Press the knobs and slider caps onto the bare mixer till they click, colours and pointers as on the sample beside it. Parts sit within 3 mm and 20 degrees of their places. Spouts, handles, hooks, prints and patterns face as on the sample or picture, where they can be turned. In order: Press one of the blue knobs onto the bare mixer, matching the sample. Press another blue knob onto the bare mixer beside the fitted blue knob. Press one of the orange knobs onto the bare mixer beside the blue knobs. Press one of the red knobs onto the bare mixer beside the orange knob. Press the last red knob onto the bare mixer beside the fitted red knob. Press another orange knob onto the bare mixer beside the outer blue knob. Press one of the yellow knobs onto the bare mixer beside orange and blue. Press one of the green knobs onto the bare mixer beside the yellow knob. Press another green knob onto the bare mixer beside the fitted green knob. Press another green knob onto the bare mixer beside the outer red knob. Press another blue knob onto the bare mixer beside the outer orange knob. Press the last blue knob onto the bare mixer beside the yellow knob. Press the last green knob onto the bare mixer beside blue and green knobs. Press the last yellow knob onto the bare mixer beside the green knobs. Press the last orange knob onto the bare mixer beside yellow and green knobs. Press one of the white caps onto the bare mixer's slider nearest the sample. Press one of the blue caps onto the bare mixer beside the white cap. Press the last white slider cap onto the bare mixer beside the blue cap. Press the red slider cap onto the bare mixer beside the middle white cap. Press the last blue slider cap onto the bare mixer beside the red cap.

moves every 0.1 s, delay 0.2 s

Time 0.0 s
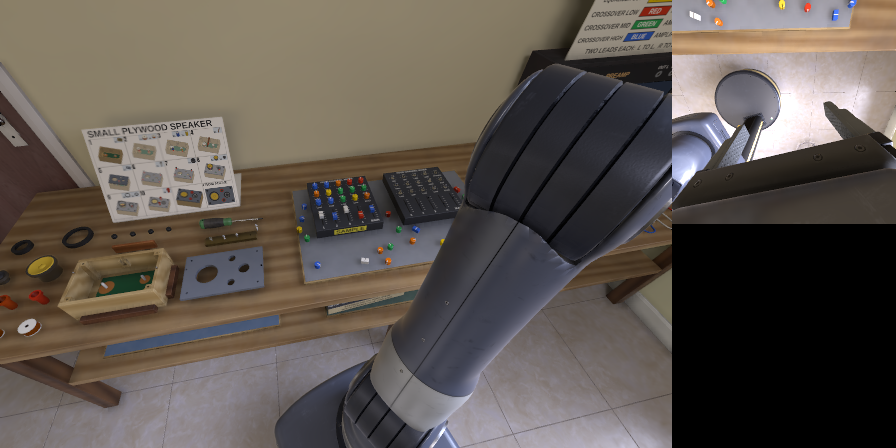C548 R590617342500600500590500544110e532532287

hold
B501497498
B504488492
B507475483
B510463475
B512453469
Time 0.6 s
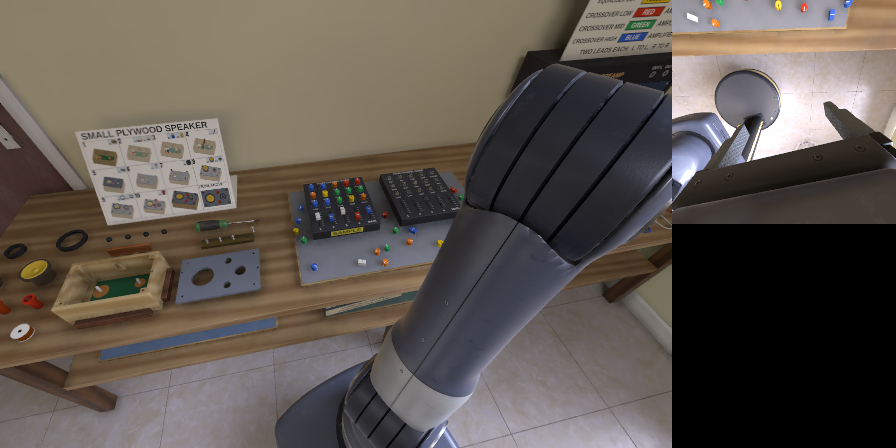C547 R590617342500600501590500544110e532532287

B514446465
B516441461
B516440460
R500500500 B516440460
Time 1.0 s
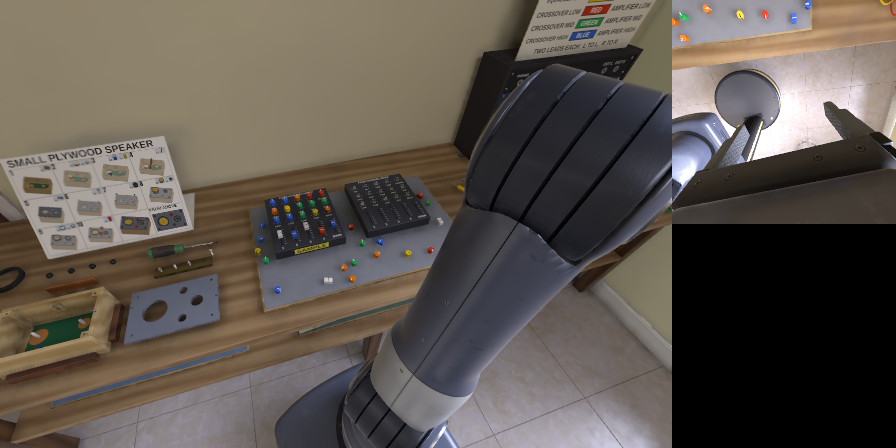C548 R590617341500600500590500544110e532532287

B515444462
B513450466
B511458472
B508469480
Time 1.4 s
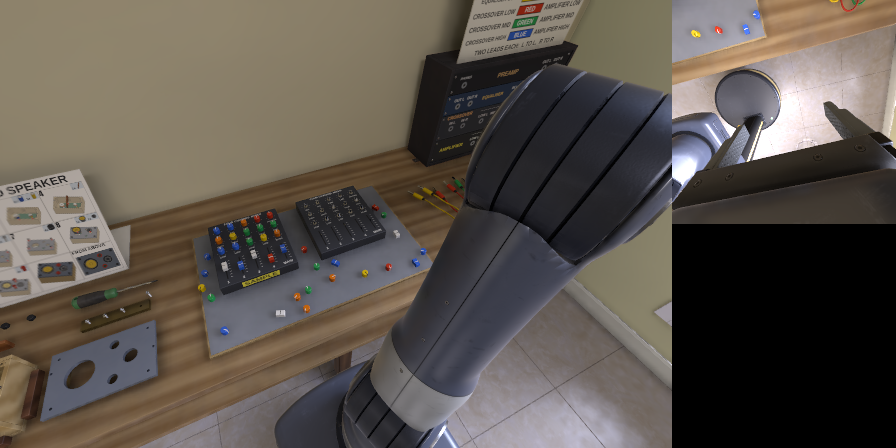C548 R590617341500600500590500544110e531532286

B505481488
hold
hold
hold
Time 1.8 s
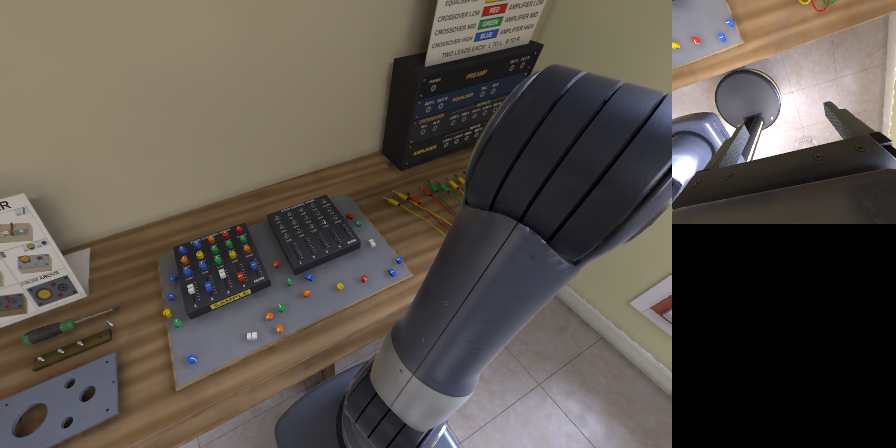C548 R590617341499600500590500544110e531532286

hold
hold
hold
R499501500500500500460
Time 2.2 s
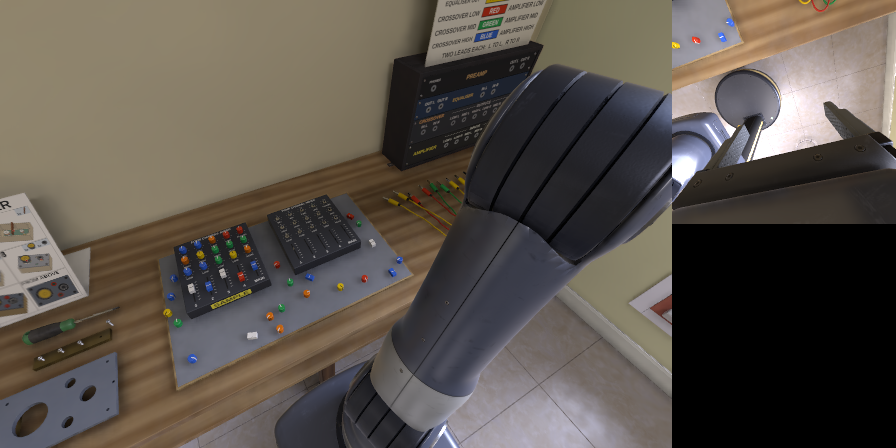C548 R590617341500600500590500544110e532532287

R495506503500498500460
R489514508500494500460
R480529517500489500460
R470543524500485500460
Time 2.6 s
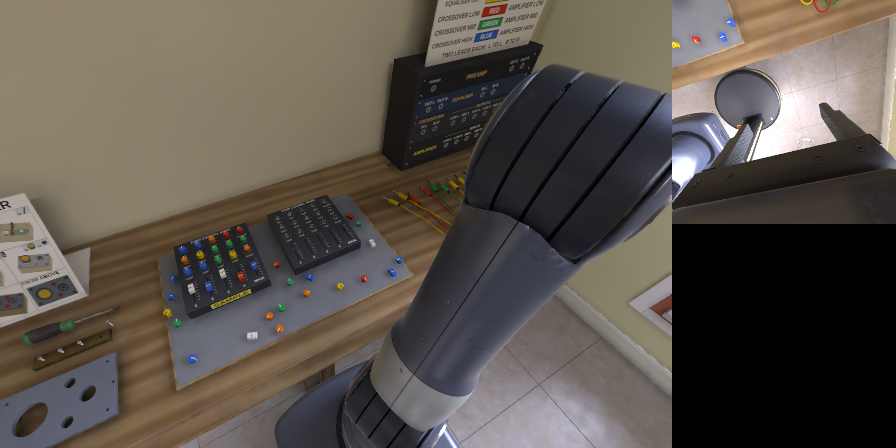C548 R588620343500600500588500548089e532532288

R463552530500481500460
R460556532500479500460
R459557533501479500465
R458556533501478500500
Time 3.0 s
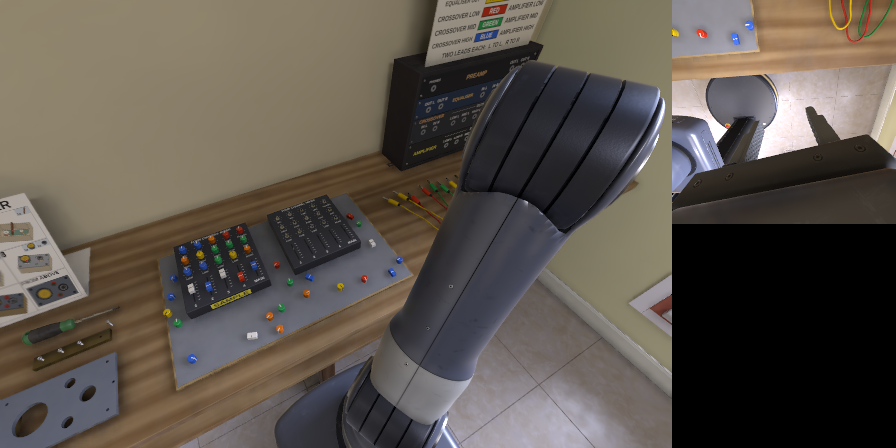C548 R573642355500600499572501570053e534535299

R458551533501478500500
R459544532501479500500
R462537530500480500500
R467529526500483500500
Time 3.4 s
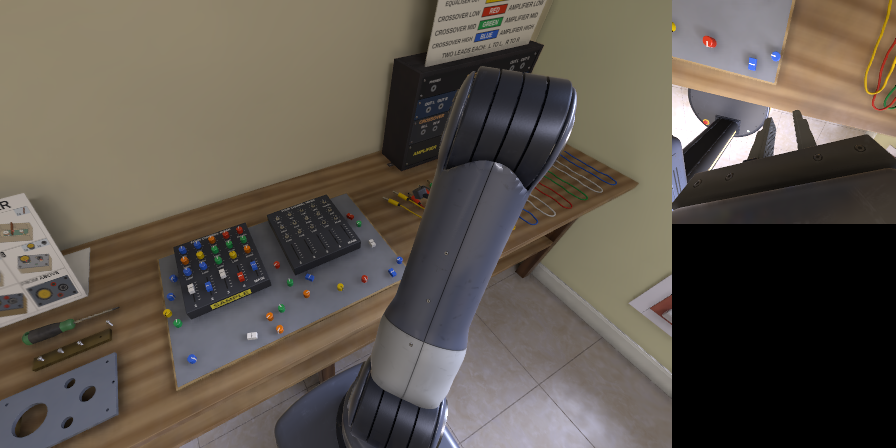C548 R555664370500600500546500589027e534543317

R476521520501487500500
R483516513501491501500
R492510507
R497505503501499500500
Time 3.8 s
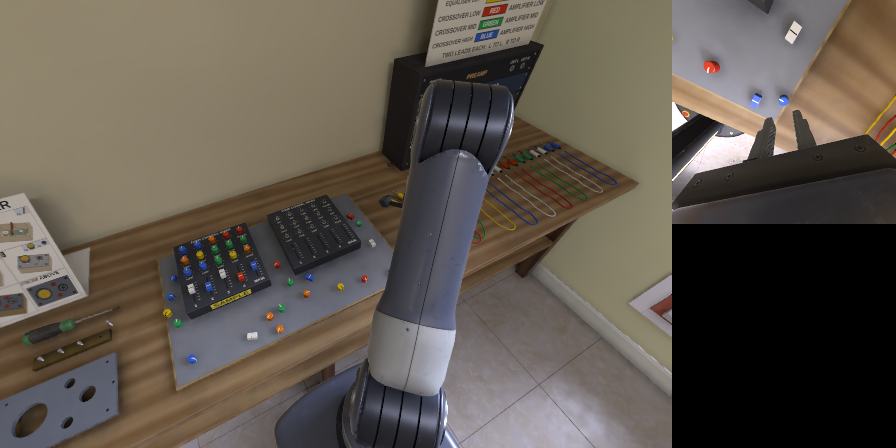C548 R544675378500600500526500596027e531550328

R499502500
hold
hold
hold
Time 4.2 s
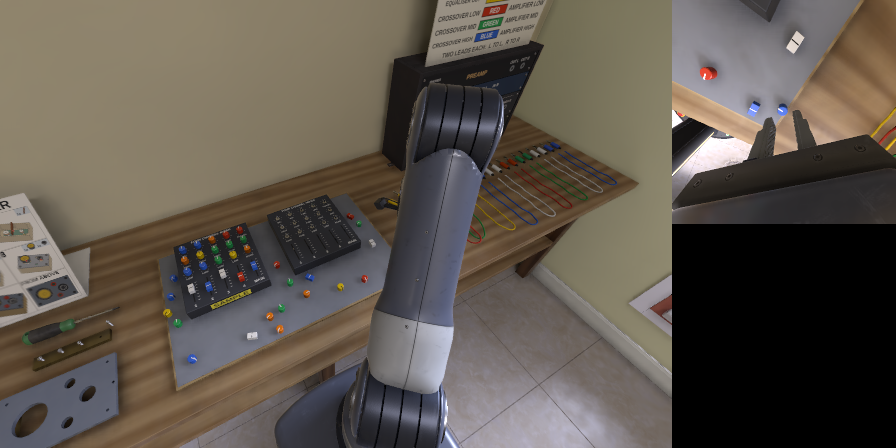C548 R543677379500600500526500597027e531551329

hold
hold
R501499499
hold
R500499499
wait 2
R500505499
R500512499
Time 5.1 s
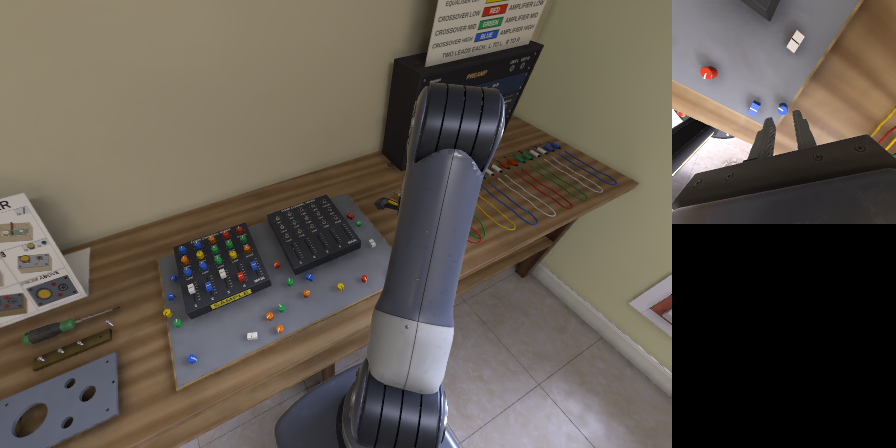C548 R543676379500600500526500597027e531551329

R499518498500499500500
R499521498
R500518499
R500513499
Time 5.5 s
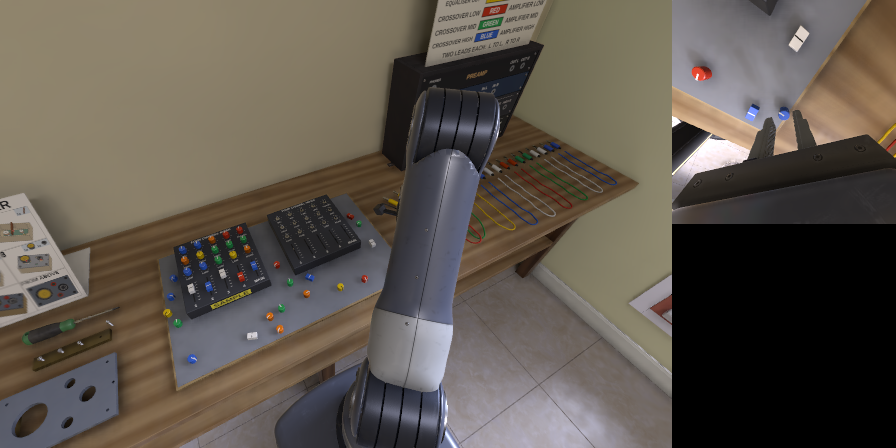C548 R543684379500600500525500597027e532555333

R500507499
R500503500
R500500500
hold
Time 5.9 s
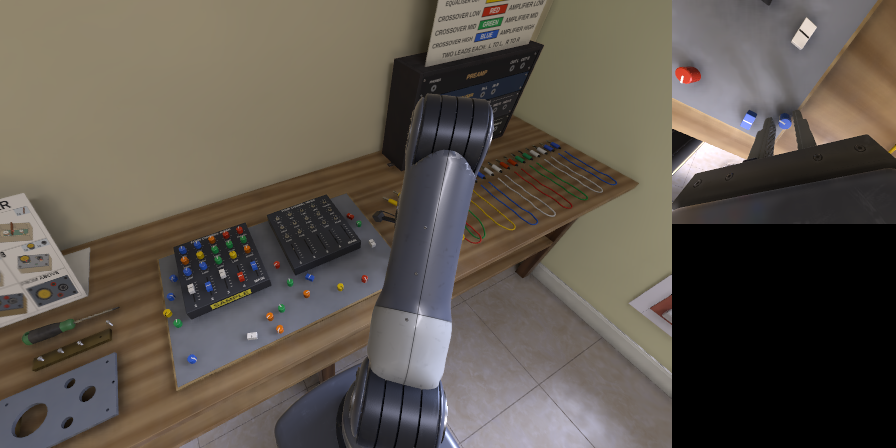C548 R543688379500600500525500597027e532557335

hold
hold
R500500500500500500473
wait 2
R500499499
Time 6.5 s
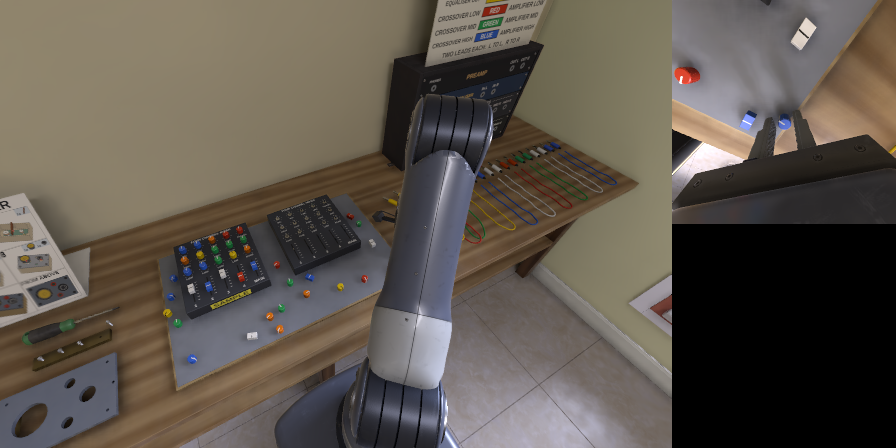C548 R543688379500600500525500597018e532557336

hold
hold
R496495501500502500500
R490488503500505500500
R478477508500510500500
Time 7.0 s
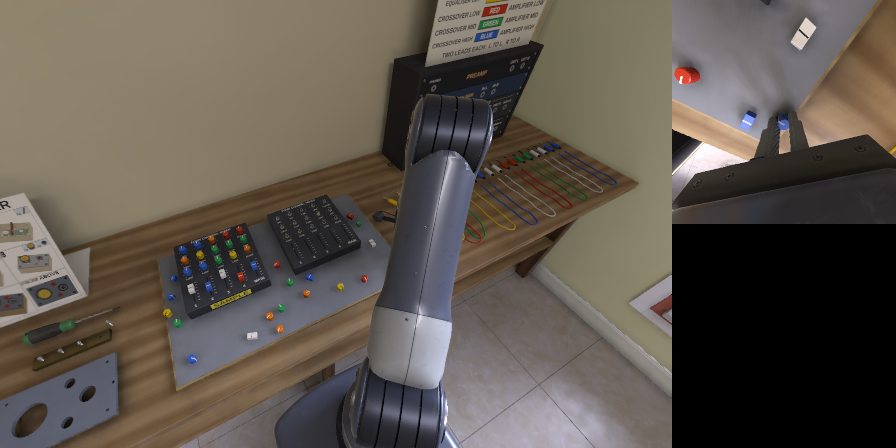C548 R543687379500600500525500597016e532557335

R463466513500517501500
R451465517500522501500
R444472520500526500500
R440483522500528500500
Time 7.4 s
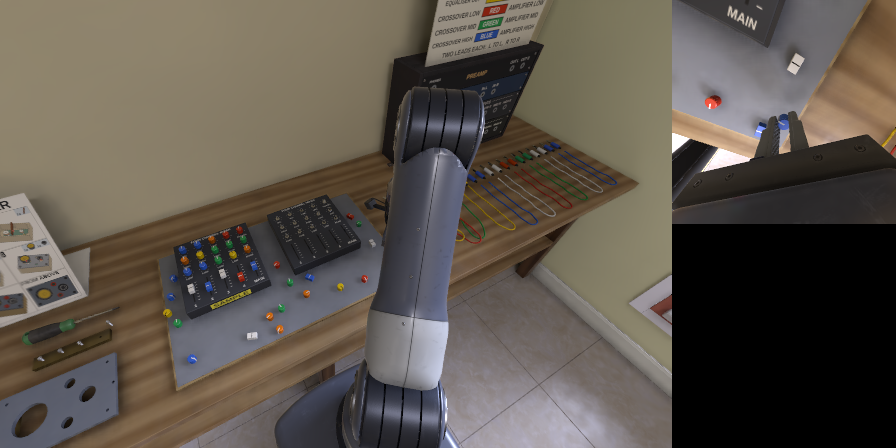C548 R531676383500600500544500590016e522551331

R440492522500528501500
R441498522500528501500
R440500522500528501500
R440500521500528500500
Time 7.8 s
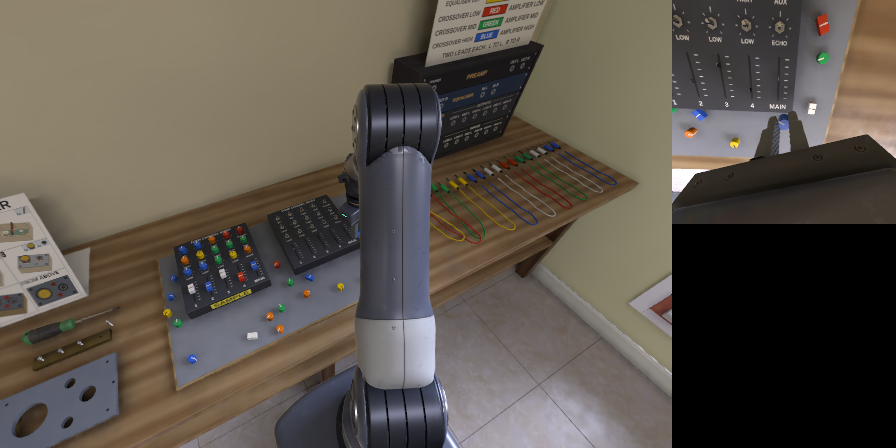C548 R505670393500600500576500565016e509553333

R439499522500529500500
R440499522501528501500
R442500521501528501500
R445500520501526501500
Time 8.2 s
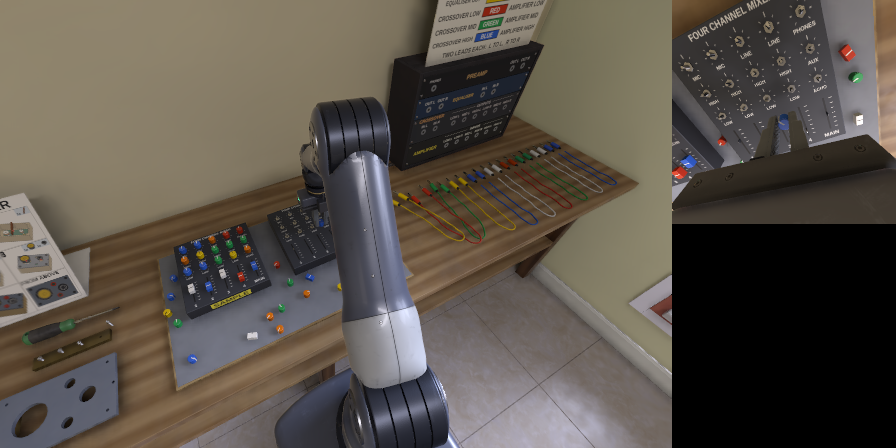C548 R478670403501600499596500527016e496562339

R452499518501523500500
R463499513500518500500
R475499508500512501500
R487499505501507501500
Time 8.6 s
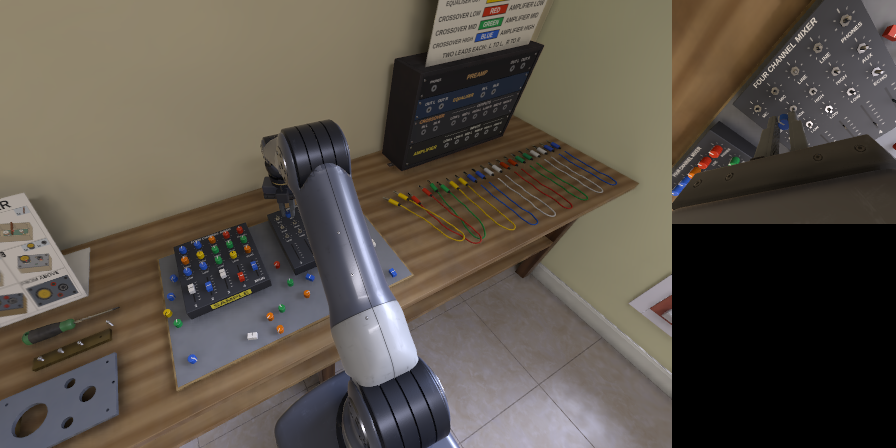C548 R456670412501600500600499491016e485573343

R495499502
R499501501500501500500
R500504500
R501506499
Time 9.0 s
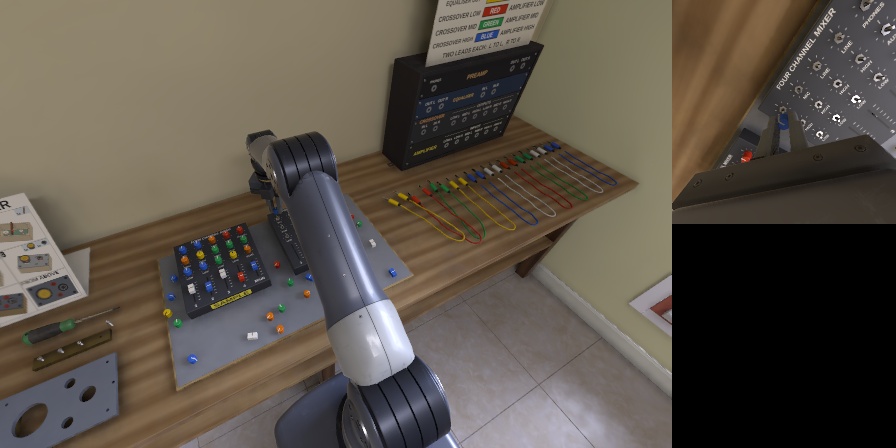C548 R450670414500600500598500482016e483576344

R501505499
hold
R501500500
hold
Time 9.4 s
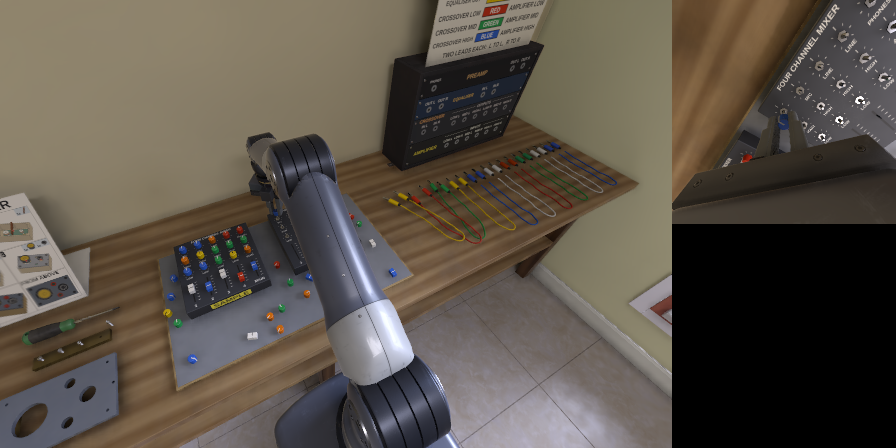C548 R450672414500600500598500482016e483577345

hold
hold
R501502500
R500506500
R500510500
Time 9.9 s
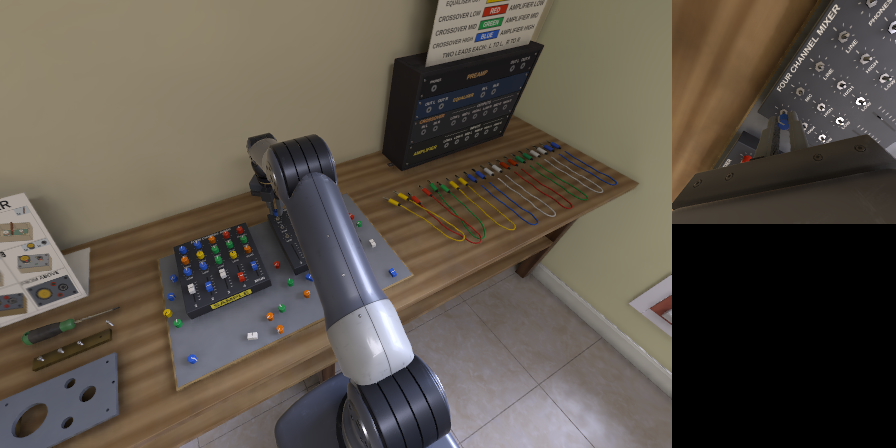C548 R450673414500600500598500482016e483578345

R500512500
R501514499
R501516498
R501516498
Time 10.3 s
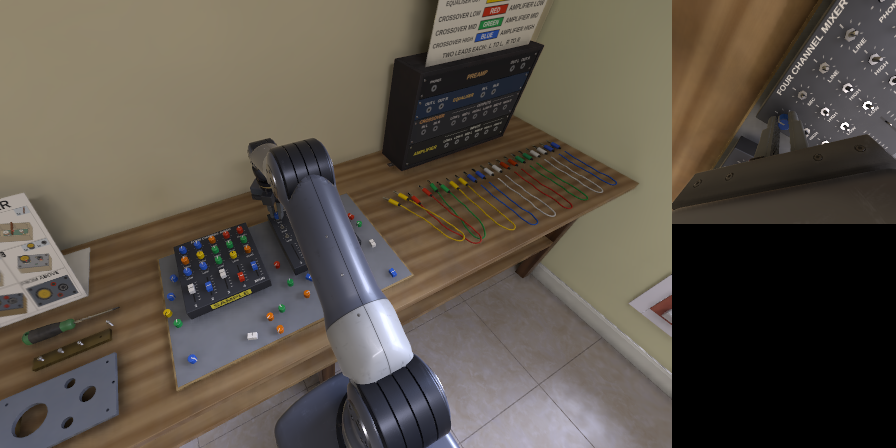C548 R450677414500600500598500482016e482580346

R501520497
R502521497
hold
hold
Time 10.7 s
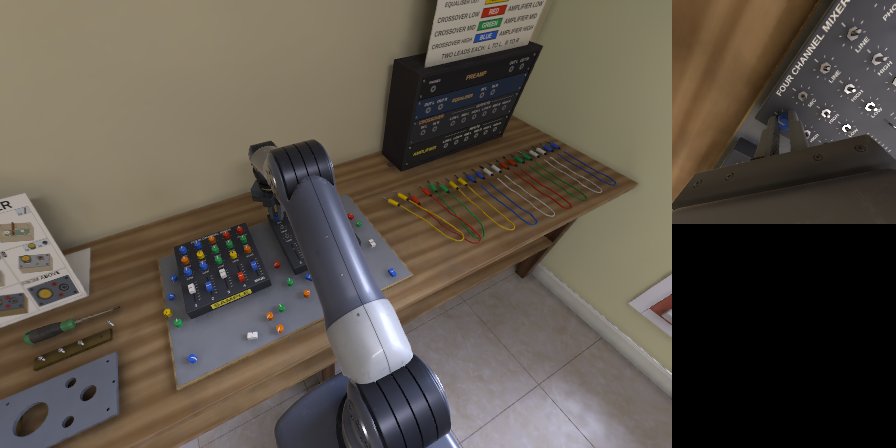C547 R450678415500600501598501482016e482581347

R501510498
R500500499
R500497499
hold
hold
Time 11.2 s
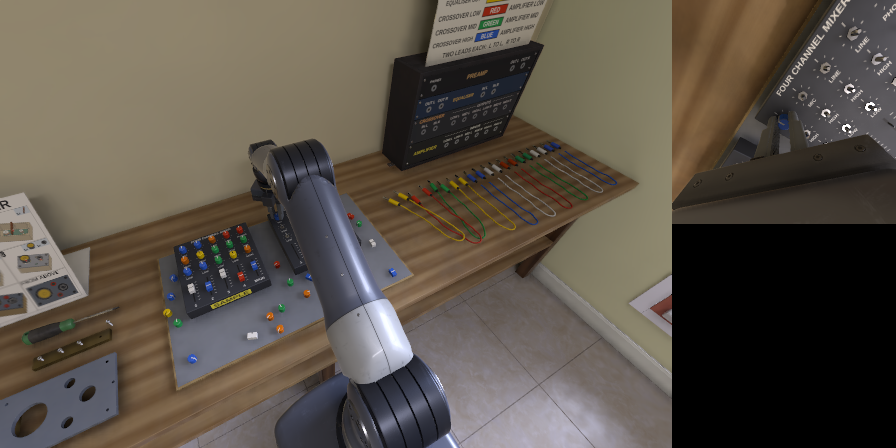C548 R450677414500600499598500482016e482580346

R500498499501500501512
hold
R501498499500500500500
R501498500
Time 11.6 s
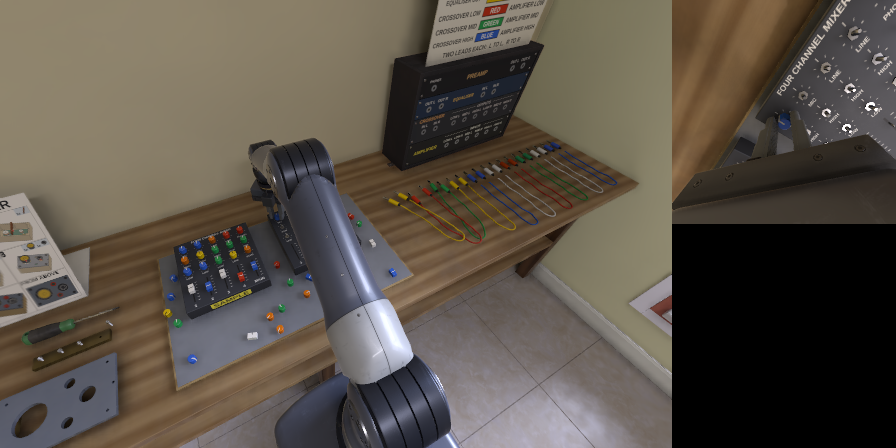C548 R450677414500600500598500482028e482579346

R501492500
R500486498500499500500
R495486495500494500500
R488489489500487500500
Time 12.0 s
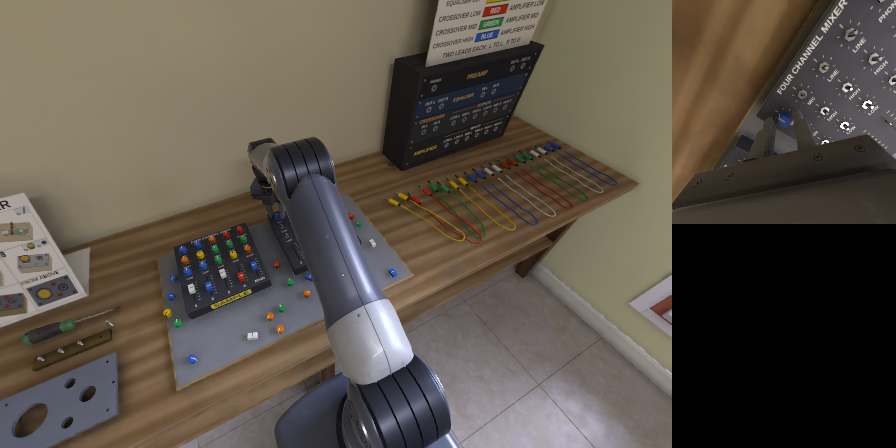C548 R450674414500600500598500482028e482578345

R475493480500475500500
R463498471500464500500
R453500465500455500500
R449499462500451500500
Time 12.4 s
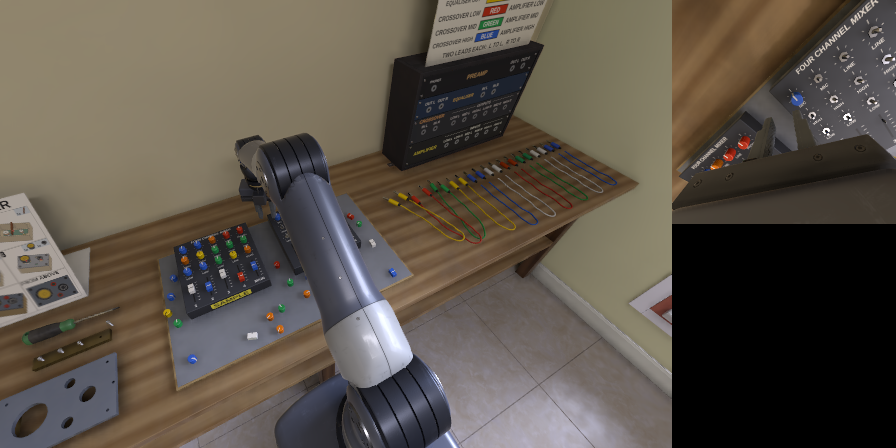C548 R439671406500600500598500518028e477575340

R448499460500449500500
R449499461500449500500
R449499461500449500500
R449500460499449500500
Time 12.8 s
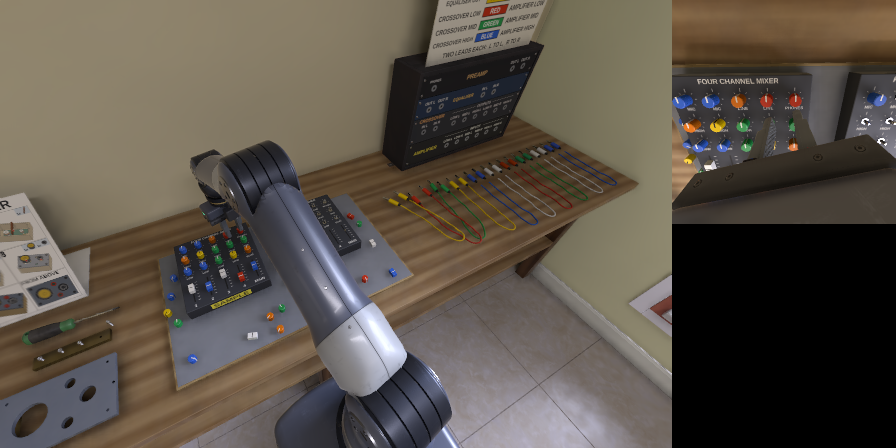C548 R416671390500600501559500581028e466574332

R450499461499451500500
R452499463500452500500
R458503468500458501500
R466508474500465501500
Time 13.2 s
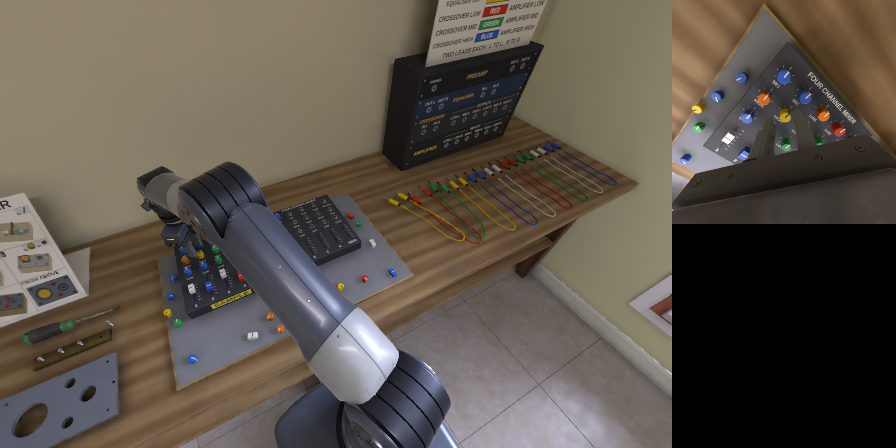C548 R394671373500600500487500599028e454579324

R478517483500477500500
R487525489500486500500
R494527495500493501500
R499523498500498501500
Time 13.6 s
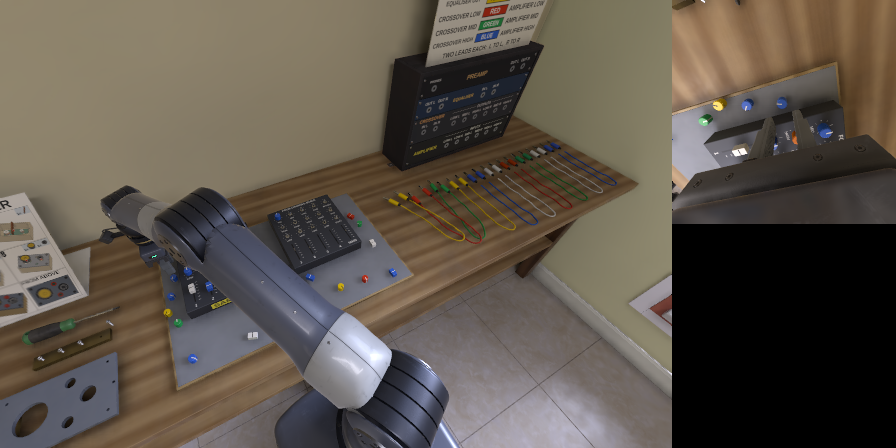C548 R383679365501600500451500587028e447587321

R501517499
R501512500
R501505500
hold
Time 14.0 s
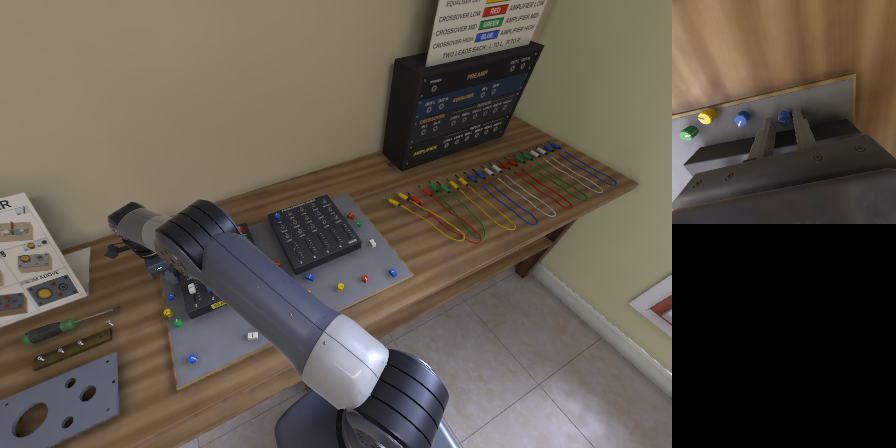C548 R382687364500600500449500586028e445592321

hold
hold
hold
R502499500
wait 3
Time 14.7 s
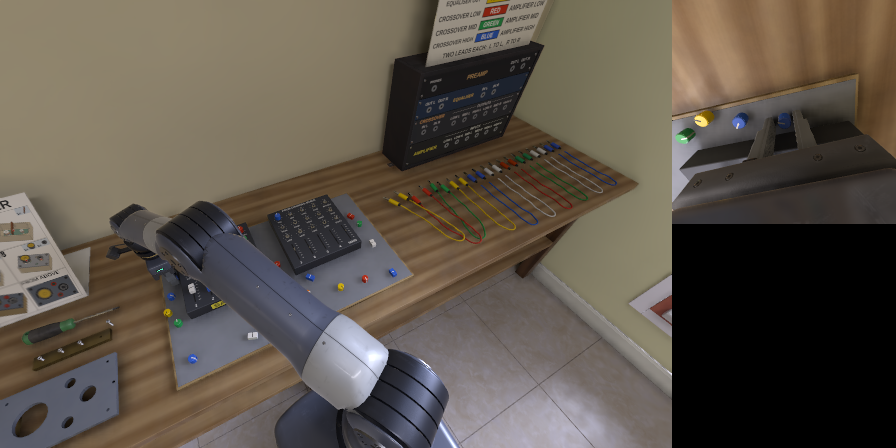C548 R382687364500600500449500586028e445592322

R501499500500500500472
hold
hold
hold
hold
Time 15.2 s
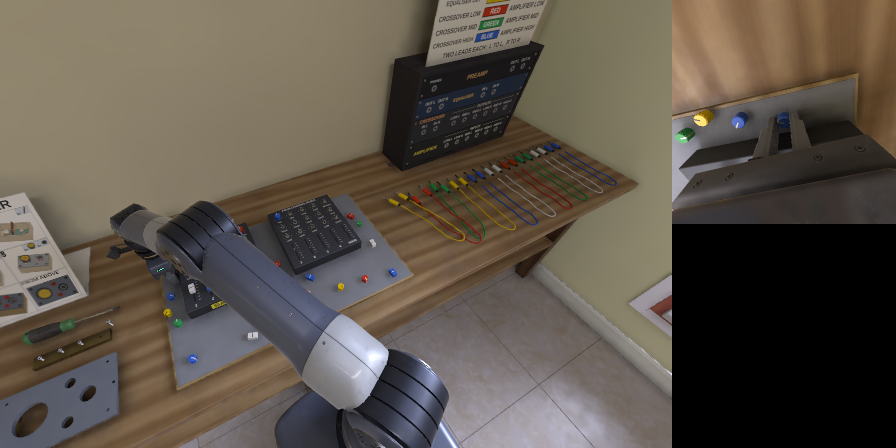C548 R382687364500600500449500586016e445592322

hold
R501495499
R501487499
R502476500500501500500
R503467501500502500500
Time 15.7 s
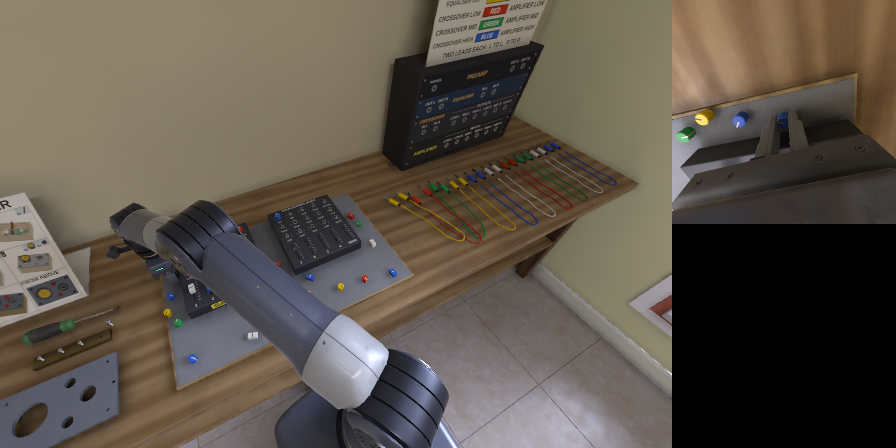C548 R382685364500600500449500586015e446590321

R510467506500508500500
R520474513500519500500
R531484522500530500500
R542492529500541500500
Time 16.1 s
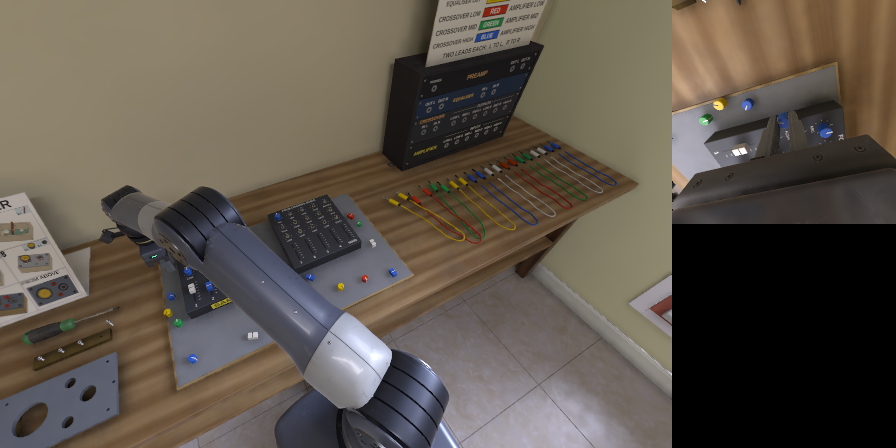C548 R386673367500600500462500593015e450582321

R548498533500547500500
R551499535500550500500
R551499535500550500500
R551499535500551500500
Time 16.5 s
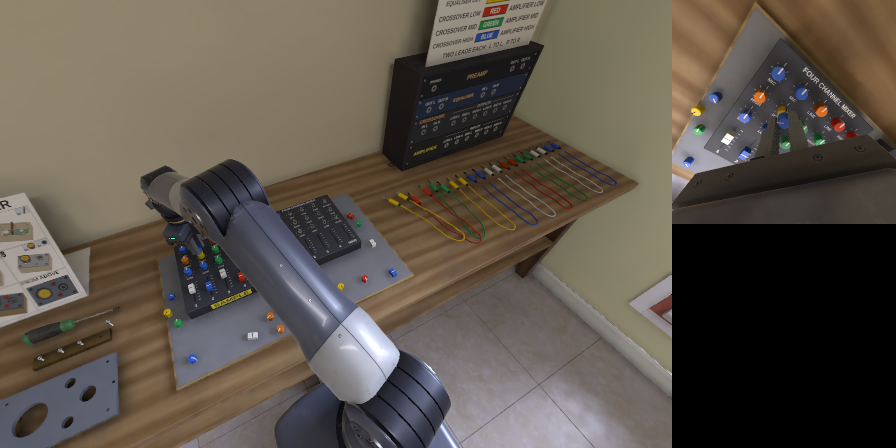C548 R406671381500600500529500596015e460575328

R552499536500552500500
R551499536500552500500
R551499535501551500500
R551499535501550500500
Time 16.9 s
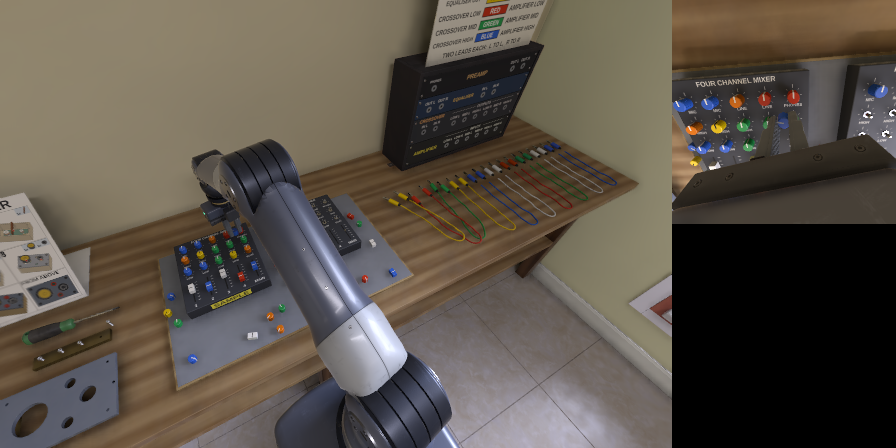C548 R428671397500600499588501547015e472573336

R549499534500549500500
R546500532500547500500
R540500527500540500500
R532499522500531500500
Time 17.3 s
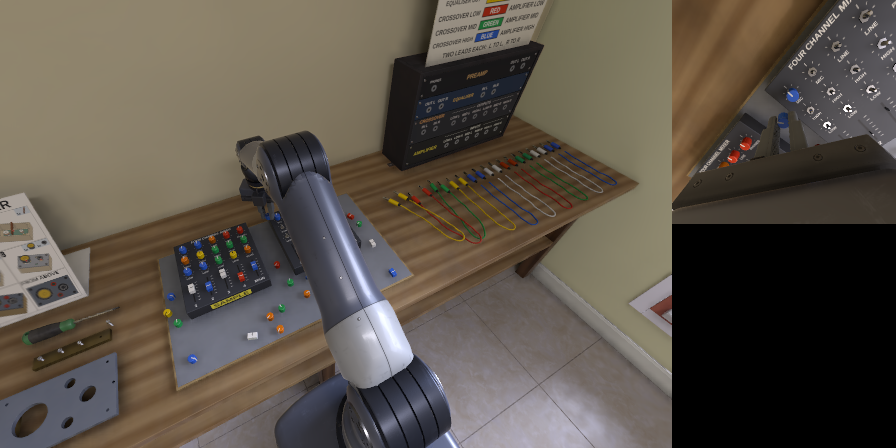C548 R449671412499600500597500475015e483575343

R521499515500521499500
R511500507501511499500
R505501502501505500500
R502502500
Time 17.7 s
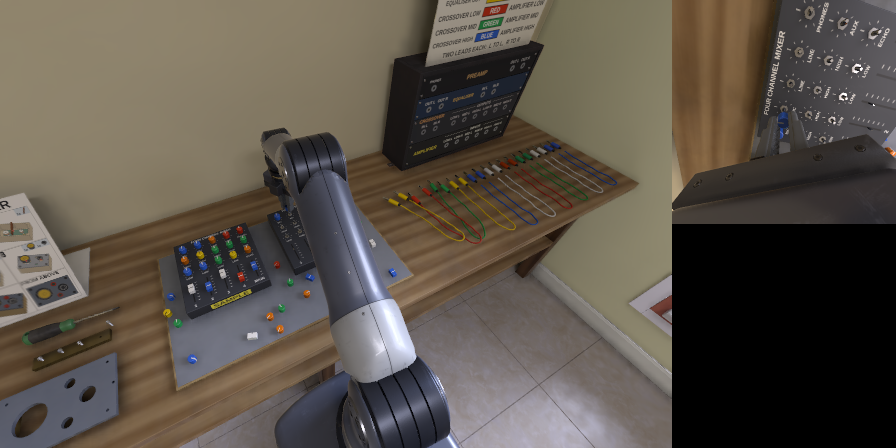C548 R459671419500600500583500444015e487578347

R500503500
hold
R500499499
hold
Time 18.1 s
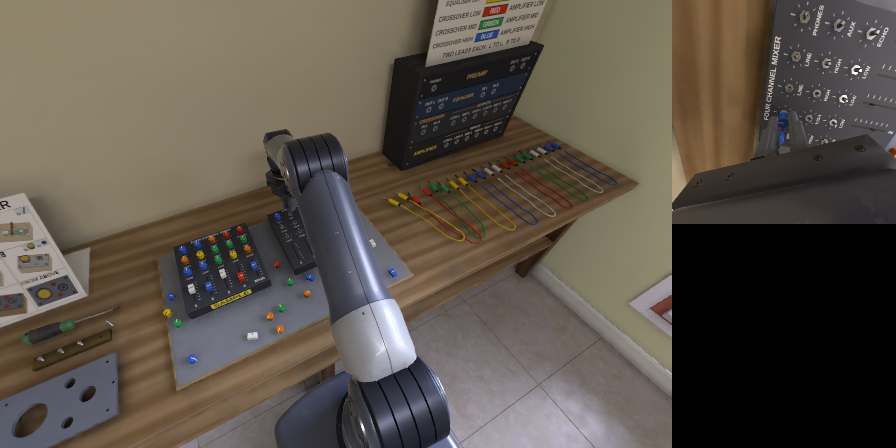C548 R460672419500600500582500443015e488578347

hold
hold
hold
R500500499
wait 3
R500502499500503500500
R500505498500506500500
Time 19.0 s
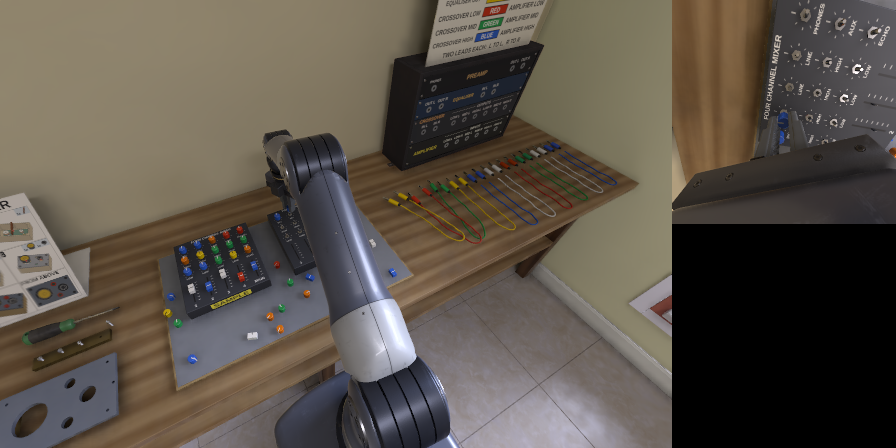C548 R459672419500600500582500443015e488578347

R500509499
R501513499
R501515499
R501514498
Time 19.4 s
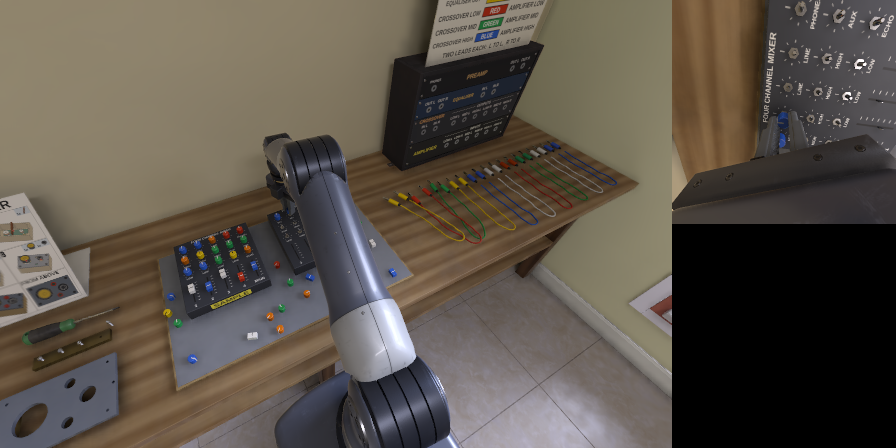C548 R459677419500600500579500438015e487580348

R502517497
R502522497
hold
R502521497
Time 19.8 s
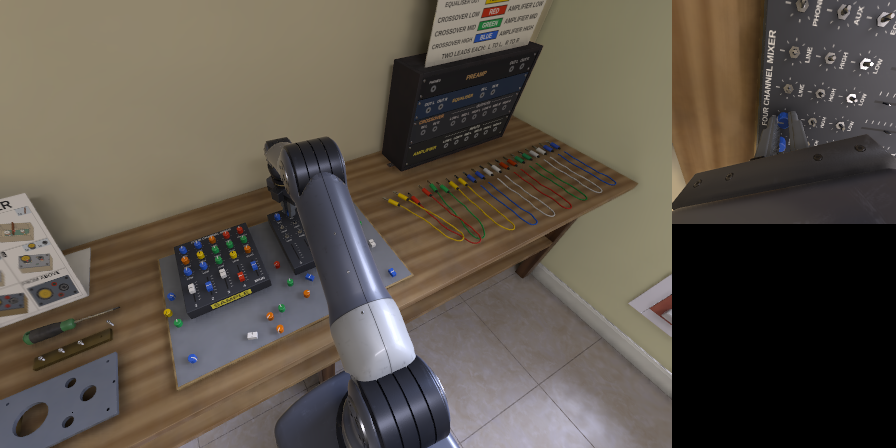C547 R459677420499600501579502438015e487580349

R501510498
R501499499
R501497499
hold
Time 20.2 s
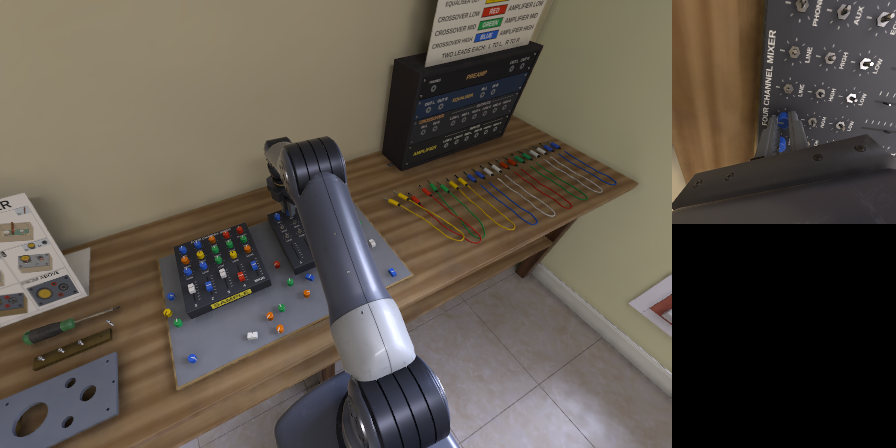C548 R459677419499600500579501438015e487580348

hold
R501497499500500499512
R501498500
hold
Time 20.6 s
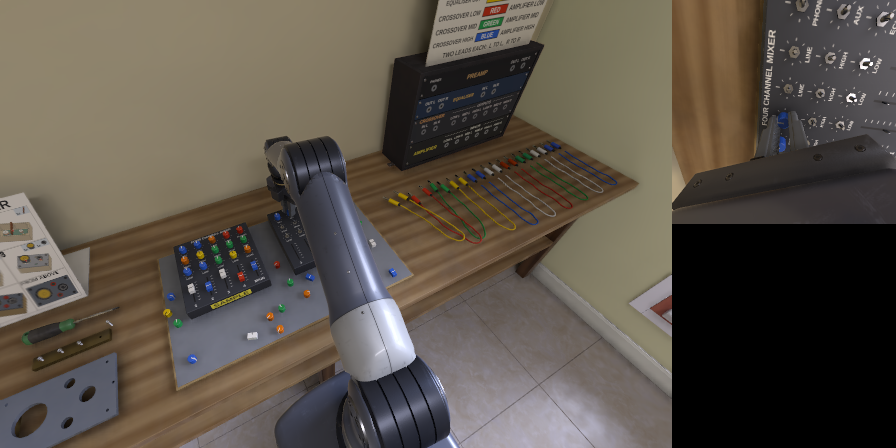C548 R459677418500600500579500438021e487580348

R501498499500500500500
R501491499
R501486497
R503486488500499500500
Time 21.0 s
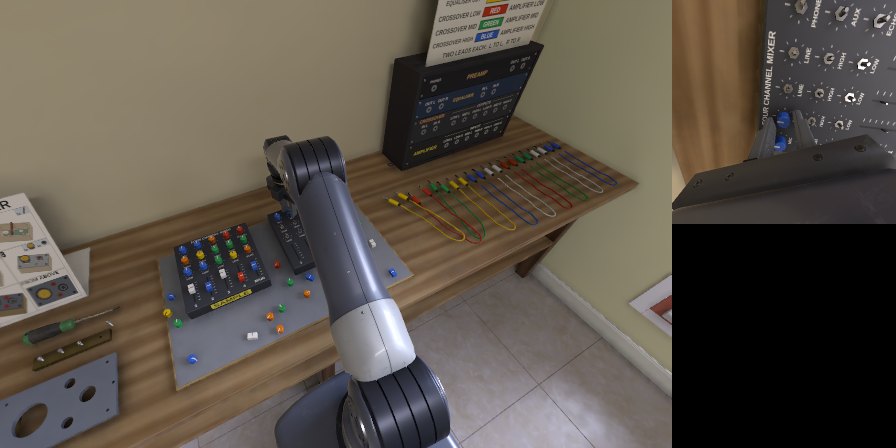C548 R459675418500600500579500438027e487579348

R506489476500497500500
R511493461500495500500
R515497447500494500500
R516499440500494500500
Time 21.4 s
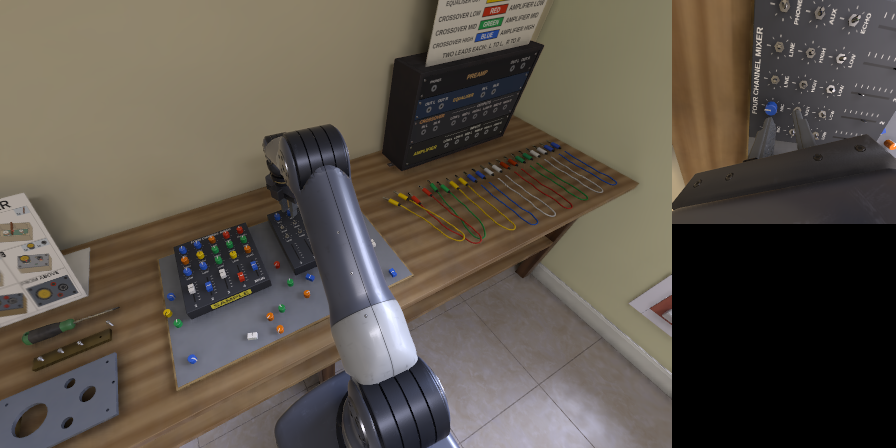C548 R462671408500600500581500442027e489568341

R517499436500493500500
R517500435499493500500
R517500436499493500500
R517504439499493500500
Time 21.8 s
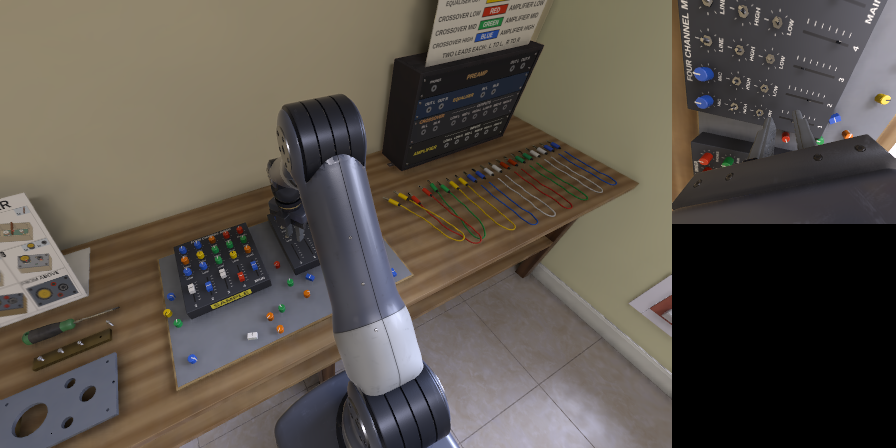C548 R468671381500600501587501450027e493552327

R516510442499494500500
R512519453499495500500
R509526465499496500500
R506528478
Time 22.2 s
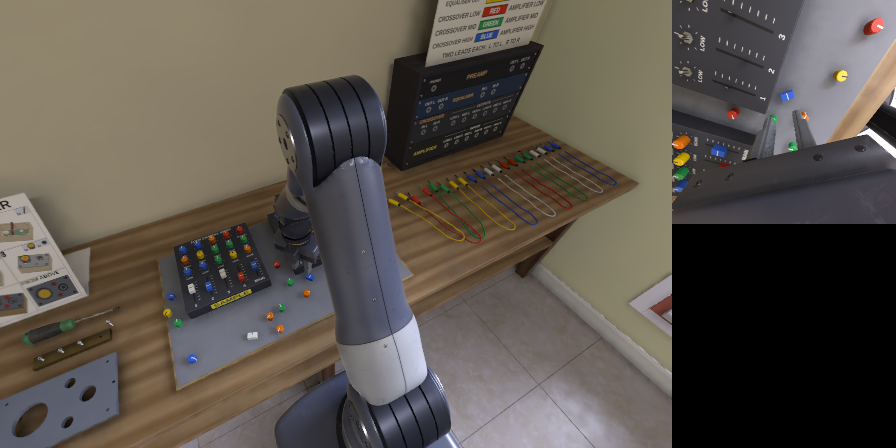C548 R475675358499600501591501458027e494545318

R504524489500499500500
R502518496
R501511499
R500506500
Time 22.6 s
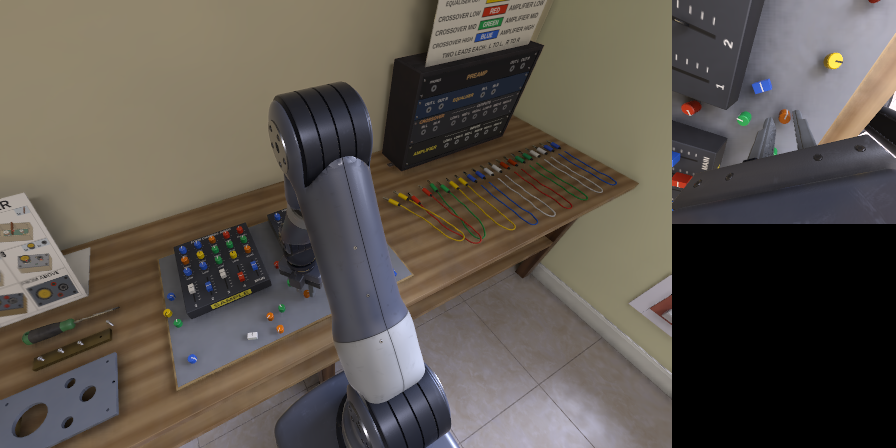C548 R476686351500600500592500460027e491549323

hold
hold
hold
R501500500500500500473
hold
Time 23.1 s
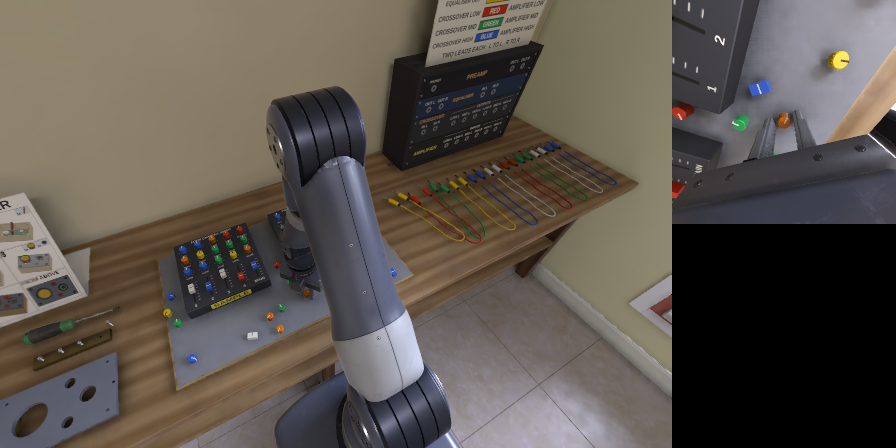C548 R476687351500600500592500460027e490550324

hold
hold
hold
hold
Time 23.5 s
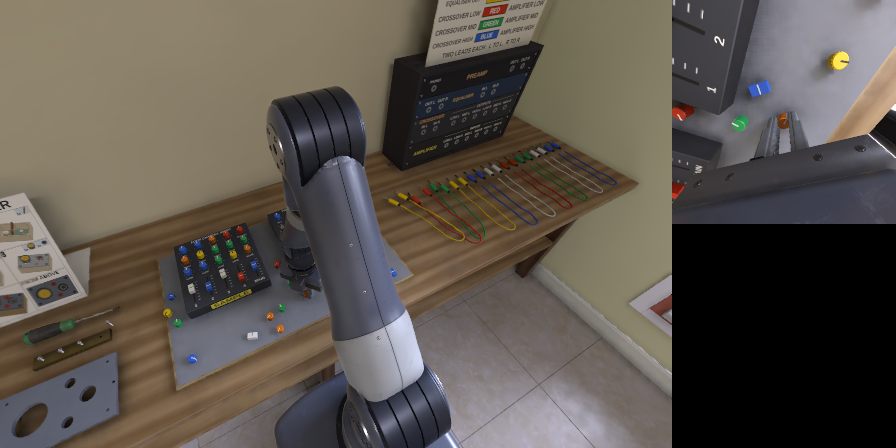C548 R476687351500600500592500460016e490550324

R500495501500499500500
R500487505500496500500
R499478517500489500500
R497470534500479500500
R495470549500469499500
R494477561500461499500
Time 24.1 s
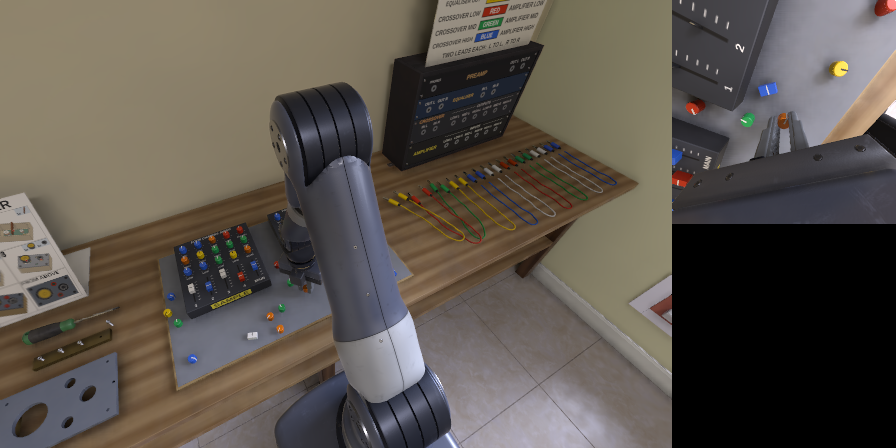C548 R476681357500600500596500472016e494547321

R493488566500458500500
R493495569500455500500
R493499568500456500500
R493500568500456500500
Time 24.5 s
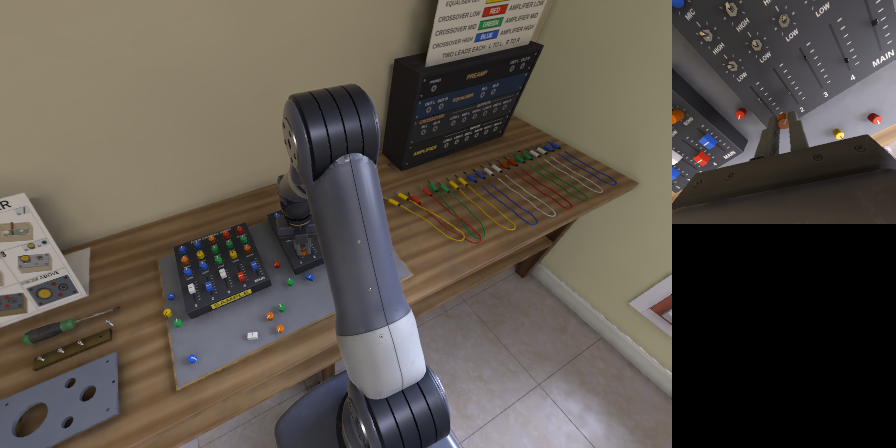C548 R473672384500600499595500530016e494555331

R493500563501459500500
R494500556501464501500
R495500543501472501500
R497499529501481500500
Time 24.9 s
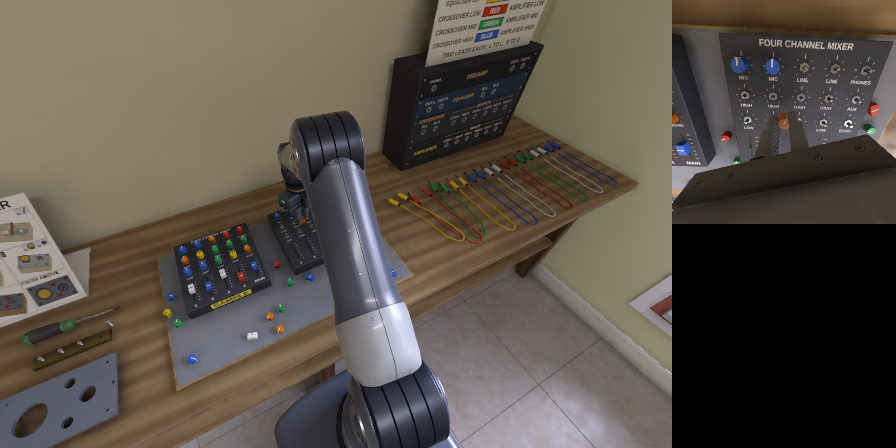C548 R470672412500600499559501581016e493572345

R498499516501489500500
R500499506
R500499501
hold
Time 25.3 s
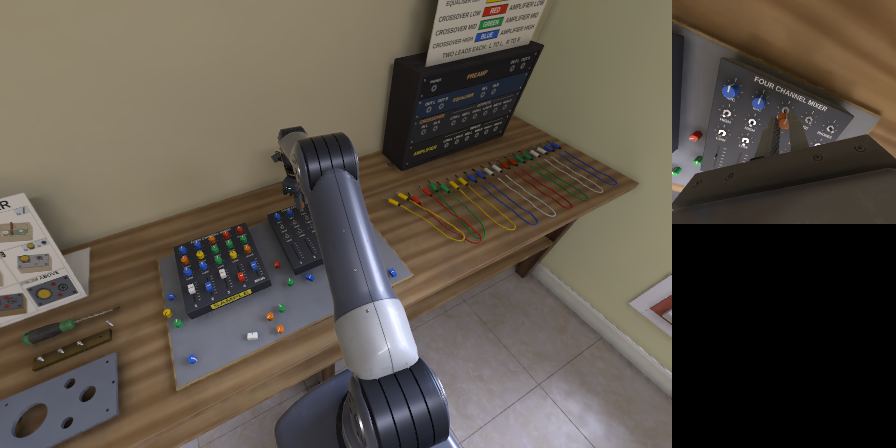C548 R469673423500600499537501593016e492580350

hold
hold
R501502499500499500500
R500506499501498500500
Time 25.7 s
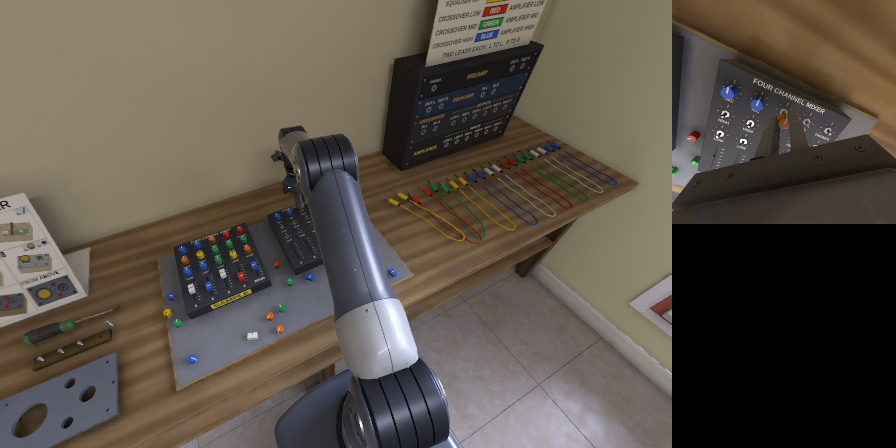C548 R469672423500600500537500593016e492580350

R500510499
R500512499
R501514499
R501515498
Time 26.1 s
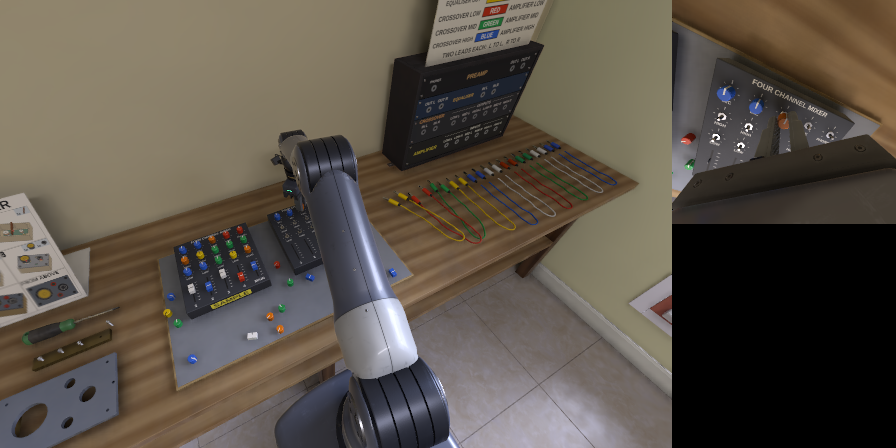C548 R469676423500600500535499594016e492581350

R501517497
R502522496
hold
R502521496
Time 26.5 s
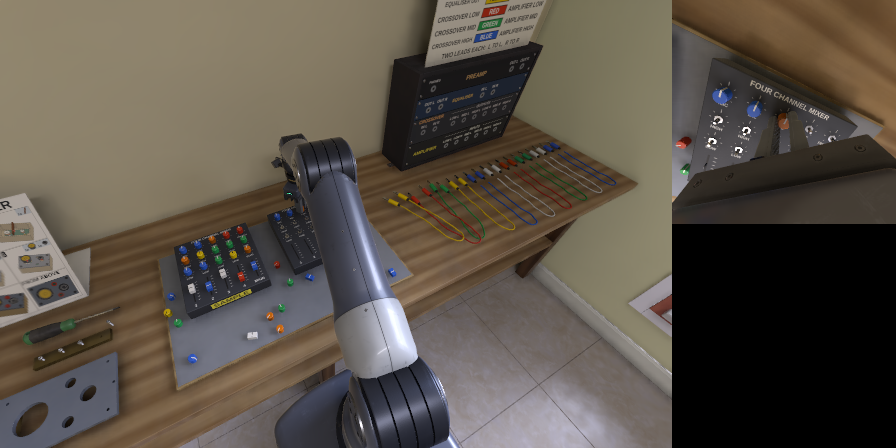C547 R468678424500600502535498594016e491582352

R501510498
R501499499
R501497499
hold
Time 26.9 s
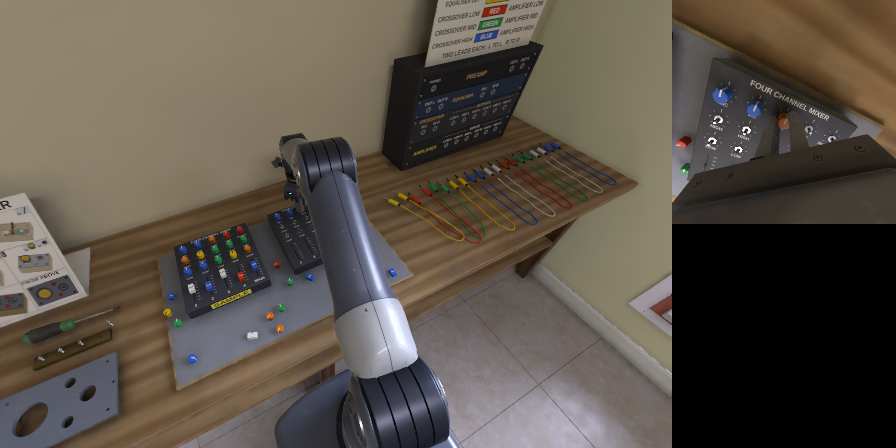C548 R469677423500600500535500594016e492581351

hold
R501497499500500500511
R501498499
R501497499
R500497499
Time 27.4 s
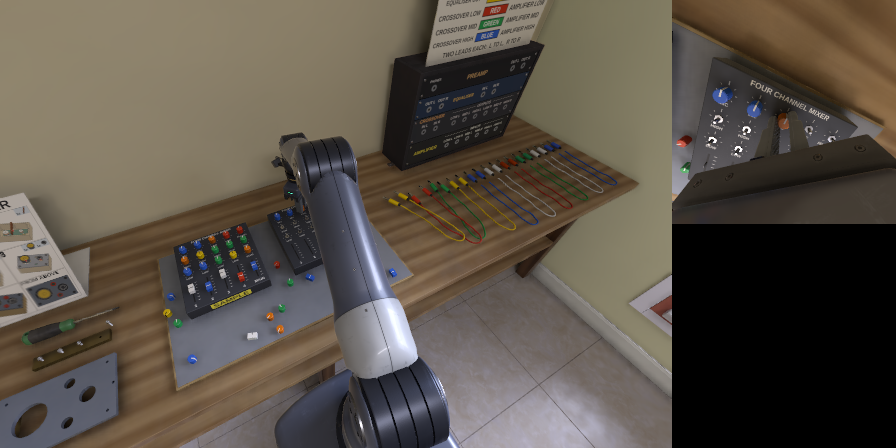C548 R469677423500600500535500594025e492581351

R500492499
R499487497
R497486487500499500500
R493488475500497500500
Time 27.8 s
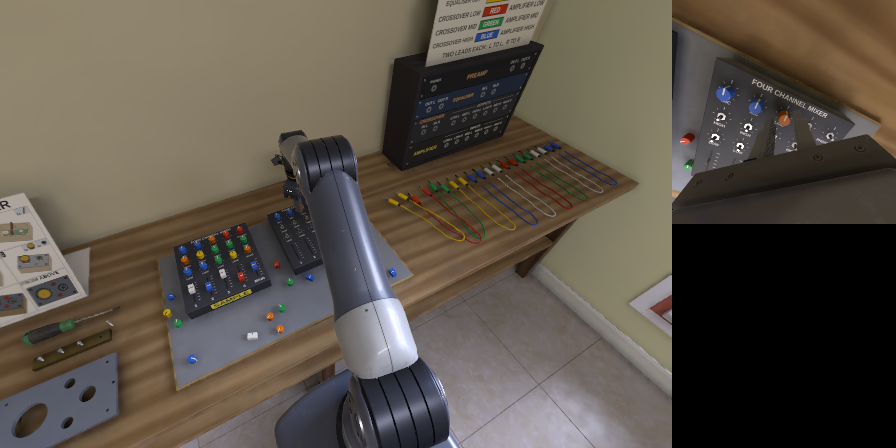C548 R468674423500600500535500594027e492579350

R488493459500495500500
R483498444500493500500
R481499437500492500500
R481500437499492500500
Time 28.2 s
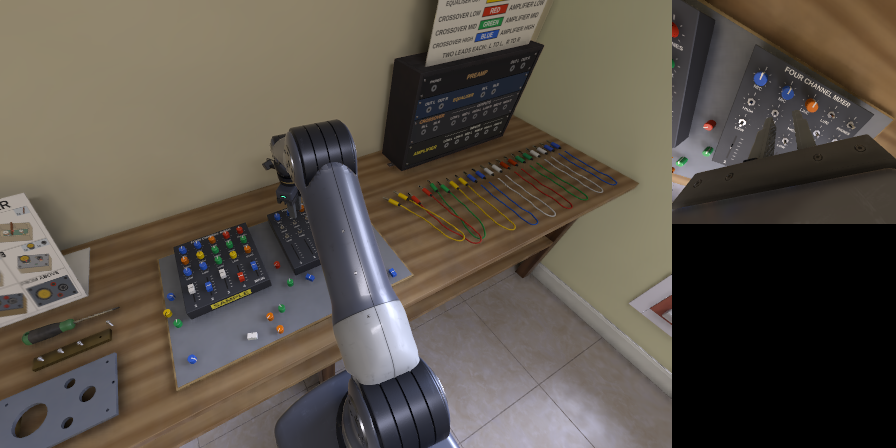C548 R463671406500600501528499596027e490566340

R483504442499493500500
R485510450499494500500
R490519464499496500500
R494527477500497500500
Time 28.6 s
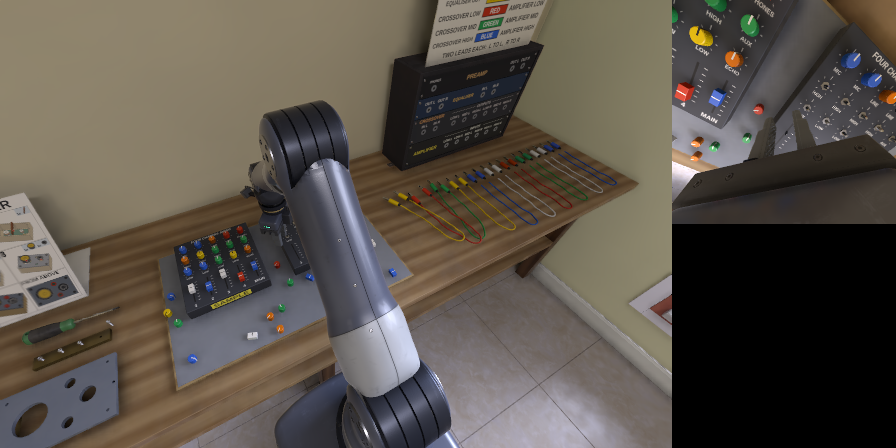C548 R455673382500600500518500598027e485556328

R497528488
R499524496
R501517499
R501511500
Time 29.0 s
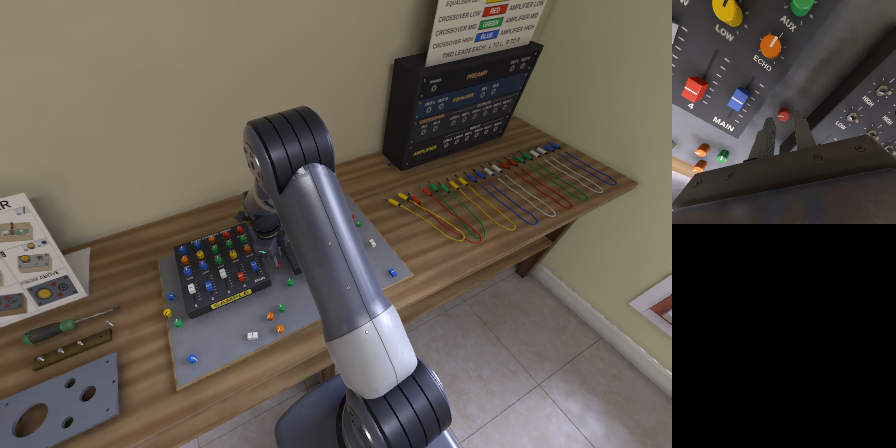C548 R453684375501600500515500599027e481560330

R501505500
R501502500
hold
hold
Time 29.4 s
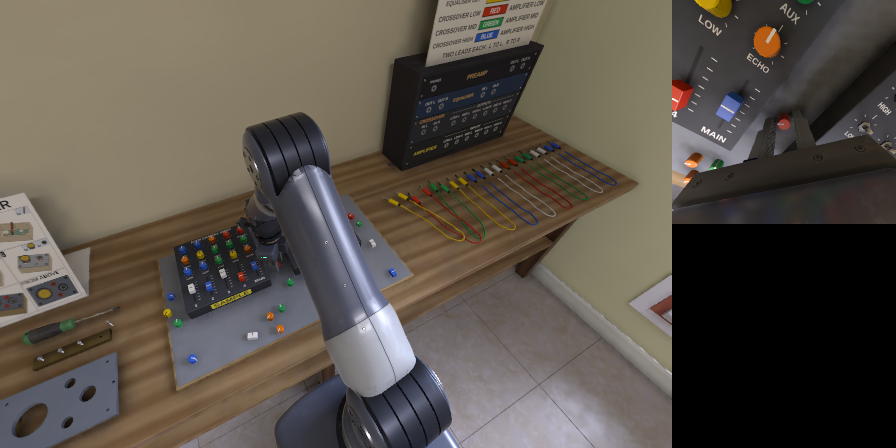C548 R453688375500600500515500599027e480562332

hold
R500499499500500500473
hold
hold
hold
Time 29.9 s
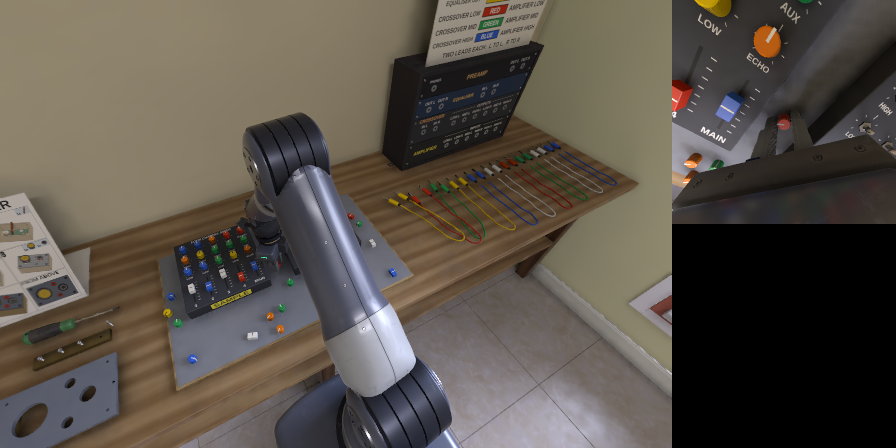C548 R453688375500600500515500599016e480562332

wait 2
R501495500
R501488500
R502478502500503501500
R504469506500508501500
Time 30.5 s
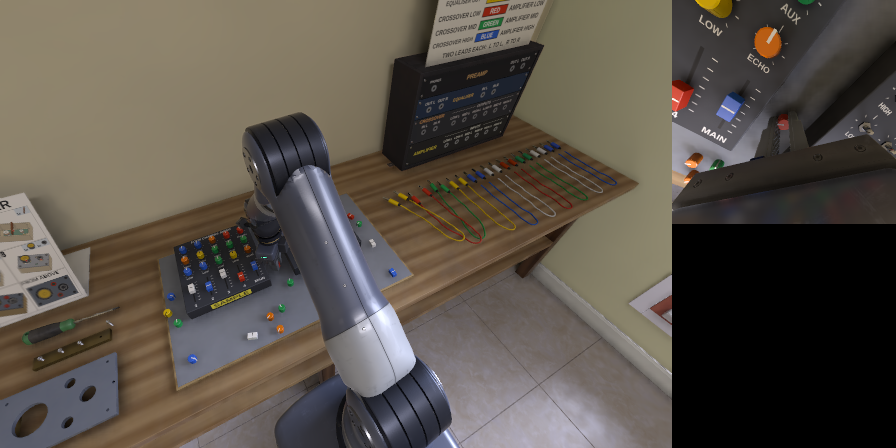C548 R453687375500600500515500599015e481560331

R509469516499519500500
R514477527499531500500
R517488536500541500500
R519495541501548500500
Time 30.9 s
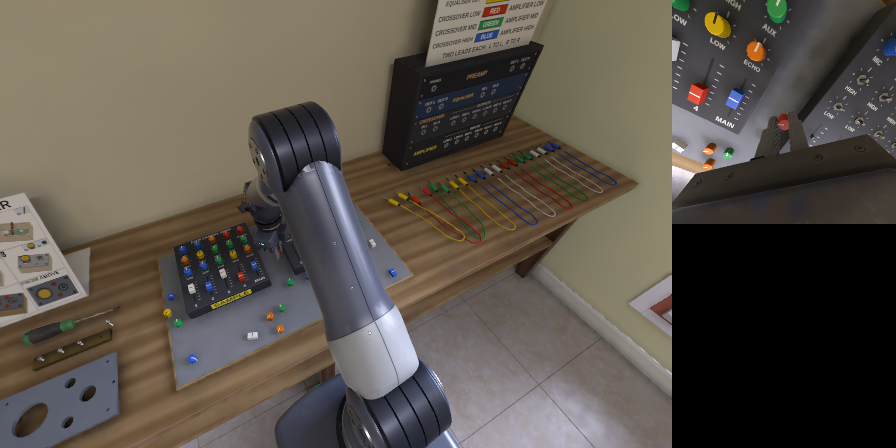C548 R456675381500600500535500594015e486556330

R521498544501551500500
R522500545500551500500
R522500545500552500500
R521500545501552500500
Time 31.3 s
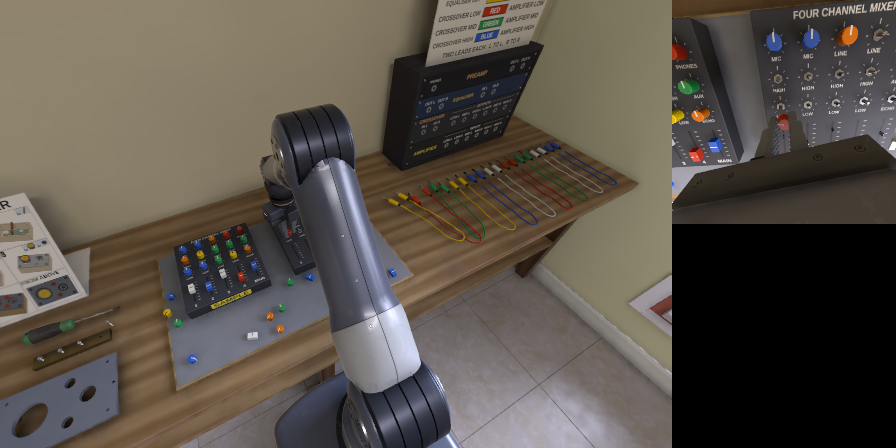C548 R464673399500600500588500547015e491563338

R520499542501549500500
R519499539500546500500
R516499533500540500500
R512500525501530500500
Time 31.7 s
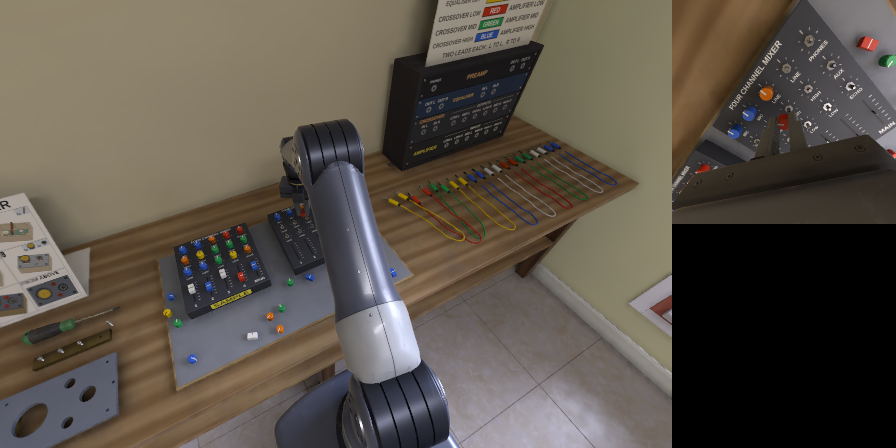C548 R473673418500600499596500473015e495575348

R508499516501520500500
R505499508500511500500
R502499503500504500500
hold
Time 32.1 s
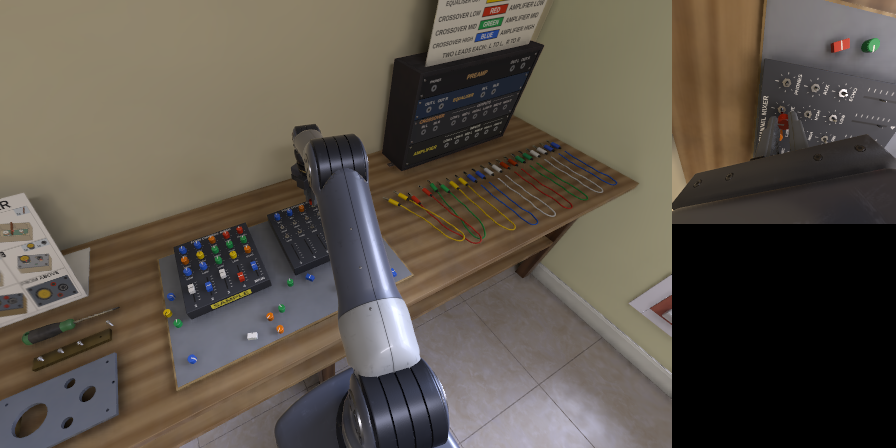C548 R478673428500600500578500437015e497582352

hold
hold
R500502499501506500500
R500506499501512500500
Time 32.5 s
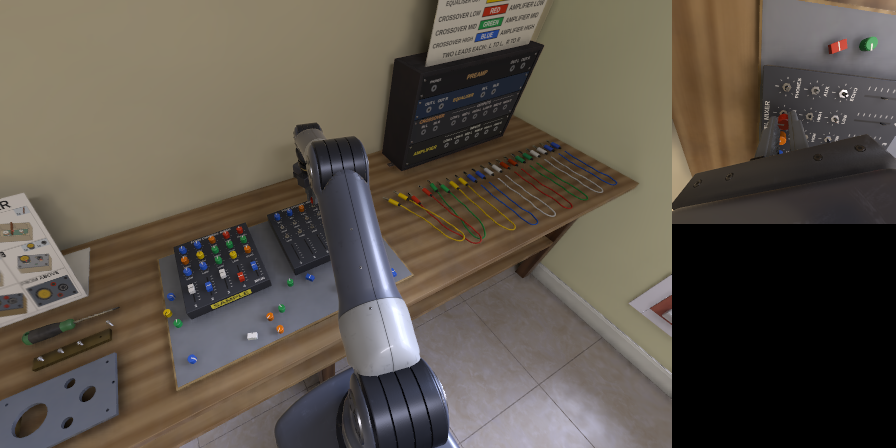C548 R478673428500600500577500436015e497582352

R500510500500509500500
R500513499
R500514498
R501515498
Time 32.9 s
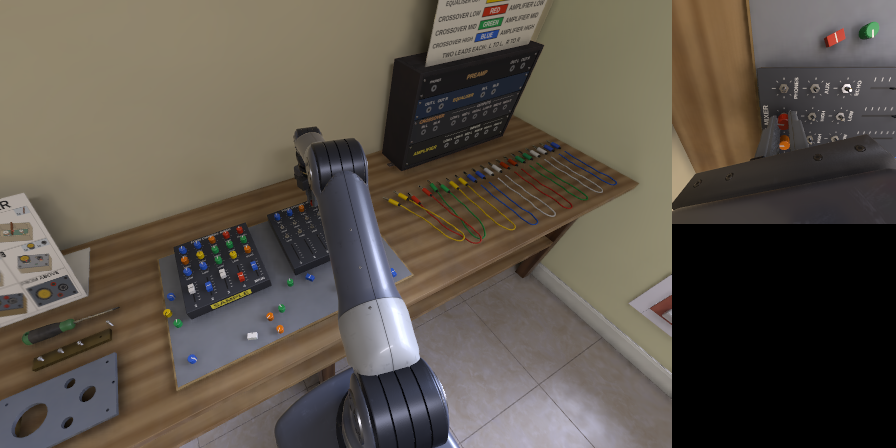C548 R478677428500600500569500427015e497584353

R501518497
R501522497
R501523497
R501521497499500499500
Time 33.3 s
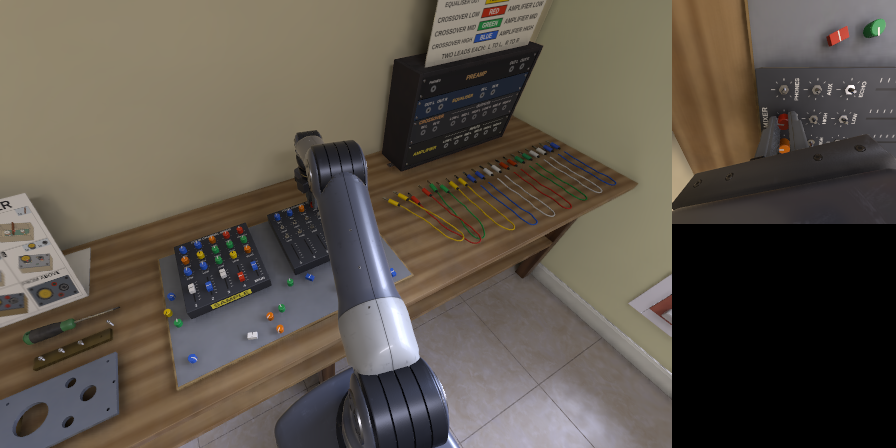C547 R478678429499600501569501428015e496585355

R501510498
R500499499
R500497499
hold
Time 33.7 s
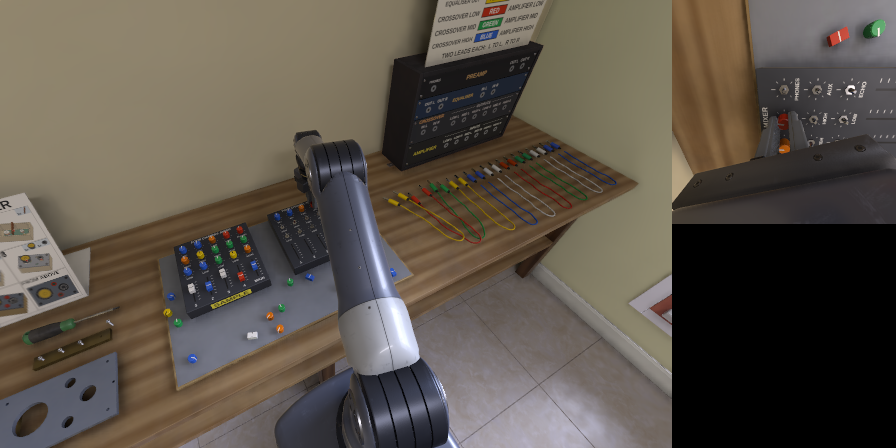C548 R478677428500600500569500428015e497584353

hold
R501497499500500500512
R500498499
hold
R501498499
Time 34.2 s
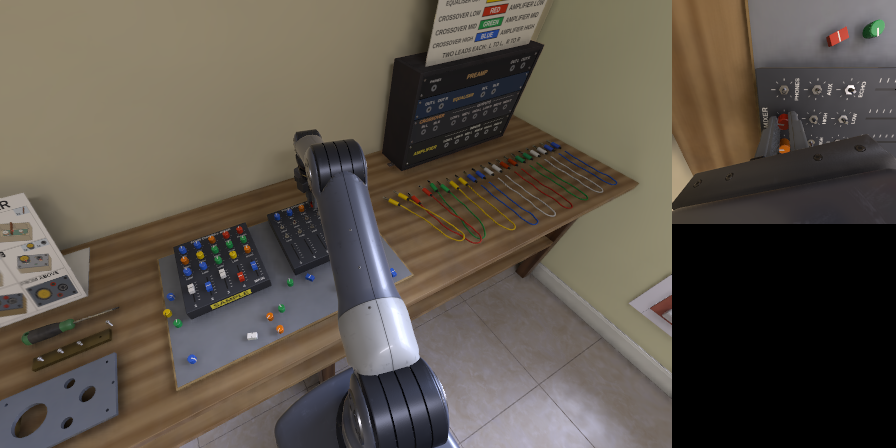C548 R478677428500600501569501428021e497584353

R501492499
R501486498
R504486493500502500500
R509488486500504500500
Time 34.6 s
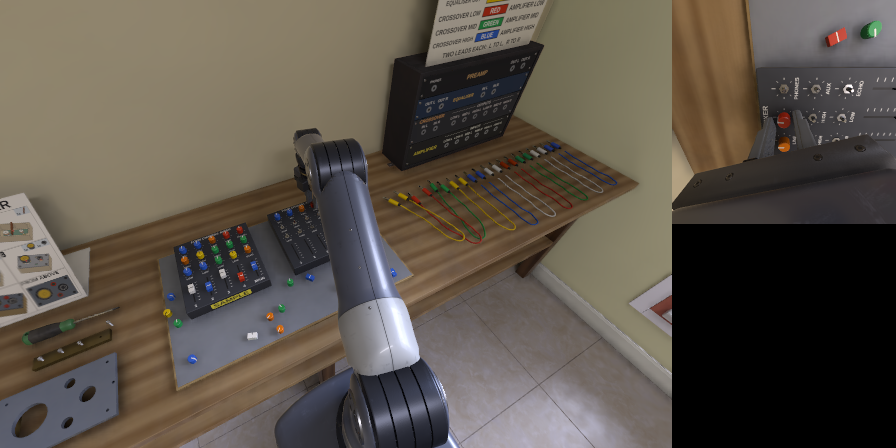C548 R478675428500600500569500428027e497582352

R517493473500508500500
R524497461500512500500
R529499452500514500500
R532500447500515500500
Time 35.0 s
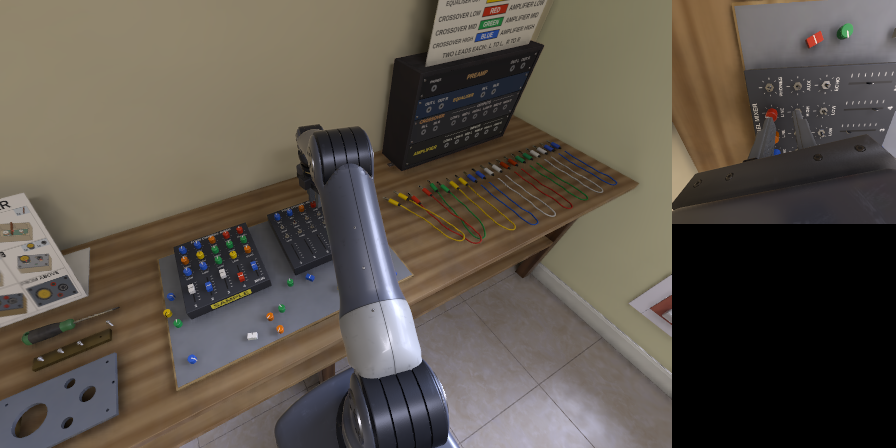C548 R483671419500600500562500422027e500569346

R533500445499516500500
R533500444499517500500
R533500444500516500500
R533500445500516500500
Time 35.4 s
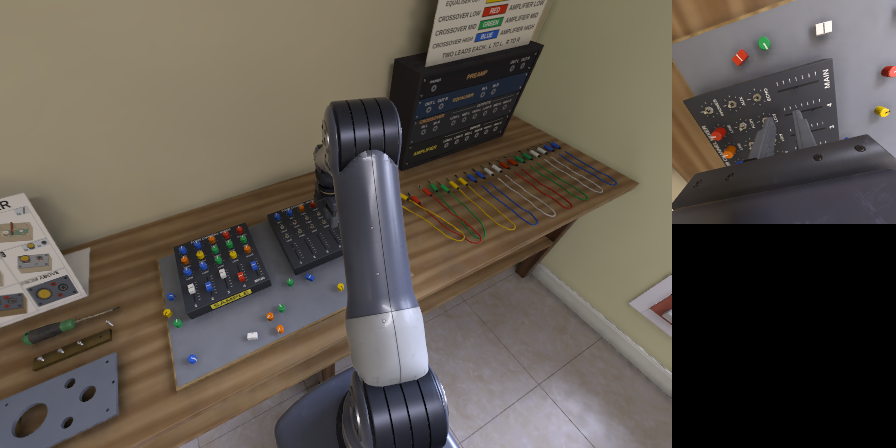C548 R496671397500600501542500409027e507554334

R531503447499515500500
R528509452499514500500
R523519462499511500500
R517526471499508500500
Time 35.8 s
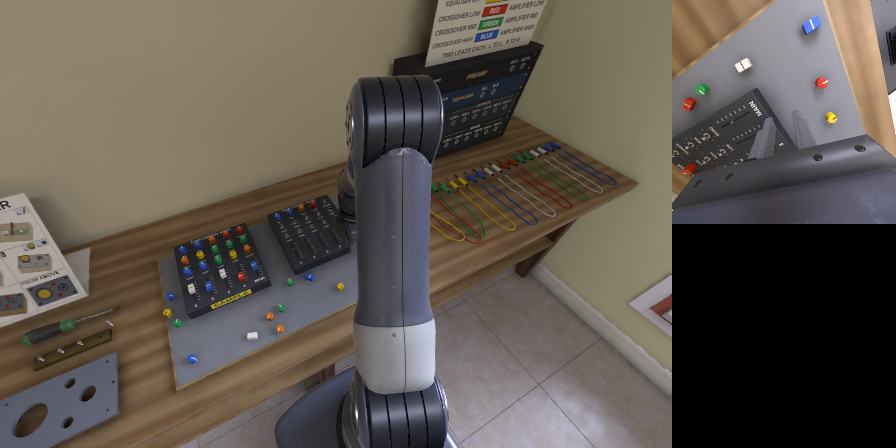C548 R510672374500600501519501402027e514545323

R510528482499505500500
R505524492500503500500
R502518497
R501512499
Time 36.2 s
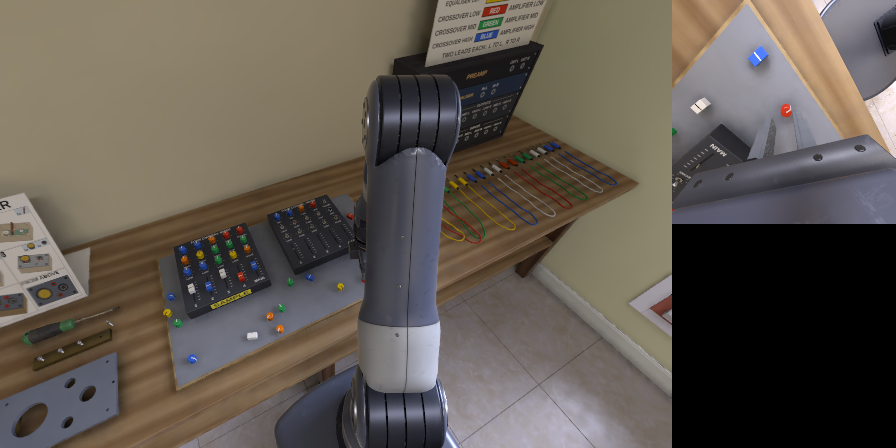C548 R516683363500600500508500400027e517549328

R500506500
hold
hold
hold
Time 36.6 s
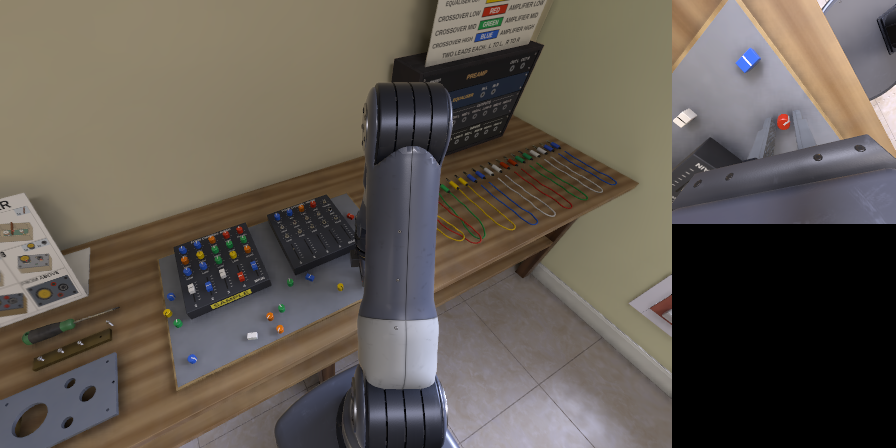C548 R516688363500600500508500400027e517551331

R500500500500500500473
hold
hold
hold
hold
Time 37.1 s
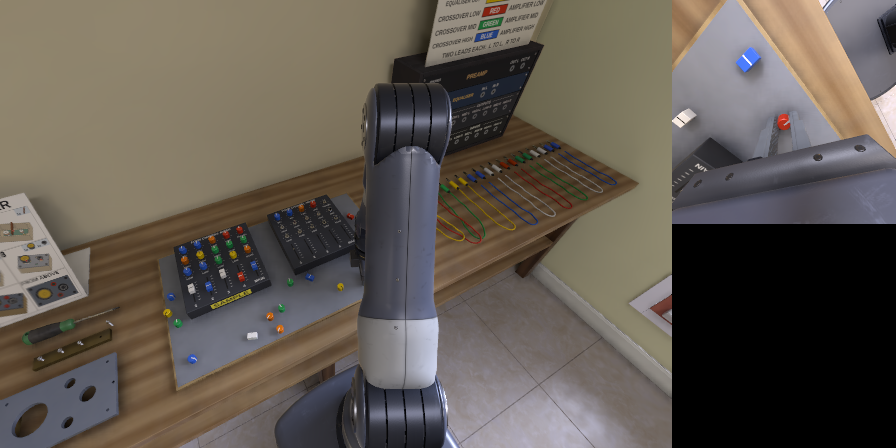C548 R516688363500600500508500400016e517551331

hold
R499495502500497500500
R498487506500491499500
R494478514500481499500
R490470523500469500500
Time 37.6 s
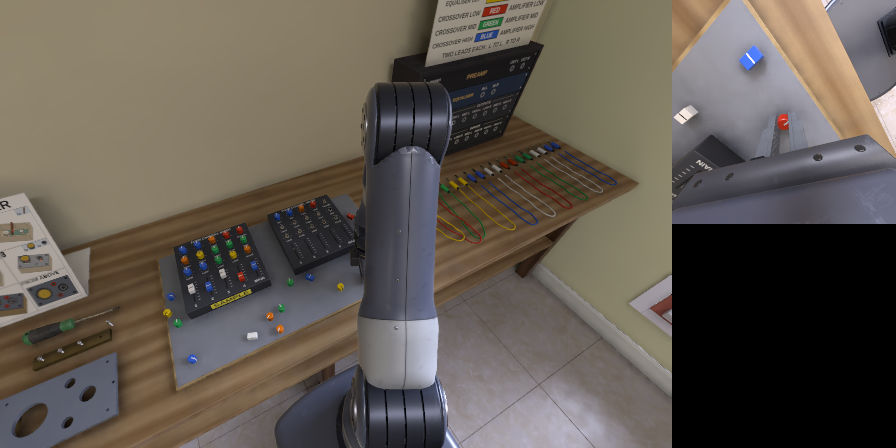C548 R516685364500600500514500401015e516550329

R486469532500459500500
R484478536499454500500
R483488539499450500500
R483495539500449500500
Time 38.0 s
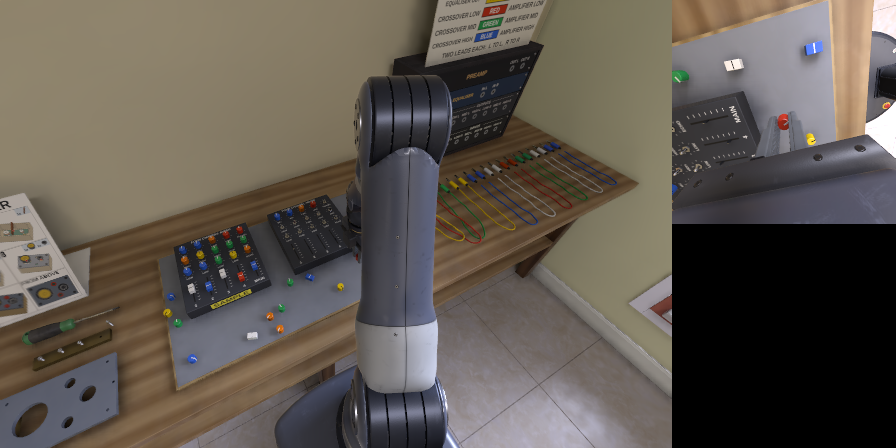C548 R510674377501600500565500424015e513548327

R484499539500448500500
R484500539500448500500
R484500538500449501500
R483500539500449501500
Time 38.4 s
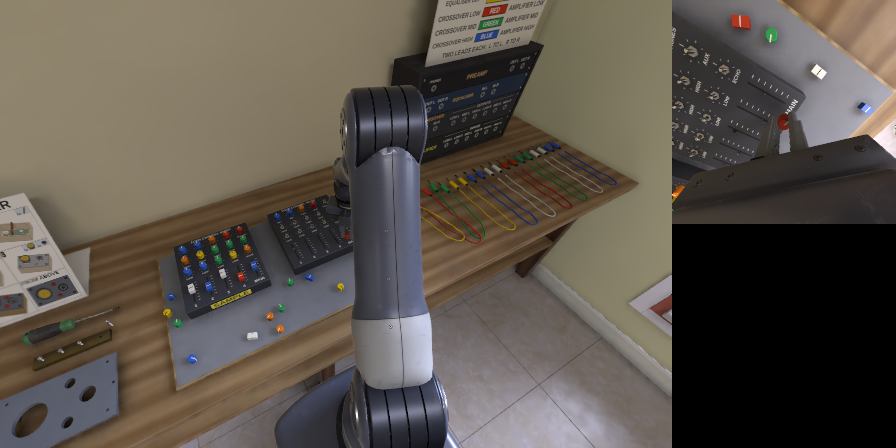C548 R503673395501600500600499492015e510555335

R483500539500449500500
R483499539501449500500
R483499538501449500500
R483500538500449500500
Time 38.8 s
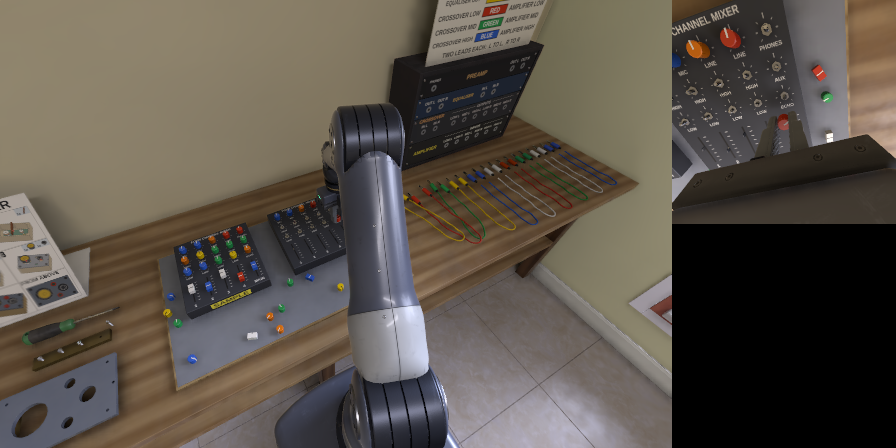C548 R496673412500600500577500564015e506565344

R485500536500452500500
R487499531500459500500
R490498524501467500500
R493499517501477500500
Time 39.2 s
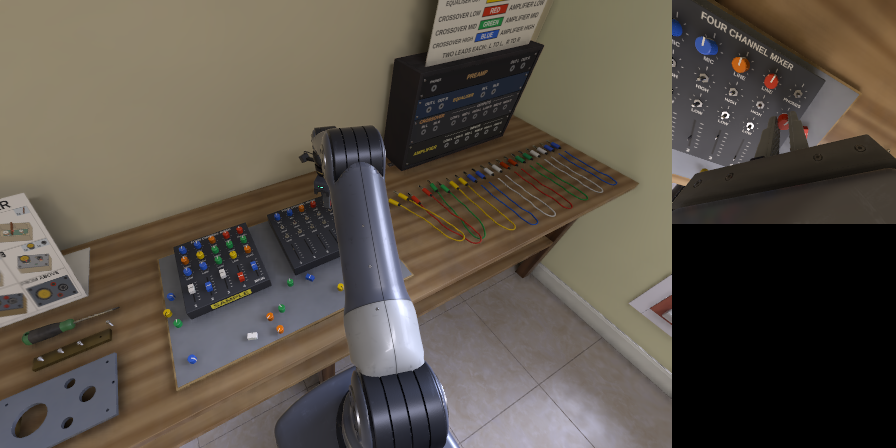C548 R489673427501600499517501599015e502579352

R496499510500487500500
R498499504500494500500
hold
hold
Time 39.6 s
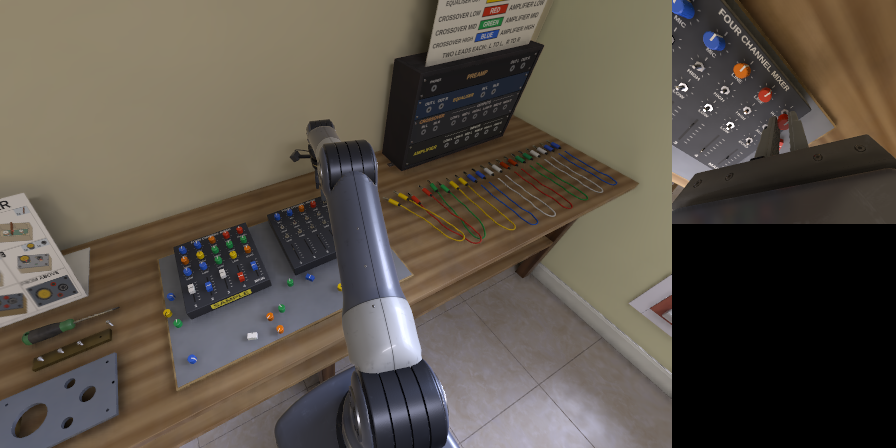C548 R487673433501600500493500600015e501585355

hold
hold
R501502499500501501500
R501506499
R501510499
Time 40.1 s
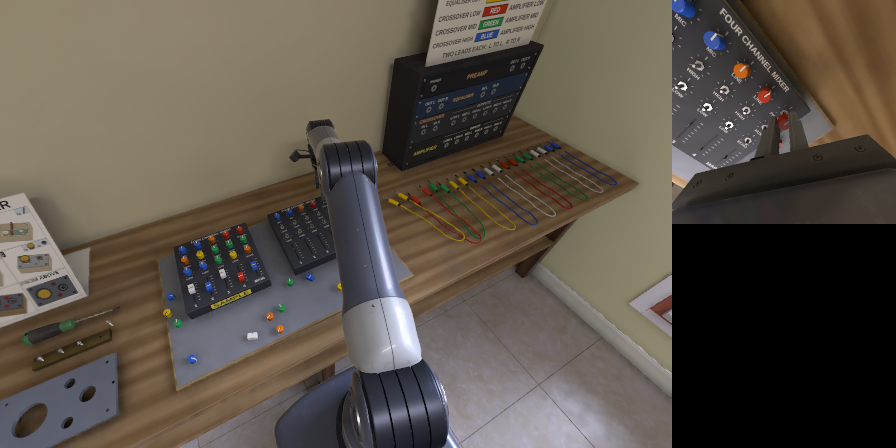C548 R487673433500600500493500600015e501585355

R500513499
R501515499
R501515498
R501517497
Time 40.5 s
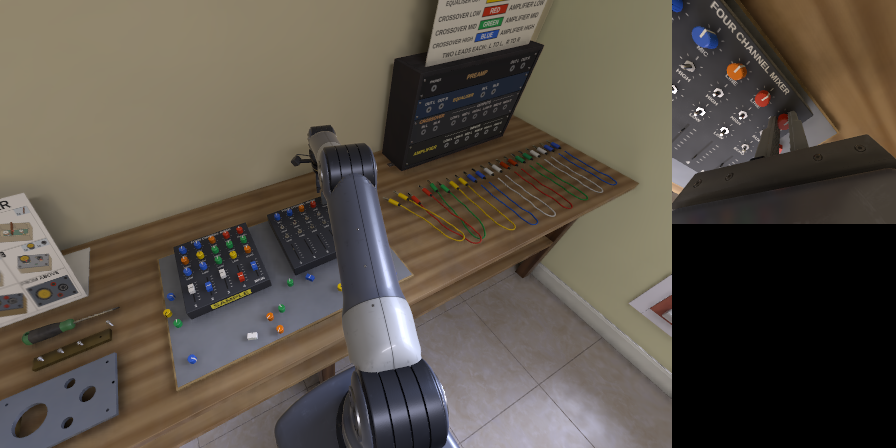C548 R487678433500600500494500600015e501588356

R501522496
R501523496
R501521496
R501510497
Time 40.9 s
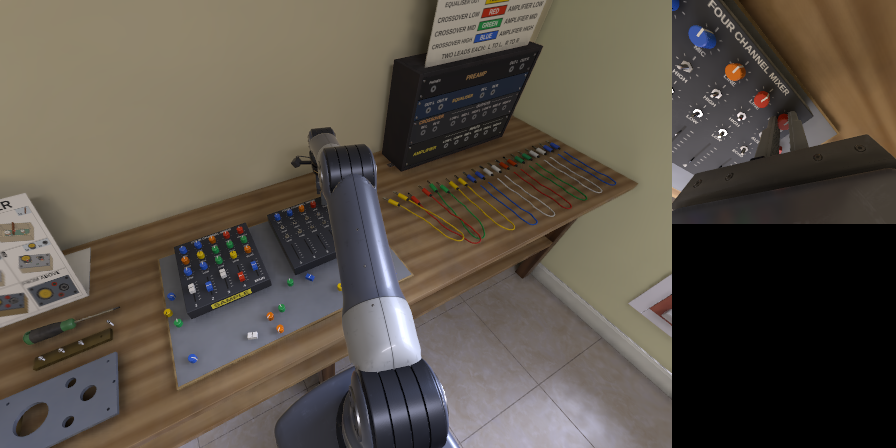C547 R487678434500600501494499600015e501588357

R501499499
R501496499
hold
hold
R501497499501500500512
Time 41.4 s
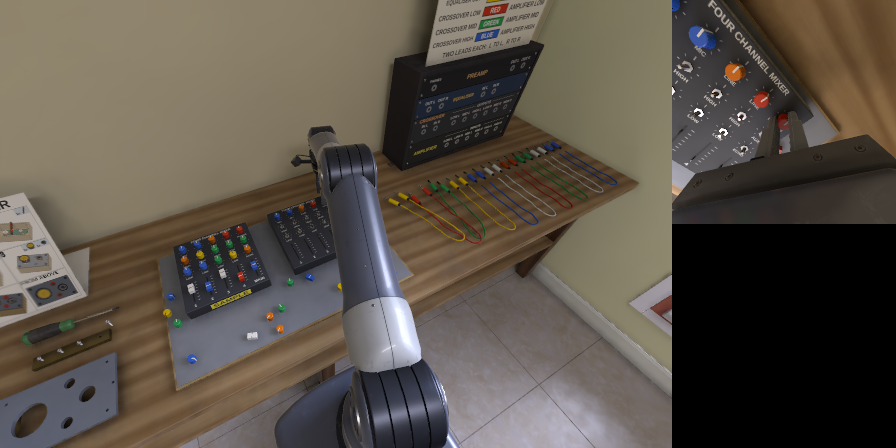C548 R487678433500600500494500600015e502587355

R501498499
R500498499
R500497499
R500491499
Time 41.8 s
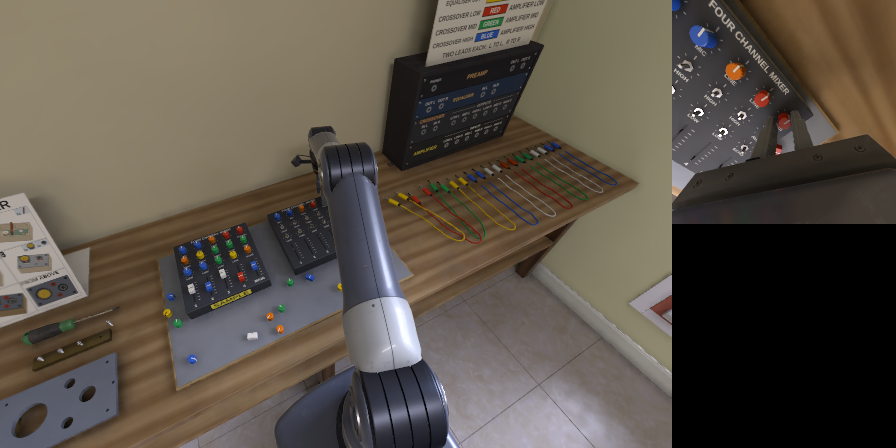C548 R487677433500600501494499600027e501587355

R499486497
R496486487
R492489475500501500500
R487493459
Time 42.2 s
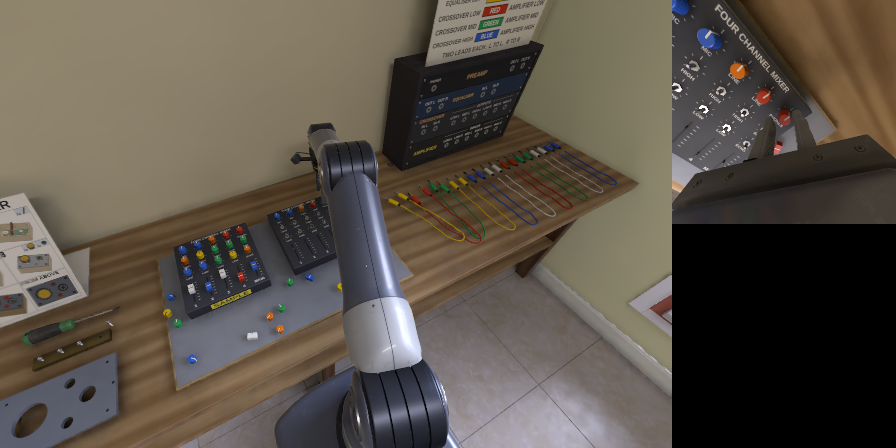C548 R487673432500600501494499600027e501582353

R483497446500501500500
R480499438
R479500434499501500500
R479500434499502500500
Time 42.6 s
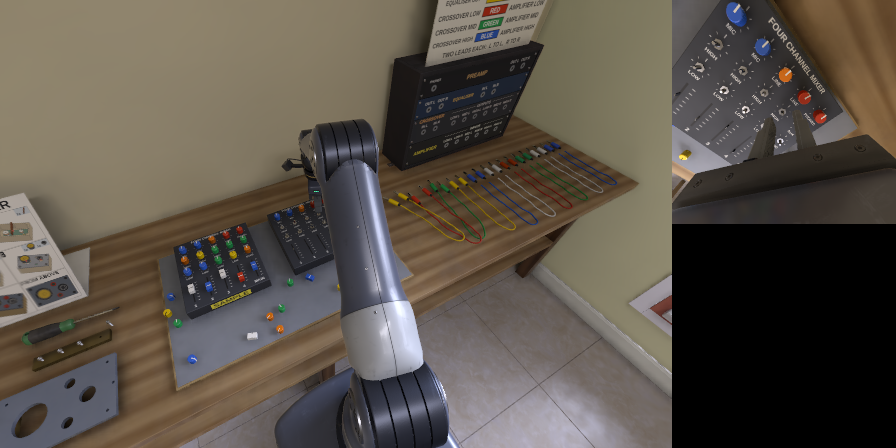C548 R480671413500600501495499600027e498564341

R478500432
R479500433499501500500
R479499433499501500500
R479499434499501500500
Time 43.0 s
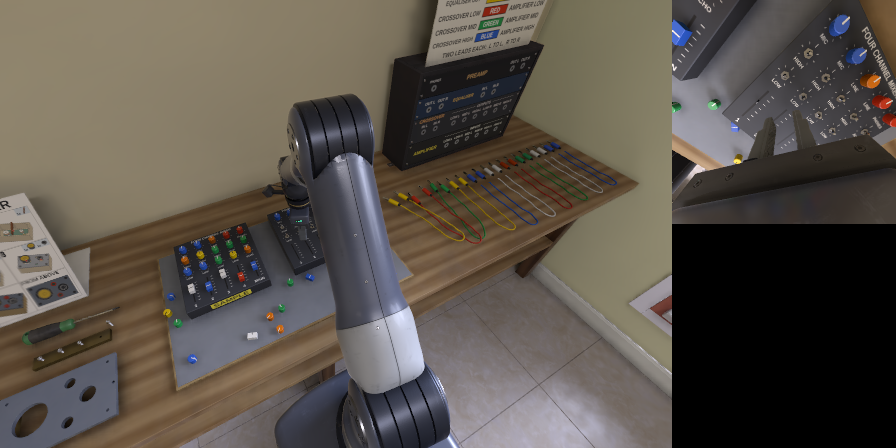C548 R470671384500600501497499600027e493551327

R479501435499501500500
R480505437499501500500
R481509441500501501500
R485518452500501501500
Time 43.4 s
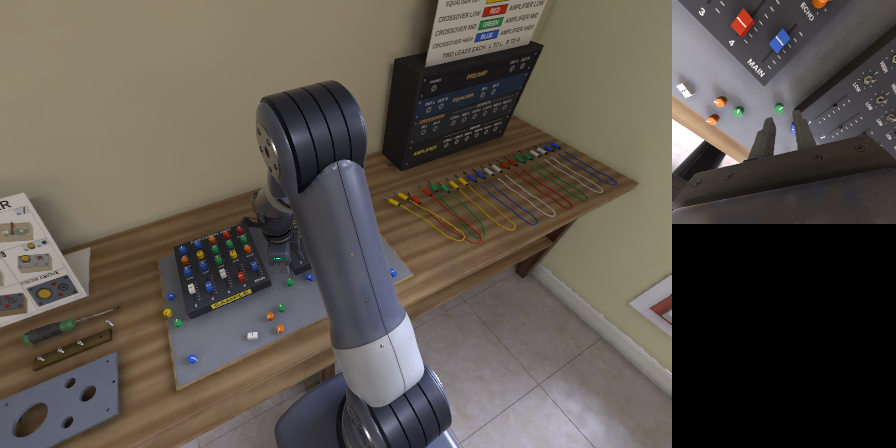C548 R461672356500600501499499600027e488544313

R489526463499501500500
R493528478
R497525489
R499518496
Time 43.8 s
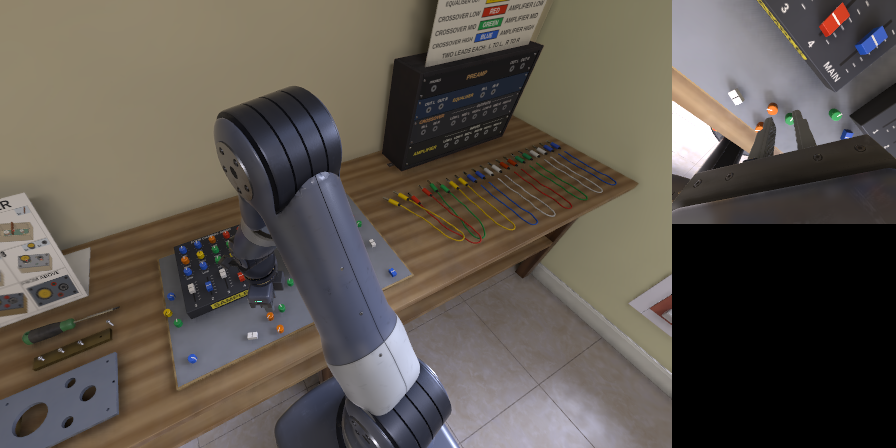C548 R455680337501600501501499600027e479547311

R500511499
R500506500
hold
hold
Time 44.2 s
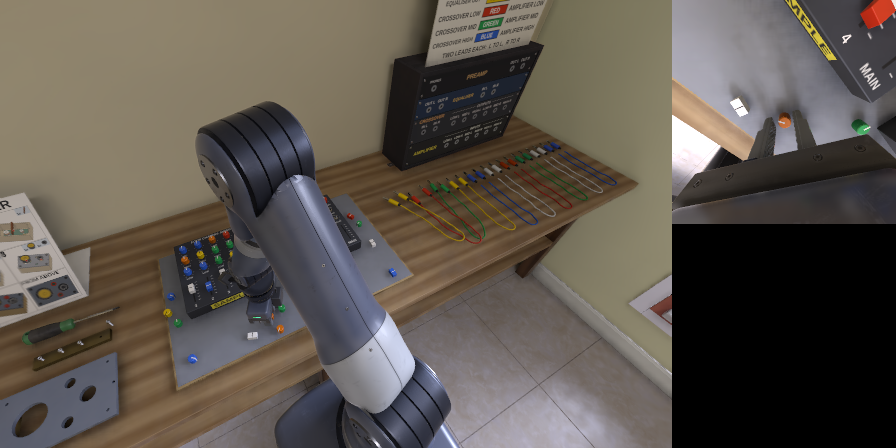C548 R454688335500600500501500600027e475550314

hold
hold
hold
R501500501
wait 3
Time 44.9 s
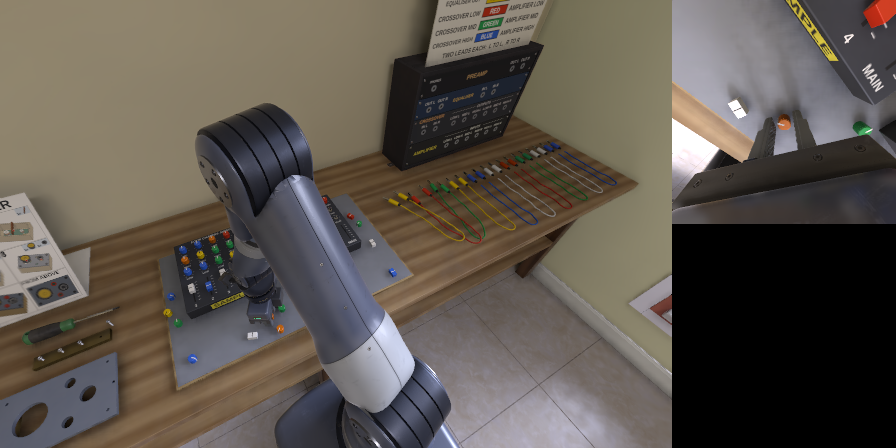C548 R454688335500600500501500600027e475551314

R501499500500500500473
hold
hold
hold
hold
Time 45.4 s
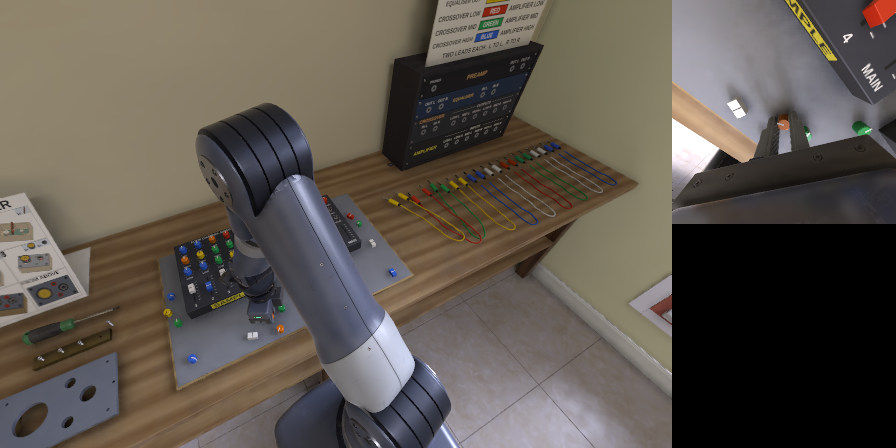C548 R454688335500600500501500600016e475550314

hold
R501496503500503501500
R501488509500508501500
R501478521500519500500
R501469537500531500500
R501470549500541500500
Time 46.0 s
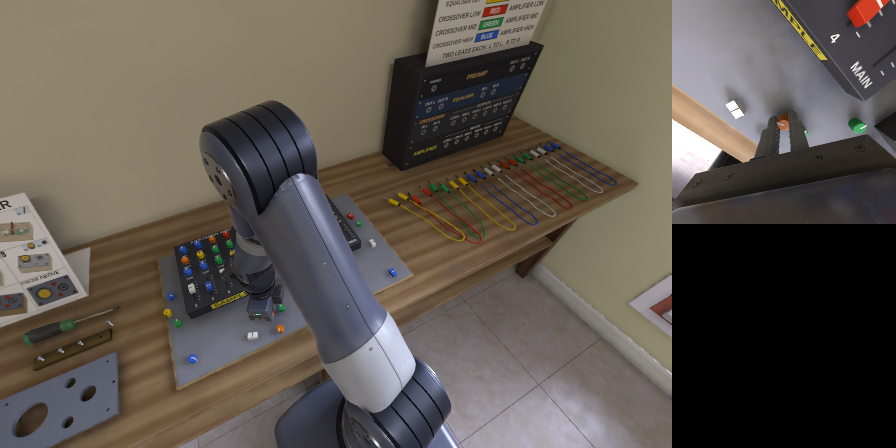C548 R454684338500600500510500599016e479548313

R501478556500547500500
R502487559500550500500
R502495559500551500500
R501499560501552500500
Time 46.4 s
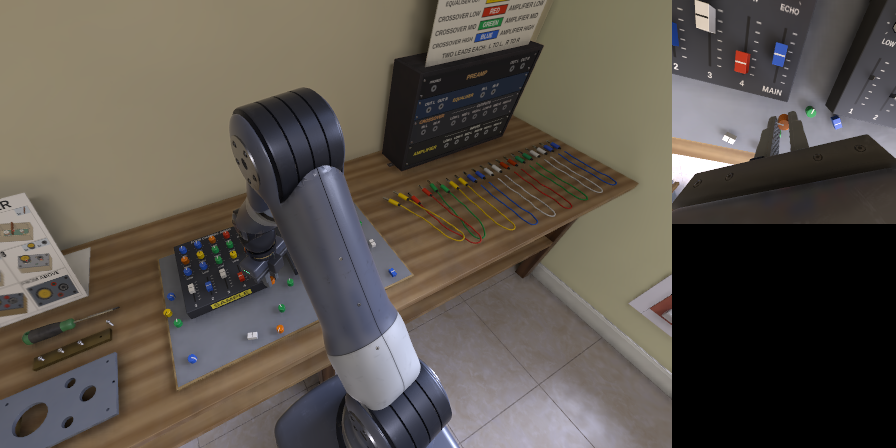C548 R454673360500600500567500574016e485549319

R501500559501551500500
R501499557501549500500
R501500551501545500500
R501500542501537500500
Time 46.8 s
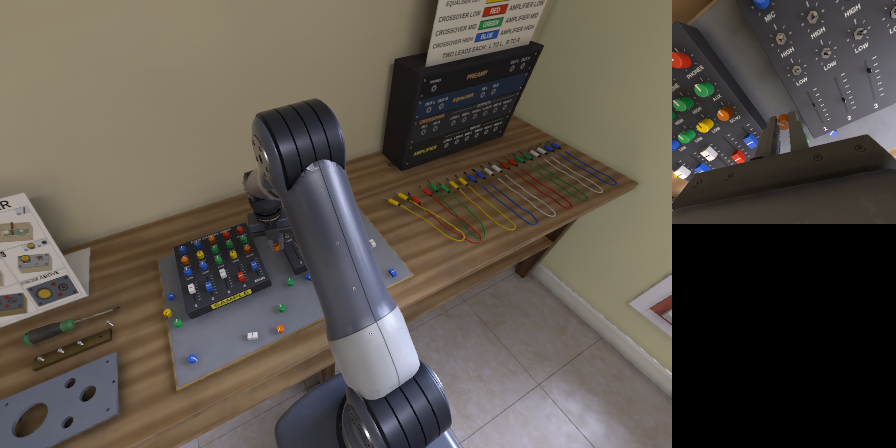C548 R455673387500600500600500505016e485560333

R501499531501527500500
R501499519501517501500
R501499509500509501500
R501499503500503500500
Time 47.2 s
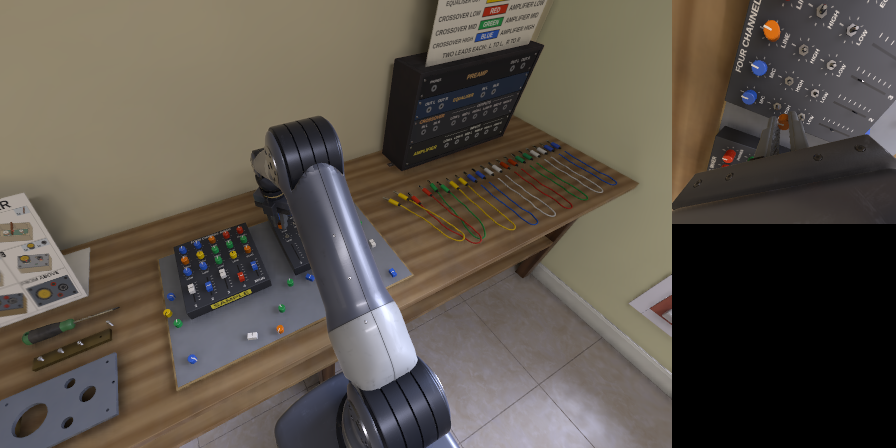C548 R455673403500600500590500456016e485568340

R500499500
hold
hold
hold
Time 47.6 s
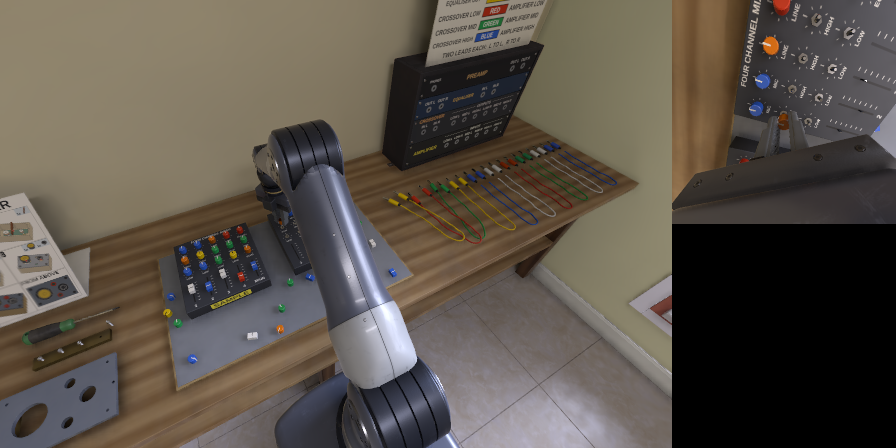C548 R455673405500600500588500452016e485569340

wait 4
R500502499500503500500
R500505499500506500500
R500510499
R501513499
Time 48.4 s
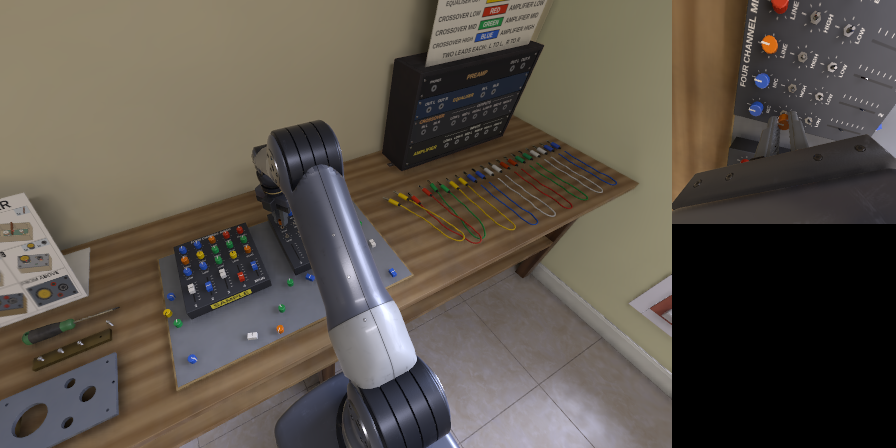C548 R455674405500600500586500448016e485569341

R501514499
R501513498
R502516497
R502520497
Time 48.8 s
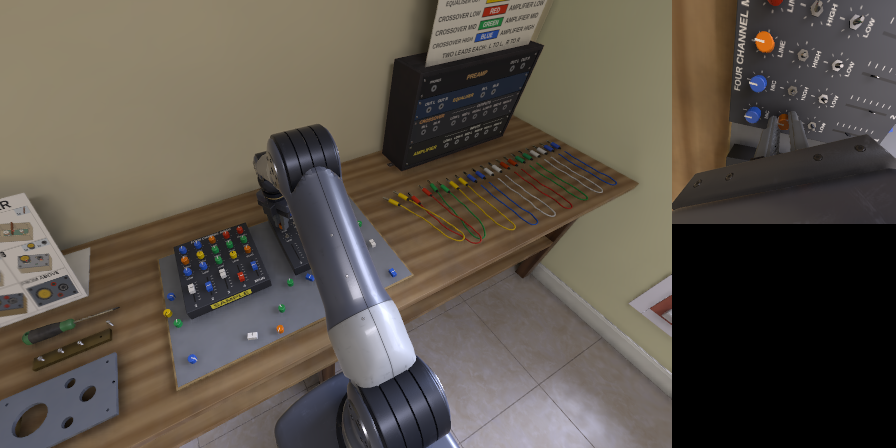C547 R454678405499600501585501448016e484571342

R502521497499500499500
R502519497
R502509498
R501499499
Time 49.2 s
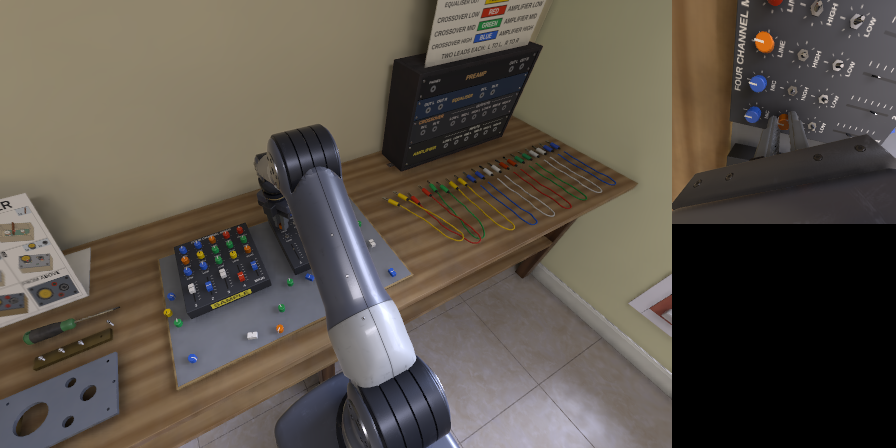C547 R454678406499600501585502447016e484571343

R501497499
R501496499
hold
hold
R501498499500500500512
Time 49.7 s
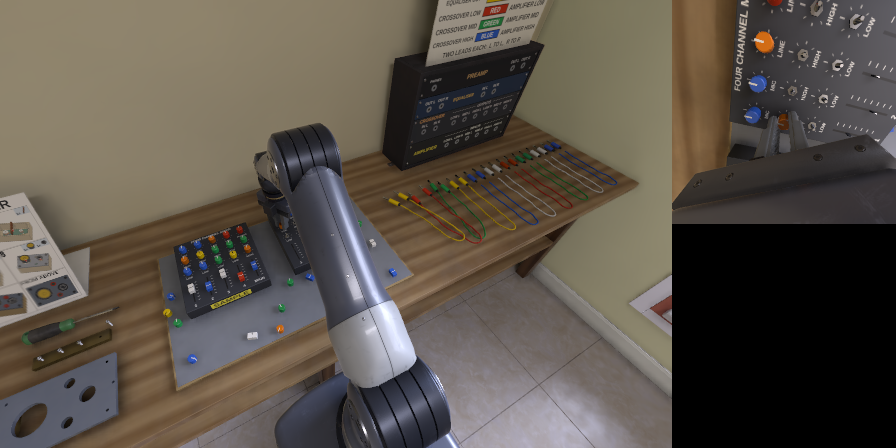C548 R455678405499600500585501447016e485571341

hold
R501498499
R500497499
R501492499
R502486499
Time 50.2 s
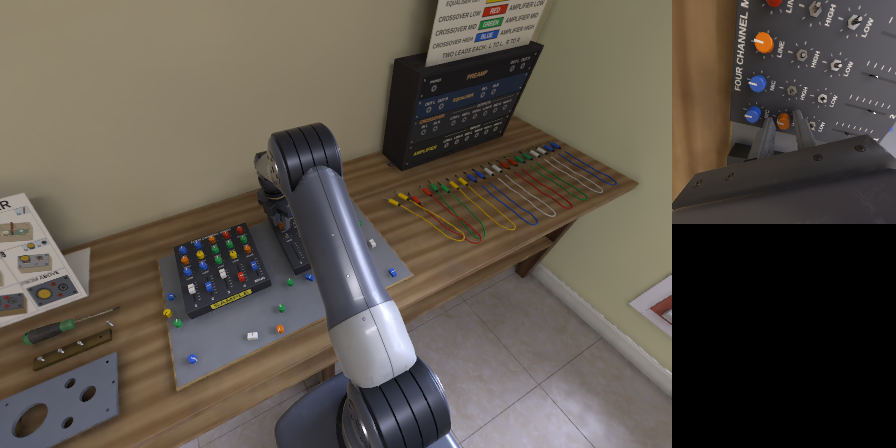C548 R455677405499600500585501447028e485570341

R506486494500502499500
R512489487500505500500
R522494476500510500500
R533498465500515500500
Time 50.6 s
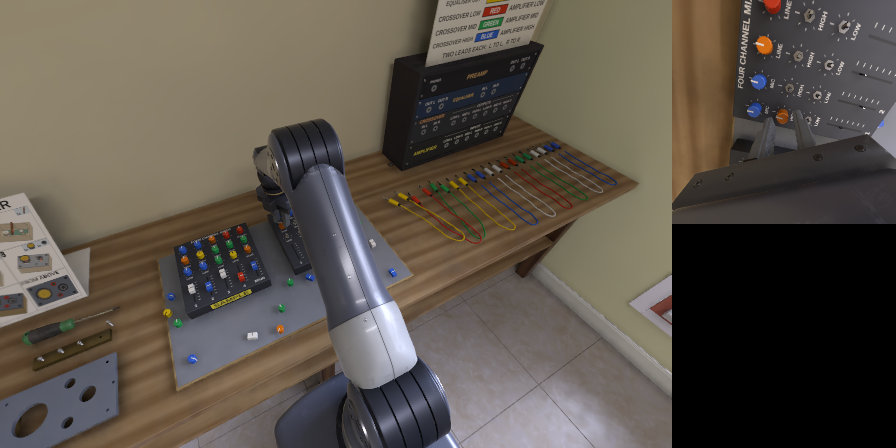C548 R456672403500600500584500445028e487565338

R540499457500519500500
R544499453499521500500
R546500451499521500500
R546501451500521500500
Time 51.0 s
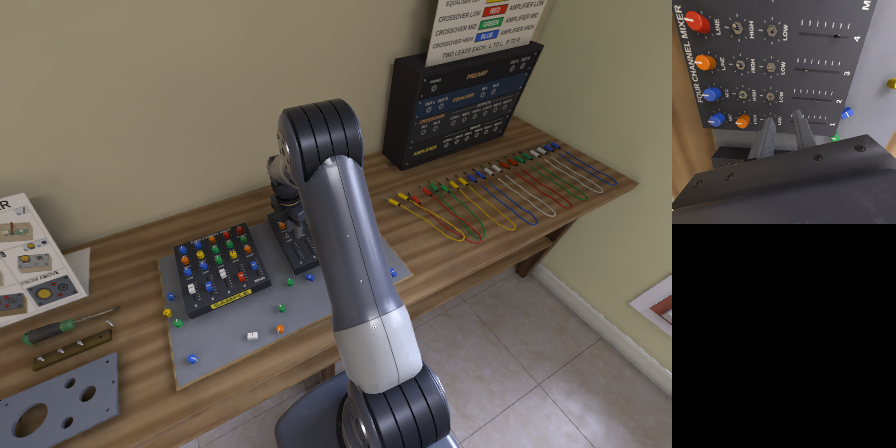C548 R471671387500600501568501427028e495553329

R543503453500520500500
R539508457499518500500
R533518464499515500500
R524526474500511499500
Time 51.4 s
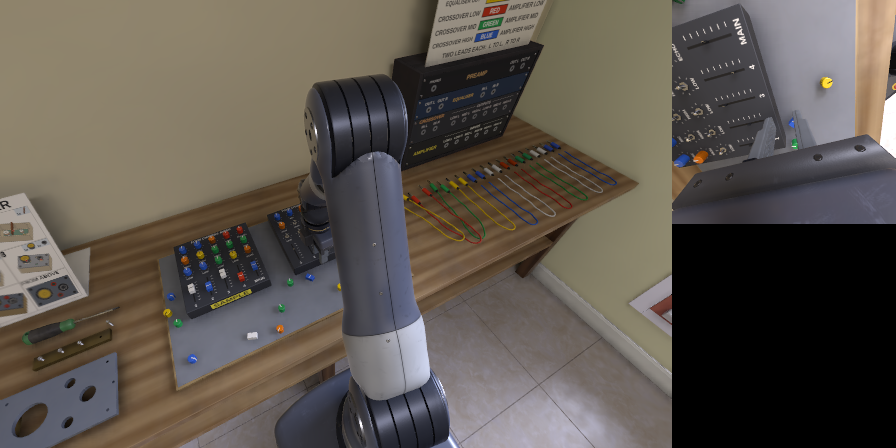C548 R490673367499600501542501409028e504544320

R515527483500507499500
R508524491500504500500
R504518496
R501512499
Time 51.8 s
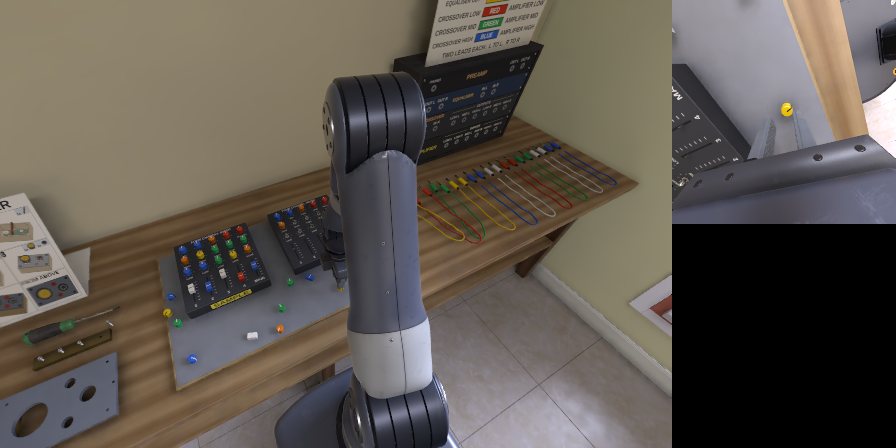C548 R499683356500600501528501404028e506547325

R500506500
R500502500
hold
hold
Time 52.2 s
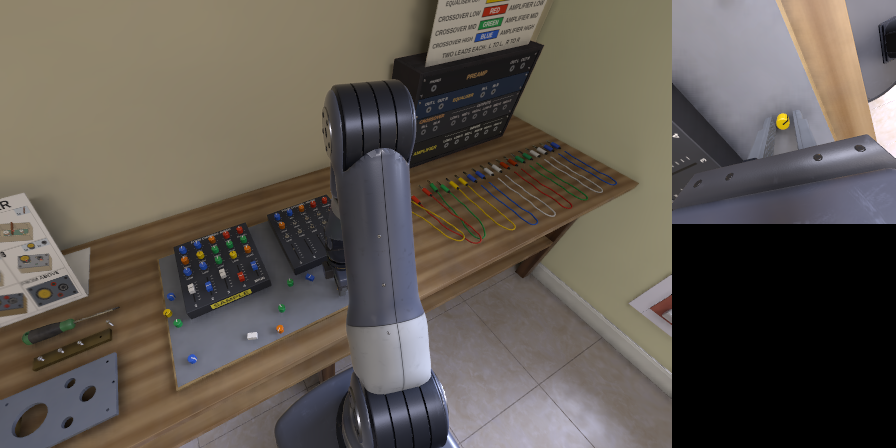C548 R499688356500600500527500404028e505549328

hold
R500500500500500500473
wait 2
R501499499
R500498500500499500500
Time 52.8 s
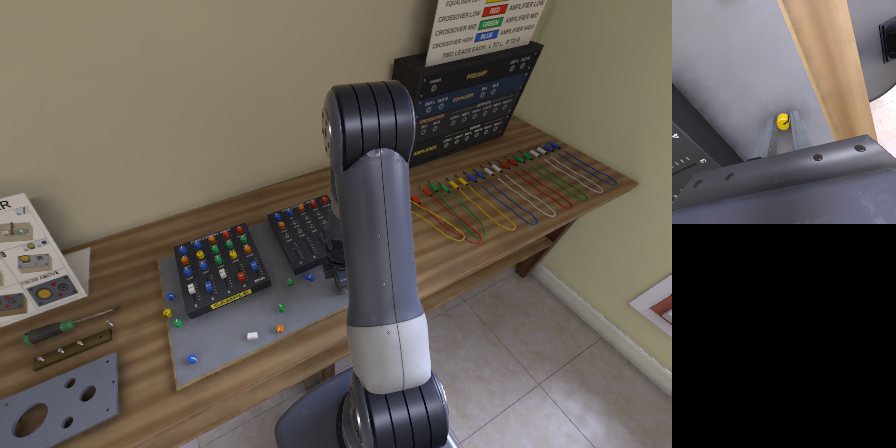C548 R499688356500600500528500404016e505550328

R498492503500494500500
R495483508500487500500
R490473516500476500500
R485468523499464500500
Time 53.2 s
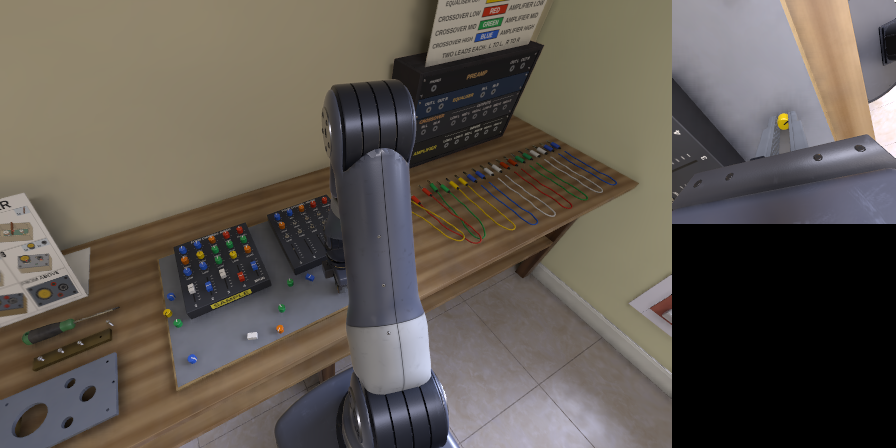C548 R499685357500600500534500406015e505548326

R481473528499455500500
R479483531500451500500
R478492532500449500500
R478497533500448500500
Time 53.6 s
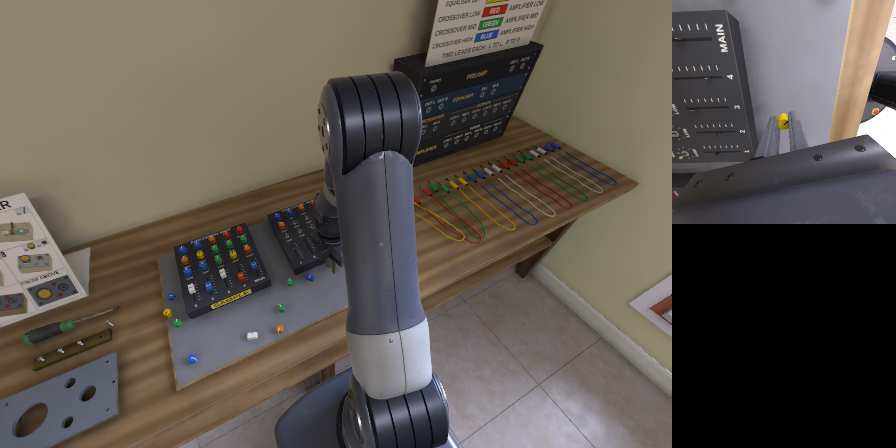C548 R492674368500600500579500439015e503546323

R479500533500449500500
R479500532500449501500
R479500531500449501500
R479500532501449500500
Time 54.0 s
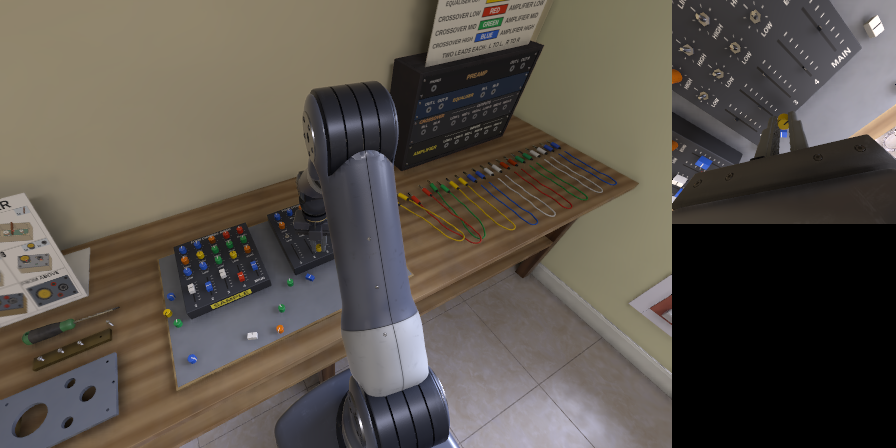C548 R482673382500600499599500512015e498552330

R479500532501449500500
R479499531500450500500
R480499530500452500500
R482500528500456501500
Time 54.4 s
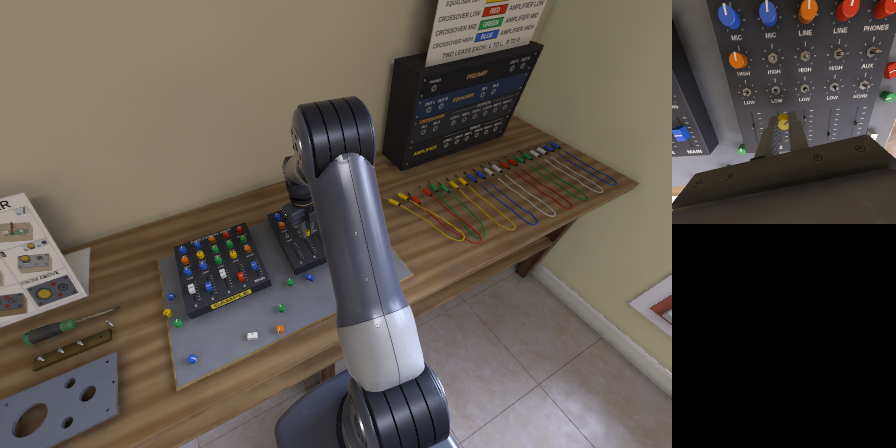C548 R473673397500600500563500578015e493561337

R486500521500465501500
R489499515501474500500
R494499509501484500500
R498499504500493500500
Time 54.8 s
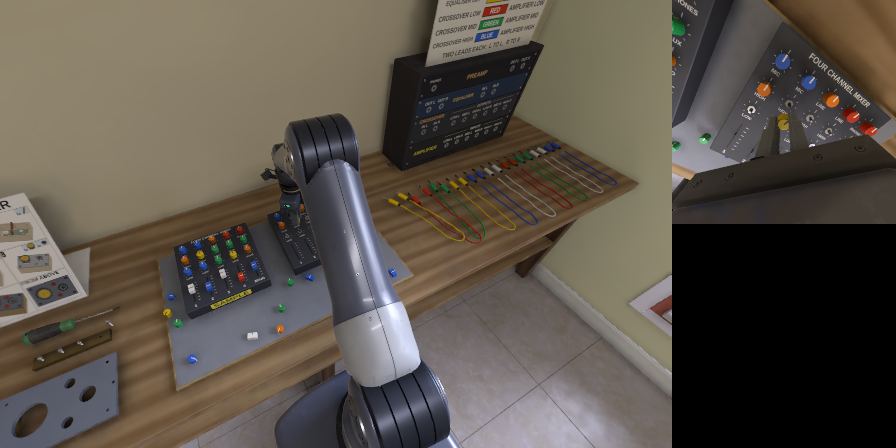C548 R465673408500600499508501600015e490568342

R500499501500498500500
hold
hold
R501502499
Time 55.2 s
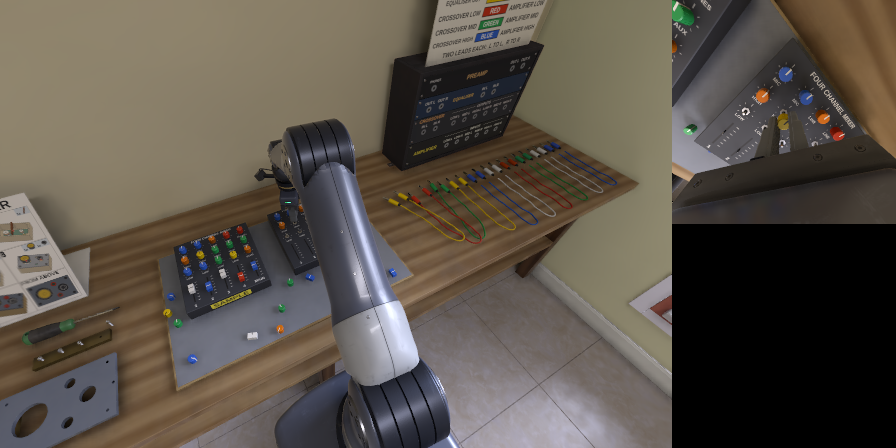C548 R464673410500600500497500600015e490569343

R501506499501501501500
R501510499
R501512499
R501514499
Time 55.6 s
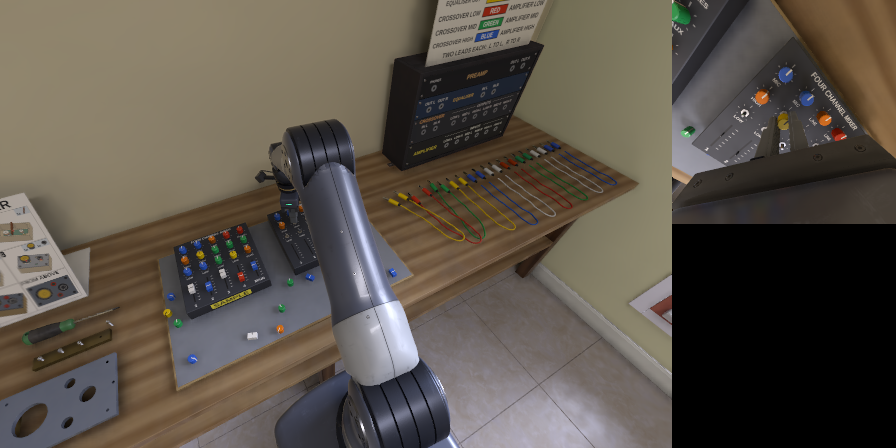C548 R464675409500600500498500600015e490570343

R501514498
R501516497
R502520497
R502521497499500499500
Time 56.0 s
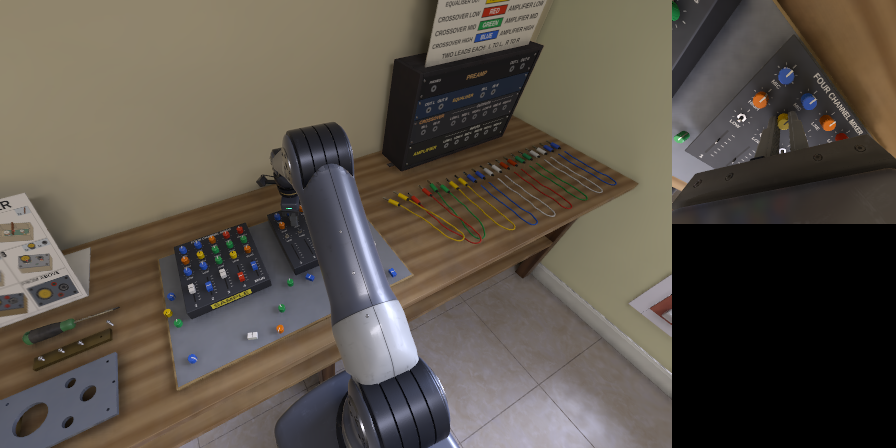C547 R464678410499600501498499600015e489572345

R502519497
R501509498
R501499499
R501497499
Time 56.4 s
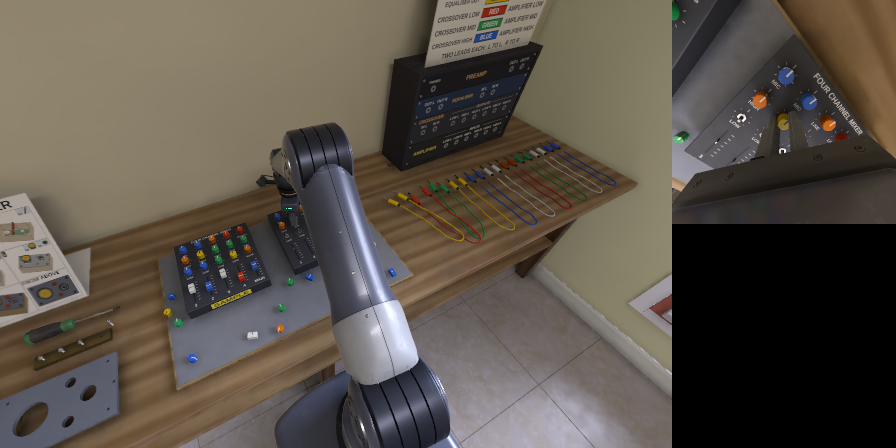C547 R464678410499600501498499600015e489572345

hold
hold
R501497499500500500512
R501498499
hold
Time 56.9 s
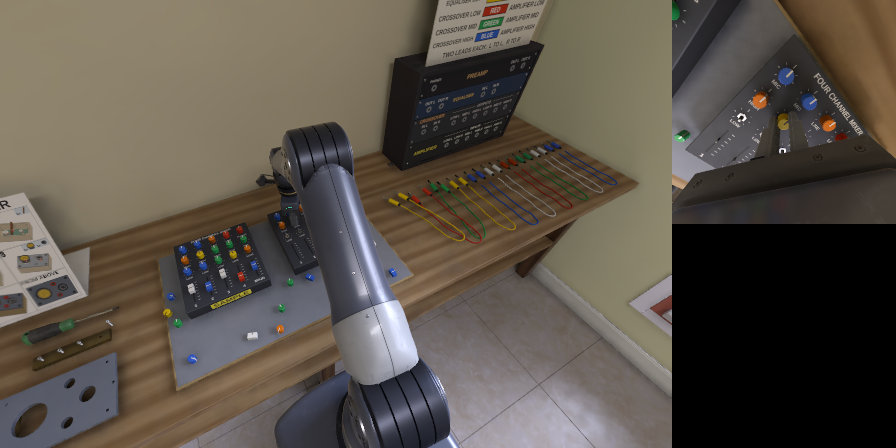C548 R464678409500600500498500600015e489571344

R500497499
R500492500
R502488500
R508490500
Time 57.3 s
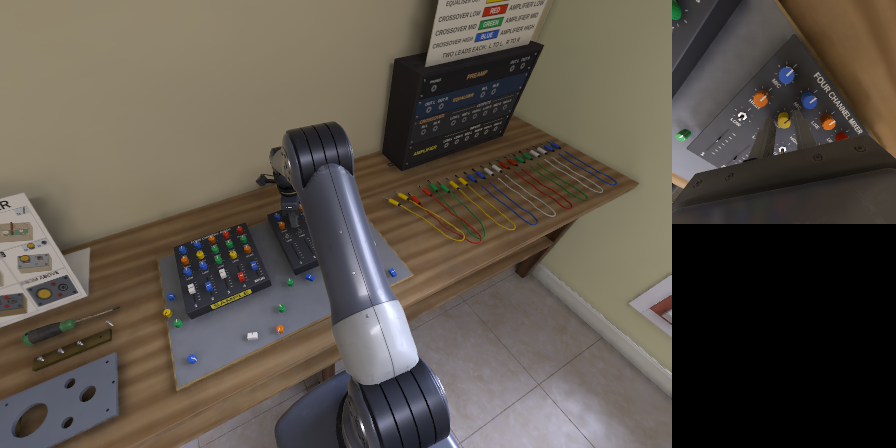C548 R464677409500600500498500600027e490571343

R517494501
R532497504500501500500
R547499506
R558500506
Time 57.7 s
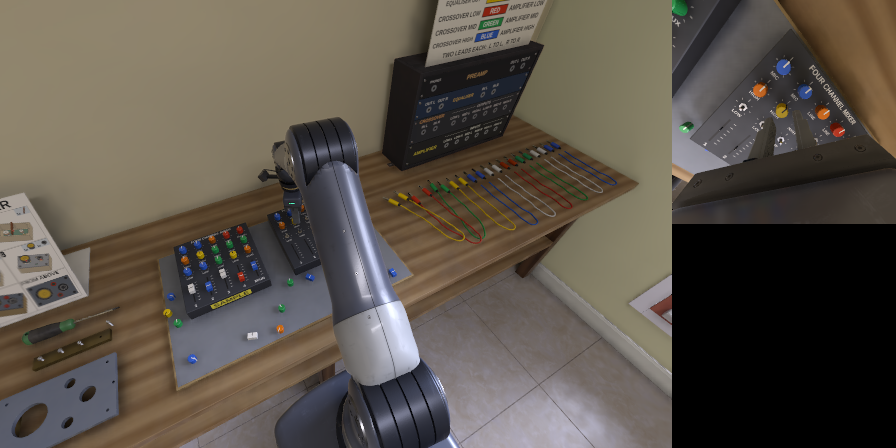C548 R469673410500600500498500600027e494568343

R563500507
R562501507500501500500
R558504506
R548513505
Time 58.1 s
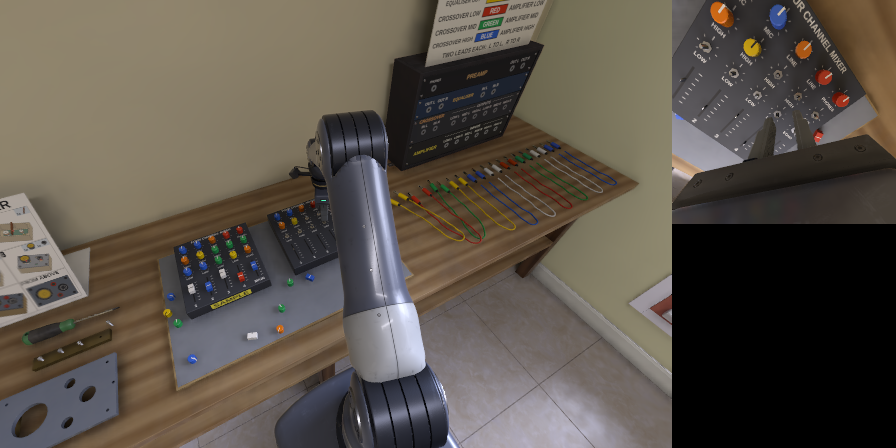C548 R494673413500600500499500600027e507566345

R538522504
R523525502
R512524501
R504518500
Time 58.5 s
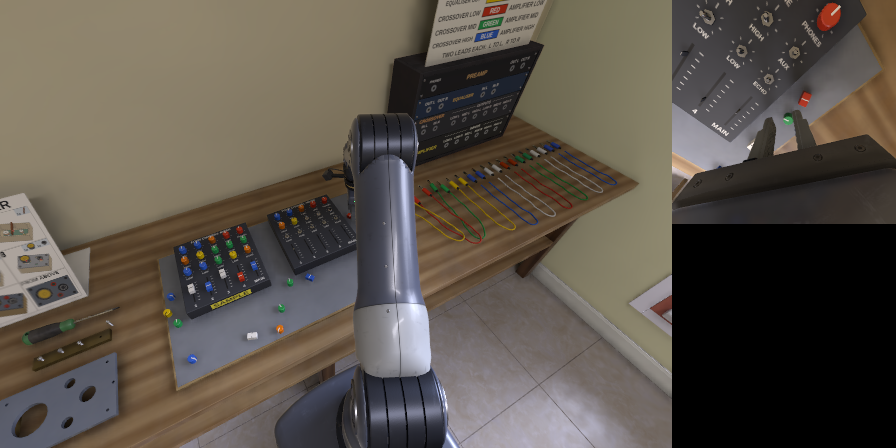C548 R514680415499600500500500600027e516571349

R501511500
R500505499
R500502499
hold
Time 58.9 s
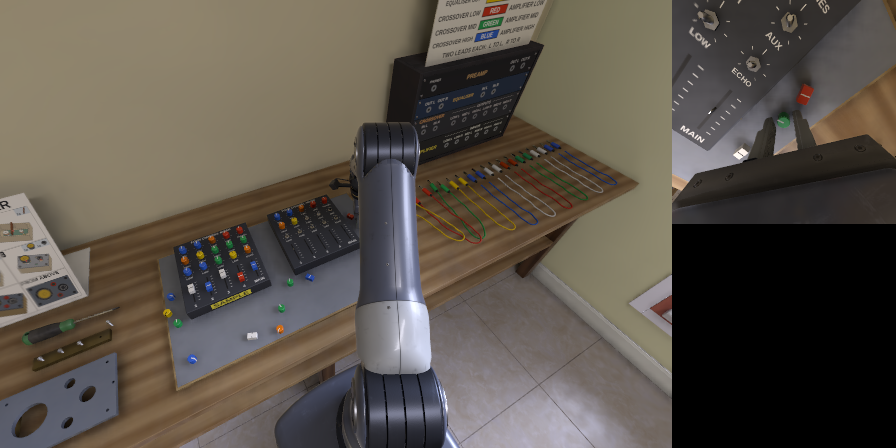C548 R515688416500600500500500600027e516575351

hold
hold
R500499499500500500473
hold
hold
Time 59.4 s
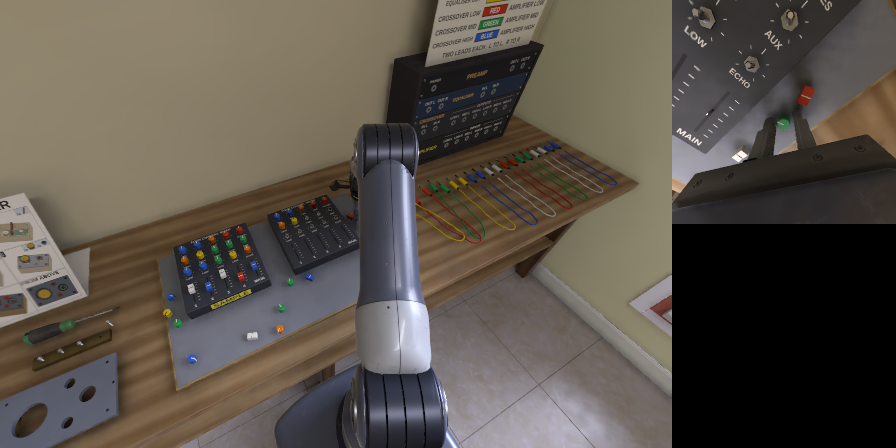C548 R515688416500600500500500600025e516575351

hold
R500495499500501500500
R499488499500502500500
R494478499500508500500
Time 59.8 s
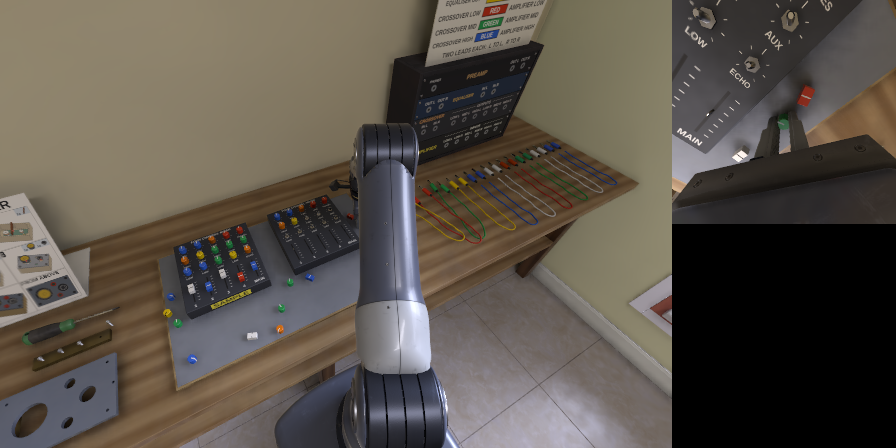C548 R515688415500600500500500600016e516574351

R486469499500519500500
R476468498500531500500
R468477498500541500500
R463488498500548500500
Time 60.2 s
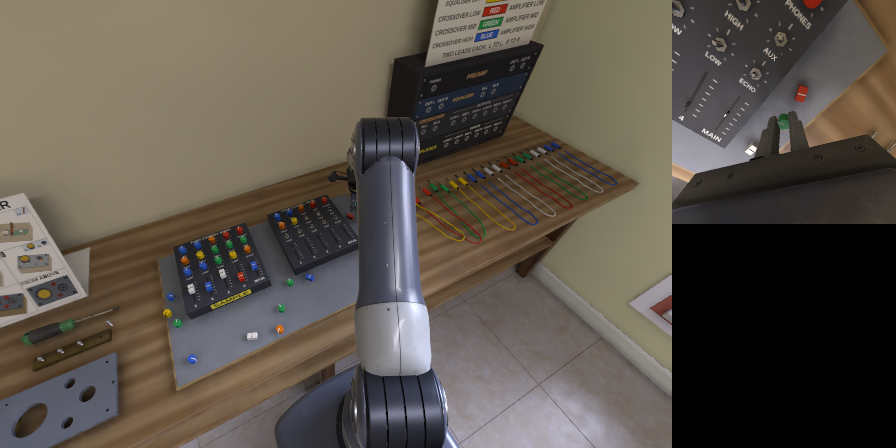C548 R511677415500600500521500598016e513568347

R460495498500551500500
R461499497500551500500
R461499498501552501500
R463499498501549501500
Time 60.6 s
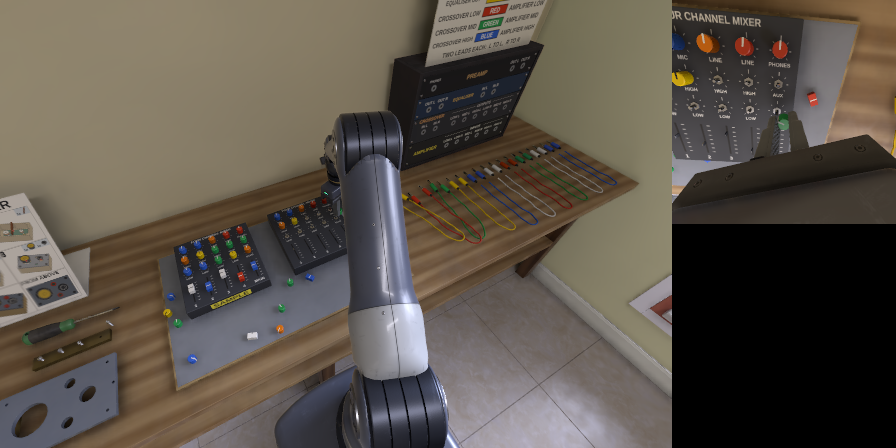C548 R495673415500600500580500560016e504568345

R466499498500546501500
R471500498500539500500
R478499498500529500500
R486499498500519500500
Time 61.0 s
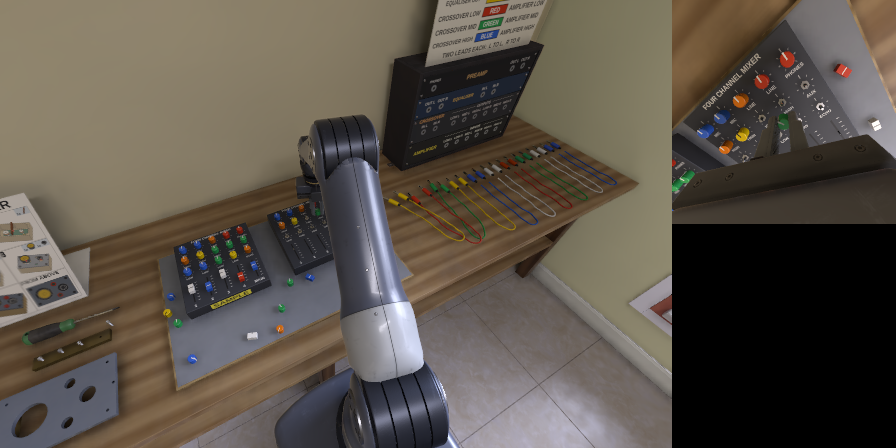C548 R479673414500600500600500492016e497570345

R494499499500510501500
R498500500500504501500
hold
R500499499
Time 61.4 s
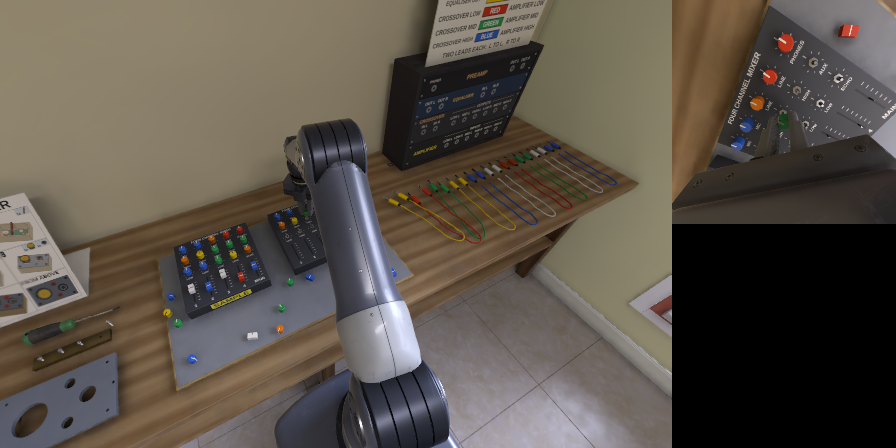C548 R473673414500600500595500468016e495570345

hold
R501499499
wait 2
R501502499
R500505500501499499500
R500509500
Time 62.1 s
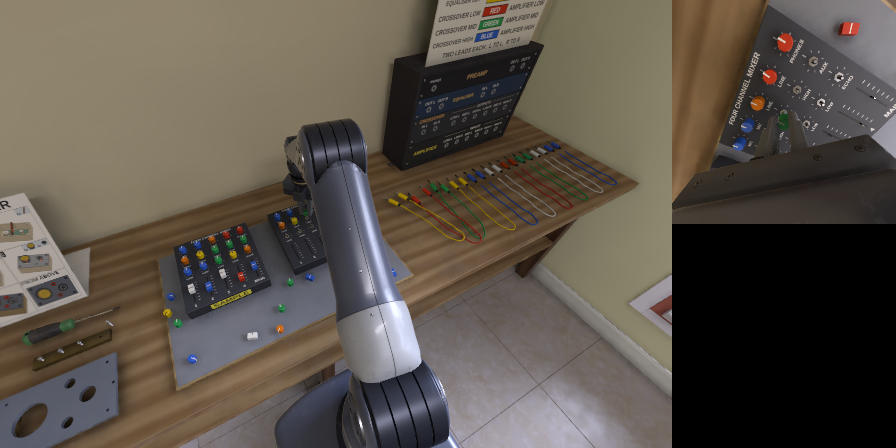C548 R473673414500600500595500468016e495571345

R500513499500500500500
R501515498
R501515498
R501516498
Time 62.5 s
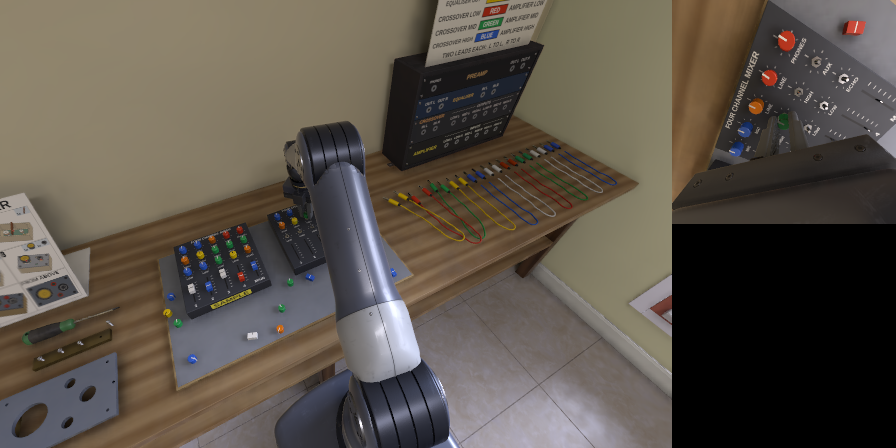C548 R473678414500600500595500468016e494573347

R502520497
R502521497
R501519497
R501509498
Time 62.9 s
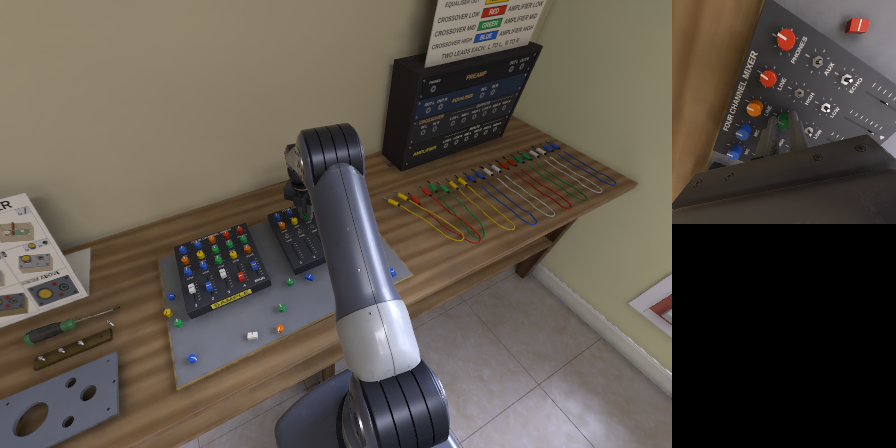C547 R473678415500600501595501468016e494573348

R501499499
R501497499
hold
hold
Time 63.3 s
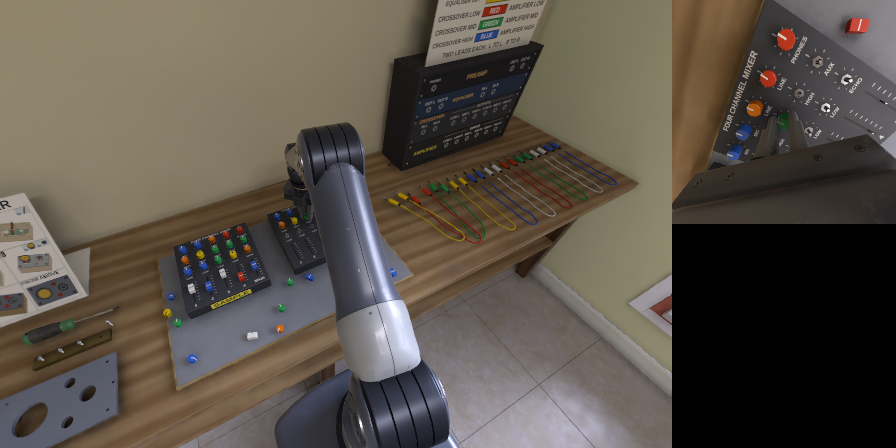C548 R473677414500600500595500468016e494573346

R501497500500500500511
R501498500
R500498499
R500498499
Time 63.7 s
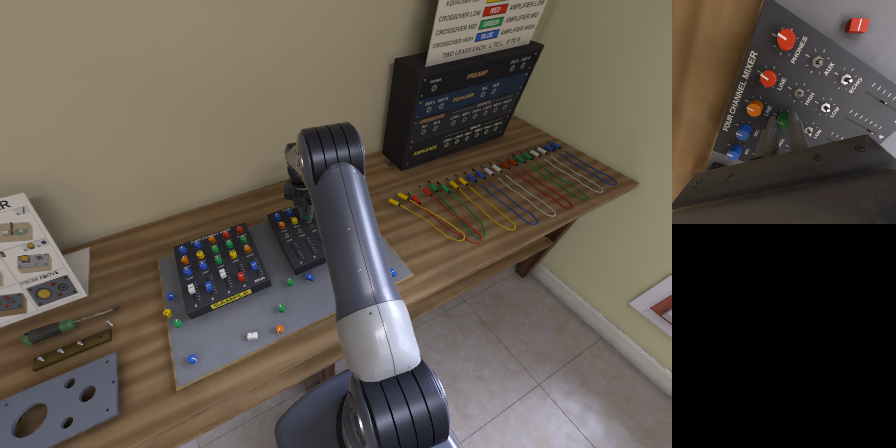C548 R473677414500600500595500468025e494573346

R500492499
R500486497
R499486487
R497489475500499500500
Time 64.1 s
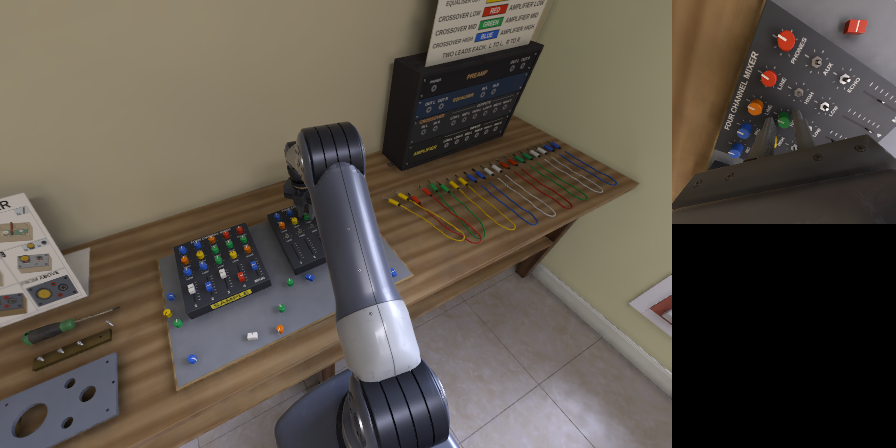C548 R473675414500600500595500468027e494571345

R494493460500498500500
R492498448500498500500
R491500439500498500500
R491500437500498500500
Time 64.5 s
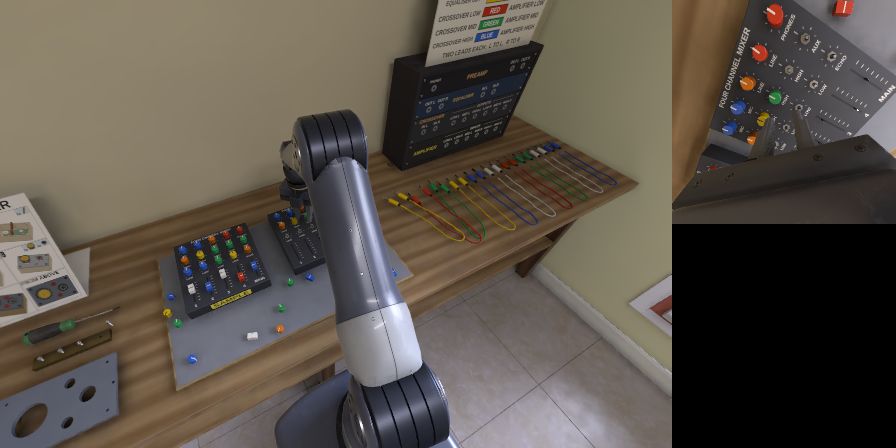C548 R471671401500600500595500470027e493559336

R491503437500498500500
R491508441500498500500
R493518452
R496526464499499500500
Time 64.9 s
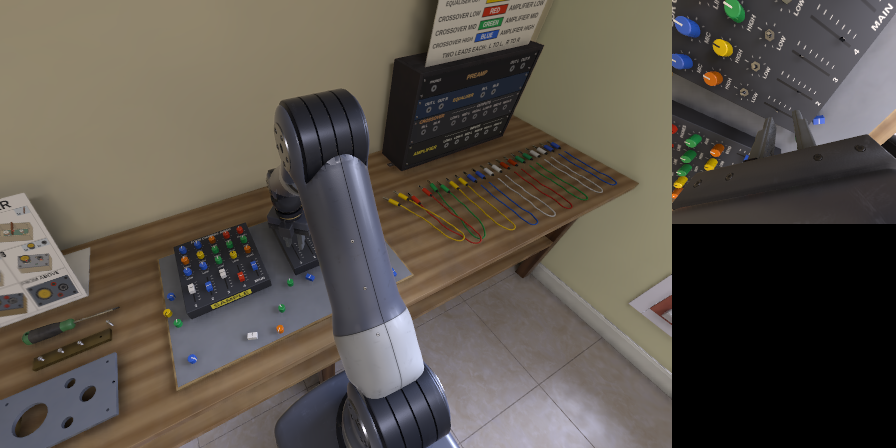C548 R467672374500600501596500473027e491549323

R498528478
R499524489
R499518496
R500512498
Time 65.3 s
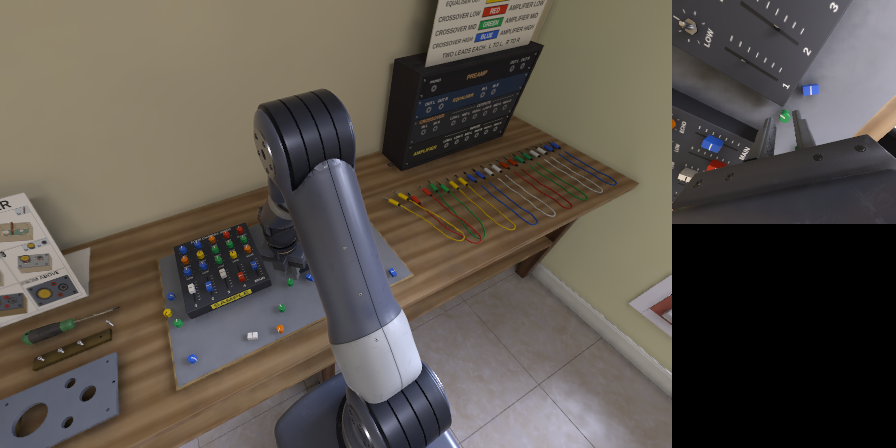C548 R465683361501600500597500474027e486552324

R501505500
R501502500
hold
hold
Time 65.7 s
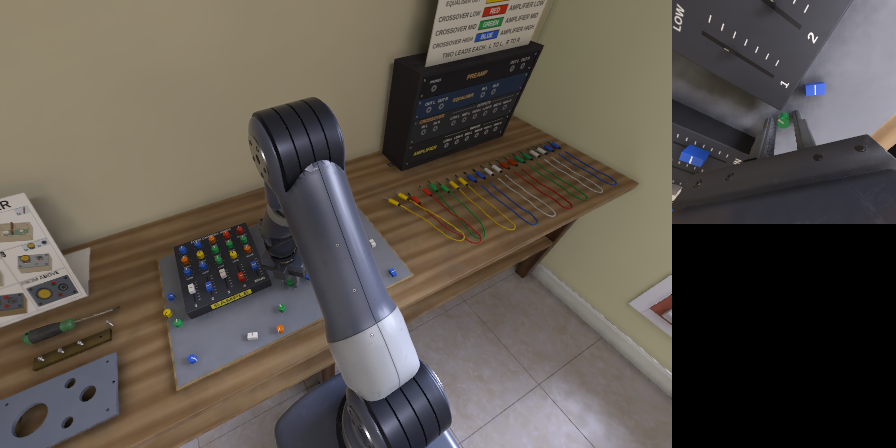C548 R464688360501600500597500474027e484554326

hold
R501499500500499500473
hold
hold
hold
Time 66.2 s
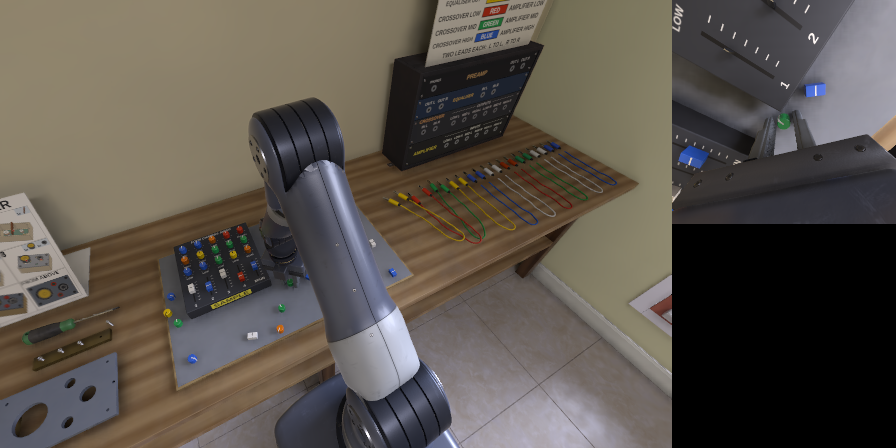C548 R464688360501600500597499475027e485554326

hold
hold
hold
hold
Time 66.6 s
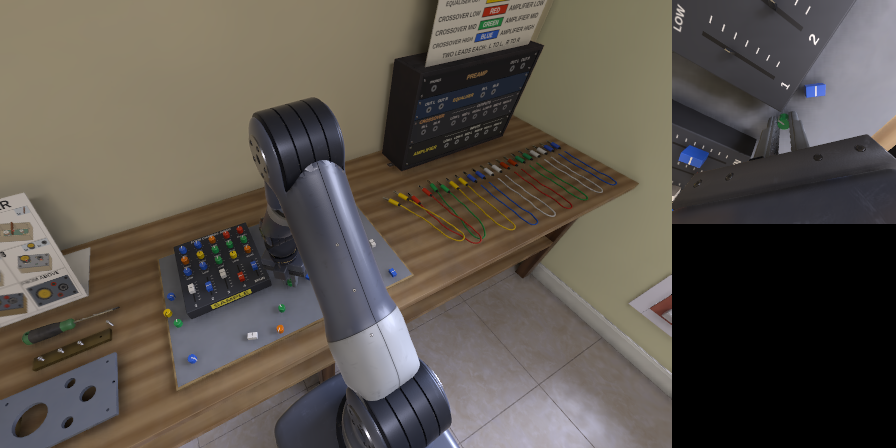C548 R464688360501600500597499475016e485554326

R500495499
R500488499
R502479503500500501500
R505469511
R508469524500499500500
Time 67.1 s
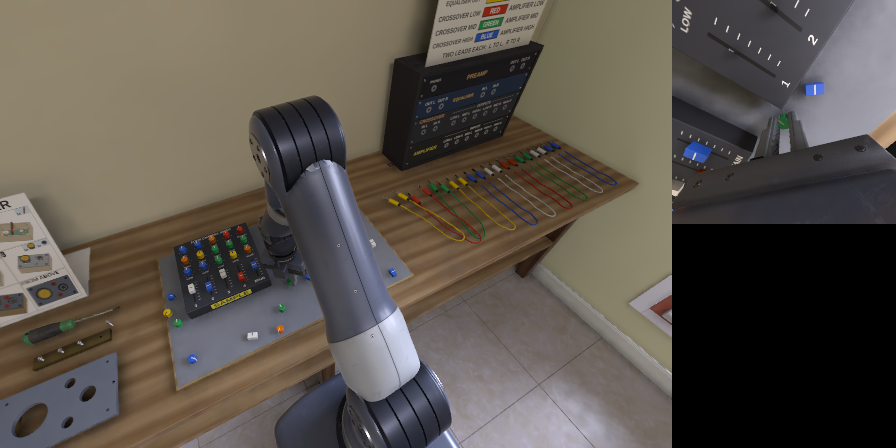C548 R464684360500600500597500475016e487551324

R512477540500497500500
R517488554500496500500
R520495562500496500500
R520499565500495499500
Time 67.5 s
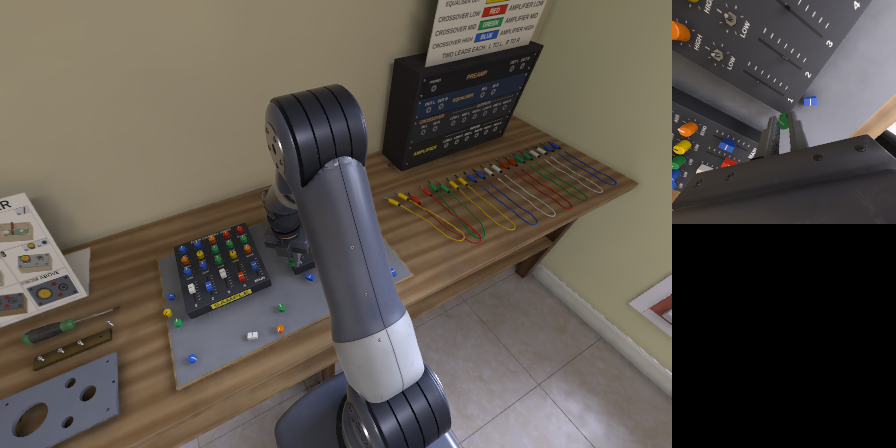C548 R468673374499600500598501478016e493551326

R520500565501495499500
R519500561501496500500
R517500553501497500500
R513500541501497500500
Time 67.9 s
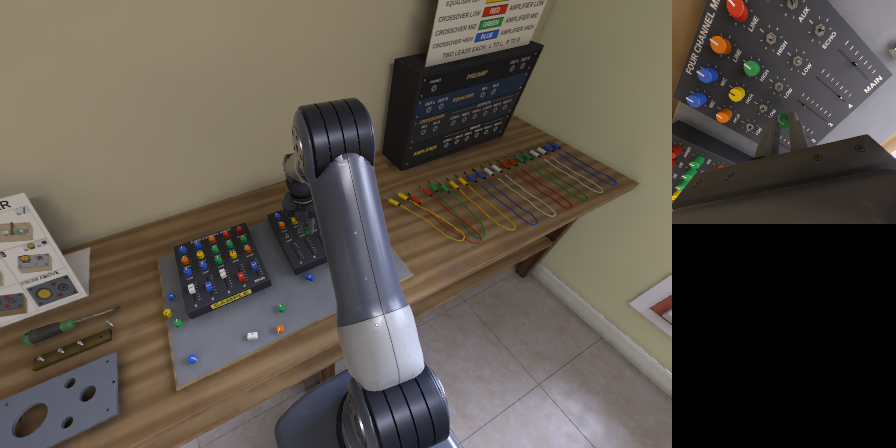C548 R477673402500600500599500485016e497563340

R509499527
R505499515501499500500
R502499506
hold
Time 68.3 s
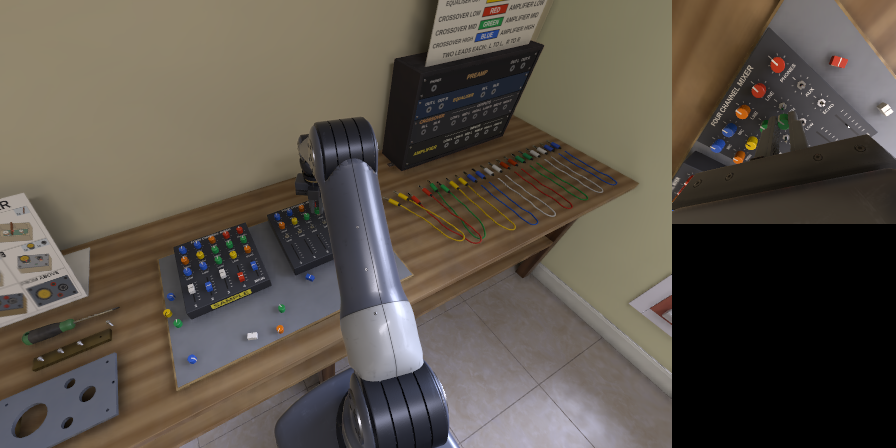C548 R482673418500600500599500488016e499572347

hold
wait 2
R500502500
R500506500499501500500
R500510499
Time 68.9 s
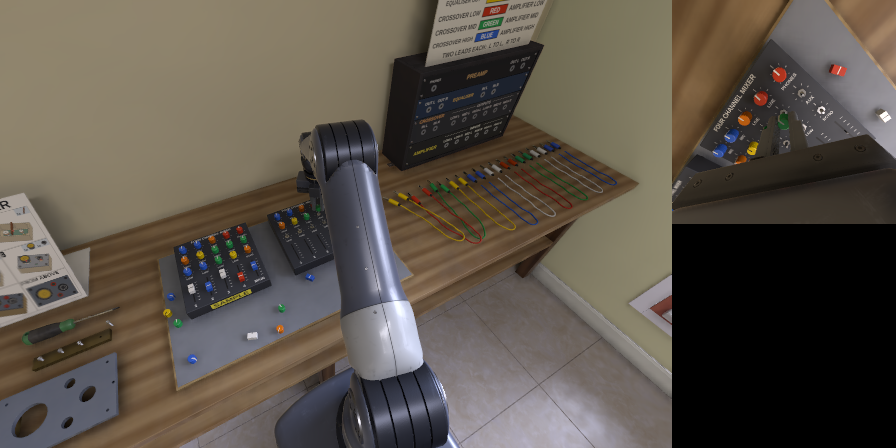C548 R483673419500600500599500489016e499572347

R500512499
R500514498
R501515498
R501517498
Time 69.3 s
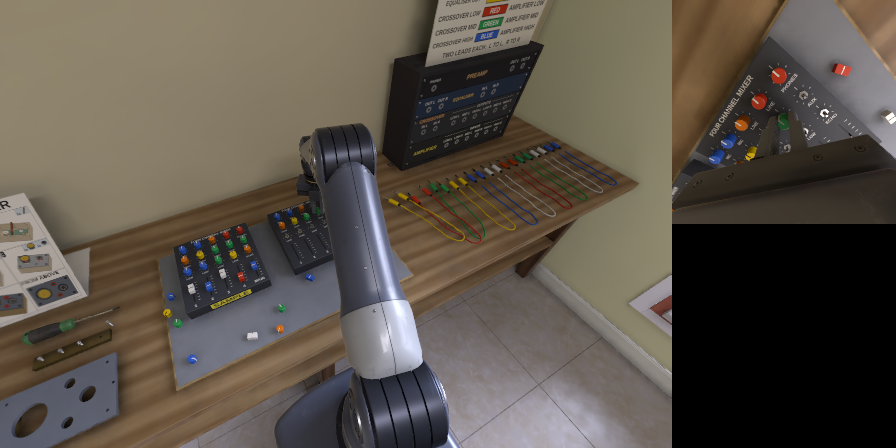C548 R482677419500600499599500488016e499575349

R501521497500500500500
R501522497
R501520497
R501510498
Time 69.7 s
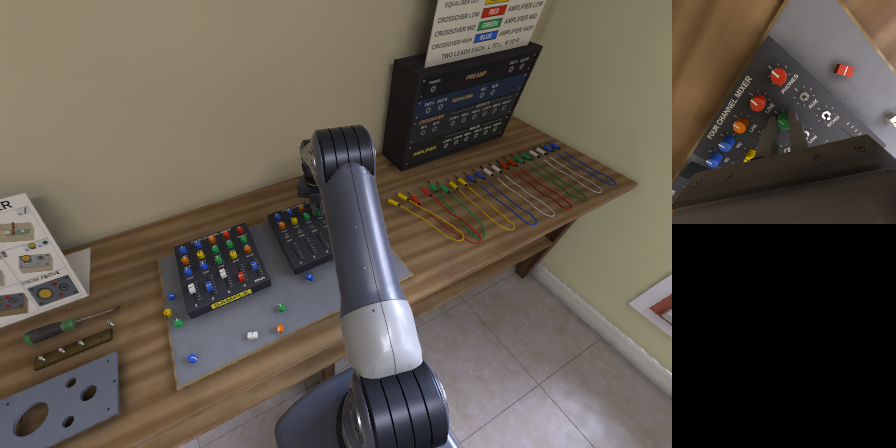C547 R482678420499600502599501488016e499575350

R500499499
R500497499
hold
hold
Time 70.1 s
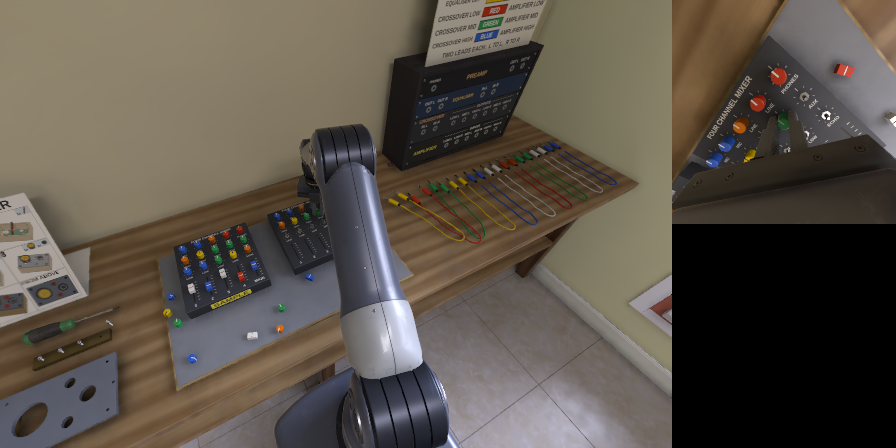C548 R482677419500600500599500488016e499574349

R500497500500500500512
R500498500
R501498499
R501498499
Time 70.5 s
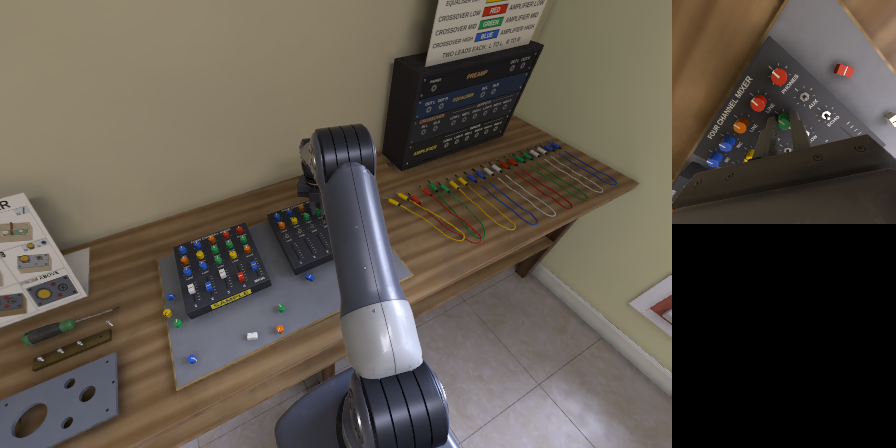C548 R482677419500600500599500488028e499574349

R500492499
R500486497
R498486488
R495489478
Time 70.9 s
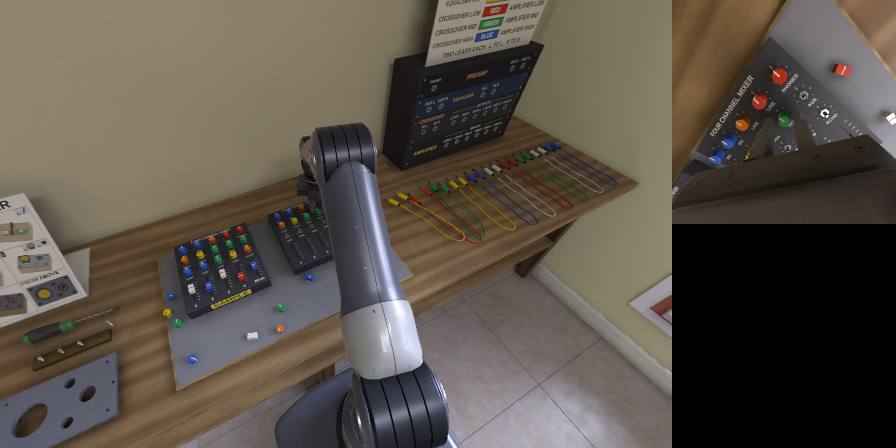C548 R482674419500600500599500488028e499572347

R490493464
R487497452
R485499444500499500500
R485500441
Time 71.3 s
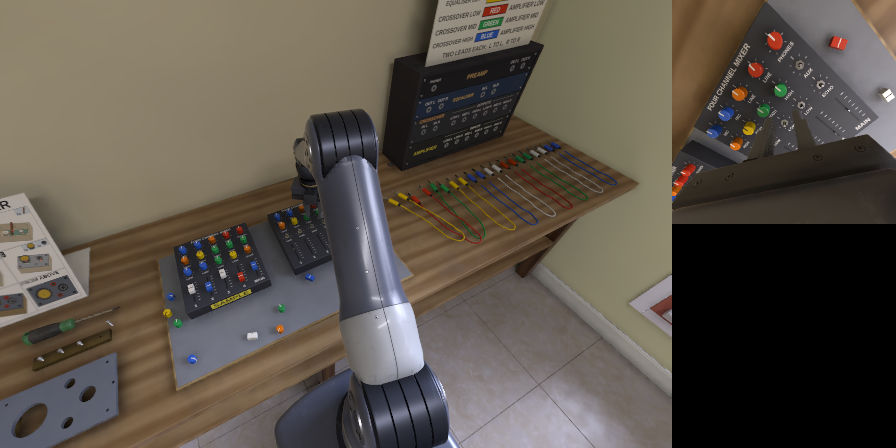C548 R478671404500600500599500488028e497562339

R485500440
R485499440
R484499441
R485500442
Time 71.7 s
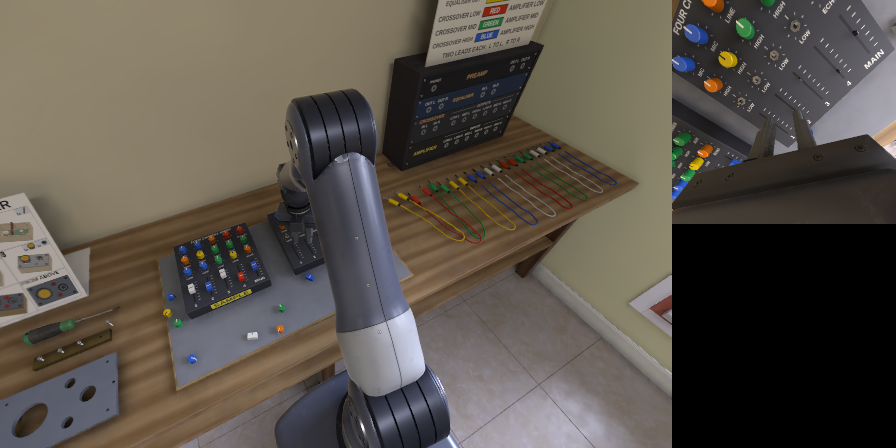C548 R471671378500600501599500489028e494550326

R485504443
R486509445
R488518452499499501500
R490525462
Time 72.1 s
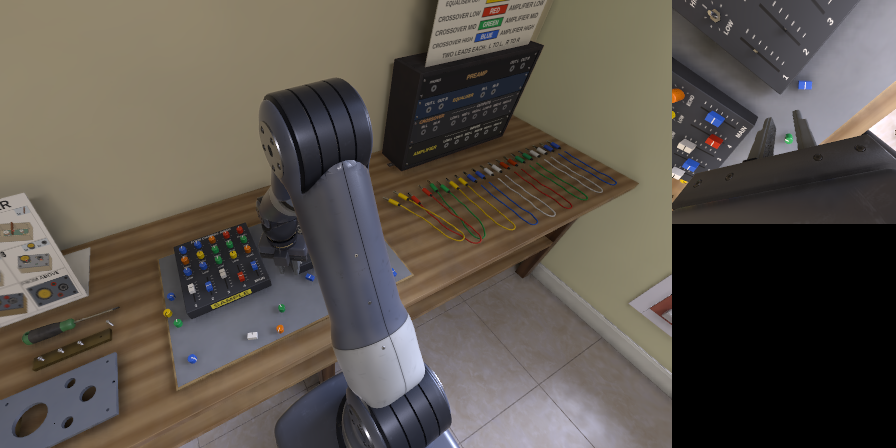C548 R464673353500600501599500489028e489544314

R493527474
R496524484
R499518493
R500512498500500500500
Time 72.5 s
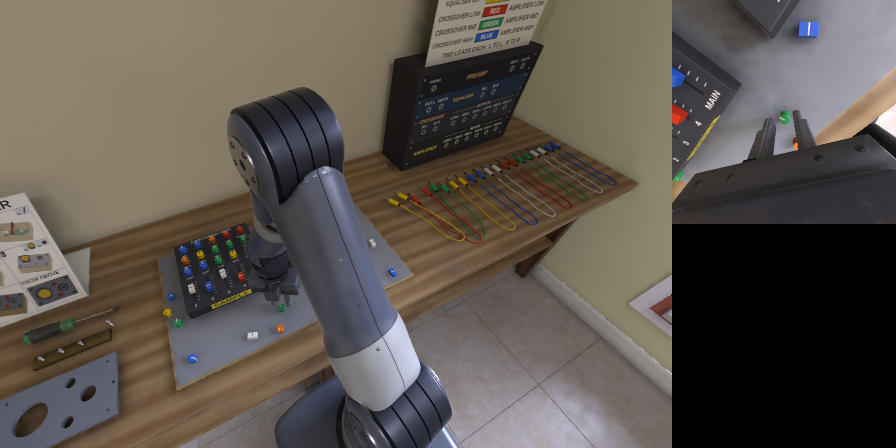C548 R461684341500600500599500489028e482548315

R501506500
hold
R501500500
hold
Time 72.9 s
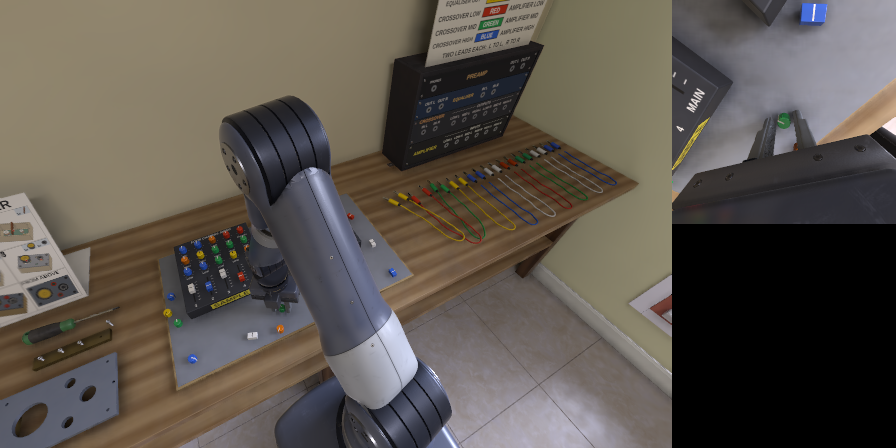C548 R461688341500600500599500489028e480550317

hold
R500500500500500500473
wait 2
R501499500
R502498501
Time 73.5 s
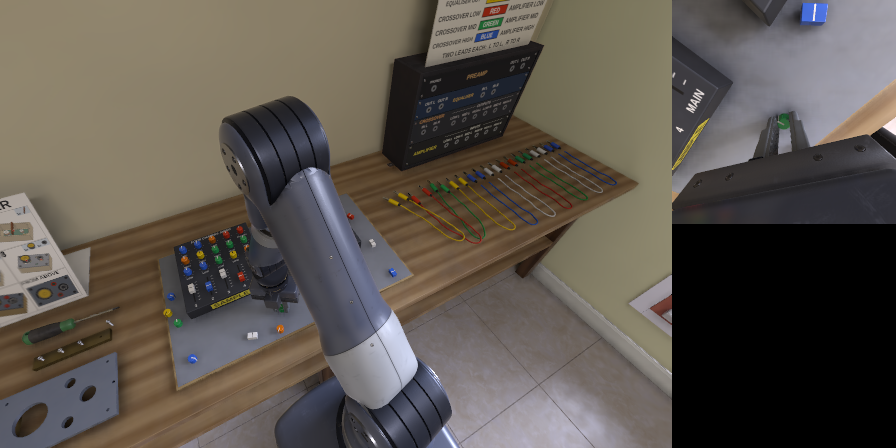C548 R461688341500600500599500489016e480550318

R504491506
R506483515500501500500
R512474532500503500500
R518468547500503500500
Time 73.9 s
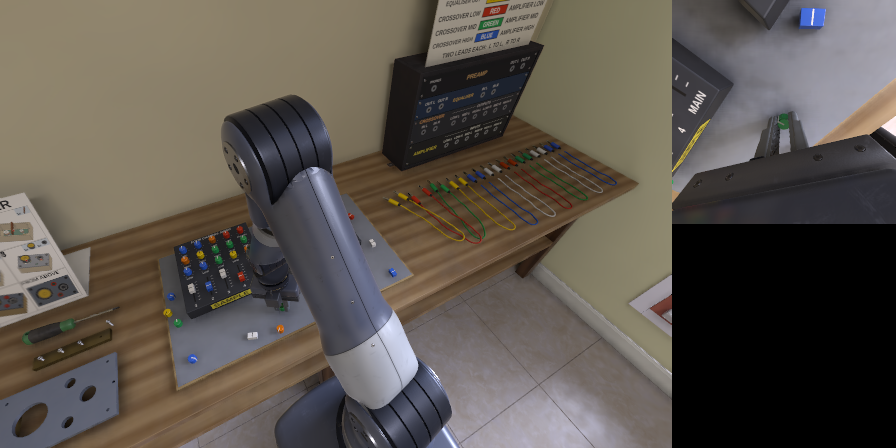C548 R462685343500600500599500489016e483548317

R522473557500504500500
R524483562500504500500
R525492566500504499500
R525497565501505499500
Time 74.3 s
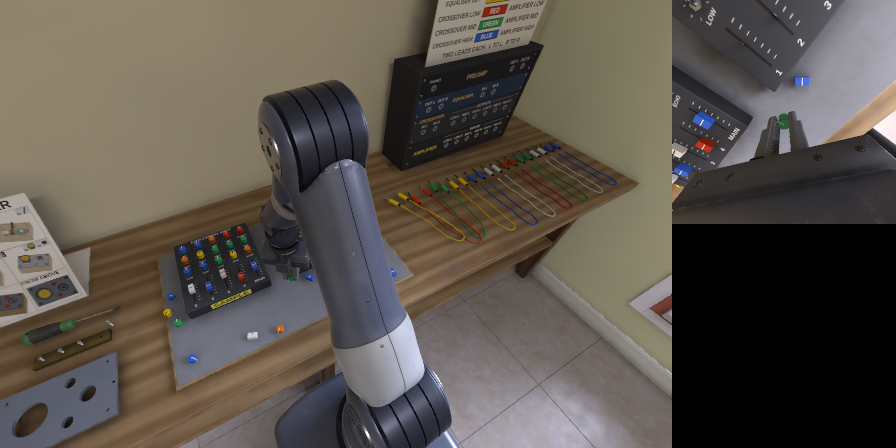C548 R469674364499600500599500484016e493547322

R524500564501505500500
R524500565501504500500
R524501564501504500500
R523500560501504500500
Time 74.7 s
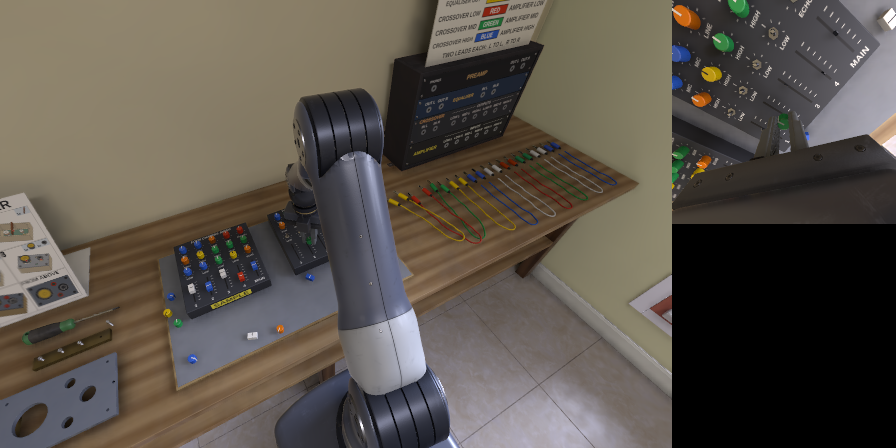C548 R480672393500600499597500477016e499558336

R520500552501504500500
R515500541501503500500
R510500528
R506499516500501500500
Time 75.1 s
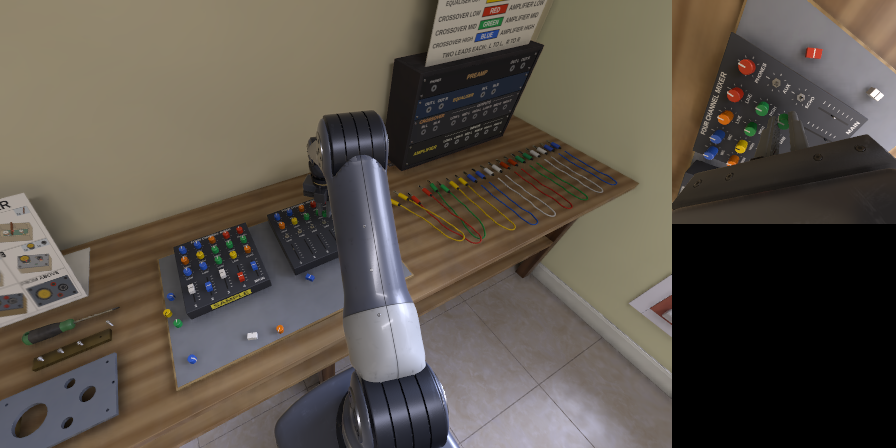C548 R489673417499600500596500472016e503571348

R503499507
hold
hold
hold
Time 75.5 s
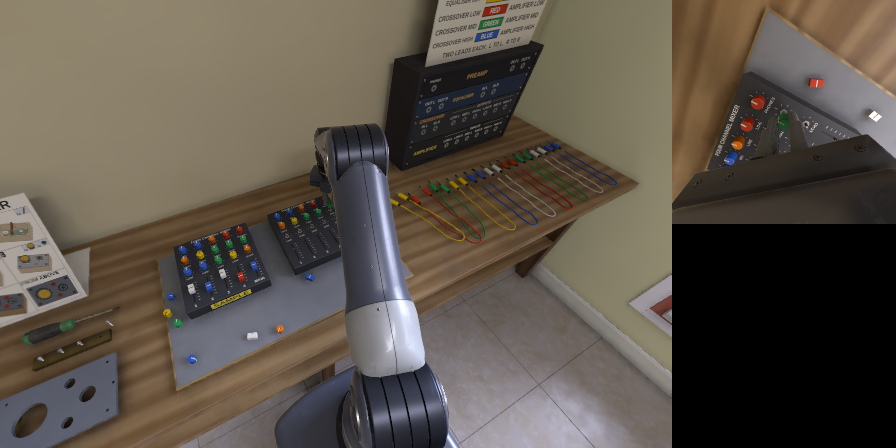C548 R492673424499600499596500470016e504575350

hold
R500501499
R500505499501500499500
R500510499
R500512499500500500500
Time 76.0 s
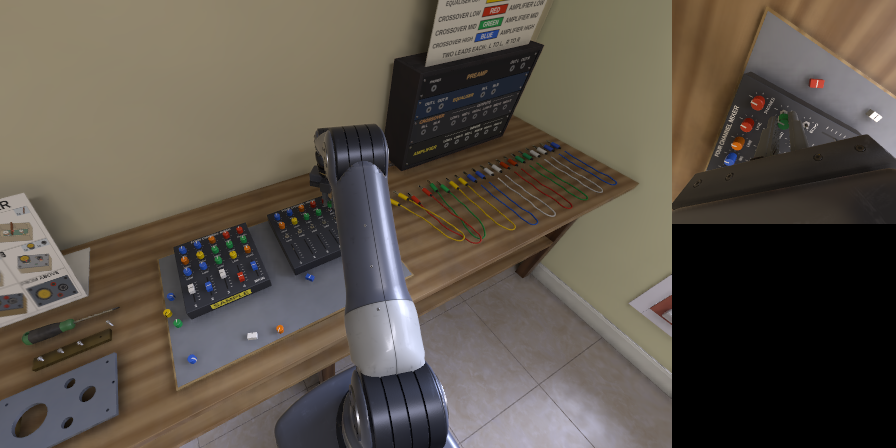C548 R492674424500600500596500470016e504575350

R500514499
R501515498
R500516497
R501520497
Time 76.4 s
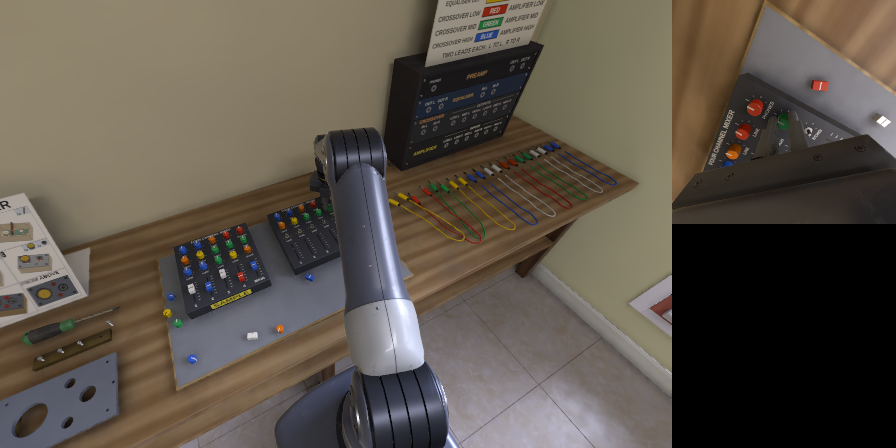C547 R491678424500600501596500470016e504577352

R501521497
R501519497
R500509498
R500499499
R500496499
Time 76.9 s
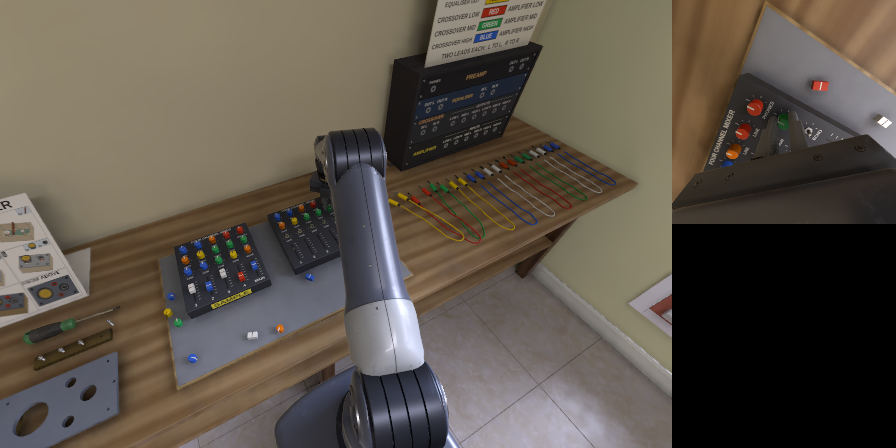C547 R491678424500600501596501470016e504577352

hold
hold
R500497500500500500511
R500498500
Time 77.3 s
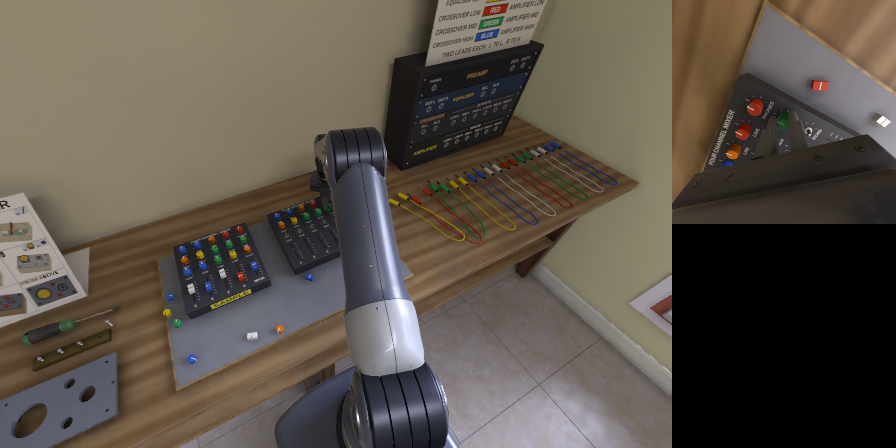C548 R492677423500600500596500470016e504577351

R500499499
R500497499
R500491499
R499486497
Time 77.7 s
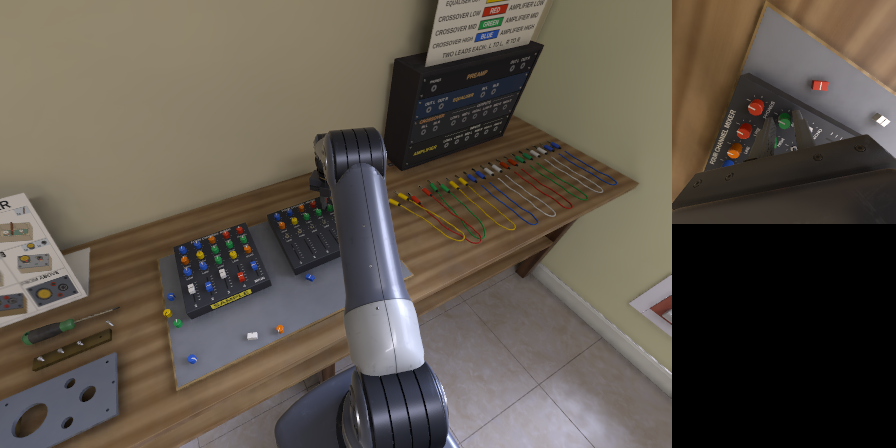C548 R491677424500600500596500470027e504577351

R491487491500501500500
R480489485500502500500
R465494476500503500500
R454497467500504500500
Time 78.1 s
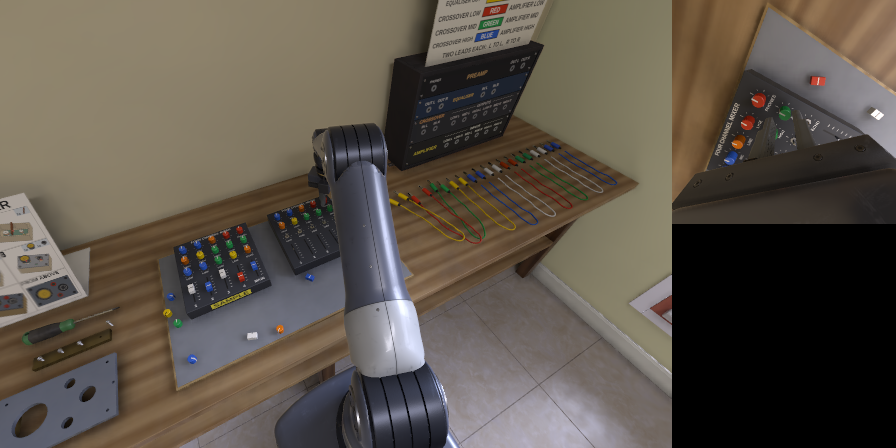C548 R489672421500600500595500469027e502572348

R448499462500504500500
R445499460500505500500
R444500459500505500500
R444500460500505501500
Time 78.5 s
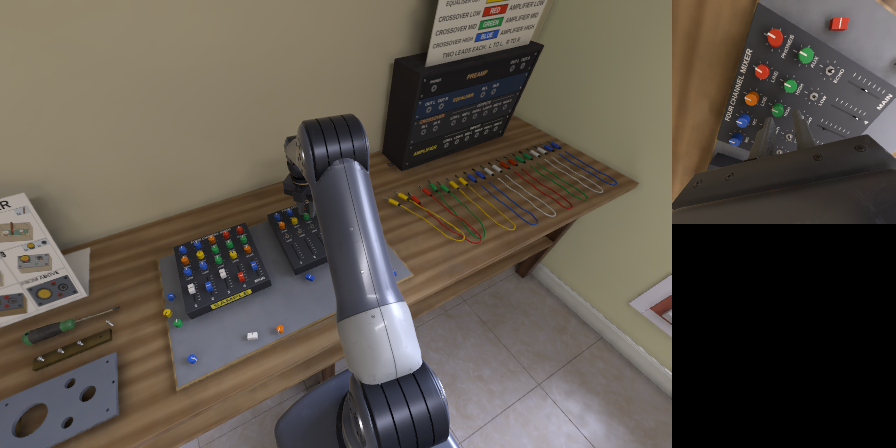C548 R468671407500600500593500464027e490565340

R444499460500505501500
R445499461500505500500
R445499460500504500500
R445500460500504501500
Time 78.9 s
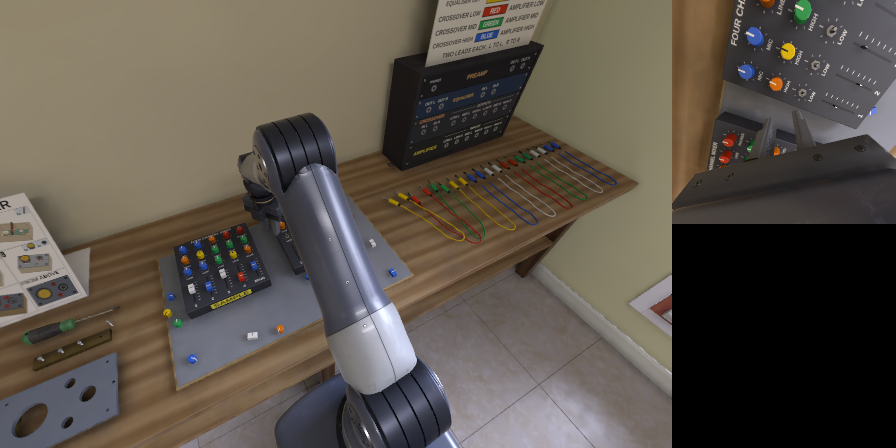C548 R443671390500600500590500456027e478563331

R444499460500505501500
R444499459500505501500
R445499460500505501500
R446501461500505500500
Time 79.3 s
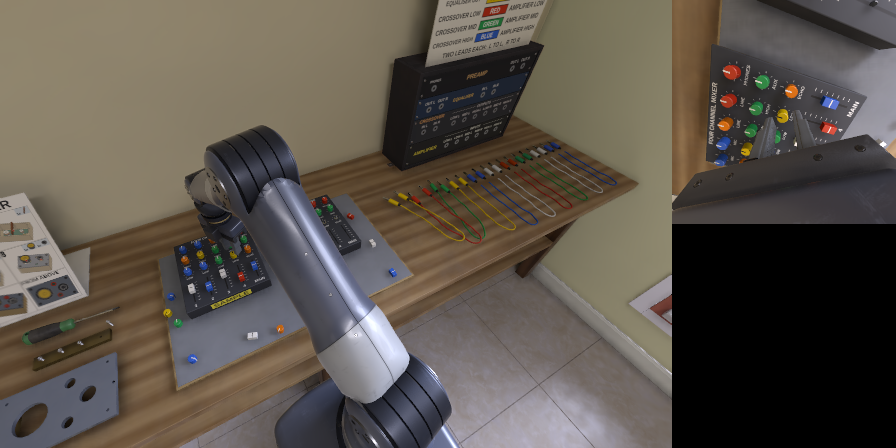C548 R418671373501600500587500450027e465564322

R449504463499505500500
R456509468499504501500
R465518475500503501500
R476525482
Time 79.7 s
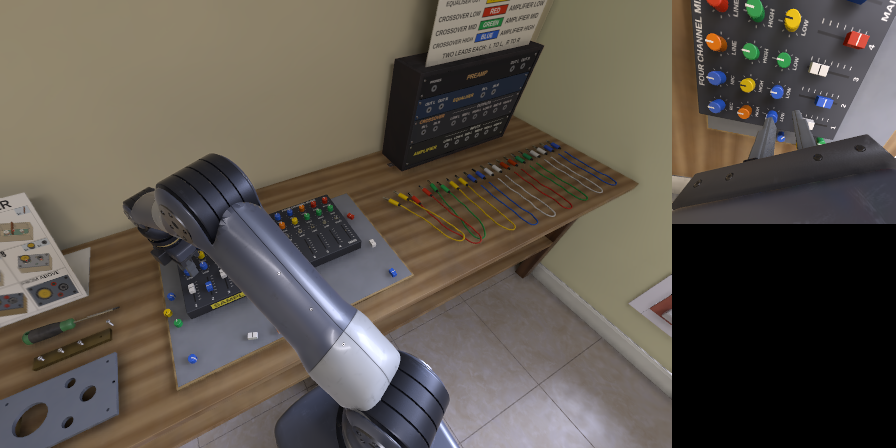C548 R395673357501600500583499444027e453571315

R487527490500501501500
R495523496
R499516499
R501511499
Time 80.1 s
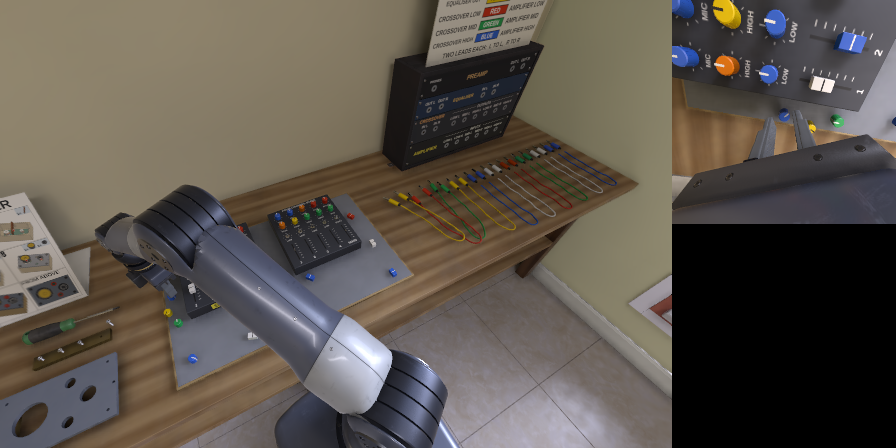C548 R385683350501600500581500442027e446580314

R502505500
R502502500
hold
hold
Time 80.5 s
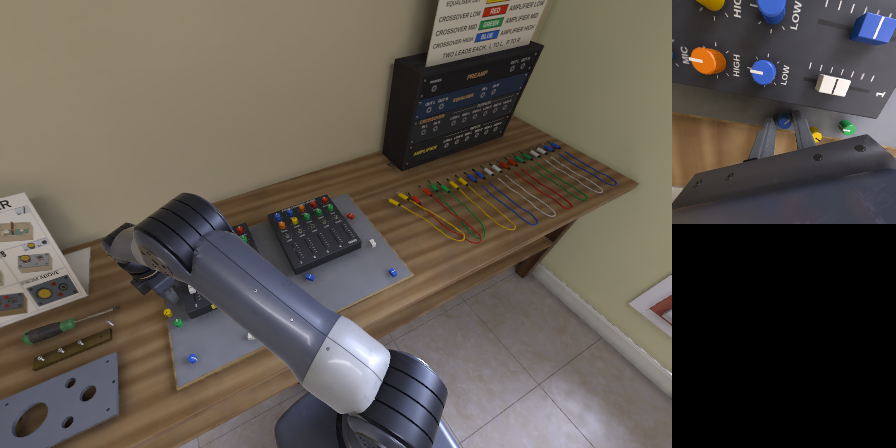C548 R385688350500600500581500442027e446582315

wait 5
R501498500500500500473
hold
R501499500
hold
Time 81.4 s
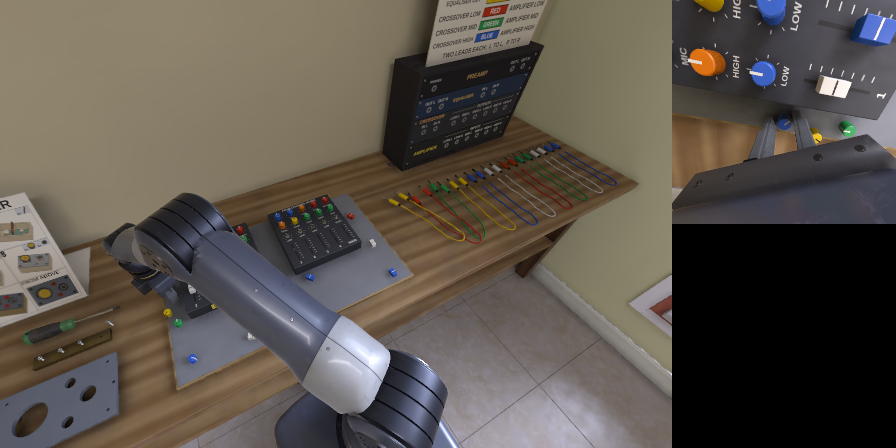C548 R385688350500600500581500442019e446582315

hold
hold
R501495500
R501488500
R505477502500497500500
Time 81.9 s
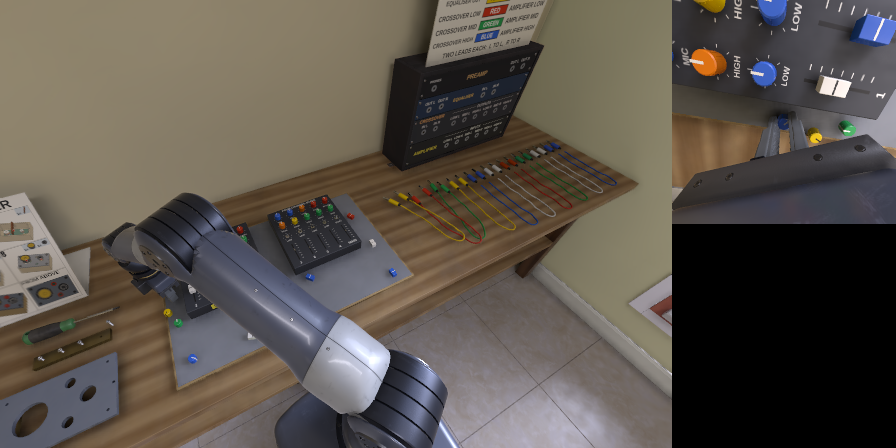C548 R385687350500600500581500442015e446581315

R511467505500492500500
R522466513500482500500
R536474522500469500500
R548484529500459500500
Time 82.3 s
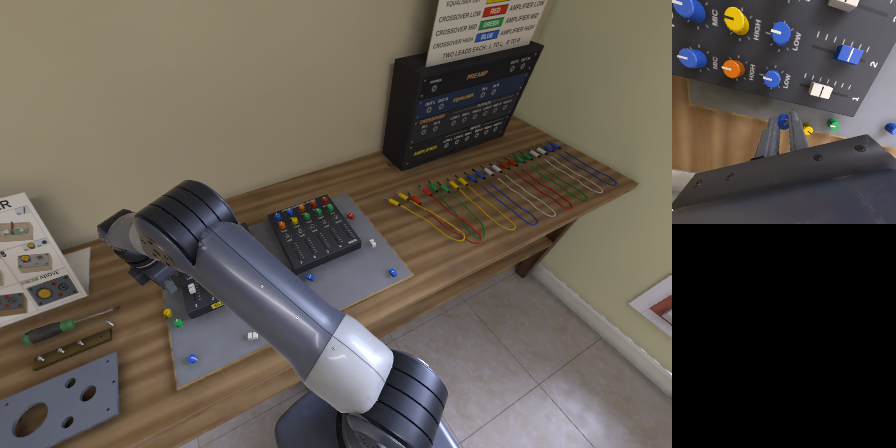C548 R390675353500600500589500454015e451573314

R555492533500453499500
R559498535500449499500
R559500536500448499500
R559499536500448500500
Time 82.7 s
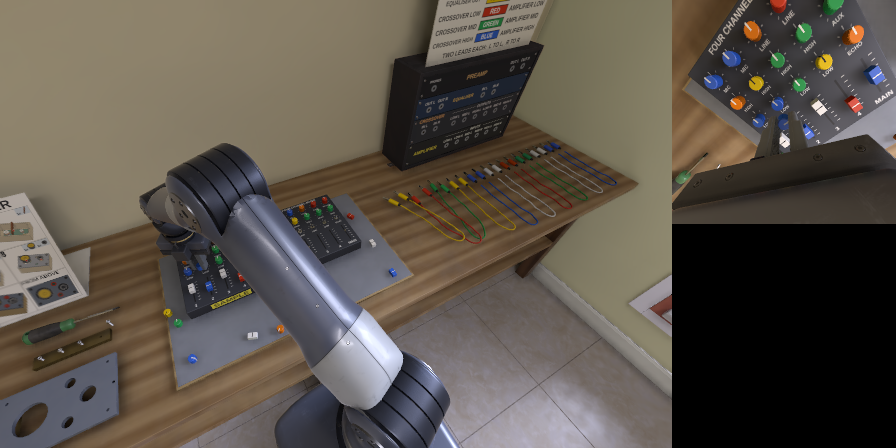C548 R412671367500600500598500520015e464564321

R559498535500448500500
R559499535500448499500
R557499534500450499500
R552499531500455499500
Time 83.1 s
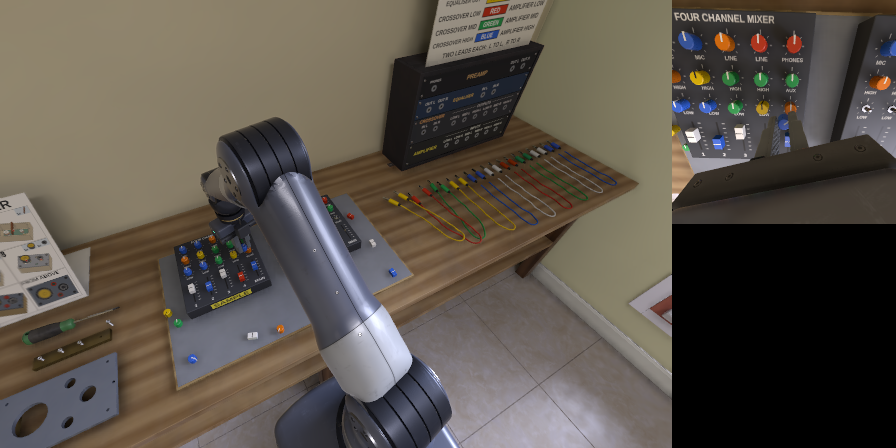C548 R438671383499600500556501583015e477561328

R543499526501462500500
R532500519501471500500
R520500511500481499500
R511501506500490499500
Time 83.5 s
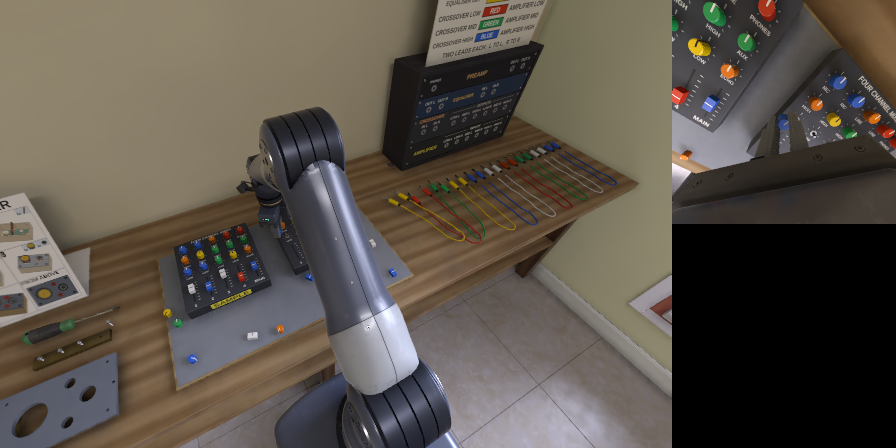C548 R457671394499600500502500600015e487561334

R504503502500496500500
R501503500
hold
hold
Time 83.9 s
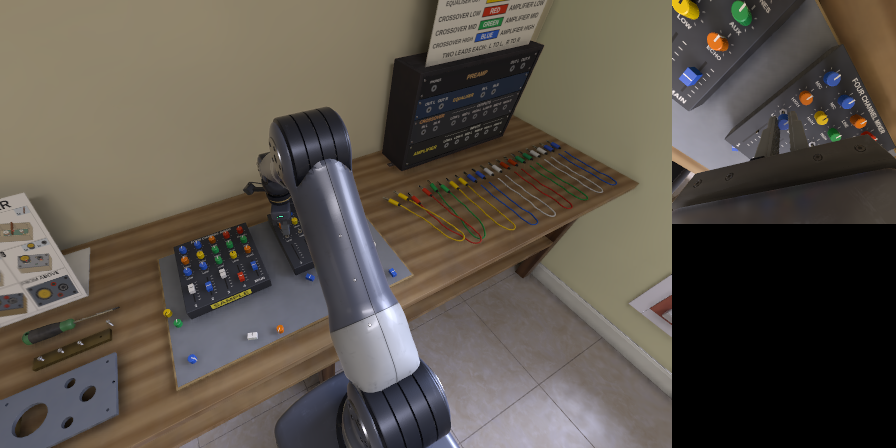C548 R460673396500600500492500600015e488562336

hold
hold
hold
R500499498
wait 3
R500502500
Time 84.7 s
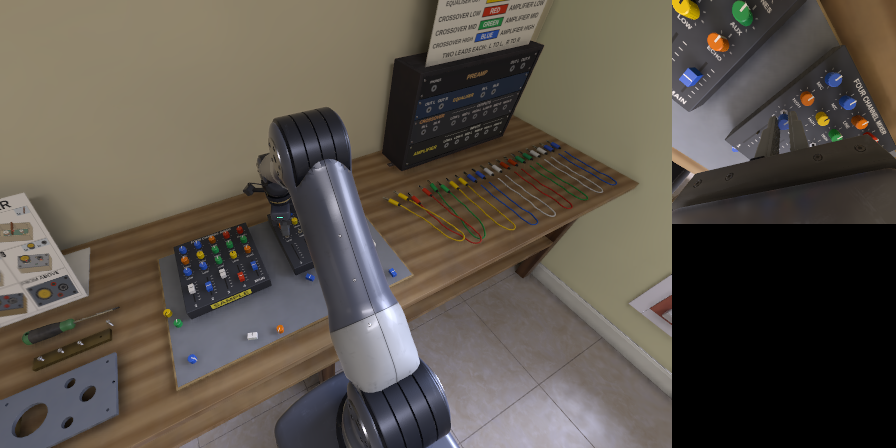C548 R459673395500600500492500600015e487562335

R500505499500501500500
R500509499
R501512499
R501514499
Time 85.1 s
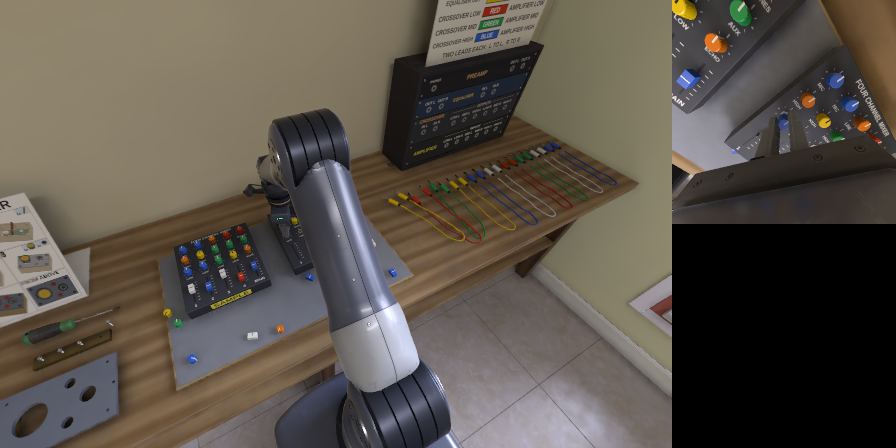C548 R459675395500600500493500600015e487563336

R501515498501500500500
R501516497
R501520497
hold
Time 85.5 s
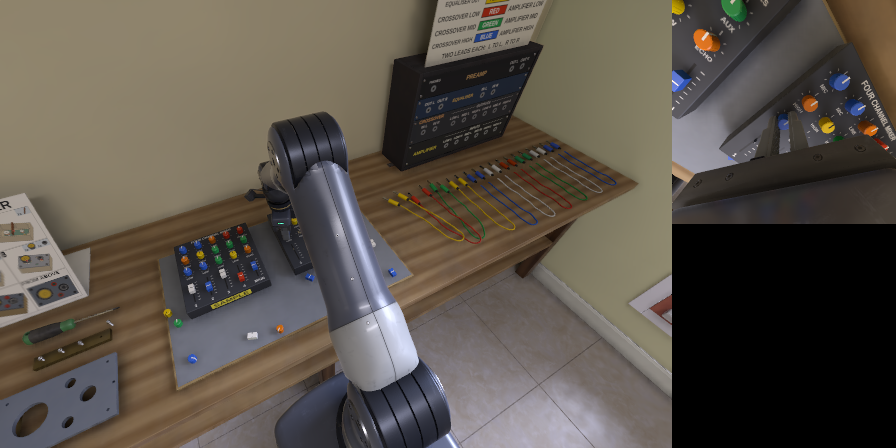C547 R459678396500600502493498600015e486564338

R501519497
R501509498
R500500499
R500498499
R500497499
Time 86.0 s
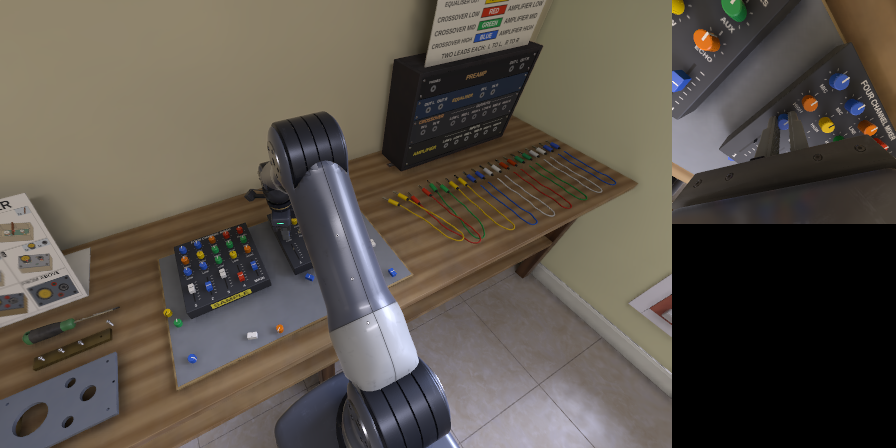C548 R459677396500600501493499600015e486564337

hold
hold
R500498499500500500512
hold
hold
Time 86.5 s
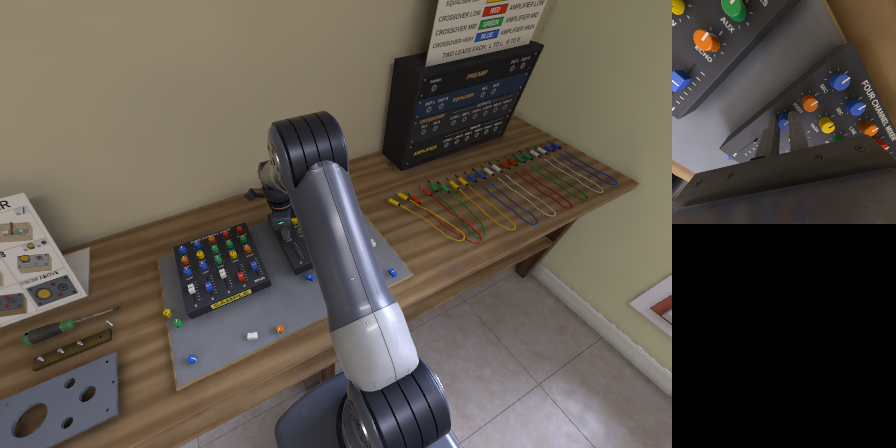C548 R459677395500600501493499600017e487564337

R501497500
R501492500
R500486499
R497486493500504500500
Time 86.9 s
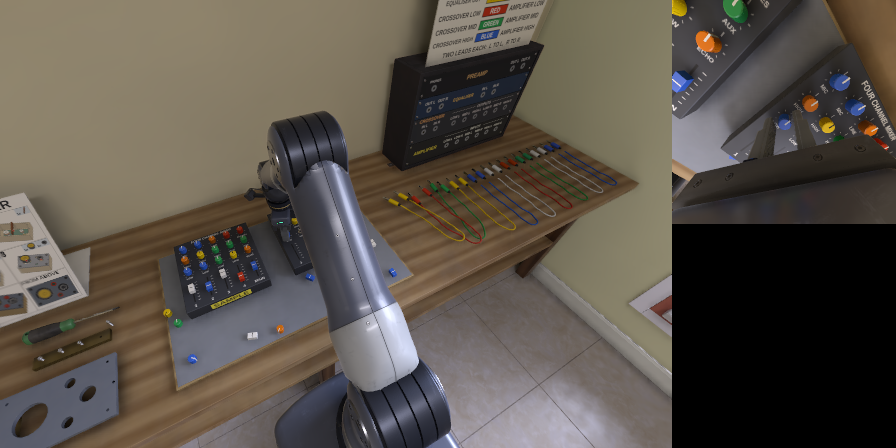C548 R459677395500600500493500600027e487563336

R493489485500510500500
R486494472500521500500
R479498459500530500500
R474499449500537500500
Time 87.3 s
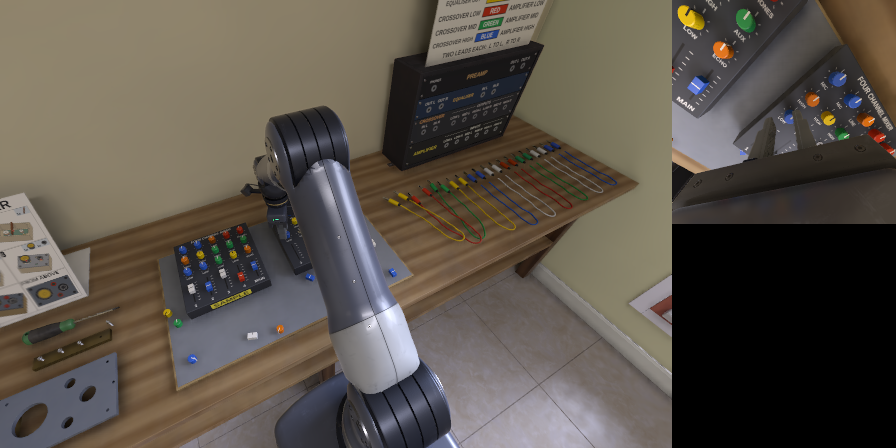C548 R457671391500600501505499600027e486558331

R472499445500540501500
R470499443500542501500
R470499442500543501500
R470500443500543501500
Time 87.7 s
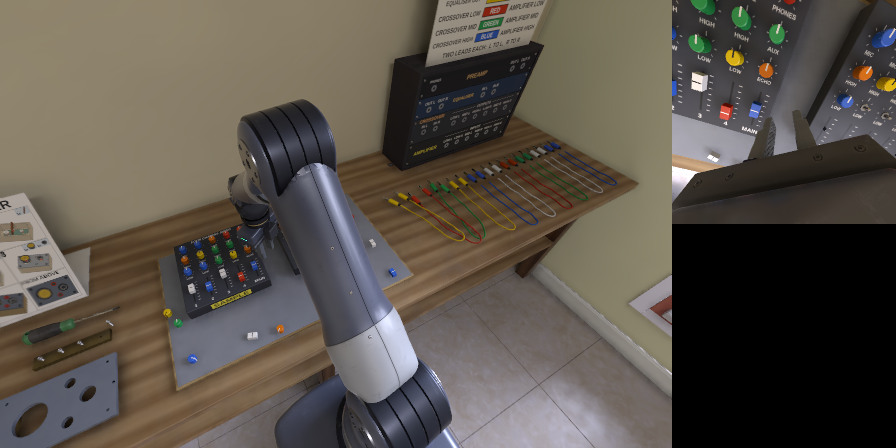C548 R445671369500600501557499582027e479552319

R470500443499543501500
R470500443499543500500
R470500444499543500500
R471503445500542501500
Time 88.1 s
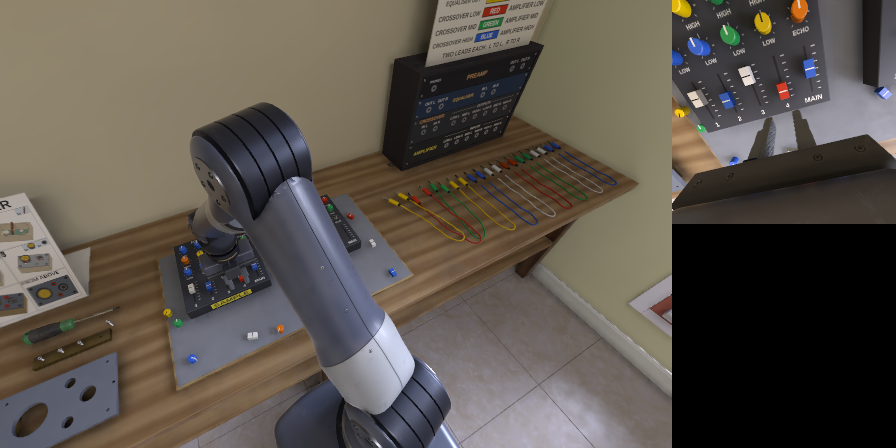C548 R431671344500600501595500531027e472549307

R472508445500542501500
R475517452500536501500
R479526461499531501500
R485527473499522501500
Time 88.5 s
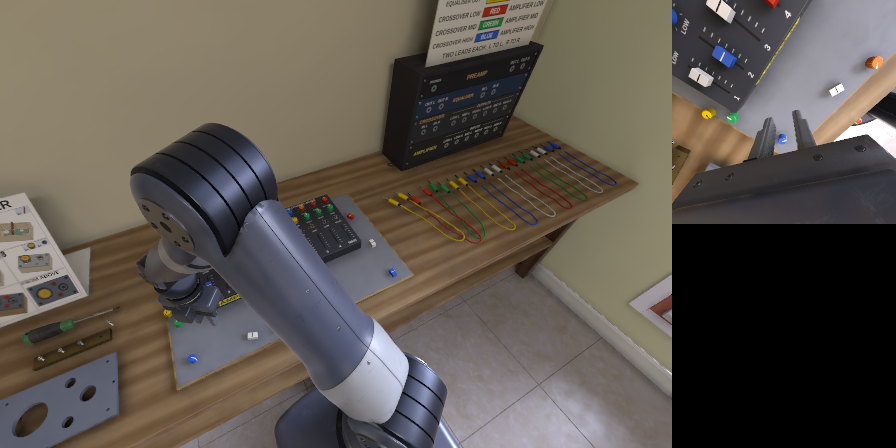C547 R418674321501600501595500470027e464550297

R491524483500514501500
R496518492500507501500
R500512497
R501506500
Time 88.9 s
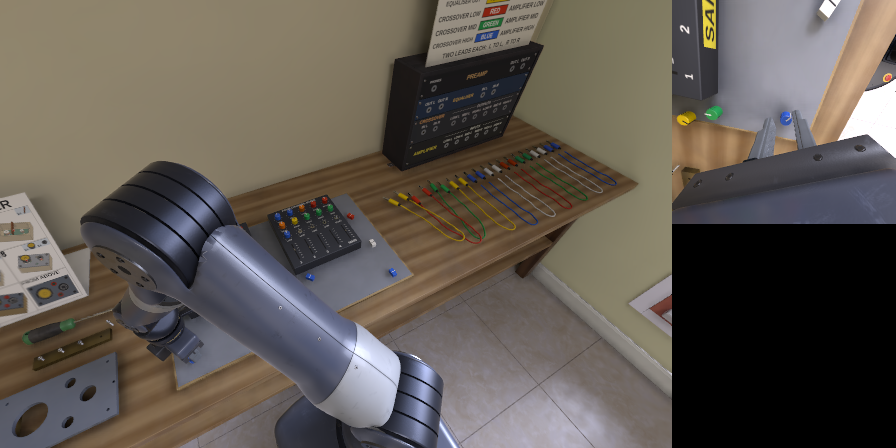C547 R412685310500600501583500444027e455556294

hold
hold
R501500500
hold
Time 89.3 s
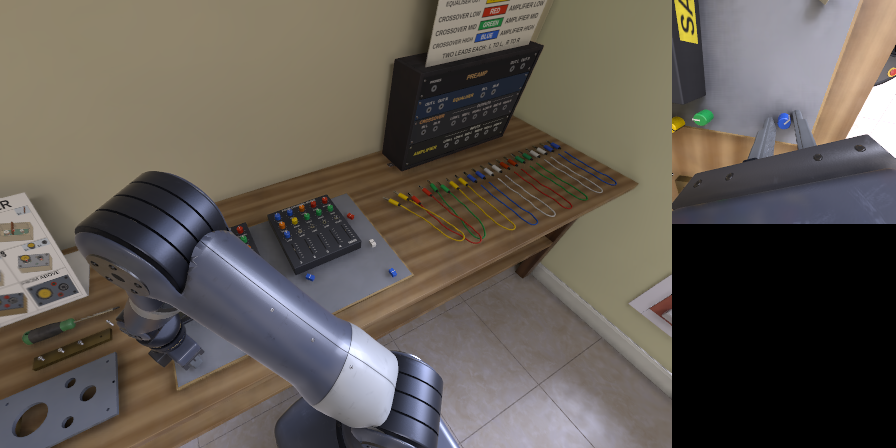C548 R412688310500600500582500443027e454557295

hold
R501499500
hold
hold
R501499501
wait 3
R501499500500500500473
hold
hold
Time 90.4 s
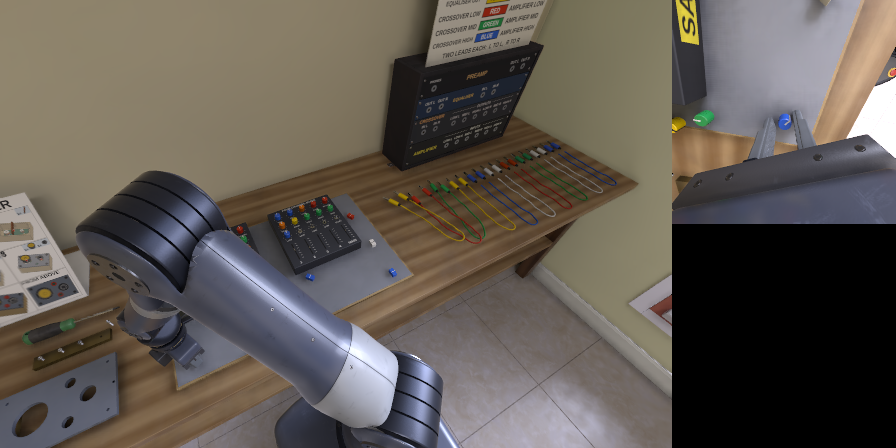C548 R412688310500600500582500443026e455557295

hold
R501500500
hold
R503496503500498500500
R507488509500493500500
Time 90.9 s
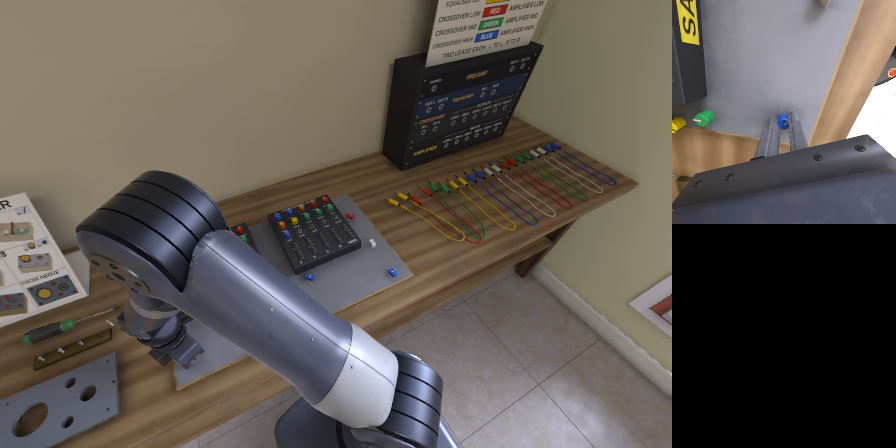C548 R412688310500600500582500443015e455557295

R514477522500485500500
R523468536500475499500
R530467547500466499500
R535474555500460500500
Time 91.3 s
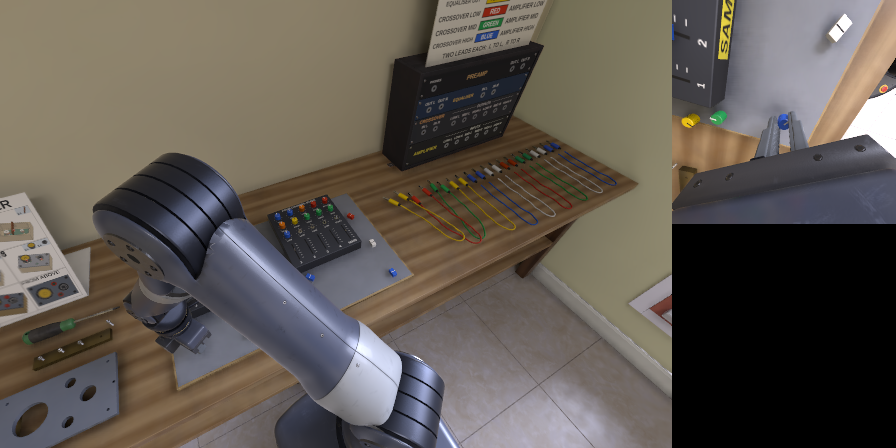C547 R418679319500600500593500463015e463551298

R537485559500458500500
R538493560500457499500
R537498558500457499500
R537500559500457500500
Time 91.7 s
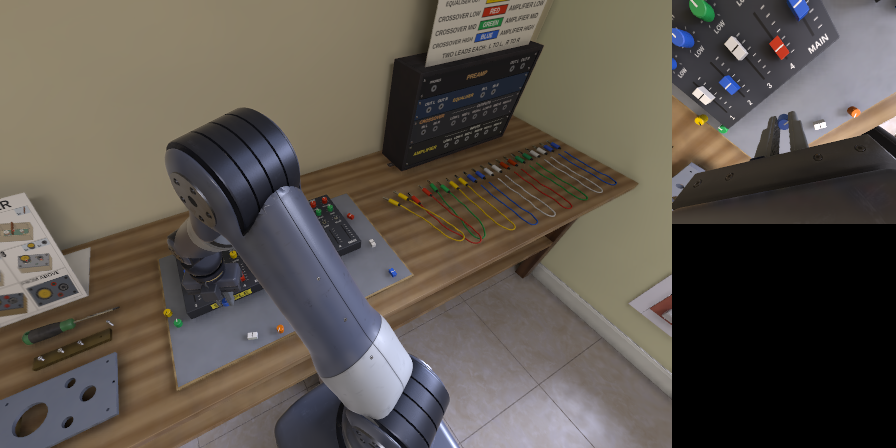C548 R433671344500600500597500523015e475548309

R537500559501457500500
R537500559501457499500
R536500558501457499500
R536500558500458500500
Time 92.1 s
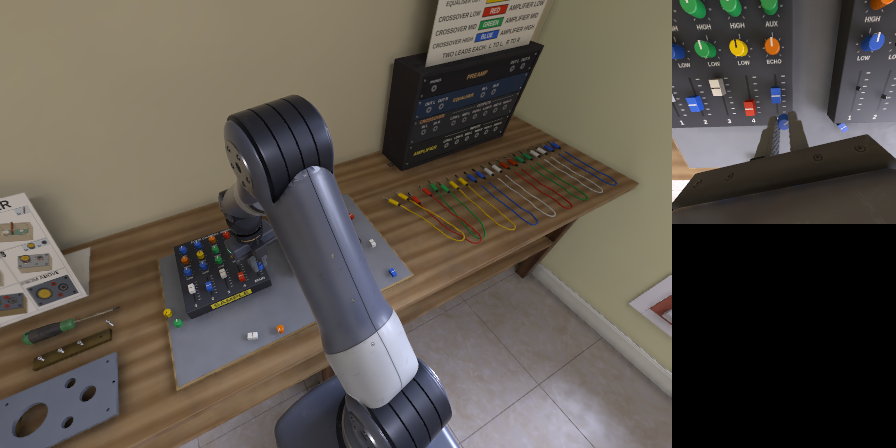C548 R449671369500600499563500578015e483551322

R534500555500460500500
R530500548501465500500
R523500537501472500500
R516500525501481500500
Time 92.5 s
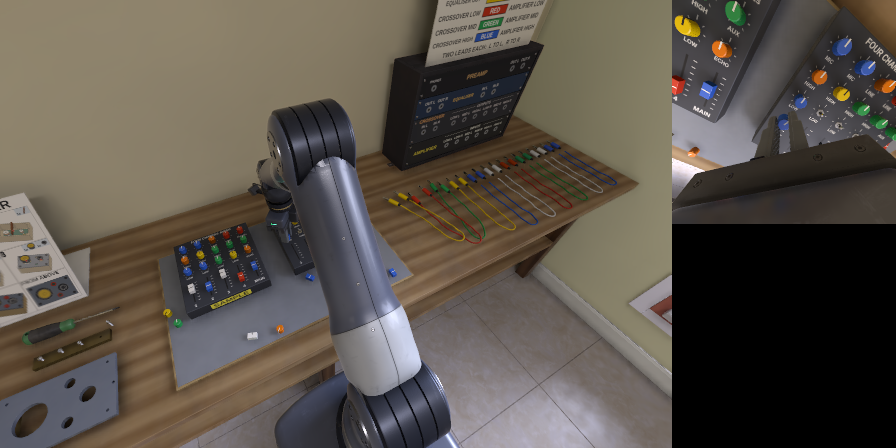C548 R464671393500600499510501600015e490558333

R509500514501489500500
R504500505500495499500
R502501501
R500502500
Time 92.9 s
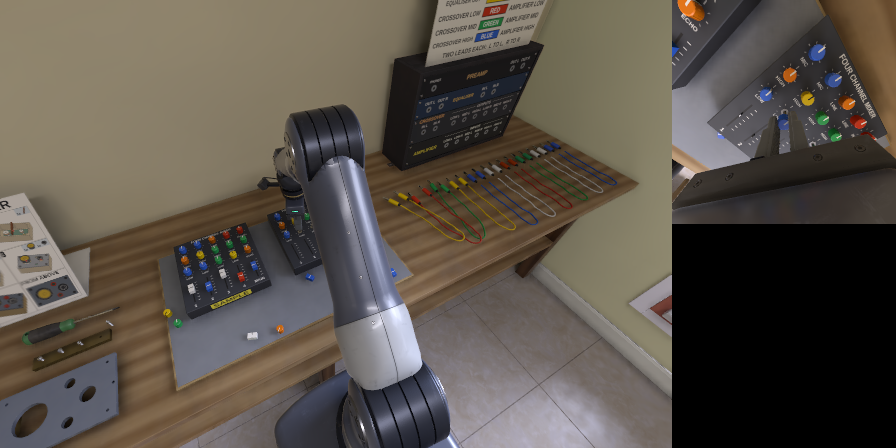C548 R469672400500600500490500599015e492562337

R500502499
hold
R501500499
hold
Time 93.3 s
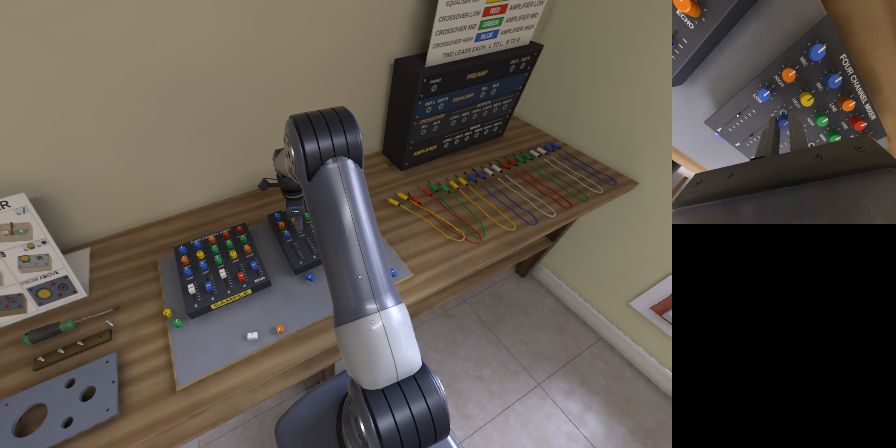C548 R469673400501600500490500599015e492562338

hold
hold
hold
R500499498
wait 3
R501502500500504501500
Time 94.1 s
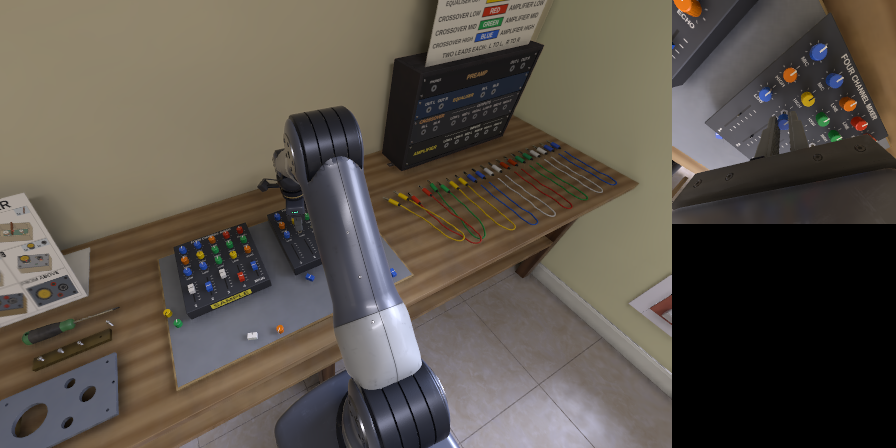C548 R469673400501600500490500599015e492562338

R501505500501508501500
R501509499
R500512499500502500500
R500514499
R501515498
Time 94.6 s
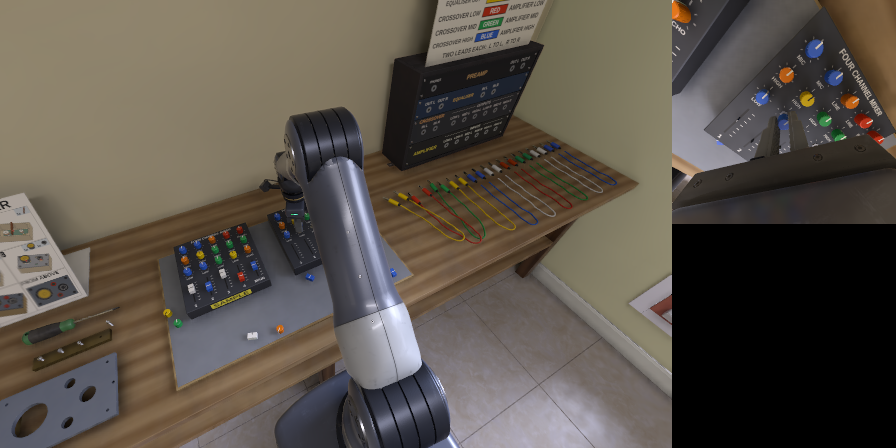C548 R469676400500600501497499600015e492564339

R501516497
R502519497
R502520497
R502519497
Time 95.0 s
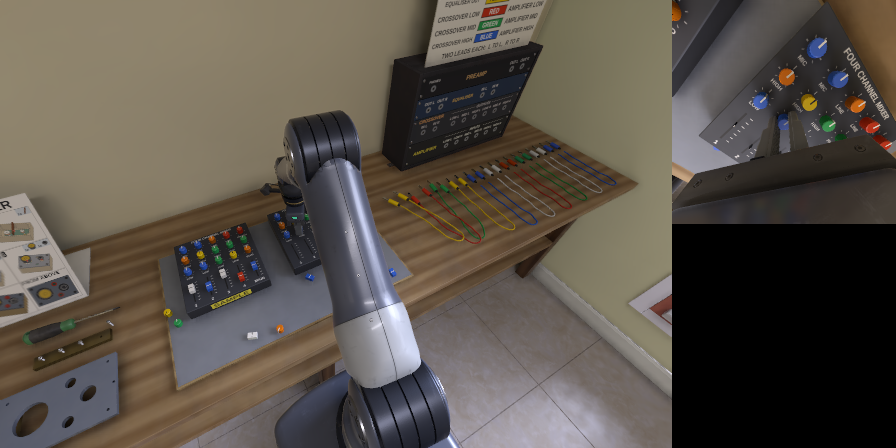C547 R468678401499600501498499600015e491565341

R501509498
R501499499
R501497499
hold
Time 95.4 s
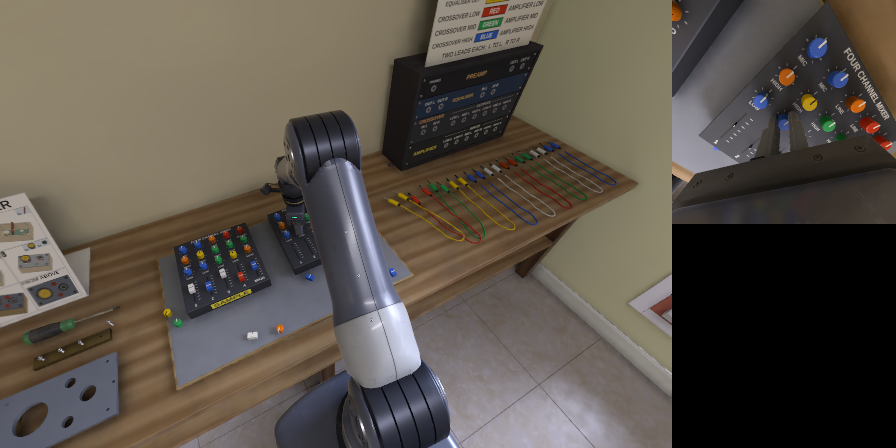C548 R469677400500600500497500600015e492564340

hold
R501498499500500500512
hold
hold
R500497499
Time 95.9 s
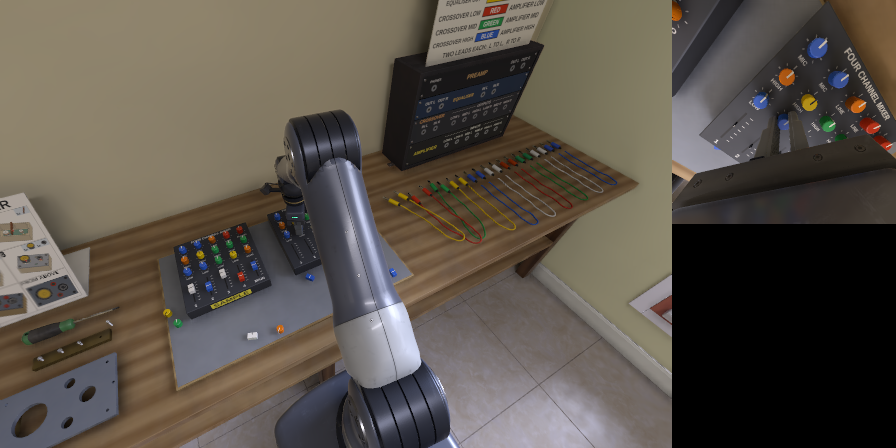C548 R469677400500600500497500600024e492564339

R500492499
R499486498
R492486492
R484489483
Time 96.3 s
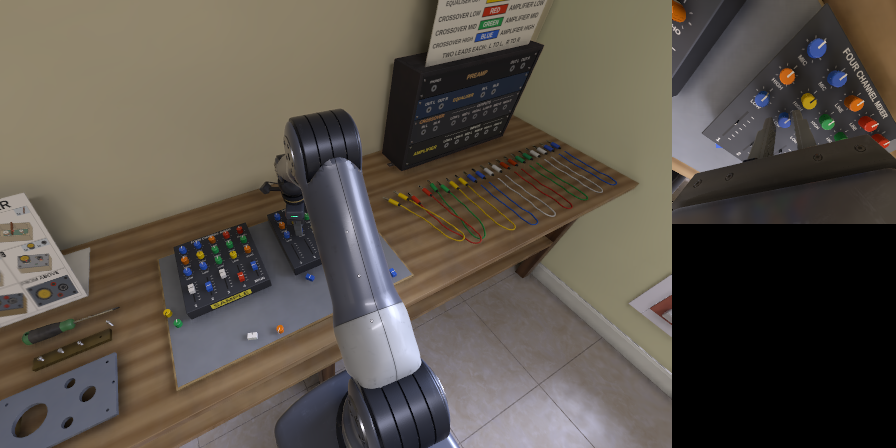C548 R469675400500600500497500600027e492563338

R472494471500501500500
R463497463
R458499458
R455499455500501500500
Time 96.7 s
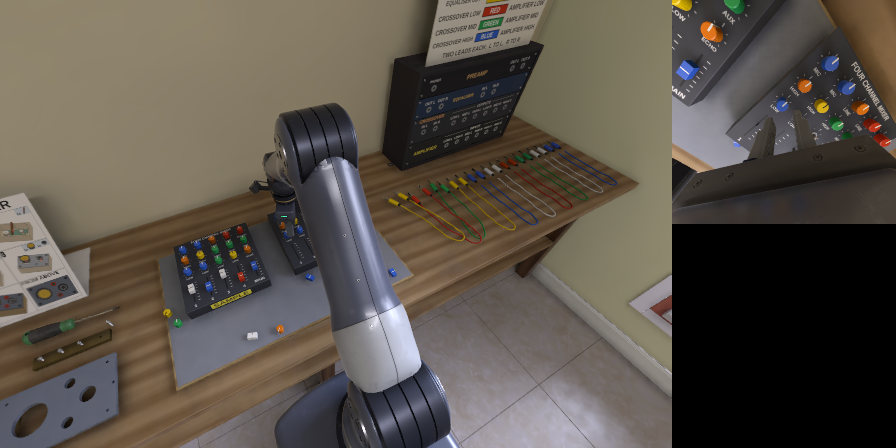C548 R459671391500600500498500600027e486558331

R454500454
R456500455
R455500455500501501500
R455499456
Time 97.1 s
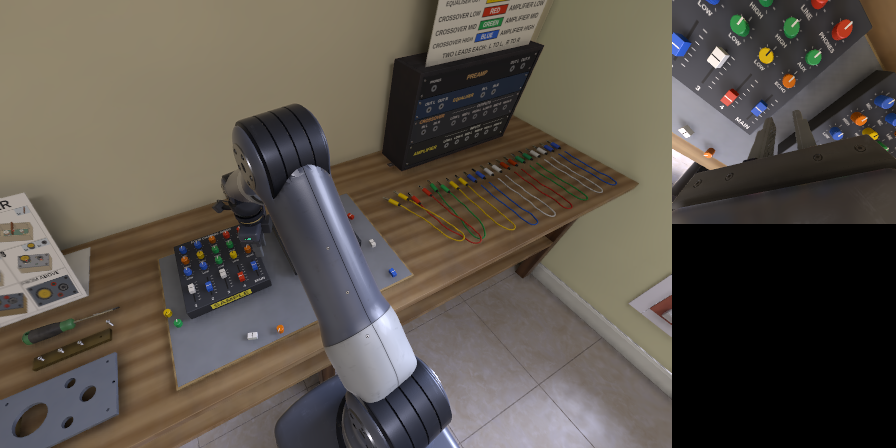C548 R439671372500600500499500600027e476555321

R454499455
R454499454
R456499456500501500500
R458500458
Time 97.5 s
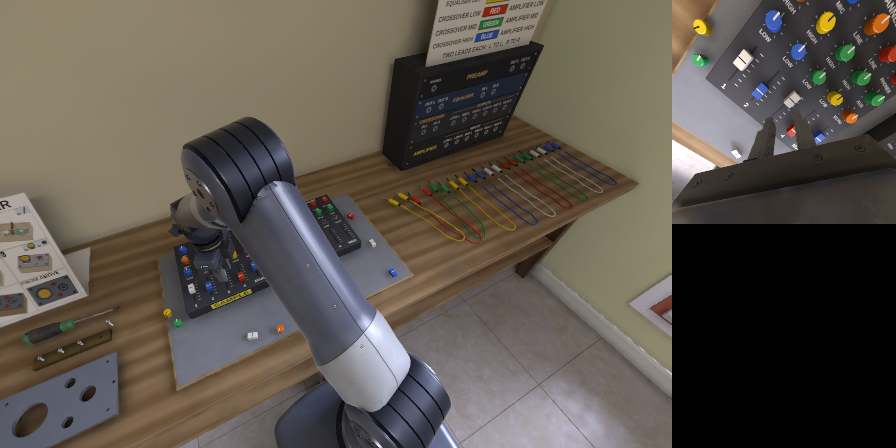C548 R419671352500600501500499600027e466556312

R464504463499501501500
R471509471
R480518481
R489525488
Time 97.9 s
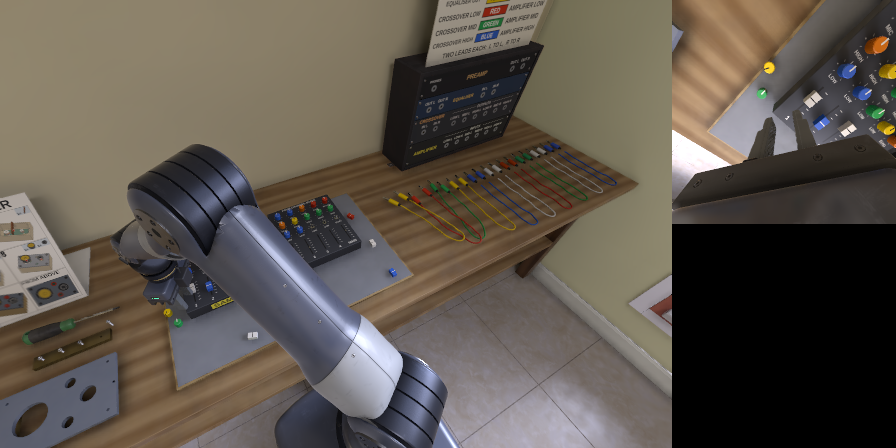C548 R401673336500600500502500600027e457560304

R496527494
R499523499
R501517500
R501511500
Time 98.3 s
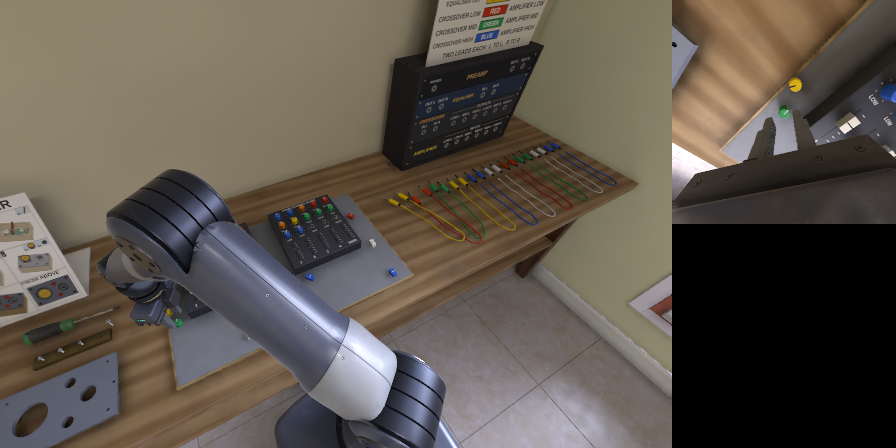C548 R397683331500600500502500600027e451566305

R501506500
hold
hold
hold
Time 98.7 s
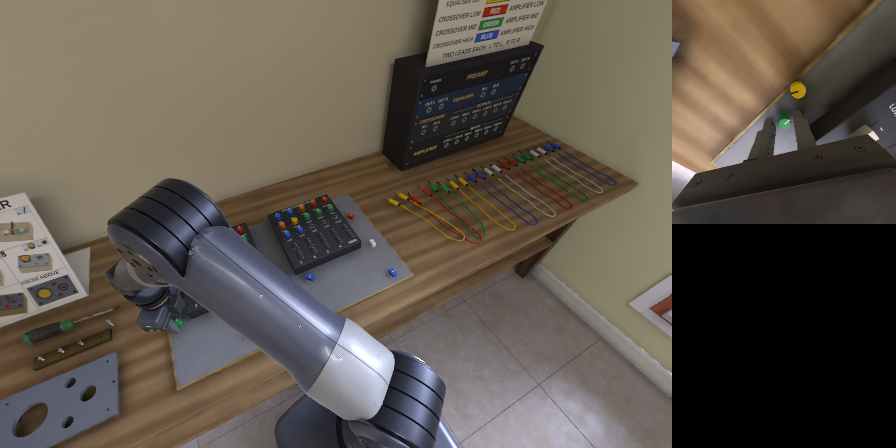C548 R396688331500600500502500600027e450568306

hold
R501499499500500500473
hold
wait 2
R501498500
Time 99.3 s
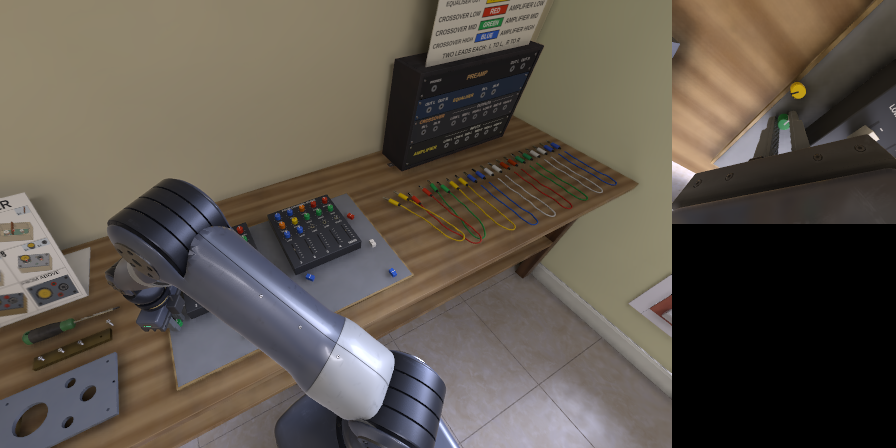C548 R396688331500600500502500600016e449568306

R501491500
R502483501
R504472503
R509466506
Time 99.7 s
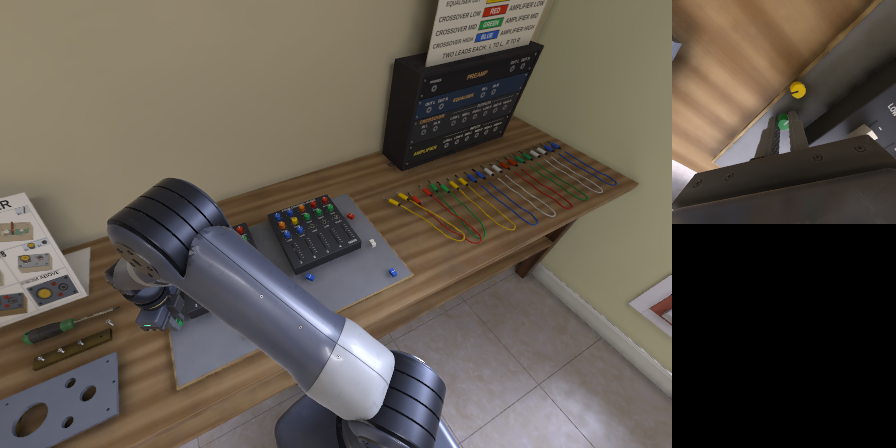C548 R396685331500600500502500600015e451566305

R520470517
R532479528
R542489538500501500500
R549496543
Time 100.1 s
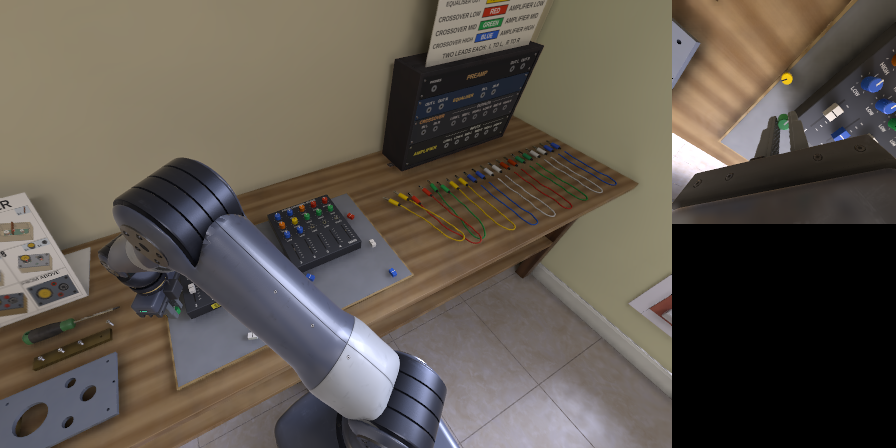C547 R402673337500600500502500600015e460558306

R551499546
R552500547
R552499546
R553499546501501499500
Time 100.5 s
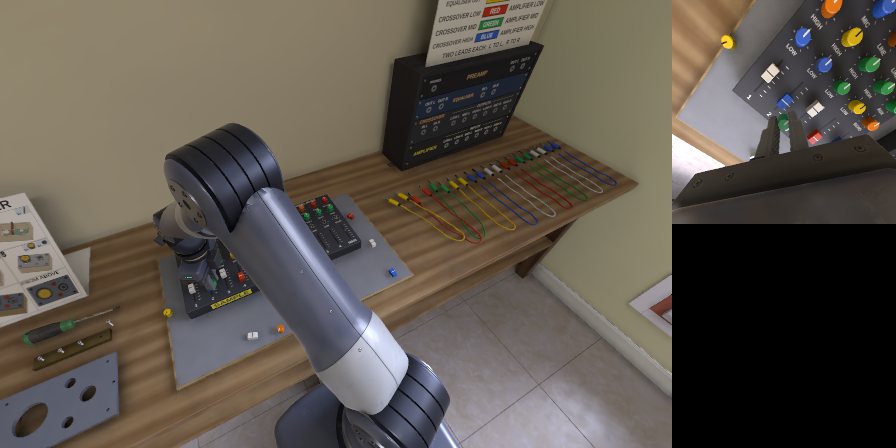C548 R423671355499600500503500600015e471555316

R551499546
R551499547
R551499546
R552500546
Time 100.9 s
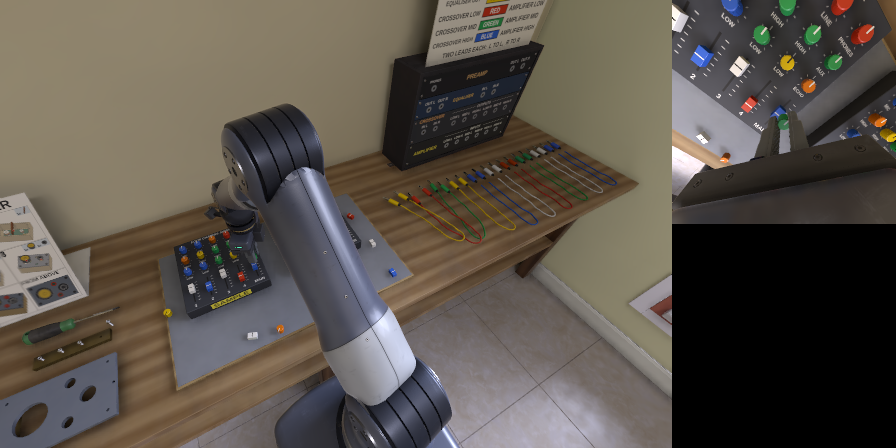C548 R446671375500600500503500600015e482555326

R549500544500501500500
R545499541
R537499532
R528499524
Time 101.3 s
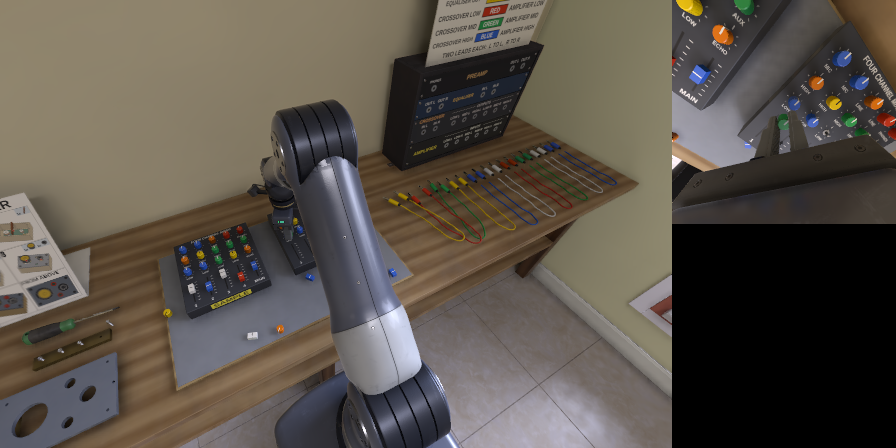C548 R467671395499600500504500600015e493560336

R517500515
R508501507
R503502502
R501502500
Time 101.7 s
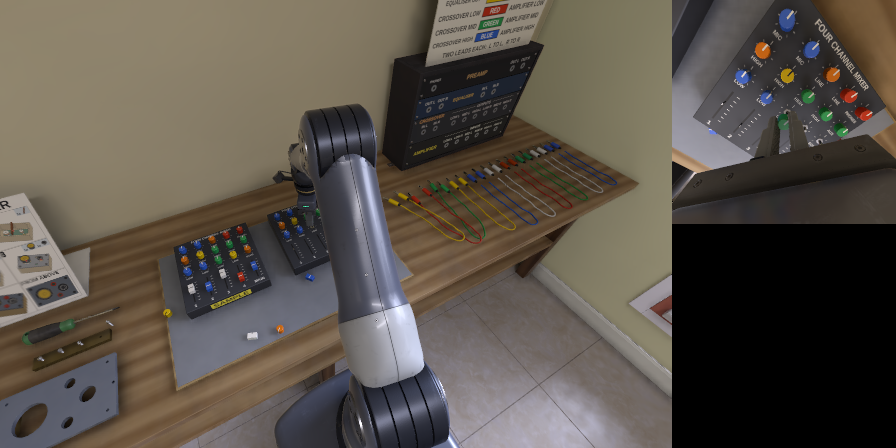C548 R478671405500600500504500600015e497562340

R500501499
hold
hold
R500502499
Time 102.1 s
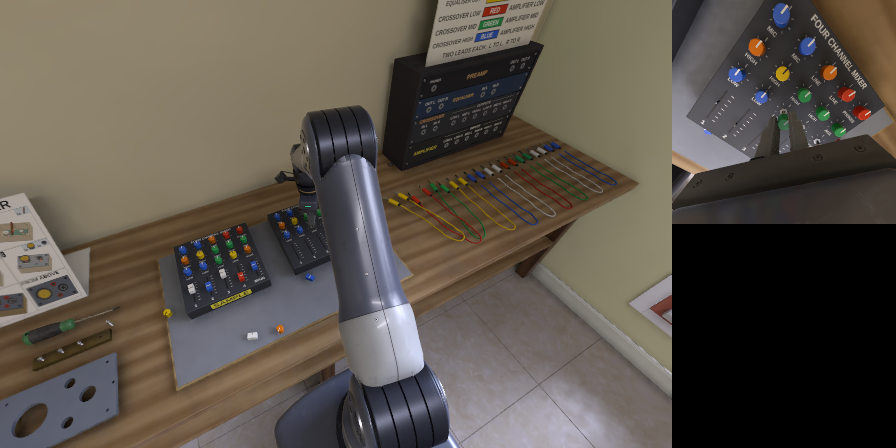C548 R478672405500600500504500600015e497563340

R500506499
R500510499
R501512499
R501513499
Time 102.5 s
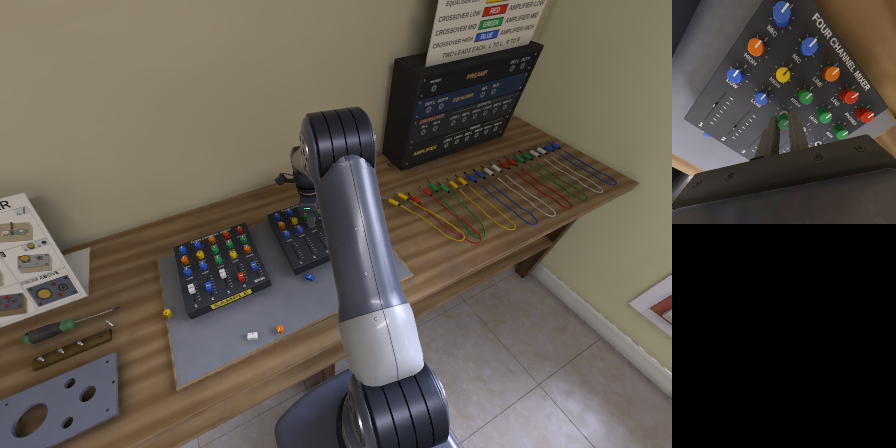C548 R478675405500600500504500600015e497564341

R501514498
R501515497
R502519497
R502520496
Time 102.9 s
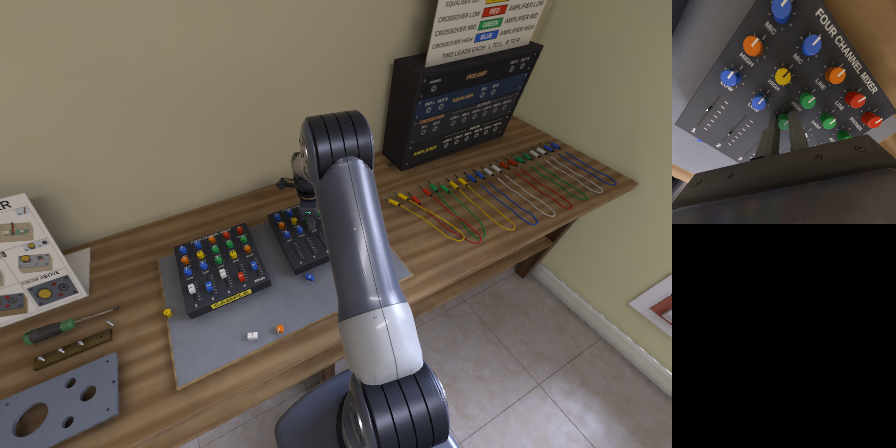C547 R478678406499600501504499600015e496566343

R502518497
R501509498
R501499498
R501497499499500499500
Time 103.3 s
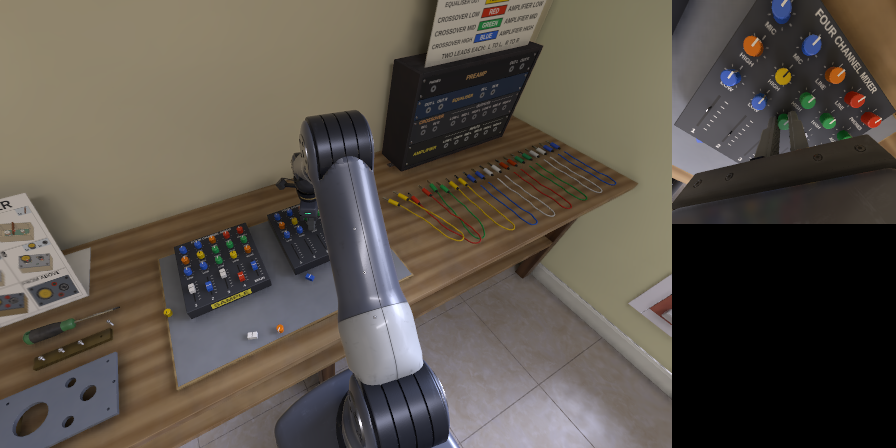C547 R478678405499600501504499600015e496565343

hold
R501496499
hold
R501497499500500500512
hold
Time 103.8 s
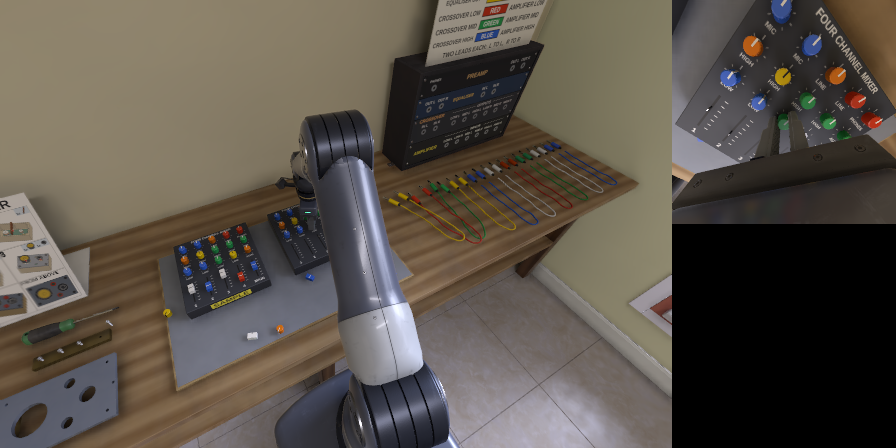C548 R478678405500600500504500600015e496565342

R501498499
hold
R500498499
R500491499
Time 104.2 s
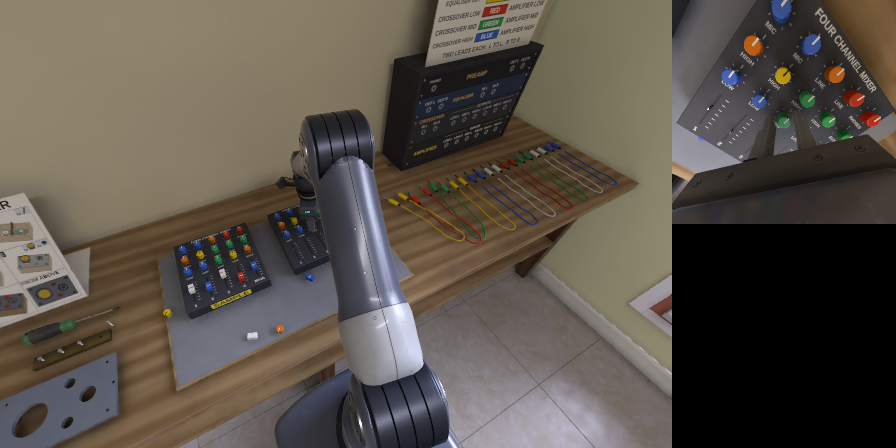C548 R478677405500600500504500600027e496565342

R499486498500499500500
R492487492500498500500
R482490485500497500500
R470493476500494500500
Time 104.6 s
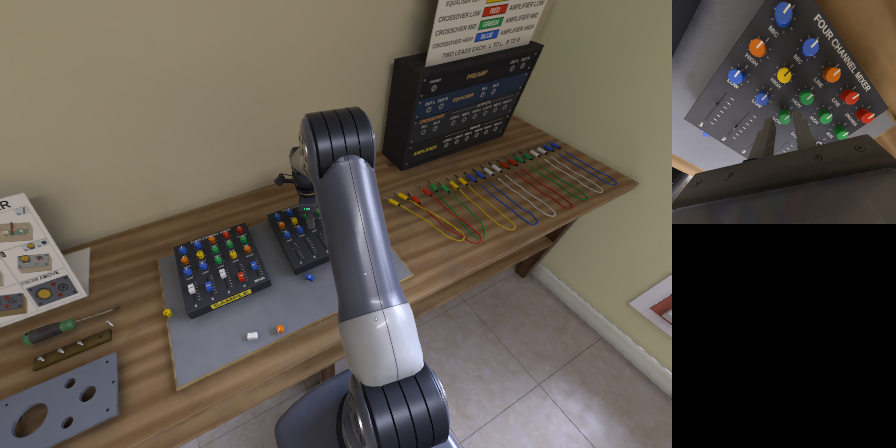C548 R476673404500600500503500600027e496562339

R460497469500492500500
R453499465500491500500
R450500462500490500500
R451500462500490500500
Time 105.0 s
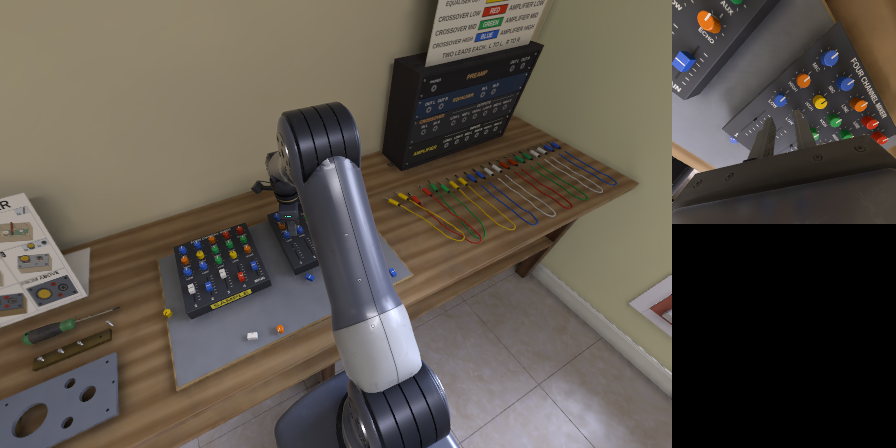C548 R460671391500600500492500600027e488559333

R451500462500490501500
R451500462500491501500
R451499462500491500500
R451499463499490500500
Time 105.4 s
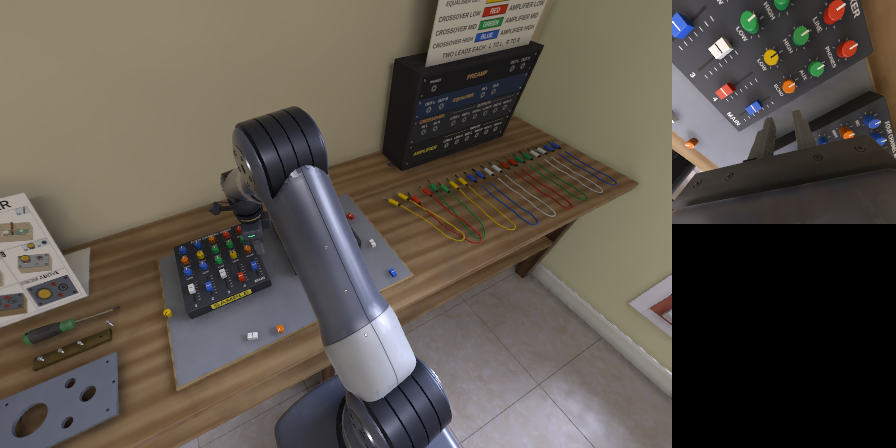C548 R437671375500600501477499597027e476557324

R451499463499490501500
R451500462500490501500
R451500462500490501500
R451503462500490500500
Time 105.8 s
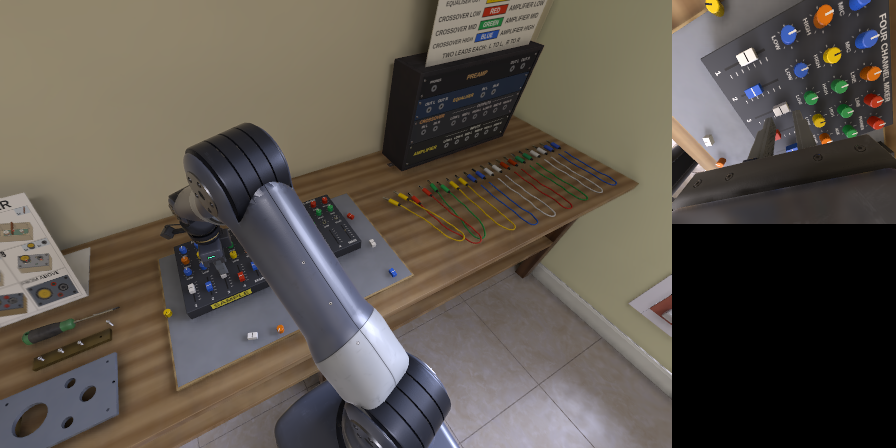C548 R416671359500600501463500593027e465559316

R454509464500491500500
R459518468499492501500
R466526474499493501500
R477527482500495501500
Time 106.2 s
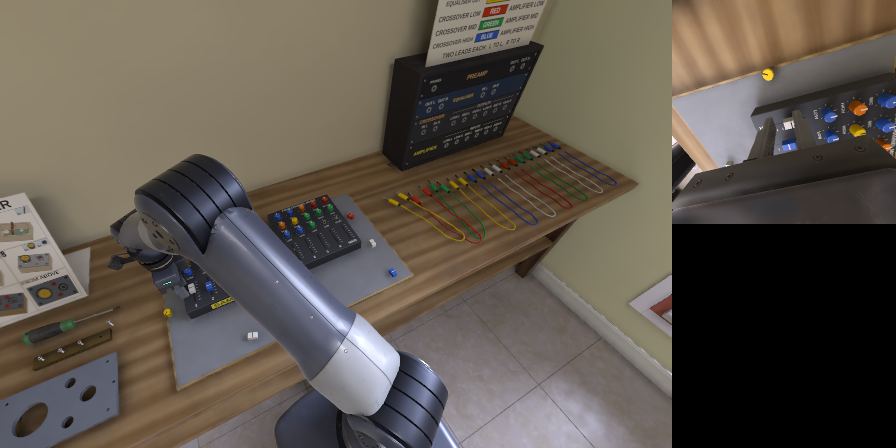C548 R395676344501600500450500587027e453566310

R486524489
R494517495500499501500
R499511498
R500505500
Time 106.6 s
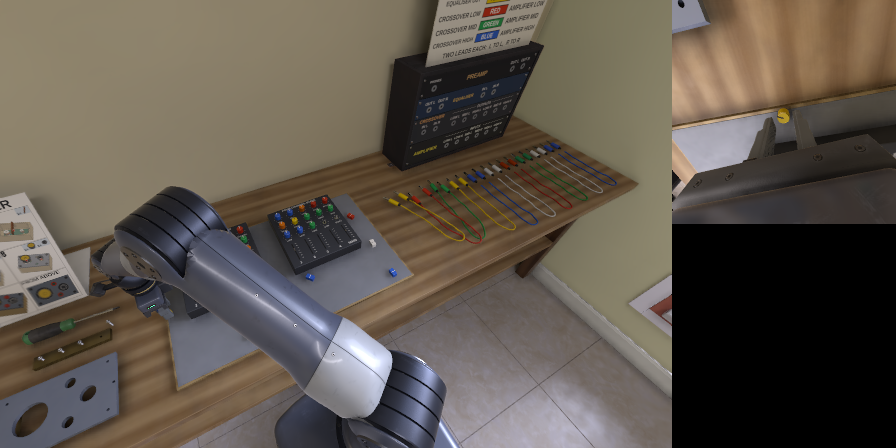C548 R388686338500600500446500584027e446575308

R501501500500500500500
hold
hold
R501499500
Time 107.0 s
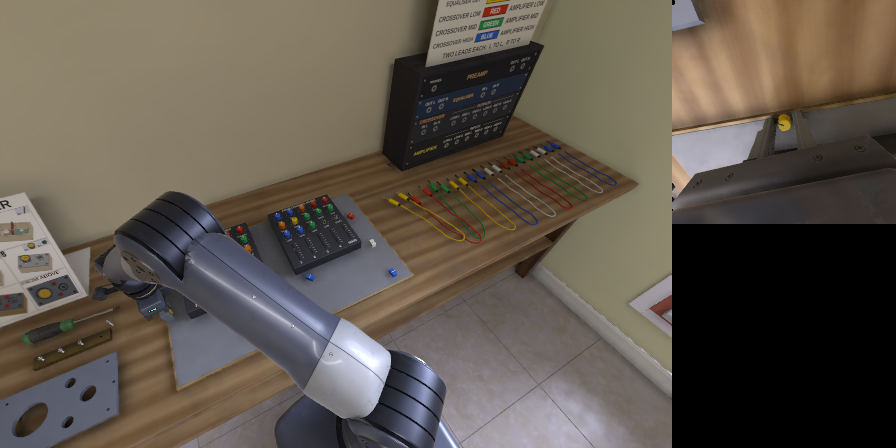C548 R387688338500600500446500584027e446576309

hold
R501499501
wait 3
R501499500500500500473
hold
hold
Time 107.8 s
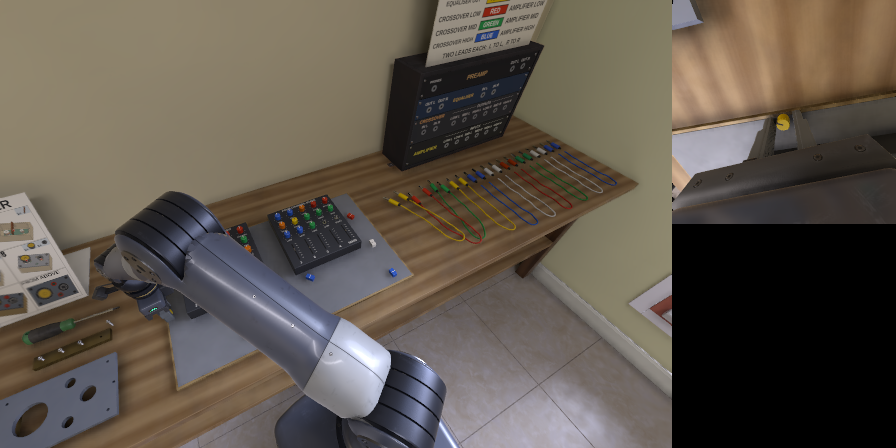C548 R387688338500600500446500584027e446576309

hold
hold
hold
R501495499
R502487500
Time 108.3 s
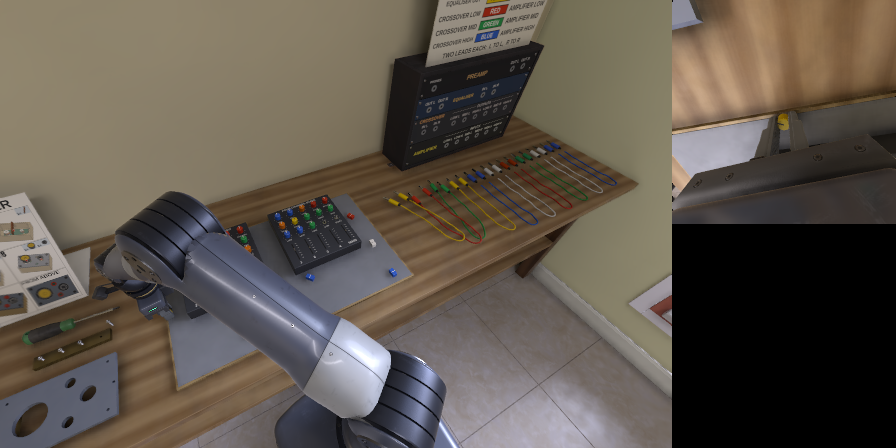C548 R387688338500600500446500584016e446576309

R507477504500504501500
R516467510500512500500
R528466519500521500500
R541474529500530500500
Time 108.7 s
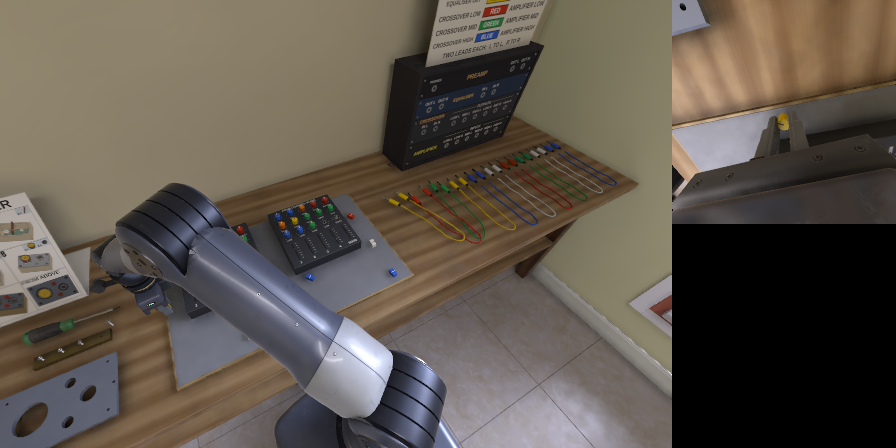C548 R391679341500600500453500588016e450569309

R550485536500537500500
R555493538500541500500
R557498539500542500500
R556499540500542500500
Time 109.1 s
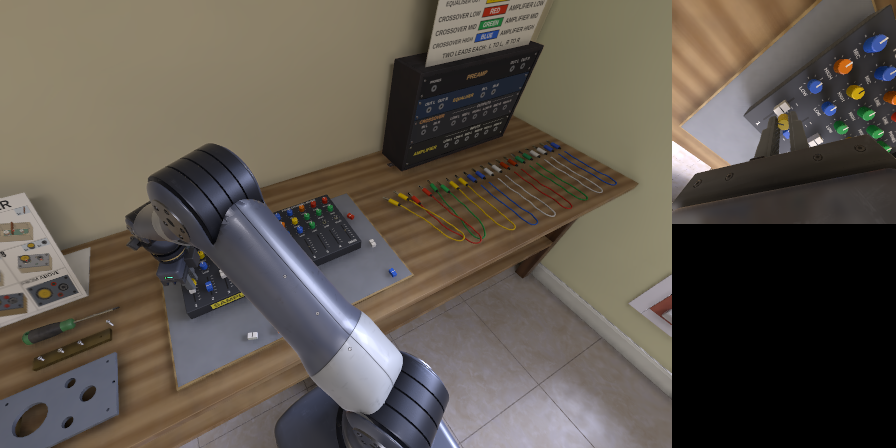C548 R411672355500600500505500600016e463560315

R557499541500543499500
R557499540500542500500
R557499540501542500500
R557499540501543500500
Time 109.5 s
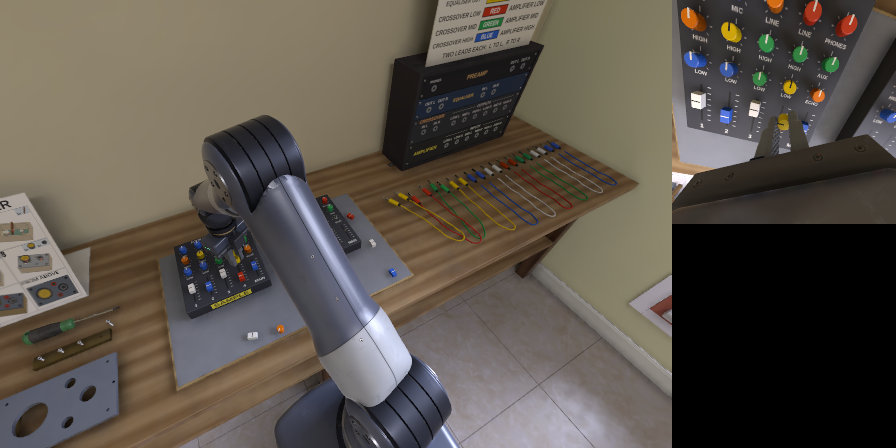C548 R435672373500600500564501577016e476557323

R556499539500542499500
R556499540500542500500
R556500540500542500500
R554500538500541500500
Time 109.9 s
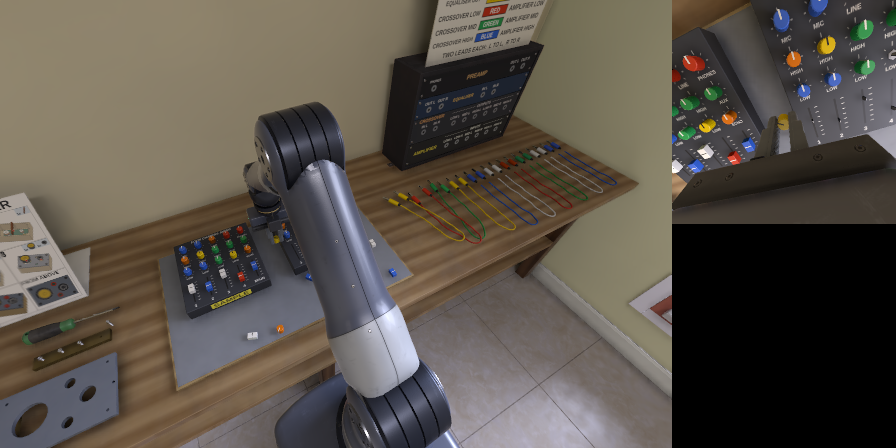C548 R460671390500600500597500522016e488558332

R550499535501538499500
R542499530501532499500
R532500522500524500500
R521500514500515500500
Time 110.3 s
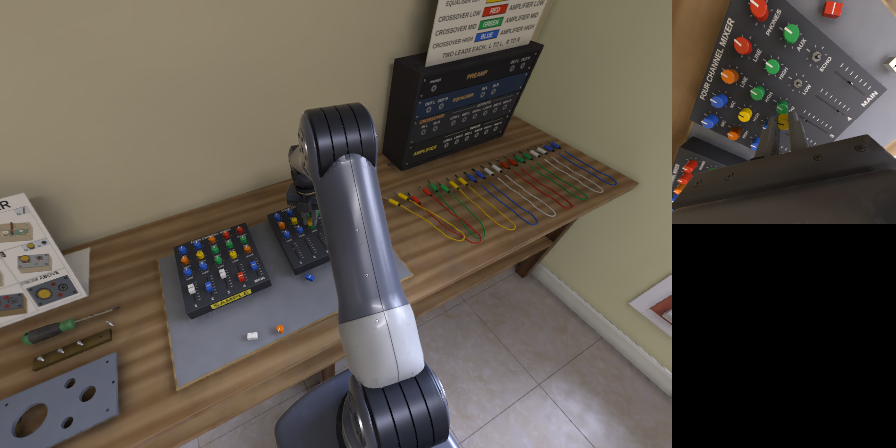C548 R481671406500600500594500466016e499562340

R511501507501508500500
R504502503
R501503500500501500500
hold
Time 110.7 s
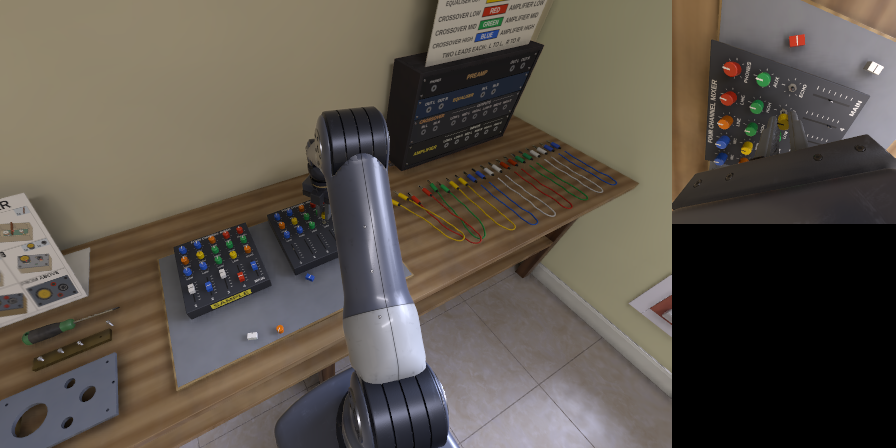C548 R488672410500600500588501452016e502564342

hold
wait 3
R499499498
hold
hold
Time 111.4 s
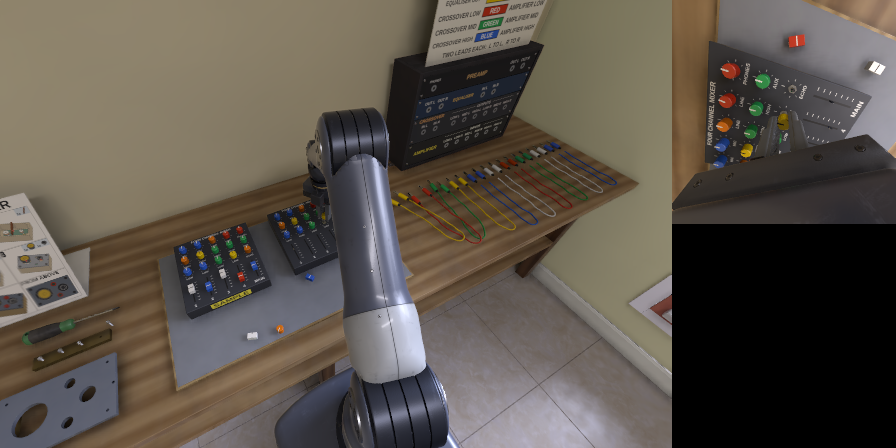C548 R487673410500600500588500452016e502565343

hold
R501502499500504500500
R500505498500507500500
R500509498500505500500
R500512499
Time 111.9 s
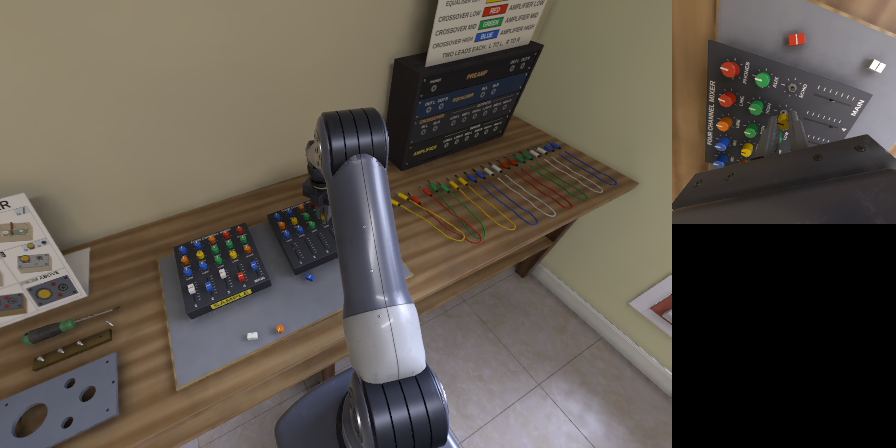C548 R487674409500600500586500449016e502565343

R501514499
R501520499
R501525498
R501529497
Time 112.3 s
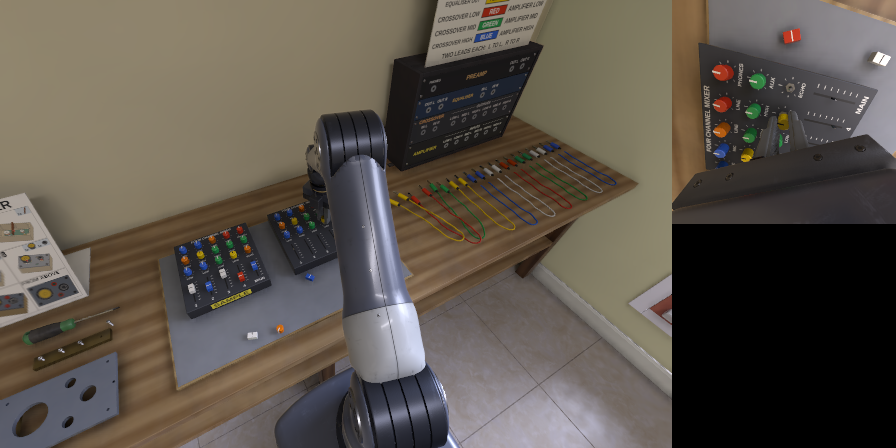C547 R487676410500600501584501446016e501566345

R501530497
R500502502500500500500
hold
R500502502
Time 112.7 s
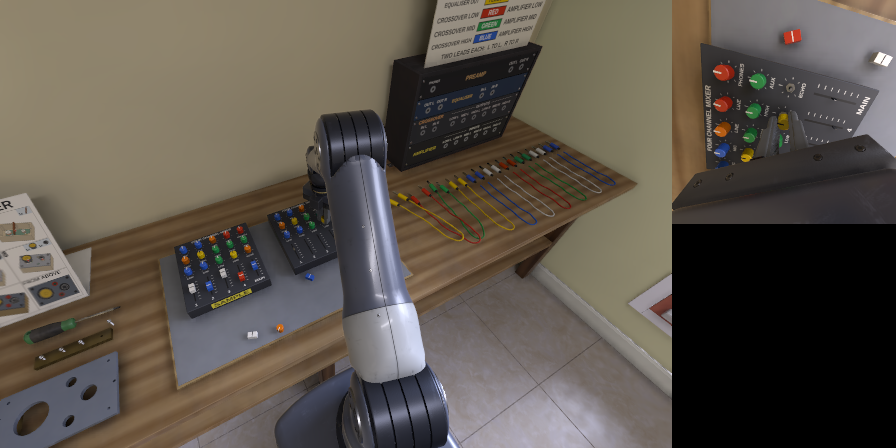C547 R487676411499600502584502446016e501565344

hold
hold
hold
R500500499
hold
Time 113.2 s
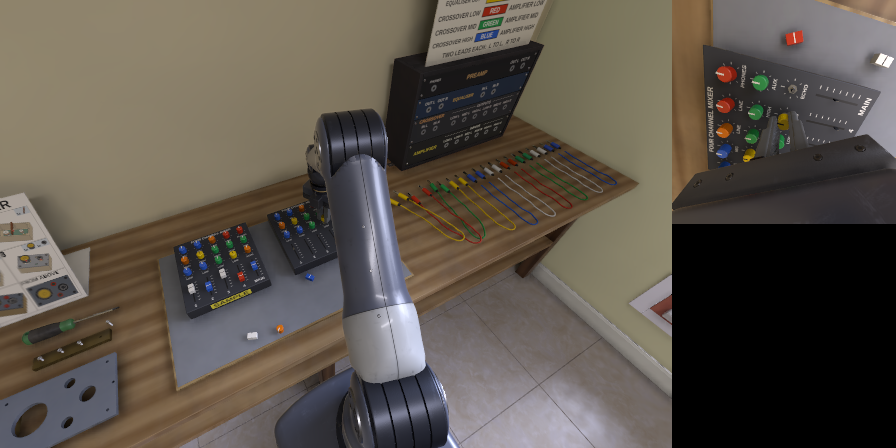C548 R487675410499600502584502446016e501565343

R500499499
R500496499
R501494499
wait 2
R500499499
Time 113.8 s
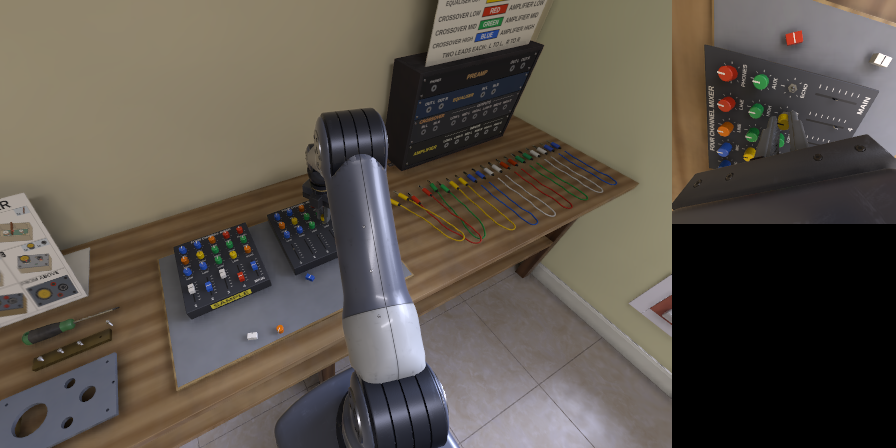C548 R487674410499600502584502446016e502565343

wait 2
R500498500
R501497500
R501496499
hold
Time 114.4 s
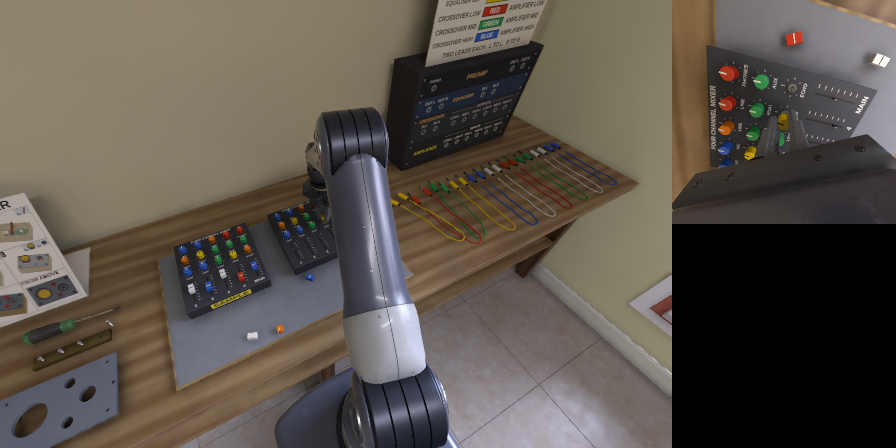C548 R487673410499600502584502446016e502564342

R500498498499500500500
R501499497498500499500
hold
hold
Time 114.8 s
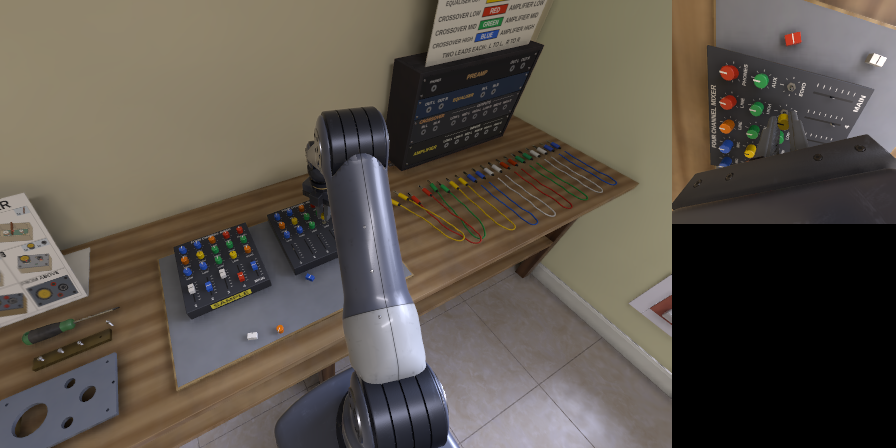C548 R487673409500600501584500446016e502564342

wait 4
R501500500
hold
hold
hold
R500500499500501500500
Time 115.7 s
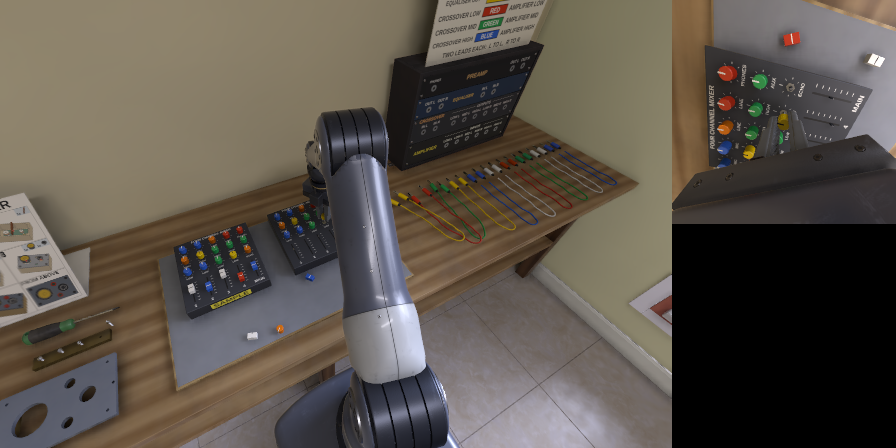C548 R487673410500600500584500446016e502565343

R500502499499502500500
R500503499
R500504499
R500504499
R500504499
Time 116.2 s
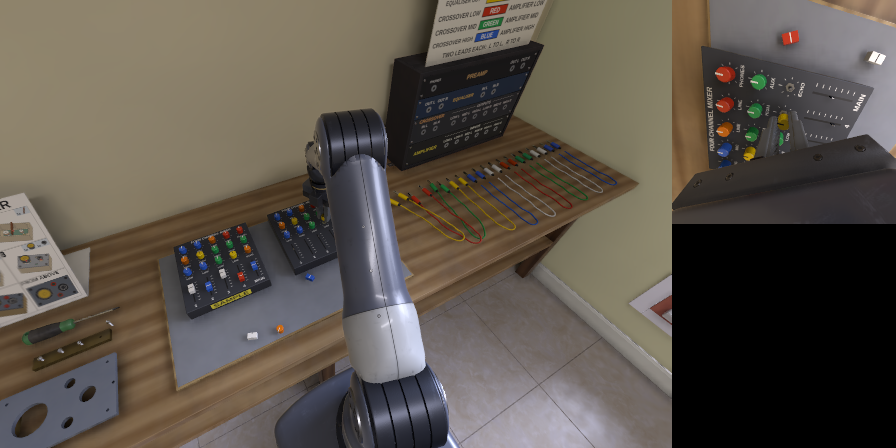C548 R487674409500600499583499445016e501566343

R501504499
R501504499
R501504499
R500504499
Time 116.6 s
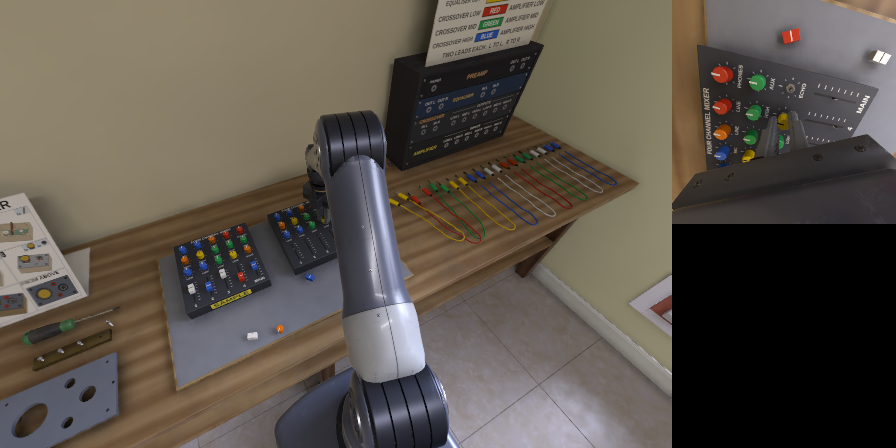C548 R487676409500600499583499445016e501567344

R500503499
hold
hold
R501506499
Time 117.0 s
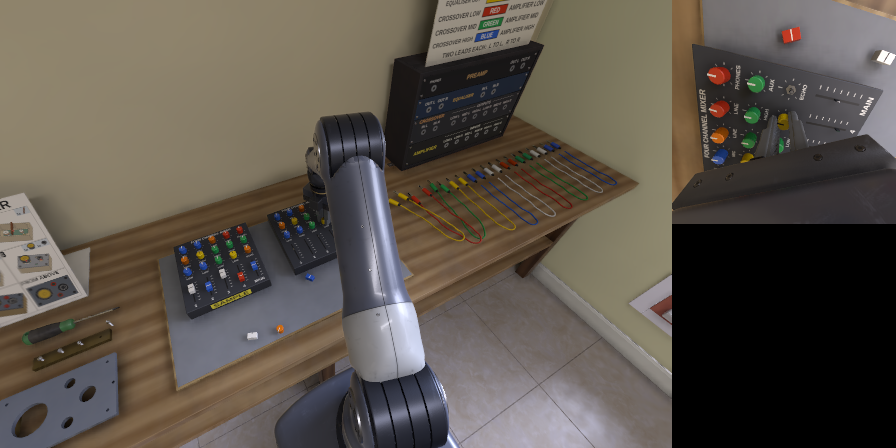C548 R487678410500600499583499445016e501567345

R501512499
R501516499
R501518498500500500500
R501519498
hold
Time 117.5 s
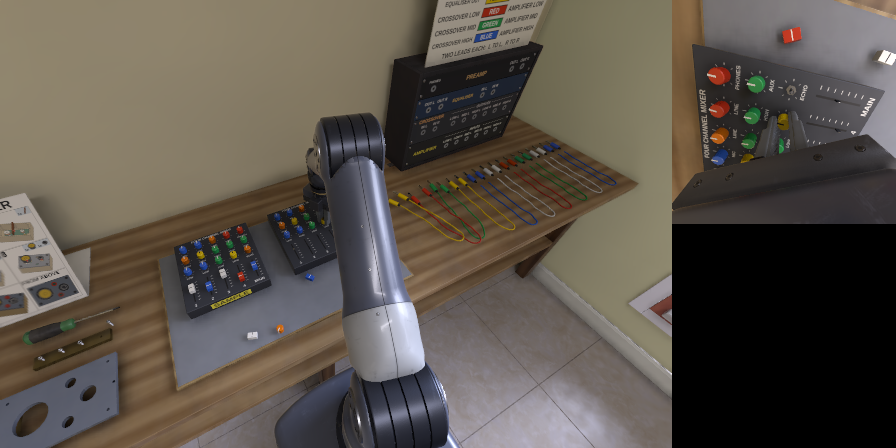C547 R487678410500600500583500445016e501568346

hold
R501508499
R501499499
R501497499
R501496499
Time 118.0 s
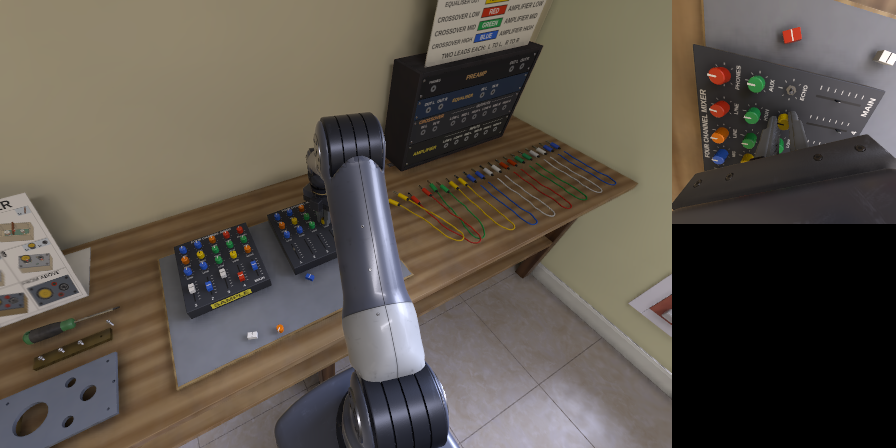C548 R487678410500600500583500445016e501567345

hold
hold
R501497499500500500512
R501498499
R501498499
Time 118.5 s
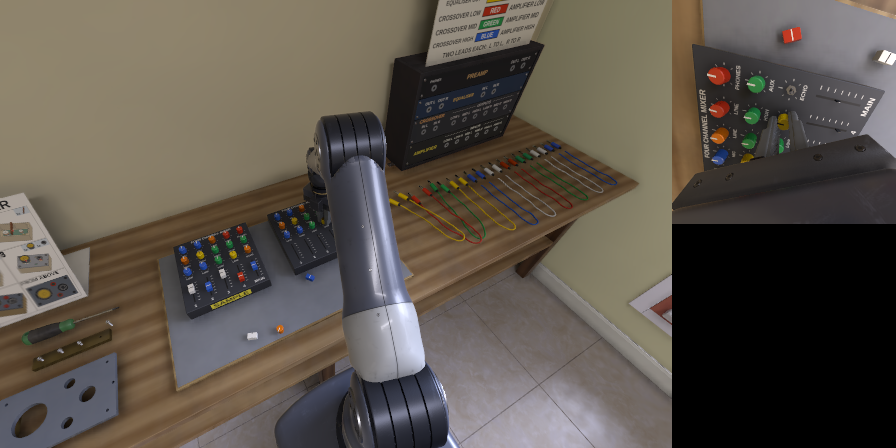C548 R487678409499600500583500445018e502567344

R500498499
R500492499
R499486497500498500500
R497486489500492500500
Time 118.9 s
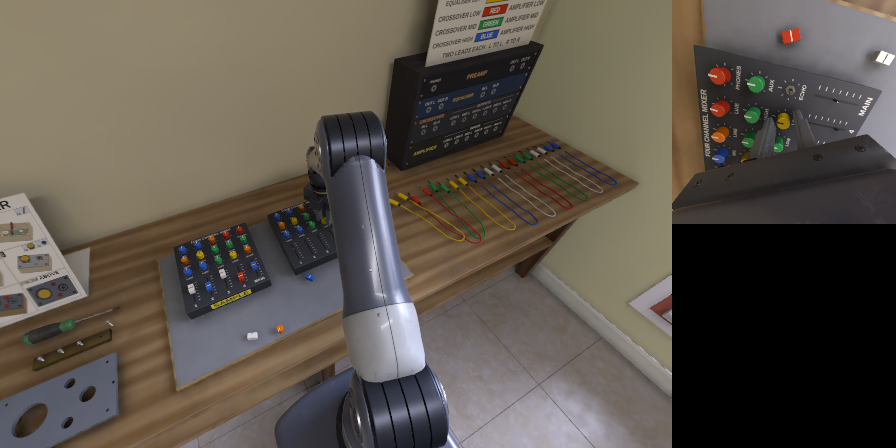C548 R487676409500600500583500445028e502566344

R494489479500483500500
R490494465500471500500
R486497454500462500500
R484499446500456500500
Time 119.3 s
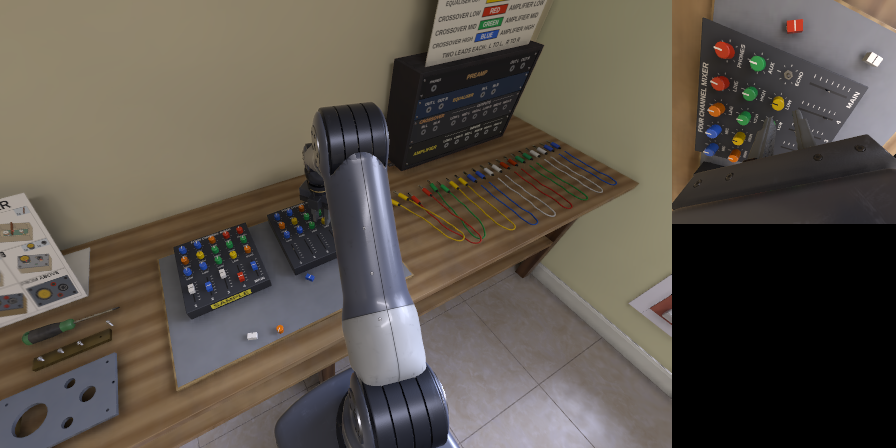C548 R484672401500600500595500468028e500559337

R484499444500454500500
R483499443499453500500
R483499443499452500500
R483500444500453500500
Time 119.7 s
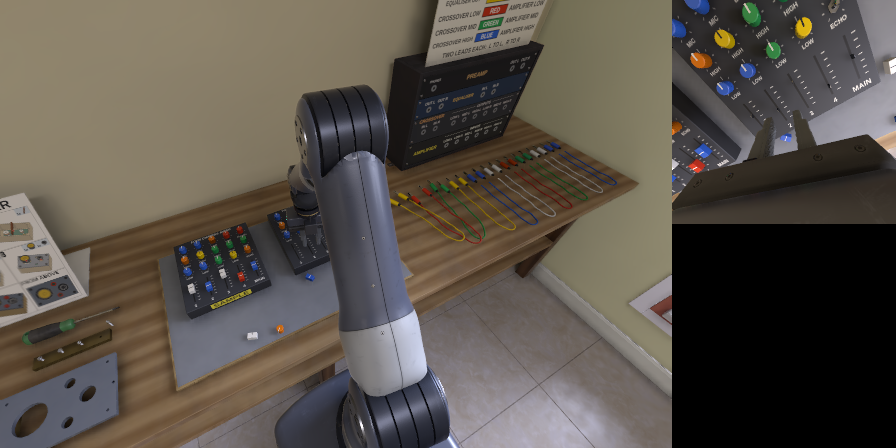C548 R477671377500600500593500536028e496549325

R483500444500453500500
R483499443499453500500
R484500444499454500500
R485503447499456500500
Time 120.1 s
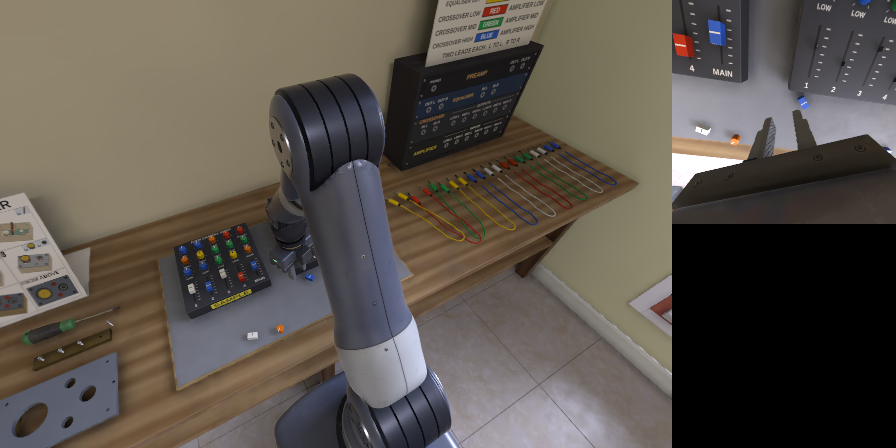C548 R469671352500600500547500588028e493542312

R486508452499459500500
R488517462499467501500
R491525472499476501500
R495527483500486500500
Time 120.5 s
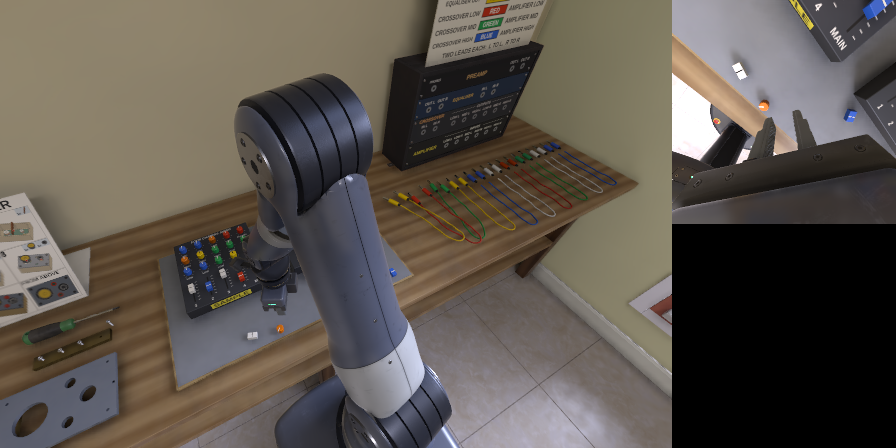C547 R462675332500600500488500599028e487540305

R498525491500493500500
R500518497
R501511500
R501506501
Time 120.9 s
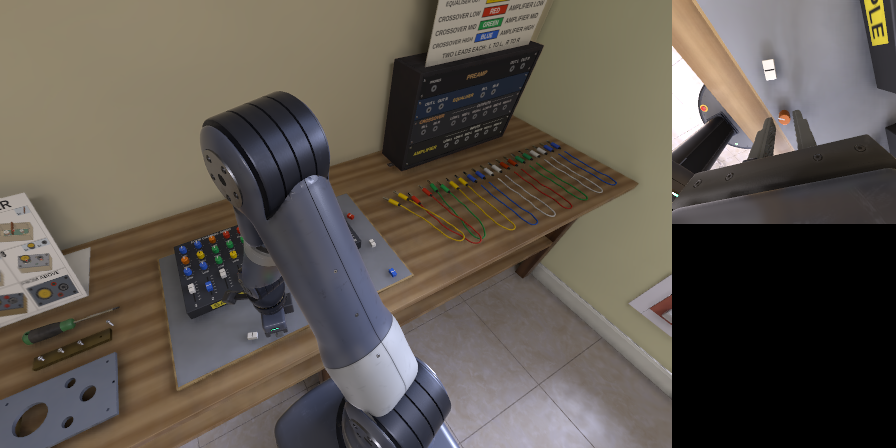C548 R461686327500600500474500597028e479546310

hold
R500500500
hold
hold
hold
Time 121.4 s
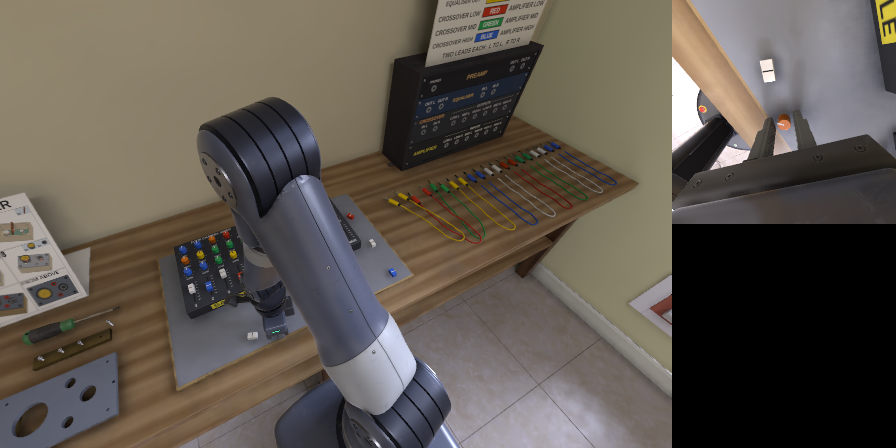C548 R461688327500600500474500597028e477548311

R501499500500500500473
hold
hold
hold
hold
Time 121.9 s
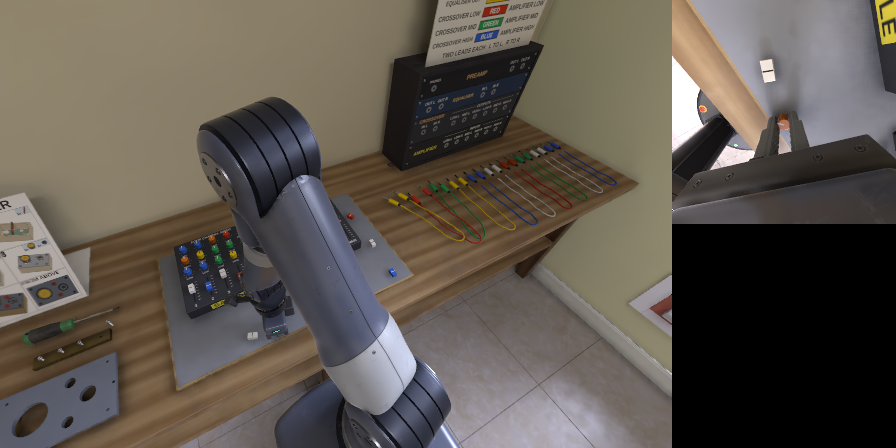C548 R461687327500600500474500597016e478547311

hold
R502496503500503500500
R505488510500508501500
R510478524500518501500
R517470539500530500500
R522470552500539499500
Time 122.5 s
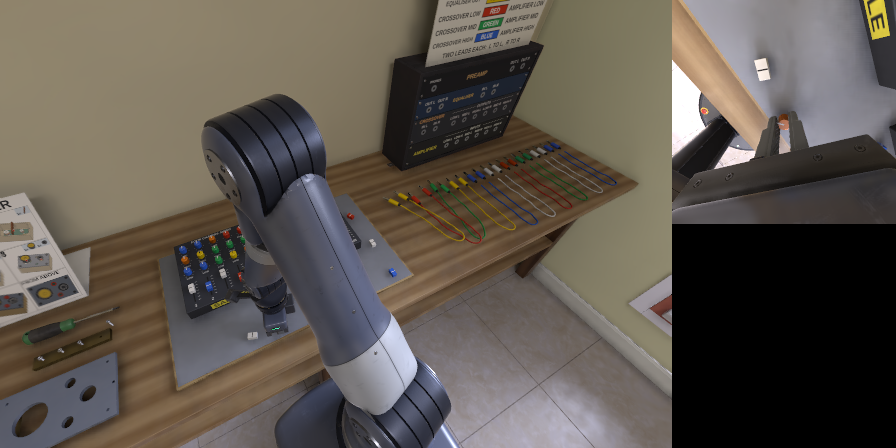C548 R462684330499600500483500599015e483545310

R525478560500545499500
R526487564500549500500
R526495564500549500500
R526500565501550499500
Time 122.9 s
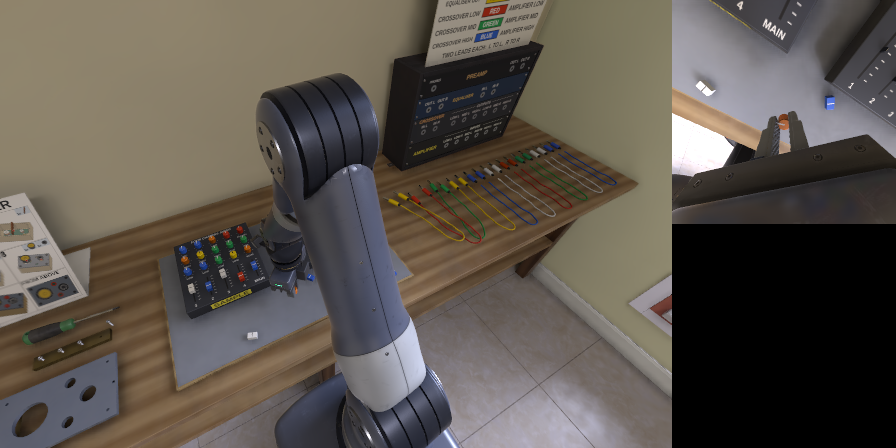C548 R472673353499600499543501590015e495543316

R526501564501549499500
R526501564501549499500
R526500564500550500500
R525500560500547500500
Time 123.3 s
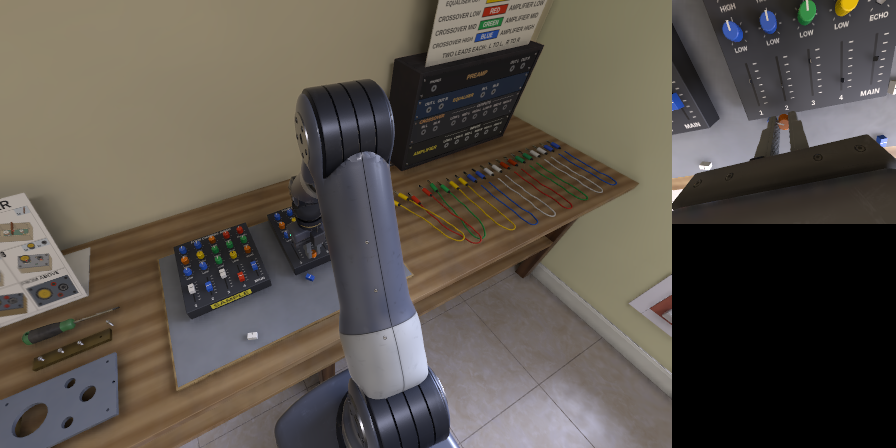C548 R483672382500600500593500536015e500552330

R523500555501543500500
R518500544501534499500
R513500533501526500500
R507500519501516500500
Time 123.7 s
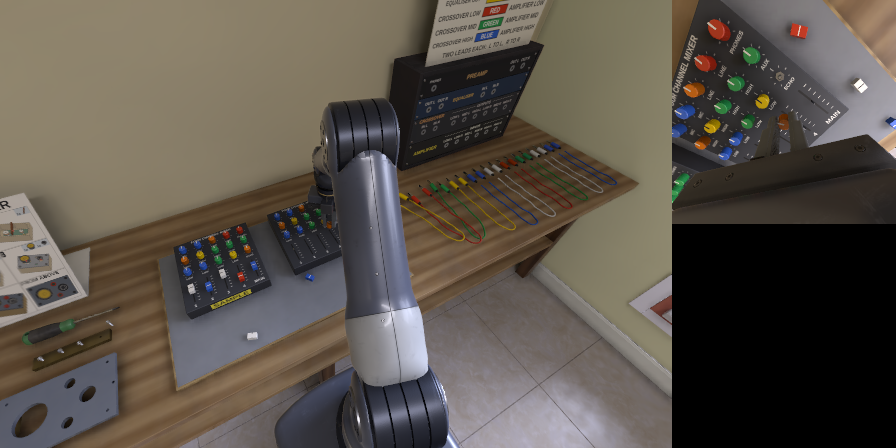C548 R494672407500600499595500470015e505563342

R503500508501507500500
R501499502500502500500
hold
R500500499500500500500
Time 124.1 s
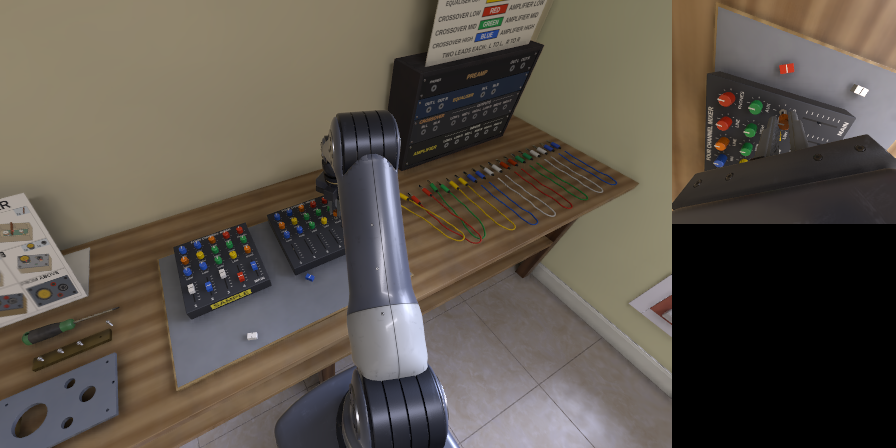C548 R497673414500600500587500451015e507567345

hold
hold
hold
R501502500500505500500
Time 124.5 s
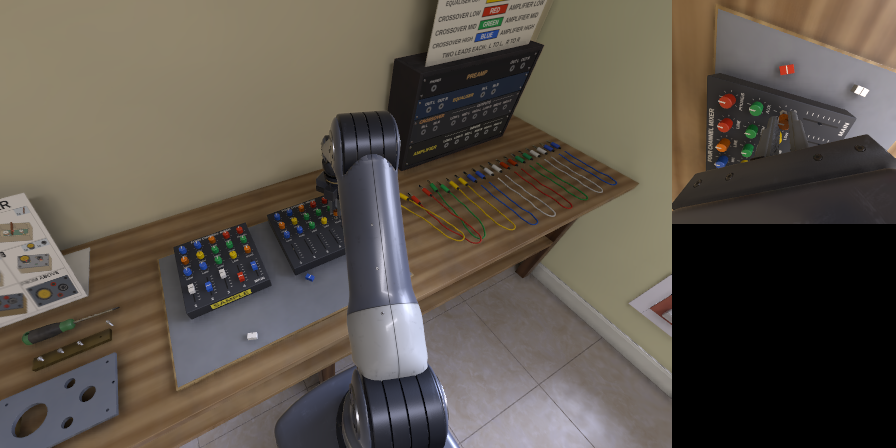C548 R497673414500600500587500451015e507567345

R501505500501509500500
R501509500501507500500
R500511499
R501514499
R501514498
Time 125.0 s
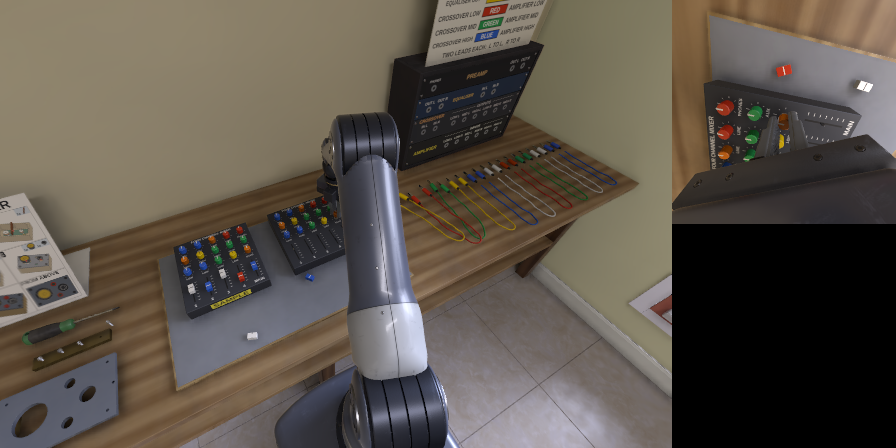C548 R497676415500600500582500443015e506569347

R501516498
R501520497
R501521497
R501519497
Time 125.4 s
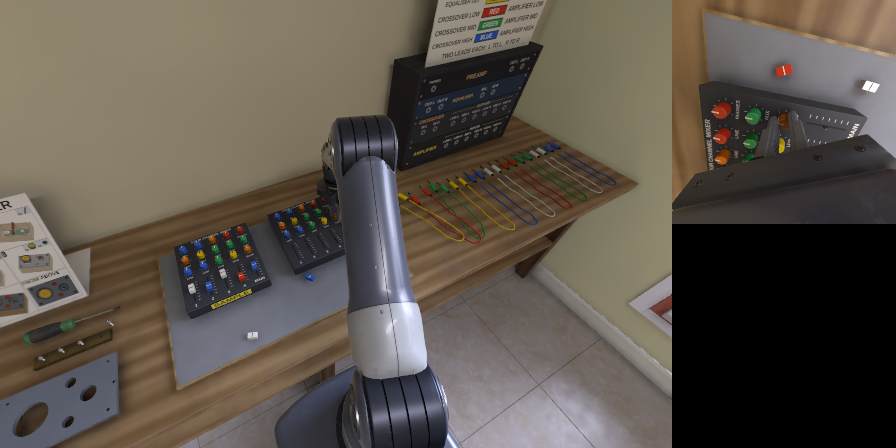C547 R496677416499600501582501443015e506569348

R501510498
R501500499
R501498499
hold
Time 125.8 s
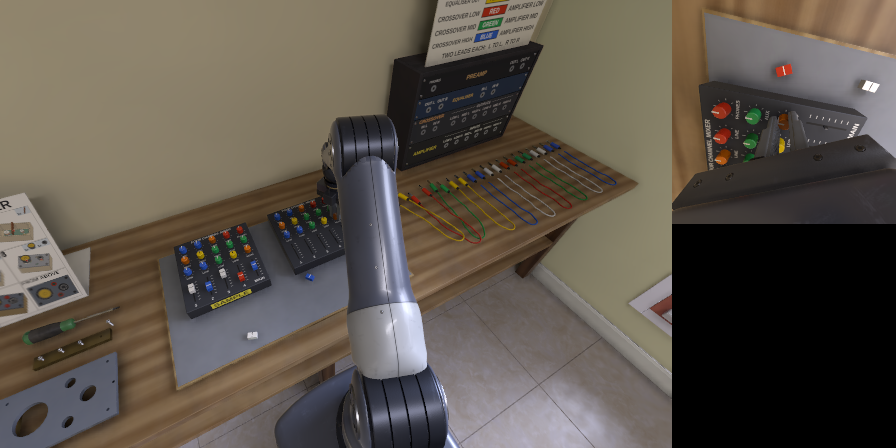C548 R497677415500600500582501443015e506569347

hold
R501498500500500500510
R501498500500500500508
hold
hold
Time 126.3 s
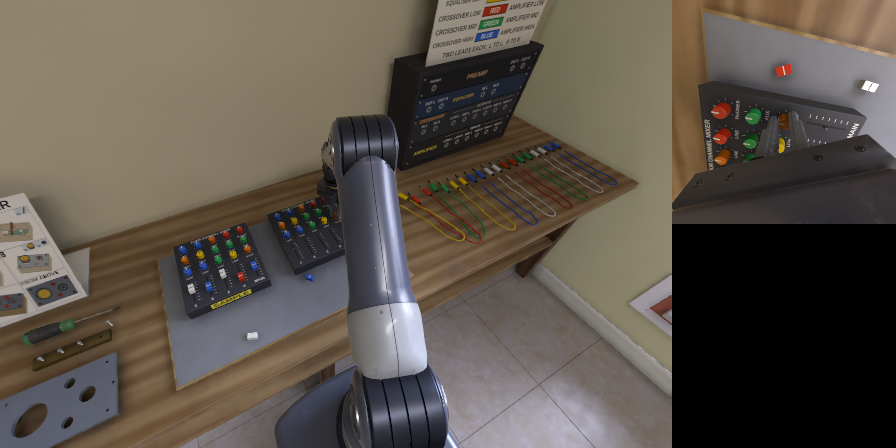C548 R497677415500600500582500443024e507569347

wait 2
R500495499
R501489499
R505486496500495500500
R511487491500488500500
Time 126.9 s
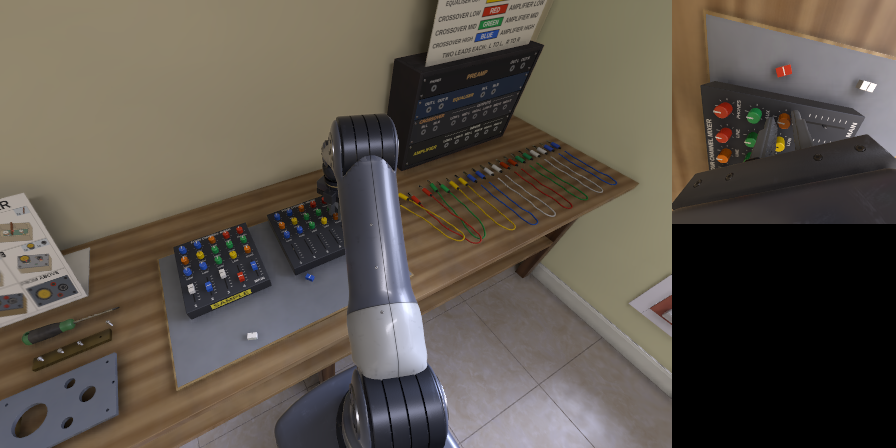C548 R497675415500600500582500443023e507568346

R521491485500479500500
R531495479500469500500
R537501475500463500500
R539506473500460500500
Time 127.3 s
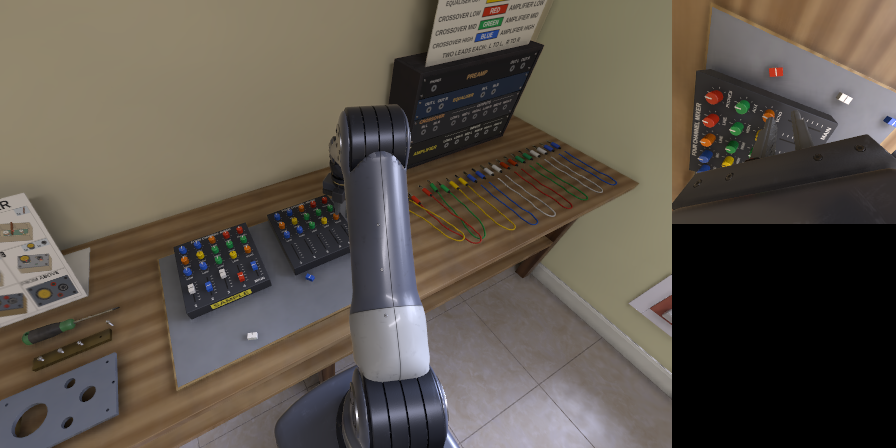C548 R505671409500600500596500471023e511561341

R537514474500462499500
R531523478500467499500
R522527484499476500500
R514526489499485500500
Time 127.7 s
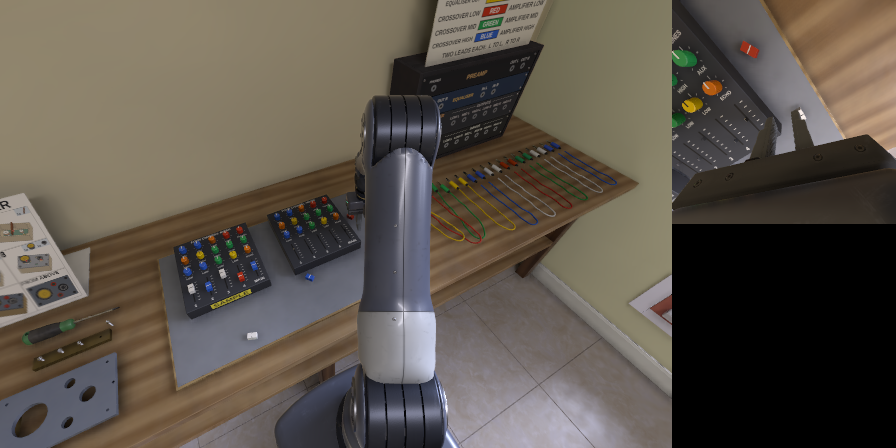C548 R521677398500600501597500526023e519558339

R508521494500492500500
R503515497
R501508499
R500503500
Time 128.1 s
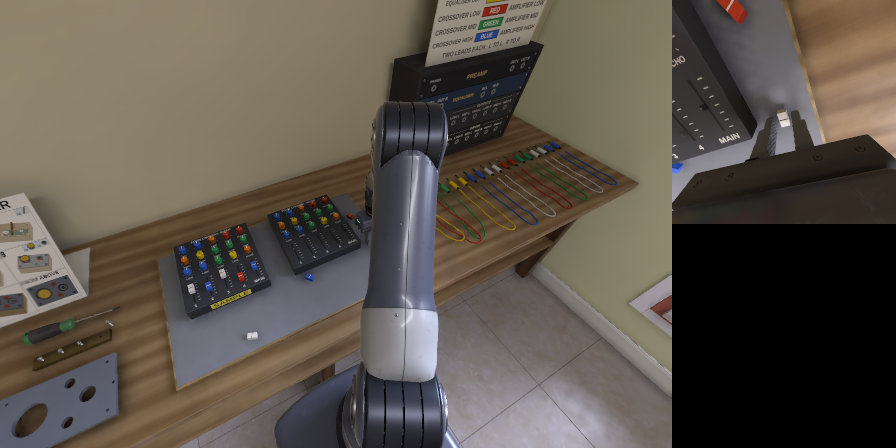C548 R525687395499600500592501540023e522562342

hold
hold
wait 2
R500500499500500500477
hold
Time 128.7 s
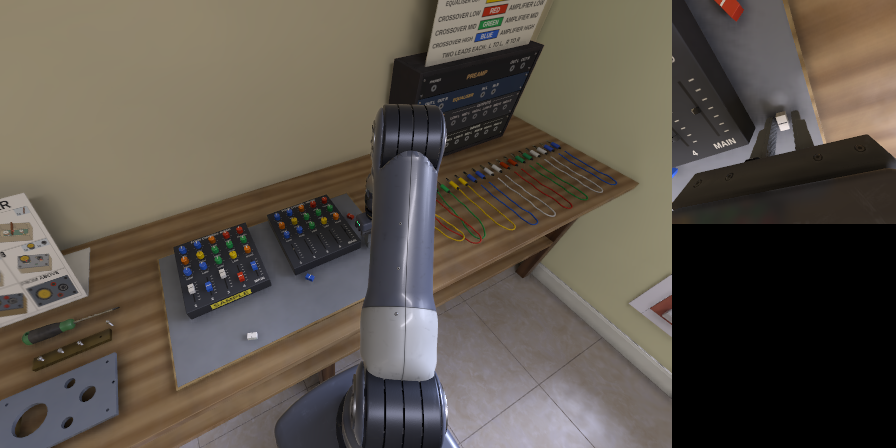C548 R525688395500600500592500539023e522563343

hold
hold
R500498500
R499491499
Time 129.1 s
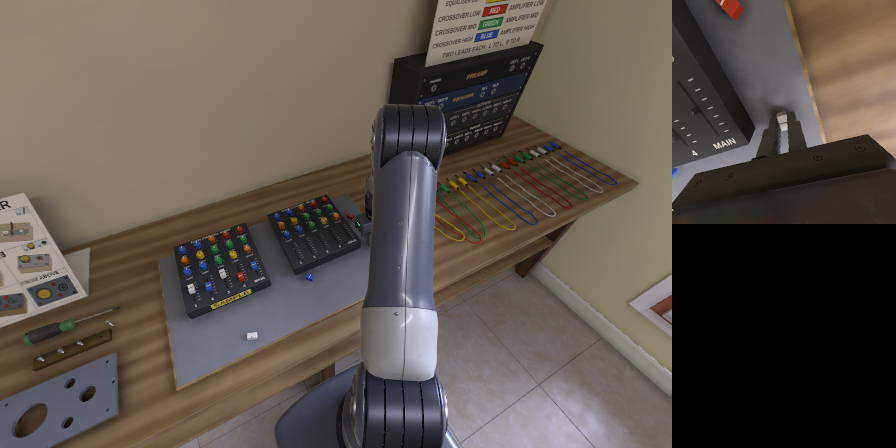C548 R525688395500600500592500539012e522563343

R497483499
R488474496
R476469494500499499500
R459475490500498499500
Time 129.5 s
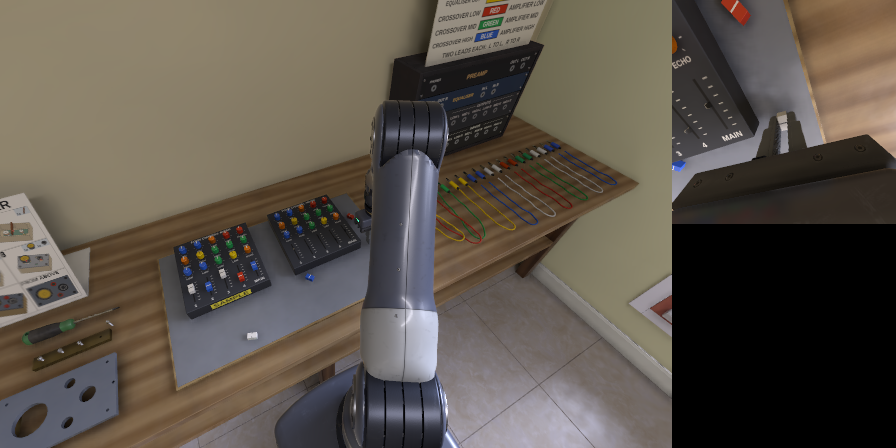C548 R522681395500600500592500539012e520559339

R444485487500498500500
R436494485500498501500
R434498485500498501500
R435500485500498500500
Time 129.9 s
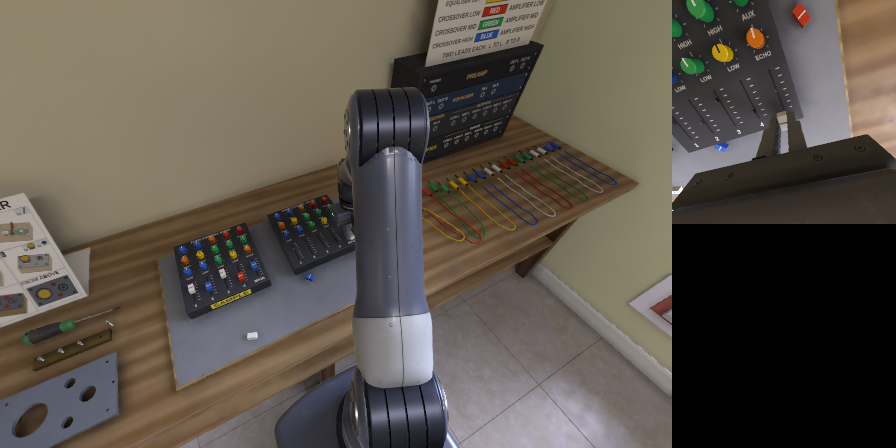C548 R500674390501600500591499542012e508553333

R438500486500498500500
R448500488500498501500
R460499490
R475499494
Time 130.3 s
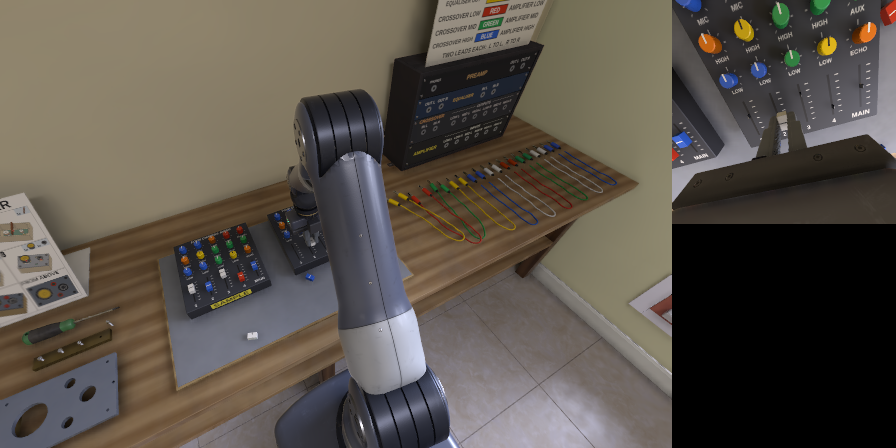C548 R474674384501600500589499545012e494554330

R487500497
R495500499
hold
hold
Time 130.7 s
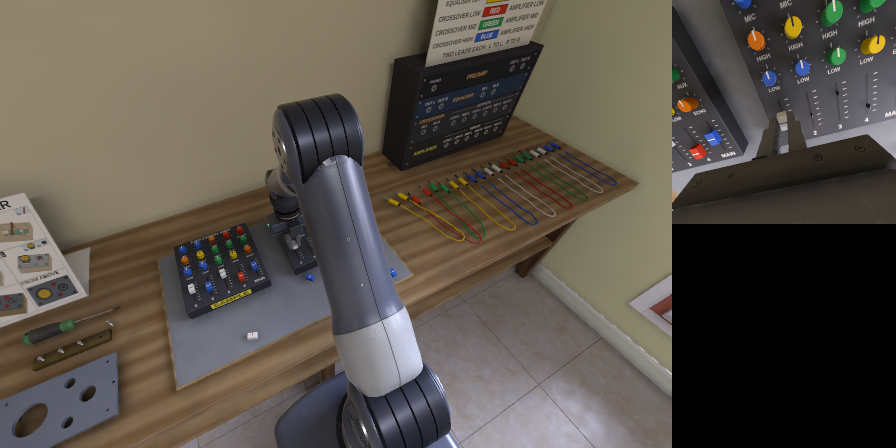C548 R466674383500600500589500545012e490554329

R501502499500499500500
R501505499
R501508499
R501510499
R501512498
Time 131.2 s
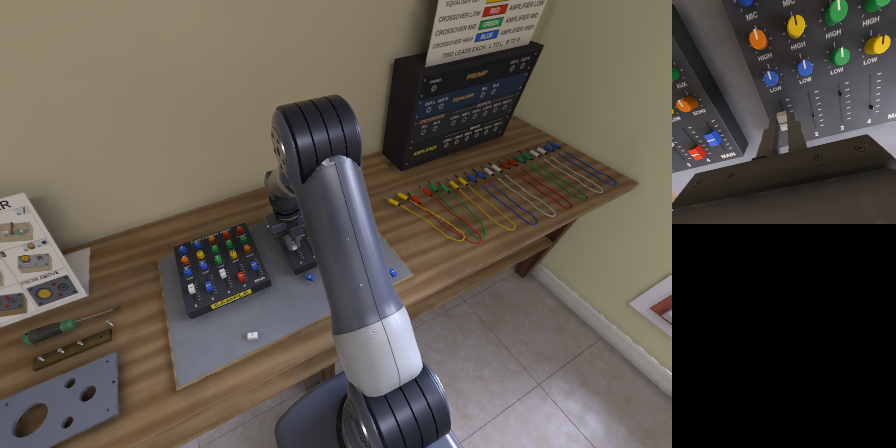C548 R466675383500600500589500546012e490556330

R501513498
R501514497
R502518497
hold
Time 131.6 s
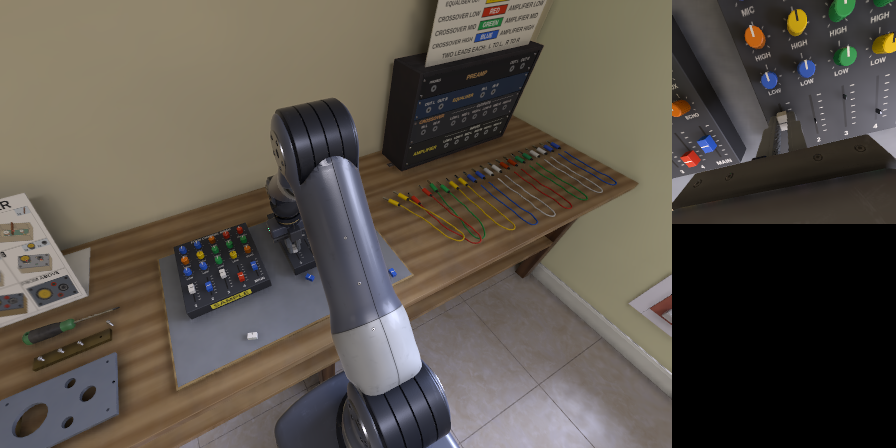C547 R466678383500600501589500546012e489557332

hold
hold
R501508498
R501500498
R501498499
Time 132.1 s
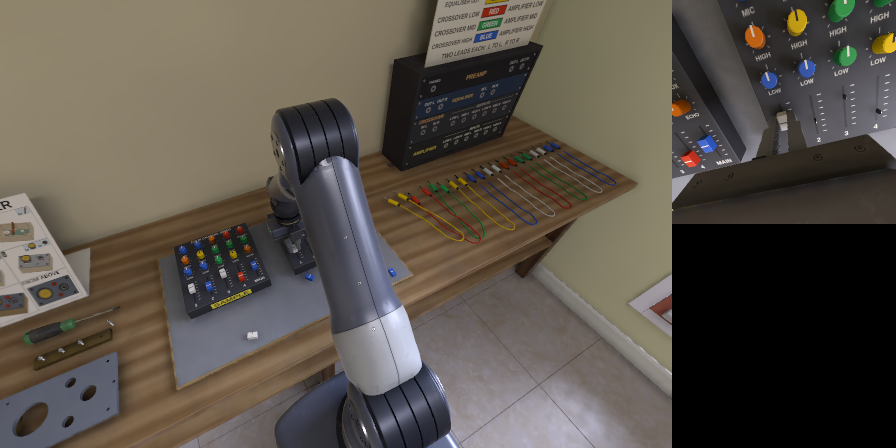C547 R466678383500600501589500546012e489557332

hold
hold
R500498499500500500511
hold
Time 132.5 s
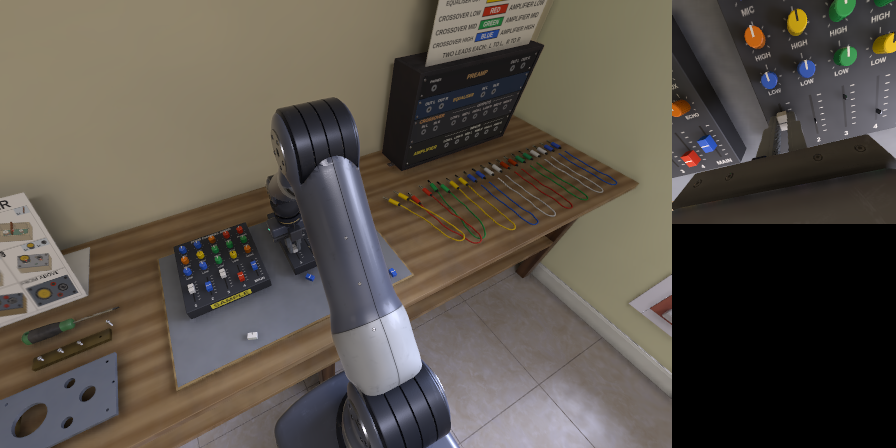C548 R466678383500600500589500546012e490556331

hold
R501498499
R501493499
R502489499
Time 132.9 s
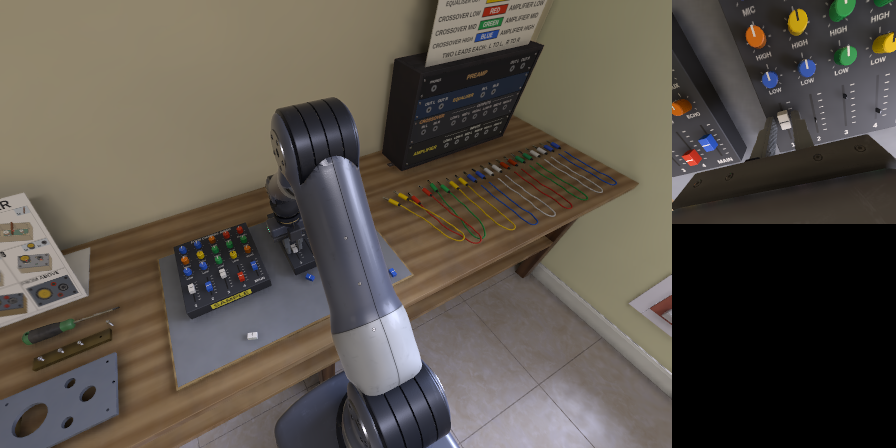C548 R466678383500600500589500546023e490556331

R508490498
R518494496
R534497493
R550499491
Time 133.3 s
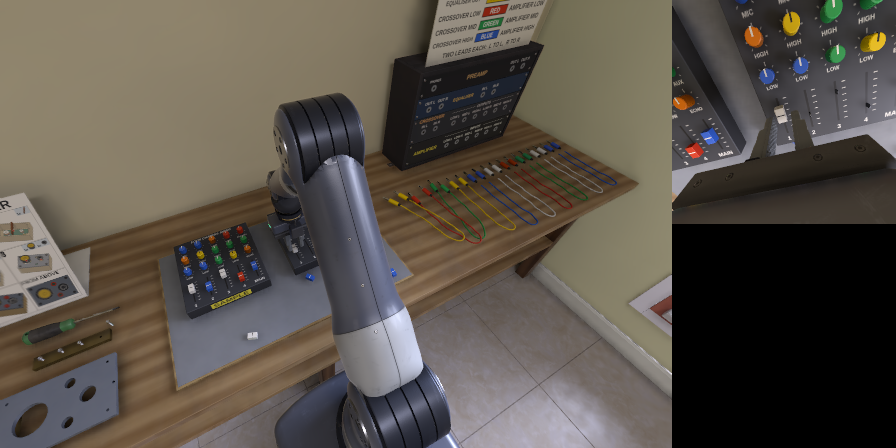C548 R470674382500600500589500546023e492553329

R561499489
R567499486
R569500485
R569500486500499500500
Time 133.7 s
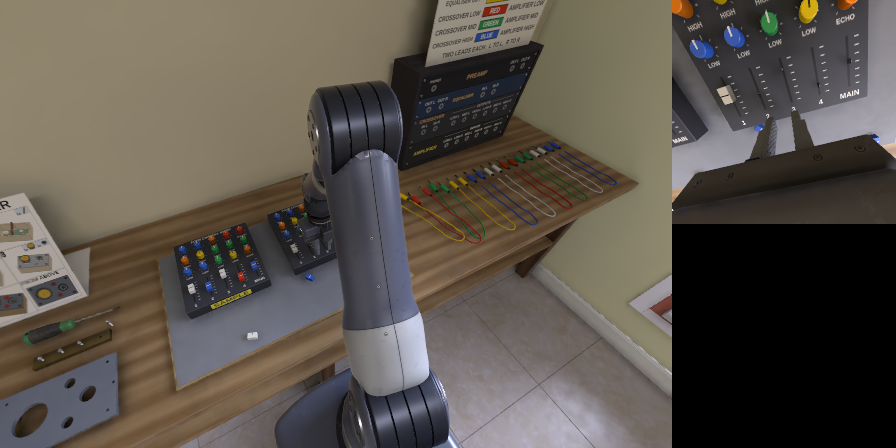C548 R494674377500600500589500546023e505548326

R567501487
R564503487
R554512490
R543521492
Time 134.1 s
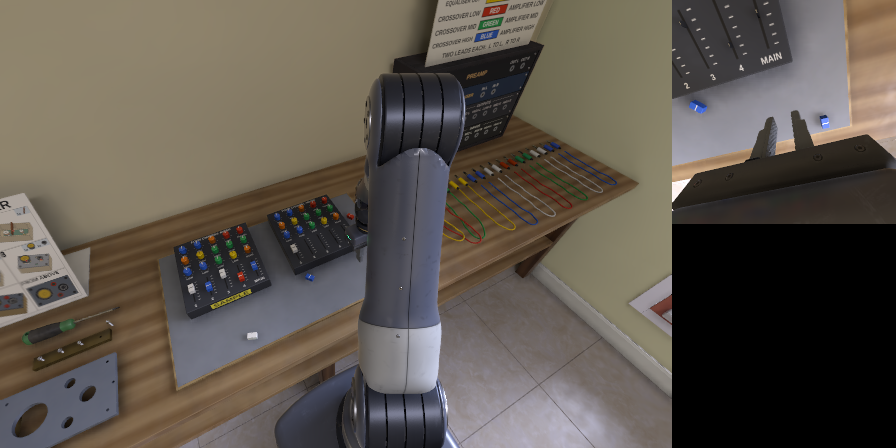C548 R523674371499600500589501546023e520546324

R529525495
R516524497
R507519498
R502512499
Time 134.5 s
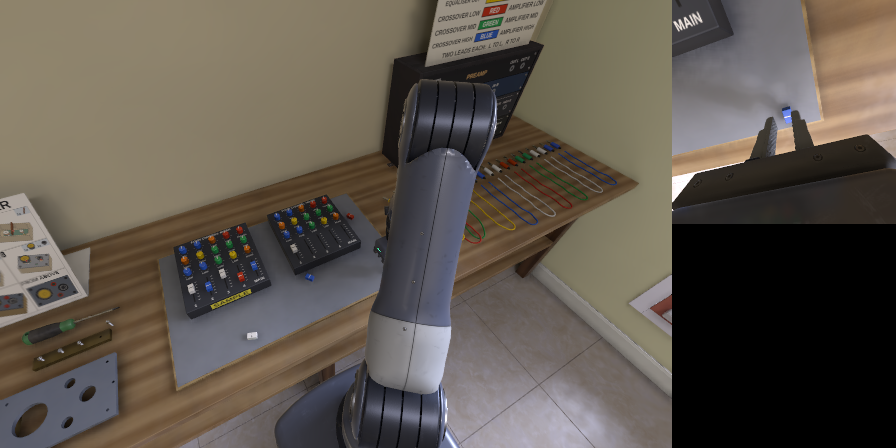C548 R536684368499600500589501546023e529551330

R500506500
R500502500
R500500500
hold
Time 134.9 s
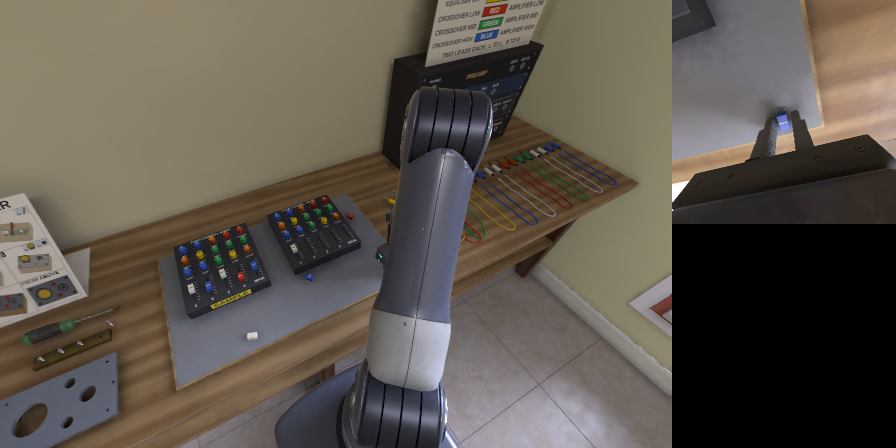C548 R537688368500600500589500546023e529553332

R500500500
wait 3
R500500499500500500477
hold
hold
R500499500
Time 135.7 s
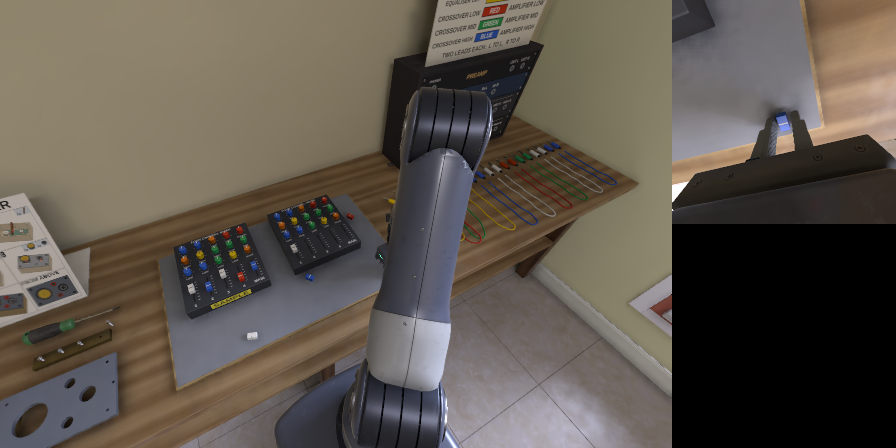C548 R537688368500600500589500546014e529553332

R496495501
R489488502
R475479506
R459470510
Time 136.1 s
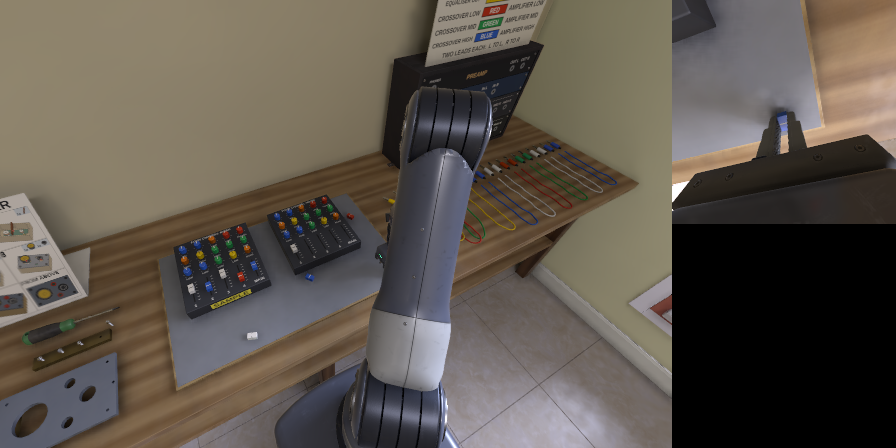C548 R535687369500600500589500546012e528552331

R445471514
R436480516500500500500
R433490517
R433496517
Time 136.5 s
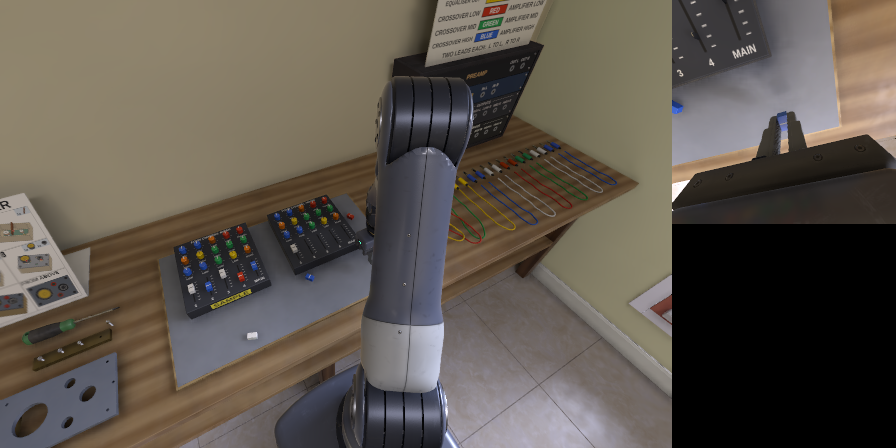C548 R516676374500600500589500546012e514547326

R437499515500501501500
R445500513
R457500511
R471501508
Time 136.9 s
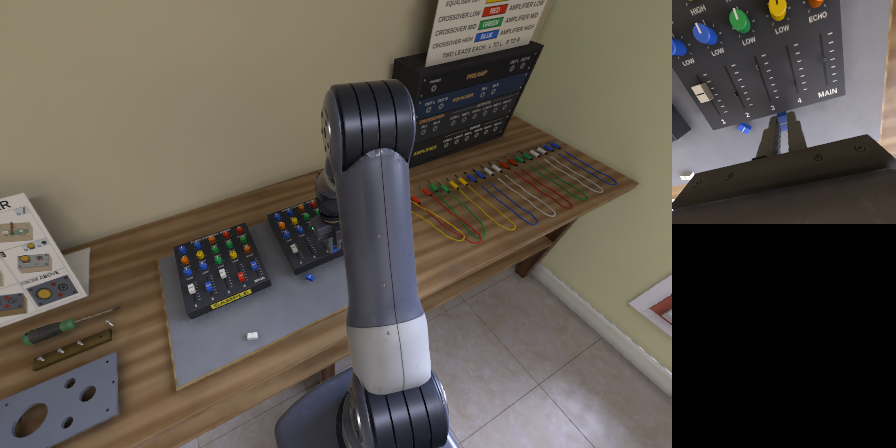C548 R488674381501600500589499546012e500551329

R483500504
R493500502
hold
hold
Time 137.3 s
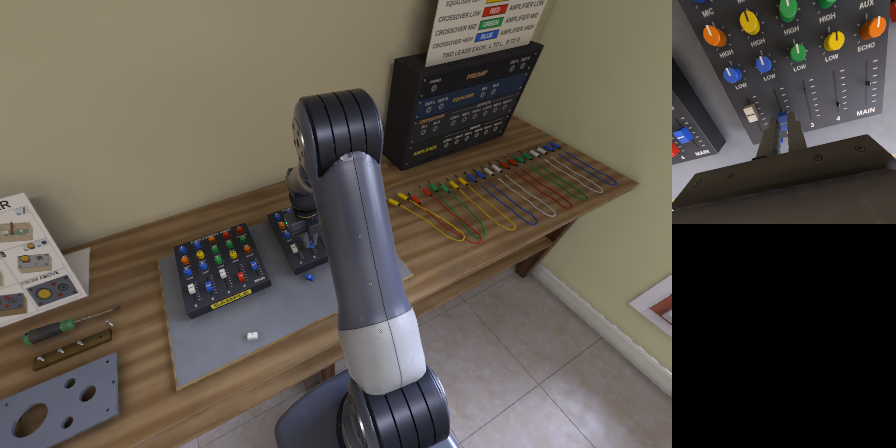C548 R477674384500600500589500546012e496553330

R501499499
hold
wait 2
R500502499
R501505499
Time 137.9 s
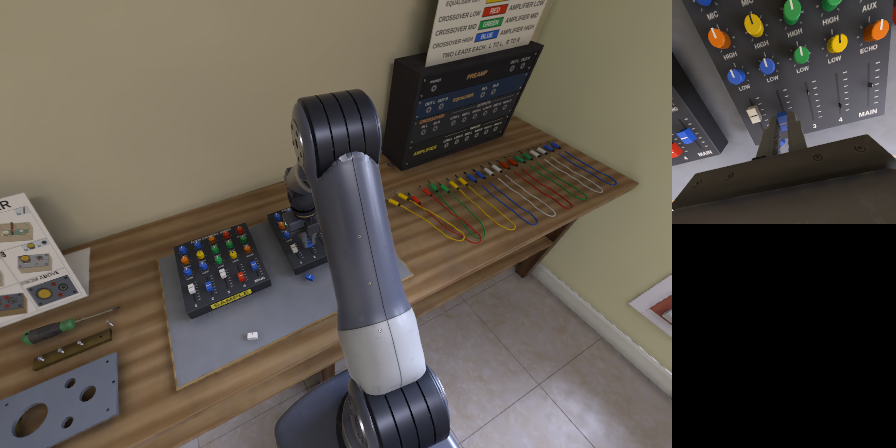C548 R477674384500600500589500546012e496553330

R501508499
R501511499
R501513499
R501513498
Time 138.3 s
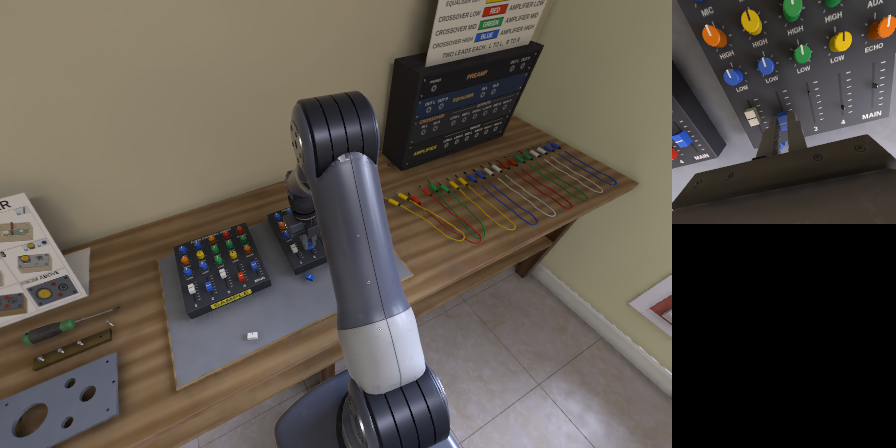C548 R477677384500600500589500546012e495555332

R501514497
R501518497
hold
R501517497
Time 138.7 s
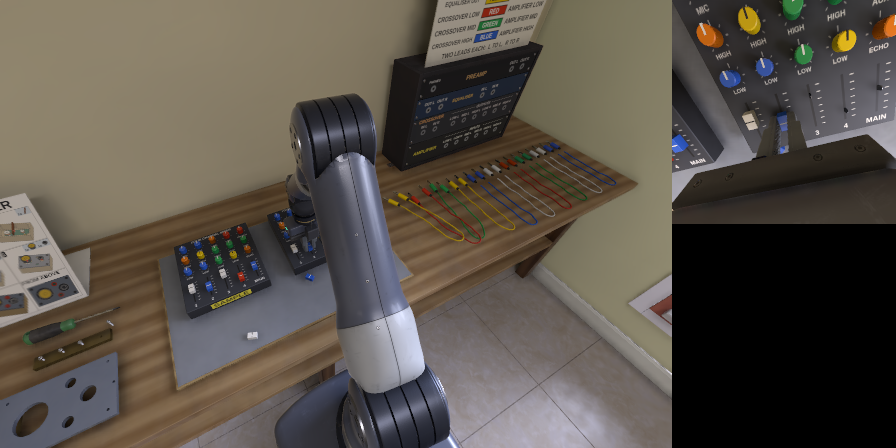C547 R476679385500600501589500546012e495556333

R501508498
R500499498
R500497499
hold
hold
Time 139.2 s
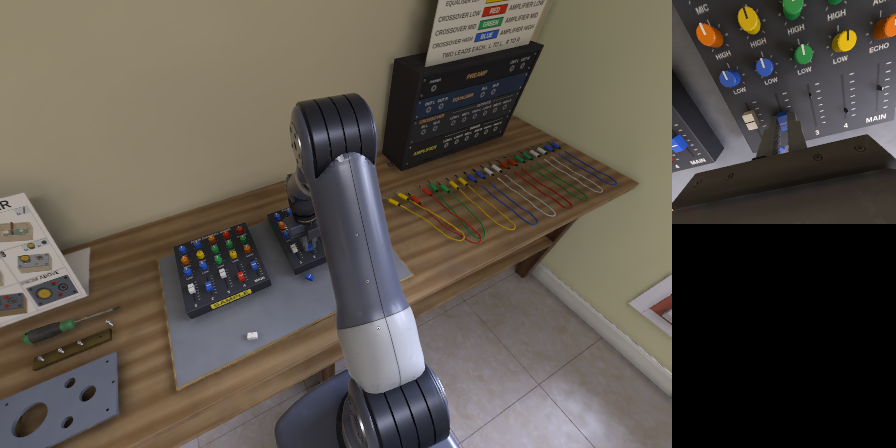C548 R477678384500600500589500546012e495555332

R500498499500500500511
R500499499
R501498499
R501497499
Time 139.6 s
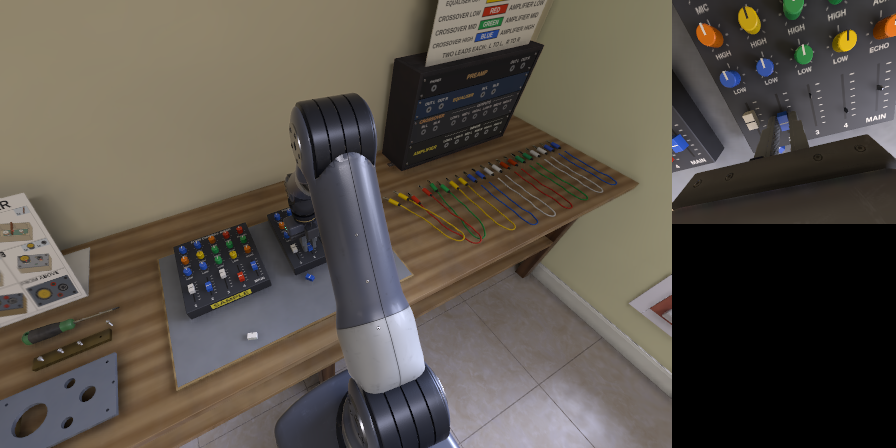C548 R477678384500600500589500546023e495555332

R501492499
R500489498
R497490493500497500500
R493494485500492500500
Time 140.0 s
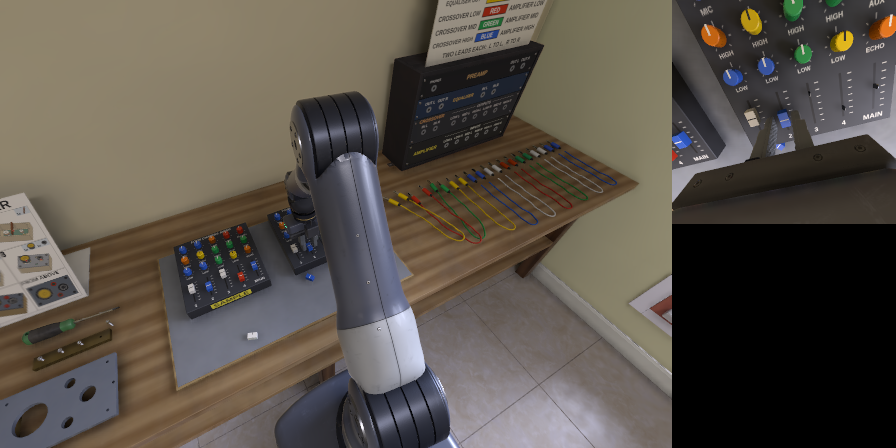C548 R477675384500600500589500546023e496554331

R486497471500483500500
R479499457500476500500
R474499448500471500500
R471499442499468500500
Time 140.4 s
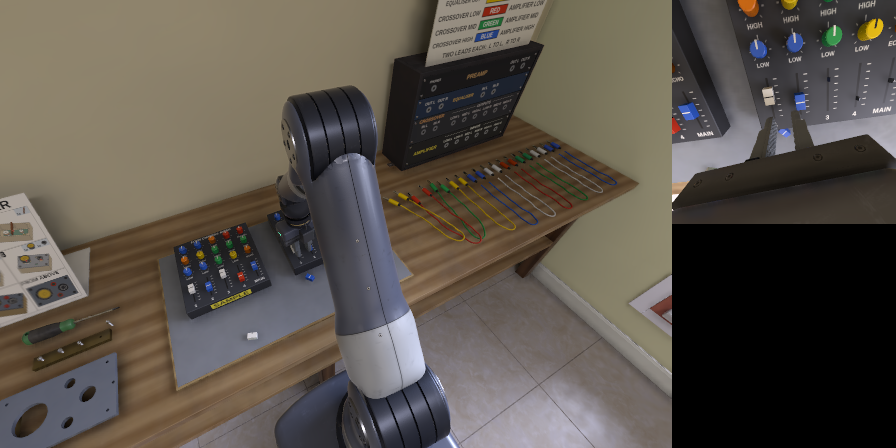C548 R471674372500600500576499565023e493549324

R471500441499467500500
R471500441499467500500
R471501443499468501500
R472503445500469501500
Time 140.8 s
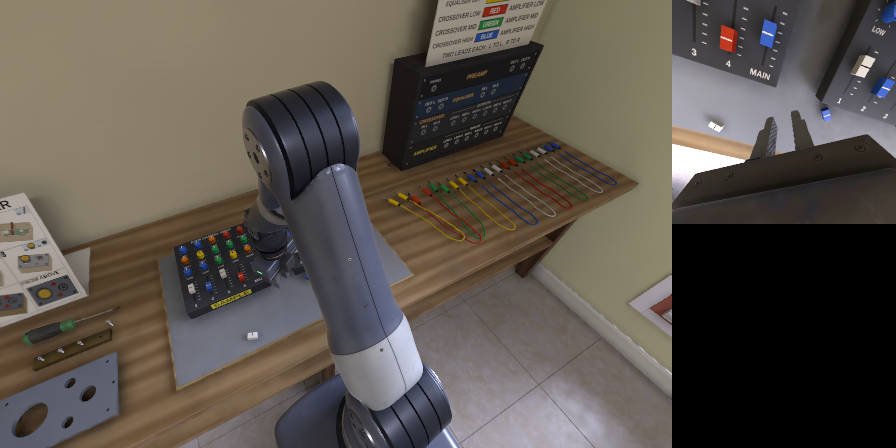C548 R458674347501600500536500593023e486544311

R477512453500473500500
R481521462499478500500
R487525475499486501500
R493524485499492501500
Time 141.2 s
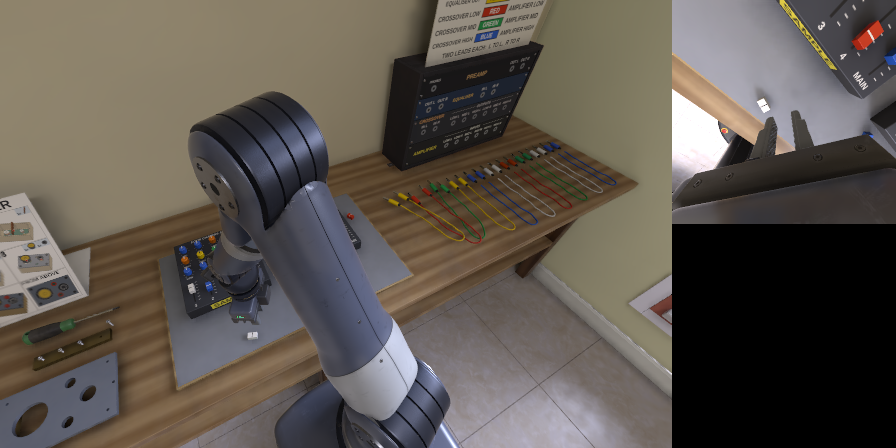C547 R447679327501600501496500600023e476545304

R498519493
R500512498500499500500
R500506500
hold
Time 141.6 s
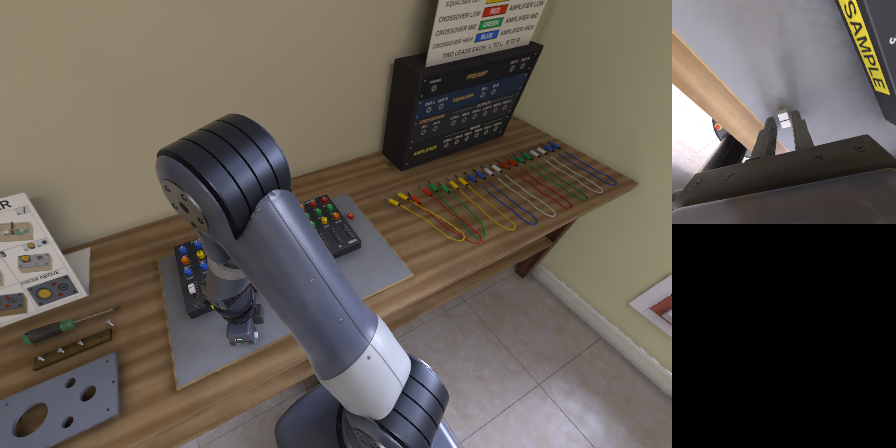C548 R445687323501600500488500599023e470550306

R501500500
hold
R501500500
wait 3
R501499500500500500477
hold
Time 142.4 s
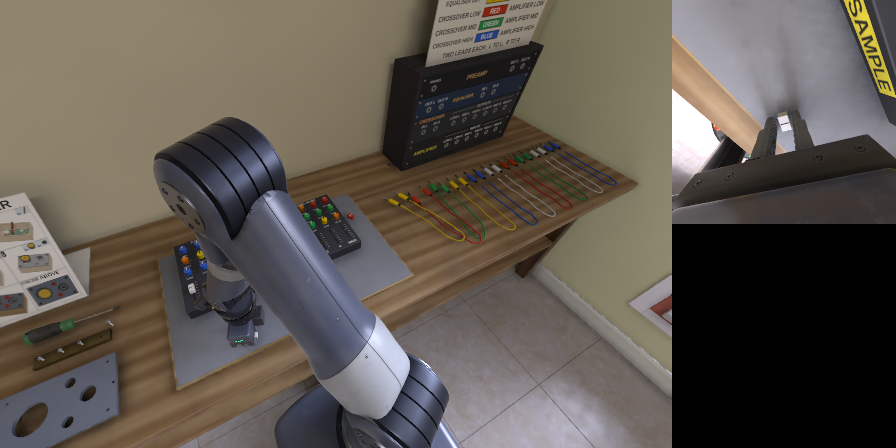C548 R445688323500600500488500599023e469550306

hold
hold
hold
hold
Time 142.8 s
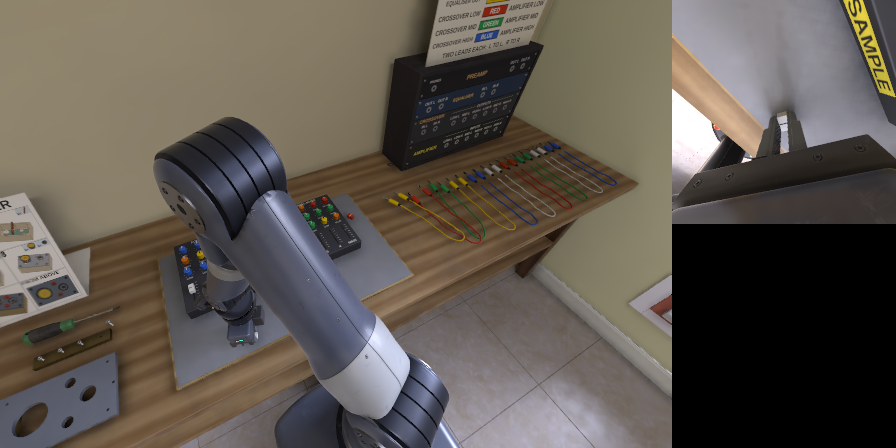C548 R445688323501600500488500599012e469550306

R503496503500502501500
R506488510500505501500
R512478523500511500500
R520468538500518500500
R528469550500524500500
R531477557500528500500
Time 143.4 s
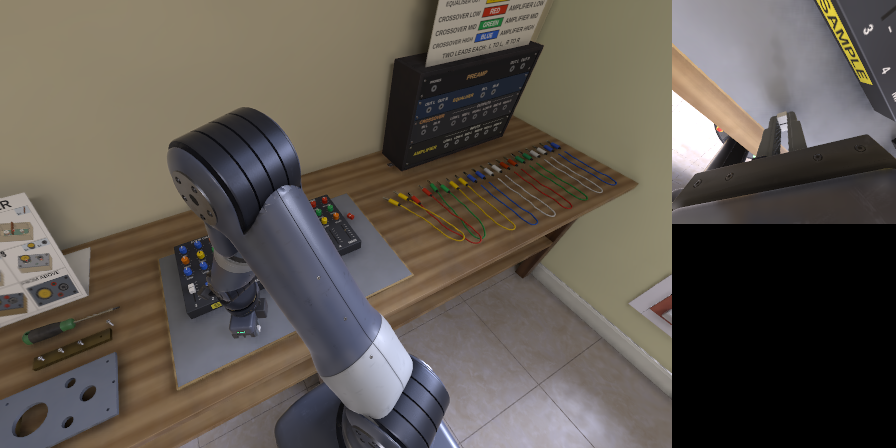C548 R449681330500600500500500600012e479545307

R533487560500529499500
R534495562500529499500
R533499562501530499500
R533501561501530499500
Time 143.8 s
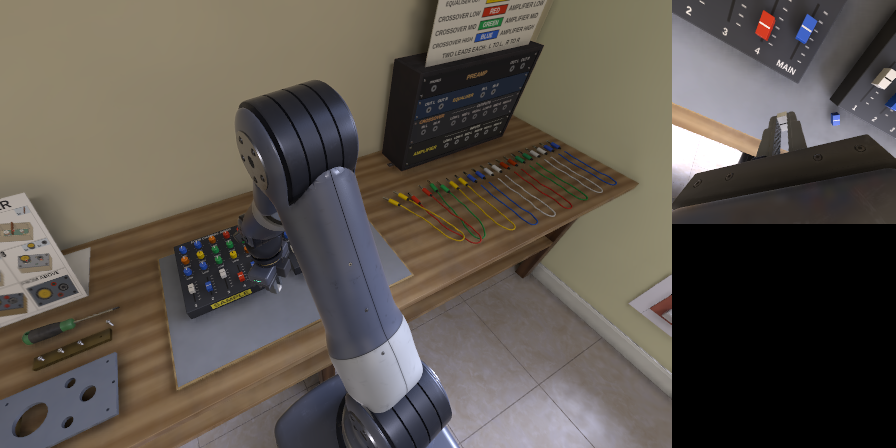C548 R462672355500600499541501591012e490545316

R532501559501529500500
R530501555501527500500
R525500545500522499500
R519500534500517499500
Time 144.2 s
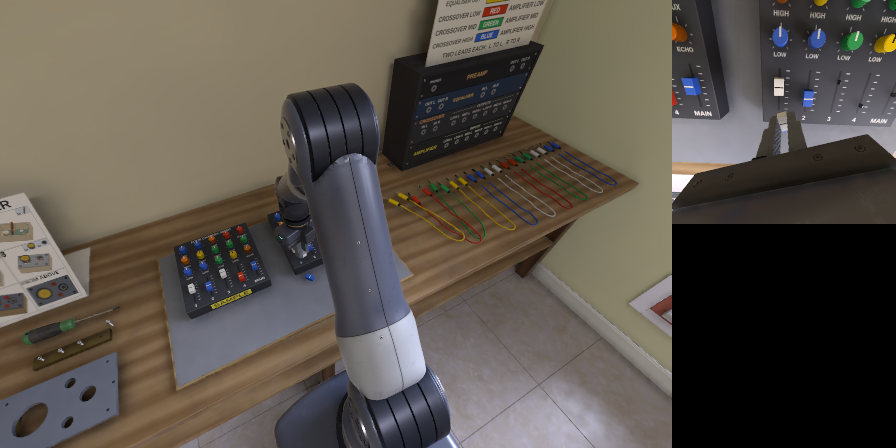C548 R476672381499600500576501565012e497552329

R512500522501511500500
R506501512501505500500
R502502504500502500500
R501503500
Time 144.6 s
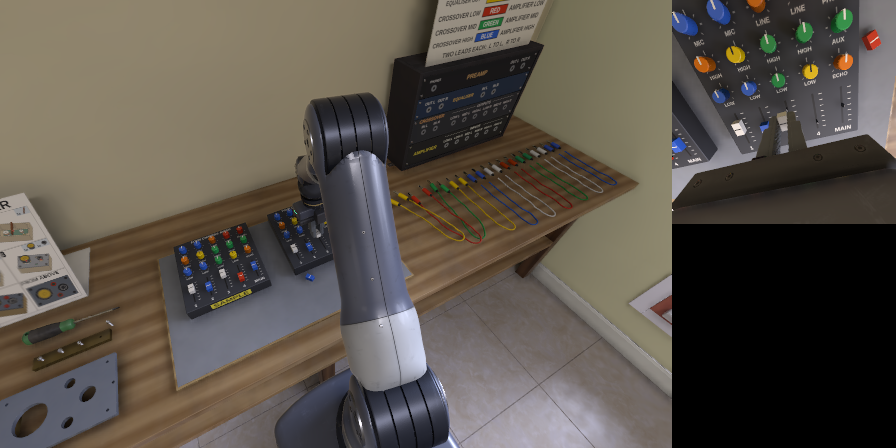C548 R483673394500600500589500546012e500557335

R500502499
hold
hold
hold
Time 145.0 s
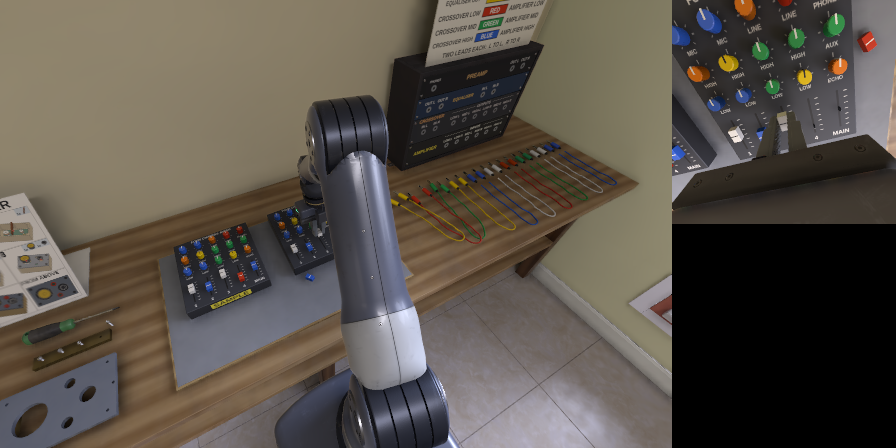C548 R483674395500600499589500545012e499557336

R501502499
R501505499501500500500
R501508499
R500511499
R500513499
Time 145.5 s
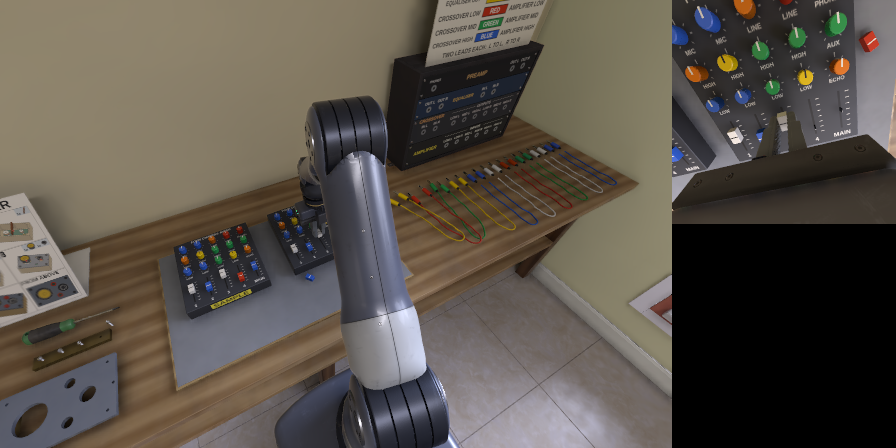C548 R483675395500600500589500545012e499558336

R501513498
R501515498
R501519497
hold
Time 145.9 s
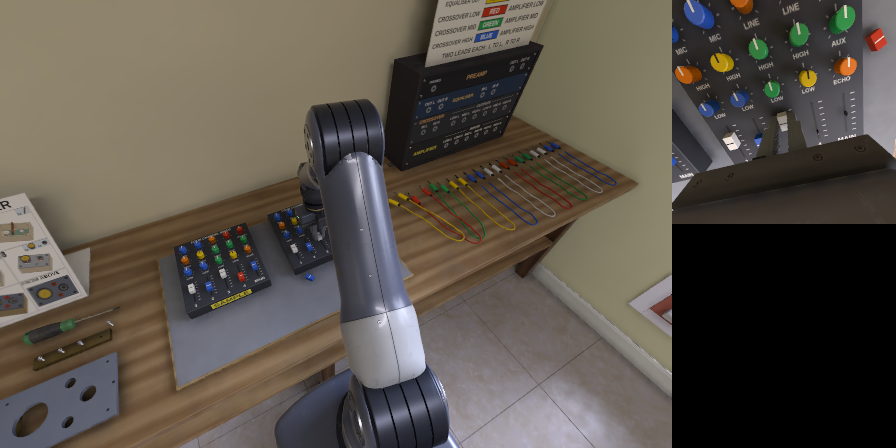C547 R483678395500600501589500545012e499559338

R501518497
R501509498
R501500499
R501498499
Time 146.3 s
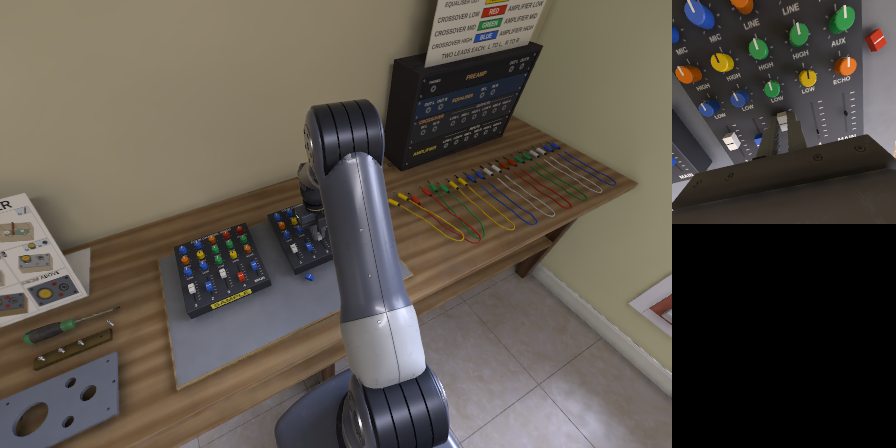C547 R483678395500600501589500545012e499559338

hold
hold
R501498500500500500511
hold
hold
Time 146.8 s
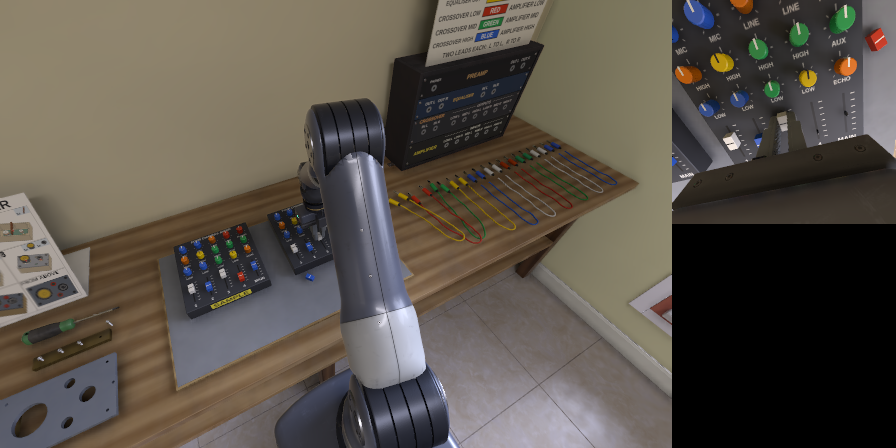C548 R483678394500600500589500545015e499559337

R500500499
R500500499
R500499499
R500495499
R501488500
R504485503500498500500
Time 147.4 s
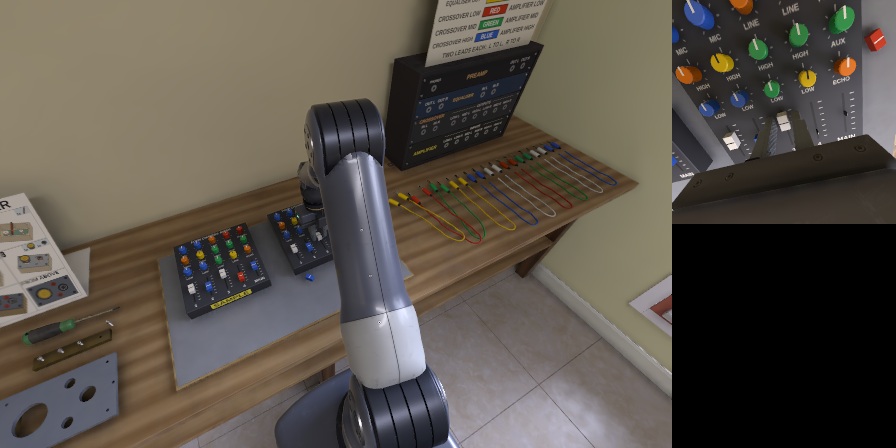C548 R483678394500600500589500545023e499559337

R509487509500495500500
R517492519500492500500
R524496528500488500500
R529499534500485500500
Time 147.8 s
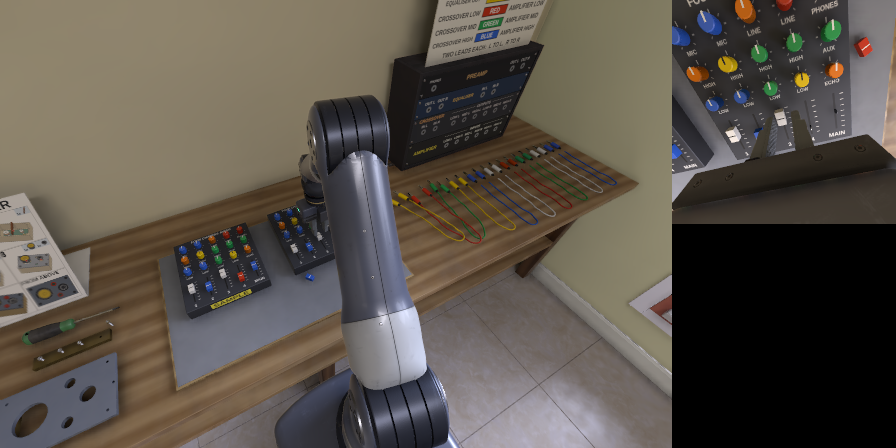C548 R486672398500600500587500550023e502558337

R532500537500484500500
R531502535500485500500
R529505533500485500500
R524511528501488500500
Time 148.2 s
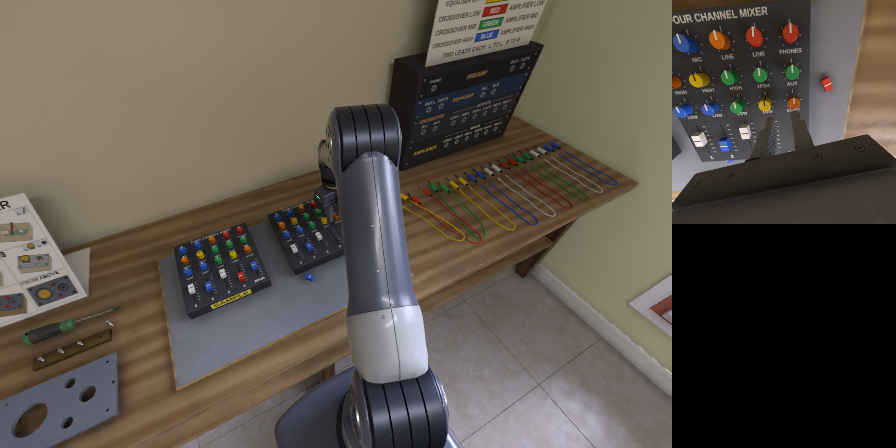C548 R499672412500600500574500568023e508566345

R518521520501491500500
R511526512500494500500
R506527506
R502521501
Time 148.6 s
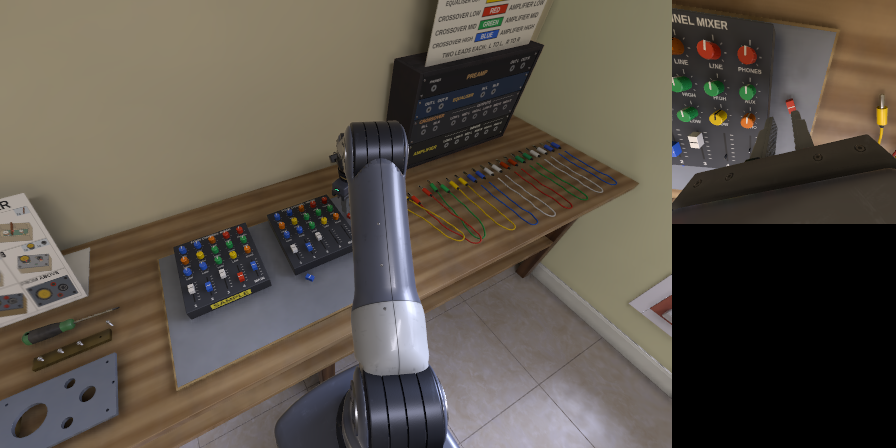C548 R508679423500600500561501579023e513578352

R500514499
R500507499501500500500
R500504499
R500501499
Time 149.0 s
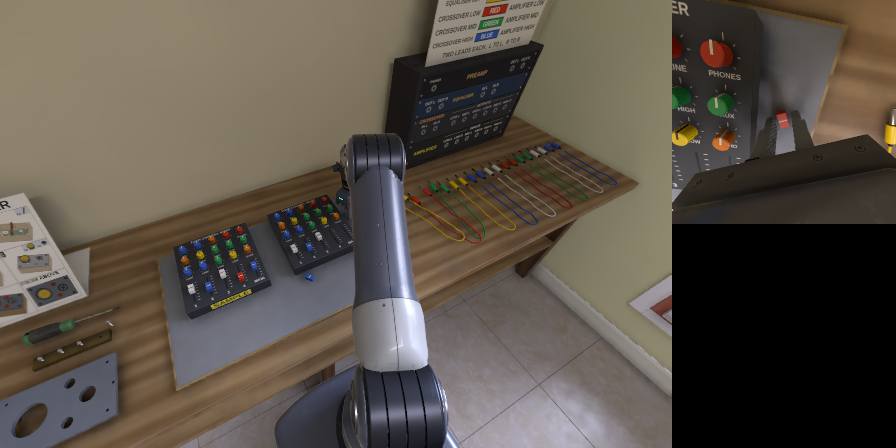C548 R509687424500600500560501580023e513582354

hold
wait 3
R499499499
hold
hold
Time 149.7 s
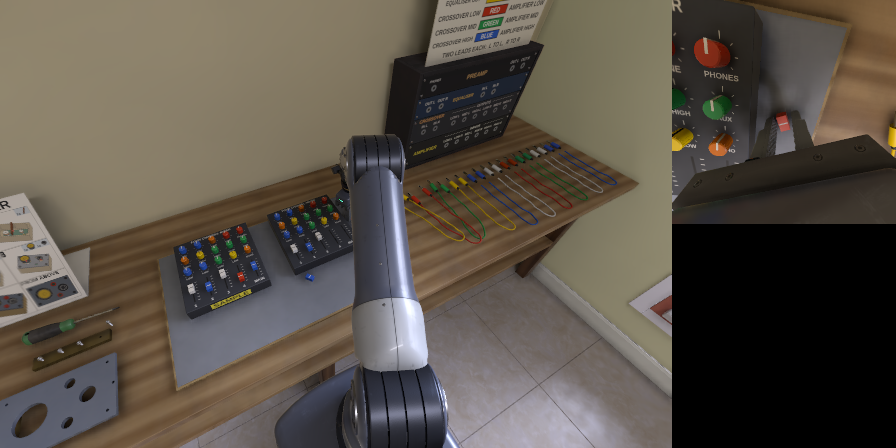C548 R509688424500600500560500580023e513582354

hold
R501499499500500500477
hold
hold
R500499499
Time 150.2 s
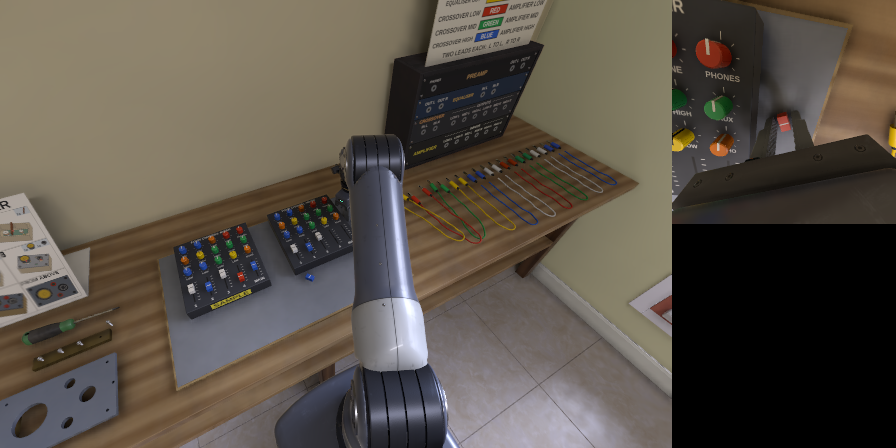C548 R509688424500600500560500580014e513582354

hold
hold
R500495499
R500487499
R498476493500502500500
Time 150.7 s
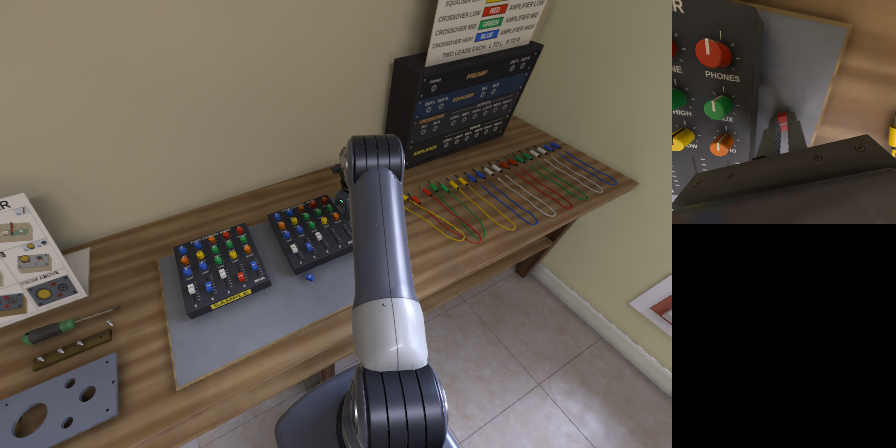C548 R509687424500600500560500580012e512581354

R494466482500507500500
R488464468500513499500
R483470455500518500500
R481481448500520500500
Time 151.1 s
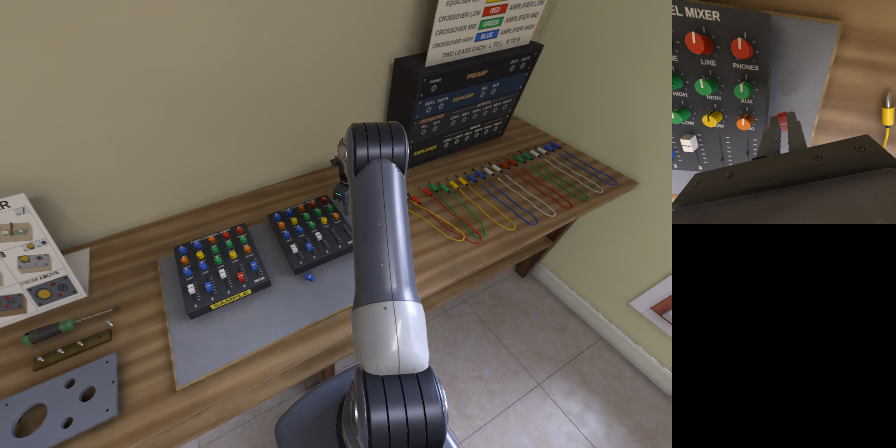C548 R506675417500600500568500573012e511569347

R482492448499519500500
R485502457499516500500
R490508471500512500500
R494510483500507501500
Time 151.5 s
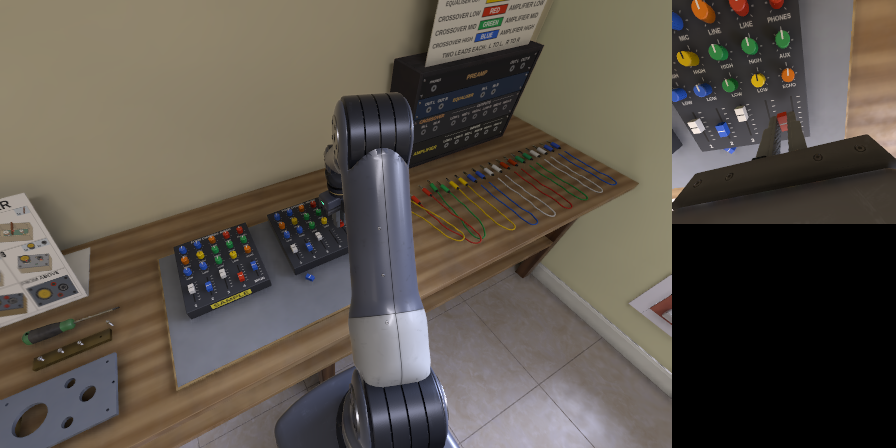C548 R498671396500600500586499551012e507555335

R498506492
R500503498500501500500
hold
hold
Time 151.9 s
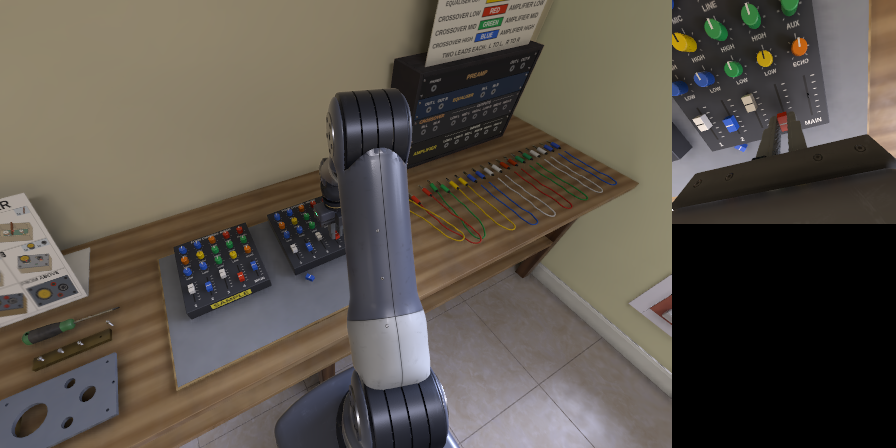C548 R496674392500600500589500545012e506554334

hold
R500502499
R500505499
R501508499
R501510499
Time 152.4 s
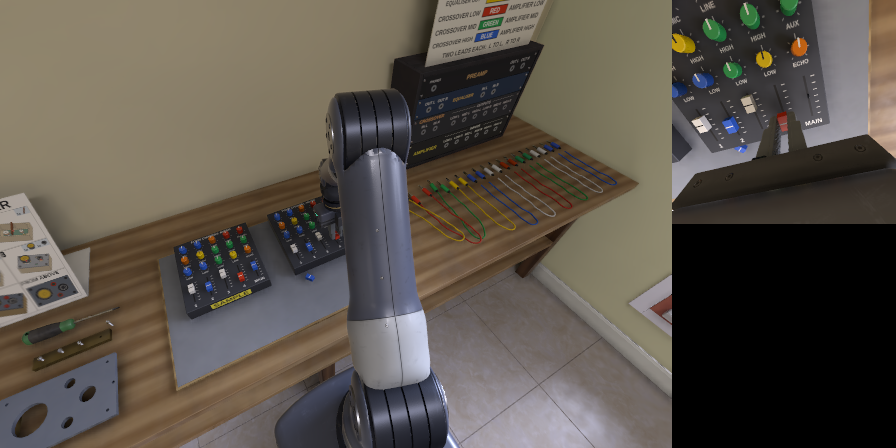C548 R496675392500600500589500545012e506555335

R501512499
R500513498
R501514497
R501517497
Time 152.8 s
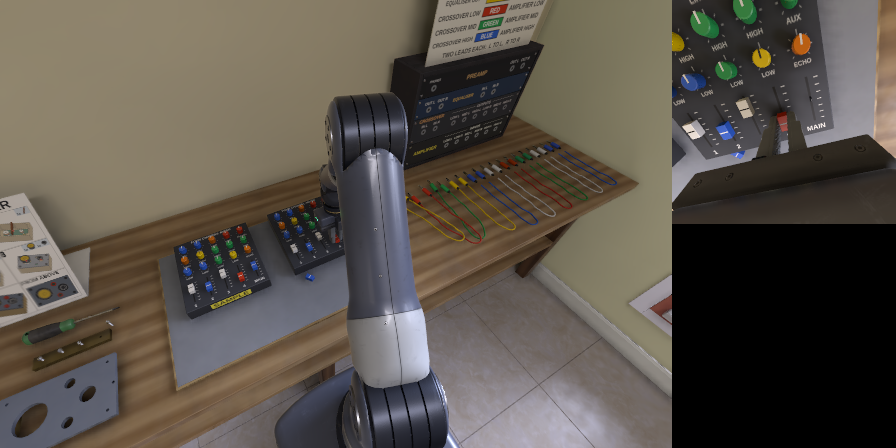C548 R496678392500600501589500545012e506557337

R501518497
R501517497
R500508498
R500499499
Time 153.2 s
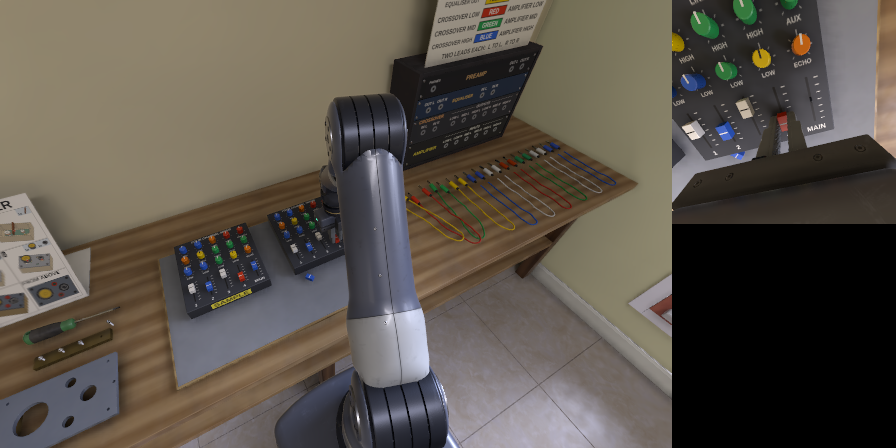C547 R496678393500600501589499545012e506557337

R500497499
hold
hold
R500498499500500500510
R500499499500500500508
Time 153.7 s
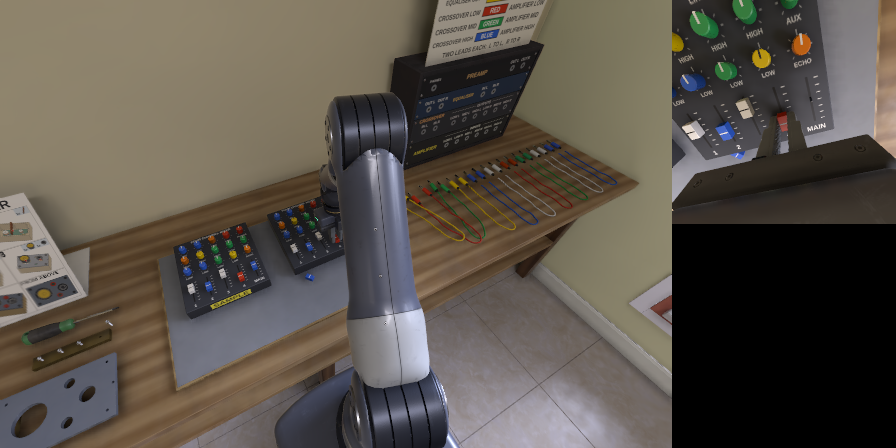C548 R496678392500600500589500545012e506556336

R500498499
R501497499
R500492499
R499488498500498500500
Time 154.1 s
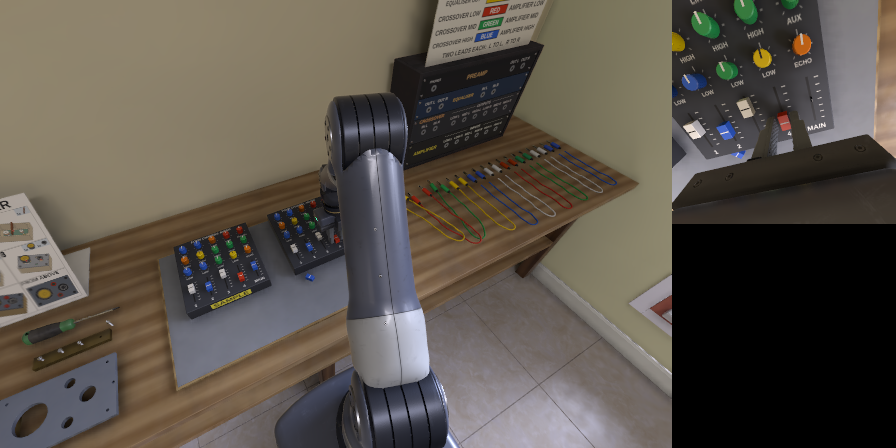C548 R496677392500600500589500545020e506556336

R494490490500493500500
R488494480500487500500
R480497469500478500500
R474499460500472500500
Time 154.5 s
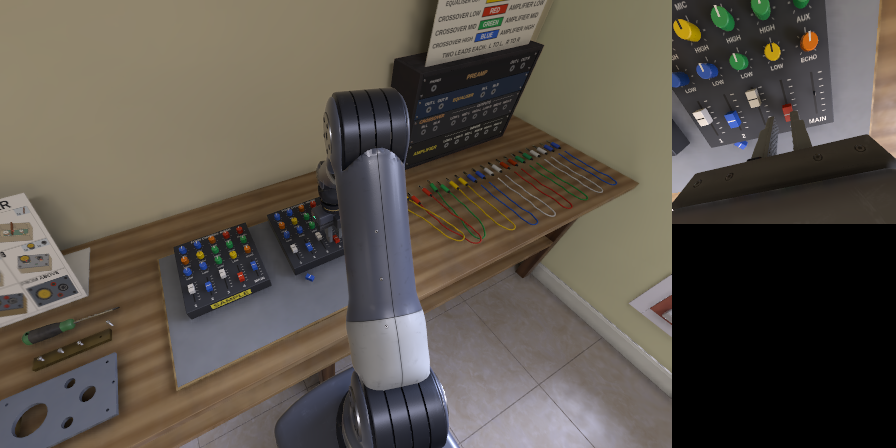C548 R493674387500600500584500554020e504553332

R473501457499471500500
R475503460499472500500
R480512469500478501500
R486521478500485501500
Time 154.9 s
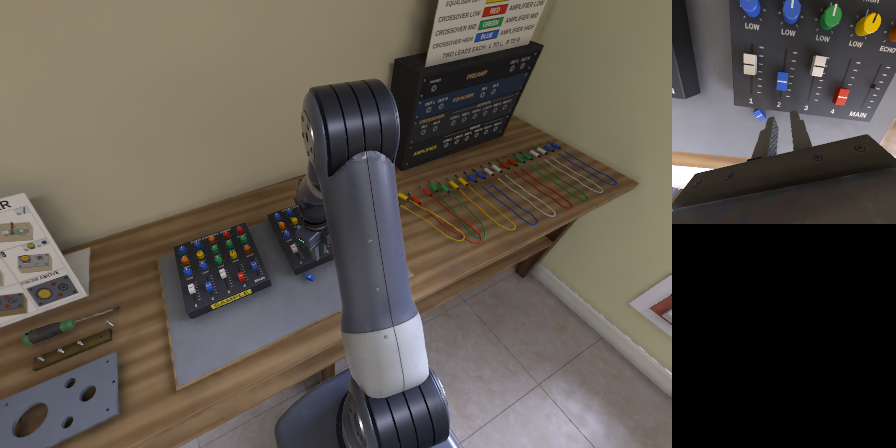C548 R482674370501600500554500584020e498547324

R493525488499492500500
R498524496500497500500
R500518499
R500511499
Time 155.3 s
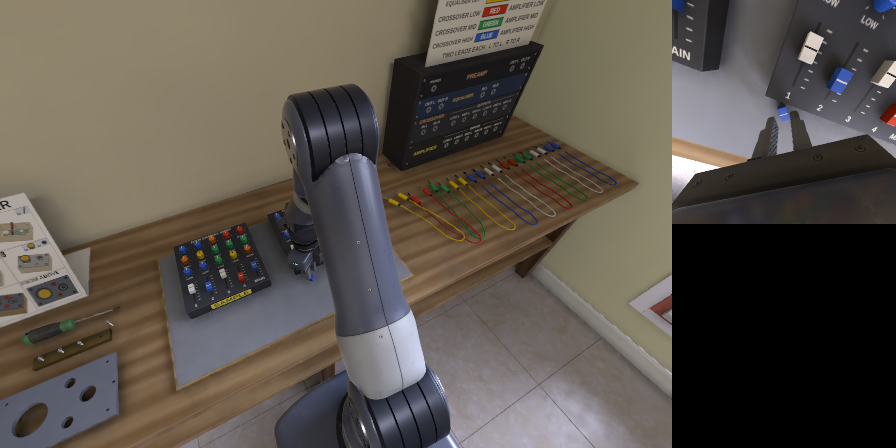C548 R478684364500600500541500591020e494551327

R500506499
R501503500
hold
hold
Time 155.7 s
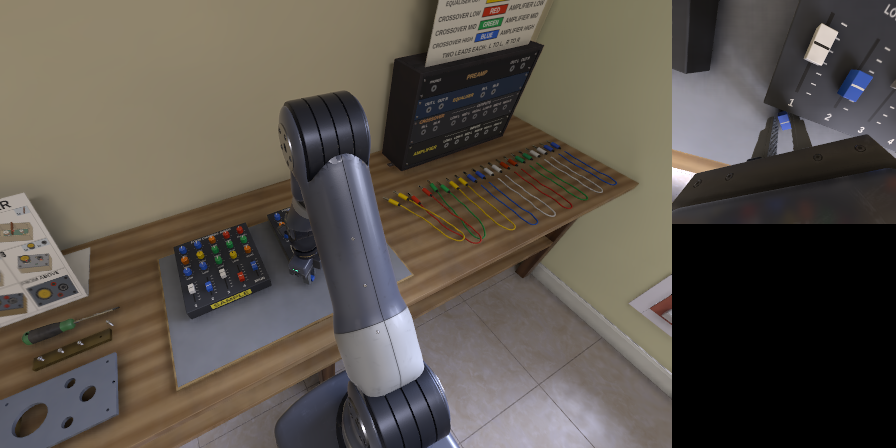C548 R478688364500600500541500591020e493554329

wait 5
R501500500500500500480
hold
hold
hold
hold
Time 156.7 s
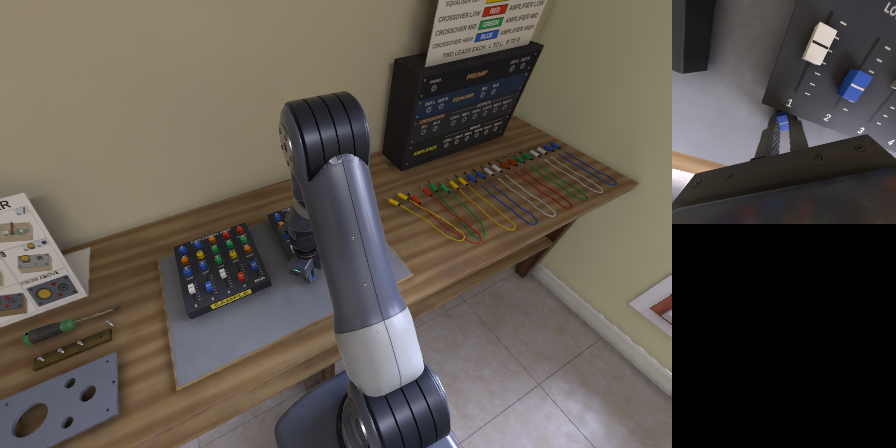C548 R478688364500600500541500591013e493554330

hold
R500495499
R500487499
R502478501
R504469505499502500500
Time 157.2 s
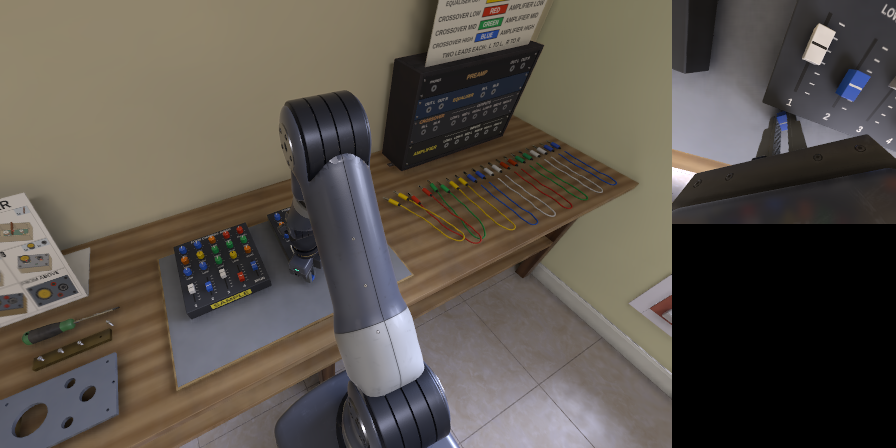C548 R478686364500600500541500591012e493552328

R511468514499508500500
R520477528500515500500
R528487540500522500500
R535495550500527500500
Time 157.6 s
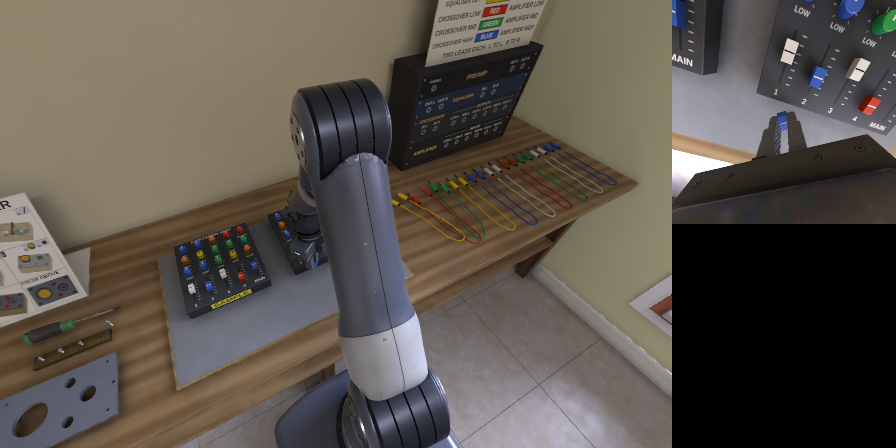C548 R483674371500600500551500586012e499547324

R537499551501527500500
R534500547501525500500
R527500539500521499500
R520500528500516499500
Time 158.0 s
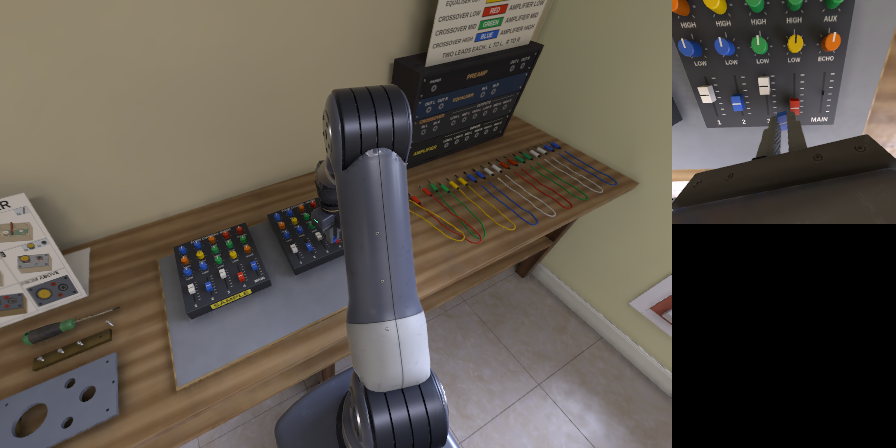C548 R497672392499600500580501559012e507554334

R512500516501509500500
R506500507501504500500
R502502501
R500503500
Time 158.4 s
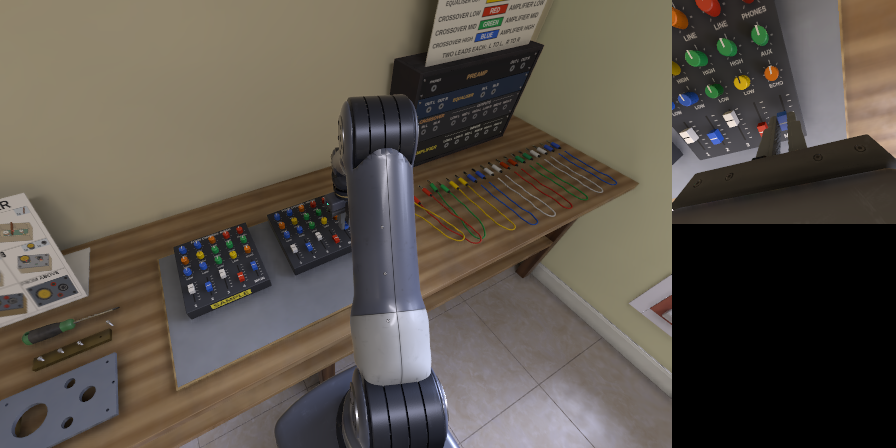C548 R503673401500600500589500545012e510558338

R500502499
hold
hold
hold
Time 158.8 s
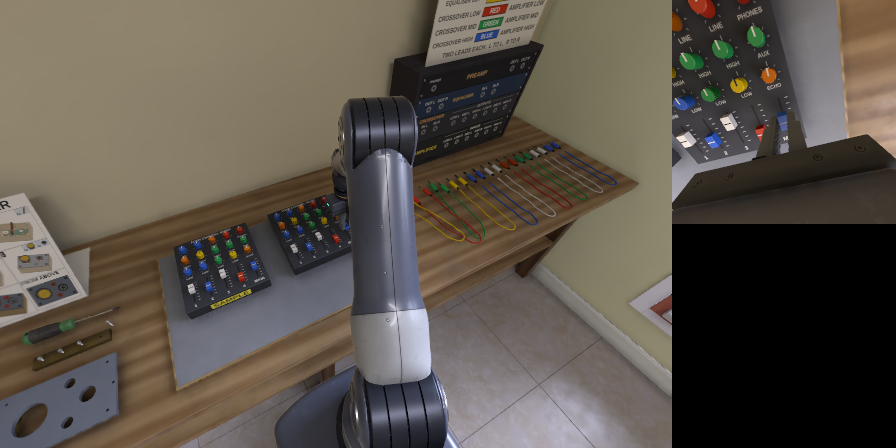C548 R503674401500600500589500545012e510559339

R500502499
R500505498
R500509498
R500511499
R500513499
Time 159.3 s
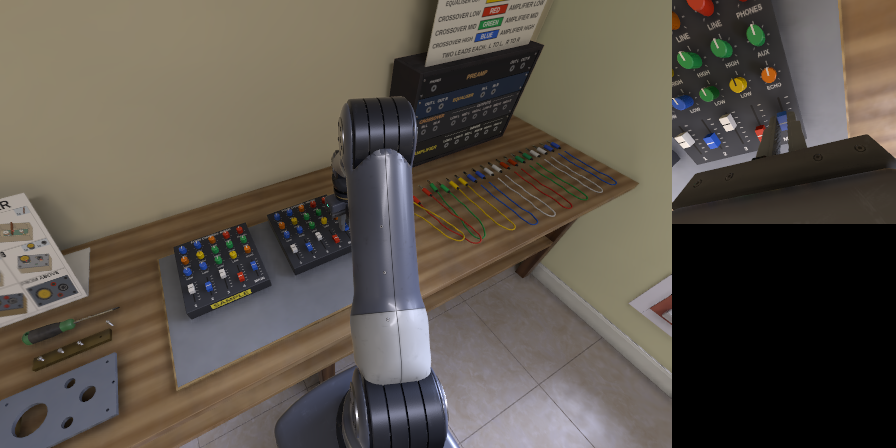C548 R503675401500600500589500545012e510559339

R500513498
R500515498
R500518497
R500519497
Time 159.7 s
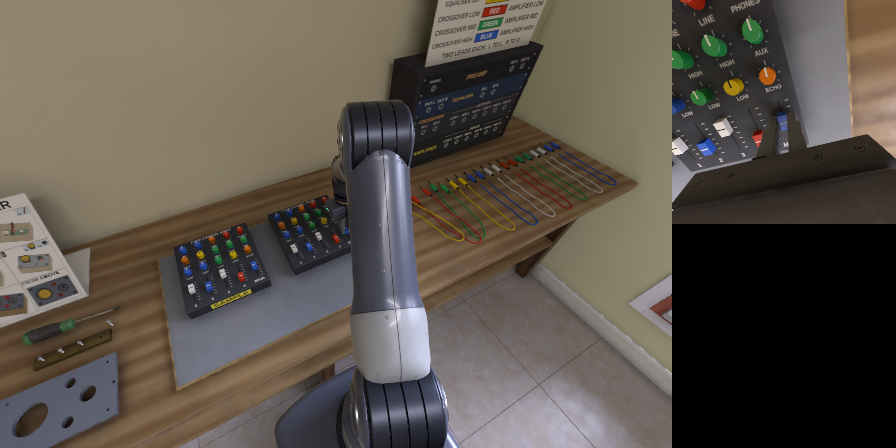C547 R503678401500600500589500545012e509561341

R500517497
R500508498
R500499499
R500497499
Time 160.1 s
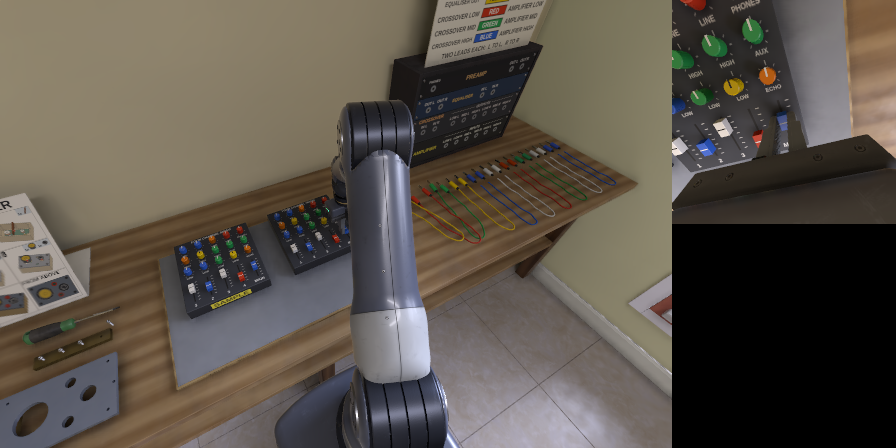C547 R503678401500600500589500545012e509561341

hold
hold
R500498500500500500514
hold
hold
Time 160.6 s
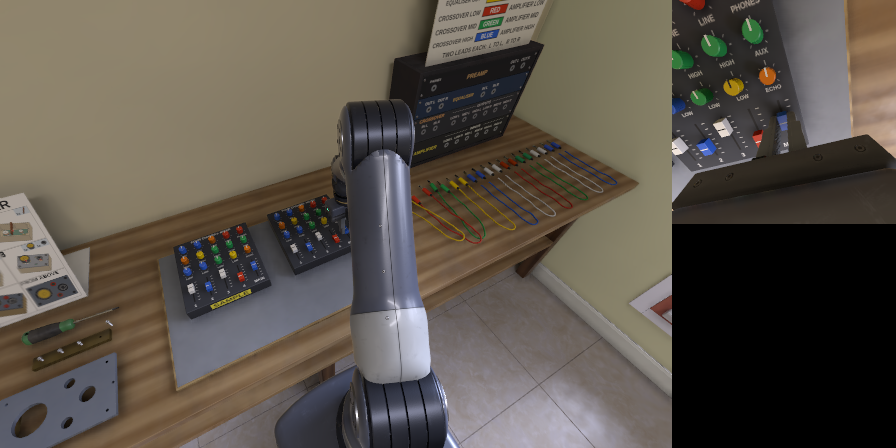C548 R503678401500600500589500545015e510561340

R500497499
R501493499
R501487499
R501475499
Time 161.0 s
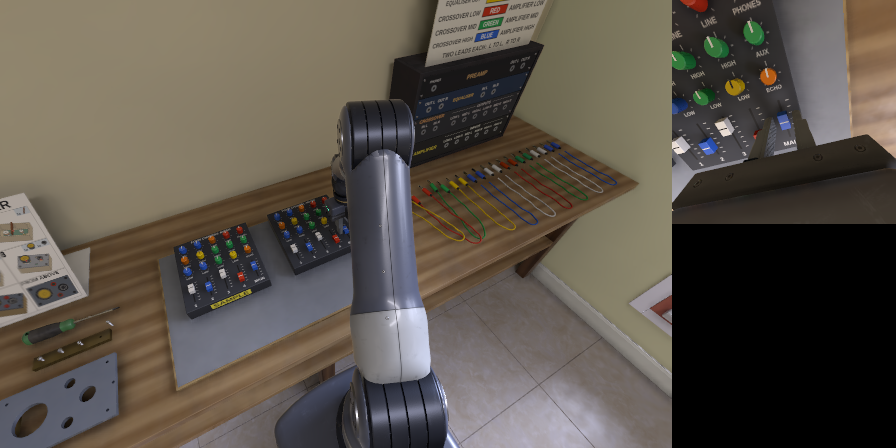C548 R503676401500600500589500545026e510560340

R500463499
R500457499
R500456499
R501463499
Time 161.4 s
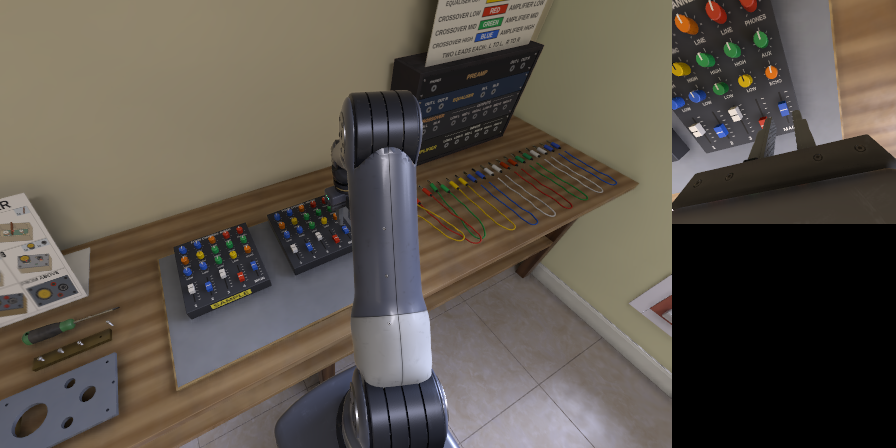C548 R503662401500600500589500545026e510553333

R501472499
R500482500
R500491500
hold
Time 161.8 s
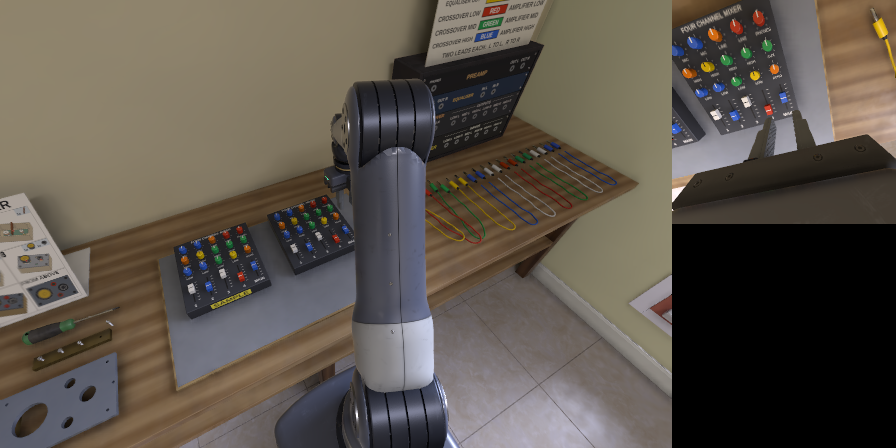C548 R503649401500600500589500545026e511549328

hold
hold
R500499499
hold
R500499498
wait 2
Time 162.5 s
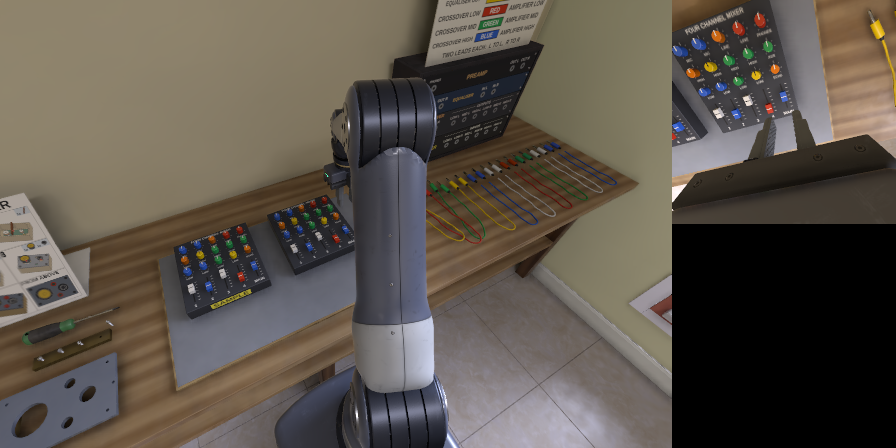C548 R503649401500600500589500545026e511548328

hold
hold
hold
hold
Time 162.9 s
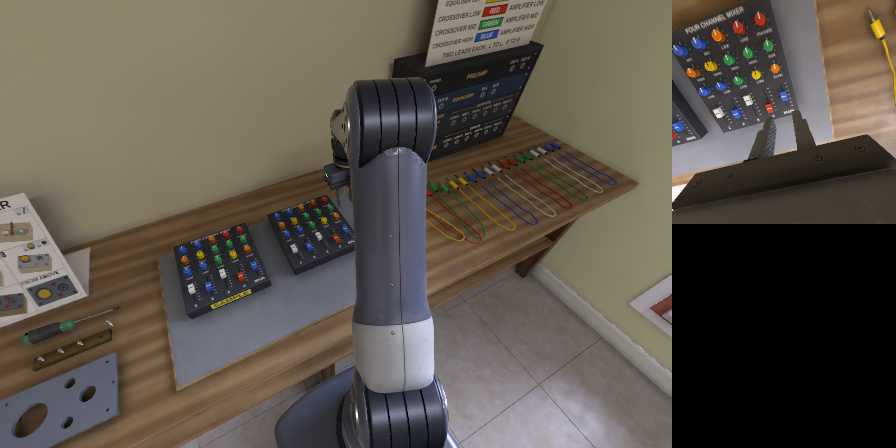C548 R503649400500600500589500545026e511548327

hold
hold
hold
hold
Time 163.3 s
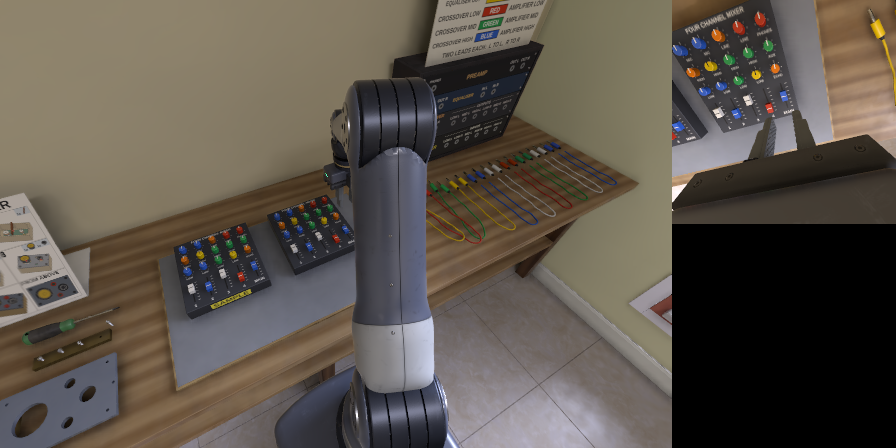C548 R503649400500600500589500545026e511548327

done
